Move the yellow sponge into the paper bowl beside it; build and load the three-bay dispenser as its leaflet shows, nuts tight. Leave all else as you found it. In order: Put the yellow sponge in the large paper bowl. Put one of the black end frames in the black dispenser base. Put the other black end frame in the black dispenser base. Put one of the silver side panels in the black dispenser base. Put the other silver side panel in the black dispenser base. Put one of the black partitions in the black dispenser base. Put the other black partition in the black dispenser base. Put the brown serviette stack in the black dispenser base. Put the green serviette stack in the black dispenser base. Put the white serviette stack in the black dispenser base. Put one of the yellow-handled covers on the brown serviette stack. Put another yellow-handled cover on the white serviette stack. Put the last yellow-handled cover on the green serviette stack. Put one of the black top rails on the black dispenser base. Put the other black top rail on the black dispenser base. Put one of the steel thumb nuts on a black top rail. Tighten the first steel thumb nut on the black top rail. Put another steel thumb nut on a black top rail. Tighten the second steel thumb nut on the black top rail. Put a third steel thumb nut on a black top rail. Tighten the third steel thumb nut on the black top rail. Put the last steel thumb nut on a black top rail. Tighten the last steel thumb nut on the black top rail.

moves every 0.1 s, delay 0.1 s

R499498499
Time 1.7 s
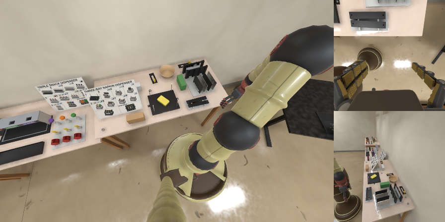C564 R618695363500600500595500532132e574547309

B502500500
B507500500
B515501500
R499499500 B523502500
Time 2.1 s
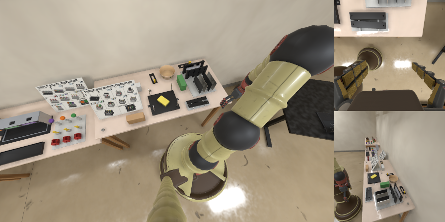C563 R618695364500600500595500532132e574547310

B530502500
B535502500
B539503500
B542503500
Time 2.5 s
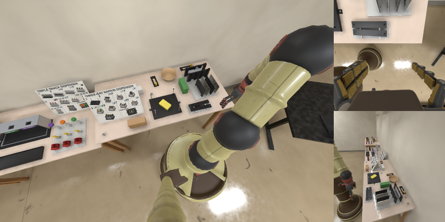C564 R618695364500600500595500532132e575547308

B543503500
B543503500
B541503500
B538502500
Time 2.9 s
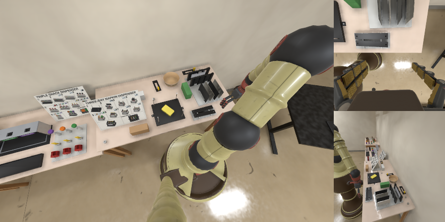C564 R618695363500600500595500532132e575547307

B533502500
B526502500
B519501500
B512500500
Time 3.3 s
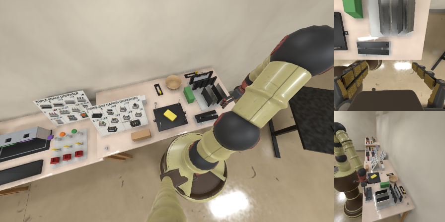C564 R618695362500600500595500532132e575547306

hold
hold
hold
hold
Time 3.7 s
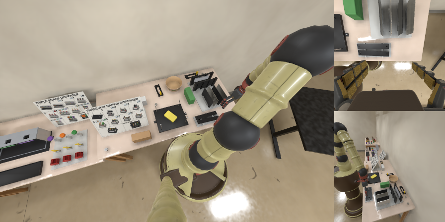C564 R618695363500600500595500532132e574547308

hold
R484498500500498500500
R468498498500496500460
R453500497500494500500
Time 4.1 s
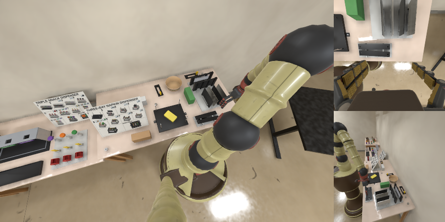C564 R614695363500600500594500534132e573547309

R446504496500493500500
R443508497500492500500
R444510498500492501500
R445511498500492501500
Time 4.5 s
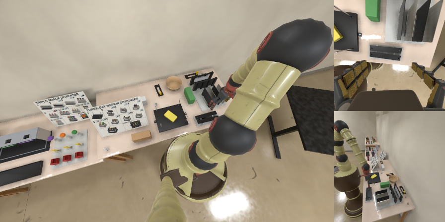C564 R594697363501600500590499543128e564544308

R446511497501492501500
R445511497501492501500
R444511496500492502500
R444512498500492502500
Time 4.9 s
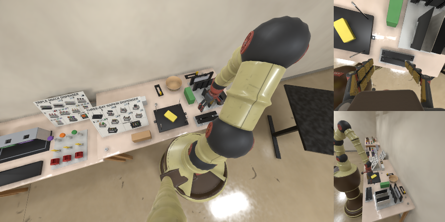C564 R571703362502600500585499553095e555544310

R444513497500493501500
R445513498500493501500
R445513498500492501500
R445514497500492502500
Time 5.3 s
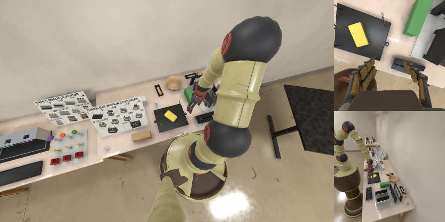C564 R549708361502600500579499561092e545545313

R446516497501492502500
R447517498501493502500
R447519498500493501500
R448521498500493501500
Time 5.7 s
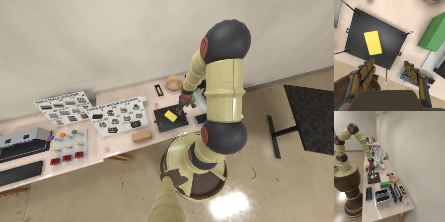C564 R528715360501600500572499569092e534549319

R450523499500493502500
R459526498500494502500
R469526499500495502500
R483522499
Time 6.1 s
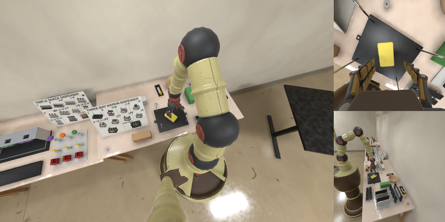C564 R510725360502600500566499576092e521556325

R493515499
R499508500
R501504500
hold
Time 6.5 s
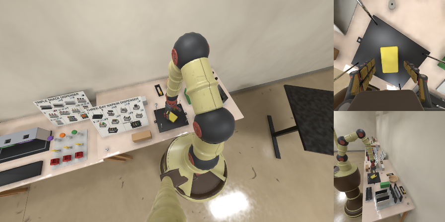C564 R506731359500600500565500576092e516562329

hold
hold
hold
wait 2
R502497499
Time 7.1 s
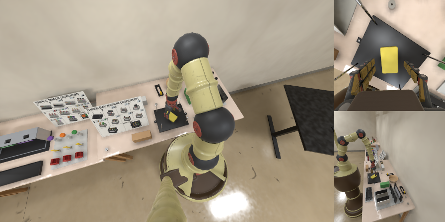C564 R506732360500600500564500576092e516563330

hold
hold
hold
R503510498500499500500
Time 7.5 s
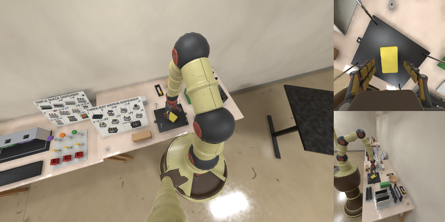C564 R506731360500600500564500576092e517562330

R503522498501499500500
R503528498
R502525499
R502518499
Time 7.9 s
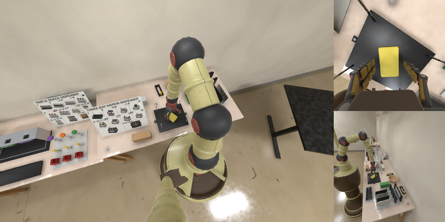C564 R507740359500600500564500577092e515568334

R501512499
hold
hold
R501498499
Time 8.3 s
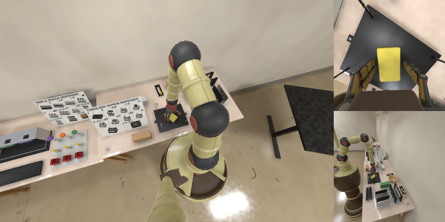C564 R507745359500600500564499577092e514573338

hold
hold
R501499500500500500460
R501499500500500500460
R501499499500500500460
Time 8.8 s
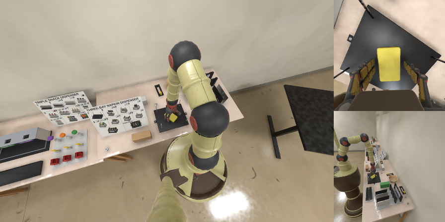C564 R507745359500600501564499577092e514573338

hold
hold
R501498500500500500460
hold
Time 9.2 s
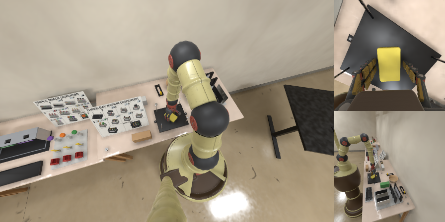C564 R507745359500600500564499577082e514573338

hold
hold
hold
hold
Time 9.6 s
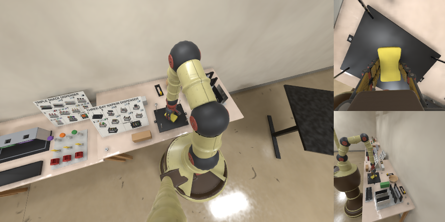C564 R507745359500600500564499577053e514573338

hold
hold
hold
R502485499
R502468500
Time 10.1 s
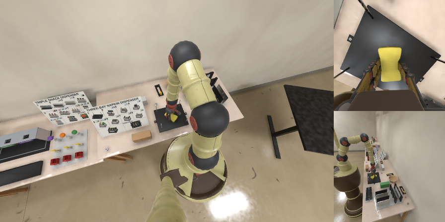C564 R507745359500600500564499577051e514573338

R502452504
R502445507
R502443516
R503446524
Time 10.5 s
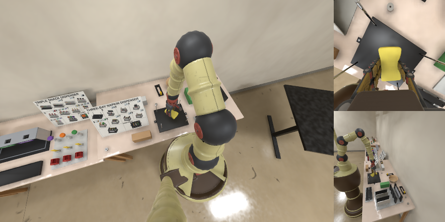C564 R507726361500600501564499577051e518560328

R505454535
R506463545
R507476553
R507488557
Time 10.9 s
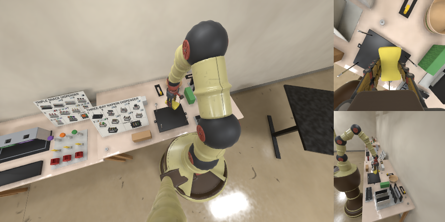C564 R508709377500600501564500577051e523551322

R508499557
R507505557
R507511556
R507514556
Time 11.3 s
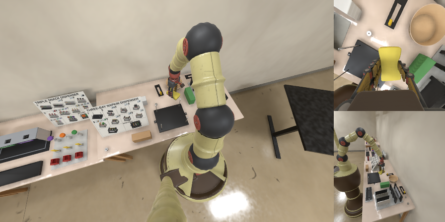C564 R511709400500600499564500577051e524557332

R507516554
R507517555
R507518554
R506519555
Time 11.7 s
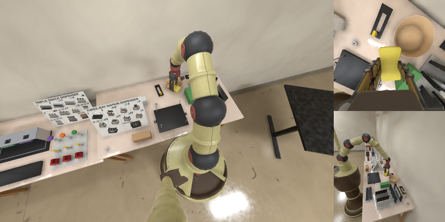C564 R513716422500600499564501577051e525571347

R506520554
R506520552
R505519545
R504517537
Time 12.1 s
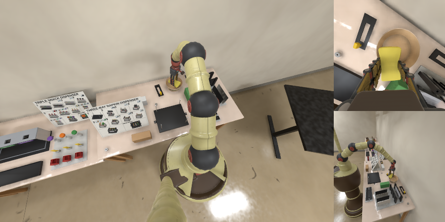C564 R515725444500600499564501577051e526589359

R503513523
R501508511
R500504502
hold
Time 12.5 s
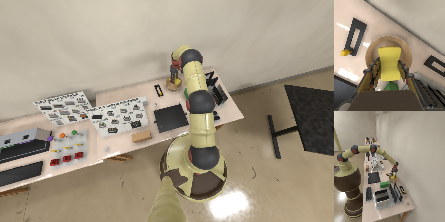C564 R516731452500600499564500577051e527601365

R500500499
hold
hold
hold
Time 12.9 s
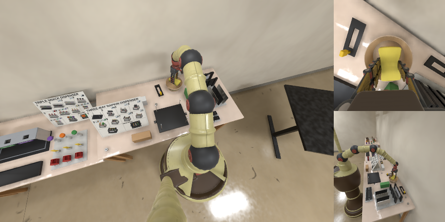C564 R516731452500600500564500577051e527601366

hold
hold
R499497498
R498497498
hold
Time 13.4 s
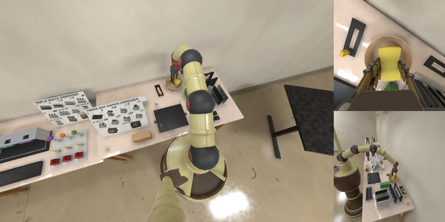C564 R516731452500600500564500577051e527601365

hold
R500498498
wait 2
R500513498
R500527498
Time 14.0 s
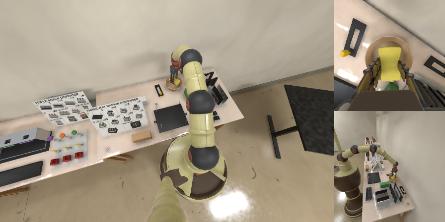C564 R516731452500600500564499577051e527601365

R500537498
R500533500
R500525499
R500515498
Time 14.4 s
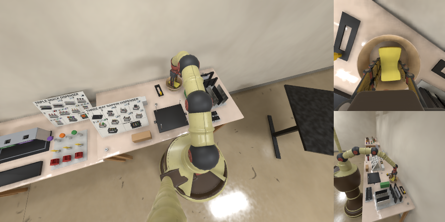C564 R516745452500600500564500577051e526611368

R500505498
R500501497
R500500498500501500500
R500500498
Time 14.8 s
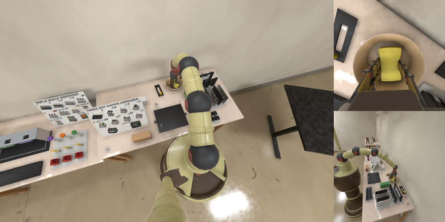C564 R516748452500600500564499577051e526614369

hold
R500499498500500500527
hold
hold
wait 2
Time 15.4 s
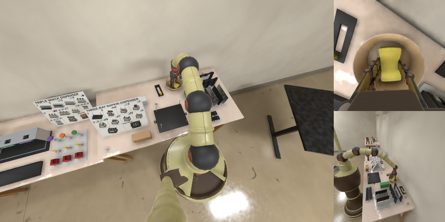C564 R516748452500600500564500576052e526614369

hold
hold
hold
hold
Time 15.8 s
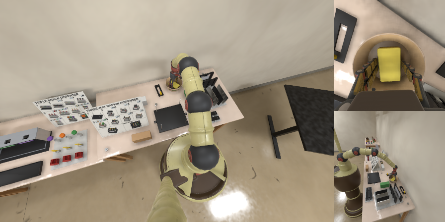C564 R516749452500600500564500576078e526614369

hold
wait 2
R500482499
R501465499500499500460
R502448500501499500460
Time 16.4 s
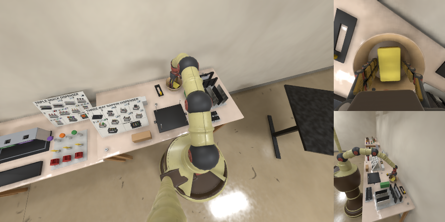C564 R516747452500600500564500576078e526613368

R504444498500498500460
R508441500500497500500
R514444501499495500500
R525455503499491500464
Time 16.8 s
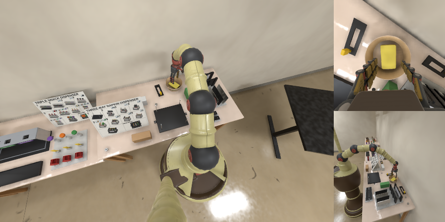C564 R517726452500600501562499578072e528597364

R536467506499486500500
R545483506499483500500
R549494507499481500500
R550500506500480499500
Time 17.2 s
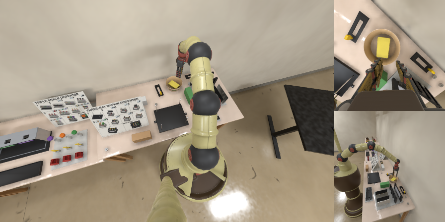C564 R530712455500600501548499588037e535590362

R550500507500480499500
R549500506500481500500
R548500506500481500500
R548501506501480500500
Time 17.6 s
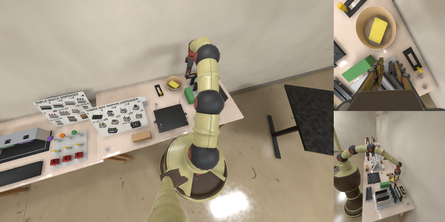C564 R551713458500600500521500598036e545595364

R548500506501480499500
R549500506501481499500
R548500506500481499500
R545501505500482500500
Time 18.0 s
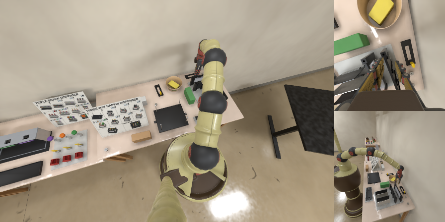C564 R570714461500600500494500600036e555601366

R540501505500484500500
R529500503501488499500
R518499501501493499500
R506499499
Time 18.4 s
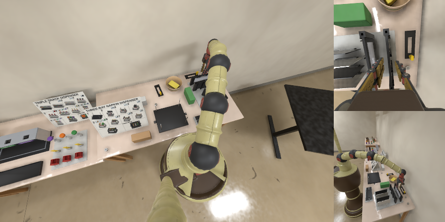C564 R586715464500600500472500596036e563609367

R501500498500499500500
hold
hold
hold
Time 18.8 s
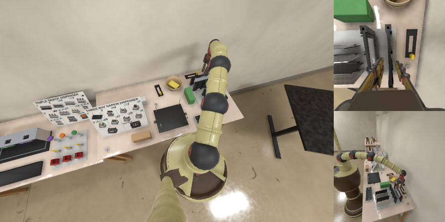C564 R588716464500600500468500595036e565611367

hold
hold
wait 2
R498498497
hold
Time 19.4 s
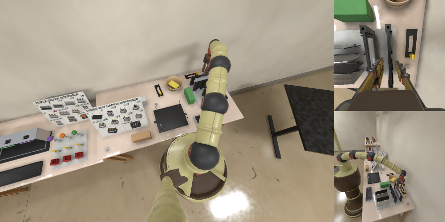C564 R588716464500600500469500595036e565611367

hold
hold
R498509498501500499500
R497521498
R497528497
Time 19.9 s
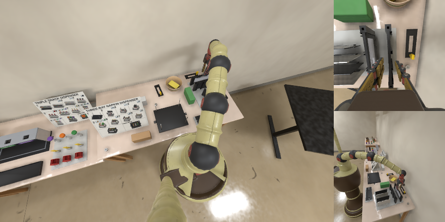C564 R588717465500600500469500595036e564611367

R498525499501500500500
R499517498
R499511497
R500503498
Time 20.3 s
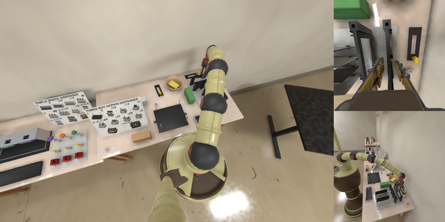C564 R588728464500600501469499595036e564617368

R499500498
hold
hold
R499498498500500500464
hold
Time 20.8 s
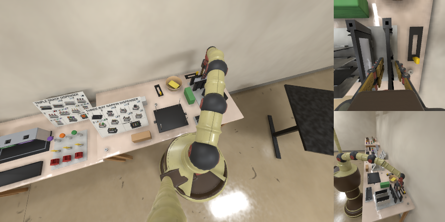C564 R588730464500600501469499595036e564618369

hold
hold
hold
hold
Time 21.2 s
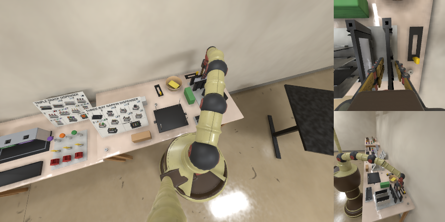C564 R588730464500600501469499595033e564619369

hold
hold
hold
hold
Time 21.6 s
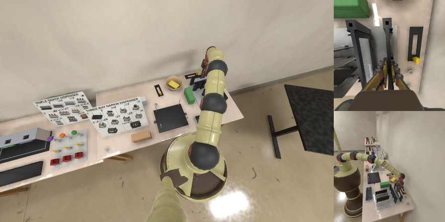C564 R588730464500600501469499595010e564619369

hold
hold
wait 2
R499486497
R499474497
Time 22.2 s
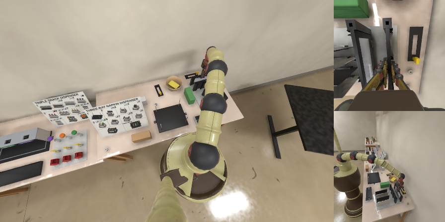C564 R588730464500600501469499595009e564619369

R499460496
R497453493
R492449486
R486449478
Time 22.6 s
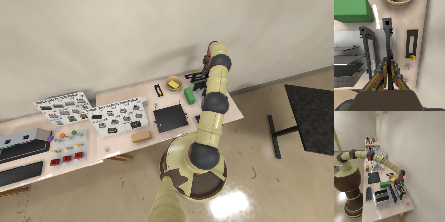C564 R587715462500600501469499595009e564608366

R481455468
R477460462
R474468457
R473474454
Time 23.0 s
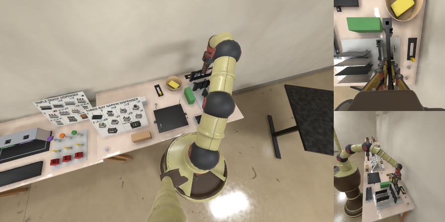C564 R579699450501600502469498595009e559585357

R472480452
R471482452499501500500
R470486451
R471488450
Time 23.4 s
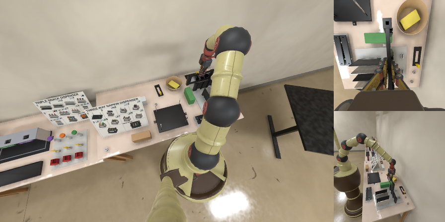C564 R568691432501600502470498595009e553567344

R470491450
R471492451
R470495450
R470496450
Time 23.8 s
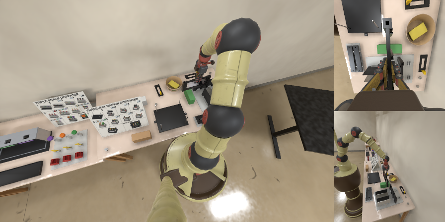C564 R557689412501600502470498595009e547554331

R470496450499501501500
R471496450
R471497450
R470498449
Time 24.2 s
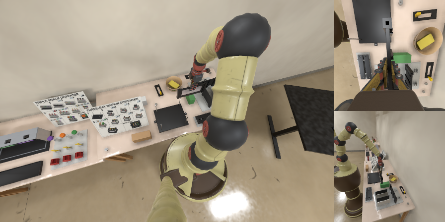C564 R546688393501600502471498596009e542546318

R470498450499500500500
R471498450
R471497451
R471497450
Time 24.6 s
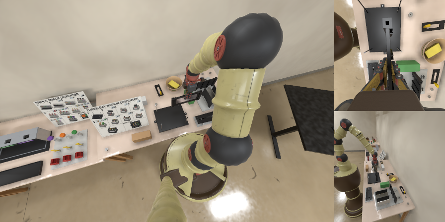C564 R534688373501600502471499596009e537540305

R471497450499501501500
R471498451
R472498451
R473498453
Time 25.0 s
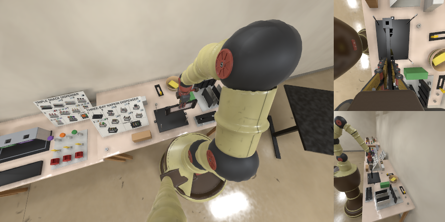C564 R522688354501600502472499596009e534536291

R477498460
R482498469
R489500481
R495501491
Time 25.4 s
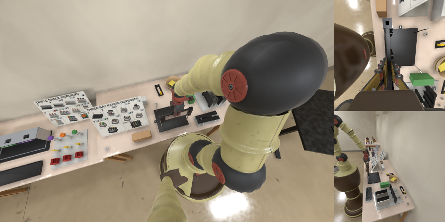C563 R513688339501600502472499596009e533534281

hold
R501498499
hold
Re496495510
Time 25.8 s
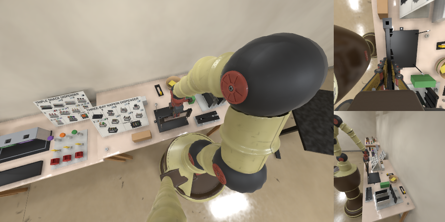C564 R512689337500600501472499596009e533534280

Re496495510
hold
hold
hold
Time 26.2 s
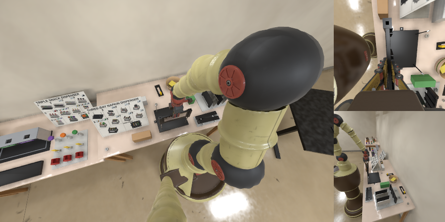C564 R512690337501600501472499596009e533534282

hold
hold
R503498500
R504498500
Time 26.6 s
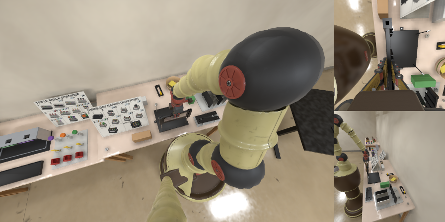C564 R512690337500600501472499596009e532534282

hold
hold
hold
hold
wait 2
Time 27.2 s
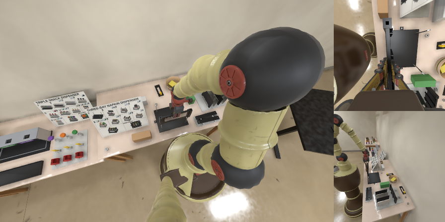C564 R513690337500600501472499596009e533534282

hold
hold
R501499500
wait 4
R502501499500501500500
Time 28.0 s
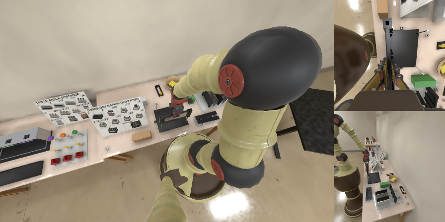C564 R513690338500600501472499596009e533534282

R501505500
R501508500
R501507500
R501508499
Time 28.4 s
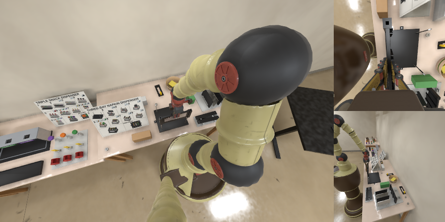C564 R513693338501600501472500596009e531535285

R501509498
R502511499
R502510499
hold
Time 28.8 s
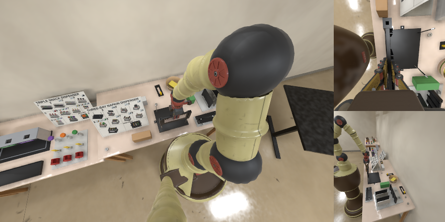C564 R513697338501600501472499596009e530537289

R501500499
hold
hold
R502510499
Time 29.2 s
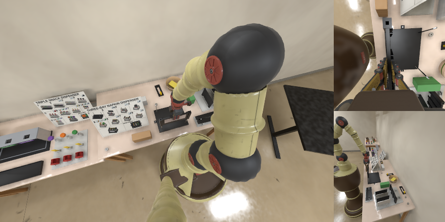C564 R513699337501600501472499596009e529537291

R502523500
R501532500
R501533500
R501533499
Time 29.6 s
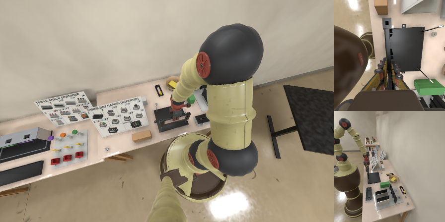C563 R513707338501600500472500596010e526542300

R502532499
R502529498
R502525499
R501518499
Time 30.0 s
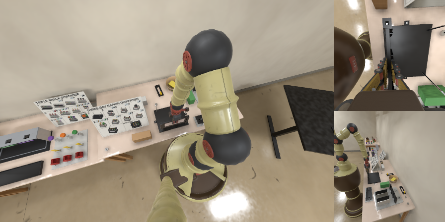C564 R513722337501600500472500596010e522551312

R501511499
R502504499
hold
hold
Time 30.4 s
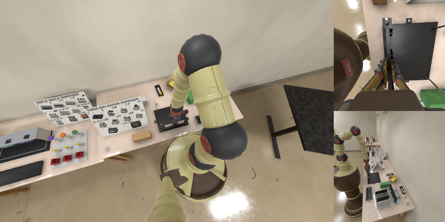C564 R513728337501600501472500596010e520556317

R501499499500500500520
hold
hold
hold
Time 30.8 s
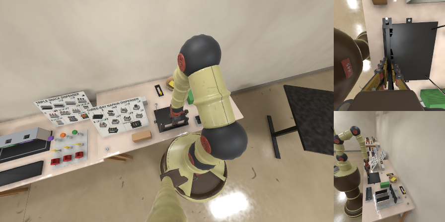C564 R513728337501600501472499596009e520556317

hold
hold
hold
hold
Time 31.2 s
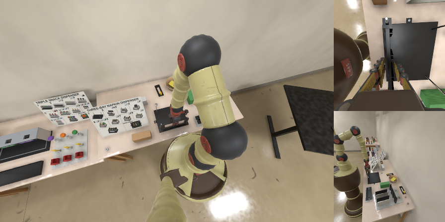C564 R513728337501600501472499596030e520556317

hold
hold
R502483500
R504467503500500500506
R512459514
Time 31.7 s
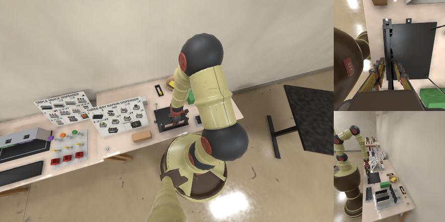C564 R513724337501600501472499596030e521555315

R522464526
R530473538
R534482544
R536489546499499500500
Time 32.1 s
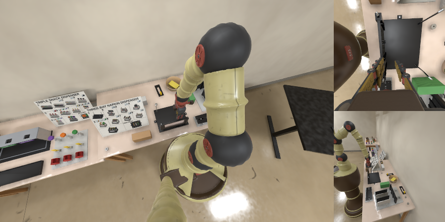C563 R522711350500600501472499596036e529546310

R536493546
R537495545
R537497544
R536499545
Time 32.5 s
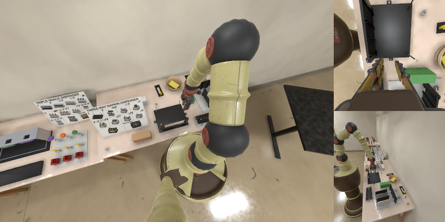C564 R536709367499600500471500596036e537548316

R536500545
R536502546501499499500
R536502546
R535503545
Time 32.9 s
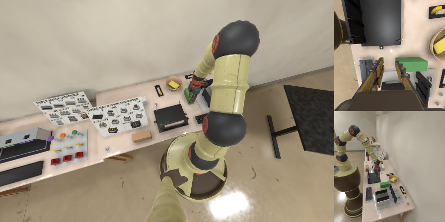C564 R550710386499600500471500596036e544553326

R535502545
R535503545
R535503544501499499500
R534503544
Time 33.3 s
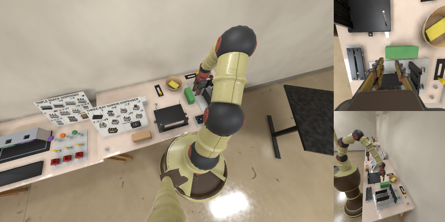C564 R564712405500600500470500596036e551561336

R534503545
R534503545
R535503544
R534503544
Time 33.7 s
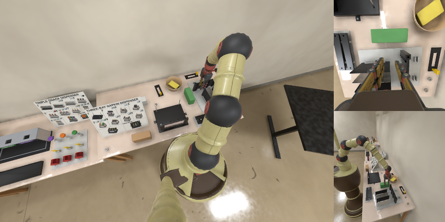C564 R578714423500600500470500595036e558572346

R533503543
R530502539501499499500
R526502533
R518501523
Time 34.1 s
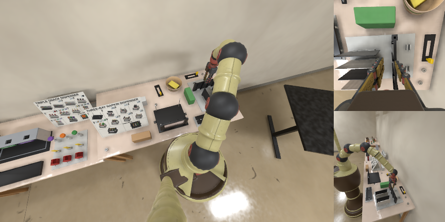C564 R590716440500600499469501595036e565586355

R510500514
R504500505
R501500501
R499500499501500500500
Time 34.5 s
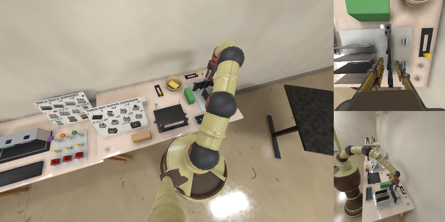C564 R595717446500600500469500595036e568593358

hold
hold
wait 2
R499497498
R498497497
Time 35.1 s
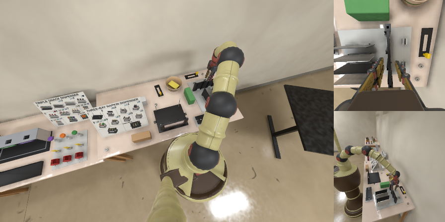C564 R595717446500600500469500595036e568593358

R497497497
hold
hold
hold
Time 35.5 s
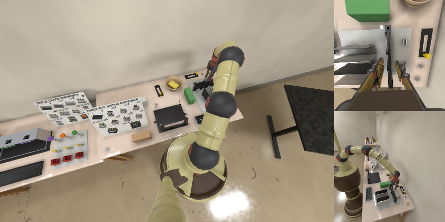C564 R594717446500600501469500595036e567593358

R499510499
R499521499
R499528499
R499524500
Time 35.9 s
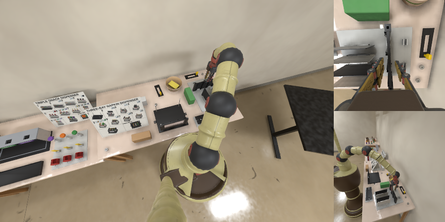C564 R594721446500600500469500595036e568596360

R499518499
R499511497
R499504497
hold
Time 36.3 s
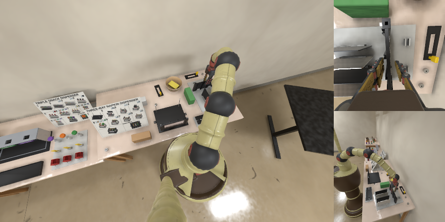C564 R594730446500600500469500595036e568601361

hold
hold
R500498499500500500464
hold
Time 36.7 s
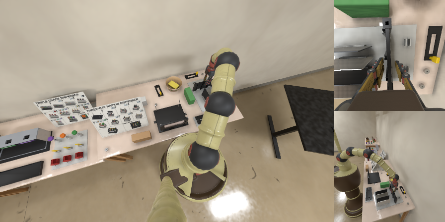C564 R594730446500600500469500595036e568601361

hold
hold
hold
hold
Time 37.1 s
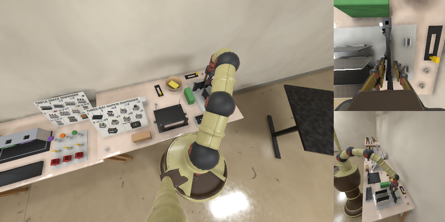C564 R594730446500600500469500595023e568602361

hold
hold
hold
hold
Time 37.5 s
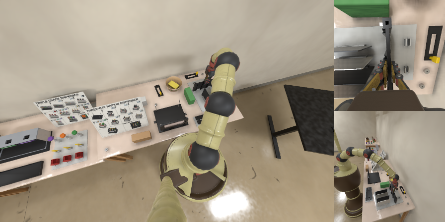C564 R594730446500600500469500595010e568602361

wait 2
R499486499
R499474498
R497460498
R494454494
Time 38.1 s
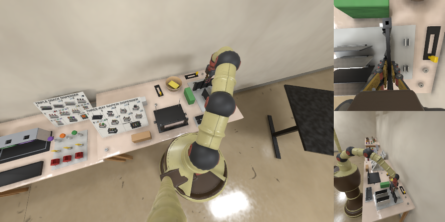C564 R594727445500600500469500595009e568599360

R486451490
R477452484
R468457478
R463462474
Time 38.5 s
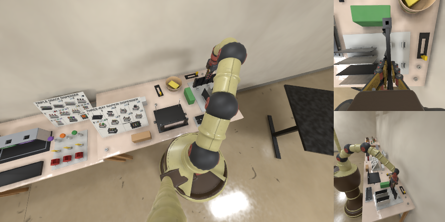C564 R589709442500600501469499595009e564584354

R459470470
R457476469500501501500
R455480468
R454483468
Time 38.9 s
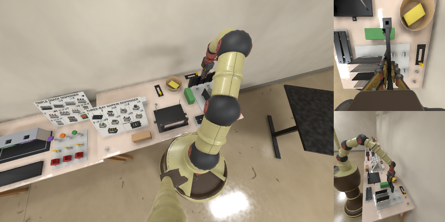C564 R573697431500600502469499595009e555568344

R453486467
R453489467499501500500
R453490467
R453491467
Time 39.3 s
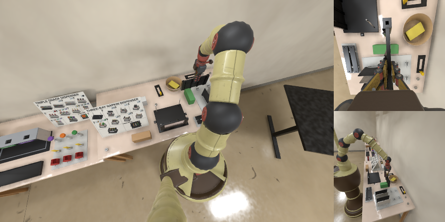C564 R555692419500600502470498595009e546558335

R453492467
R453493467
R452494467
R452494467499501501500
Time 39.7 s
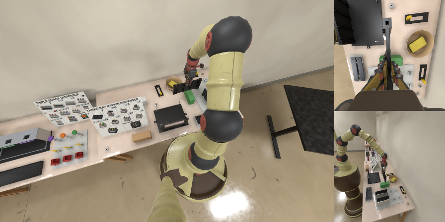C564 R537690406501600501471499596009e538551325

R453495466
R453494467
R454495468
R456497469
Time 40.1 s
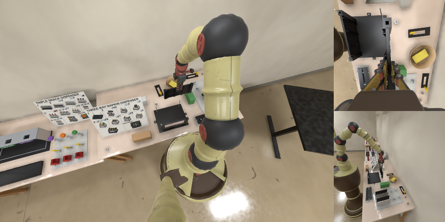C564 R518688393500600501472499596009e530546317

R462500473
R470501479
R483503487
R493504494
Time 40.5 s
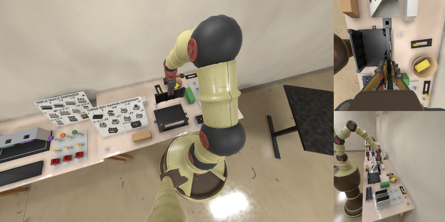C564 R502688382501600501471499596009e524544312

hold
R501500499500501500500
hold
R501497499
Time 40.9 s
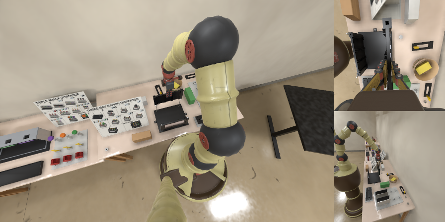C564 R500690381500600500472500596009e523545311

hold
hold
hold
hold
hold
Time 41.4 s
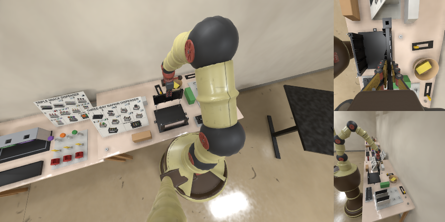C564 R500690381500600501472500596009e523545312

hold
hold
R503498499
hold
R503498500
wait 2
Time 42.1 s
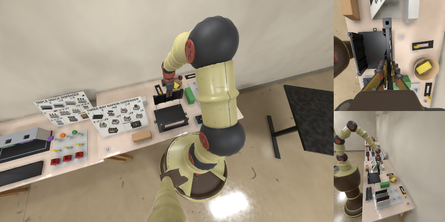C564 R500690381500600501472500596009e523545312

hold
R501501498
R500505498
R500508498
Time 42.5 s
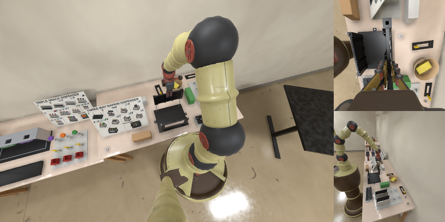C564 R500691381500600501472500596009e523545312

R501507499
R502508499
R502509499
R501510499
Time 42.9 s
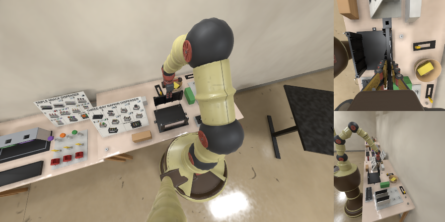C564 R500695381500600500472500596009e522547314

R501509499
R501505499
hold
hold
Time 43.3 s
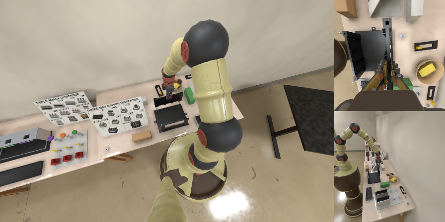C564 R500699381500600500472500596009e522549317

hold
R501510499
R501523499
R502532499
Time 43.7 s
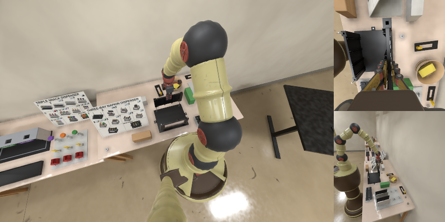C564 R500702381500600501472500596010e521549318

R501533500
R501533499
R502532498500500501500
R502528498
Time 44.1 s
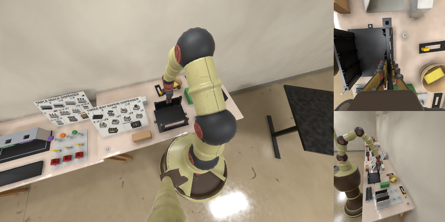C564 R500717381500600500472500596009e518557326

R502525499
R501518499
R501511499
R501504499
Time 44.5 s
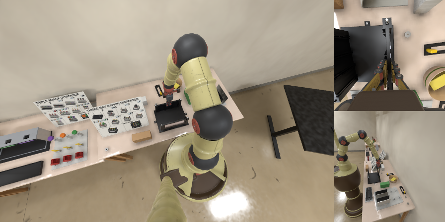C564 R500727380500600500472500596009e517565332

hold
R501498498500500500500
hold
hold
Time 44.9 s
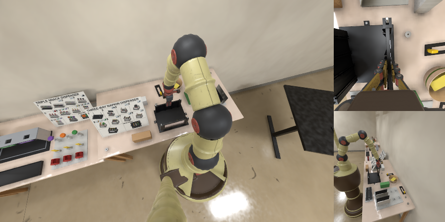C564 R500728381500600500472500596010e516566334

hold
R501499500500500500520
hold
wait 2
R502499499
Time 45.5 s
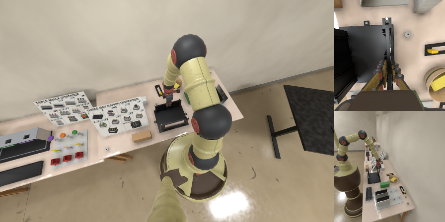C564 R500728381500600500472500596015e516566334

hold
hold
hold
hold
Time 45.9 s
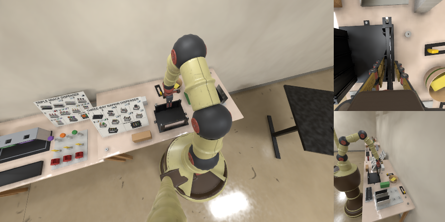C564 R500728381500600500472500596030e516566334

hold
R501482499
R503464500500501500496
R511450503501504500500
R523449504500509500500
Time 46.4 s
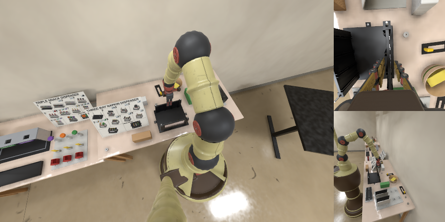C564 R501719380500600500473500596030e518561329

R536456508499514500500
R545466511499518500500
R551478512499520500500
R552485513500521499500
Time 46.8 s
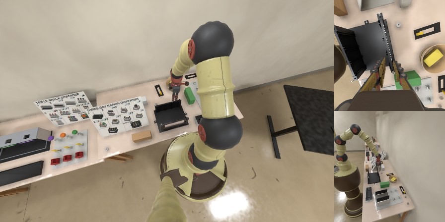C564 R515703385499600501493499600026e527551322

R552492512500521499500
R552495512500521499500
R552499512500521499500
R552501512500521499500
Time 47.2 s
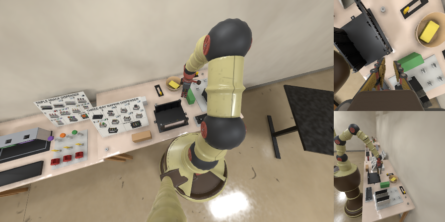C564 R535700390499600500522500598026e536550322

R552503511500521499500
R552504512500521499500
R551505512500521499500
R551506512500521499500
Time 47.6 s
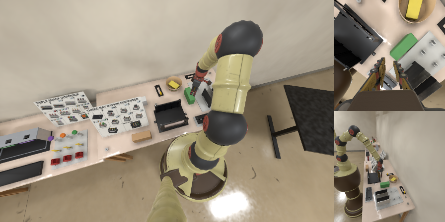C564 R556702395499600500549500587026e546553326

R551506512500521499500
R551507511500521499500
R551507512501521498500
R551508511501521498500
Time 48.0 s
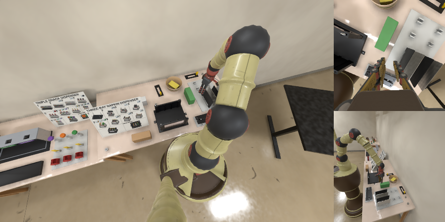C564 R576705401499600500573501569026e556558331

R550509511501520499500
R549511511500520499500
R546514511500519499500
R541516509500517499500
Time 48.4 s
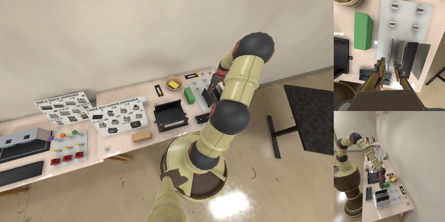C564 R596710406499600500589501546026e567566336

R528515506501512499500
R515511503501507499500
R504507499
R500503498
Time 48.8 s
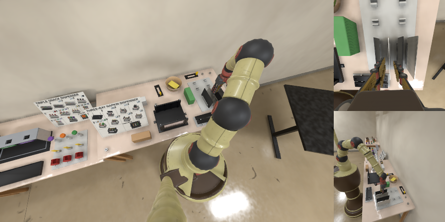C564 R606716408499600500595501532026e574573339

hold
hold
R500499499
hold
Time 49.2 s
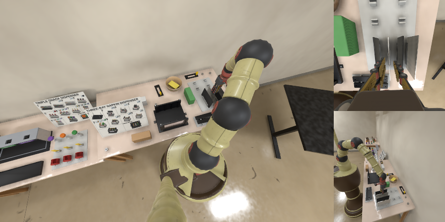C564 R607717408500600500595500532026e575574340

R499499499
R498498499
hold
hold
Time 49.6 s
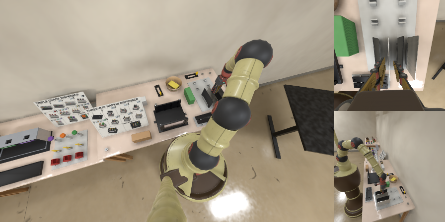C564 R606718408500600500595500532026e574574340

R499498498
hold
R499500498
R499509499
R498518498500501499500
R498523498
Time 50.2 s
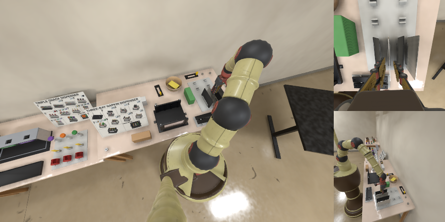C564 R606719408500600500595500532026e575575341

R499520499
R499515498
R500509498501500500500
hold
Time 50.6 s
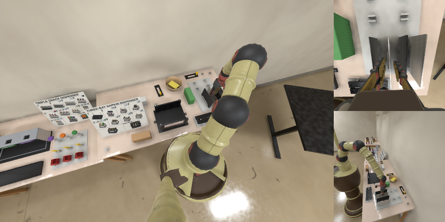C564 R606728408501600500595499531026e576580343

hold
R499498499
hold
hold
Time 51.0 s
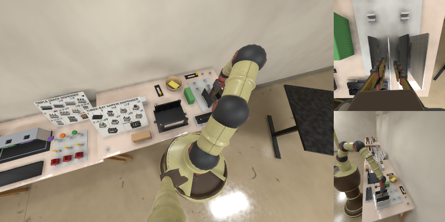C564 R606729408501600500595499531026e576581344

R500498499500500500474
hold
hold
hold
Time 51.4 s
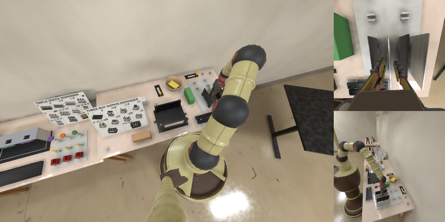C564 R606729408501600500595499531025e576581344

hold
hold
hold
hold
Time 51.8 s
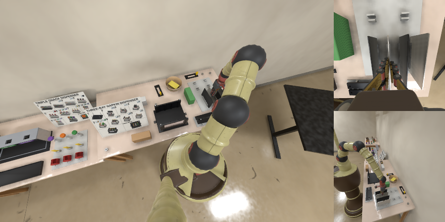C564 R606729408501600500595499531003e576581344

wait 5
R499497499
hold
hold
R499485498
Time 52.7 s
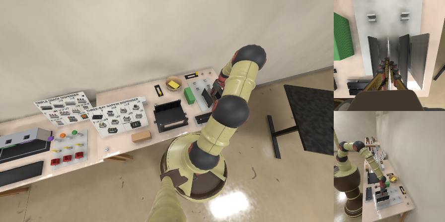C564 R606729408500600500595500531002e576581344

R499472498
R498460498
R497455497
R492448496
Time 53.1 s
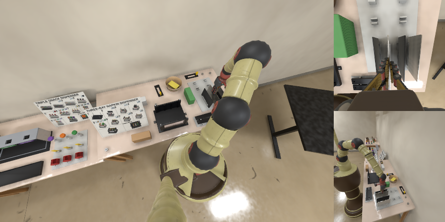C564 R605719408501600501595499531002e574575341

R486445493
R478446489
R470450486
R462457482
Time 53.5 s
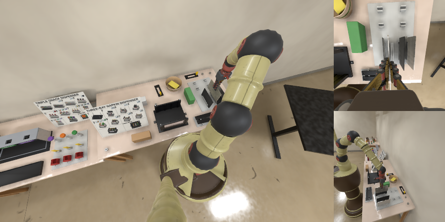C564 R599698405501600501595499531002e568562332

R457465479
R452474477
R449480477499501501500
R447486476
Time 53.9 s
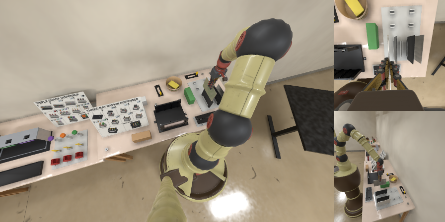C564 R582685397501600501595499531002e558550321

R447491475
R446496474
R446499474
R446502474
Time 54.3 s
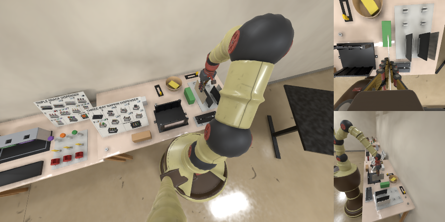C564 R561682388501600501595499530002e548543311

R446504475
R446506475500501501500
R446506475
R446507474
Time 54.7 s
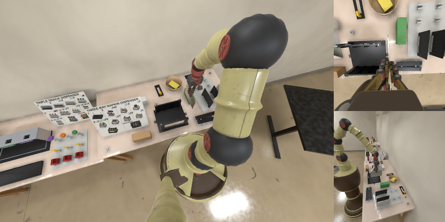C564 R540685378501600501596498529002e540541305

R447507474
R447507474
R447507475
R447507475
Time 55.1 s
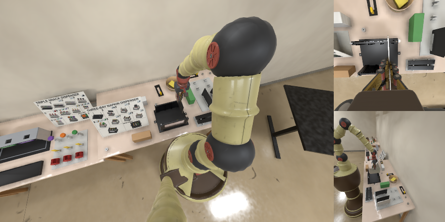C564 R519688368502600501596498529002e533540300

R447507476
R448507475499501501500
R450507475
R456506478
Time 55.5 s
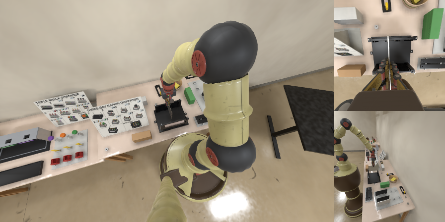C564 R498691359502600501596498528002e525540298

R464505482
R476503488
R487502493
R496502497
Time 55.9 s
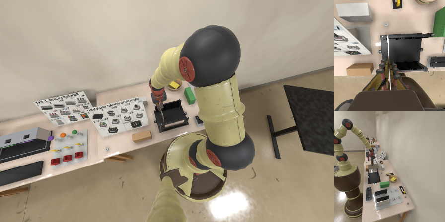C564 R485694353502600500596498528002e519541298

hold
R501500499
hold
hold
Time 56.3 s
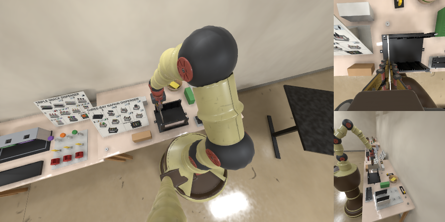C564 R484695352501600500596499528002e518542298

hold
hold
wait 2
R503498500
R504499500
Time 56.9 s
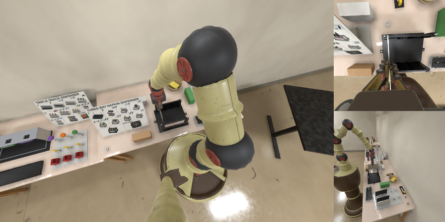C564 R484695352501600500596499528002e518542298

hold
hold
hold
R501501499500500501500
R501505499
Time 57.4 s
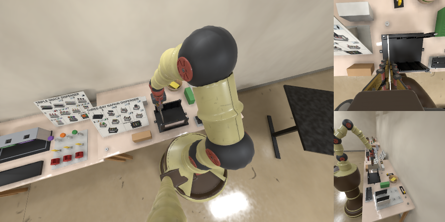C564 R484695353501600500596499528002e518542299

R501508499500500501500
R501509499
R501512499
R501516499
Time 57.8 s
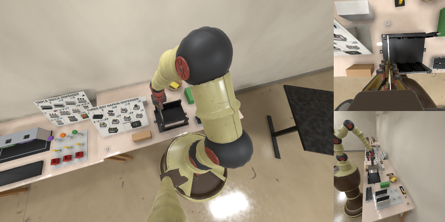C564 R484698352500600500596500528002e517544301

R502524499
R502531499
R502536499
R501535499
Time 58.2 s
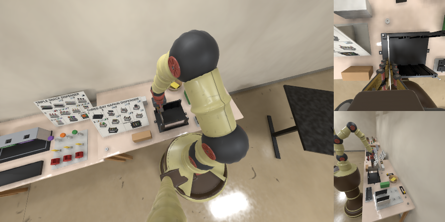C564 R484708353500600500596500528002e513549308

R502532499
R502528498
R502521499
R502513499
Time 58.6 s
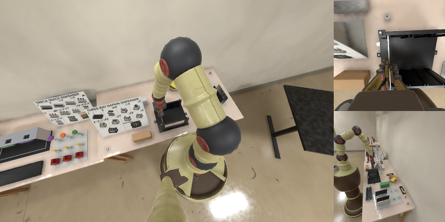C564 R484723352500600500596500528002e508558316

R502505499
hold
hold
hold
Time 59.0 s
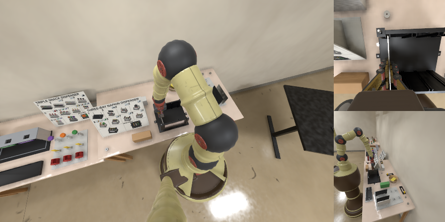C564 R485727352500600500596500528002e506560318

R502499500500500500514
hold
hold
hold
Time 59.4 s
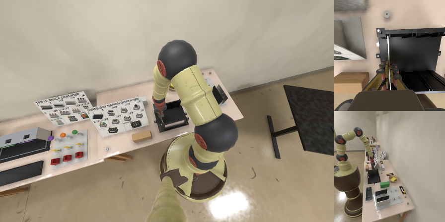C564 R485727352500600500596500528002e506560319

hold
hold
hold
hold
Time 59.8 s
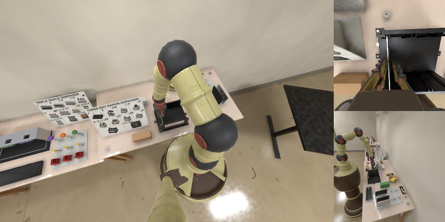C564 R485727352500600500596500528020e506561319

R501498499
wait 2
R502483500
R505467501500500501506
R516456507
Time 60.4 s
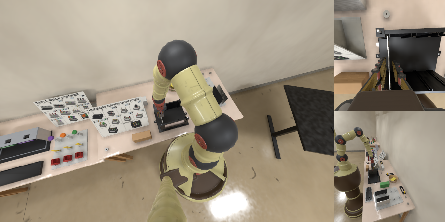C564 R485725352500600500596500528020e507559317

R532459510
R544468517
R550478521
R553486523
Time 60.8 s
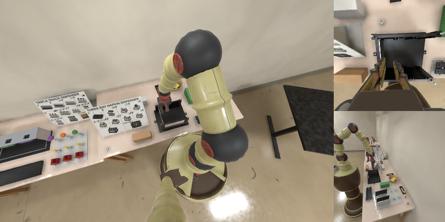C563 R495710357498600500596502528026e518549310

R553490523500500498500
R554494521500499498500
R555497521
R556499522
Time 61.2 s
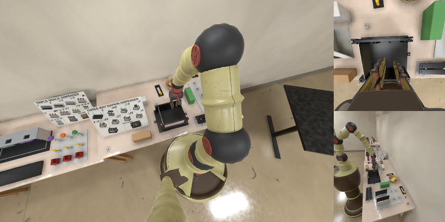C564 R515706366499600500596502529026e528547312

R556500523
R556501523
R555502523
R555503522
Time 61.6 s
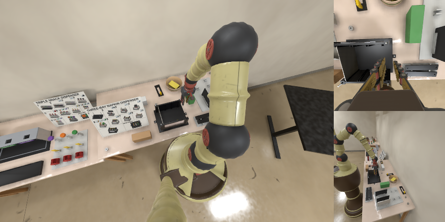C564 R537706376498600500596502529026e538550317

R554504521
R554504522501499499500
R554505522
R554505522
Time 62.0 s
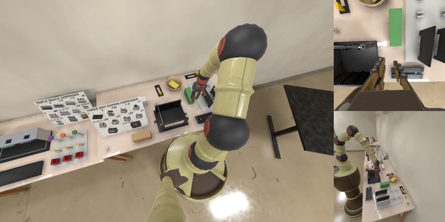C564 R558708385498600500595502530026e549554323

R554505521
R554505521
R553505522501500498500
R553505522
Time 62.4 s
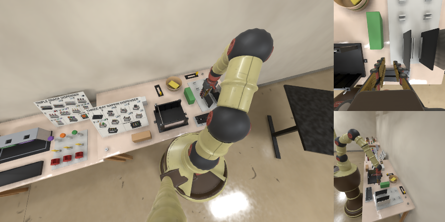C564 R579710394498600500595502530026e560560330

R553505522
R553504521
R553505521500499499500
R553504522
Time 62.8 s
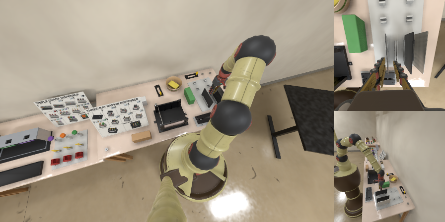C564 R601713403499600500595501530026e571569336

R552505521
R547504519
R540503516
R528502511
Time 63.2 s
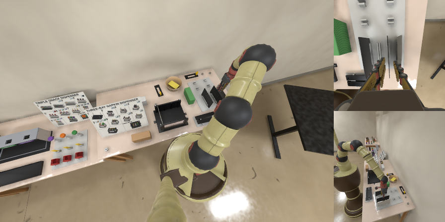C564 R621715412499600499595501531026e582580341

R517501506
R507501502
R501500499
R499499499501499499500
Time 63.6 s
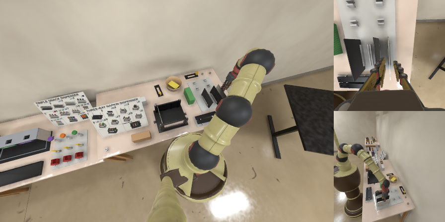C564 R630717416499600500595501531026e586585343

hold
hold
hold
hold
R499498498
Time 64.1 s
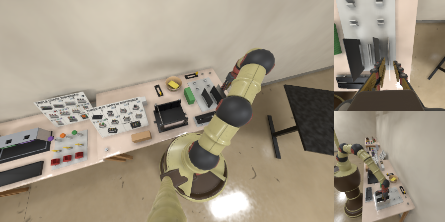C564 R630717416500600500595500532026e586585343

R497498498
hold
R498498498
R499498498
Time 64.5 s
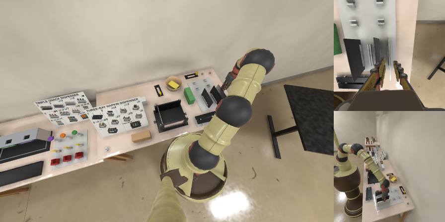C564 R629717416500600500595500532026e586585343

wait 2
R499509498500501500500
R500520499
R500526498
R500521500
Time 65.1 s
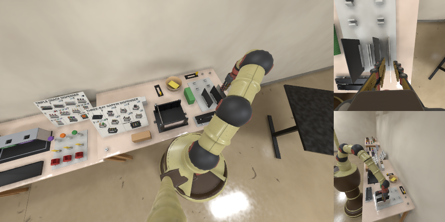C564 R629721416500600500595500531026e587587344

R499515499
R499509498
R499503497
hold
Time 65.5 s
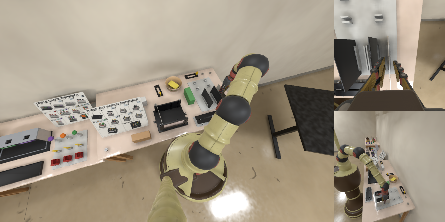C564 R629729416500600500595500531026e587592346

hold
hold
R499499499500500500474
hold
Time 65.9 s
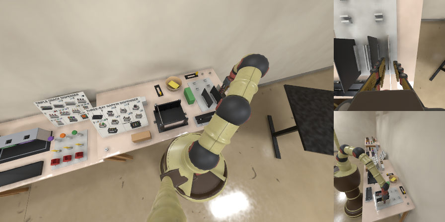C564 R629729416500600500595500531026e588592346

R499498499
hold
hold
hold
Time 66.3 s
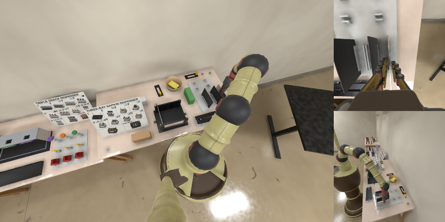C564 R629730416500600500595500531009e588592346

hold
hold
hold
hold
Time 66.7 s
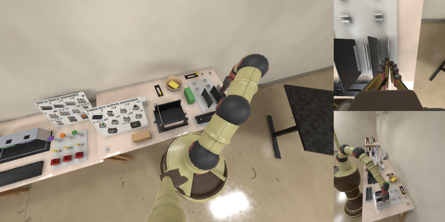C564 R629730416500600500595500531002e588592346

R500486498
R500473498
R499458499
R496453497
R491445495
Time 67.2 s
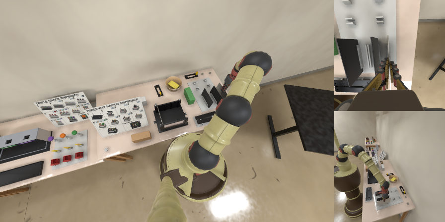C564 R629721415500600500595500531002e586587343

R484443491
R476445488
R467452483
R459461479
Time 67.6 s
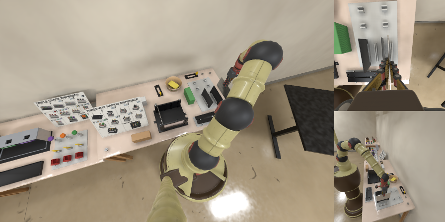C564 R623700413500600501595499531002e579571336

R453470476499501501500
R449480473
R447486473
R446491472
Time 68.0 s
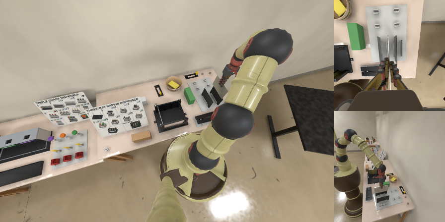C564 R606688404501600501595499530002e568557326

R446493472500501501500
R446495472
R446495472
R445494472
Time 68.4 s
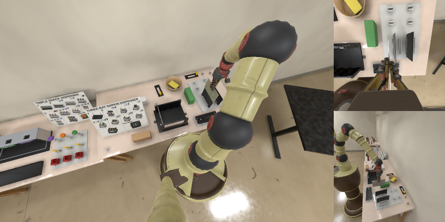C564 R585686394501600501596499529002e557549317

R445494472
R446494472
R446496471499501501500
R446497472
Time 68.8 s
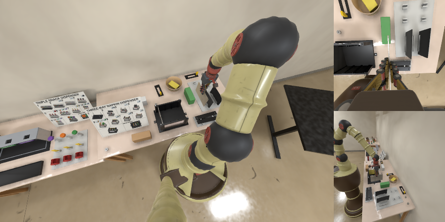C564 R564684383501600501596499529002e548543307

R446499472
R446504472
R449510473
R458517478
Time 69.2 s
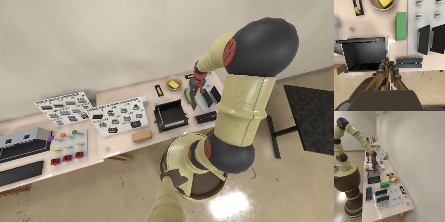C564 R543684373501600501596499528002e540539299

R470521485500501501500
R484520491
R495514496
R500507499
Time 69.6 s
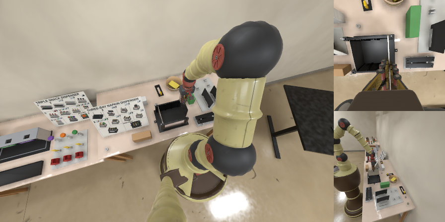C564 R530692366501600500596499527002e536541300

R501503499
R501500499
hold
hold
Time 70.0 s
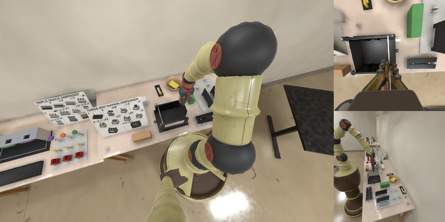C564 R529695366500600500596500527002e535542302

hold
hold
R501499499
R502499499
hold
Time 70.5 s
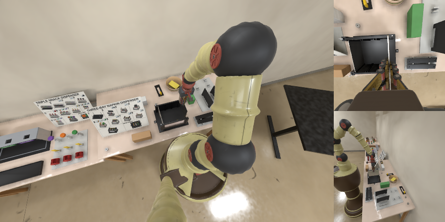C564 R529695366500600500596500527002e535542302

hold
hold
R500502500500499500500
R500506500
R501509500499499500500
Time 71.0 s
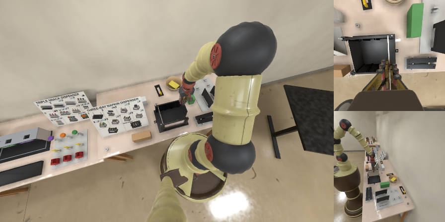C564 R529695366500600500596500528002e535542303

R501509499
R501511499
R500515498
R500523498
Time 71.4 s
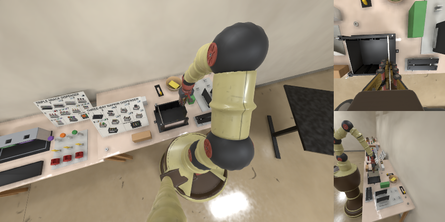C564 R530700366500600499596500529002e535545306

R501531499
R501536499
R501536499501500501500
R500533499
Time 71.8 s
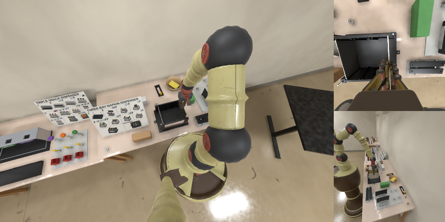C564 R530712366500600499596500529002e534551316

R501529499
R500521498
R500514498
R500505500
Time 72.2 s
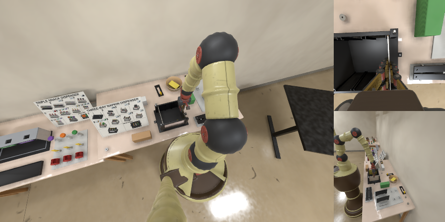C564 R530725365499600499596501529002e534560325

hold
R501499498
hold
hold
R500499499500500500514
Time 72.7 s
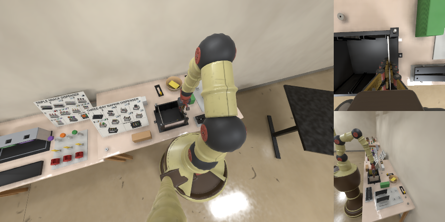C564 R530727366499600500596501529002e534561326

hold
hold
hold
hold
hold
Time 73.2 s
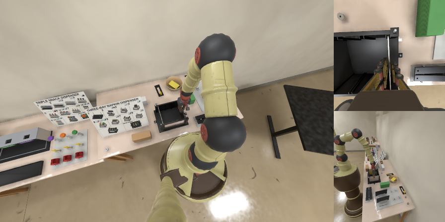C564 R529727366500600500596500529015e534561326

hold
hold
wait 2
R501483499
R504468501500500500506
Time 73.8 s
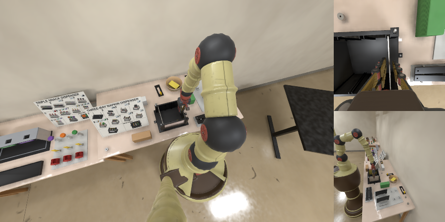C564 R529727366499600500596501529020e534561326

R514458508
R527460514
R539470522
R546482527
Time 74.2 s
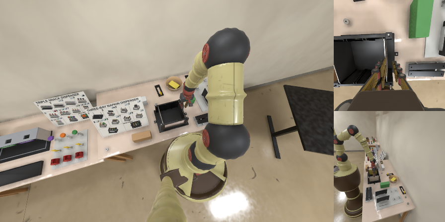C564 R535713369499600500596501529022e537552318

R550494529
R551499530500499499500
R551503529
R550505527
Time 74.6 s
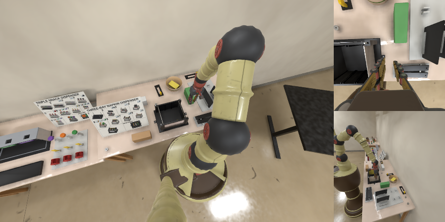C564 R553710380499600500596501529026e546554321

R550506527
R549506527
R549507528
R548508527
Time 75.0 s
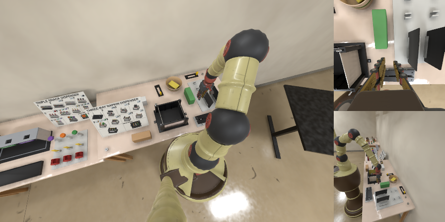C564 R573712392499600499596501529026e557560329

R544506525
R537505520
R526503514
R515502508
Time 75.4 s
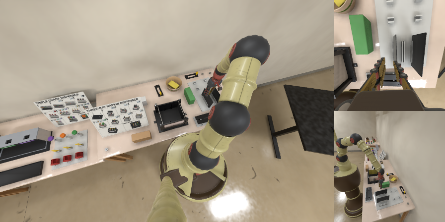C564 R590716402499600499596501529026e566568336

R506501502
R501500500501499499500
hold
hold
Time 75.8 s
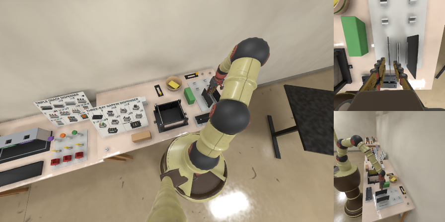C564 R594717404500600500595500530026e568571337

R500499499
hold
hold
hold
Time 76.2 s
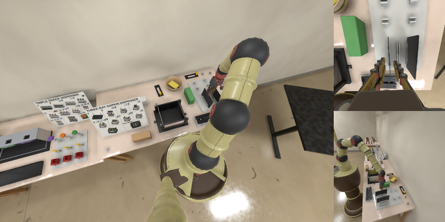C564 R595717404500600500595500530026e568571337

R499498498
R498497498
R498497498
R498498498
hold
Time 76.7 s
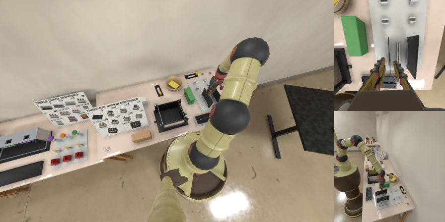C564 R594717404500600500595500530026e568570337

hold
hold
R500509499
R501520499500499500500
R500525499
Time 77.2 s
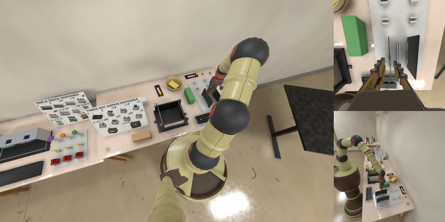C564 R594718405500600500595500530026e568571338

R500521500
R499515499
R499510497
R499504498
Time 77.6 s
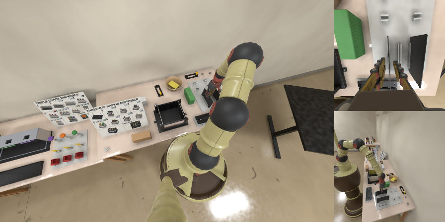C564 R594728404500600500595500531026e569578341

hold
hold
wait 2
R500498499500500500474
hold
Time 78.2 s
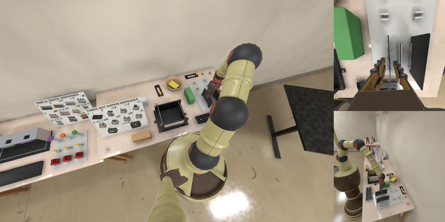C564 R594730404500600500595500531026e570579342

hold
hold
hold
hold
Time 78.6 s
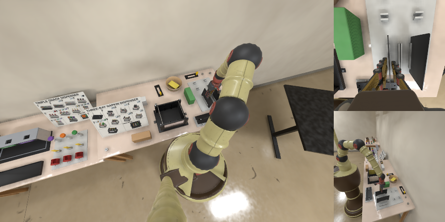C564 R594730404500600500595500531010e570579342

hold
hold
hold
hold
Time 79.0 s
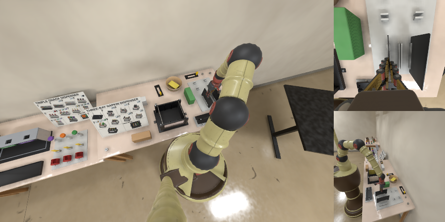C564 R594730404500600500595500531002e570579342

R499486499
R499473498
R496461497
R491457493
R480454490
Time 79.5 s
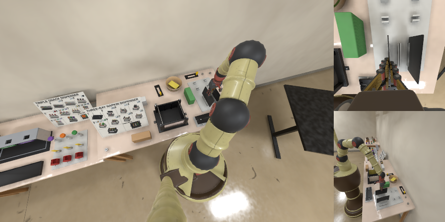C564 R594721404500600500595500531002e568573338

R470456484499501500500
R461462480
R456467477
R452473476
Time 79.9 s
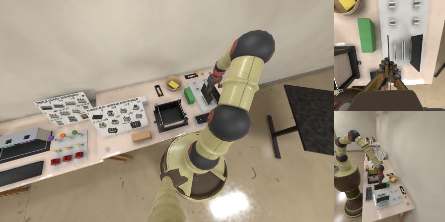C564 R583704399501600501595499530002e560560329

R451477474
R450482473
R449483474499501501500
R448485474
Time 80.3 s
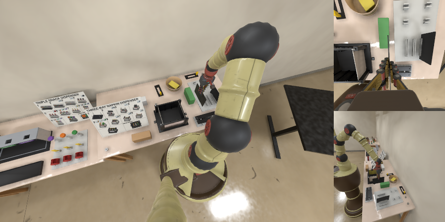C564 R565695390501600500595499530002e550550318

R448487473
R448489472
R448490473500501501500
R448491473
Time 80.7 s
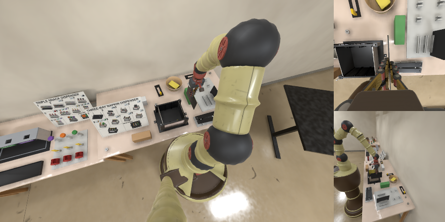C564 R544690379501600500596499530002e541544308

R447492473
R447494473499500501500
R448496473
R448500473499501501500
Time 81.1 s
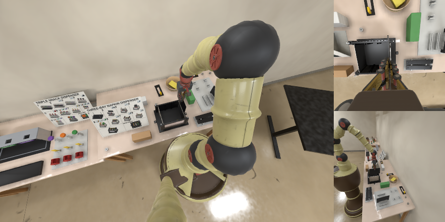C564 R523687369501600501596498529002e533540299

R450504474
R459510478
R470515484
R483515491
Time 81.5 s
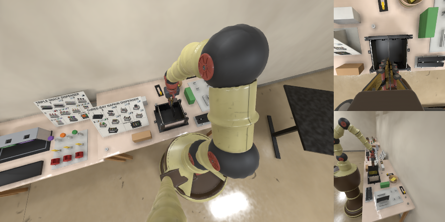C564 R504689359502600500596498528002e527540296

R494511496
R500506499
R502503499
hold
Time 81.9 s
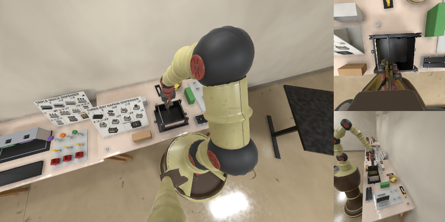C564 R499694357501600500596499528002e525542298

hold
hold
hold
hold
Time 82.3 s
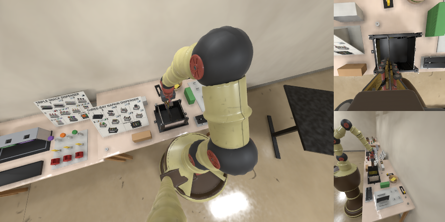C564 R499695357501600500596499528002e524542299

hold
hold
R503499500
R504499500
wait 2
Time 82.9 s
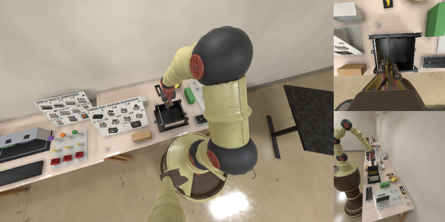C564 R500695357501600500596500528002e524542299

hold
R500502499
R500506499500500501500
R500509499
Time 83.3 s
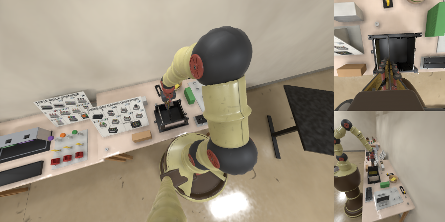C564 R499696357501600500596500528002e524542299

R501509499
R501512499
R501516499
R502524499
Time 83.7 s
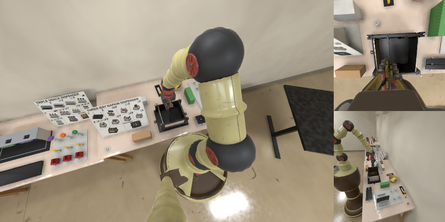C564 R499701357500600499596500528002e523545302

R502531499
R502536499
R501536499
R502534499
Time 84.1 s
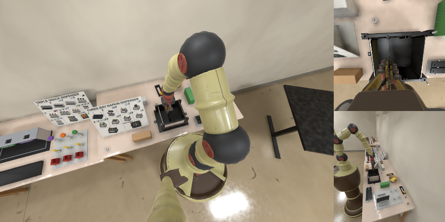C564 R499714357500600499596500528002e519551311

R502530499
R502522499
R501514498
R501506499
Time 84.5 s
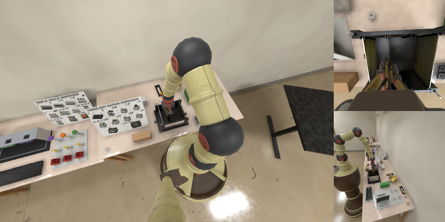C564 R500726357500600499596500528002e516559319

hold
hold
R502499499500500500514
hold
hold
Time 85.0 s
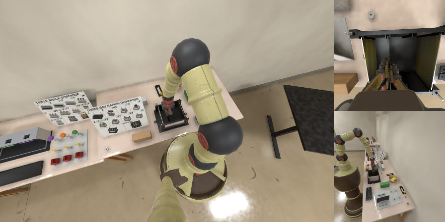C564 R499727357500600500596500528002e515561321

hold
R501499500
hold
hold
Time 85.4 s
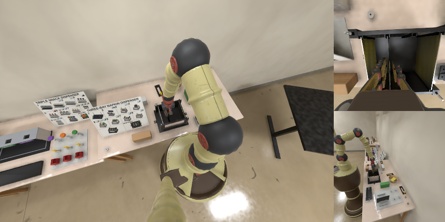C564 R500727357500600499596500528020e515561321

hold
hold
hold
R503482500
R507466502500500500506
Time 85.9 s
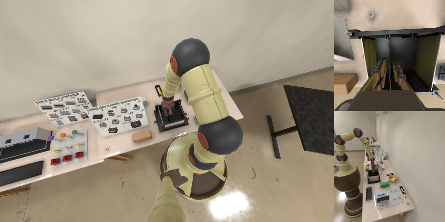C564 R499727357500600499596500528020e515561321

R521458509
R537464514
R548474521
R553484524500500500500
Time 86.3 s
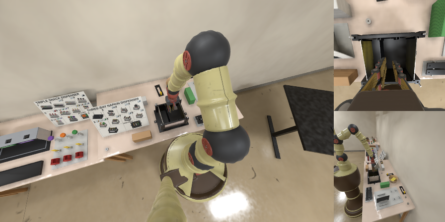C564 R509712362500600500596501528023e523552314

R555491525
R556495525500499499500
R556497524
R556499524
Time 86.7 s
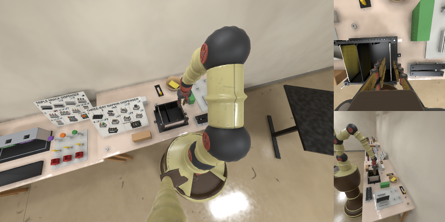C564 R530709371499600499596501529026e534551315

R556500524
R556502524
R556503524501499499500
R556504524
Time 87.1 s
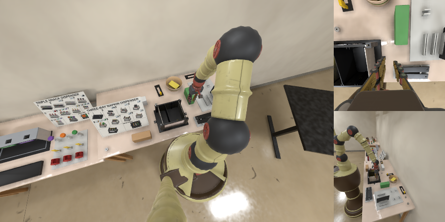C564 R552710382499600499596502529026e544554321

R556503524
R555504524
R555504524
R554504524500499498500
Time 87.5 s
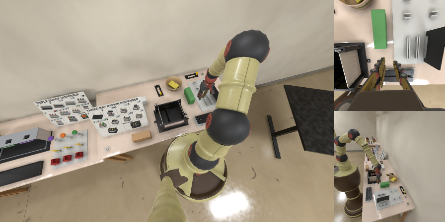C564 R574712392498600500595502530026e556560328

R554504524
R554504524
R555504523501500499500
R554503523
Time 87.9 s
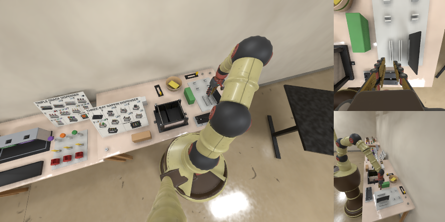C564 R596714402499600499595501531026e567568334

R550503521501499499500
R543503519
R531502513
R519501508
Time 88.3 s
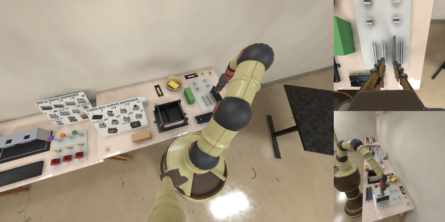C564 R615716410499600499595501532026e577577340

R508500503
R502501500
hold
hold
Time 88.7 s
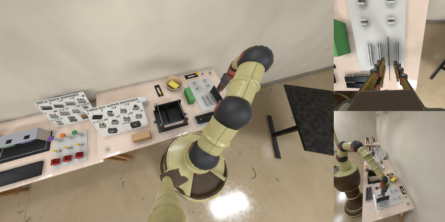C564 R618718412500600500595500532026e580580341

hold
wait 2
R498498498
R497497498
R497497498
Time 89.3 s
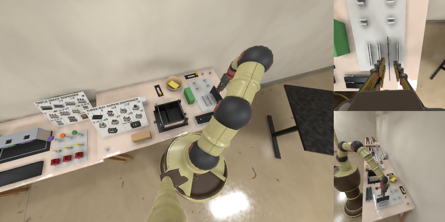C564 R618718412500600500595500532026e580580341

hold
hold
hold
R499509499
R499520500
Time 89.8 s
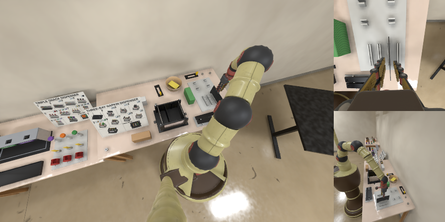C564 R618718412500600500595500532026e580580341

R499525499
R500520500
R499515498
R499510498
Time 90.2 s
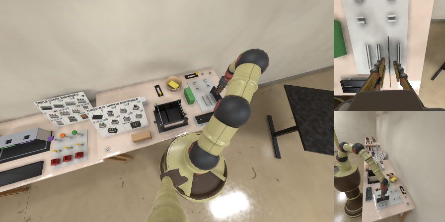C564 R618727412500600499595500532026e581586344

hold
R499500498
hold
hold
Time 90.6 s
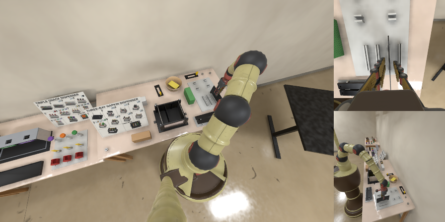C564 R618730412500600500595500532026e582587345

R499498499500500499474
hold
R499498499500500500500
hold
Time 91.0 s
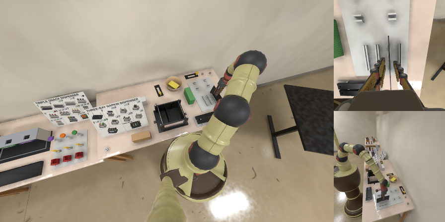C564 R617730412501600500595499531026e581587345

hold
hold
hold
hold
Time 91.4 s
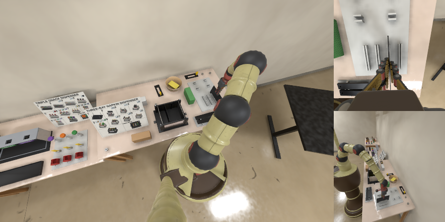C564 R617730412500600500595500531003e581588345

hold
hold
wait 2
R500486498
R498473498
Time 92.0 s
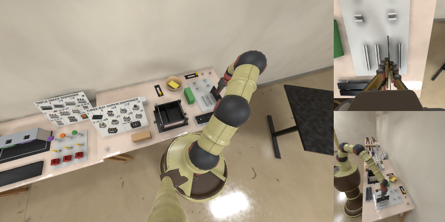C564 R617730412500600500595500532002e581588345

R492462495
R482461490
R469462484500501500500
R458466479
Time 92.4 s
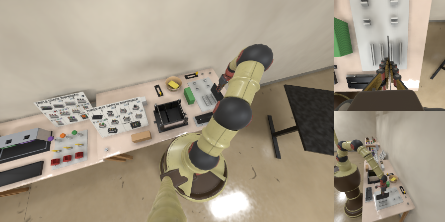C564 R613716410501600500595499531002e577578340

R452471475
R450475475
R449478474
R449480474
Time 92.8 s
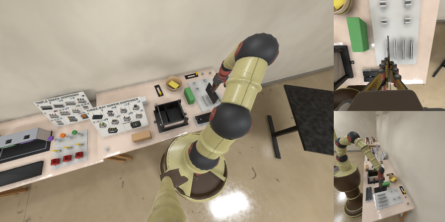C564 R595705401501600501595499531002e567564331

R448482473499501501500
R448483474
R447483473
R447484473
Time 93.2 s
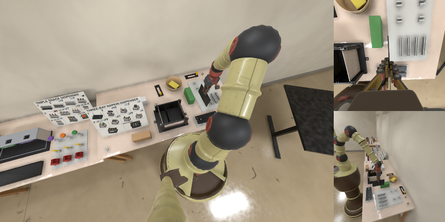C564 R574698391501600501595499530002e555554322

R447484473
R447485474500501501500
R447486473
R447488473
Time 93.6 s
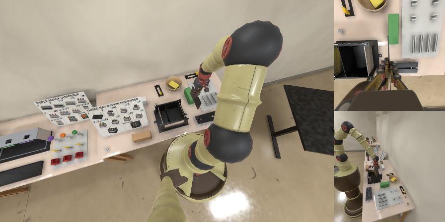C564 R553692381501600501596499529002e545546311

R447489473
R446491473
R446494473499501501500
R448498474
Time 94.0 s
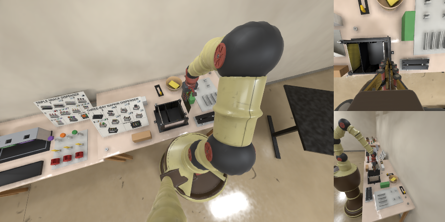C564 R532689370501600501596498529002e537541301

R455505477
R465511482
R480513489
R492511496
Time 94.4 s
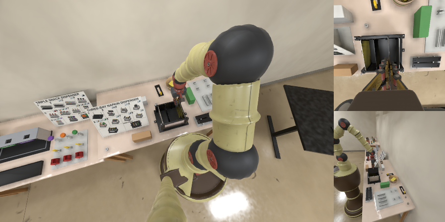C564 R515692362502600500596498528002e531541298

R500507499
R502503499
hold
R501499499
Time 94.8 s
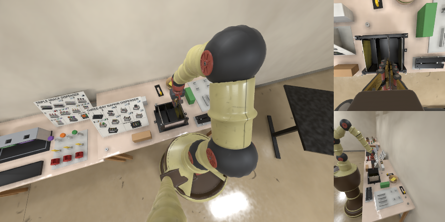C564 R514695361500600500596500528002e530542299

hold
hold
hold
hold
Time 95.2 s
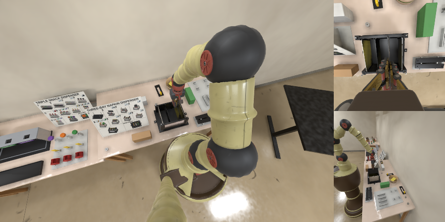C564 R514695361501600500596499528002e530542300

R502499500
R503499500
hold
hold
hold
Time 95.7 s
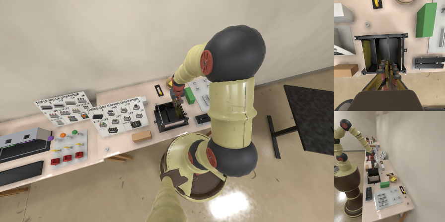C564 R515695362500600500596500528002e530542300

R500502499500500501500
R500506500
R500509500
R501509500500500501500
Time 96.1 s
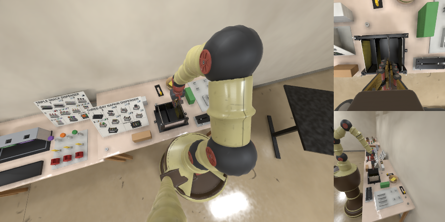C564 R514697362500600500596500528002e530543301

R501511499
R501516499
R501525498
R501532499
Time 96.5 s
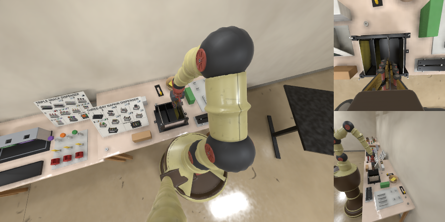C564 R514703362499600499596501528002e529546305

R501536499
R501536499
R501533499
R501528499
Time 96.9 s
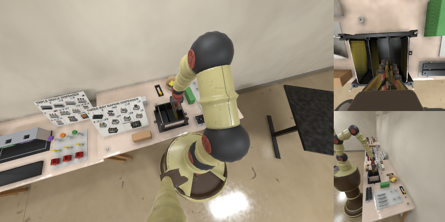C564 R514719362499600499596501528002e527554316

R501521498
R501514499
R501506499
hold
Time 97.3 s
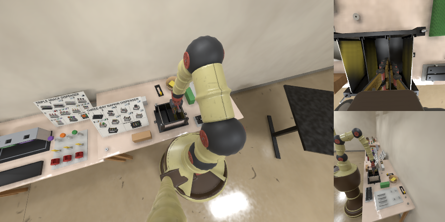C564 R514727362499600500596501528002e525560323

hold
R501499499500500500514
hold
hold
hold
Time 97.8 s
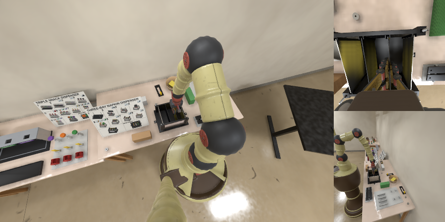C564 R514727362499600500596501528002e525561323

hold
R501499499
hold
hold
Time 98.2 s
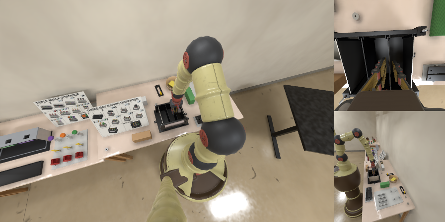C564 R514727362499600500596501528020e525561323

hold
hold
R500482499
R498466497500499500540
R490454492500493500540
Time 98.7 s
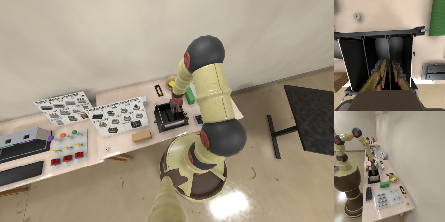C564 R514723361499600500596501528020e525560321

R480455483500486500540
R467465476500479500540
R459478470500474500540
R455492467499471500540
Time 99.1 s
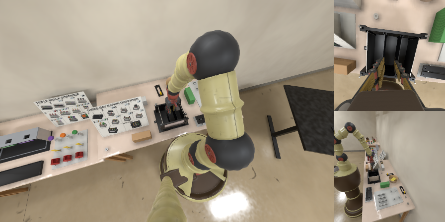C564 R504708355500600500588500548036e524548307

R454498467499471501536
R455504467499471501500
R455507467500471501500
R456510466500470501500
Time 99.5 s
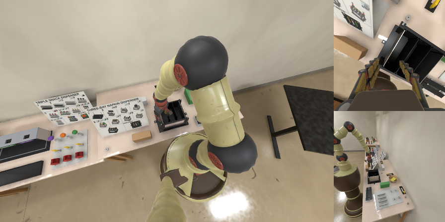C564 R486708341500600500562500579071e516547300

R455511465499470501500
R455512466499471501500
R455513466499471501500
R455514466499471502500
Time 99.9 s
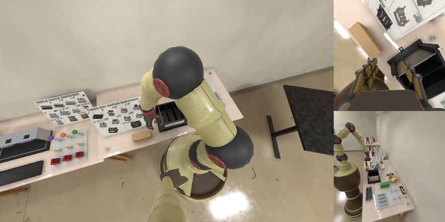C564 R468713328501600501525499597076e505550297

R455514467499471502500
R460514470499474502500
R466515473499477501500
R477513481499484501500
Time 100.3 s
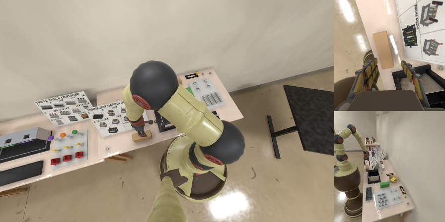C563 R451720316501600501488500599076e492555293

R487510489500491501500
R495506495500496502500
R499503498
hold
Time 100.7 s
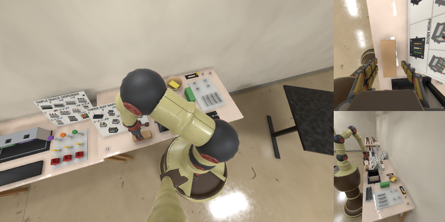C563 R446724312500600501476499597076e486559292

hold
hold
R502508499
R502517499499499500500
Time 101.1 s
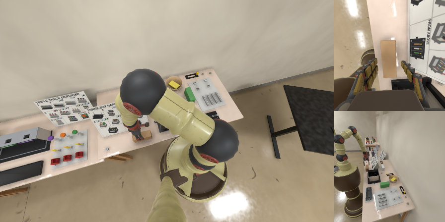C563 R446724312500600501476499597076e486560292

R503521499
R501517500
R502512499
R503508498
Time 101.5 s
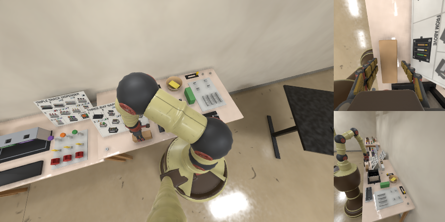C564 R446733312500600499475501597076e481565294

hold
hold
hold
hold
R501499500500500500467
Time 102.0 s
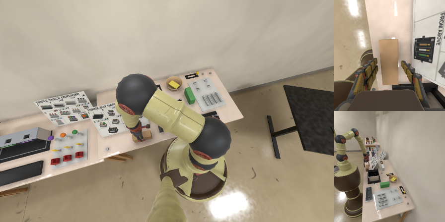C563 R446734311500600500475500597076e480567295

hold
hold
R501498499
hold
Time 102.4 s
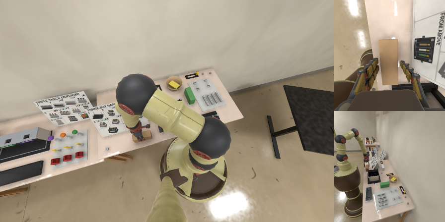C564 R446734311500600500475500597067e480567295

hold
hold
hold
hold
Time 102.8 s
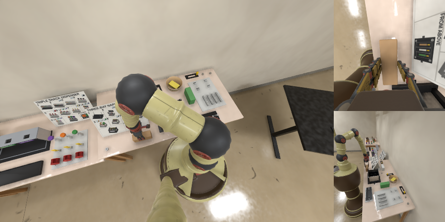C563 R446734311500600499475501597050e480567295

hold
hold
R501499500501500500492
hold
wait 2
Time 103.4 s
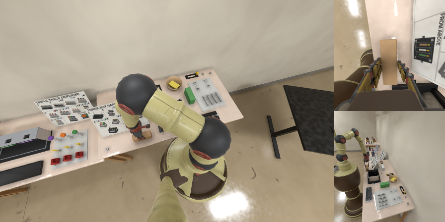C563 R446734311500600499475501597049e480567295

hold
hold
hold
R502484500
R502468500501501500500
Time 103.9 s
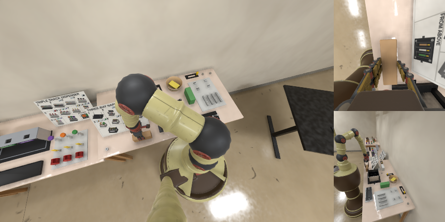C563 R446734312500600499475501597049e480567295

R504452502500503500500
R508446504500506500500
R511444509500509500500
R515446512500513499500
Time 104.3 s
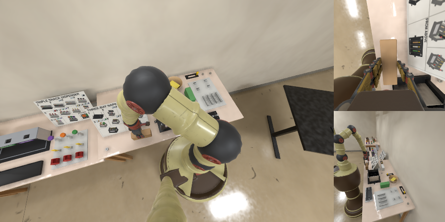C563 R448718313499600500479500598048e491555291

R521450517499519499500
R525455523499524499500
R530463527500528499500
R534471529500530499500
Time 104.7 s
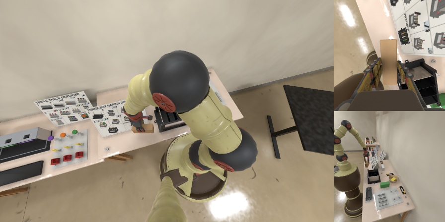C563 R454698320499600499503501600048e507544287

R535479530500531499500
R535486530500532499500
R534491531501532499500
R535493531501532499500
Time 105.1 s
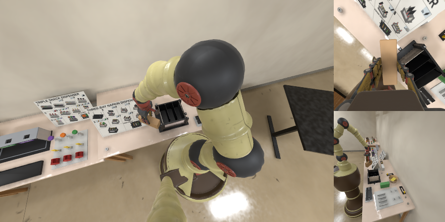C563 R467690332499600499544501590048e516540286

R535496530500532499500
R536499530500532499500
R535504530501532499500
R534509530501531499500
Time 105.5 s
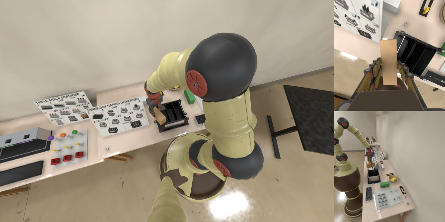C564 R480688344499600499578502562048e521539290

R528516523501525499500
R520521516500517499500
R511518508501509499500
R505511502
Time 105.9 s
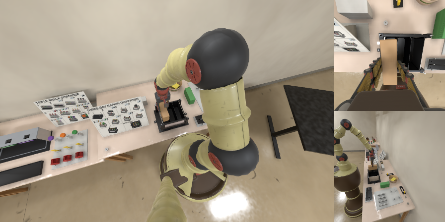C564 R491695354499600499595501531048e521542298

R502505499501501500500
R502502498
hold
hold
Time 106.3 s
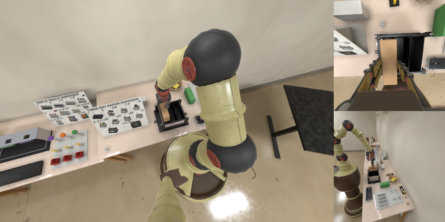C564 R492698355500600500596500528048e521544300

R501499500
hold
hold
R501502500
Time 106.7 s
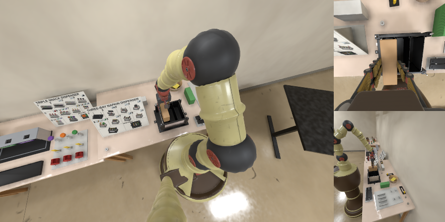C564 R492699355500600500596500528048e520544300

R500506500
R500509500
R501510500
R502517499
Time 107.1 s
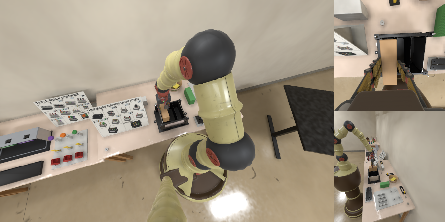C564 R491701355500600500596500528048e519546303

R502525499
R501530499
R501529499
R501523499
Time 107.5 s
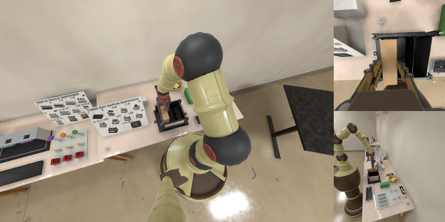C564 R491711355500600499596500528048e516551309

R502514499
R502506498
hold
hold
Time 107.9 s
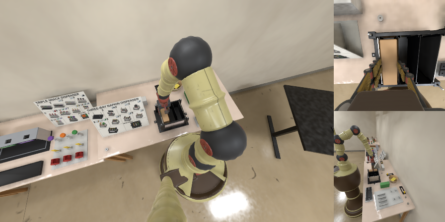C564 R492719355500600500596500528048e514555313

R501498500500500500515
hold
hold
hold
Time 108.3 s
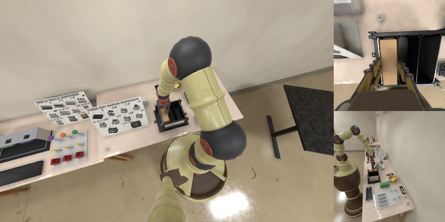C564 R492719355500600500596500528048e514555314

hold
hold
hold
hold
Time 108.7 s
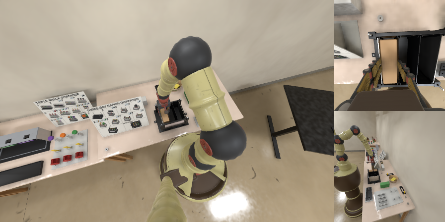C564 R492719355500600500596500528055e514555314

hold
hold
hold
hold
R507486504
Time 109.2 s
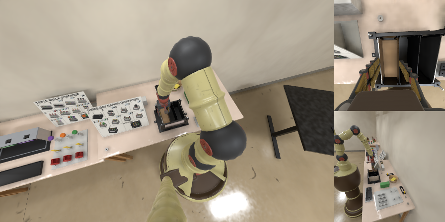C564 R492719355500600500596500528064e514555314

R513474510500500500512
R524470522
R535479529
R540486537
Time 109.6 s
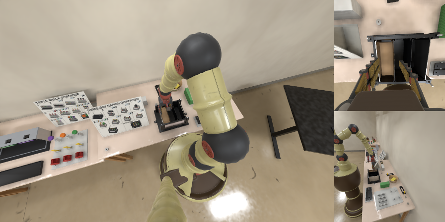C564 R496711359500600500596500528064e519551311

R541493538
R541496538
R542499537
R542500537
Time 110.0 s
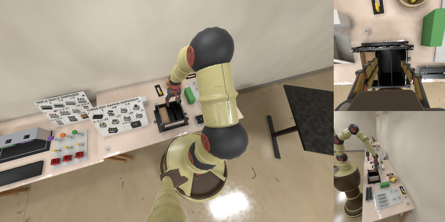C564 R511708374499600499596501528076e526552317

R542501537
R542503537
R542505538501501499500
R541507538
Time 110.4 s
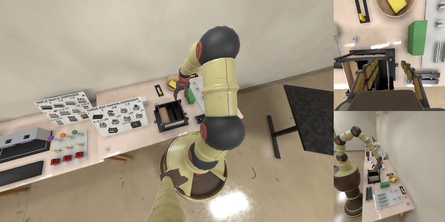C564 R528708390499600499596501528076e534556326

R540508537
R539512535
R537516534
R531521528
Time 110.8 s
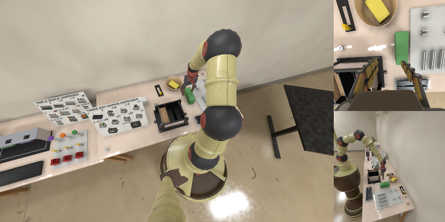C564 R544712405499600499596501527076e542564336

R523524520
R512520511
R505513504
R500507500
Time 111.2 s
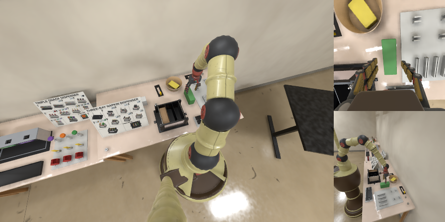C564 R553722414499600499596501527076e547574344

R499504498501500499500
hold
hold
hold
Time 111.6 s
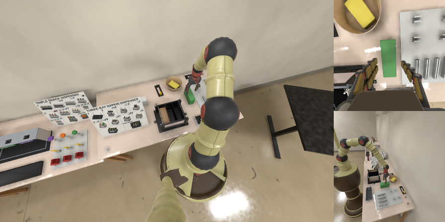C564 R554724415500600500596500527076e547575346

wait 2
R498498498
R497498497
hold
R499498498
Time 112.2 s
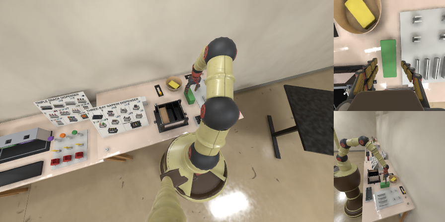C564 R553724414500600500596500527076e547575345

hold
hold
R500508499
R500517499500499500500
R500521499
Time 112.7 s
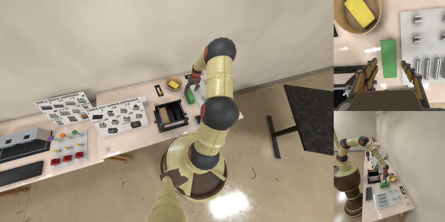C564 R554726415500600500596500527076e547576346

R500515500
R499511498500500500500
R499507498
R499503498
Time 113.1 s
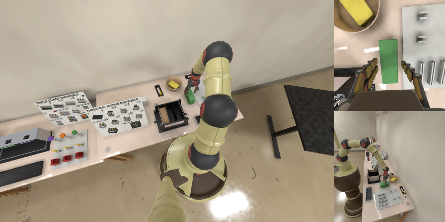C564 R554733414500600499596500528076e547581349

hold
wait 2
R500498499500500500467
hold
hold
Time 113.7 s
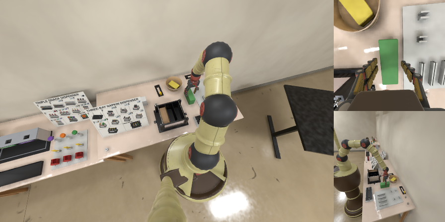C564 R554734414500600499596500528076e547582350

R499498499
hold
hold
hold
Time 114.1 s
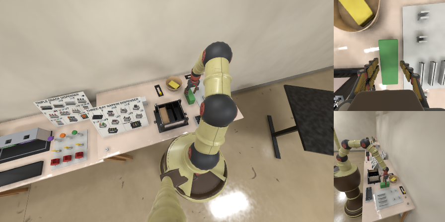C564 R554734414500600499596500528065e547582350

hold
hold
hold
hold
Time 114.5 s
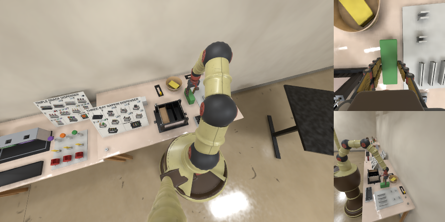C564 R554734415500600499596500528050e547582350

hold
R499483498500500500492
R498465496
R496447494
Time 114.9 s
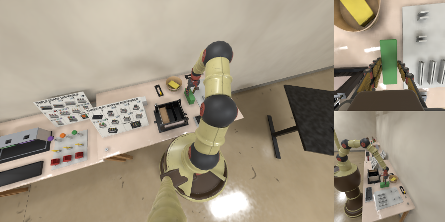C564 R553731414500600499596500528049e547581348

R493442487
R489442482
R485446475
R480452468
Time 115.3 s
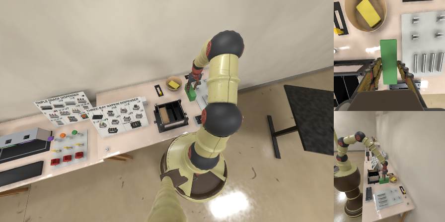C564 R550709409500600500596500528048e545565338

R475459462
R472468457
R470475453
R469482450499500500500
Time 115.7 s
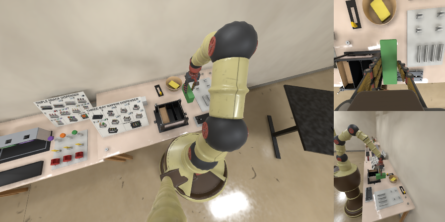C564 R541694394500600500596500528048e540551321

R468487449
R468493448
R469499450
R475509458
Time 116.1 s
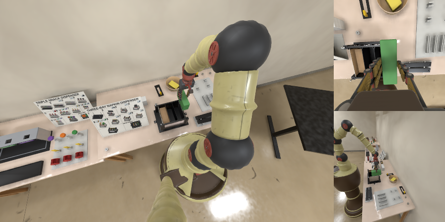C564 R528690374501600500596499528048e535543306

R482518469
R491518483
R497514494
R501507499
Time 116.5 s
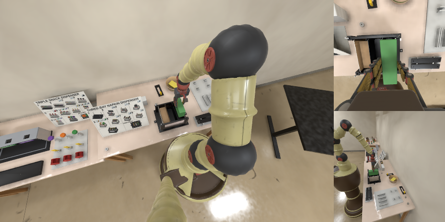C564 R522696364501600499596499528048e533543302

R501503499
R501499498
hold
hold
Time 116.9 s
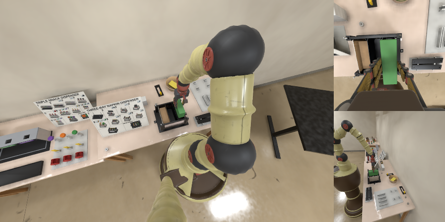C564 R522698364500600499596500528048e532544303

hold
hold
hold
hold
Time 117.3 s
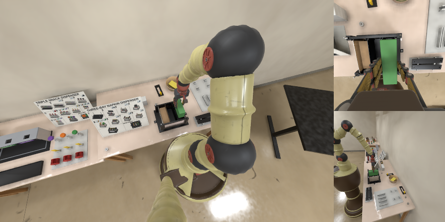C564 R522698364500600499596500528048e532544303

R502499499
R503499499
hold
hold
hold
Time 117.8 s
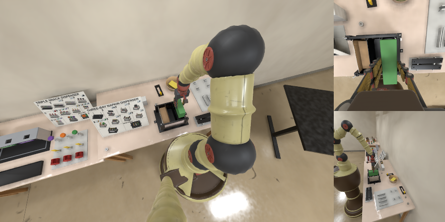C564 R522698364500600499596500528048e532544304

R500502499
R500506499500500501500
R500509499
R501511500
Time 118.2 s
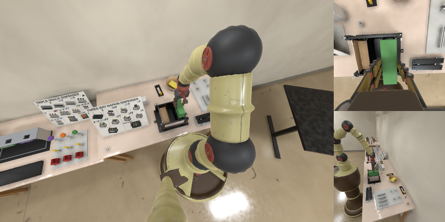C564 R522700364500600499596501528048e532545305

R501519500
R501527499
R501531499
R501528499
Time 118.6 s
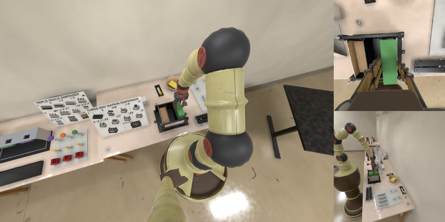C564 R522710364500600499596501528048e531549311

R501521499
R501514498
hold
R501500498
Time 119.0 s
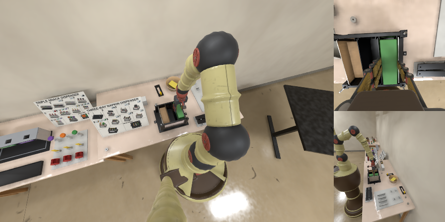C564 R522718364500600499596501528048e530555318

hold
hold
hold
R500499500500500500515
hold
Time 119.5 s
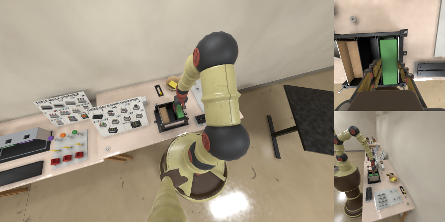C564 R522719364500600499596501528048e530555318

hold
hold
hold
hold
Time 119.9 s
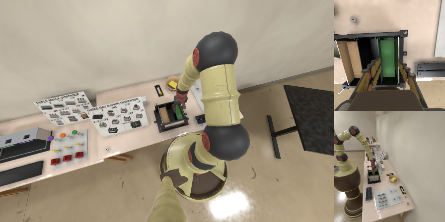C564 R522719364500600499596501528060e530555318

hold
hold
R491486502500495500500
R480473506500490500512
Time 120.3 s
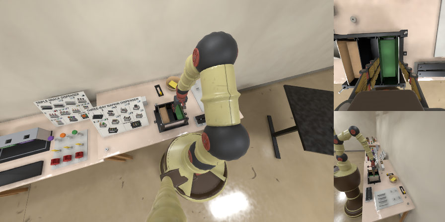C564 R522718364500600499596501528063e530555318

R467464511501484500500
R460464513500481500500
R456464515500479500500
R455464516500478501500
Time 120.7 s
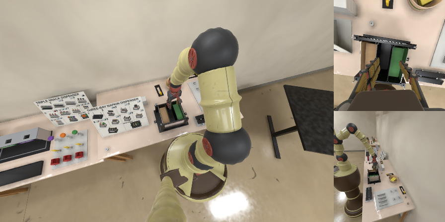C564 R508705369500600500587500550065e526550312

R455465516500477501500
R455465516500477501500
R455466515500478501500
R455465515500478501500
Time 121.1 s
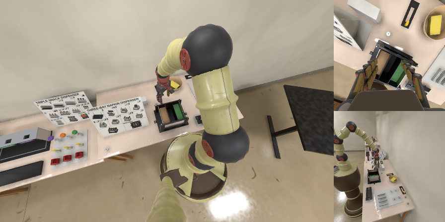C564 R490691375500600500567500574076e520546308

R455466516500478501500
R454467516500477501500
R453470516500477501500
R451473517500476501500
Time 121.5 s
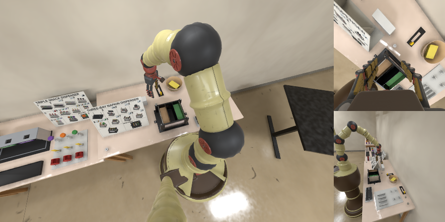C564 R471678381500600500540500592076e514545308

R450481518500475501500
R448490518500474501500
R450506517500475501500
R453520516500477501500
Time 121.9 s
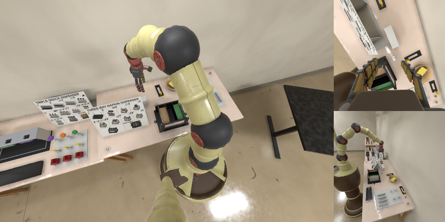C564 R449672389500600500505500600076e505549313

R462535513501481501500
R470544510501485501500
R480552506501489501500
R487555504501492501500
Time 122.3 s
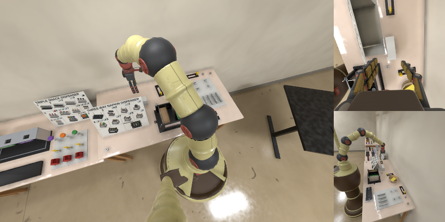C564 R434687394501600499480501598076e493561322

R492557503501495501500
R496556502501497501500
R499553500
R500546500
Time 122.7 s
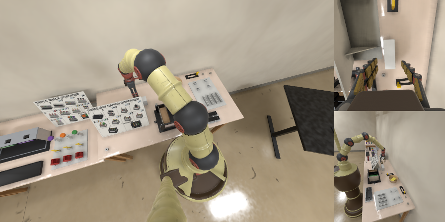C564 R430710395501600500472501596076e485575330

R501533499501500501500
R502521499
R502509499
R503504499
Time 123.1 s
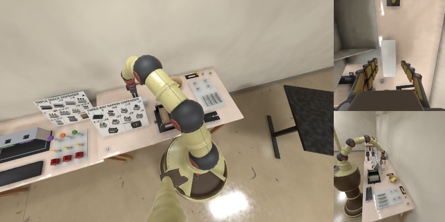C564 R430723395500600500472500596076e482584333

hold
hold
hold
hold
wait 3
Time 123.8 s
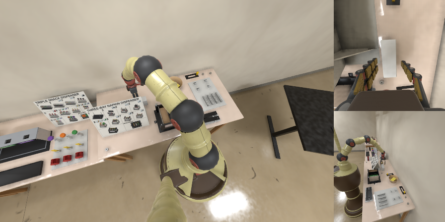C564 R430724395500600500472500596076e481585334

R502498499
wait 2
R501507499
R501516499
R501521499499499500500
R501517500
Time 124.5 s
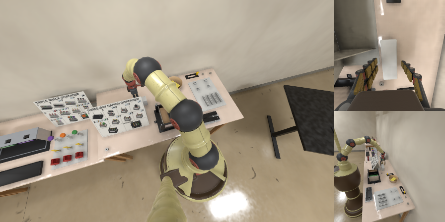C564 R430728395500600500472500596076e481587335

R502512499
R502507499
R502503498
hold
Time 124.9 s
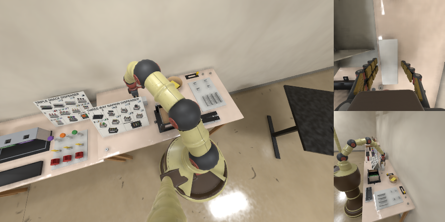C564 R430734395500600500471501596076e480591336

hold
R501498500
hold
hold
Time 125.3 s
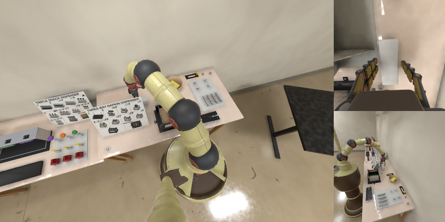C564 R430734395500600500472500596076e479591337

R501498499500500500467
hold
hold
hold
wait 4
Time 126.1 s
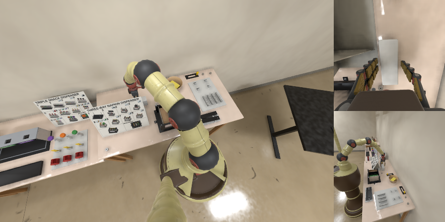C564 R430734395500600500472501596070e479592337

hold
hold
R502498499
hold
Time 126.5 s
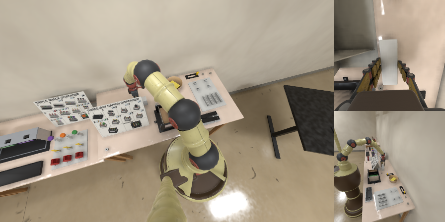C564 R430734395500600499472501596051e479592337

hold
hold
R502483499501500501492
R502466499
R502448500500501501500
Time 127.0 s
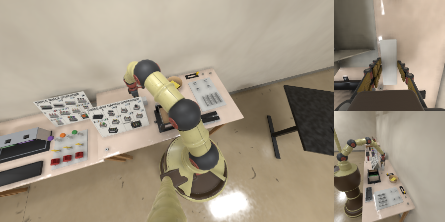C564 R430733394500600500471501596049e480590336

R504443498499502499500
R504440499
R505440498500502500500
R506440497500504500500
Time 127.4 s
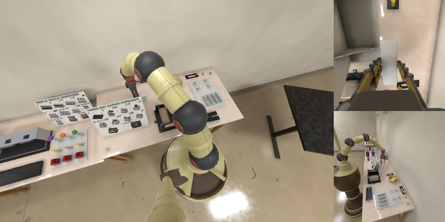C564 R431712394500600500473500596048e485577330

R509441496500505500500
R512441495499506499500
R516442493499508499500
R520444491499511500504
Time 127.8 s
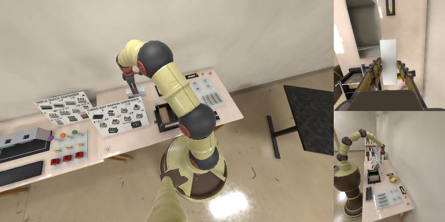C564 R434689393500600500479499598048e492563323

R524447488500514500500
R532453485500518500500
R539460482500521499500
R545474479499525499500
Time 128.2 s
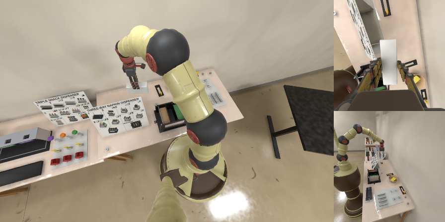C564 R443668389499600501498499600049e502551313

R548487477499527499500
R550502477499528500500
R549510477500528500500
R549518477499528499500
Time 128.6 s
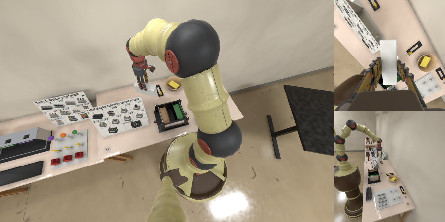C564 R461662381499600501534500594049e513542304

R548521477499527499500
R548524477500527499500
R548525477500526499500
R547526478500526499500
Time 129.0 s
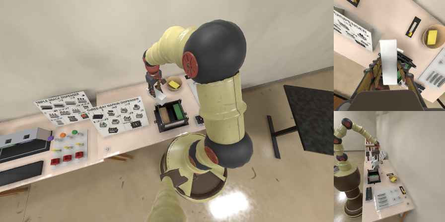C564 R480672372499600500567500574049e521540297

R545528478500525500500
R542531479500524499500
R539533481500522499500
R530532485500517499500
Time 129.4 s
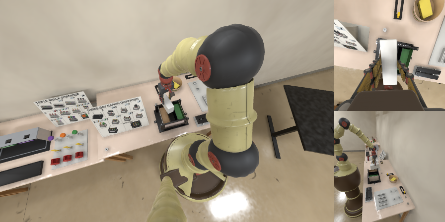C564 R498684364499600500589500545049e526540295

R521529490500511500500
R512520495500506500500
R505512497
R502505498
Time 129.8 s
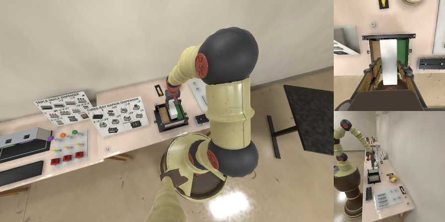C564 R507696360500600500596500529049e527543300

R501502498
hold
hold
hold
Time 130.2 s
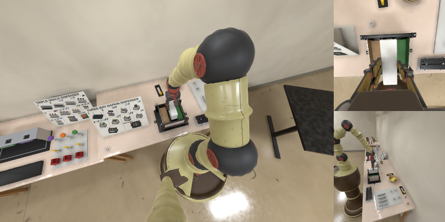C564 R507698359500600500596500528049e527544301

R501503500
R500507499
R500510499
R501510500
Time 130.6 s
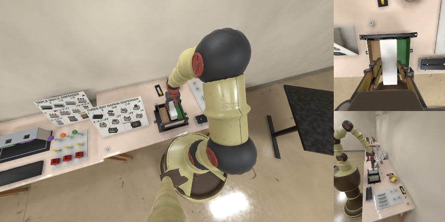C564 R507701359500600500596500528049e526545302

R502517499
R502525499
R501530499
R501529500
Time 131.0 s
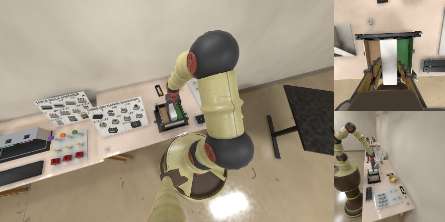C564 R507709360500600500596500528049e524549308

R501523499
R501515499
R501507498
hold
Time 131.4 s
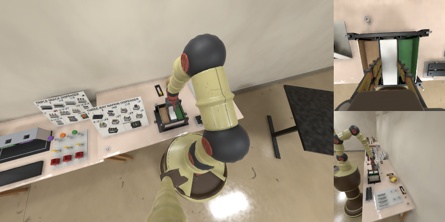C564 R507719359500600500596500528049e522555315

hold
hold
hold
hold
hold
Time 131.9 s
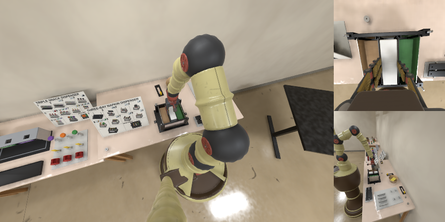C564 R507719359500600500596500528049e522555315

hold
hold
R501499499499500500515
hold
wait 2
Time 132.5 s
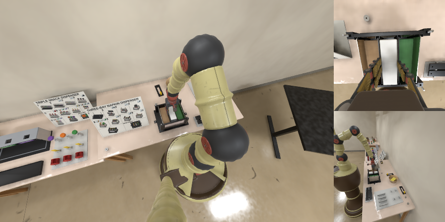C564 R507719359500600499596500528049e522556316

hold
hold
hold
hold
hold
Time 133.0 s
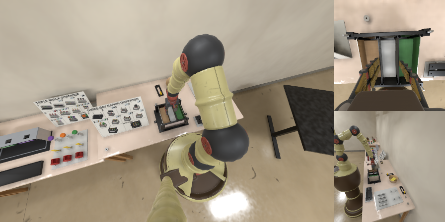C564 R507719359500600499596500528064e522555316

hold
R500481500
R497464500501501501474
R490449502501504501500
R482447502500507500500
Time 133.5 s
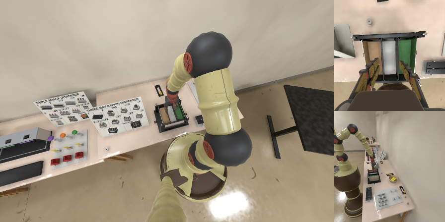C564 R506710359499600500596501527064e523551311

R471448506499510499500
R463455508499512500500
R455463510499515500500
R451469510499517500500
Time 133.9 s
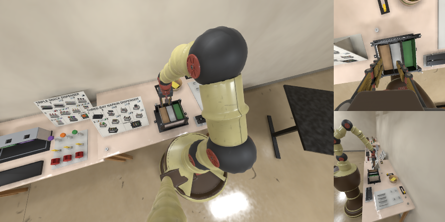C564 R493691363500600500599500513041e523543301

R447474510499519500500
R445479510500519501500
R444485511500520501500
R444488511500520501500
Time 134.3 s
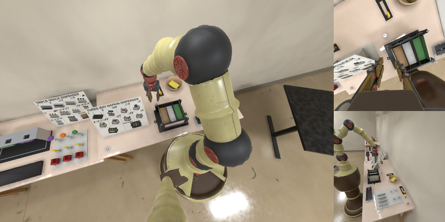C564 R471682366501600500599499487038e516543300

R443491511500520501500
R442493511500520501500
R443496511500520501500
R443498511500520502500
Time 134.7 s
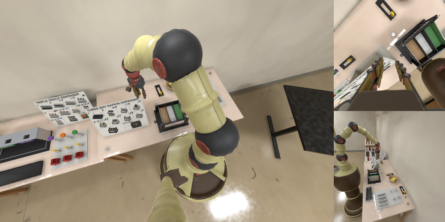C564 R448679371501600499591499460038e505547306

R443500511500520502500
R443501511500520501500
R443504511501520501500
R443508511501520501500
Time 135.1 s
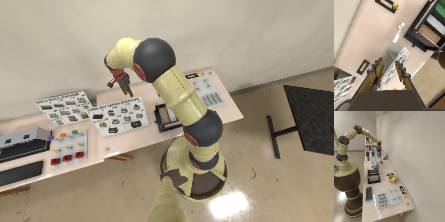C564 R424679375501600499577498436038e492555312

R444512510501519501500
R446516511500519501500
R448520511500519502500
R450525510501518502500
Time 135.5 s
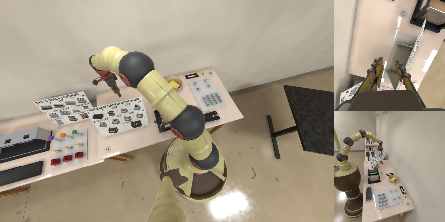C564 R402685380501600499556498417038e477569318

R454532509501516501500
R458537508501515501500
R464544506501513501500
R469548506501511502500
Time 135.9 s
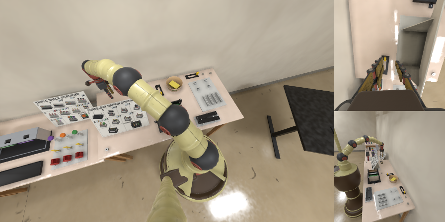C564 R383699384501600499536498407038e463589324

R477553504501509502500
R484554503501507502500
R491552501501504501500
R496546501501502501500
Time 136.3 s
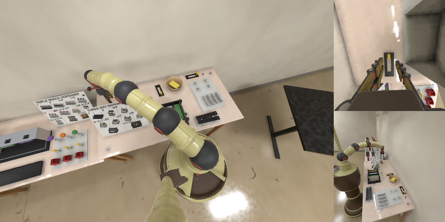C564 R373721385500600499525499403038e455611327

R499533500
R501520500
R502509499
R503504499500500501500
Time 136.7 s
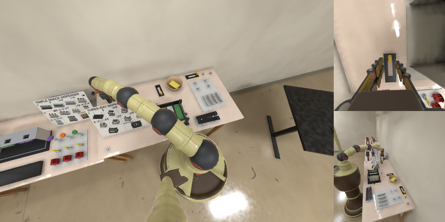C564 R372734385500600499524499403038e453624328

hold
hold
hold
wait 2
R503498498
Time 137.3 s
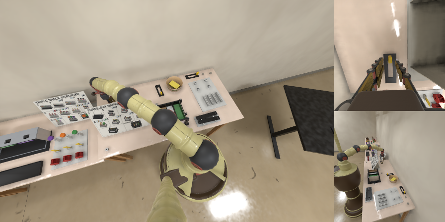C564 R372735386500600499524499403038e452625328

R504497498
hold
hold
R502498498
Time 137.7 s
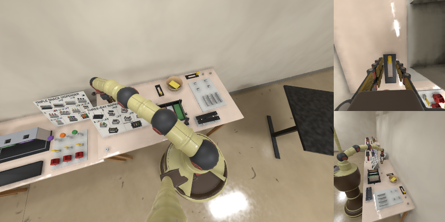C564 R372734385500600499524499403038e453624328

R502498498
hold
R503502498
R504511497
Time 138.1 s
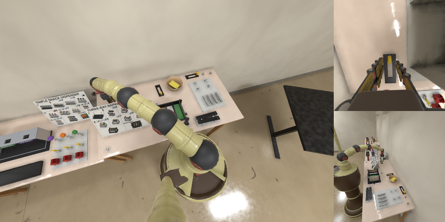C564 R372735385500600499524499403038e453624328

R504518497
R503517498
R502513499
R503509499501501501500
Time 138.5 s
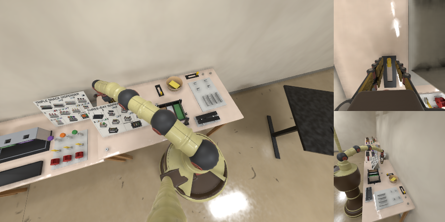C564 R373742385500600499524499403038e452629329

R503505498
hold
hold
hold
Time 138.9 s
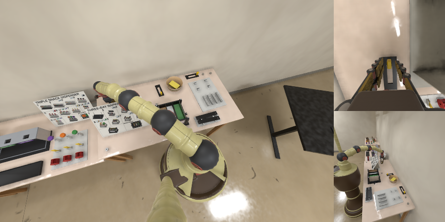C564 R373744385499600500523500403038e452630329

hold
R502498499500500500462
hold
hold
hold
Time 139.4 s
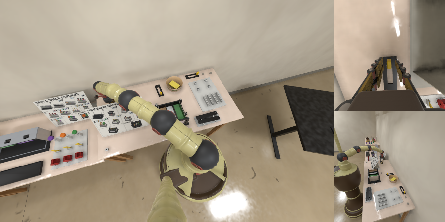C564 R373744385499600500523500403037e452630329

hold
hold
hold
hold
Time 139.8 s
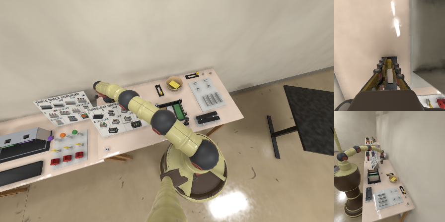C564 R373744385499600500523500403014e452630329

hold
hold
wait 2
R503481498
R503464498
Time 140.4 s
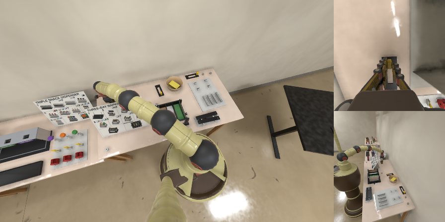C564 R373744385499600500523500403013e452630329

R503447499500499500500
R506442498
R506439499500498500500
R507439499500497500500
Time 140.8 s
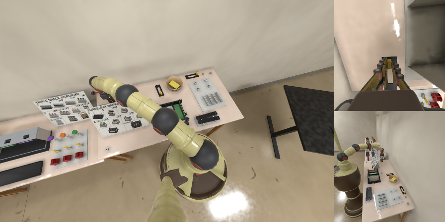C564 R374728384499600500524500403013e454616327

R510440498499496500500
R513441498499496500500
R517441497500494499500
R520442496500493499500
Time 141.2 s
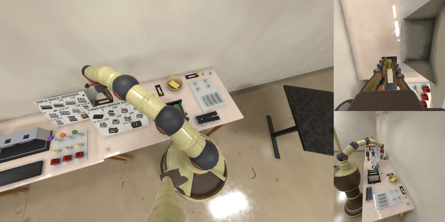C564 R377704384498600500528500404013e459598325

R524443495500491499500
R529446495499489500500
R535451495499486500500
R540455495500485500500
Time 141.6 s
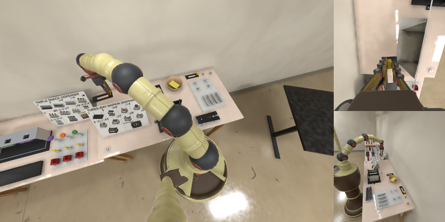C564 R386683383499600500540501408013e467580321

R545462493500483499500
R548468492500481499500
R551477492499480499500
R551484493499480499500
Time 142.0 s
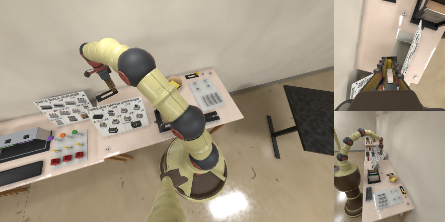C564 R402668381498600500560501420013e480563316

R551491493500480499500
R551496492500480499500
R552501492500480499500
R551504492500480499500
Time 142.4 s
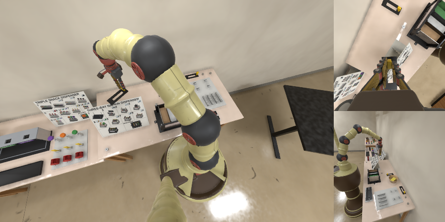C564 R422664378499600500580501440013e493552310

R552507492500480499500
R551508492500480499500
R551510492499480499500
R551512492499480499500
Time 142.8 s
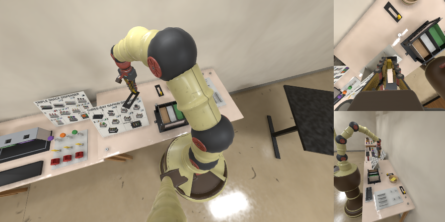C564 R442667376499600500594501465013e504546306

R551515492500480500500
R551518492500480500500
R550522492500480499500
R549527492500481499500
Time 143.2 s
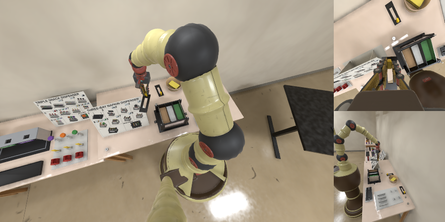C564 R462674373499600500600501492013e512543303

R546532493500482499500
R542537493500484499500
R534543494500487499500
R526546495501490500500
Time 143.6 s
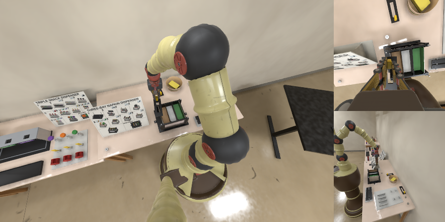C564 R480687371500600499598501518013e517545305

R517543496501494500500
R510534498500497500500
R504522499
R502513499
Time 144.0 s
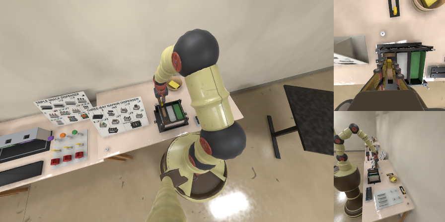C564 R487705369500600499596500528013e515551313

R501504499501500500500
hold
hold
hold
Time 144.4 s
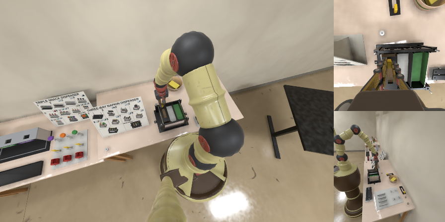C564 R488709369500600500596500528013e515553315

hold
hold
hold
R500499500
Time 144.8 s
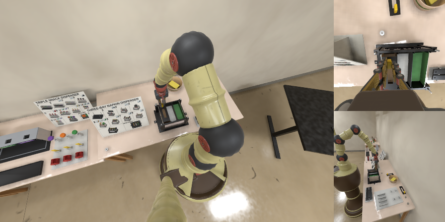C564 R488709369500600500596500528013e514553315

hold
hold
hold
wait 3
R502502499
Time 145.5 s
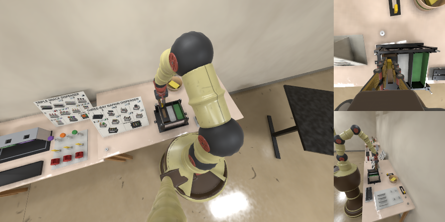C564 R487709369500600500596500528013e514554315

R502506498
R502509498
R502509499
R502511499
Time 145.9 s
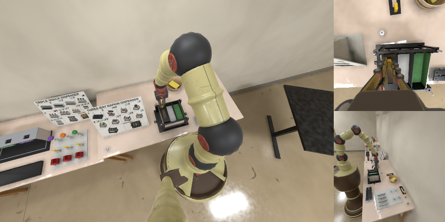C564 R487711369500600499596500528013e514555317

R501513499
R501513499
R501511500
hold
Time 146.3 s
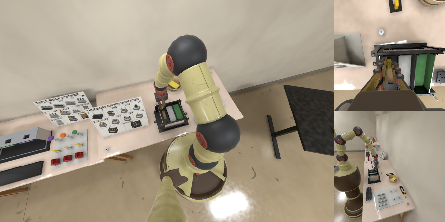C564 R488717369500600499596500528013e512558320

R502501499
hold
hold
hold
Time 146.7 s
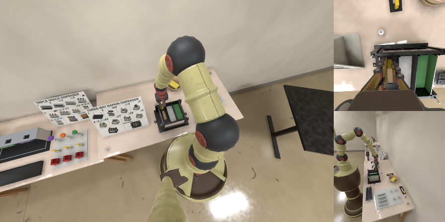C564 R488719369500600500596500528013e512559321

R501499499500500500515
hold
hold
hold
hold
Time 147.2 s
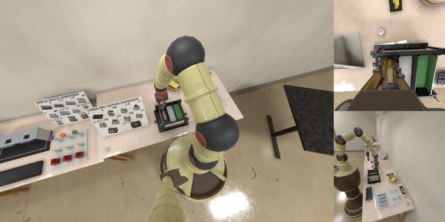C564 R488719369500600500596500528018e512559321

hold
hold
hold
R501484499e504496492
R501471499
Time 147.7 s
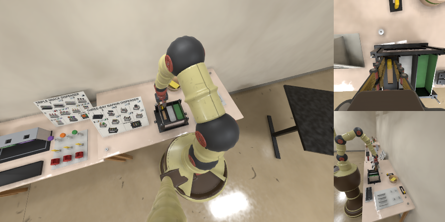C564 R488719369500600500596500528028e512559321

R501467500
R502475499
R502487500
hold
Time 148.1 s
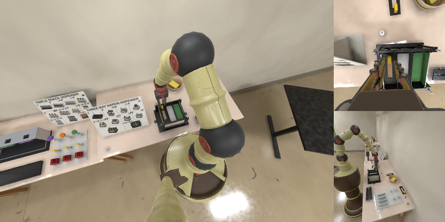C564 R488708369500600500596500528028e515553314

hold
hold
hold
hold
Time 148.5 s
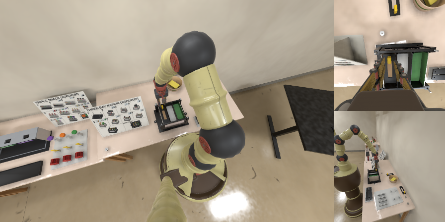C564 R488707369500600500596500528028e515553314

hold
R501498498
hold
hold
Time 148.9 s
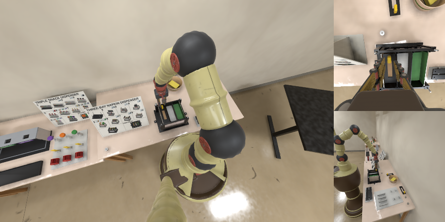C564 R488707369500600500596500528028e515552314

hold
B500498500
B500492500
B500484500
B499475500
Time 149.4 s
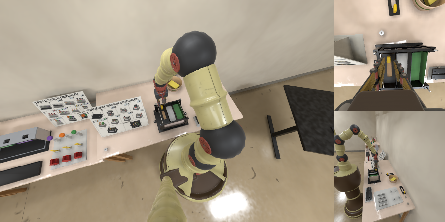C564 R488707369501600500596500528028e516552314

B498466500
R504498500 B498458500
B498451500
B497445500
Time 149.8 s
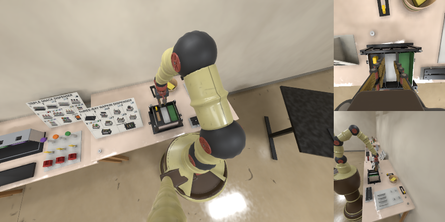C564 R489706369500600500596500528028e514552313

R500499499 B497440500
B497435500
B497432500
B497430500
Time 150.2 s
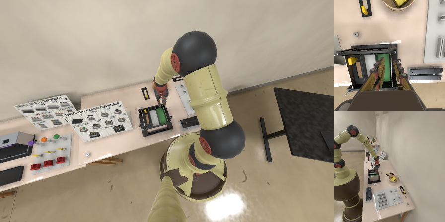C564 R488707369500600500596500528028e513552313

B497429500
B497429500
B497431500
B497435500
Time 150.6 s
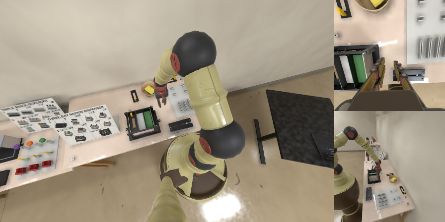C564 R488707369500600500596500528028e512552312

B497439500
B497443500
B497449500
B498457500
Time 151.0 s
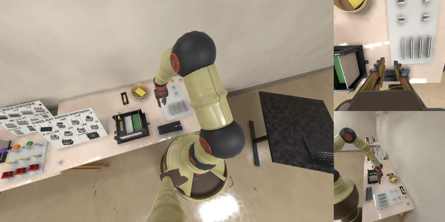C564 R487707369500600500596500528028e512552313

B498465500
B499472500
B499481500
B500491500
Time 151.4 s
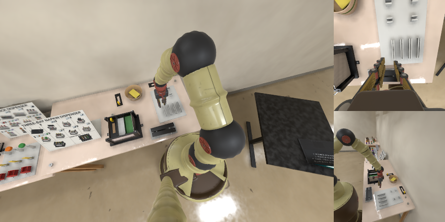C564 R487707369500600500596500528028e513553313

hold
hold
hold
hold
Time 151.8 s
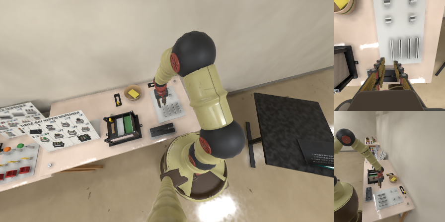C564 R488707369500600500596500528028e515552314

hold
R489501503500489500500
R473504506500476500510
R459507509500466500500
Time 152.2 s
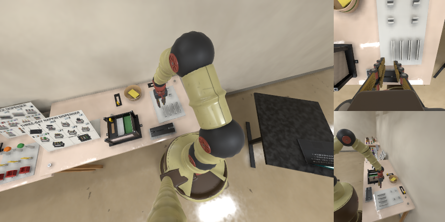C564 R484707370500600500593500537028e513553314

R453508510500460501500
R450508511500457501500
R451508511500457501500
R451508511500457502500
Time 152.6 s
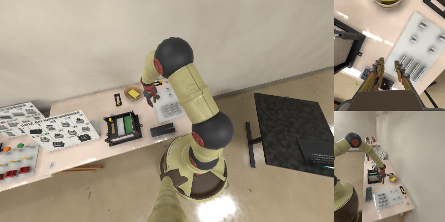C564 R465711374501600499559500581037e504559319

R451508511500457502500
R451508511500457502500
R451508510500457501500
R450508511501457502500
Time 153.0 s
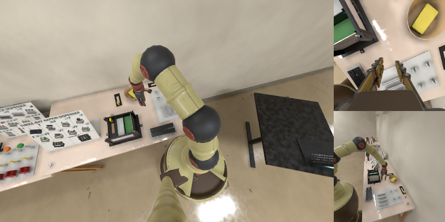C564 R445715378501600499502501600038e492567323

R451508511501458502500
R451508511500458502500
R451509511500457501500
R451509511501457501500
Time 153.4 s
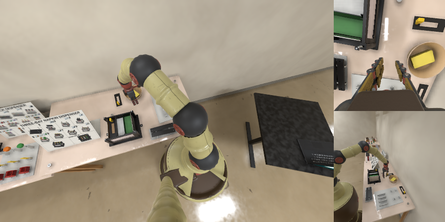C564 R424719383501600499445501583038e481578327

R450509511501457502500
R451509511501457502500
R451510511500457501500
R451511511500457501500
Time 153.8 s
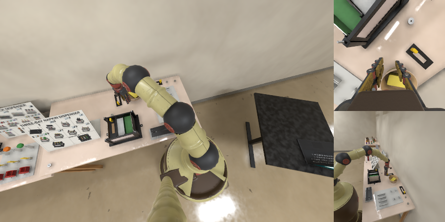C564 R404724387501600499407501537038e470591329

R452511511500458502500
R457512509501462502500
R464511507501468502500
R476509505501478502500
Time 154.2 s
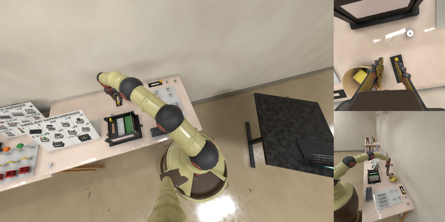C564 R385729391501600499402501481038e460610331

R487507503501487502500
R495504501501494501500
R500501500
R502499499
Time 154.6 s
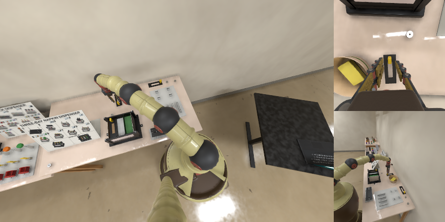C564 R379733393500600500407500464038e456621332

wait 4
R502498499
hold
R503497499
hold
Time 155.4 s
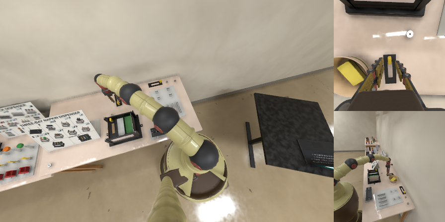C564 R379733393500600500407500464038e456622332

hold
hold
R501508499500500501500
R501517499
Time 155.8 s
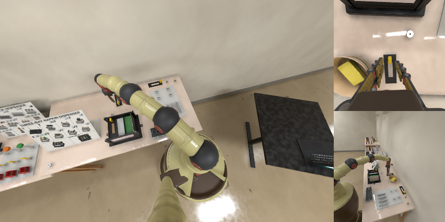C564 R379733393500600500407500464038e456621332

R502521499
R501515500500500501500
R502510499
R503507498
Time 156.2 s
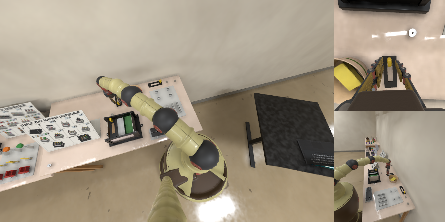C564 R379741393499600500407499464038e456627333

hold
R502499498
hold
hold
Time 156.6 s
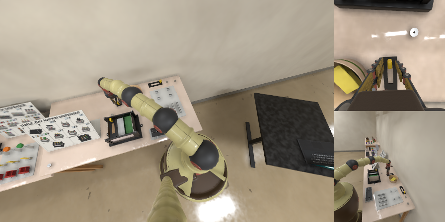C564 R379743393499600500407499464038e455629333

R502498499
R502498499500500500462
hold
hold
hold
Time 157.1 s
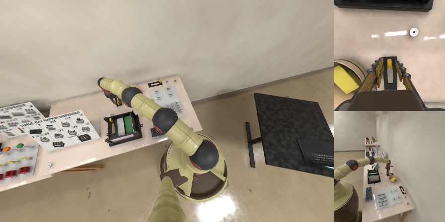C564 R379743393499600500407499464038e455629333

hold
hold
hold
hold
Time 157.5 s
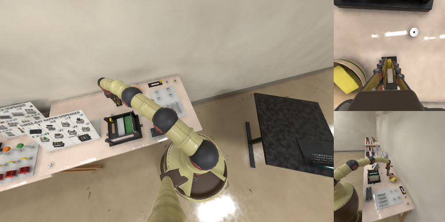C564 R379743393499600500407499464014e455629333

hold
hold
hold
hold
R503482498500501500500
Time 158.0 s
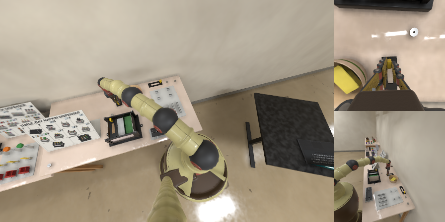C564 R379743393499600500407499464013e455629333

R503465497500503500500
R503447494501509501500
R506443489500516500500
R508442483500528500500
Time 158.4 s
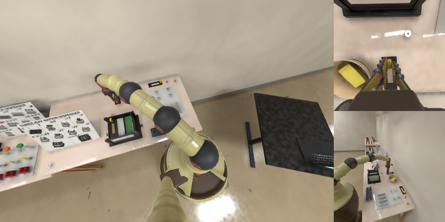C564 R380730391498600500404498472013e457618331

R510447478499538499500
R512455473499547499500
R513463471499552499500
R513471470499555499500
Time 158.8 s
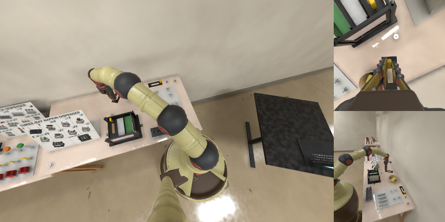C564 R383710383498600501404498527013e461597325

R513477470499555499500
R513483470499555500500
R514487469499555500500
R514489469499555500500
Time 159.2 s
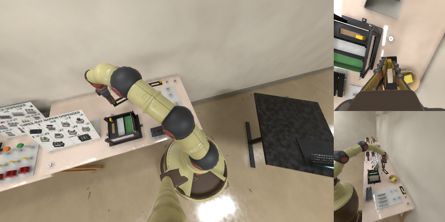C564 R388702371499600501450499587013e465583318

R514490469499555499500
R513492470499555499500
R514494469499555499500
R513496469499555500500
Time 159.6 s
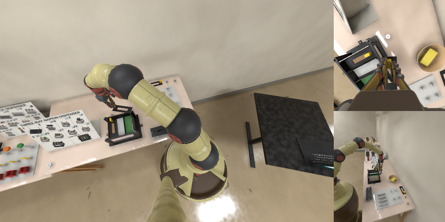C564 R393700359500600500525500597013e468574311

R513498470500554500500
R513502472500550499500
R511506476499544499500
R510513481499534500500
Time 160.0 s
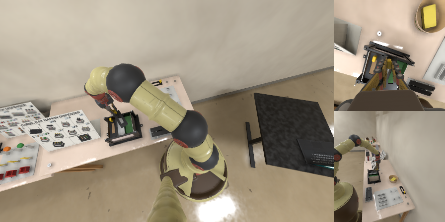C564 R398700348500600500583499556013e471568305

R507517487500525500500
R505516492500514500500
R502511496
hold
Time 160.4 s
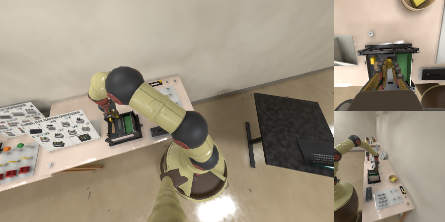C564 R400707343501600500596499528013e471569304

hold
R502497500
hold
hold
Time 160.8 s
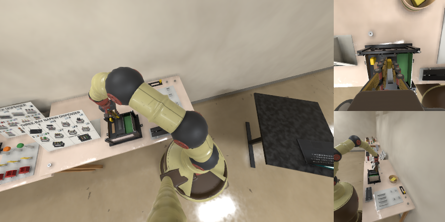C564 R400708343500600500596500528013e470570304

R501498499
hold
R500498499
hold
hold
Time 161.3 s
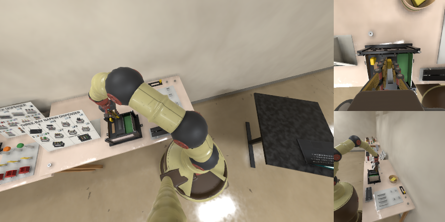C564 R399708343500600500596500528013e470570304

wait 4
R502501499
R502505498500501500500
R502507498
R501508499
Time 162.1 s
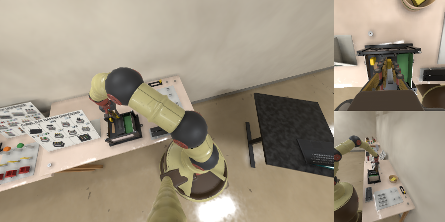C564 R400709343500600500596500528013e470571304

R501510499
R502514499
R502513499
R502510500
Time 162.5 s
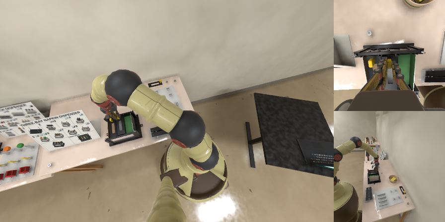C564 R399714343501600500596499527013e468574305

hold
R502500499
hold
hold
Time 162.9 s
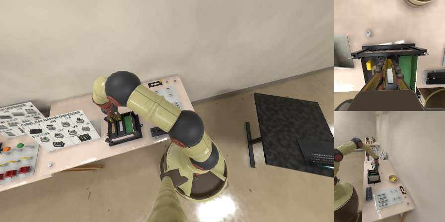C564 R400717343500600500596500528013e467575306

hold
R501499499500500500515
hold
hold
hold
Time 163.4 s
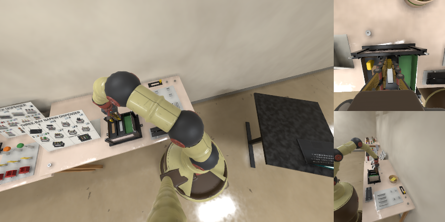C564 R399717343501600500596499527015e467575306

hold
hold
hold
hold
R505482504500502501500
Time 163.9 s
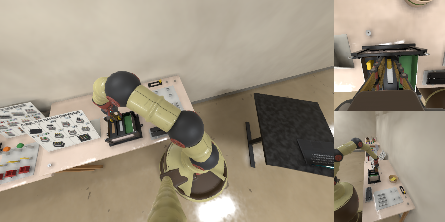C564 R399718343501600500596499528028e467575306

R509469511500504501510
R519465526500509501500
R529477538500514500500
R533487547500518499500
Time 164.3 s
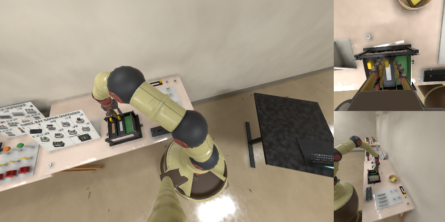C564 R403709348500600500598500522029e472570307

R533495549500519499500
R533500549500518500500
R535503548500518500500
R535504548501518500500
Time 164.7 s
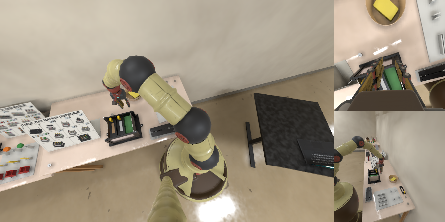C564 R415706367500600499600500496038e479569316

R535505548501518499500
R535507548501518499500
R534509548501518500500
R534510548501518500500
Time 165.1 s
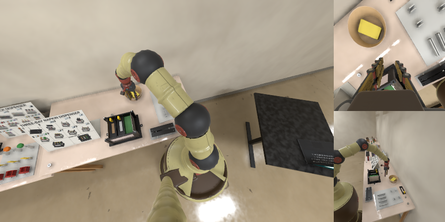C564 R429709387500600499596500471038e484573327

R534509548501518500500
R534510547501518500500
R534510546501518500500
R534511547501518500500
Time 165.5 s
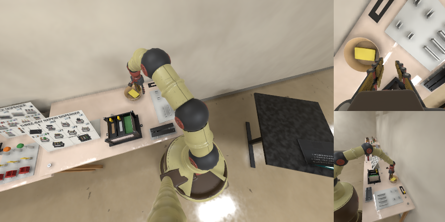C564 R442714407500600499585500448038e490580338

R533510548501518500500
R534512547501518500500
R533512547501518500500
R534512547501518500500
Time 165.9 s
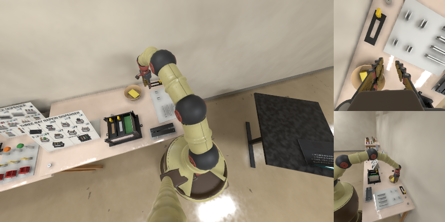C564 R455719426499600499569500428038e496590349

R533512547501518500500
R534512547501518500500
R533513546501517500500
R531513542501516500500
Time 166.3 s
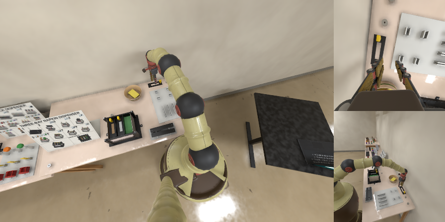C564 R468725446499600499548499412038e502604360

R526514535501514500500
R518511525501510500500
R512508514501506500500
R505504505
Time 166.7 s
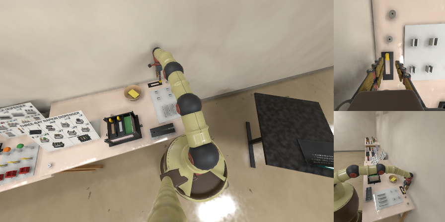C564 R478731461499600498530499405038e508622367

R502502500
R500500498
hold
hold
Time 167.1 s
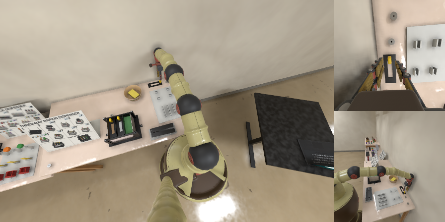C564 R479733463499600499528499404038e508625368

hold
hold
R501508497501499500500
R501517496
R501522495
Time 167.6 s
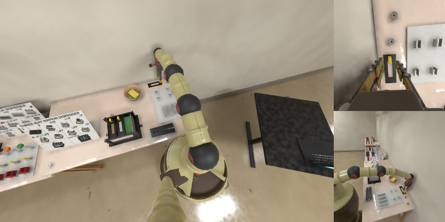C564 R479734463499600500529500404038e508626368

R500517498501500500500
R500512498
R501508497
hold
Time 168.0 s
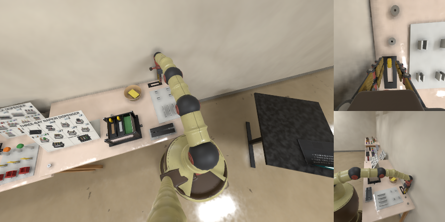C564 R479742462500600500529500404038e508631368

R502499498
hold
hold
hold
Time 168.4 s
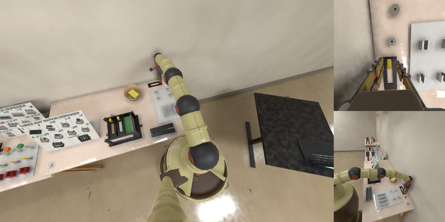C564 R479743462499600501529501404038e508632368

R501498497500500500462
hold
hold
R501498498
hold
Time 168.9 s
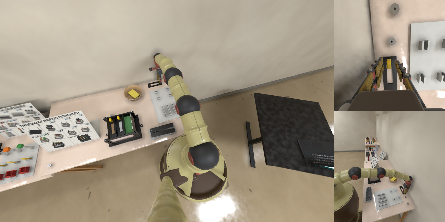C564 R479743462500600500529501404038e508632368

hold
hold
hold
hold
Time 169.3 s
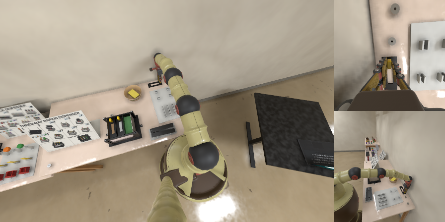C564 R479743462500600500529501404014e508632368

hold
hold
hold
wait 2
R500483496500499500500
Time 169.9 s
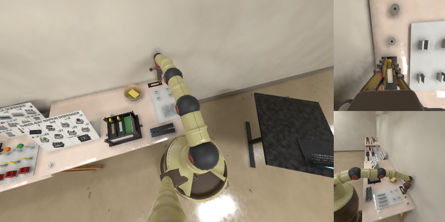C564 R479743462500600500529501404013e508632368

R498467492500498500500
R492453483501494500500
R486453472500490500500
R481458463500486500500
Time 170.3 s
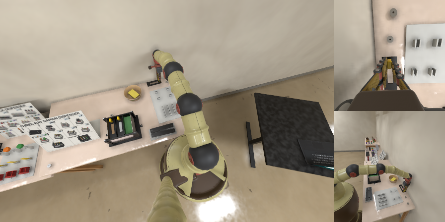C564 R476732457499600501534501406013e507619365

R478464460499485500500
R476471457499484500500
R476474456498483500500
R475476453498482500500
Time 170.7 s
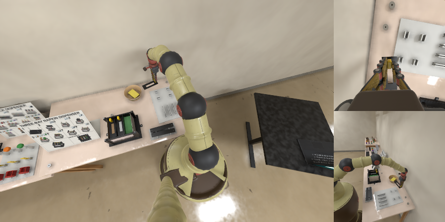C564 R467718442499600502554502416013e503597357

R475477453499482500500
R475479452499482500500
R474482452499481500500
R474483452499481500500
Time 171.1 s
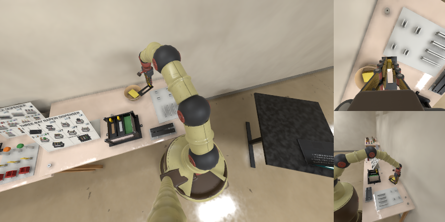C564 R457710423499600501573501432013e499583345

R474484452499482500500
R474485451499482500500
R474486451499481500500
R474486451499481500500
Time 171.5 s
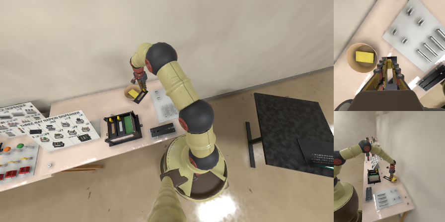C564 R446704404500600501588501453013e495572334

R474487452499481500500
R473488452499481500500
R473490451499481500500
R473491451499481500500
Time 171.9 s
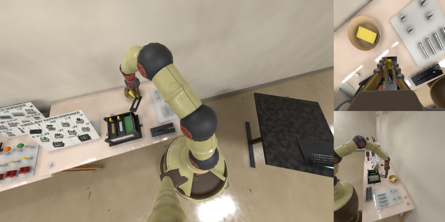C564 R435700385500600501598500478013e491565323

R474492450499481500500
R474494450499481501500
R474497451499481501500
R474503452499482500500
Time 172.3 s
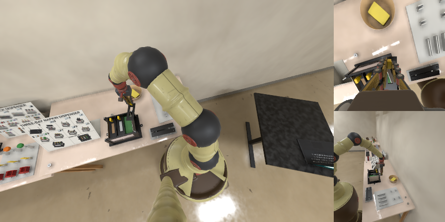C564 R424698365500600501600500505013e487561312

R475510455499483500500
R482517465499487500500
R489521478499491501500
R496517490
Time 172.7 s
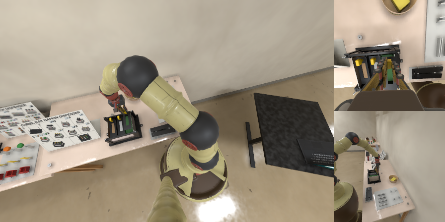C564 R415703349501600500597499526013e481562306

R500511497
hold
R502500499
hold
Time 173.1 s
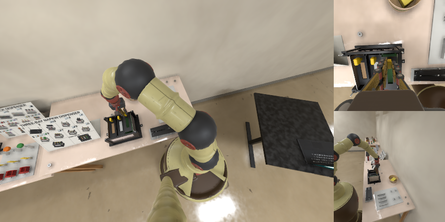C564 R414708347499600500596501528013e478565306

hold
hold
hold
hold
hold
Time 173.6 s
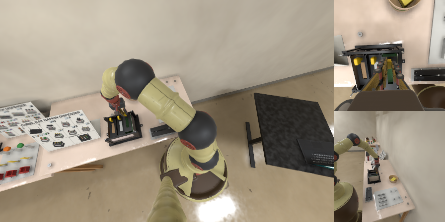C564 R414708347499600500596501528013e478565306

R502501499
R502505499
R502508500
R501508500
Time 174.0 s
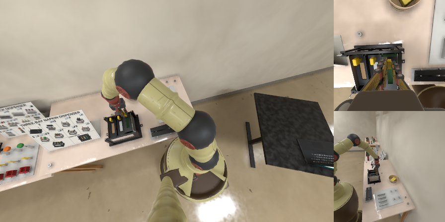C564 R414710347500600500596500528013e478565306

R501510500
R501513499
R501513499
R501510499
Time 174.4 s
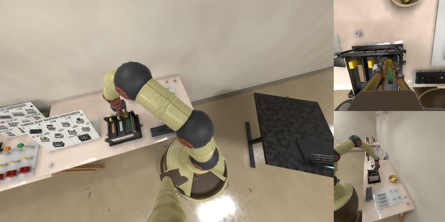C564 R414715347500600500596500528013e476568307

R502505499
hold
hold
hold
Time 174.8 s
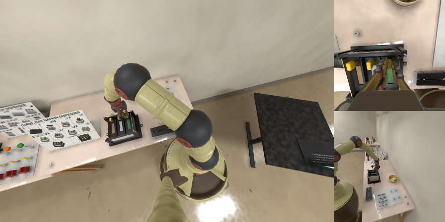C564 R414717347499600500596501528013e475570308

hold
hold
R502500499
hold
hold
R502499499500500500515
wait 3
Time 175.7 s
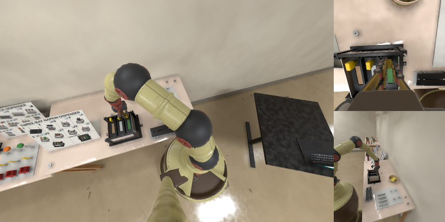C564 R415718347499600500596501528013e475570308

R501498500
hold
hold
hold
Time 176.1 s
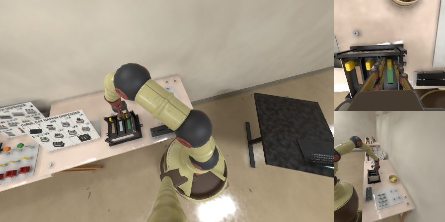C564 R415718347500600500596501528028e475570308

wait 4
R501497499
hold
hold
hold
R504484499500501500500
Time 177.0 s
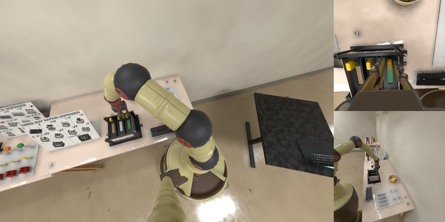C564 R415718347500600500596501528028e475570308

R509470498500504500484
R522467496501513500500
R537477492500522500500
R546492490500526500500
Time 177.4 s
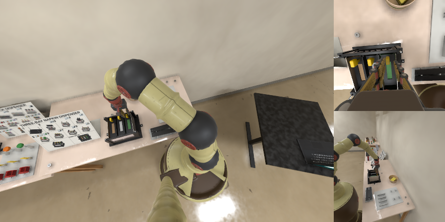C564 R419709347499600500598500521028e480564305

R546502491500527500500
R546511490499528499500
R545514490499528499500
R546517490500528499500
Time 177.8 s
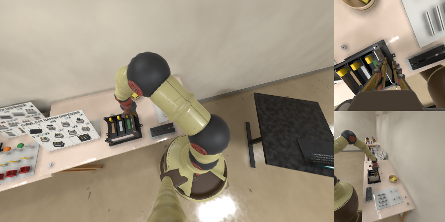C564 R436709344499600500598501483013e489558304

R547518490500528499500
R547519489500528500500
R546520490500528500500
R547522490500527499500
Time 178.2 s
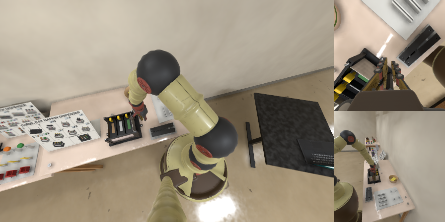C564 R454717340499600500584501446012e495557305

R546522490500527499500
R546522490500528500500
R546523490500527500500
R541522491500524500500
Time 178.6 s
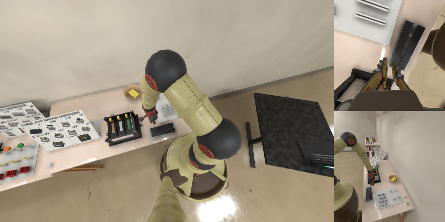C564 R472727336499600500557500418012e499560308

R534520492500520499500
R522515495501514499500
R513511496501507499500
R505506498
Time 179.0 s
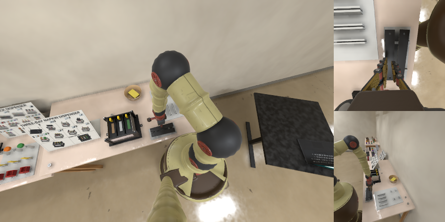C564 R485736333500600499531500405012e501565314

R503503499500500500500
hold
hold
hold
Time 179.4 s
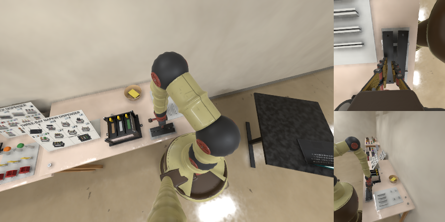C564 R487738333500600500529500404012e501567315

hold
hold
hold
R500507500
R499515500500501501500
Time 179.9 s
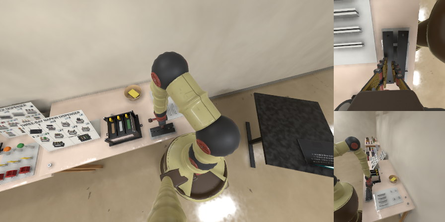C564 R487738333500600500529500404012e501566315

R500518499
R500513500
R501509499
R501505499e497508503
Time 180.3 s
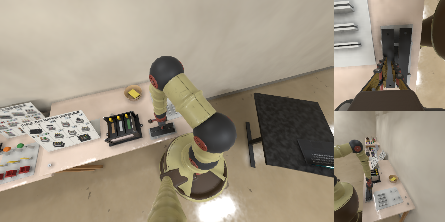C564 R486745333499600500528500404012e499572318

R501502499e498505501
Re499504501
R500501502
R500501505
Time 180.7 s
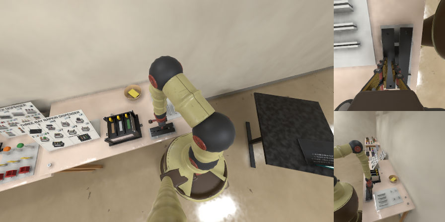C564 R486745334499600500528500404012e498573319

R499501507
R500501506
hold
R501500501
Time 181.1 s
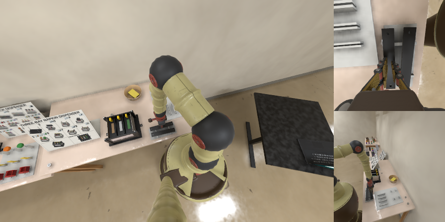C564 R485745336499600500528500404012e498573320

R501492499e502496496
R501483499500500500532e506488491
R501477499
R502478498
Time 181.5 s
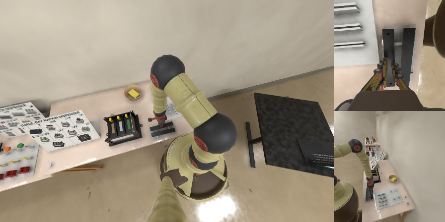C564 R485742336499600500528500404012e500571318

R502486499
hold
hold
hold
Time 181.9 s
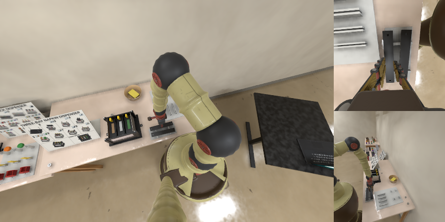C564 R485737336499600500528500404029e502567315

hold
hold
hold
hold
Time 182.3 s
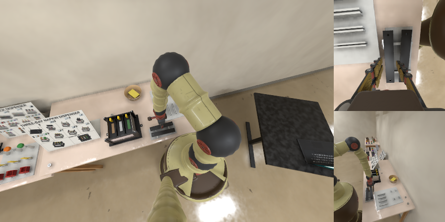C564 R485738336499600500528500404044e502567315

hold
hold
R501508499
R502516499
R502519499
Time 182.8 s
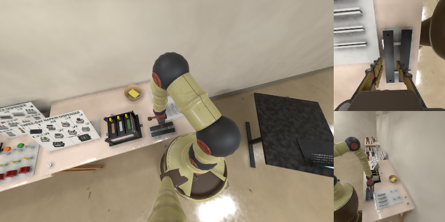C564 R485739336499600500528500404044e501568316

R502515500
R501511499
R502507499
R502503499
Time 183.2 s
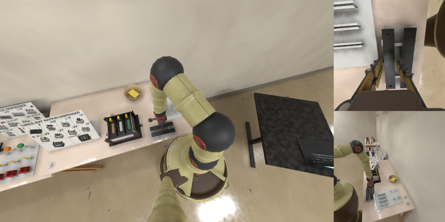C564 R486746336500600500528500404044e499574319

hold
R501499499
hold
hold
R501498500500500500460
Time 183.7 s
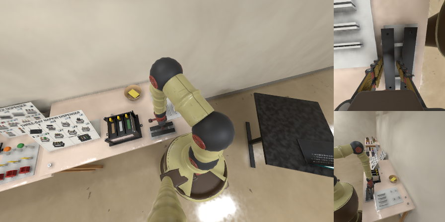C564 R486747336499600500528500404044e498575320

R501498499500500500460
R501499499500500500460
hold
R501499500500500501460
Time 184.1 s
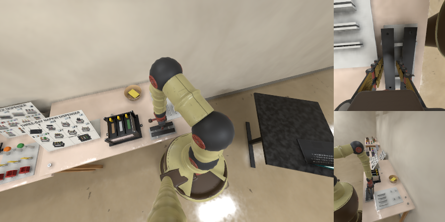C564 R486747336500600500528500404039e498575320

R501498500500500501464
hold
hold
hold
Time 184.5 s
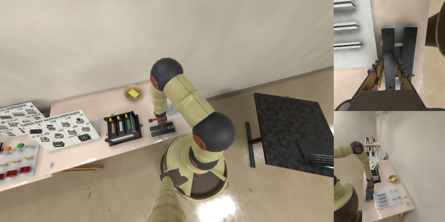C564 R486747336499600500528500404035e499575320

hold
R501483499500499500500
R499466499500498500500
R493450500501494500500
R487445499500488500500
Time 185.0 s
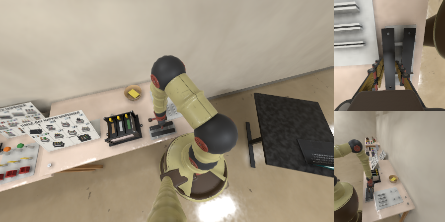C564 R485741336499600500529500404035e501570316

R476445500500480499500
R467451500499473499500
R459460501499467499500
R455467501499464500500
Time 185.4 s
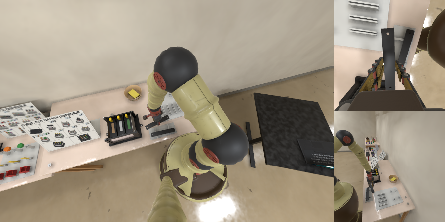C563 R476720336500600501552501415035e504555305

R453474501499462500500
R453479500499462501500
R454484499499462501500
R454487500500462501500
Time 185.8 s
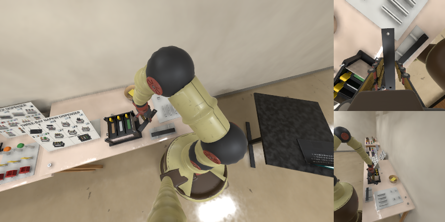C564 R458710336500600500588500452035e500552299

R453490500500461501500
R454492500499462501500
R460499500499468501500
R469505500500475501500
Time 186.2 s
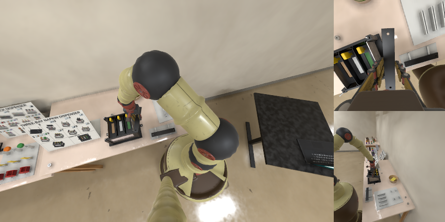C564 R439706336500600500600500504035e492554299

R483509499500484501500
R494507499
R501504499
hold
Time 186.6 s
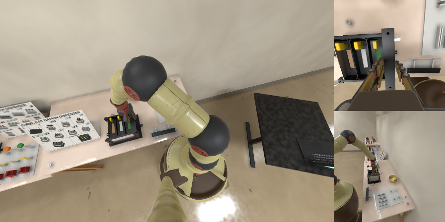C564 R430709336500600499596500528035e487558300

hold
hold
hold
hold
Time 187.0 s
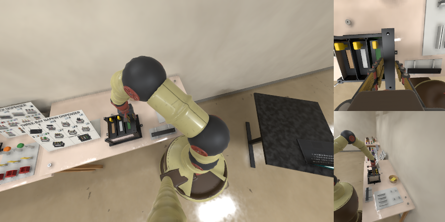C564 R430710336500600499596500528035e486558301

hold
R502498499
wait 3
R502502499
R502505499501499500500
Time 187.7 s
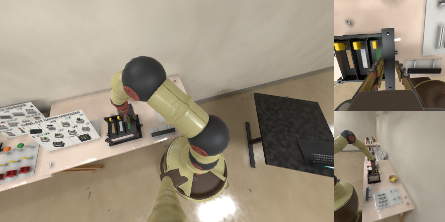C564 R430710336500600499596500528035e486558300

R502507499
R501507499
R502508499
R502509499
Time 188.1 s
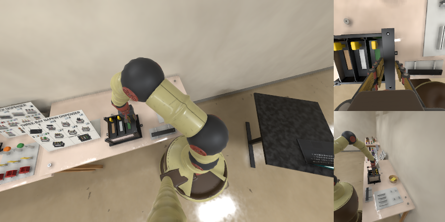C564 R430713336500600500596500529035e484560301

R502509499
R502508499
R502505499
hold
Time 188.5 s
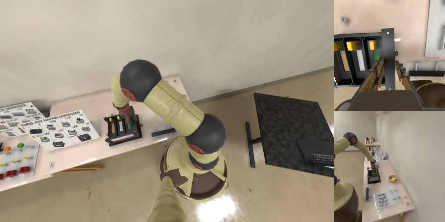C564 R430717336500600500596500528035e483563302

hold
hold
hold
R501499500499500500512
hold
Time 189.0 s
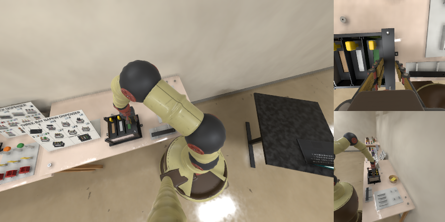C564 R430718336500600500596500528035e482563302

hold
hold
hold
hold
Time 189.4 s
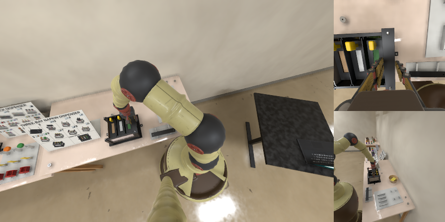C564 R430718336500600500596500528040e482563303

hold
hold
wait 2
R505484498500497500500
R511471497501493500500
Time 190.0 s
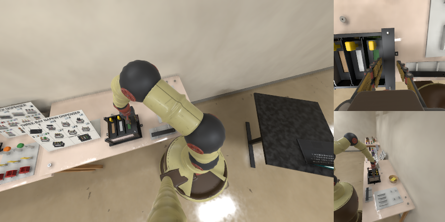C564 R430718336500600499596500528047e482563303

R523470494501484500500
R537482490500476500500
R543497489500471500500
R544506490500470500500
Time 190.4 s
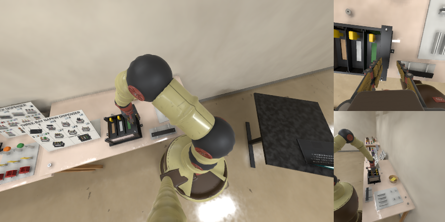C564 R438709334500600500588500547047e491555299

R543514489500469499500
R543517490500469499500
R543520489500469499500
R544521489500469500500
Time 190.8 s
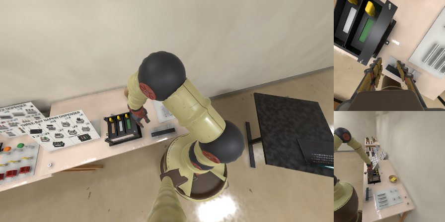C564 R455714330500600500560500580047e497554298

R544522488500469500500
R544523489501469500500
R544524489501469500500
R543524489501470499500
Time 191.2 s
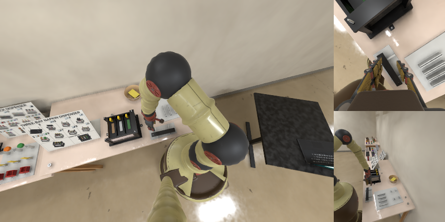C564 R472723326499600500520500598047e500556301

R538523490500473499500
R531521492500478500500
R520516494500486500500
R511510497501492500500
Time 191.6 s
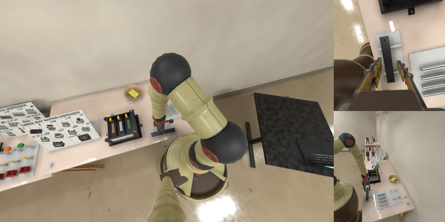C564 R487734323499600500483500599047e501562308

R504505498
R503503498
hold
hold
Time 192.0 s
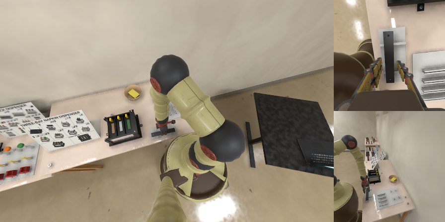C564 R490737322500600501476499597047e501565310

hold
R501509500500501499500
R501518500
R501520499
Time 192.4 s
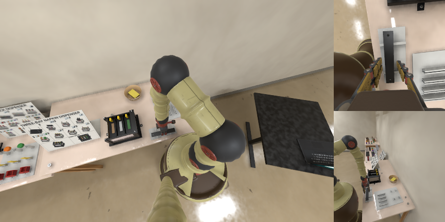C564 R490738322500600501477499597047e500566310

R501515500
R501511499
R501508499500500500500
R501504499
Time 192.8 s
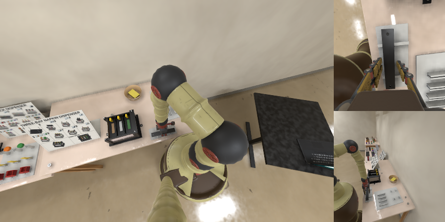C564 R490746322501600501477500597047e500574310

hold
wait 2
R502498499500500500460
R501498500500500500460
R501499500500500500460
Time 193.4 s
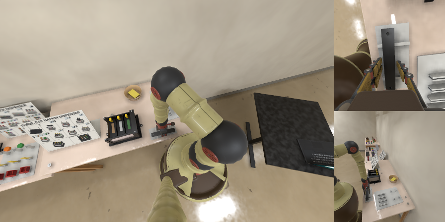C564 R490747322501600500477500597047e500575310

hold
hold
R501498499500500500460
R501498499500500500464
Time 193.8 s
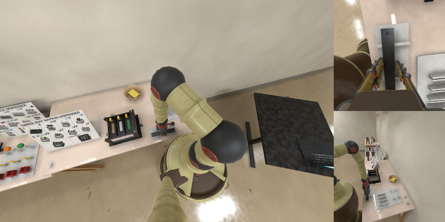C564 R490748322501600500477500597036e500575310

hold
hold
hold
hold
hold
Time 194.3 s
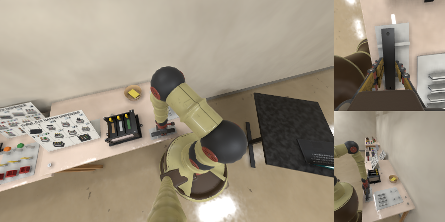C564 R490747322501600500477500597035e500575310

R501483499
R499467499501501500500
R494452500501503501500
R488447499500505500500
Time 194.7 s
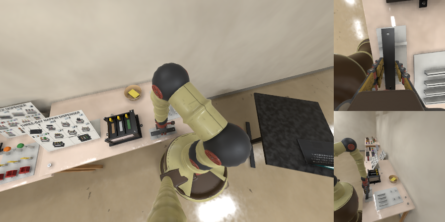C564 R489739322501600501478499597035e502569307

R478447500499508500500
R469451500499512500500
R461458499499515500500
R454465500499518500500
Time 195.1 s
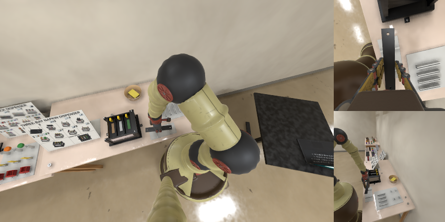C563 R479719322501600501491499600035e506554297

R450473500499519500500
R448479500500520501500
R448484499500520501500
R448488499500520501500
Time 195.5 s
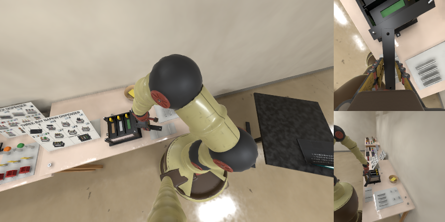C564 R459709322502600501518499598035e503550291

R448492499500520502500
R448495499500521502500
R448497499500521502500
R448498499499520501500
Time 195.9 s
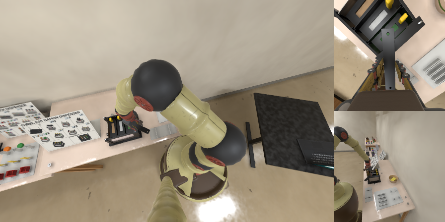C564 R438707322501600501545499589035e494553291

R448499499500520501500
R448499499500520501500
R449500499500520501500
R450500499500520502500
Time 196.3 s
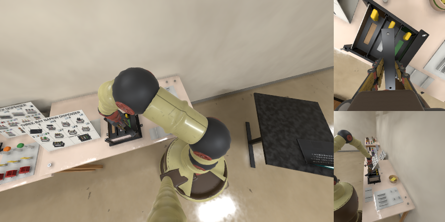C564 R417707321502600500568499573035e482559292

R449499499500520502500
R449499499500520501500
R449499499500520501500
R451500499501519501500
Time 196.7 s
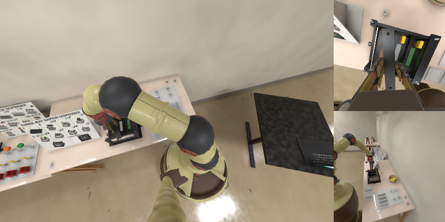C564 R396708321501600499586499551035e470567293

R456500499501517502500
R465499499500514501500
R478500500500509501500
R490500500500505501500
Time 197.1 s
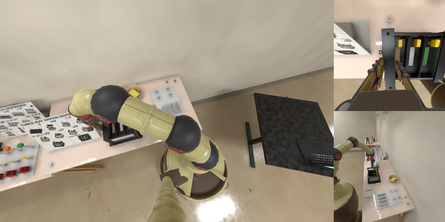C564 R379709321501600499595499530035e461576293

R498500499
hold
hold
hold
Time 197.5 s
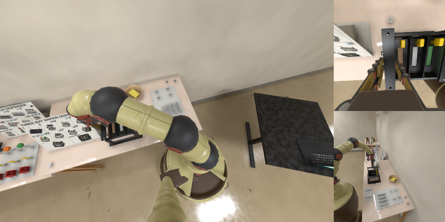C564 R377709321500600500596500528035e459578293

hold
hold
hold
R502502499
R502505499499499501500
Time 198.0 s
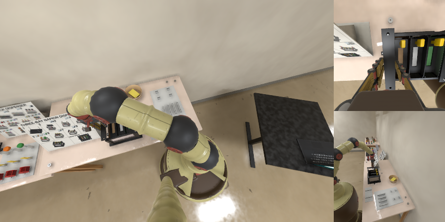C564 R377709321500600500596500528035e459578293

R502508499
R501508500
R501509500
R501509499
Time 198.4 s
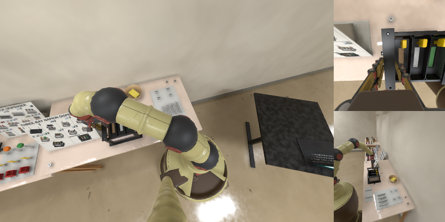C564 R377713321500600498596501529035e458580294

R502509499
R502508499
R502505499
hold
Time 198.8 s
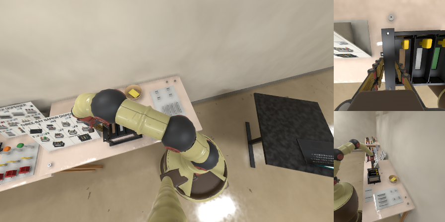C564 R377718321500600499596501529035e456582294

hold
R502499500500500500512
hold
hold
hold
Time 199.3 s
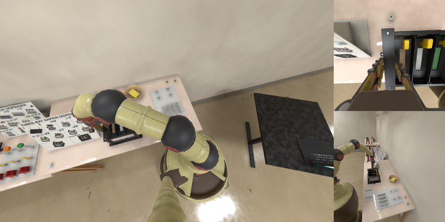C564 R377718321500600499596501529036e456583295

hold
hold
hold
hold
R506485505500498500500
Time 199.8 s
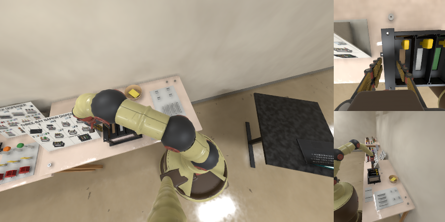C564 R377718321500600498596501529047e456583295

R513473514500496500500
R524470527500492501500
R534480537500488500500
R539489543500486500500
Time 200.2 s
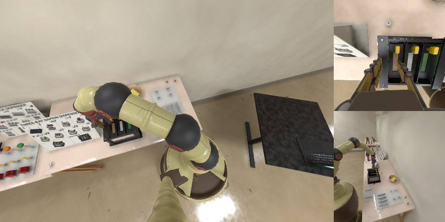C563 R384710329499600499593501536047e461577297

R538494544500486500500
R538498543501486500500
R538500543501486499500
R539501543501486499500
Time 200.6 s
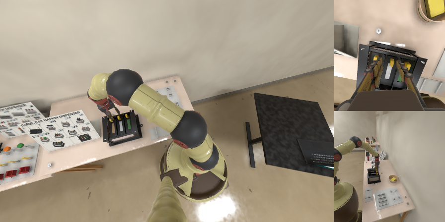C564 R398709346499600499584502554047e469573305

R539502543501486500500
R539503543501486500500
R539505544501486500500
R538505544501486499500
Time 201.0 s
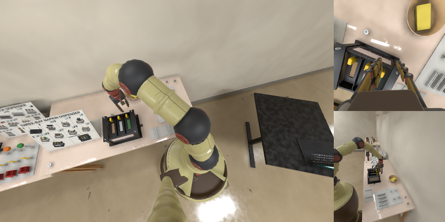C564 R413710364499600499571502570047e476572314

R538506543501486499500
R538506543501486500500
R538507543500486500500
R538507543501486500500
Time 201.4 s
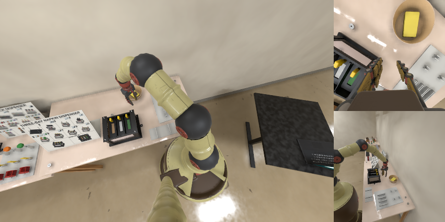C564 R428714382499600499556501583047e483574323

R538507543501486500500
R538507543501487500500
R538508543501487500500
R538508543501486500500
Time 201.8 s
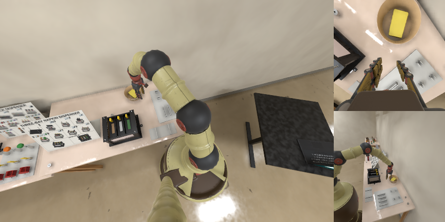C564 R442717400499600499539502592047e489579334

R538508542501486500500
R538508542501486500500
R538508543501486500500
R538509543502486500500
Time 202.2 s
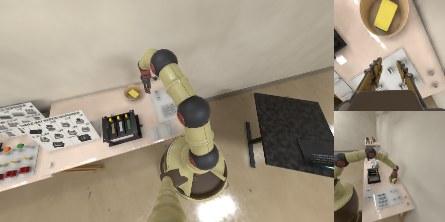C564 R457721417499600499520502598047e496585344

R538510543502487500500
R537510543501487500500
R537509543501486499500
R537511542501486499500
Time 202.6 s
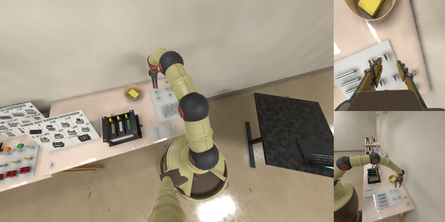C564 R472726435499600499500501600047e503595354

R537512542501486500500
R538513542501487500500
R537513541502487500500
R533514536502488500500
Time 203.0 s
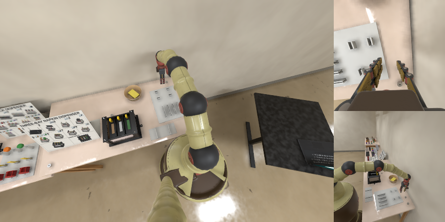C564 R486732453500600499481501598047e511609363

R527515530501490500500
R518513520501494500500
R510511510501497500500
R503506502
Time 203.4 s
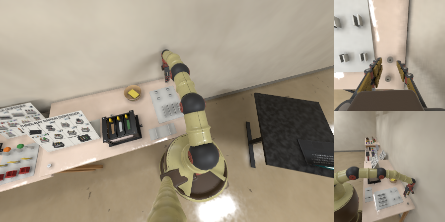C564 R496738464500600499469501595047e516625369

R500502499501499500500
R499499498
R500499498501500500500
hold
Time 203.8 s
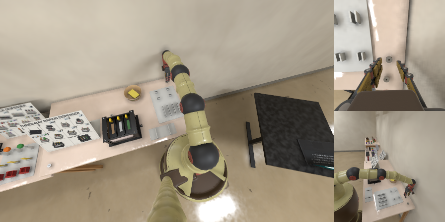C564 R496740465500600500468500595047e517628370

hold
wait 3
R500497496
hold
hold
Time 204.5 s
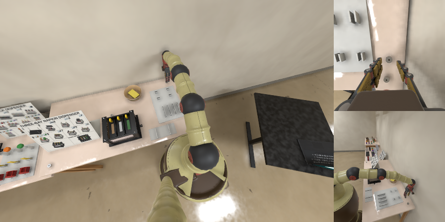C564 R496740465500600500468500595047e517627370

hold
hold
R500508498
R499518498
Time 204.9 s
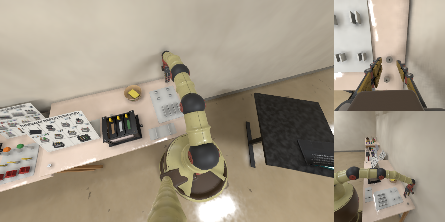C564 R496740465500600500468500595047e517627370

R499523497
R500518499
R501511499
R501508497
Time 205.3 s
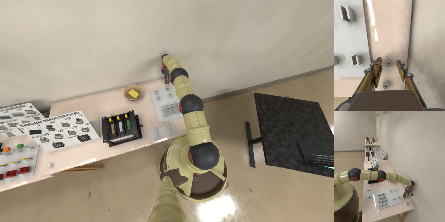C564 R496749465500600500468500595047e516634370

R501503497
hold
hold
hold
R500498498500500500460
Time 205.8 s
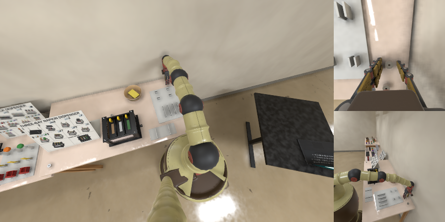C564 R496751465500600500468500595047e516636370

R500498498500500500460
R501498497500500500460
R501498497
R501498497501500500460
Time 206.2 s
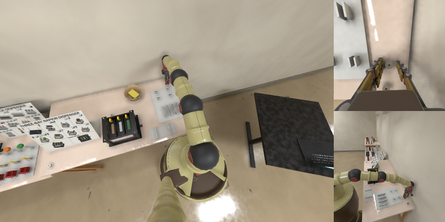C564 R496751464500600500468500595038e516636370

R500497498501500500466
hold
hold
R501498498
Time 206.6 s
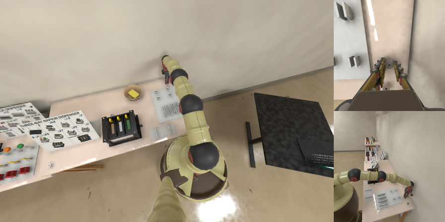C564 R496750464500600501468499595025e516635370

hold
hold
R495488489500496500500
R488479479500491500500
R479472467500486500500
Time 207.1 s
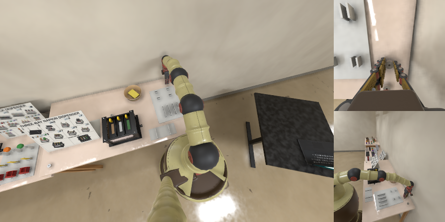C564 R494749462500600501465499594025e516633369

R474474457499483499500
R471477454499481499500
R471479455499480500500
R471481455498480500500
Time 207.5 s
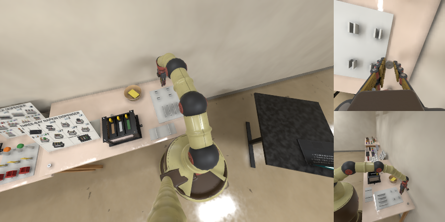C564 R484739447501600502443499582025e510611363

R471481455498480500500
R472480455499480500500
R472480455499480501500
R472481454499480500500
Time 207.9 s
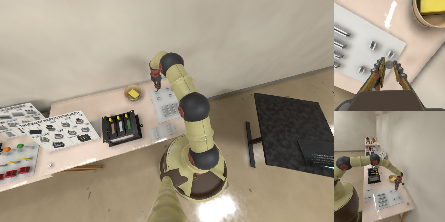C564 R472732428500600501423499563025e504596353

R472482455499481500500
R472482456499481500500
R472481456499480500500
R472481455499480500500
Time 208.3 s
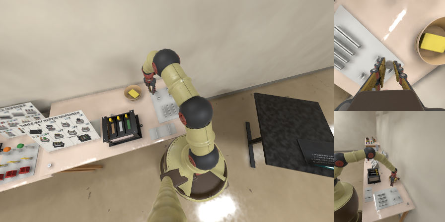C564 R461725411500600501408500540025e498585343

R472482455499480500500
R472482455499480501500
R472482455499480501500
R472482455499481500500
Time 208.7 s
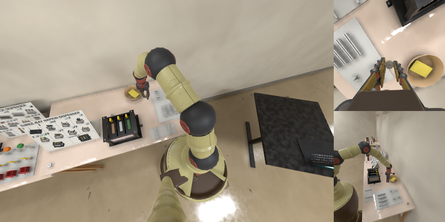C564 R449718393500600501401500512025e493575332

R471481456499481500500
R471481456499480500500
R472482456499480500500
R472483456499480500500
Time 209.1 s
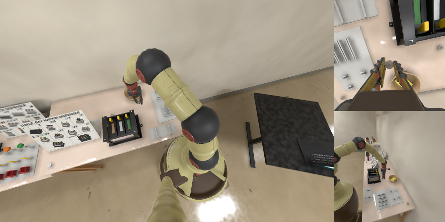C564 R437712375500600501401500485025e489568321

R473483457499481501500
R477484463499484501500
R482487470499487501500
R489493482499492500500
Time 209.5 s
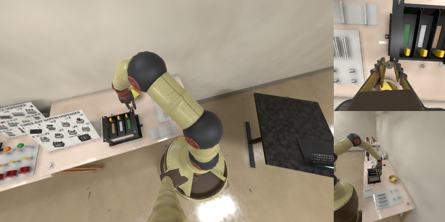C564 R427706359499600501408500461025e486563311

R495498491499496500500
R499500497
hold
hold
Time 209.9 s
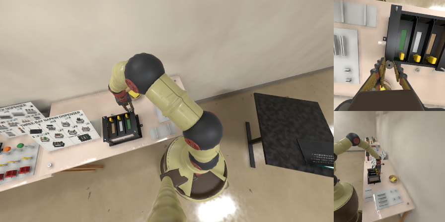C564 R424705356500600500410500456025e485563308

hold
hold
hold
R502499500
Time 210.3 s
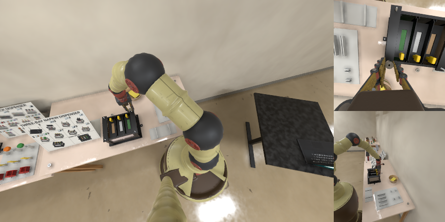C564 R424705355499600500410499456025e485563308

hold
R502498500
hold
hold
hold
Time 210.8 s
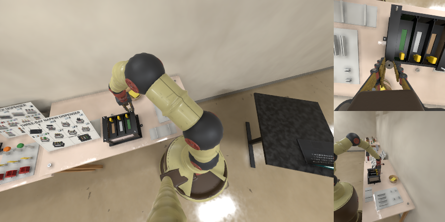C564 R425705356499600500410499456025e485563308

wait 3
R500505503
R499511506501500500500
R499513506
R499509503
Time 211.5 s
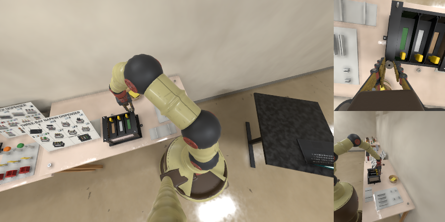C564 R424709357500600500410500456025e483565310

R501506500
R502504499
R502502499
hold
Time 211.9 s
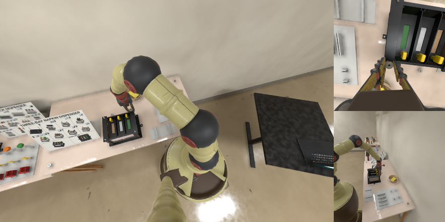C564 R424712358500600501410500456024e482567311

hold
hold
R501502499
R502506499500504501500
R502506499500523501500
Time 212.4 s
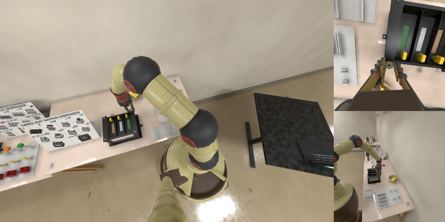C564 R424713358500600501410500456024e482567312

R501501499500545501500
R501499499500559500500
R501499499500562500500
R501499500500561501500
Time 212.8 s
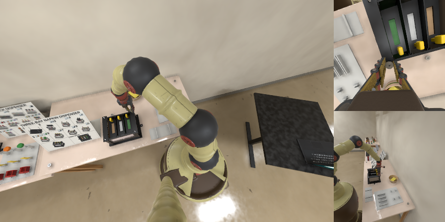C564 R423714358499600501400499507024e481568312

R501499500500561501500
R501499500500561501500
R501499500500561501500
R501499500500561501500
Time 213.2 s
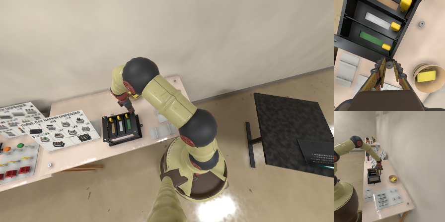C564 R423714358500600501440499580024e481569312

R502499500500562501500
R502499500500562501500
R502499500500561501500
R502499500500561501500
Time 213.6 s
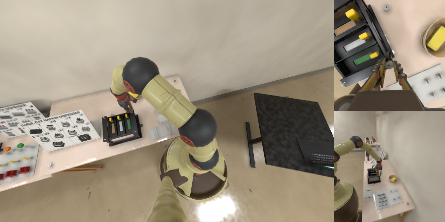C564 R423714358500600501522499598024e481569312

R502499500500561501500
R502499500500562501500
R502499500499562501500
R502499499499561501500
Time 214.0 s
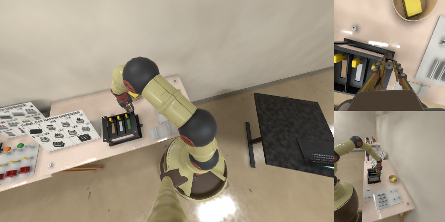C564 R423714359500600501588500547024e481569313

R502499499500561501500
R502499499500561501500
R502499499500562501500
R502499499500562501500
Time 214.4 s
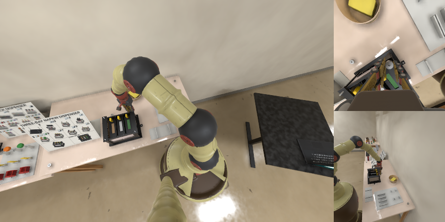C564 R424714358499600500593501464024e481569313

R502499499500561500500
R502499499500561500500
R502499499500561501500
R501499499500561501500
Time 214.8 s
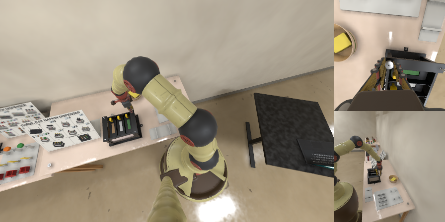C564 R424714358499600500533500406024e481568313

R501499499500558500510
R501499499500538500500
hold
hold
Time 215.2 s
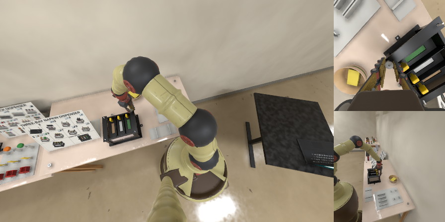C564 R424714358499600501461500408024e481568313

R502499500500500500500
R502498499
hold
hold
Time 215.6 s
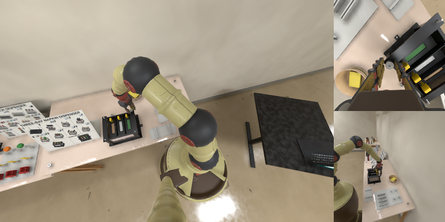C564 R424715358499600500458500409034e481568312

hold
hold
R501498500500475500500
R501498500500451500500
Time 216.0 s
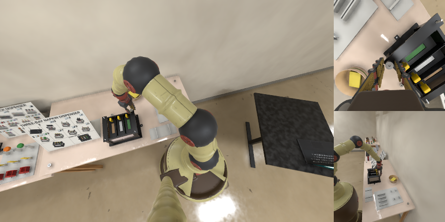C564 R424715358499600500460500408034e481568312

R501498500500438500500
R501498500500437500500
R501498500500437500500
R501498500501437500500
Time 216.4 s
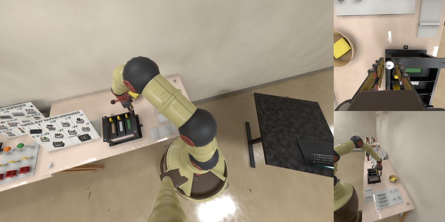C564 R424715358499600500544500410034e481568313

R501498500501437500500
R501498500500437500500
R501498499500437500500
R501498499500437500500
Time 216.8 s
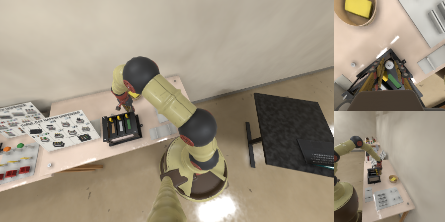C564 R424715358499600500597501477034e481569313

R501498499500437500500
R501497499500437500500
R501498499501437500500
R501498499501437500500
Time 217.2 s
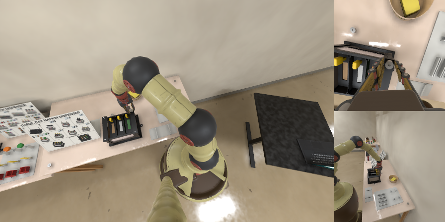C564 R423715358499600500579501561034e481569313

R501498499500437499500
R501498499500437499500
R501498499500437500500
R502498498500437500500
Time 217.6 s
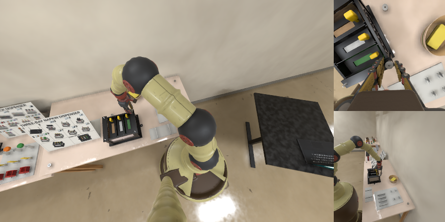C564 R423715358500600500503500600034e480569313

R502498498501437500500
R502498498501437500500
R502498499500437500500
R501498499500437500500
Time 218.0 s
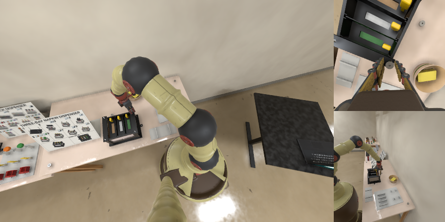C564 R423715358500600501425499566034e480568312

R502498499500437500500
R502498499500437500500
R502497500500437500500
R502498500500441500466
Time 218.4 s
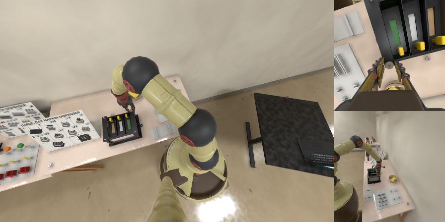C564 R424714358500600501401500483034e481568312

R502498499500462500500
R502498499500485501500
R501498499
hold
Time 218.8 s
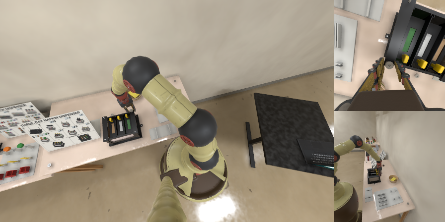C564 R424714358499600500419499442032e481568312

hold
hold
hold
R501498499500504500500
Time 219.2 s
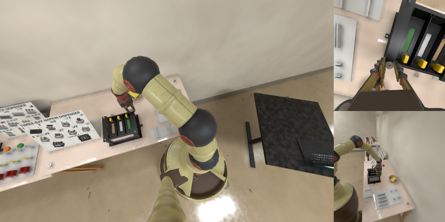C564 R424714358499600500419499442025e481568312

R501498499500524500500
R501498499500547500500
R501498499500560500500
R501498499500563500500
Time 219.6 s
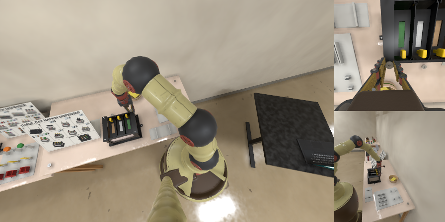C564 R424714358499600501402499481024e481568312

R501498500500563500500
R501498500500563500500
R501498500500563500500
R501498500500563501500
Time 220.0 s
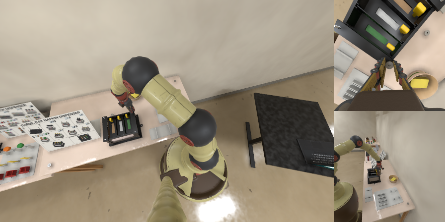C564 R423715358500600501423499564024e481568312

R501498500500563501500
R501498500500563501500
R502498500500563501500
R502498500500563501500
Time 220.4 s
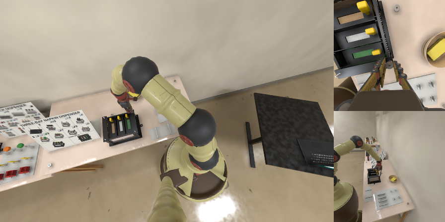C564 R423715358500600501501499600024e480568312

R502498500500563501500
R502498500500563500500
R502498500500563500500
R502498500500563501500
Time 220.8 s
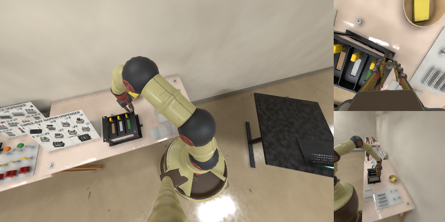C564 R423715358500600500578500563024e480568313

R502498499500563501500
R502498499500563501500
R502498499500563501500
R502498499500564501500
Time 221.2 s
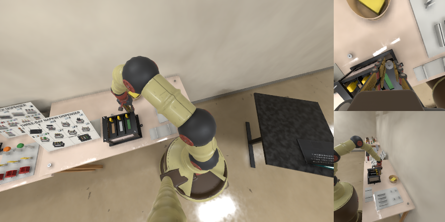C564 R424715358500600500598500479024e481568313

R502498499500564501500
R502498499500563501500
R502498499500563501500
R502498499500563501500
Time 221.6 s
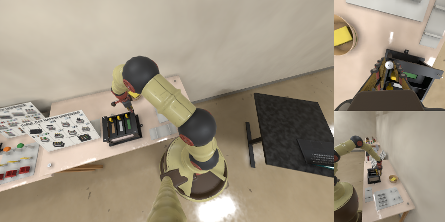C564 R424715358500600500545500411024e481568313

R502498498500563501500
R501498499501559501510
R501498499500538500500
R501498499500516500500
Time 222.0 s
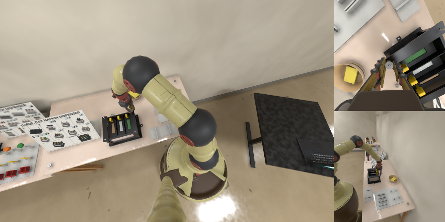C564 R424715358499600501464500407024e481568313

hold
hold
hold
hold
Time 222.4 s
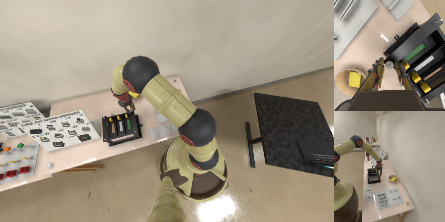C564 R424715358499600500458500409034e481568312

hold
R502498500500475500500
R502498500500451500500
R502498500501438500500
R501498500501437500500
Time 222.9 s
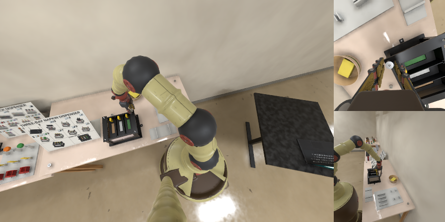C564 R424715358499600500500500400034e481568313

R501498500500437500500
R501498500500437500500
R501498500500437500500
R501498500500437500500
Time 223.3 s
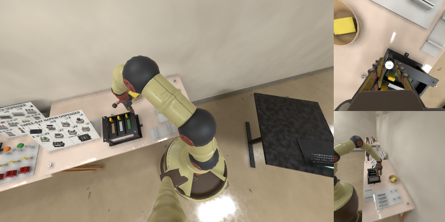C564 R424715358499600500578501437034e481568313

R501498499500437500500
R501498499501437500500
R501498499501437500500
R501498499501437500500
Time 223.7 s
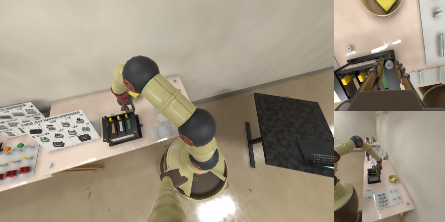C564 R424714358499600500598501521034e481568313

R501499499500437499500
R501499499500437499500
R500498499500437500500
R501498498500437500500
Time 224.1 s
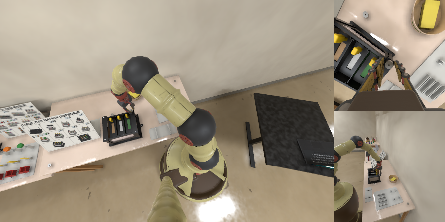C564 R423715358500600500546500589034e480568313

R502498498501437500500
R502498498501437500500
R501498499500437500500
R501498499500437500500
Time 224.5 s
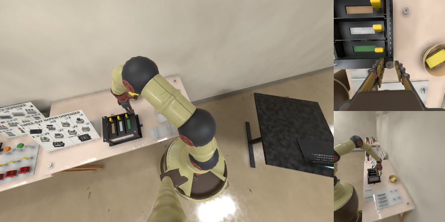C564 R423715358500600501460499592034e480568312

R502498499500437500500
R502498499501437500500
R502498499501437500500
R502498499500437500500
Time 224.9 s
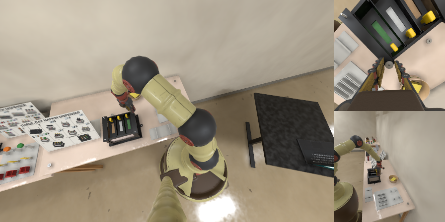C564 R423715358499600501404499527034e480568312

R502498499500437500500
R502498500500441500466
R502499499500462500500
R502498499500485500500
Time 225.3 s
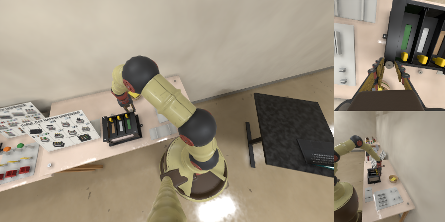C564 R424715358499600501416500446034e481568312

hold
hold
R502498499500500500500
hold
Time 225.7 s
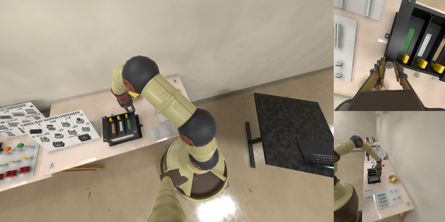C564 R424715358499600501419500442025e481568312

hold
R502498499500504500500
R502498499500525500500
R501498499500547500500
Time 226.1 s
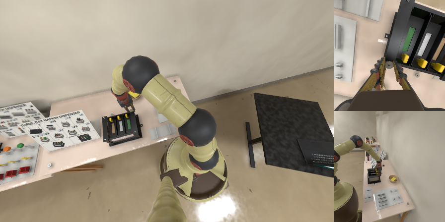C564 R424715358499600500416500446025e481568312

R501498499500560500500
R501498499500563500500
R501498499500563500500
R501498499500563501500
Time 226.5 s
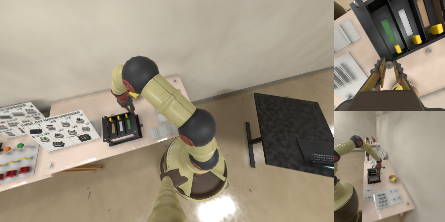C564 R424715358500600501403500525025e481568312

R501498499500563501500
R501498499500563501500
R501498499499563500500
R501498500499563501500
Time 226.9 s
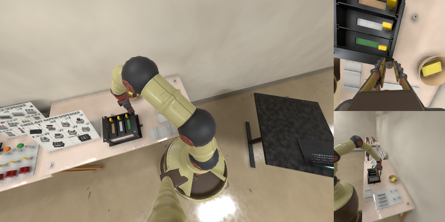C564 R423715358500600501458499591024e480568312

R501498500499563501500
R501498500500563501500
R501498500500563500500
R501498500500563500500
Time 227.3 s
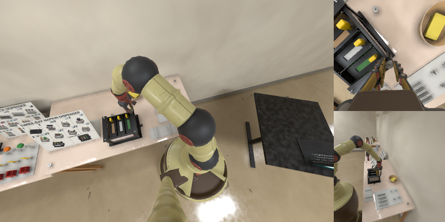C564 R423715358500600501544500590024e480568313

R501498500500563501500
R501498500500564501500
R502498500500564501500
R502498500500563501500
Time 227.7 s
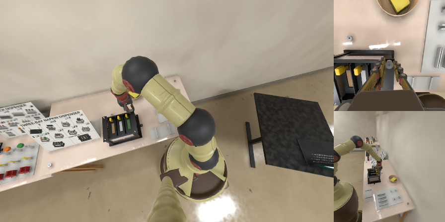C564 R423715358500600500597500523024e480568313

R502498500500563501500
R502498500500563501500
R502498500500563501500
R502498499500563501500
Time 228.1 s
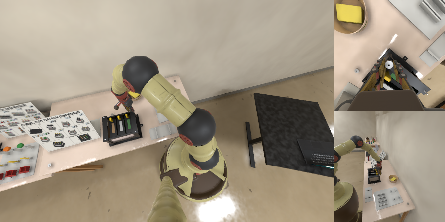C564 R424715358500600500579500439024e480568313

R502498499501563501500
R502498499501563500500
R502498499500563500500
R502498499500559500510
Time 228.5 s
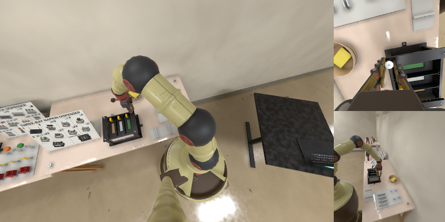C564 R424715358499600500503500400024e481568313

R502498499500539500500
hold
hold
R502498499
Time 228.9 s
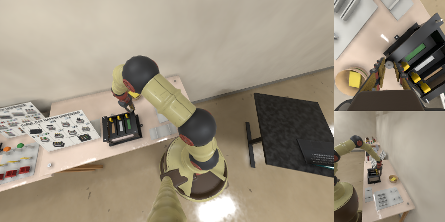C564 R424715358499600500459500409030e481568313

hold
hold
hold
R501498500500476500500
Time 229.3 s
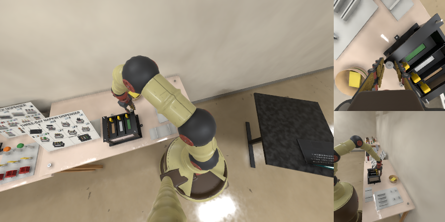C564 R424715358499600500459500409034e481568313

R502498500500451500500
R502498500500438500500
R502498500500437500500
R501498500500437500500
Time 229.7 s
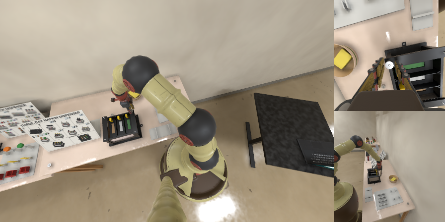C564 R424715358499600500523500403034e481568313

R501498500500437500500
R501498500500437500500
R500498500500437500500
R500498500500437500500
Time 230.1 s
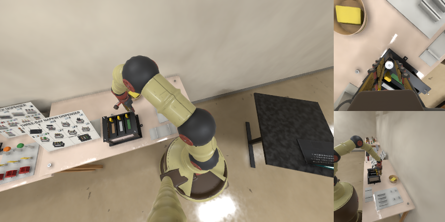C564 R424715358500600500590500456034e481568313

R501498499500437500500
R501498499500437500500
R501498499500437500500
R501498499500437500500
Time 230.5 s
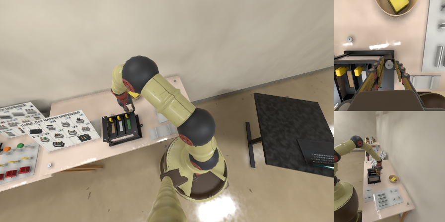C564 R424715358500600500591500542034e480568313

R501498499500437500500
R501498499500437500500
R501498498501437500500
R501498498501437500500
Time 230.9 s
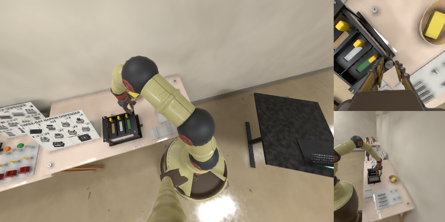C564 R423715358500600500525500597034e480568313

R501498498500437500500
R502498499500437500500
R502499499500437500500
R502498499500437500500
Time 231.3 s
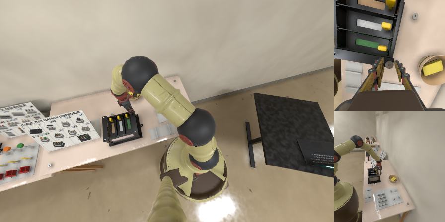C564 R423715358500600501441499581034e480568313

R502498499500437500500
R502498499500437500500
R502498499501437500500
R502498499501437500500
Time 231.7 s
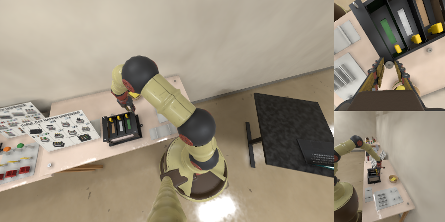C564 R424715358500600500400500505034e480568313

R502498499500442500465
R502499499500462500500
R502499499500484500500
R502498499
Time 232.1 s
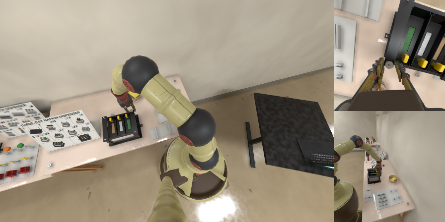C564 R424715358499600501418500442034e480568312

hold
hold
hold
hold
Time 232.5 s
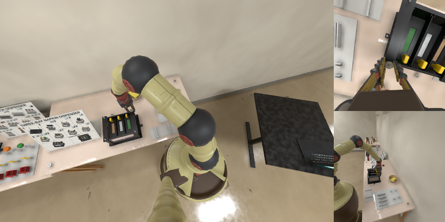C564 R424715358499600501419500442025e481568312

R502498500500504500500
R502498500500525500500
R501498499500548500500
R501498499500561501500
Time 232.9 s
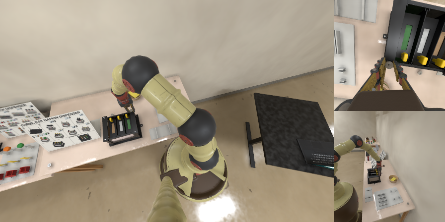C564 R424715358499600501408500461024e481568313

R501498500500563501500
R501498500500563501500
R501498500499563500500
R502498500499563500500
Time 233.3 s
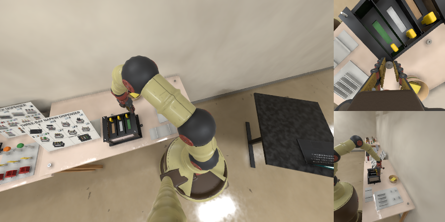C564 R423715358499600501411499546024e480568312

R502498500500563500500
R502498500500563500500
R502498499500563500500
R502498499500563501500
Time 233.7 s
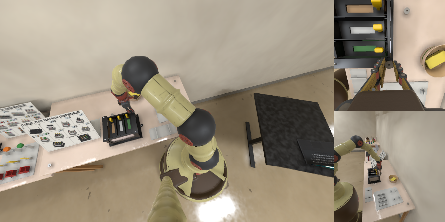C564 R424715358500600500479499598024e480568313

R502498499500563501500
R502498499500563500500
R502498499499563500500
R502498499499563500500
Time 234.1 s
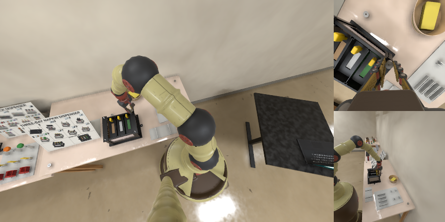C564 R424715358500600501563500578024e480568313

R502498499500563501500
R502498499500563501500
R502498499500563501500
R502498499499563501500
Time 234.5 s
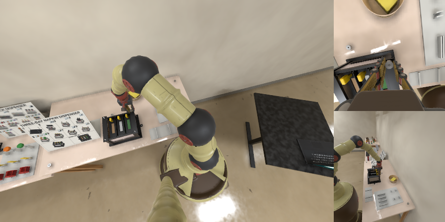C564 R424715358500600501600500501024e480568313

R502498499499563501500
R502498499500563501500
R502498499500563500500
R501498499500563500500
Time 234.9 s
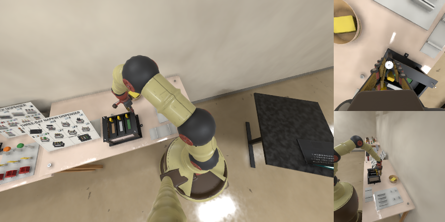C564 R424715358499600500564500423024e481568313

R502498499500563500500
R501498499500563501500
R502498499500559501510
R502498499500539500500
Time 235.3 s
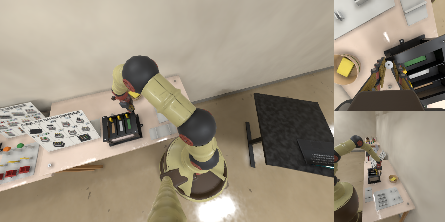C564 R424715358499600500481500402024e481568313

R502498500500516500500
hold
R502498499500500500500
hold
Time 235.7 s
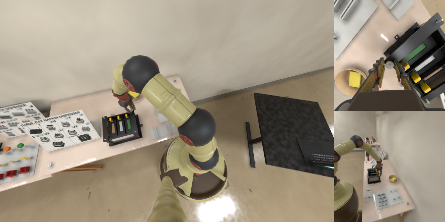C564 R424715358499600500459500409034e481568313

hold
hold
R501498500500476500500
R501498500500452500500
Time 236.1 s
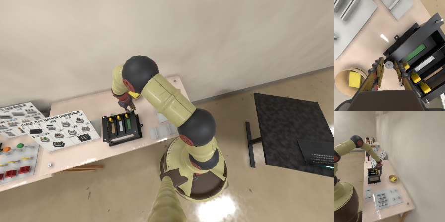C564 R424715358499600500460500408034e481568313

R502498500500440500500
R502498500501439500500
R501498500501439500500
R501498500500439500500
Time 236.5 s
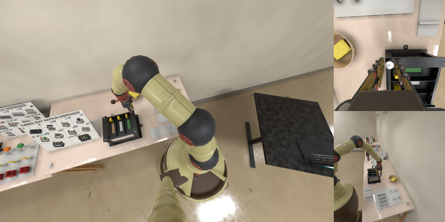C564 R424715358499600501541501409034e481568313

R501498500500439500500
R501498500500439500500
R501498500500439500500
R501498499500439500500
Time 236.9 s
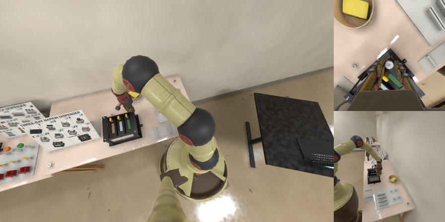C564 R424715358499600500596501471034e480568313

R500498499501440500500
R500498499501440500500
R501498499500439500500
R501498499500439500500
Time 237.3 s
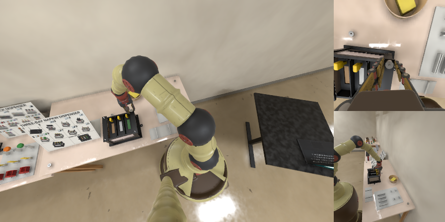C564 R423715358499600500585500553034e480568313

R501498499501439500500
R501498499501439500500
R501498499500439500500
R501498499500439500500
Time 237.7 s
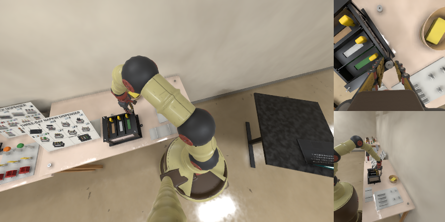C564 R423715358500600500515500599034e480568313

R501498499501439500500
R502498498501439500500
R502498498501439500500
R502498498500443500466
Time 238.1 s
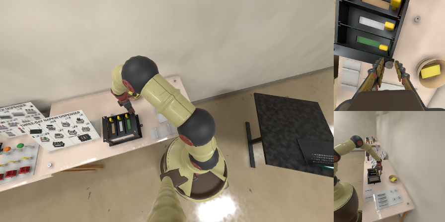C564 R423715358499600501435499576034e480568313

R502498499500463500500
hold
R502499499500498500500
R501498499
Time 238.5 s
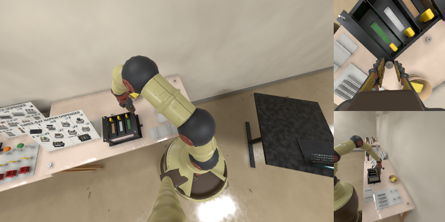C564 R423715358499600501409499541028e480568313

hold
hold
hold
R502498499500504500500
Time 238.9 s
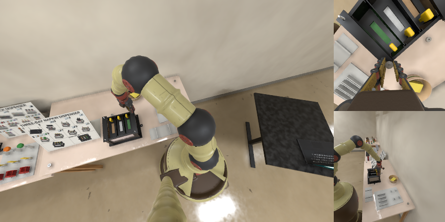C564 R423715358499600501409499541024e480568312

R502498499500522500500
R502498499500543500500
R501498499500556500500
R501498499500558500500
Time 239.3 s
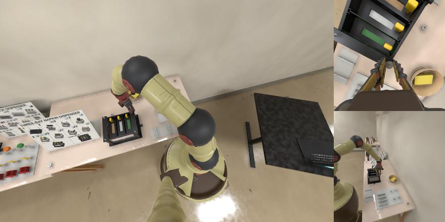C564 R424715358499600501432499573024e480568312

R501498499500558500500
R501498499499558501500
R501498499499559501500
R501498499500559501500
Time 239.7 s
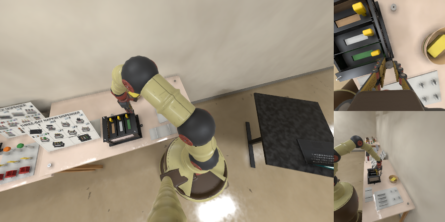C564 R423715358500600501507499600024e480568312

R501498499500558500500
R501498500499558500500
R501498500499558501500
R502498500500559501500
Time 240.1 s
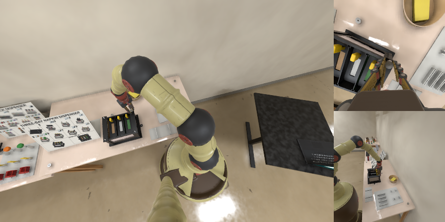C564 R423715358500600500578500563024e480568313

R502498499500558501500
R501498499500558501500
R501498499500558501500
R501498500500559501500
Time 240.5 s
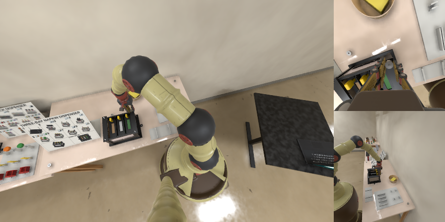C564 R424715358500600500599500487024e480568313

R502498500500559501500
R502498501500559501500
R503498501500559500500
R503498500500555500500
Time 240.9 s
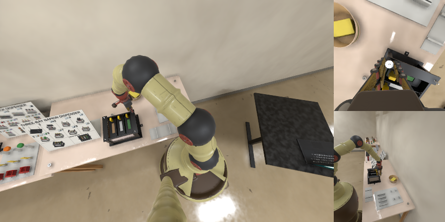C564 R424715358499600500559501419025e481568313

R502498499500536500500
R502498500501515500500
hold
hold
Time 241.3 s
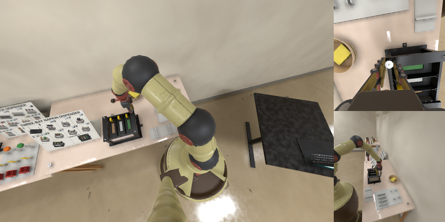C564 R424715358499600500520500402024e481568313

hold
R503498500500515500500
R503498500500527500510
R503498500500522500500
hold
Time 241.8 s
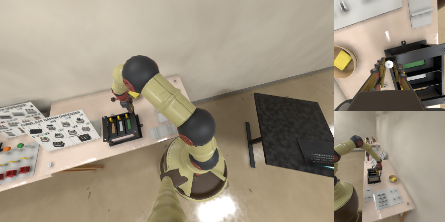C564 R424715358499600500502500400024e481568313

R504498499501502500500
Re501512497
Re501513497
Re499511499
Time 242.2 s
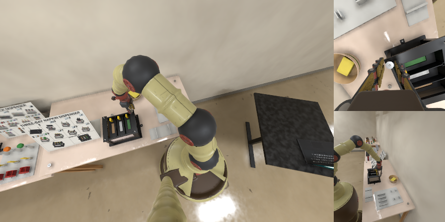C564 R424715358498600501494501400034e481568312

Re498509500
Re499509501
R502498500500500500500
Re499509501
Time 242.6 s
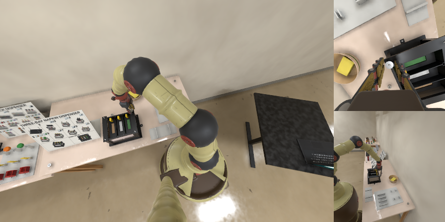C564 R424715358499600501494501400034e481569312

hold
R501498499
hold
R503491501500499500514
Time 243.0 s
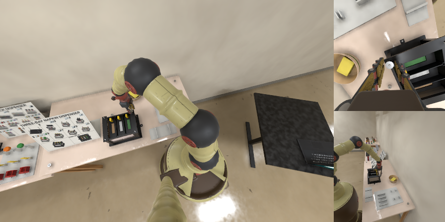C564 R424715358499600501494501400034e482569312

R506476505500496500500
R514467514500490500500
R526469526500483500500
R535480537500477500500
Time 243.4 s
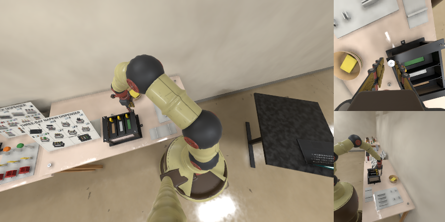C564 R426708361499600501500501400034e486565311

R538490543500474499500
R538499543500472499500
R538504542500472499500
R538506541500472499500
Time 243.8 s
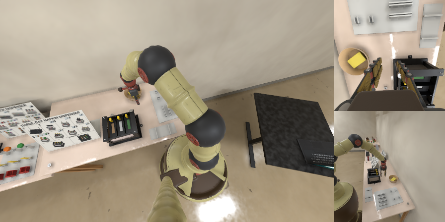C564 R440703377499600500535501406048e493563318

R539507541501472499500
R539509541501473500500
R538510541501473500500
R538512541501473500500
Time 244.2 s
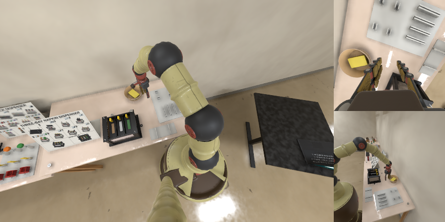C564 R455707394499600500568500426048e499568328

R537513541501473499500
R537514541501473499500
R537514540501473500500
R537515540501473500500
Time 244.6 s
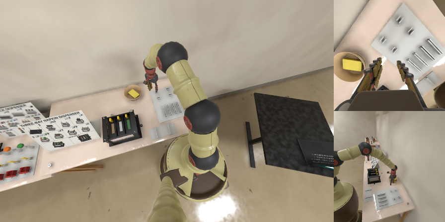C564 R469713411500600499590500457048e504575338

R537515540501473500500
R537515540501473500500
R537515541501474500500
R537515540501474499500
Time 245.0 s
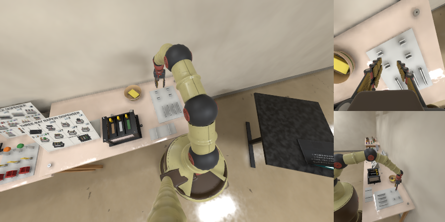C564 R484719428499600499600501494048e511585349

R537515540501474499500
R537516540501473500500
R537516540501473500500
R536517540501474500500
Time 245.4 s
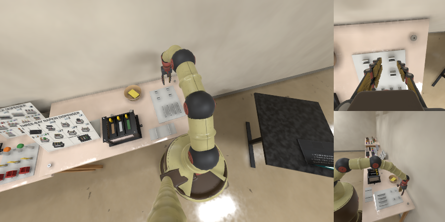C564 R498726444500600499595500531048e518598359

R535517540501474500500
R534518537501475500500
R530516532502478500500
R522514523502484500500
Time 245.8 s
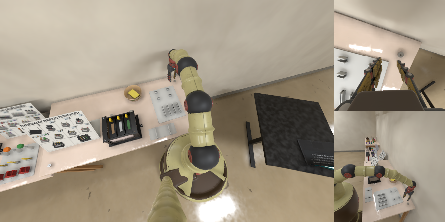C564 R512734461500600498578501563048e525616368

R513510514501490500500
R505506506501495499500
R501502501
R499500499
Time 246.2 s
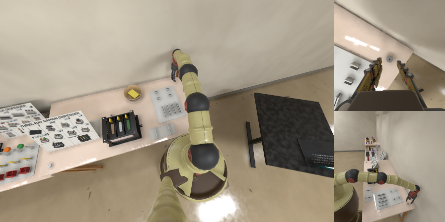C564 R519740468500600499566501575048e528628371

R499499498501500500500
hold
R500498498
hold
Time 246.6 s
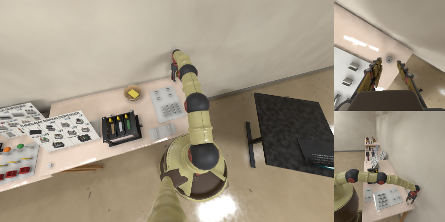C564 R519740469501600500566500575048e528629372

hold
hold
R499497497
R498497496
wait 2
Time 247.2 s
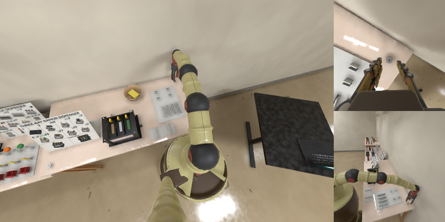C564 R518740468501600500566500575048e528628371

hold
R500508498
R500517497
R500521496
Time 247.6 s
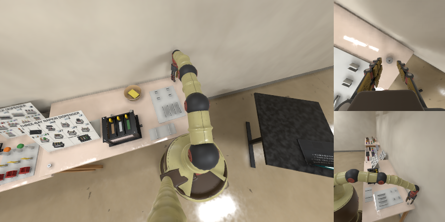C564 R518742468501600500566500575048e528629372

R499515498
R499510498
R500507498
R500503498
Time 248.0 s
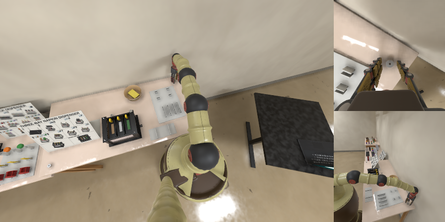C564 R518749468501600500566500575048e528635372

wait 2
R500498497
hold
R500498497500500500460
R500497497500500500460
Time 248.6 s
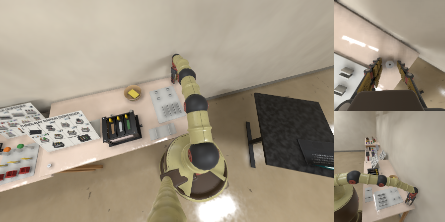C564 R518750468501600500566500575048e528637372

R500497498500500500460
hold
R500498497
R500498497500500500460
R500498497500500500463
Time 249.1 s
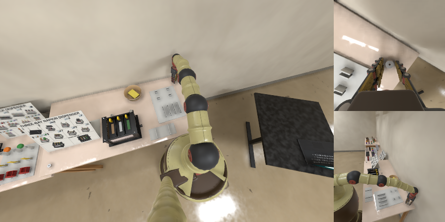C564 R518750468501600499566500575033e528637372

hold
hold
hold
hold
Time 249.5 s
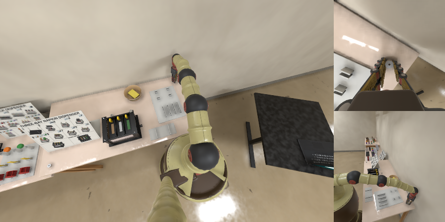C564 R518750468501600499566500575024e528637372

hold
R495487489500495500500
R489476478500489500500
R481469465501482500500
R477472453500477500500
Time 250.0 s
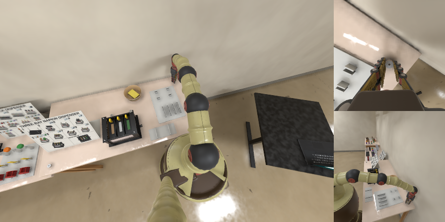C564 R516747464500600500560500580024e527628370

R474478448499474500500
R473480449498473500500
R473483449498472500500
R473483449499472500500
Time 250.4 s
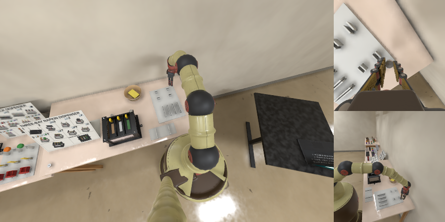C564 R507738446501600501530499595024e522604362

R474484448499472500500
R473484448499473500500
R473484448498473500500
R474484449499472500500
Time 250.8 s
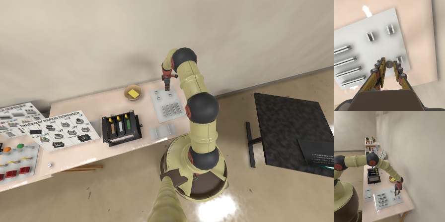C564 R496732425501600501491499600024e516588351

R474485449499472501500
R474486448499472501500
R474486449499472500500
R474486449499472500500
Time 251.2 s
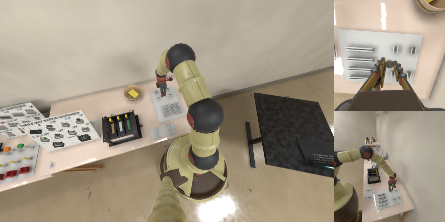C564 R486726405500600501454499589024e510577339

R473486449499472500500
R474486448498472501500
R474487448499472501500
R474487448499472501500
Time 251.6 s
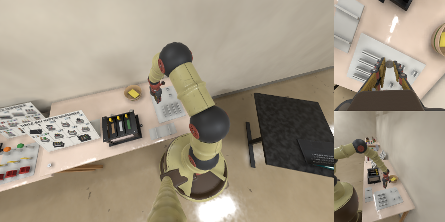C564 R475721384500600501423500564024e505568327

R474486449499472500500
R474486449499473500500
R474487449499473500500
R474487449499472501500
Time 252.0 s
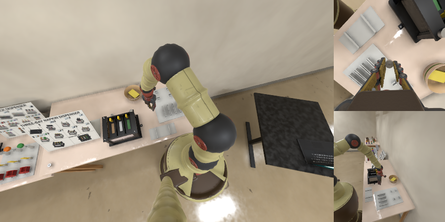C564 R464716363500600501405500530024e501561315

R473486449499472501500
R473486449499472501500
R473486448499472500500
R474486448499472500500
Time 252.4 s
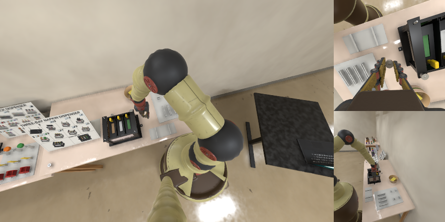C564 R454712343500600502400500491024e498556302

R473486449499473501500
R474487451498474501500
R477488457498477501500
R482491466499481500500
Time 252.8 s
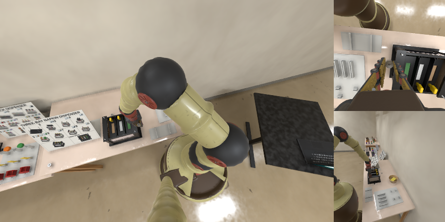C563 R443707322500600502411500455024e496552291

R489495478499488500500
R494498489499494500500
R498499496499498501500
hold
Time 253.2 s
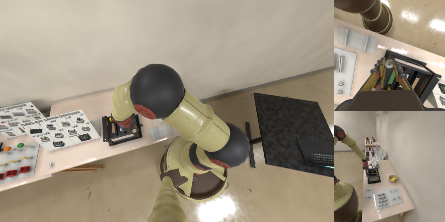C563 R438705313500600501421500438024e495551286

hold
hold
hold
R502499500
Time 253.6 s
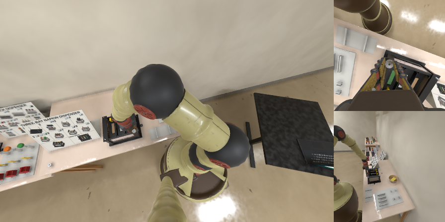C563 R438705312499600500422499438024e494551286

R502499501
hold
R502498500
hold
hold
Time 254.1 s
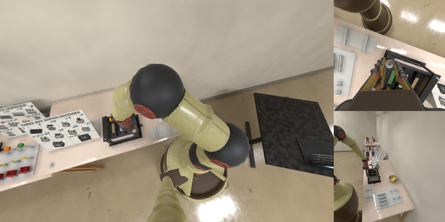C563 R438706312499600500422499438024e495551286

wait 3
R499503503
R496509507
R497511506
R499509503501500501500
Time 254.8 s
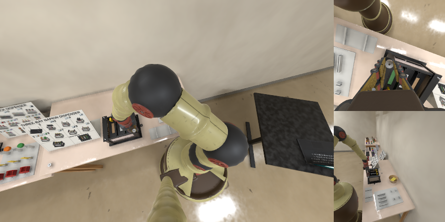C563 R437708314499600500422500438024e492553288

R501506500
R502504499
R502501499
hold
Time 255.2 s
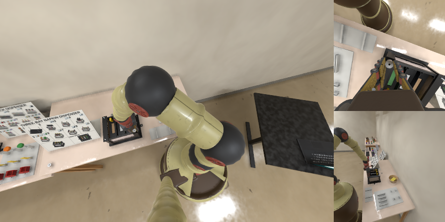C564 R436711315499600501422499438024e491555289

hold
Re492500505
hold
R501501499
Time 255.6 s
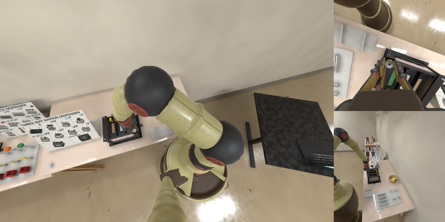C563 R436712315499600501422499438024e490555289

R501505499
R501506499499512500500
R501503499499535500500
R501499499499554501500
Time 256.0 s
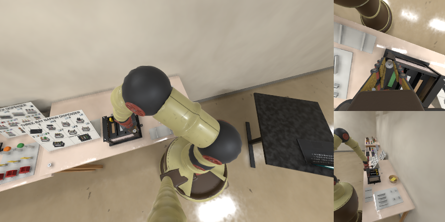C563 R436714315499600500418499442024e488556290

R501499499500561501500
R501499499499561501500
R501499499499561501500
R501499499499561501500
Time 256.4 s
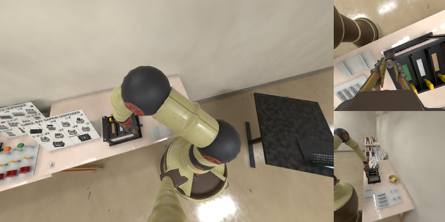C563 R436714315499600501402499517024e488556290

R501499499499561501500
R501499499499561501500
R501499499499561501500
R501499499499561501500
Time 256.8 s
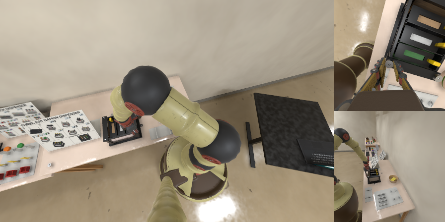C563 R436714315499600501449499586024e488556290

R501499499499561501500
R501499499499562501500
R501499499499562501500
R501499499499561501500
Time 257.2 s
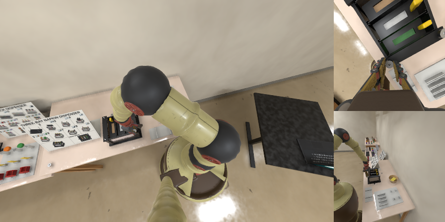C563 R436714315499600501532499595024e488556290

R501499499498561501500
R501499499498561501500
R501499499499561501500
R501499499499561501500
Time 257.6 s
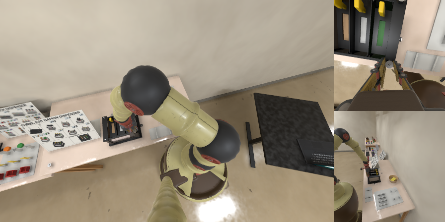C564 R436714315499600500593501538024e488556290

R501499499499561501500
R502499499499561501500
R502499499500561501500
R501499499500562501500
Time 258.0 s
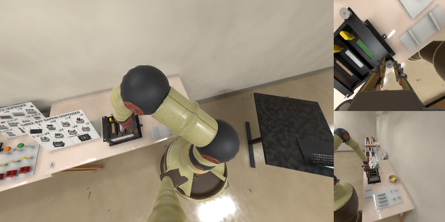C564 R436714315499600500589501455024e488556290

R501499499499561501500
R501499499499561501500
R501499499499561501500
R501499499500548500510
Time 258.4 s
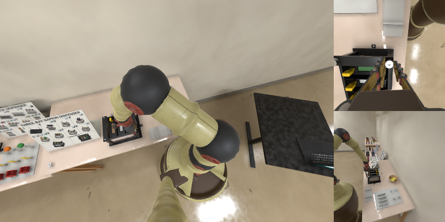C564 R436714315499600500524501403024e488556290

R501499499500526500500
hold
hold
hold
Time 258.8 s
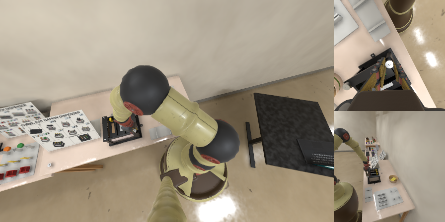C564 R436714315499600501480501402025e487556290

hold
R502498500
hold
hold
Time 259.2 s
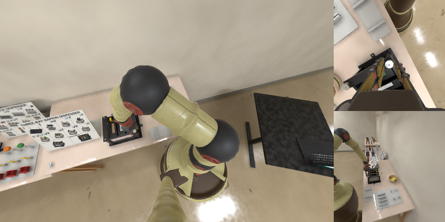C563 R436714315499600501480501402034e488556290

hold
R501499499500475500500
R501499499500451500500
R502498499501438500500
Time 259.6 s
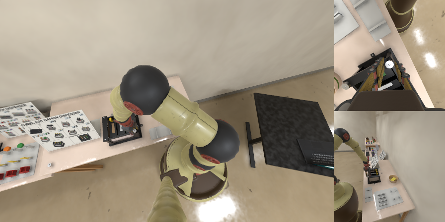C563 R436714315499600501491501400034e488556290

R502498500501437500500
R502498499501437500500
R501499499500437500500
R501499499501437500500
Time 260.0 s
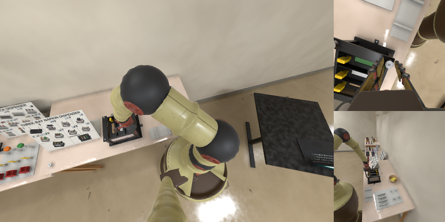C563 R436714315498600501571502429034e488556290

R501499500501437500500
R502498500501437500500
R502498500501437500500
R502498499501437500500
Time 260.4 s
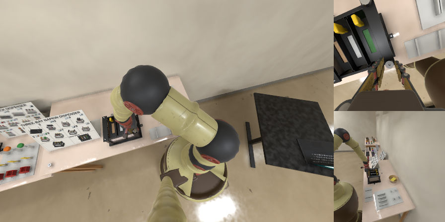C563 R436714315498600500599502510034e488556290

R501499499501437499500
R501498499501437499500
R501498499501437500500
R501498499501437500500
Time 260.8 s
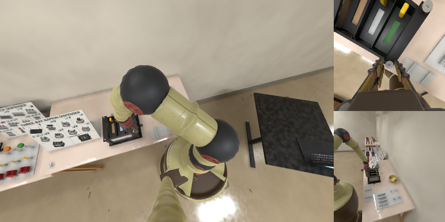C563 R436714315499600500555500584034e487556290

R502499500501437500500
R502499500501437500500
R502499500501437500500
R501498499501437500500
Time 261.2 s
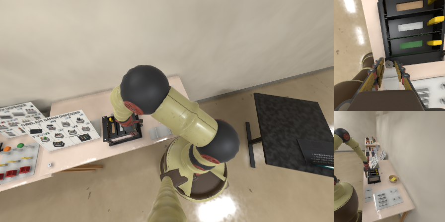C563 R436714315498600500470499595034e488556290

R501498499501437500500
R501498499501437500500
R501499499501437500500
R501499499501437500500
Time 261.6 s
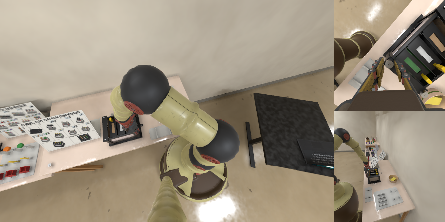C563 R436714315498600500407498537034e488556290

R501499499501437500500
R502498500501437500500
R502498500501441500466
R502498499501462500500
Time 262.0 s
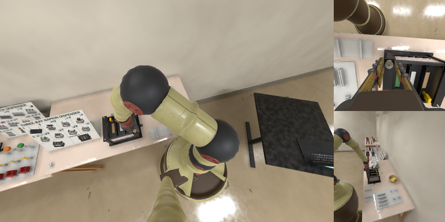C563 R436714315499600500413499451034e488556290

hold
R501498499500498500500
hold
hold
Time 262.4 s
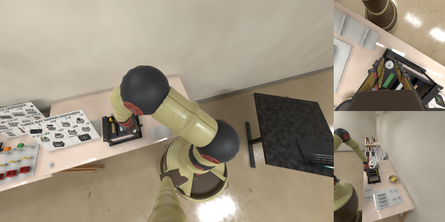C563 R436714315499600501434500425031e488556290

hold
hold
R502498500500504500500
R502498500500524500500
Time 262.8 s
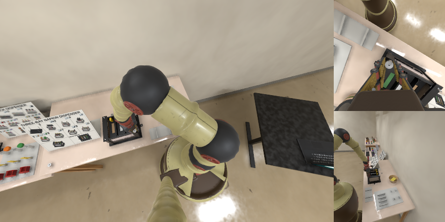C563 R436714315499600500434499425024e488556290

R502498500500547500500
R502498500499560500500
R502498500499563501500
R502498500499564501500
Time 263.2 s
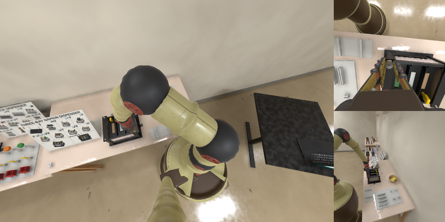C563 R437714315499600500405499469024e488556291

R502498500500564500500
R502499499499564500500
R502499499499564500500
R502498499499564500500
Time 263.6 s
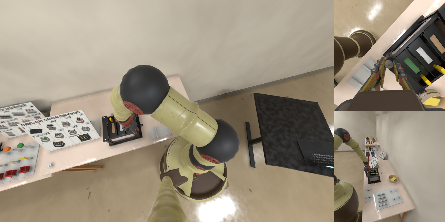C563 R436714315499600500416499554024e488556291

R502498499499563500500
R502498499499563500500
R502498499499563501500
R501498499499563501500
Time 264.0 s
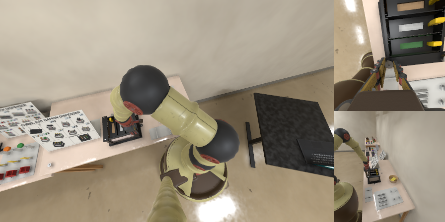C564 R437714315499600501490499599024e488556290

R501498499499563501500
R501498499498563500500
R501498499498563501500
R501498499499563501500
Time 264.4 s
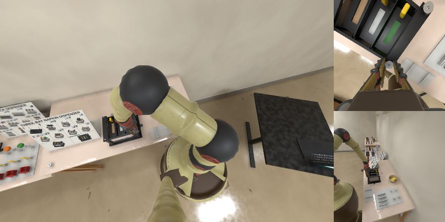C563 R436715315499600501570500571024e487556290

R501498499499563501500
R501498499499563501500
R501498499499563501500
R501498500500563501500
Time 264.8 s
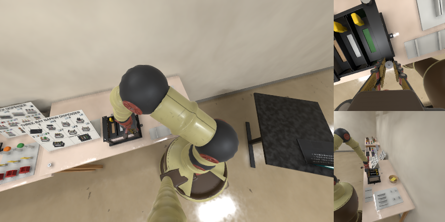C563 R436715315499600500600501490024e487556291

R501498500500563501500
R501498500500563501500
R501498500499563501500
R501498500499563501500
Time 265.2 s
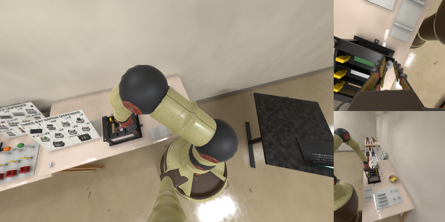C563 R437715315499600500556501417024e487556291

R501498500500559501510
R501498500500539500500
R502498500500516500500
hold
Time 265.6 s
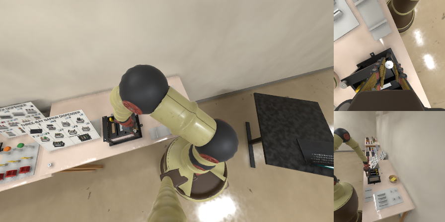C563 R436715315499600500482500402024e487556291

hold
hold
hold
hold
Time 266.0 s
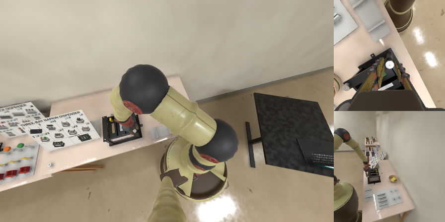C564 R436715315499600500480500402034e487556291

R501499499501475500500
R501499499501451500500
R501498499501438500500
R502498499500437500500
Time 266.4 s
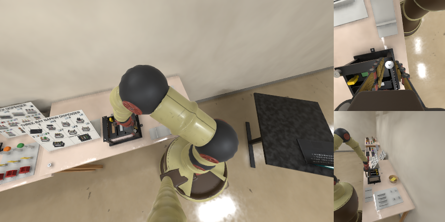C563 R436715315499600501523501403034e487556290

R502498500501437500500
R502499500501437500500
R501498499501437500500
R501498499501437499500
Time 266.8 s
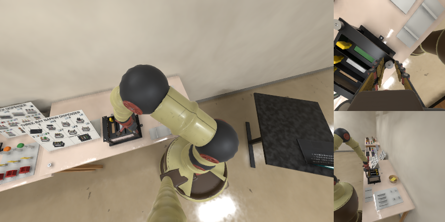C564 R436715315498600501590502456034e487556290

R501498499501437500500
R501499499501437500500
R502499500501437500500
R502498500501437499500
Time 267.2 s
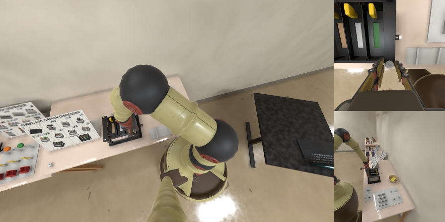C563 R436715315498600501591502542034e487556291

R502498499501437499500
R501498499501437500500
R501498499501437500500
R501498500501437500500
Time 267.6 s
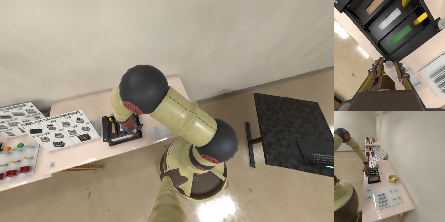C563 R436715315498600500525500597034e487556290

R501498500501437500500
R502499500501437500500
R502499499501437500500
R502499499501437499500
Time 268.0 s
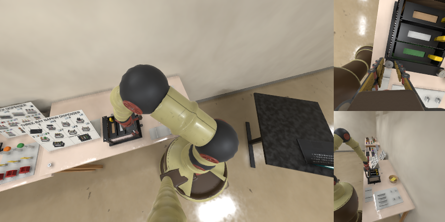C563 R436715315498600500440499580034e487556291

R501498499501437499500
R501498499501437500500
R501498499501437500500
R502498499501438500500
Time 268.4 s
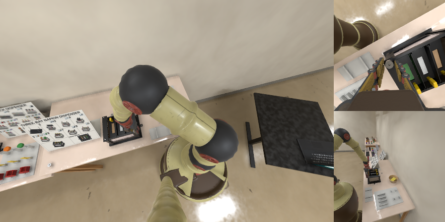C563 R437715315499600500400499505034e487556291

R501498499501437500500
R501498500500441500466
R501498500500462500500
R502499500500485500500
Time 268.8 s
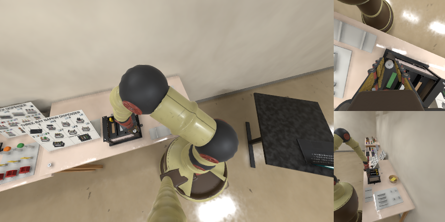C563 R436715315499600500430499429034e487556291

hold
R502498499
hold
hold
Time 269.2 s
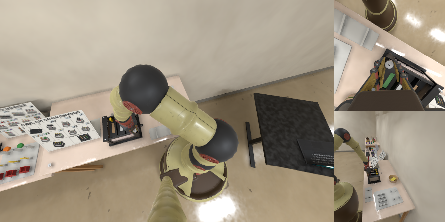C563 R436715315499600500434499425025e487556291

R502498500
R502498500500504500500
R502498500500524500500
R502498500500547500500
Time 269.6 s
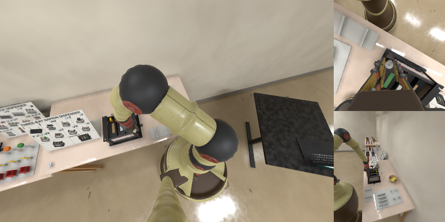C563 R437715315499600500430499428024e487556291

R502498500500560500500
R502498500499564501500
R502498500499564501500
R502498500499564501500
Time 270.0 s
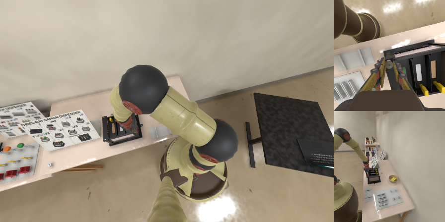C563 R437715315499600500400499502024e487556291

R502498499499564500500
R502498499499564500500
R502498499499563500500
R502498499499563500500
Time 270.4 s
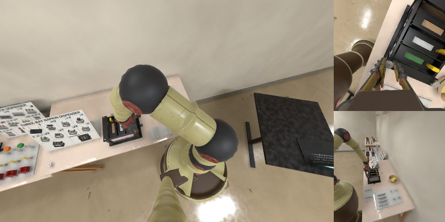C564 R437715315498600501439499579024e487556291

R502498499499563500500
R502498499499563501500
R502498499498563501500
R501498499498564501500
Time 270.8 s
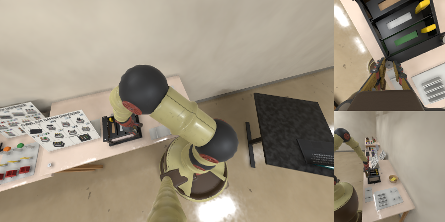C564 R437715315498600501522499597024e487556290

R501498499498564500500
R501498499499563500500
R501498499499563501500
R501498499499563501500
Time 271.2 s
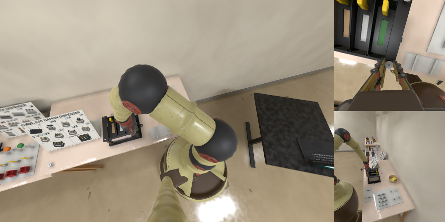C564 R437715315499600500590501544024e487556291

R501498499499563501500
R501498499499563501500
R501498499500563501500
R501498499500563501500
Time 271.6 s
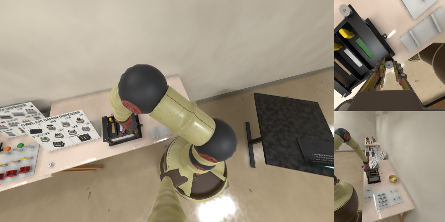C564 R437715315499600500591501458024e487556291

R501498500500563501500
R501498500500563501500
R501498500499563501500
R501498500499559501510
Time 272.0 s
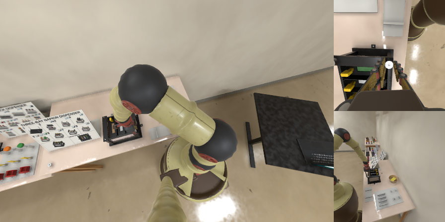C563 R437715315499600501525501403024e487556291

R501498500500538501500
R501498500500516500500
hold
hold
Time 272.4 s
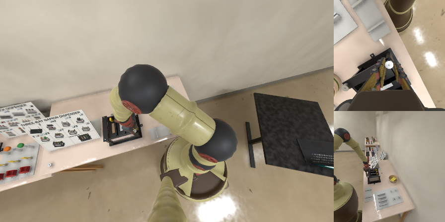C563 R436715315499600500480500402025e487556291

R502498499
hold
hold
hold
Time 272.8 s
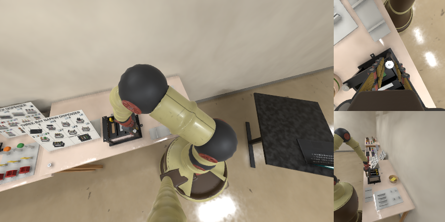C564 R436715315499600500480500402034e487555291

hold
R501498500501475500500
R501498500501451500500
R502498499501438500500
R502499499501437500500
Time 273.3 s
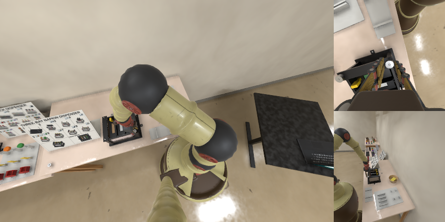C564 R436715315498600501512501401034e487555291

R502499499501437500500
R501498499501437499500
R501498500500437499500
R501498500500437500500
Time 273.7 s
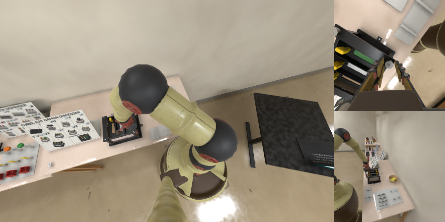C563 R437715315498600501584502446034e487555291

R502499500501437500500
R502498499501437500500
R501498499501437500500
R501498499501437500500
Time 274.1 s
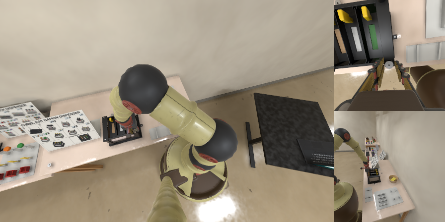C564 R437715315498600500595501532034e487555291

R501499499501437500500
R501498499501437500500
R501498500501437500500
R502498500501437500500
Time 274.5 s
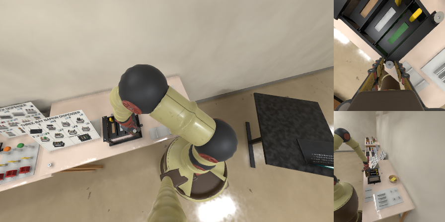C563 R436715315498600500535500594034e487556291

R502498500501437499500
R502498499501437500500
R501498499501437500500
R501499499501437500500
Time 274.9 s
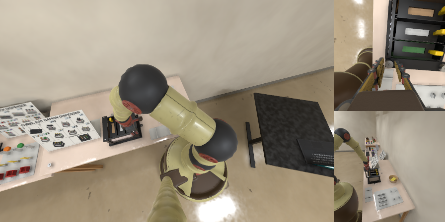C564 R436715315499600500450499587034e487556291

R501499499501437500500
R501499499501437500500
R502498500501437500500
R501498500501437500500
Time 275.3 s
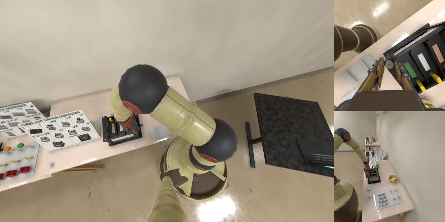C563 R436715315499600500401499516034e487556291

R502498499501437500500
R501498499501441500466
R501498499501462500500
R501498499500485500500
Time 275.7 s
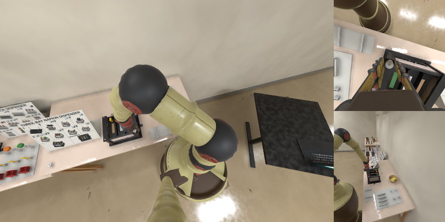C564 R436715315499600501424499435034e487556291

hold
R502498500500500500500
hold
hold
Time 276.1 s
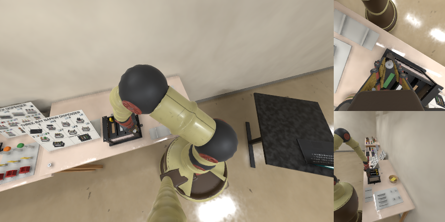C564 R436715315499600500434500425025e487556291

hold
R501498499500504500500
R501498499500525500500
R501498499499547501500
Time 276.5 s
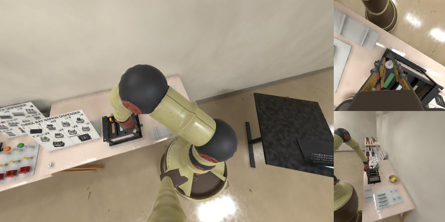C563 R436715315499600501433500426024e487556291

R501498500499560501500
R501498500499563501500
R501498500499563501500
R501498500499563501500
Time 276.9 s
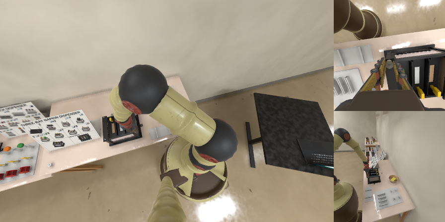C563 R436715315499600501400499492024e487556291

R501498500499563501500
R502498500499563501500
R502498499499563501500
R501498499499563500500
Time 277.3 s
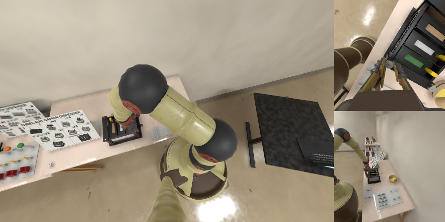C563 R436715315499600500430499572024e487556291

R501498499499563500500
R502498499499563500500
R502498499499563501500
R502498499499563501500
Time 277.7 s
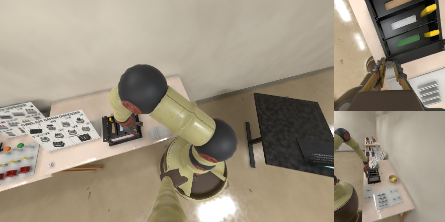C563 R436715315499600501512499599024e487556291

R502498499499563501500
R502498499498563501500
R502498499498563501500
R502498499499564501500
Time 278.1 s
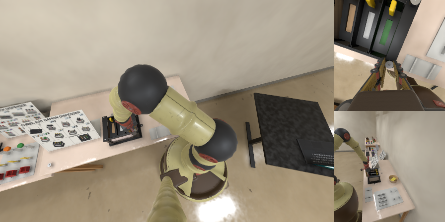C564 R437715315499600501584500554024e487555291

R502498499499564501500
R501498499499563501500
R501498499499563501500
R501498499500563501500
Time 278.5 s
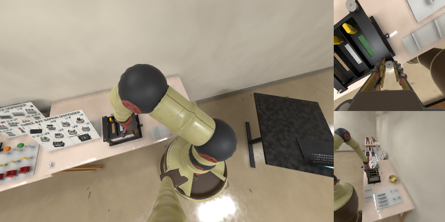C564 R437715315499600500595501468024e487555291

R501498499499563501500
R501498499499563501500
R501498499499563501500
R501498499499559500510
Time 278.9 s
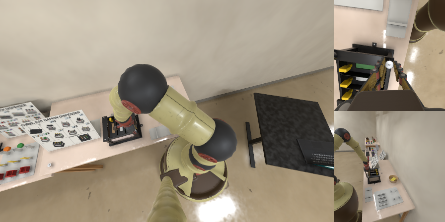C564 R436715315498600501536501407024e487555291

R501498499499539500500
hold
hold
hold
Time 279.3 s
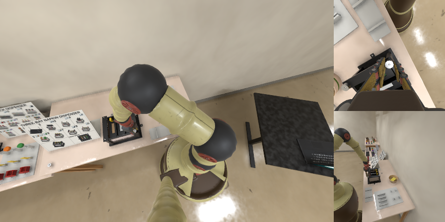C564 R436715314499600501480500402030e486555291

hold
hold
hold
R502499500501477500500
R502499500501453500500
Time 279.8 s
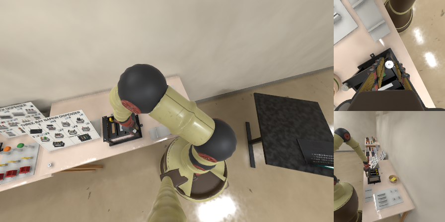C564 R436715315499600500480500402034e486555291

R502498499501440500500
R501498499500439500500
R501498499501439500500
R501498500501439500500
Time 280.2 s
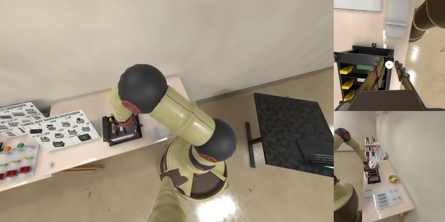C563 R436715315499600501551501414034e486555291

R502498499501439500500
R502498499500439500500
R502499499501439500500
R501498500501439500500
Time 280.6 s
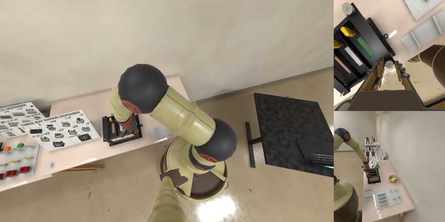C563 R437715315498600500598502483034e487555291

R501498499501439499500
R501498500501439499500
R501499499501439500500
R501499499501439500500
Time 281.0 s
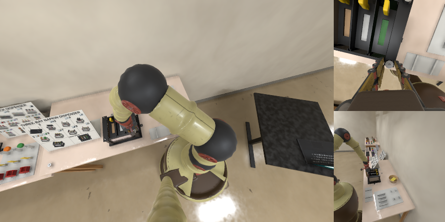C563 R436715315499600500577501563034e486555291

R502498499501439500500
R502498500501439500500
R502498500501440500500
R501498500501440500500
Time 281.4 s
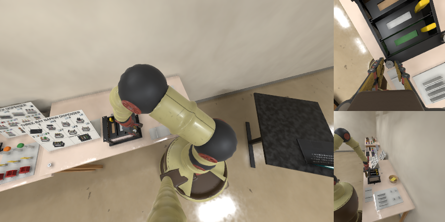C563 R437715315498600500503500600034e487555291

R501498499501439500500
R501498499501439500500
R501499499501439499500
R501499499501443500466
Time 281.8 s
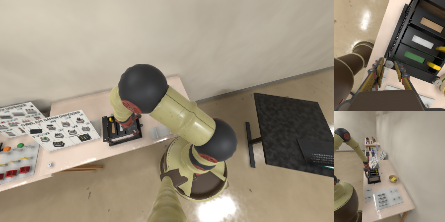C564 R437715315498600500427499568034e487555291

R501498499500463500500
R502498500500485500500
hold
hold
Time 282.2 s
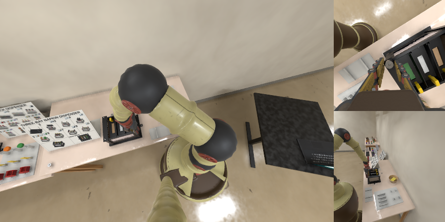C563 R436715315499600500402499520032e487556291

hold
hold
hold
R501498499500504500500
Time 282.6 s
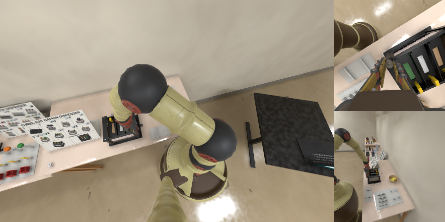C563 R436715315499600500402499520024e486556291

R501498499500523500500
R501498499500544500500
R501498499499555501500
R501498499499558501500
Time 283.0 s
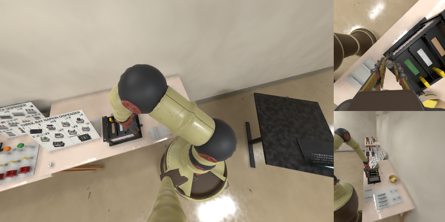C564 R436715315499600500412499548024e486556291

R501498499499558501500
R501498499499558500500
R501498499499558501500
R501498499499559501500
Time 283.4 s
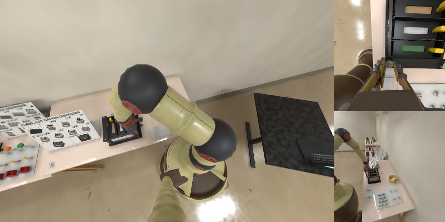C563 R436715315499600501475499597024e486556291

R501498499499559501500
R501498499499558501500
R501498500499558501500
R501498500498559501500
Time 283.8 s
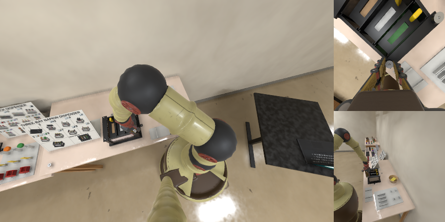C563 R436715315499600501553500584024e486555291

R501498500499559501500
R501498500499559501500
R501498500500558501500
R501498500500559501500
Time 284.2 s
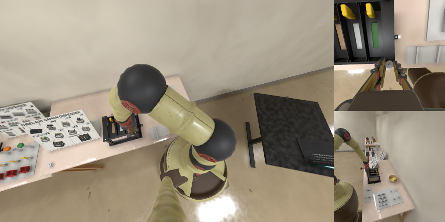C563 R436715315499600500598501519024e486556291

R502498500500559501500
R501498499499559501500
R501499500500559501500
R501499500500556501500
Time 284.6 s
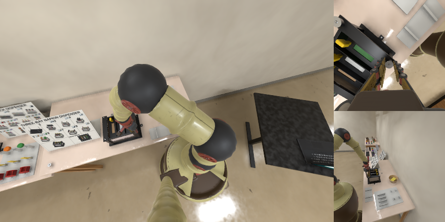C563 R436715315499600500581501441025e486556291

R502499500500536500500
R501498500500515500500
hold
hold
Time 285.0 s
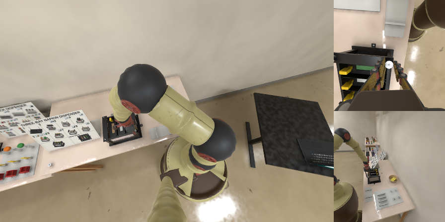C563 R436715315499600500541500409024e486556291

hold
R501498500500515501500
R501498500500527501510
R501498500500522500500
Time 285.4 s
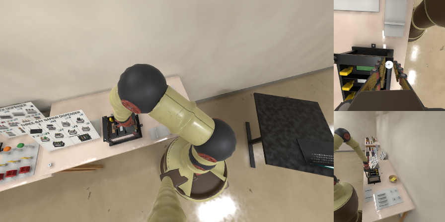C563 R436715315499600500534500406024e486555291

R502499500501509500500
R502499500501502500500
hold
hold
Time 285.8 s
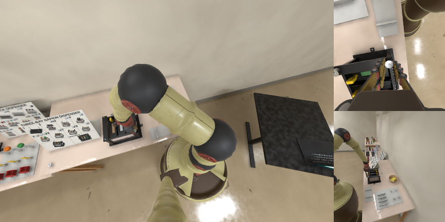C563 R436715315499600500515501401024e486555291

hold
hold
hold
hold
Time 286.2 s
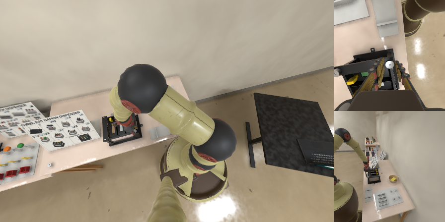C564 R436715315499600501515501401034e486556291

hold
hold
hold
hold
R501487499
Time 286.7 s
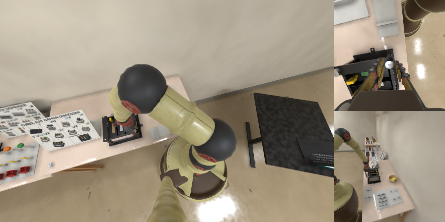C563 R436715315499600501515501401034e486556291

R501477499
R501474499
R503481499
R502490500
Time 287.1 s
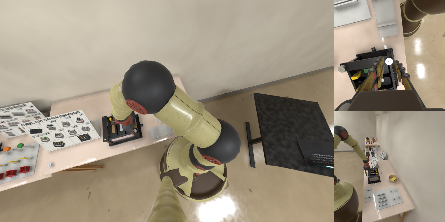C563 R436708314498600501515501401034e490552289

R501496500
hold
hold
hold
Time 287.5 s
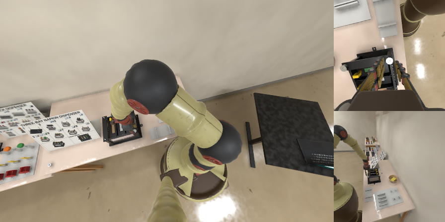C564 R436706315499600501515501401034e491551288

hold
hold
R502498500
hold
hold
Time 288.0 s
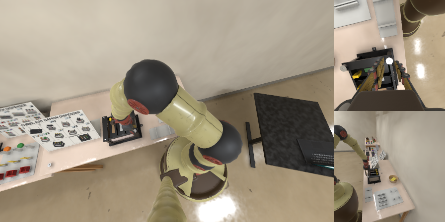C563 R437706315499600501515501401034e491551288

hold
B500502500
B500507500
B501514500
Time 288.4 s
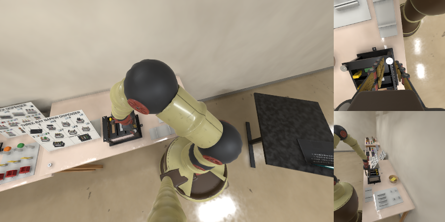C564 R436706315499600501515501401034e491551288

B501523500
B501531500
B501538500
B502544500
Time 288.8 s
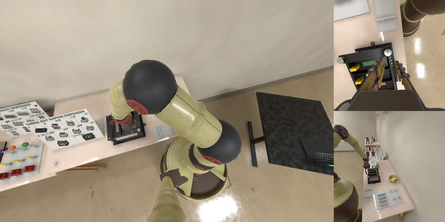C564 R435706314499600501515501401034e492551288

B502549500
B502553500
B502556500
B503558500
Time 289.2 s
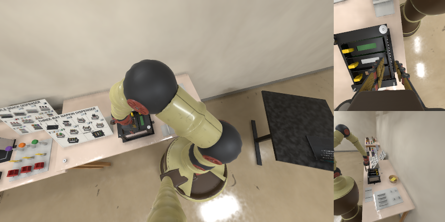C564 R436706315499600501515501401034e494551289

B503558500
B503557500
B502555500
B502552500
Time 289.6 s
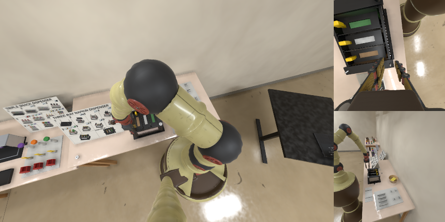C563 R437706315499600501515501401034e495550289

B502548500
B502542500
B501535500
B501528500
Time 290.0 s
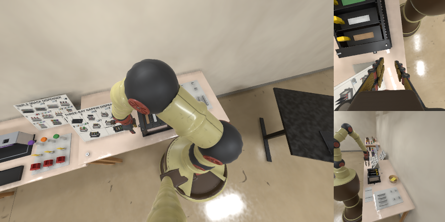C563 R437706315499600501515501401034e495550289

B501521500
B500512500
hold
hold
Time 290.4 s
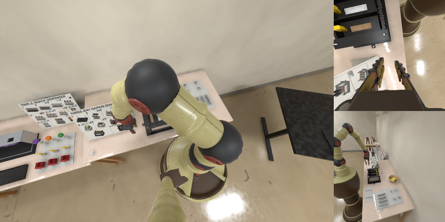C563 R438706315499600501515501401034e494550289

hold
hold
hold
hold
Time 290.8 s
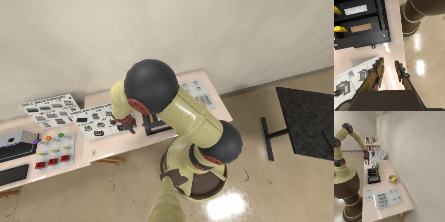C564 R436706315499600501515501401034e491550288

hold
hold
R488502494500490500514
R472507488500479500500
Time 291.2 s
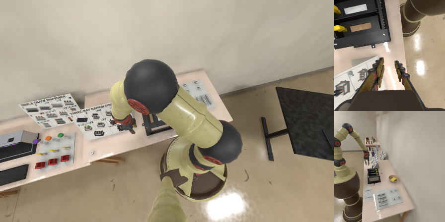C563 R436706315499600501516501401034e492550288

R459512483500471500500
R455513482500469500500
R455512481500467500500
R456512482500467501500
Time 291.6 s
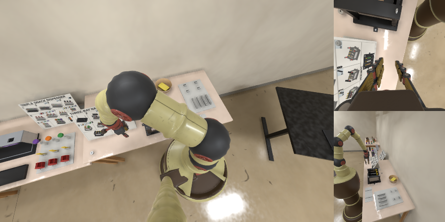C563 R420712308500600500553501415041e481557287

R457512482500467501500
R456512482500467501500
R454512481500467501500
R455513481500467501500
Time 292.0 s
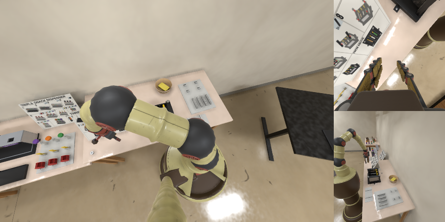C563 R401717301500600500586500448048e468565284

R455513482500467501500
R455513482500467501500
R455513482500467500500
R455513482500467501500
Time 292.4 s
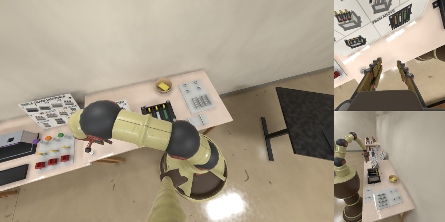C563 R383724293500600500600500492048e457576281

R454514481499467501500
R455514482499467501500
R455515482500467501500
R456515482500467501500
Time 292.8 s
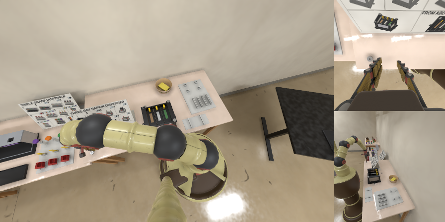C563 R364730286501600500592499538048e446591277

R460516483500470501500
R465515486499474501500
R477513490499482501500
R487509494500490502500
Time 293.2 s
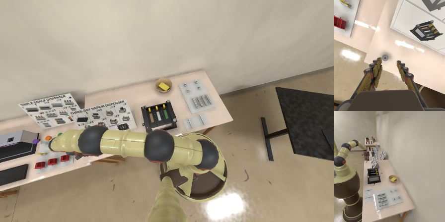C563 R349737280502600500570499572048e438608274

R496504497500496502500
R500500499
R502499500
hold
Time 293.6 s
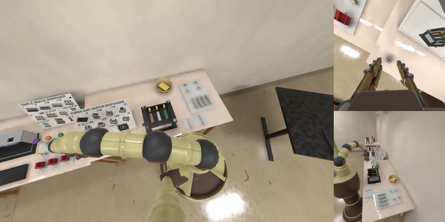C563 R346740279500600500565500576048e436613273

hold
hold
hold
R502508499500499500500
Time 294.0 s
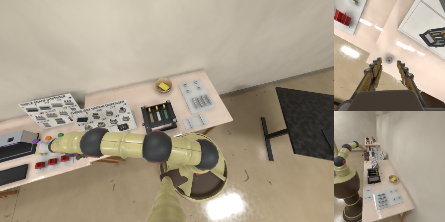C563 R346740279500600500566500575048e436613273

R502518498
R502523498
R500517499
R501512499
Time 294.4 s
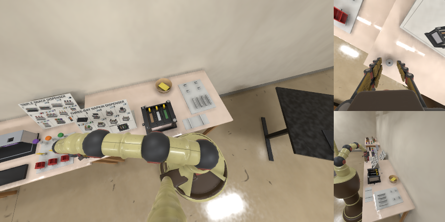C563 R346747279501600499565500576048e434618273

R503508499
R502503499
hold
R502498500
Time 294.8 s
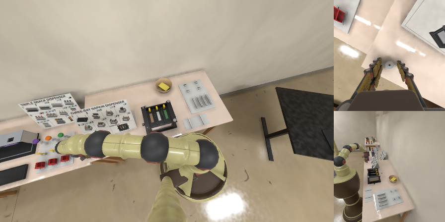C563 R346751278500600500565500576048e434622273

hold
hold
R501498499501499500460
R501498499501499500460
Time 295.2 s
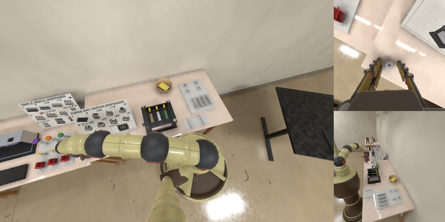C563 R346751279500600500565500576048e434622273

R502498499500500500460
hold
hold
R502497500500500500460
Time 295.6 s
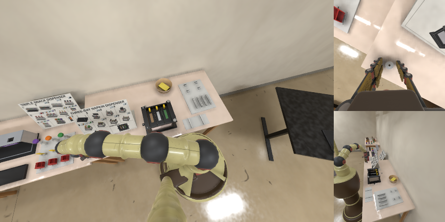C563 R346751279500600500565500576040e434622273

R501497499500500500463
hold
R502498499
hold
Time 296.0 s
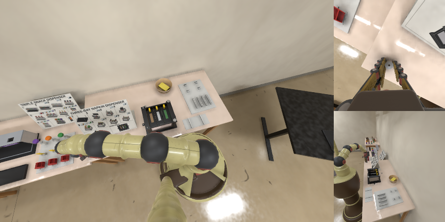C563 R346751278501600500565500576024e434622273

hold
hold
hold
R512487503500493500500
R524477507500484501500
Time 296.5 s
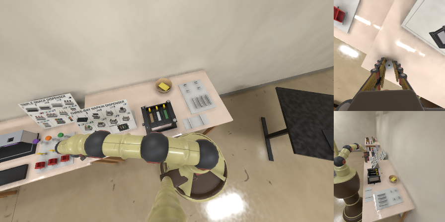C563 R346751279501600500565500576024e434622273

R538470512500475501500
R548473515500469500500
R552476517500466499500
R551478518500465499500
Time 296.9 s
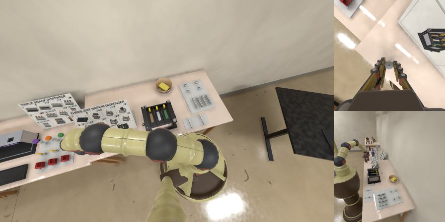C563 R359742283499600500538501593024e441603276

R551479517501465498500
R551479517501465498500
R552479516500465499500
R552479517500465499500
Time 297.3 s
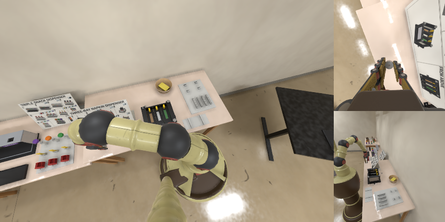C563 R379734290499600500490500599024e451586279

R552480517500465499500
R552480517501465499500
R552481517501465499500
R551480517501465499500
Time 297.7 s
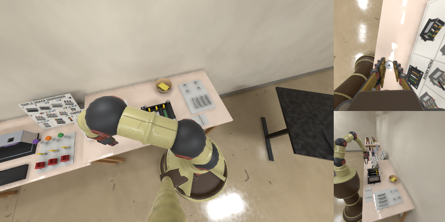C563 R399727297499600500444500583024e462573283

R551480517500465499500
R551480517500465499500
R552481518500465499500
R552481518501465499500
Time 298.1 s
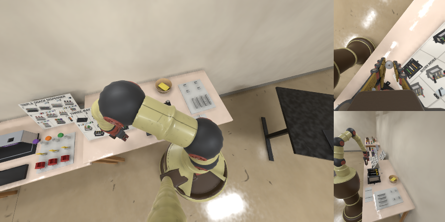C563 R420719305499600500411499546024e476562287

R551481517501465499500
R551481517501465499500
R551481517501465499500
R550481517501466499500
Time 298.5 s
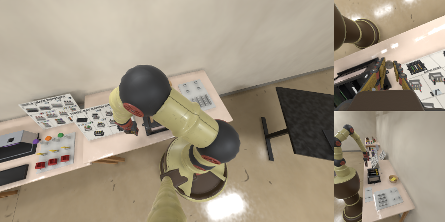C563 R440712312499600500400499499024e490553289

R545483515501470499500
R537486512500475499500
R524492508500483499500
R512497505501491499500
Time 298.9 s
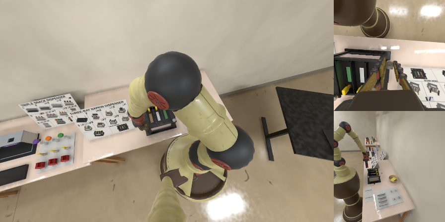C563 R457706318498600500409498458024e503546289

R504499502501497499500
hold
hold
hold
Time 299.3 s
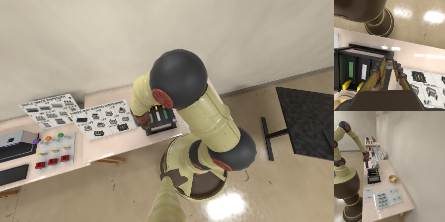C564 R460706319499600500413500450024e505546289

hold
hold
hold
hold
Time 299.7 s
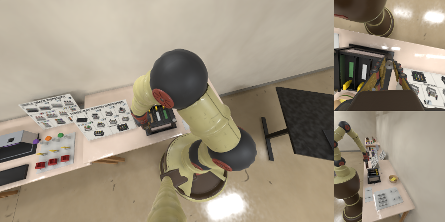C564 R460706319499600500413500451024e505546289

hold
hold
R500499500
hold
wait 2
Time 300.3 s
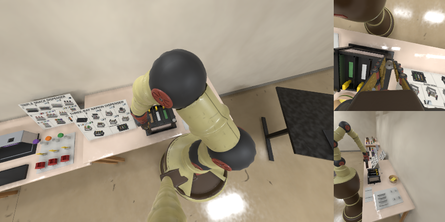C564 R460706319499600500413500451024e504546289

R499504503
R497509506
R497512506500500499500
R499510503
R500507500
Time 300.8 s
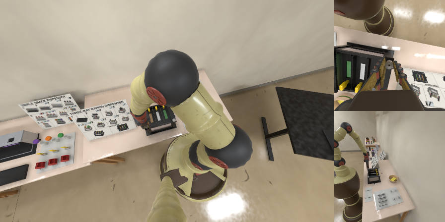C563 R458709322500600500413500451024e501549292

R502505498
hold
hold
R502501499500500500500
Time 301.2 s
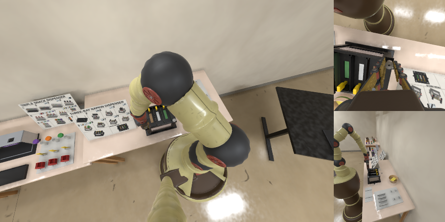C564 R458712322500600501413500450024e499550293

R502501500
hold
hold
R501501499
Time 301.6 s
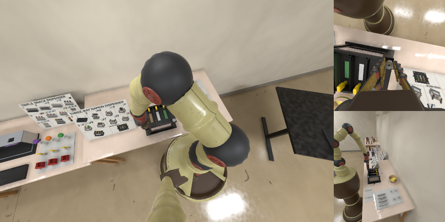C563 R458712322500600501413500451024e499550294

hold
hold
hold
R502501498
hold
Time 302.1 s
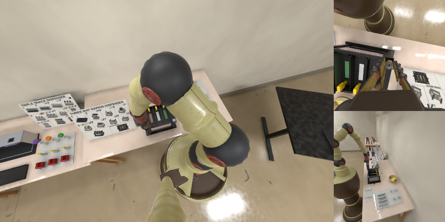C563 R458712322500600501413501450024e498550293

R503501498
hold
hold
R503501499
hold
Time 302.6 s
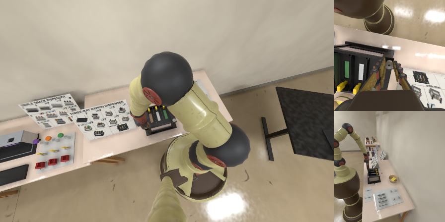C564 R458712322500600501413500450024e499550293

hold
hold
R502501499
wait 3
R503493498
R504485497
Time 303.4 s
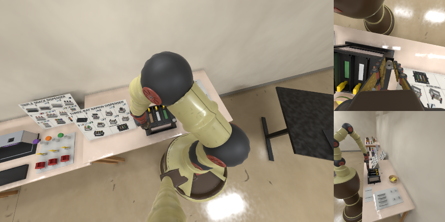C563 R458712322500600501413500450024e499550293

R505482494500500501500
R507485492
R506491493
hold
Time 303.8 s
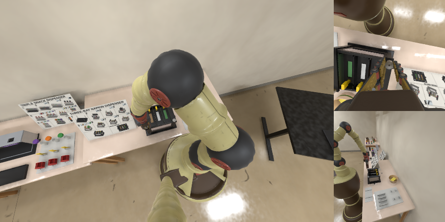C564 R460707320499600501413500450024e504546289

hold
hold
hold
hold
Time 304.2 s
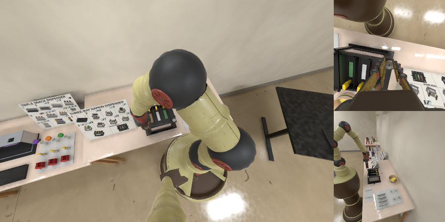C564 R460706319500600501413500450024e504546289

hold
hold
hold
hold
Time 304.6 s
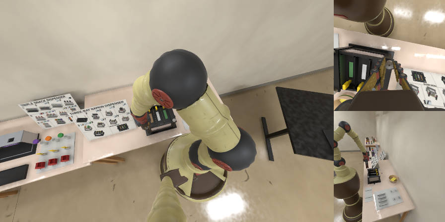C563 R460706319499600501413500450024e504546289

R499504504
R497510507
R497512506
R499510502
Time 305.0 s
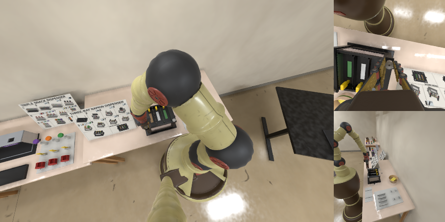C563 R459709321500600500413500450024e502548291

R501507500501500500500
R502505499
R502502499
hold
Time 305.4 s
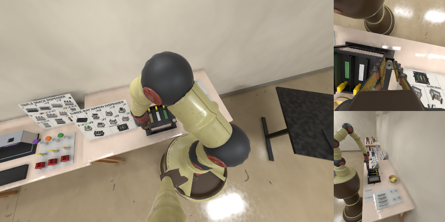C564 R459712322500600501413500450024e499550293

hold
hold
R501502499
R501506499500504500500
R501505499500524500500
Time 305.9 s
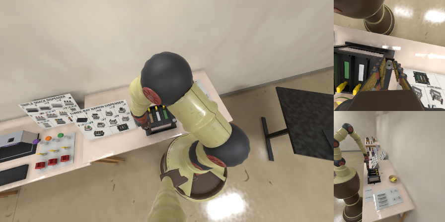C564 R459713322500600501413500451024e499550293

R501501500500545501500
R501498500500558501500
R501498500500561501500
R501498500501561501500
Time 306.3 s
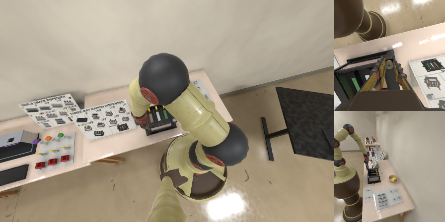C564 R459715322500600501400500501024e498552294

R501498500501561501500
R501498500501561502500
R501498500501561502500
R501498500501561501500
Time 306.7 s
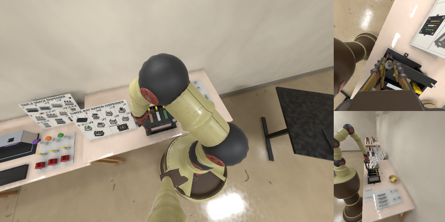C564 R459715322500600501435500576024e498552294

R501498500500561501500
R501498500500561501500
R501498500501561501500
R501498500501561501500
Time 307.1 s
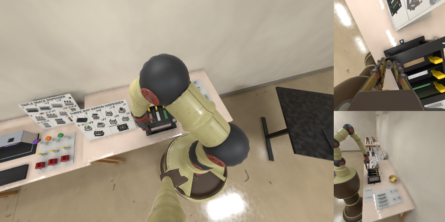C564 R458715322500600501515499599024e498552294

R502498500501561501500
R502498500501561501500
R502498500501561501500
R501498500501561501500
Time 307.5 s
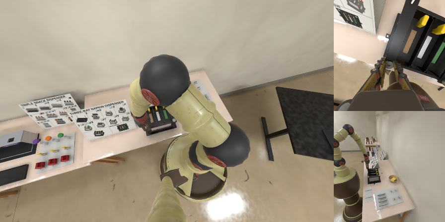C563 R459715322501600501585499553024e498552294

R501498499501561501500
R501498499501561502500
R501498499501561502500
R501498499500561502500
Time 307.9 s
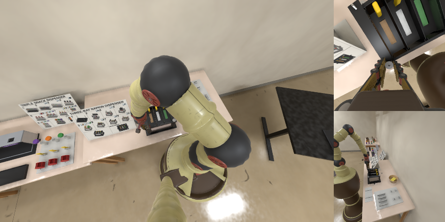C563 R459715322501600501596499471024e498553293

R501498499500561501500
R501498499501561501500
R501498499501561501500
R501498499501561501500
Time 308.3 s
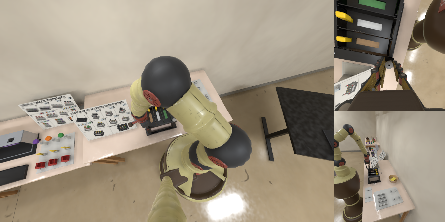C564 R459715322501600501541500409024e499553293

R501498499501557501510
R501498500501537501500
R501498500501516501500
hold
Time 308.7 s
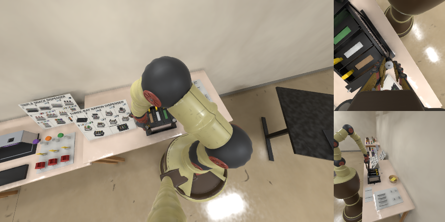C564 R459715322500600500469501405025e499553293

hold
R502499499500499500500
hold
hold
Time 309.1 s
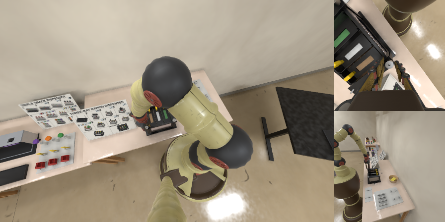C564 R459715322500600501466501406034e499553293

hold
R502498499500475500500
R502498499500451500500
R502498499500438499500
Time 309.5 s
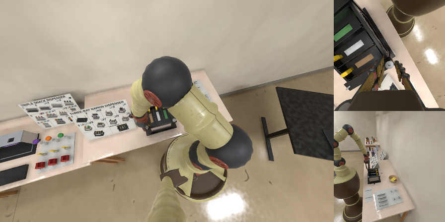C564 R459715322500600501487501401034e499553293

R501498500500437499500
R501498500500437499500
R501499500500437499500
R502499500500437499500
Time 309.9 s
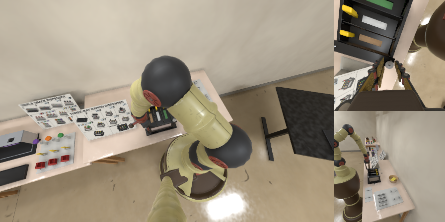C564 R459715322500600501568501427034e499552293

R501498500499437499500
R501498500499437500500
R501498500500437500500
R502498499500437500500
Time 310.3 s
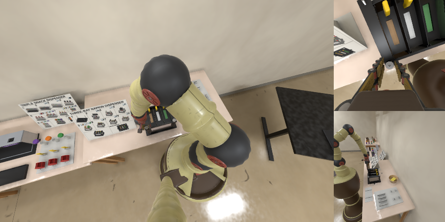C564 R459715322500600501600500507034e498552294

R501498499500437499500
R501498499500437499500
R500498500500437499500
R500498500500437500500
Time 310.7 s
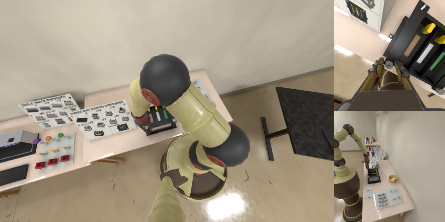C564 R459714322500600501558499582034e498552294

R501499499500437500500
R501499498500437500500
R501498498500437499500
R501498499500437499500
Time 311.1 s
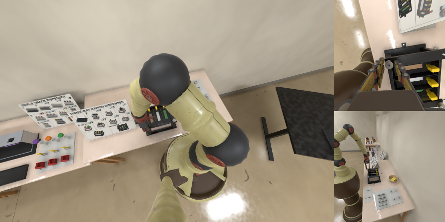C564 R458715322499600501473499596034e498552294

R502498499500437499500
R502498499500438500500
R502498499500437500500
R502498499500437500500
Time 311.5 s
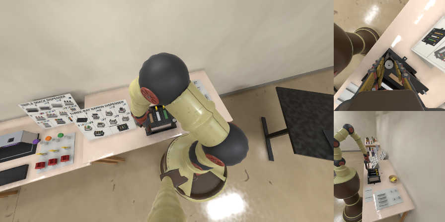C564 R458714322500600501409499541034e498551294

R502499499500437499500
R501498499500437499500
R501498499500441500466
R502498499500462500500
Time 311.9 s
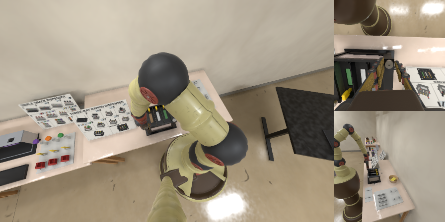C564 R458714322500600501411501455034e497551294

R503499499500484500500
hold
hold
hold
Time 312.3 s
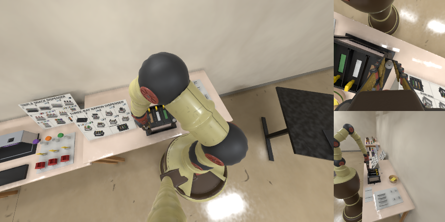C564 R459714321500600501424501435025e497551294

hold
hold
R501498500500505500500
R500498500500525501500
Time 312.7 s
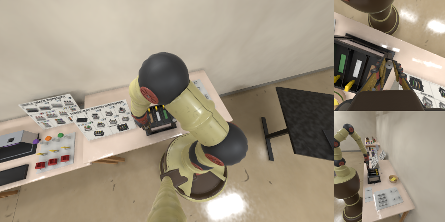C564 R459714321500600501424501435024e497551294

R500498500500547501500
R500498500501560501500
R500498500501563501500
R500498500500563501500
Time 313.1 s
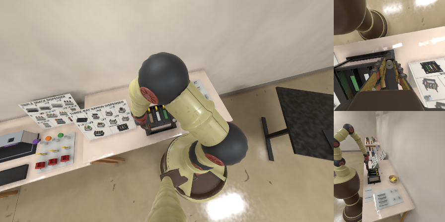C563 R459714322500600501400500495024e497551294

R500498500500563501500
R500498501501563501500
R501498501501563501500
R501498501501563502500
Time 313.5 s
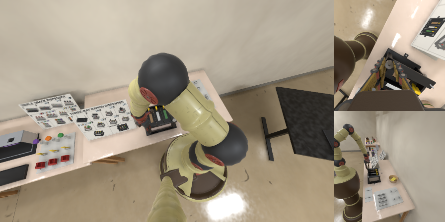C563 R458714322501600501433500574024e497552294

R501498501501563502500
R501498501501563501500
R501498501501564501500
R502498500501563501500
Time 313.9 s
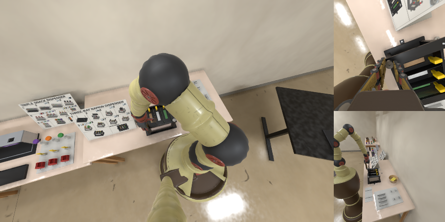C563 R458714322500600501515499599024e498552294

R502498500501563501500
R502498500501563501500
R502498500501563501500
R502498500501563501500
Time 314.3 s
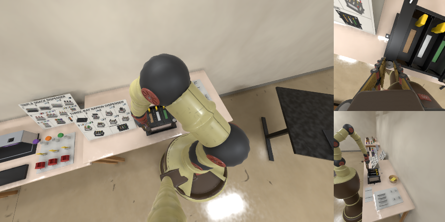C563 R459714322500600501586499551024e498552294

R502498500501563501500
R502498499500563501500
R502498499500563501500
R502498499501564501500
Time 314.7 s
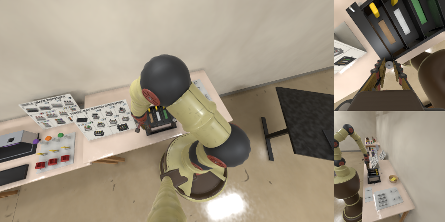C563 R459714322501600501594500466024e498552294

R502498499501563501500
R501498499501563501500
R501498499501563501500
R501498499501563501500
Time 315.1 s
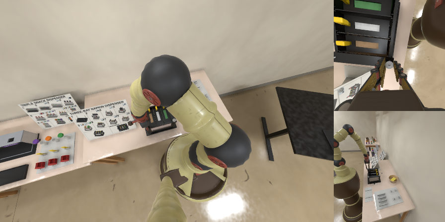C564 R459715322501600500533500405024e499552294

R501498499501559501510
R501498499501539501500
hold
hold
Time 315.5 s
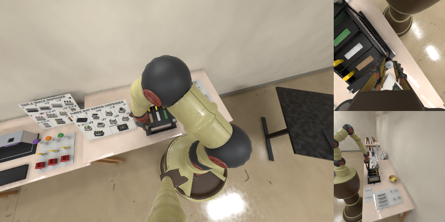C564 R459715322500600500466500406024e499552293

hold
hold
R501498499500500500500
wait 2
R502499499
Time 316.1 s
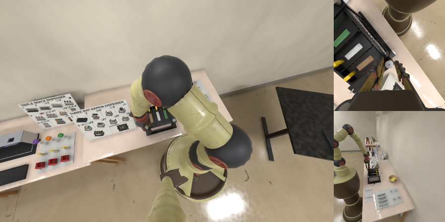C564 R459714321500600501466501406034e499552293

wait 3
R502498500500476500500
R502498500500451500500
R501499500500438499500
R501499500500437499500
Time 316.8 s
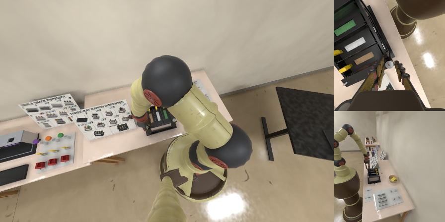C564 R459714322500600501498501400034e499552293

R501499500500437499500
R502498500500437500500
R502498499500437500500
R502498500500437499500
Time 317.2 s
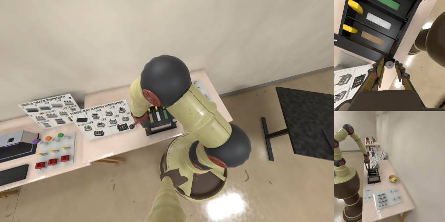C564 R459714322500600501576500435034e499552293

R501499500500437499500
R500499500500437499500
R500498500500437500500
R500498500500437500500
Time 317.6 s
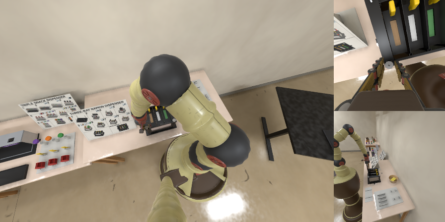C564 R459715322500600502598499518034e498552294

R501498499500437499500
R501498499500437499500
R501498499500437499500
R501499499500437499500
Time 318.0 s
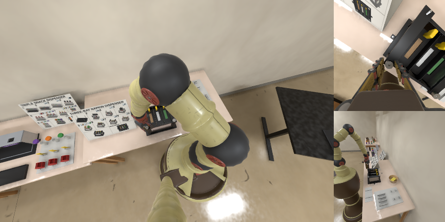C564 R458714322500600502548499588034e498552294

R501499499500437499500
R501499499500437500500
R502498499500437500500
R502498498500437499500
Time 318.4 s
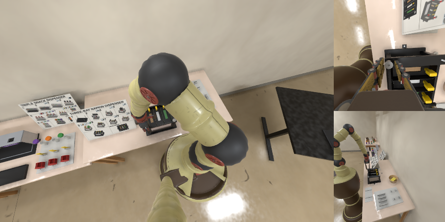C564 R458714322500600501463499593034e498551294

R502498498500437499500
R501499499500437499500
R502499499500437500500
R502498499500437500500
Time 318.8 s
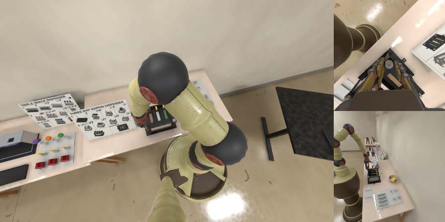C564 R458714322500600501405500530034e497551294

R502498499500437499500
R501498499500441499466
R501499499500462500500
R501498500500485500500
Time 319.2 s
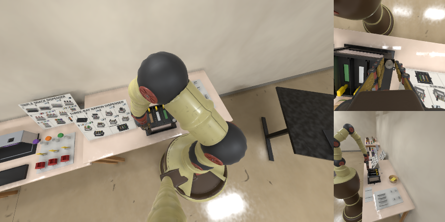C564 R459714321500600501416501446034e497551294

R502498500
R502498499500500500500
hold
hold
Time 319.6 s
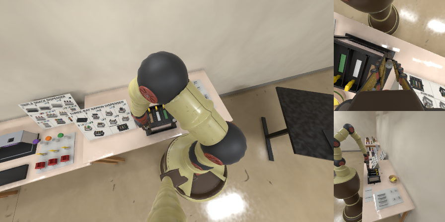C564 R459714322500600501424501435025e497551294

hold
R502499499500504500500
R502499499500524500500
R501499499500547501500
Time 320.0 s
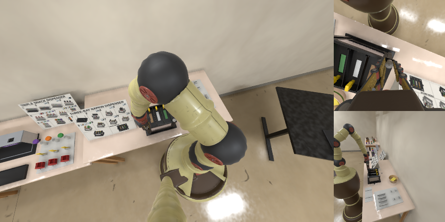C564 R459714321500600501423501437024e497551294

R501499499500561501500
R501499499500563501500
R501499499500563501500
R501499499500563501500
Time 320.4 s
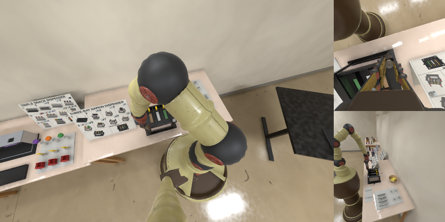C564 R458714322500600501400500506024e497551294

R501499499500563502500
R500499499500563502500
R500499499501563502500
R500499500501564501500
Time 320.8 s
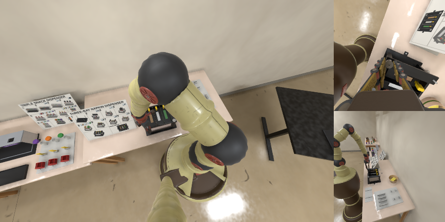C564 R458714322500600501441499581024e497551294

R500499500500564501500
R500499500500563502500
R500498500501563502500
R500498500501563502500
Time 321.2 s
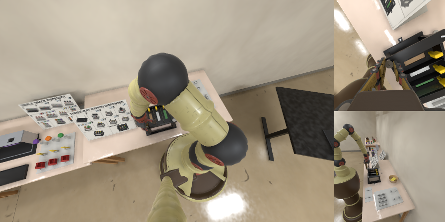C564 R459715322501600501526499597024e497552294

R501498500501563501500
R501498500501563501500
R501498501501563501500
R501498501501563502500
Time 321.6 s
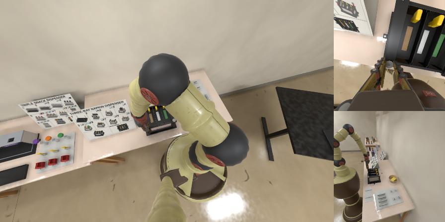C563 R459715322501600501591499541024e498552294

R501498500501563502500
R501498500501563501500
R501498500501563501500
R502498500501563501500
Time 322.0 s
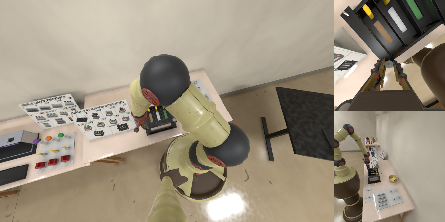C563 R459715322501600501589500455024e498552294

R502498500501563501500
R502498500501563501500
R502498500501563501500
R502498499501559501510
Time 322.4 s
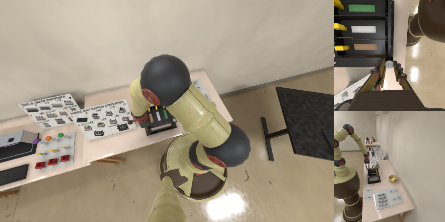C563 R459715322501600500522500402024e499552294

R502498499501539501500
R502498499501516500500
hold
hold
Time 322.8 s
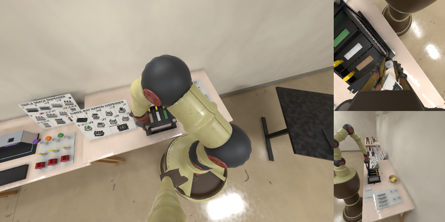C564 R459715322500600500466500406025e499552294

hold
hold
hold
R502499500500476500500
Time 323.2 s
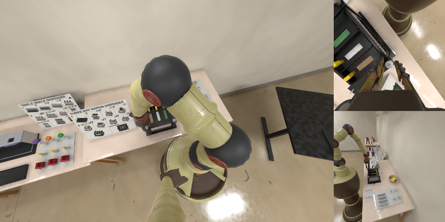C564 R459714322500600501466501406034e499552293

R502499500500451500500
R502498500500438499500
R501498500500437499500
R501498500500437499500
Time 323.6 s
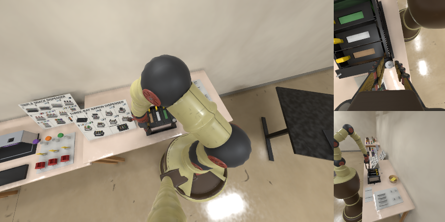C564 R459715322500600501520501402034e499552293

R501499500500437500500
R501498500500437500500
R501498500500437499500
R501498500500437499500
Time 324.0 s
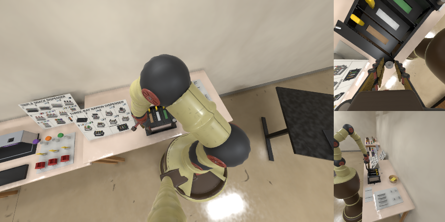C564 R459715322500600501588500453034e498552294

R501499500500437499500
R501499500500437499500
R501498499500437499500
R501498499499437499500
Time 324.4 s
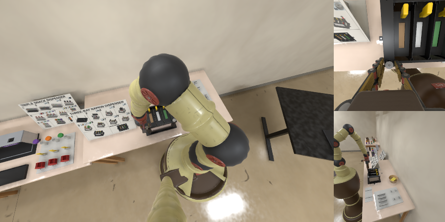C564 R459715322500600502592499539034e498552294

R501498499499437499500
R501499499500437500500
R501499499500437500500
R501498499500437500500
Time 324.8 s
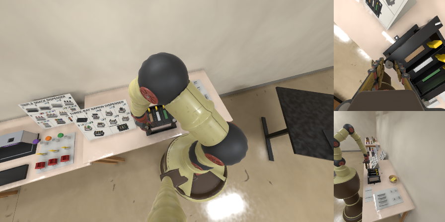C564 R458715322500600501528499596034e497551294

R501498499500437499500
R501498499500437499500
R501499498500437499500
R501499499500437500500e500502500
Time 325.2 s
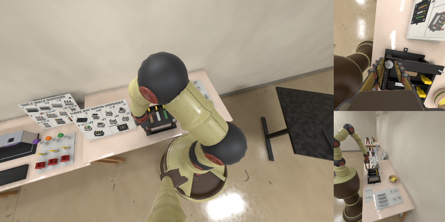C564 R458715322500600501443499582034e497551294

R502499499500437500500
R503498499500437500500
R502497499500437499500
R501498499500437499500
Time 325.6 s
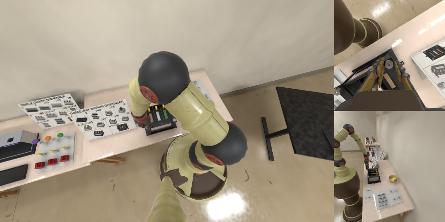C564 R459714322500600501400499508034e498551294

R501499499500441500466
R501499499500462500500
R502498499500485500500
hold
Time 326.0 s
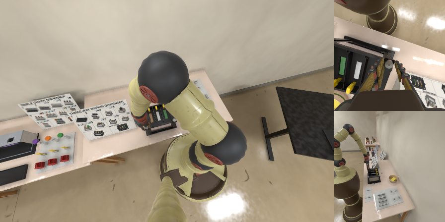C564 R459714321500600501422500437034e497551294

hold
hold
hold
hold
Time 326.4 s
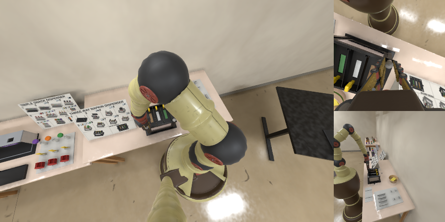C564 R459714321500600501423500436024e497551294

R501499500500504500500
R501499500500524500500
R501499500500547501500
R501499500501560501500
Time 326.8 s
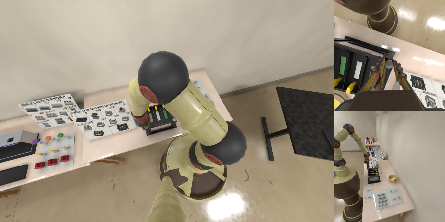C563 R459714322500600501416500446024e497551294

R501499500501563501500
R501499500500563501500
R501499500500563501500
R501499500500563501500
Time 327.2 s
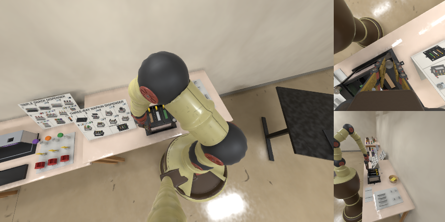C563 R459714322500600501404500528024e497551294

R501499500501563501500
R501498500501563501500
R501498500501563502500
R501498500501563502500
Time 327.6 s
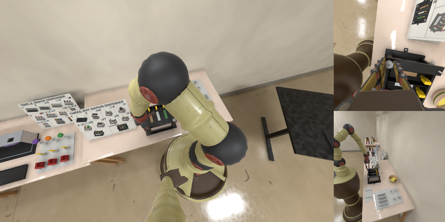C563 R458714322501600501461499592024e497551294

R501499500501563501500
R501498500500563501500
R501498500501563501500
R501498500501563501500
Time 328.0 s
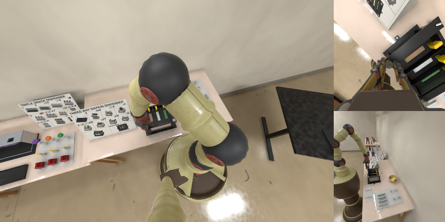C563 R458714322500600501547499589024e498551294

R501498500501563501500
R501498500501563501500
R501498500501563501500
R501498500501563502500
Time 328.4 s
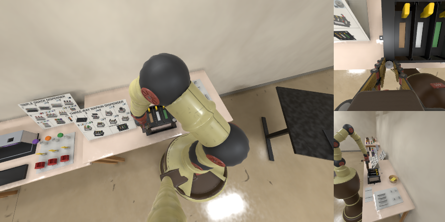C563 R459714322501600501598499520024e498551294

R501498500501563502500
R501498500501563502500
R501498500501563501500
R501498500501563501500
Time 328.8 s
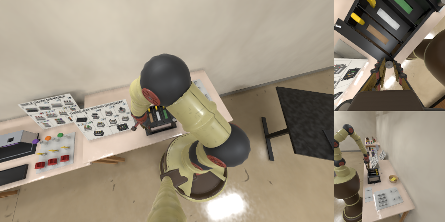C563 R459714322501600501578500437024e498552294

R501498499501563501500
R501498499501563501500
R501498499501559501510
R501498500501539501500
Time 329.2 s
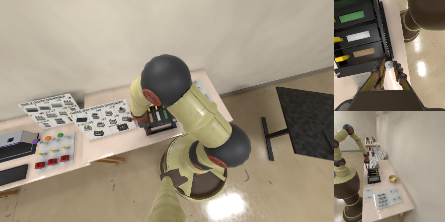C563 R459714322501600500500500400024e499552294

hold
hold
R501498500501500500500
hold
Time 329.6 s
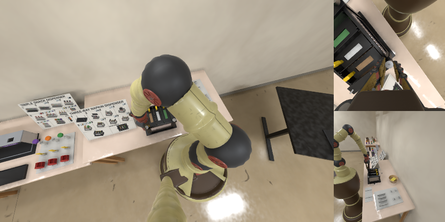C563 R459714322500600500466500406027e499552294

hold
hold
hold
R502499499
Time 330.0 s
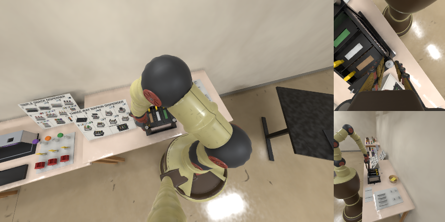C564 R459714322500600501466501406034e499552293

R503499499
hold
hold
R501498499
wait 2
R502499499500476500500
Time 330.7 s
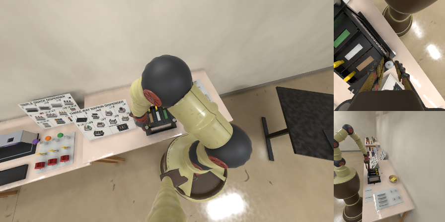C564 R459714321500600501466501406034e499552293

R502499500500452500500
R502498500500440500500
R501498500500440499500
R501498500500439499500
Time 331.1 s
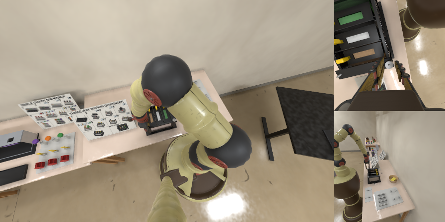C564 R459714322500600501518501402034e499552293

R501499500500439499500
R501498500500439499500
R501498500500439499500
R501498500499439500500
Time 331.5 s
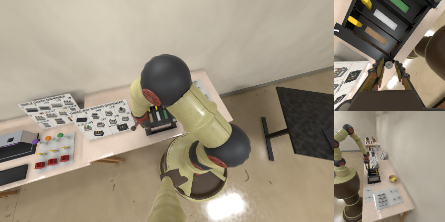C564 R459714322501600502586500449034e499552293

R501499500499439500500
R501498500500439499500
R501498499500439499500
R501498499500439499500
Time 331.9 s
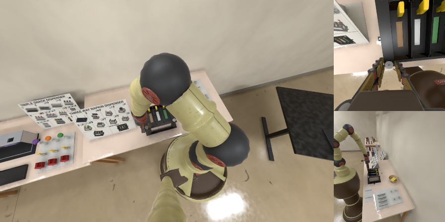C564 R459714322500600501595499532034e498551294

R501499499500439500500
R501499499500439500500
R501499499500440500500
R501498499500440499500
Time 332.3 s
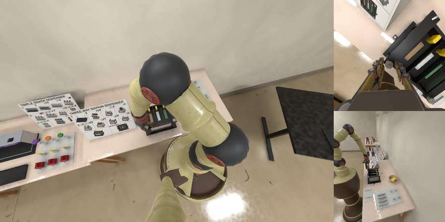C564 R459714322500600501538499593034e498551294

R501498499500439499500
R501498499500439499500
R501499499500439500500
R501499499500439500500
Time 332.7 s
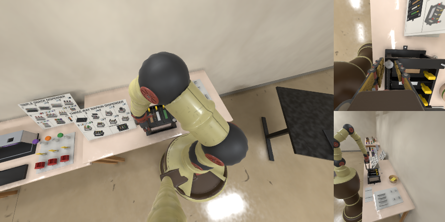C564 R459714322500600501455499589034e498551294

R502499499500443500466
R502498499500463500500
R501498499500485500500
R501498499
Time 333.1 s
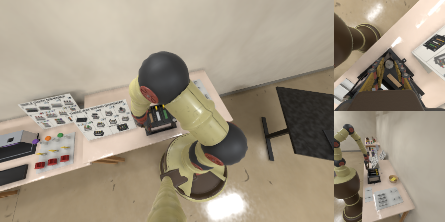C564 R459714322500600501407499536034e498551294

hold
hold
hold
hold
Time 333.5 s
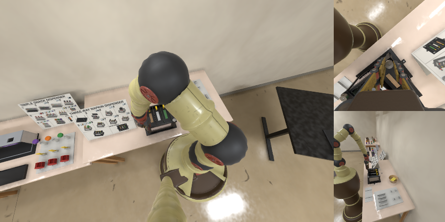C564 R459714322500600501406499534025e498551294

R502498499500504500500
R502498500500522500500
R502498500500543500500
R502498500500556501500
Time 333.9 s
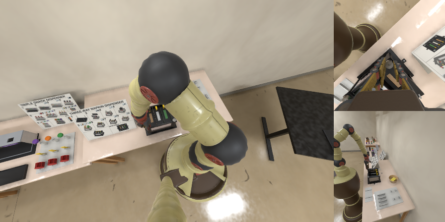C564 R459714322500600501410499544024e498551294

R502498500501559501500
R502498500501559501500
R502498500500558500500
R502498500500558501500
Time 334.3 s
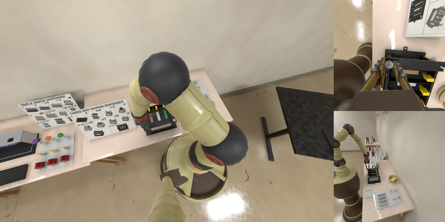C564 R459714322500600502469498595024e498551294

R502498500500559501500
R502498500500559501500
R502498499500558501500
R502498499500558501500
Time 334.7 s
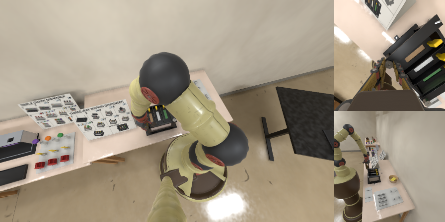C563 R459714322500600501549499587024e498551294

R502498499500559501500
R502498499500559501500
R502498499500559501500
R502498499500558501500
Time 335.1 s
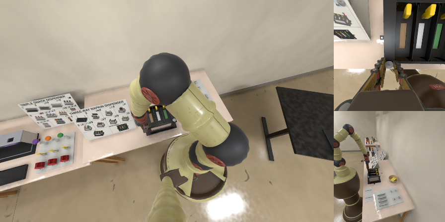C564 R459714322500600501597499524024e498551294

R502498499500559501500
R502498500500559500500
R503498501501559500500
R503498500501559500500
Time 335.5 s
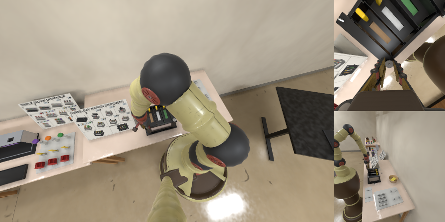C563 R459714322500600501584500445024e499551294

R503498500501556501500
R503499499500537501500
R502499500500516500500
hold
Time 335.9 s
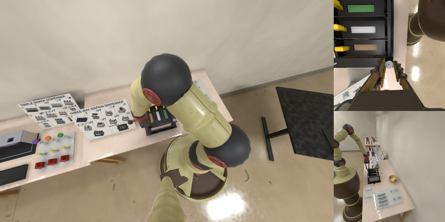C563 R459714322500600501528501404025e499551294

hold
hold
R502499499500514500500
R502499499500526500510
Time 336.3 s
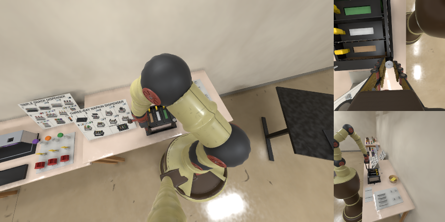C563 R459714322500600501525501403024e499551294

R503499499500522500500
R503498499500510500500
hold
hold
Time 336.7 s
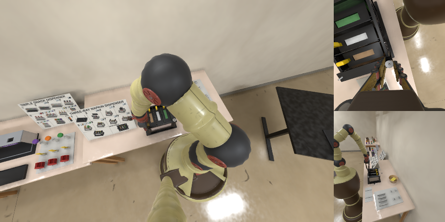C564 R459714322500600500500500400026e500551294

hold
hold
hold
R501499500
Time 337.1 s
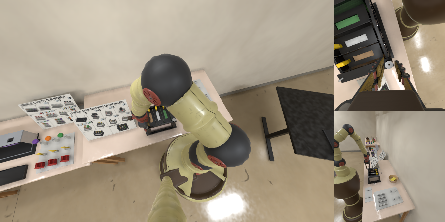C564 R459714321500600500499500400034e499552294

hold
hold
hold
R500483503501496500500
R499470510501489500514
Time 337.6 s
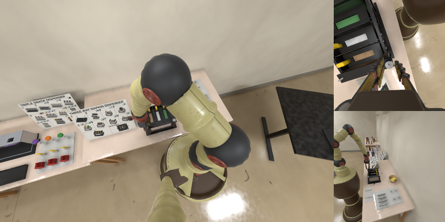C564 R459714322500600500500500400034e499552294

R495466523500475500500
R494475534499462499500
R491485544499455499500
R490494546500453499500
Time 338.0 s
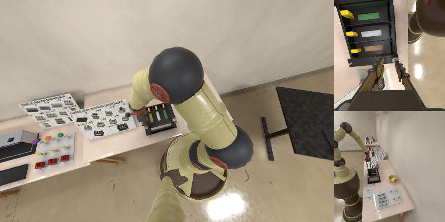C563 R456703330500600501531501405037e503547294

R491499545500452499500
R491500543500452499500
R491500543500452500500
R491500543501452501500
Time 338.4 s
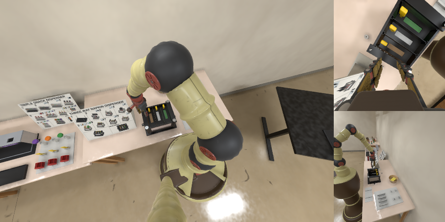C564 R453702348501600499583499444048e500551303

R492501544501452501500
R491502544501452500500
R491507544500453500500
R491515542500454500500
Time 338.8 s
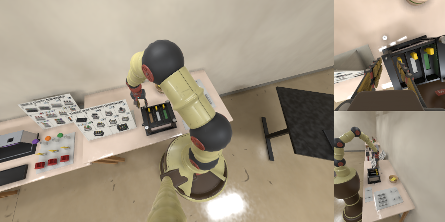C564 R448703366500600500600500509048e496557313

R492527538500459500500
R493538532501465501500
R496547522501474501500
R498550514501483501500
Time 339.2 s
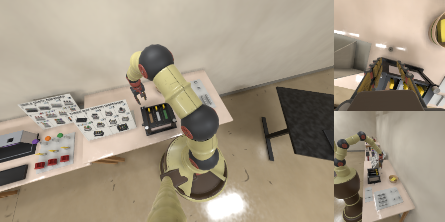C564 R444714382501600499578500562048e490569325

R500547507501490501500
R501540503502495501500
R501528500
R501517498
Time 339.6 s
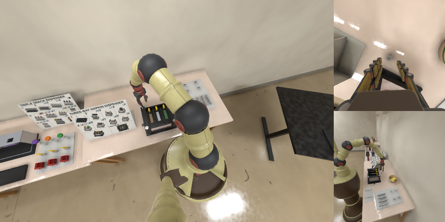C564 R444733386501600499566500575048e486583333

R501507499
R501503499500500500500
hold
R501499499
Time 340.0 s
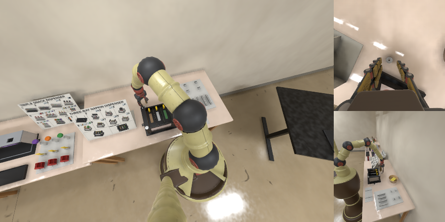C564 R443739386501600500566500575048e484587335

hold
hold
hold
hold
R502508499501500501500
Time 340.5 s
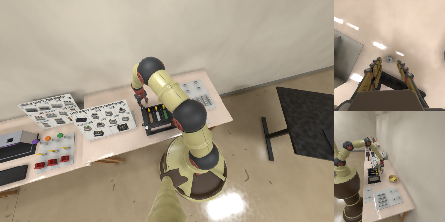C564 R443739386501600500566500575048e484587335

R502517499
R503522498
R501517499
R501513499
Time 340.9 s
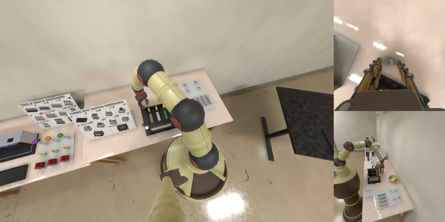C564 R444746386500600500566500575048e483591336

R501508499
hold
hold
hold
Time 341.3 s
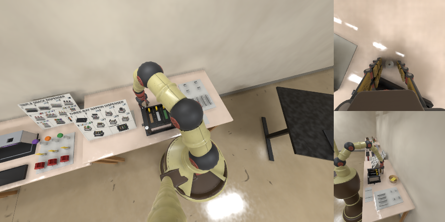C564 R444750386500600501566499575048e482594337

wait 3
R501498500
hold
hold
R501498499
hold
R501498499500500500460
R501498499500500500460
R501498499500500500460
hold
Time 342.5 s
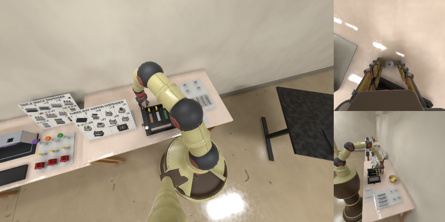C564 R443749386500600501566499575048e482594337

R501498500500500500460
R501498500500500500460
hold
hold
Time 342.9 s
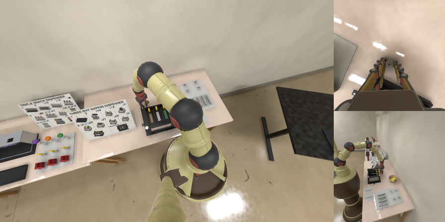C564 R443749386500600501566499575025e482594337

hold
hold
hold
hold
R502484499500499501500
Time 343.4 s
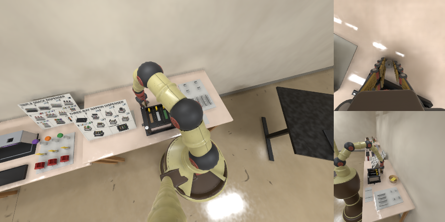C564 R443749386500600501566499575024e482594337

R502468498500498501500
R501452498501494500500
R502446495500488499500
R502444492500478499500
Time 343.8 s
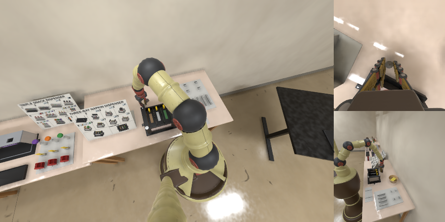C564 R444739385499600501563499578024e485586334

R502447489499468500500
R503455487499459499500
R503462485499452499500
R503471483499449499500
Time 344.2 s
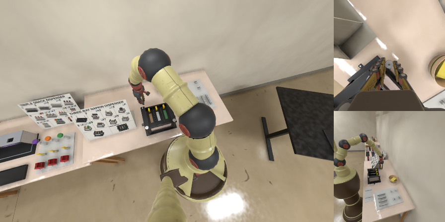C564 R444719382499600501527499596024e490571326

R503478483499448500500
R503484483499448500500
R503487483500448500500
R504490483500448500500
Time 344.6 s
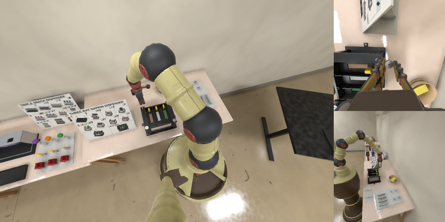C564 R445710376499600500456499590024e493564320

R504491483500448500500
R503491483500448500500
R503491483500450499500
R503492485500455499500
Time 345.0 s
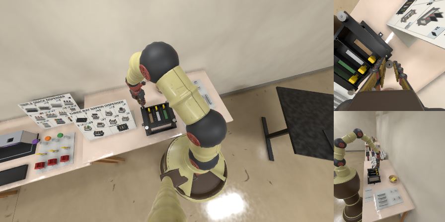C564 R446706369499600501407499537024e494560315

R503493487499460500500
R503494490499468500500
R503495492500476500500
R502498494500486500500
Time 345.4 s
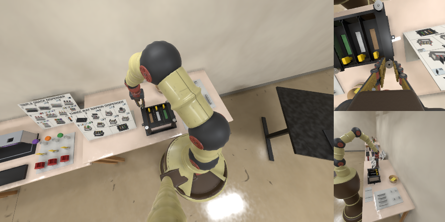C564 R446704364500600500402500481024e495557312

R502501496500493500500
hold
hold
hold
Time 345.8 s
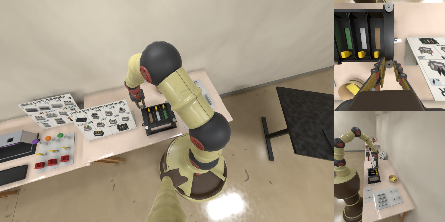C564 R446704363500600500405500468024e495557311

hold
hold
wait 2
R500504504
R499509507500499501500
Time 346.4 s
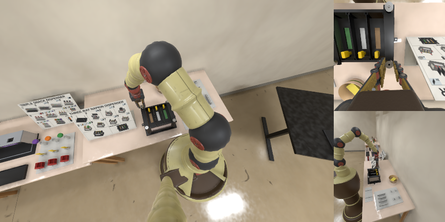C564 R446704363500600500405500468024e495557311

R500511506
R500508503
R501506500
R501504499
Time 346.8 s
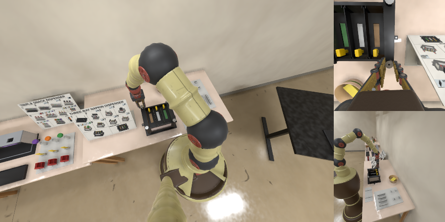C564 R446709365499600500406499467024e494560314

R502502499
hold
hold
hold
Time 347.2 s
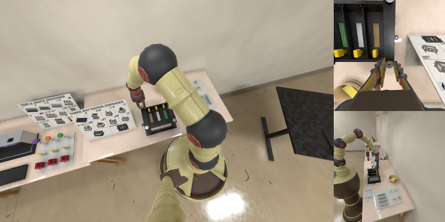C564 R446711365499600500406499467024e493561315

R501502499
R501506499500504500500
R501505499500524500500
R501501500500547500500
R501498500501559500500
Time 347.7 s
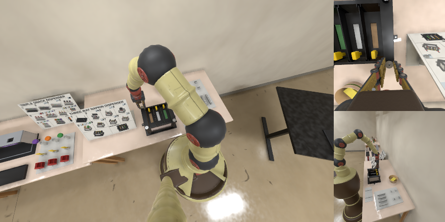C564 R446713365499600500402499479024e492562316

R501498500501561500500
R501498500500561501500
R501498500500562501500
R501498500500562501500
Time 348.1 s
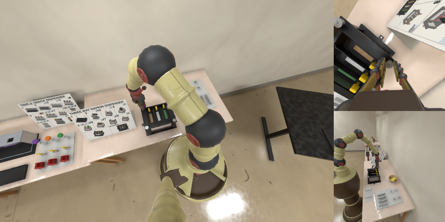C564 R446713365500600501419499559024e492562316

R501498500500562501500
R501498500500562501500
R502498500500562500500
R502498500500561500500
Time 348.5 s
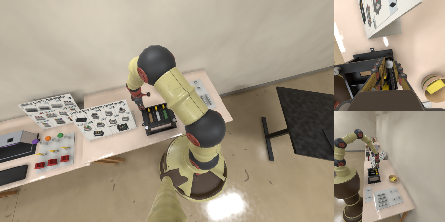C564 R446713365500600501493499600024e492562316

R502498500500561501500
R502498500501562501500
R502498500500562500500
R502498500500562500500
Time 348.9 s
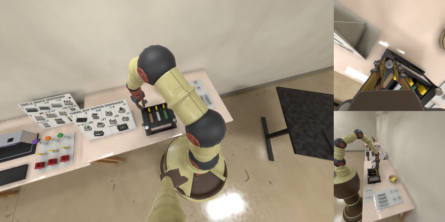C564 R446713365500600501571500570024e492562316

R502498500500562500500
R502498500501561501500
R502498499501561501500
R502498499500562500500
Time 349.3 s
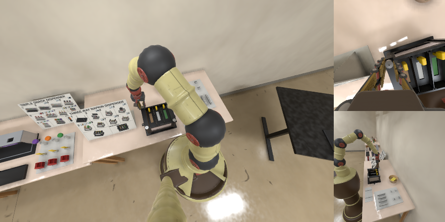C564 R446713365500600500600500491024e492562316

R502498499500562500500
R502498499500562501500
R502498499501562500500
R502498499500562500500
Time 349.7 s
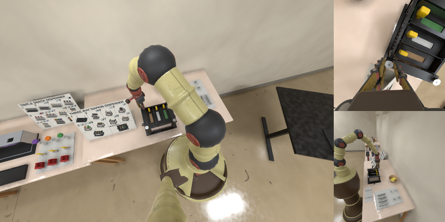C564 R446713365500600500557500418024e493562316

R501498499500561500500
R501498499500561500500
R501498499500558500510
R502498499500538500500
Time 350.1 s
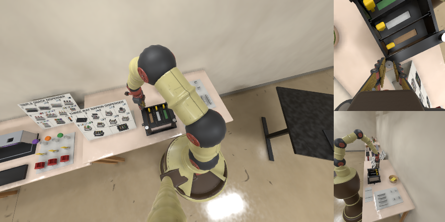C564 R446713365499600500475500403024e492562316

hold
R502498499500502500500
hold
hold
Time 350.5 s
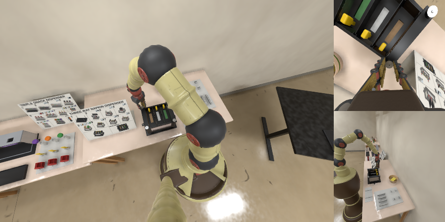C564 R446713365499600500444499417026e493562316

hold
hold
hold
hold
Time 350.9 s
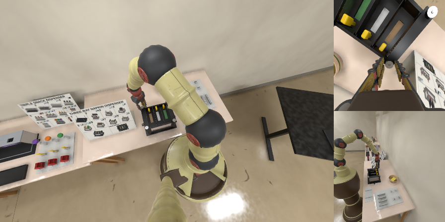C564 R446713365499600500444499417034e492562316

R502499500500476500500
R502499500501451500500
R502498500501438500500
R501498499500437500500
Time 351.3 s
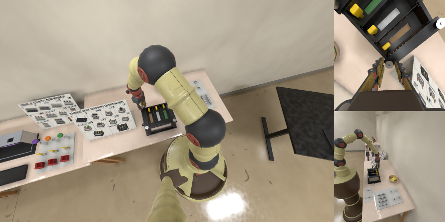C564 R446713365500600500473500404034e492562316

R502498499500437500500
R502499500500437500500
R502498500500437500500
R501498500500437499500
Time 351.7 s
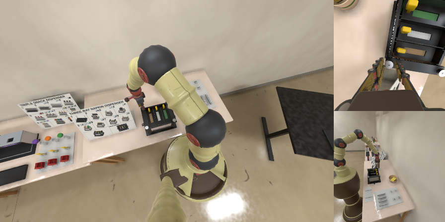C564 R446713365500600500558500418034e492562316

R501498500500437500500
R501499500500437500500
R501499500500437500500
R501498499500437500500
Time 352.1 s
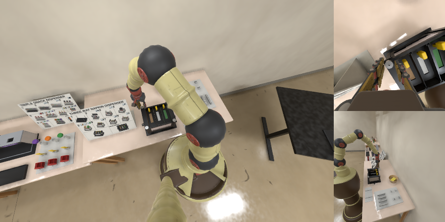C564 R446713365500600500600500493034e492562316

R501498499500437500500
R501498499501437500500
R501498500501437500500
R501498499500437500500
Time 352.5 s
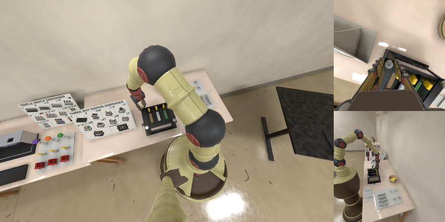C564 R446713365500600501568500573034e492562316

R501499499500437499500
R501499499500437500500
R500498499500437500500
R501498499500438500500
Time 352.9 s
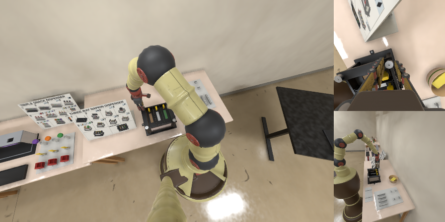C564 R446713365500600501486499599034e492562316

R501498499501437500500
R502499499500437500500
R502498498500437500500
R502498498500437500500
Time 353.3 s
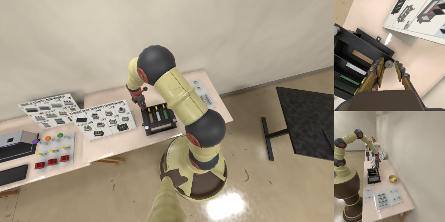C564 R446713365499600501415499552034e492562316

R501498499500437500500
R502499499500441500466
R502499499500462500500
R502498499500485500500
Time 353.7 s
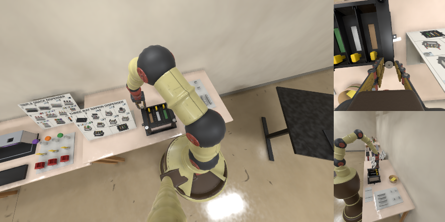C564 R446713365500600500405500469034e492562316

hold
hold
hold
hold
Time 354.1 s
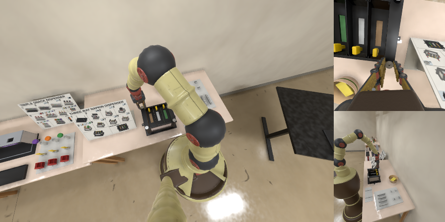C564 R446713365500600500410500456025e492562316

hold
R501498500500503501500
R501498500500524501500
R501498500501547500500
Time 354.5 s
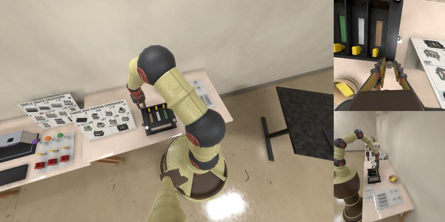C564 R446713365499600500409499458024e492562316

R501498500500560500500
R501498500500563501500
R501498500500563501500
R501498500500563500500
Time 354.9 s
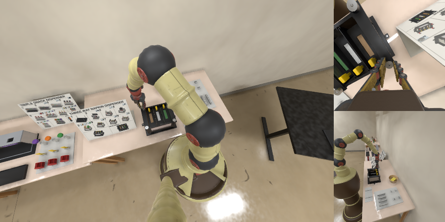C564 R446713365499600500405499530024e492562316

R501498500500563500500
R502498500501563500500
R502498500500563500500
R502498500500563501500
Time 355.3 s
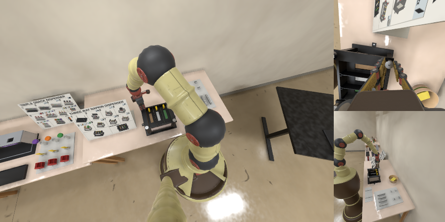C564 R446713365500600501463499593024e492562316

R502498500500563501500
R502498500500563500500
R502498500500563500500
R502498500500563500500
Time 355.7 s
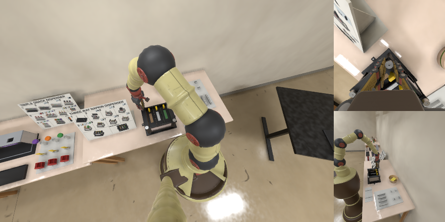C564 R446713365500600501549500587024e492563316

R502498500500563500500
R502498499501563500500
R502498499501563500500
R502498499500563501500
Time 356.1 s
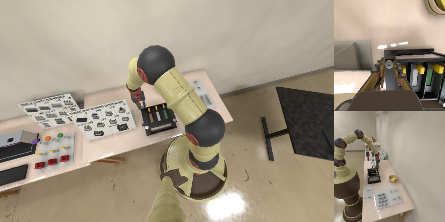C564 R446713365500600500598500518024e492563316

R502498499500563501500
R502498499500564500500
R502498499500563500500
R501498499500563500500
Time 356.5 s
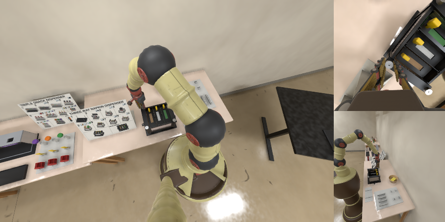C564 R446713365500600500576500435024e492563316

R501498499500563500500
R501498499501563500500
R501498499500563500500
R501498499500559500510
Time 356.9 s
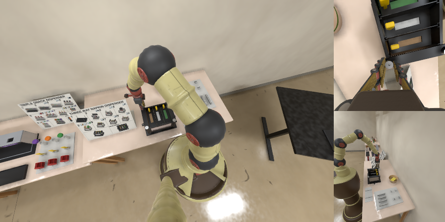C564 R446714365500600500497500400024e492563316

R501498499500539500500
hold
hold
hold
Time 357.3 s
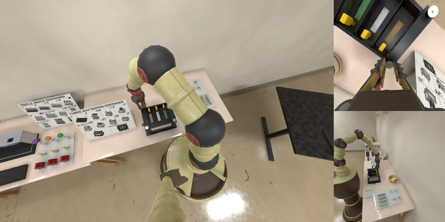C564 R446714365500600500444500417024e492563316

hold
hold
hold
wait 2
R502498500501476500500
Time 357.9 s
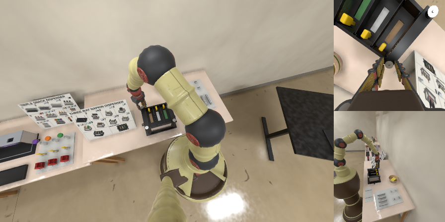C564 R446713365500600500445500417034e492563316

R502498500501451500500
R502498499500438500500
R502499499499437500500
R502499500500437500500
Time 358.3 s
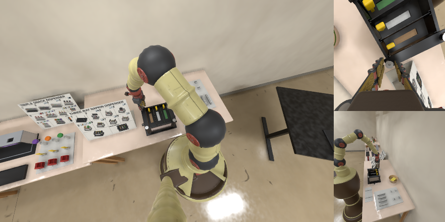C564 R446713365500600500495500400034e492562316

R502498500500437500500
R501498500500437500500
R501498500500437500500
R501498500500437500500
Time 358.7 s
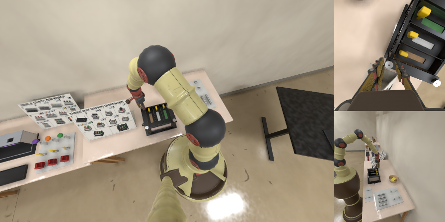C564 R446713365500600500575500433034e492563316

R501498500500437500500
R501498500500437500500
R501498499500437500500
R501498499500437500500
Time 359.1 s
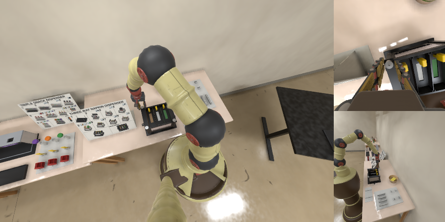C564 R446714365500600500599500516034e492563316

R501498499501437500500
R501498500501438500500
R501498499500437500500
R501499499500437499500
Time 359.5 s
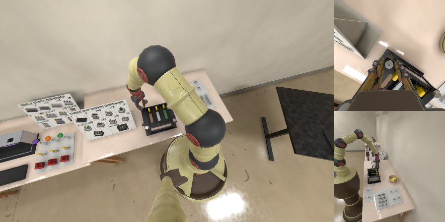C564 R446713365500600501551499586034e492562316

R501499499500437500500
R501498499500437500500
R501498499500437500500
R501498499501437500500
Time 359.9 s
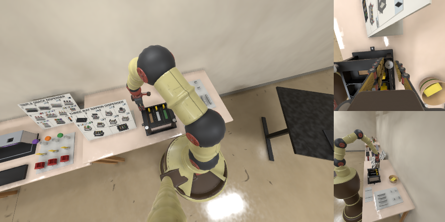C564 R446714365500600501465499594034e492562316

R501498498501437500500
R502498498500437500500
R502498498500437500500
R502499499500437500500
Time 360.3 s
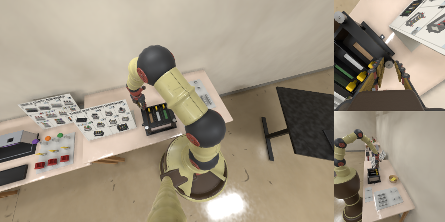C564 R446713365499600501405499532034e492562316

R502498499500441500466
R502498499500462500500
R502498500500485500500
hold
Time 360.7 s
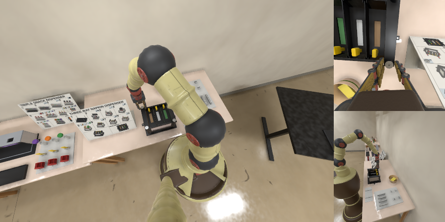C564 R446713365499600500409499458034e492562316

hold
R501498499
hold
hold
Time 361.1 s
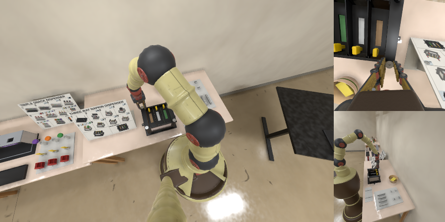C564 R446713365499600500410499456025e492562316

R501498499500504500500
R501498499500524500500
R501498499500547500500
R500498500500560500500
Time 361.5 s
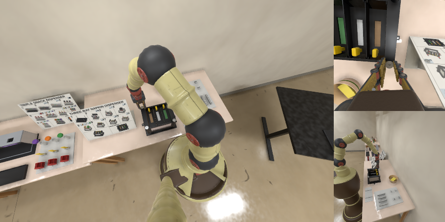C564 R446714365499600500405499468024e492562316

R500498500500563500500
R501498500500563501500
R501498500500563501500
R501498500500563500500
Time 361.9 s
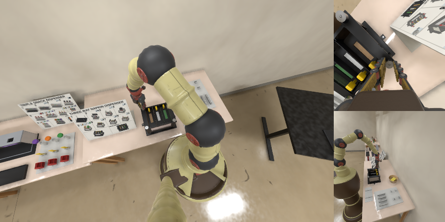C564 R446714365499600500414499551024e492562316

R501498501500563500500
R501498501501563500500
R501498501501563500500
R502498501500563501500
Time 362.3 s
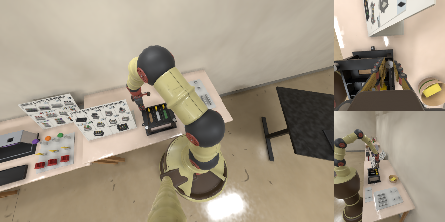C564 R446714365500600501484499599024e492563316

R502498501501563501500
R502498501501563501500
R502498500500563500500
R502498500500563500500
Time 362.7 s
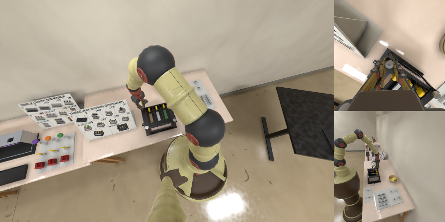C564 R446714366500600500567500575024e492563317

R503498500501563500500
R503498500501563500500
R503498500501563500500
R503498499500564500500
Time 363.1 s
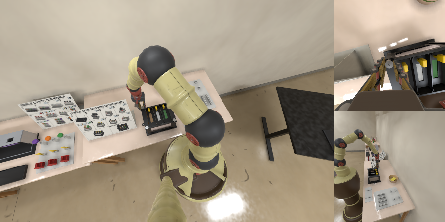C564 R446714365500600500600500496024e492563316

R502498499500564500500
R502498499500563500500
R502498499501563500500
R502498499501563500500
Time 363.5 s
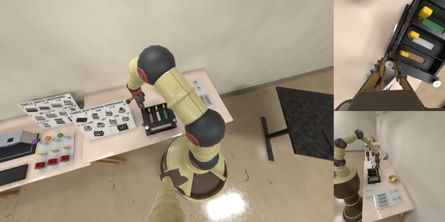C564 R446714365500600500559500420024e492563316

R502498499500563500500
R502498499500563501500
R501498499500559501510
R501498499500538500500
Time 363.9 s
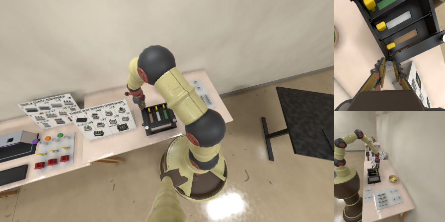C564 R446714365499600500475500403024e492563316

R501498499500516500500
hold
hold
hold
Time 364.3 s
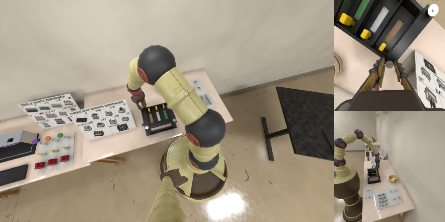C564 R446714365499600500444499417034e492563316

hold
hold
R502498499500475500500
R502498499500450500500
R502498500501438500500
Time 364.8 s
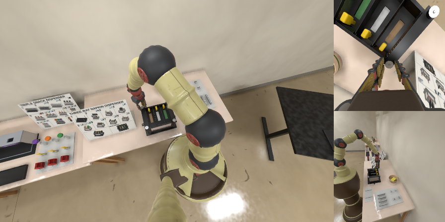C564 R446714365499600500453499412034e492563316

R502498500501437500500
R502498499500437500500
R502498499500437499500
R501499500500437499500
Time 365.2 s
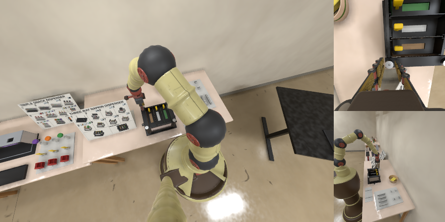C564 R446714365500600500539500408034e492562316

R501499500500437500500
R501498500500437500500
R501498500500437500500
R501498500500437500500
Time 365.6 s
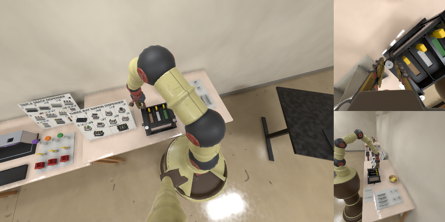C564 R446714365500600500596500472034e492563316

R501498500500437500500
R501498500500437500500
R501498499500437500500
R501499499500437500500
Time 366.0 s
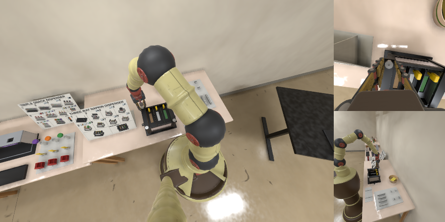C564 R446714365500600501583500556034e492563316

R501498499501437500500
R501498499501437500500
R501498499500437500500
R501499499500438499500
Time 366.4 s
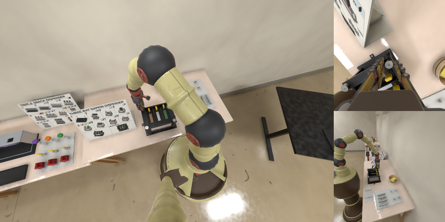C564 R446714365499600501508499600034e492562316

R501499499500438500500
R501498498500437500500
R502498499500437500500
R502498499501437500500
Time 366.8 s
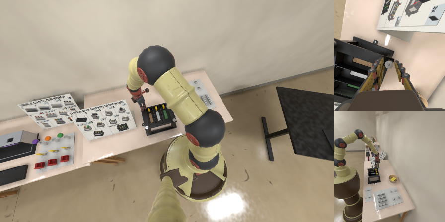C564 R446714365499600500429499570034e492563316

R502498499500437500500
R501498498500437500500
R501498499500441500466
R502498499500461500500
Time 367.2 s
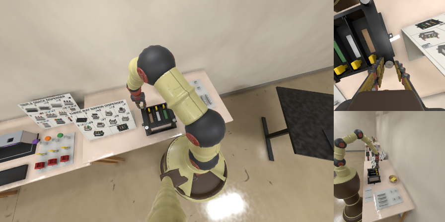C564 R446714365499600500401499489034e492563316

R502498499
hold
hold
hold
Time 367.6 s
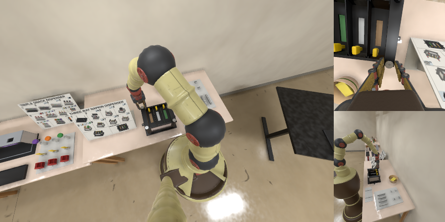C564 R446714365500600500410500456030e492563316

hold
hold
R501498499500504500500
R501498499500524500500
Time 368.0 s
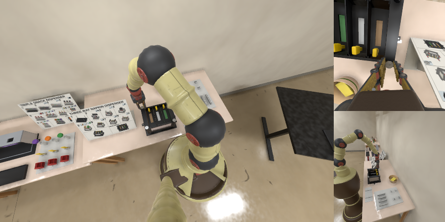C564 R446714365500600500410500456024e492563316

R501498500500547501500
R501498500500560501500
R501498500500563500500
R501498500500563500500
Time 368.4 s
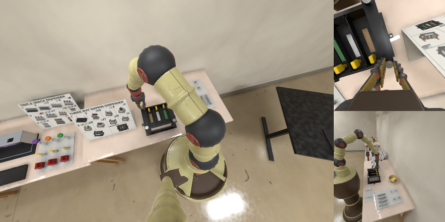C564 R446714365499600500400499509024e492562316

R501498500500563500500
R501498500500563500500
R501498500500563501500
R501498500500563501500
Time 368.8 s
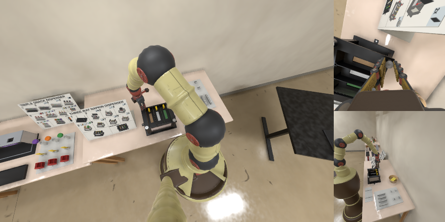C564 R446714365500600501444499583024e492563316

R501498500500563500500
R501498500500563500500
R502498500500563501500
R502498500501563501500
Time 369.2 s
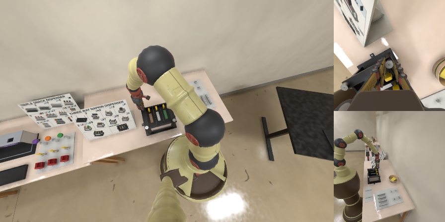C564 R446714365500600500528499596024e491563316

R502498500501563500500
R502498500500563500500
R502498500500563501500
R502498500500563501500
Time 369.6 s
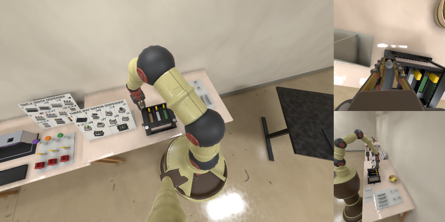C564 R446714365501600500592499539024e492563317

R502498500500564501500
R502498500500564500500
R502498500501563500500
R502498499501563500500
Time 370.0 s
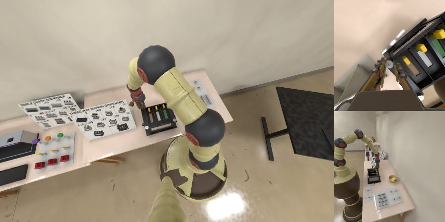C564 R446714365500600500588500453024e492563317

R502498499501563500500
R502498499500563500500
R502498499500563500500
R502498499500563500500
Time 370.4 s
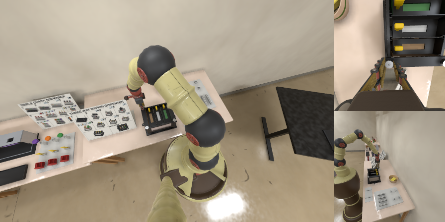C564 R446714365500600500519500402024e492563316

R502498499500559500510
R502498499501538500500
R502498499501516500500
hold
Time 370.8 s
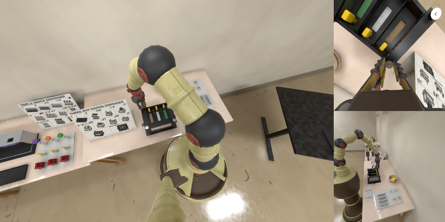C564 R446714365499600500446500416024e492563316

hold
hold
hold
hold
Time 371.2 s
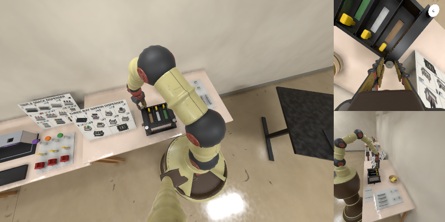C564 R446714365499600501444500417034e492563316

hold
hold
R502498499500476500500
R502498500500452500500
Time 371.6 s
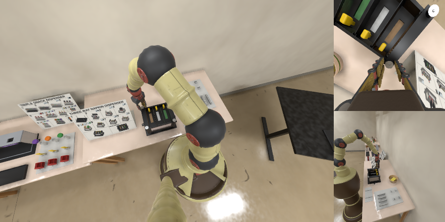C564 R446714365500600501446500416034e492563316

R502498500500440500500
R502499500500440500500
R501499499500439500500
R501498500500439500500
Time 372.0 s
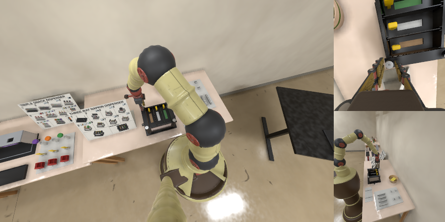C564 R446714365500600500525500403034e492563316

R501498500500439500500
R502498500500439499500
R502498499500439499500
R501498500500439500500
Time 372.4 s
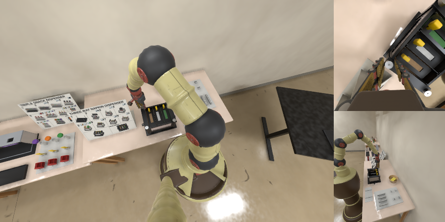C564 R446714365500600500590500456034e492563316

R501498500500439500500
R501498500500439500500
R501498500500439500500
R501498500500439500500
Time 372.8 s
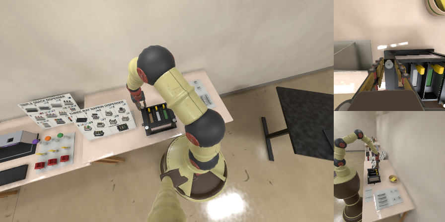C564 R446714365500600500592500539034e492563316

R501498499500439500500
R500498499500440500500
R500498499500440500500
R501499499500439500500
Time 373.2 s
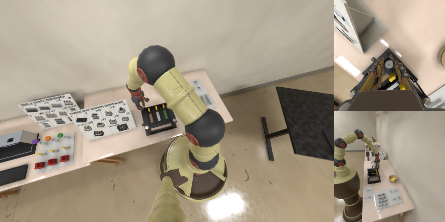C564 R446714365500600501531500595034e492563316

R501499499501439500500
R502498499501439500500
R501497499500439500500
R502498498500443500466
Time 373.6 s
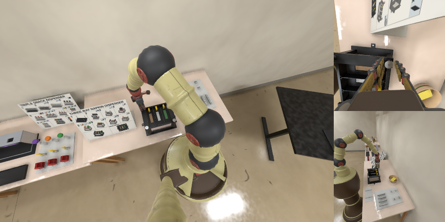C564 R446714365500600501448499586034e492563316

R501499499500463500500
R502499499500485500500
R501498499
hold
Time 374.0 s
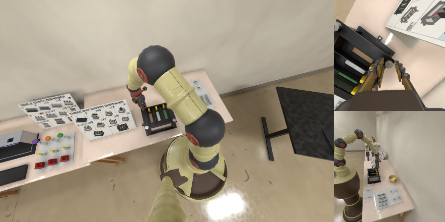C564 R446714365499600501417499556034e492563316

hold
hold
hold
R501498500500504500500
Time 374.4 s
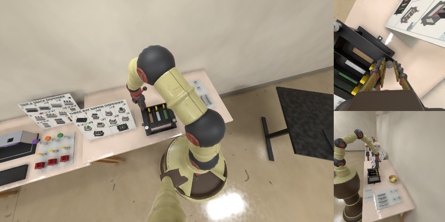C564 R446714365499600501417499556025e492563316

R501498500500522500500
R501498500500543501500
R501498500500555501500
R501498500500557500500
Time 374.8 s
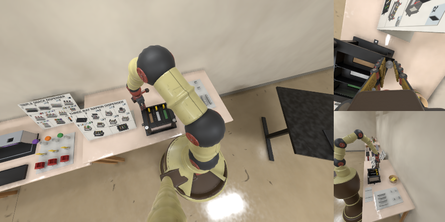C564 R446714365499600500445499584024e492563316

R501498500500558500500
R501498500500558500500
R501498500501558501500
R502498500501557501500
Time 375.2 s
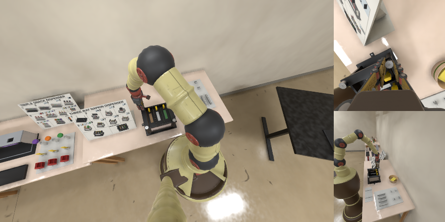C564 R446714365500600500523500597024e491563316

R502498500500557501500
R502498500500558500500
R502498500500558500500
R502498500500558500500
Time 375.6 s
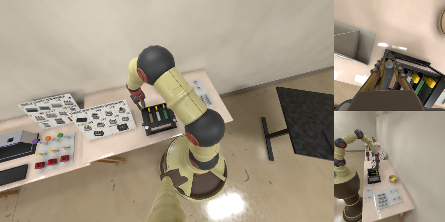C564 R446714365501600500586499551024e492563317

R502498500501557501500
R502498500501558501500
R502498500501558500500
R502498500500558500500
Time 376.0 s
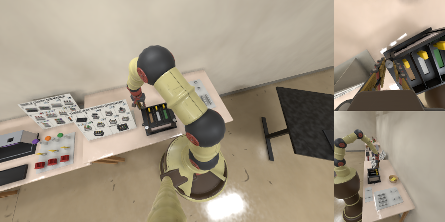C564 R446714365500600500596500473024e492563317

R503498501500558500500
R503498500500559501500
R503498500501559500500
R502498499501555500500
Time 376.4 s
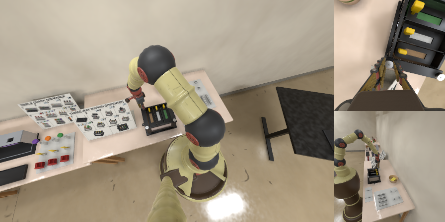C564 R446714365500600499547499412025e492563317

R501498499501536500500
hold
R503498500500503500500
hold
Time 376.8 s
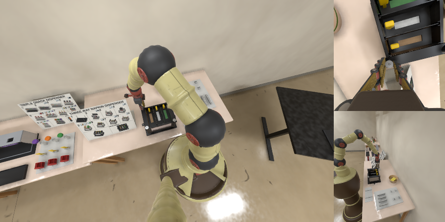C564 R446714365499600500507500400024e492563316

hold
R503498499500514499500
R503498499500526499510
R503498499500522500500
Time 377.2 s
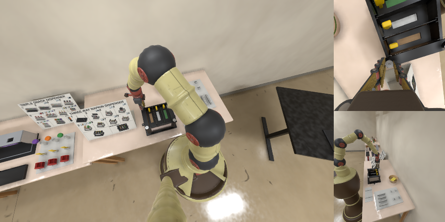C564 R446714365499600500495500400025e493563317

R503499499500510500500
hold
hold
hold
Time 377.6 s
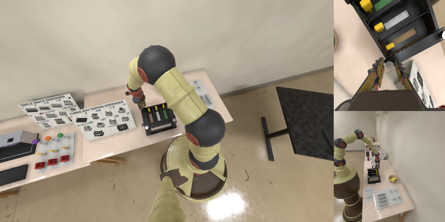C564 R446714365499600500481499402034e492563317

hold
hold
hold
R502484499
R501469499501500500540
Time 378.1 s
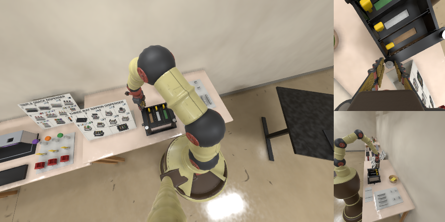C564 R446714365500600500481500402034e492563316

R501455499501499500540
R502451498500498500540
R501447500499495500540
R501448500499492500540
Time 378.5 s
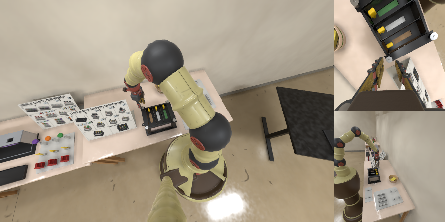C564 R446699365499600501482501402039e497555310

R501451500499485499533
R501457500500478499500
R501471500500474500500
R501485499500475500500
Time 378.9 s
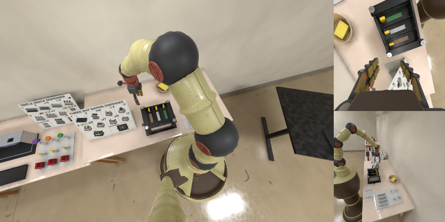C564 R446680365500600500502500400073e503547303

R502494499499480500500
R501496500500486500500
R502498500500493500500
hold
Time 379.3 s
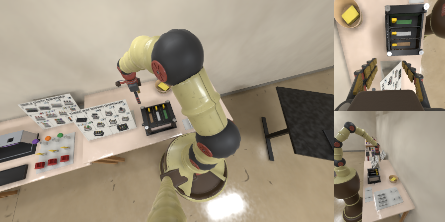C564 R446676365499600500530500405080e505545302

R502498498
hold
hold
hold
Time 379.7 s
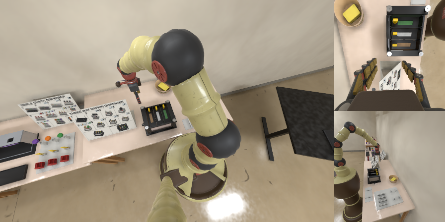C564 R446676365499600500532500405080e505545302

hold
hold
hold
hold
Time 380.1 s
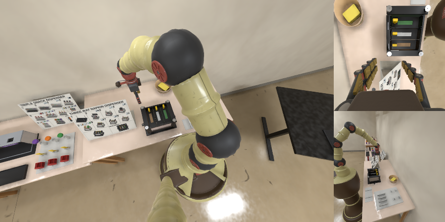C564 R446676365499600500532500405080e505545302

hold
hold
hold
hold
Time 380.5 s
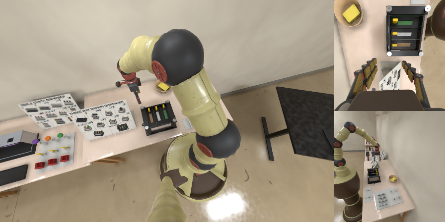C564 R446676365499600500532500405080e505545302

done
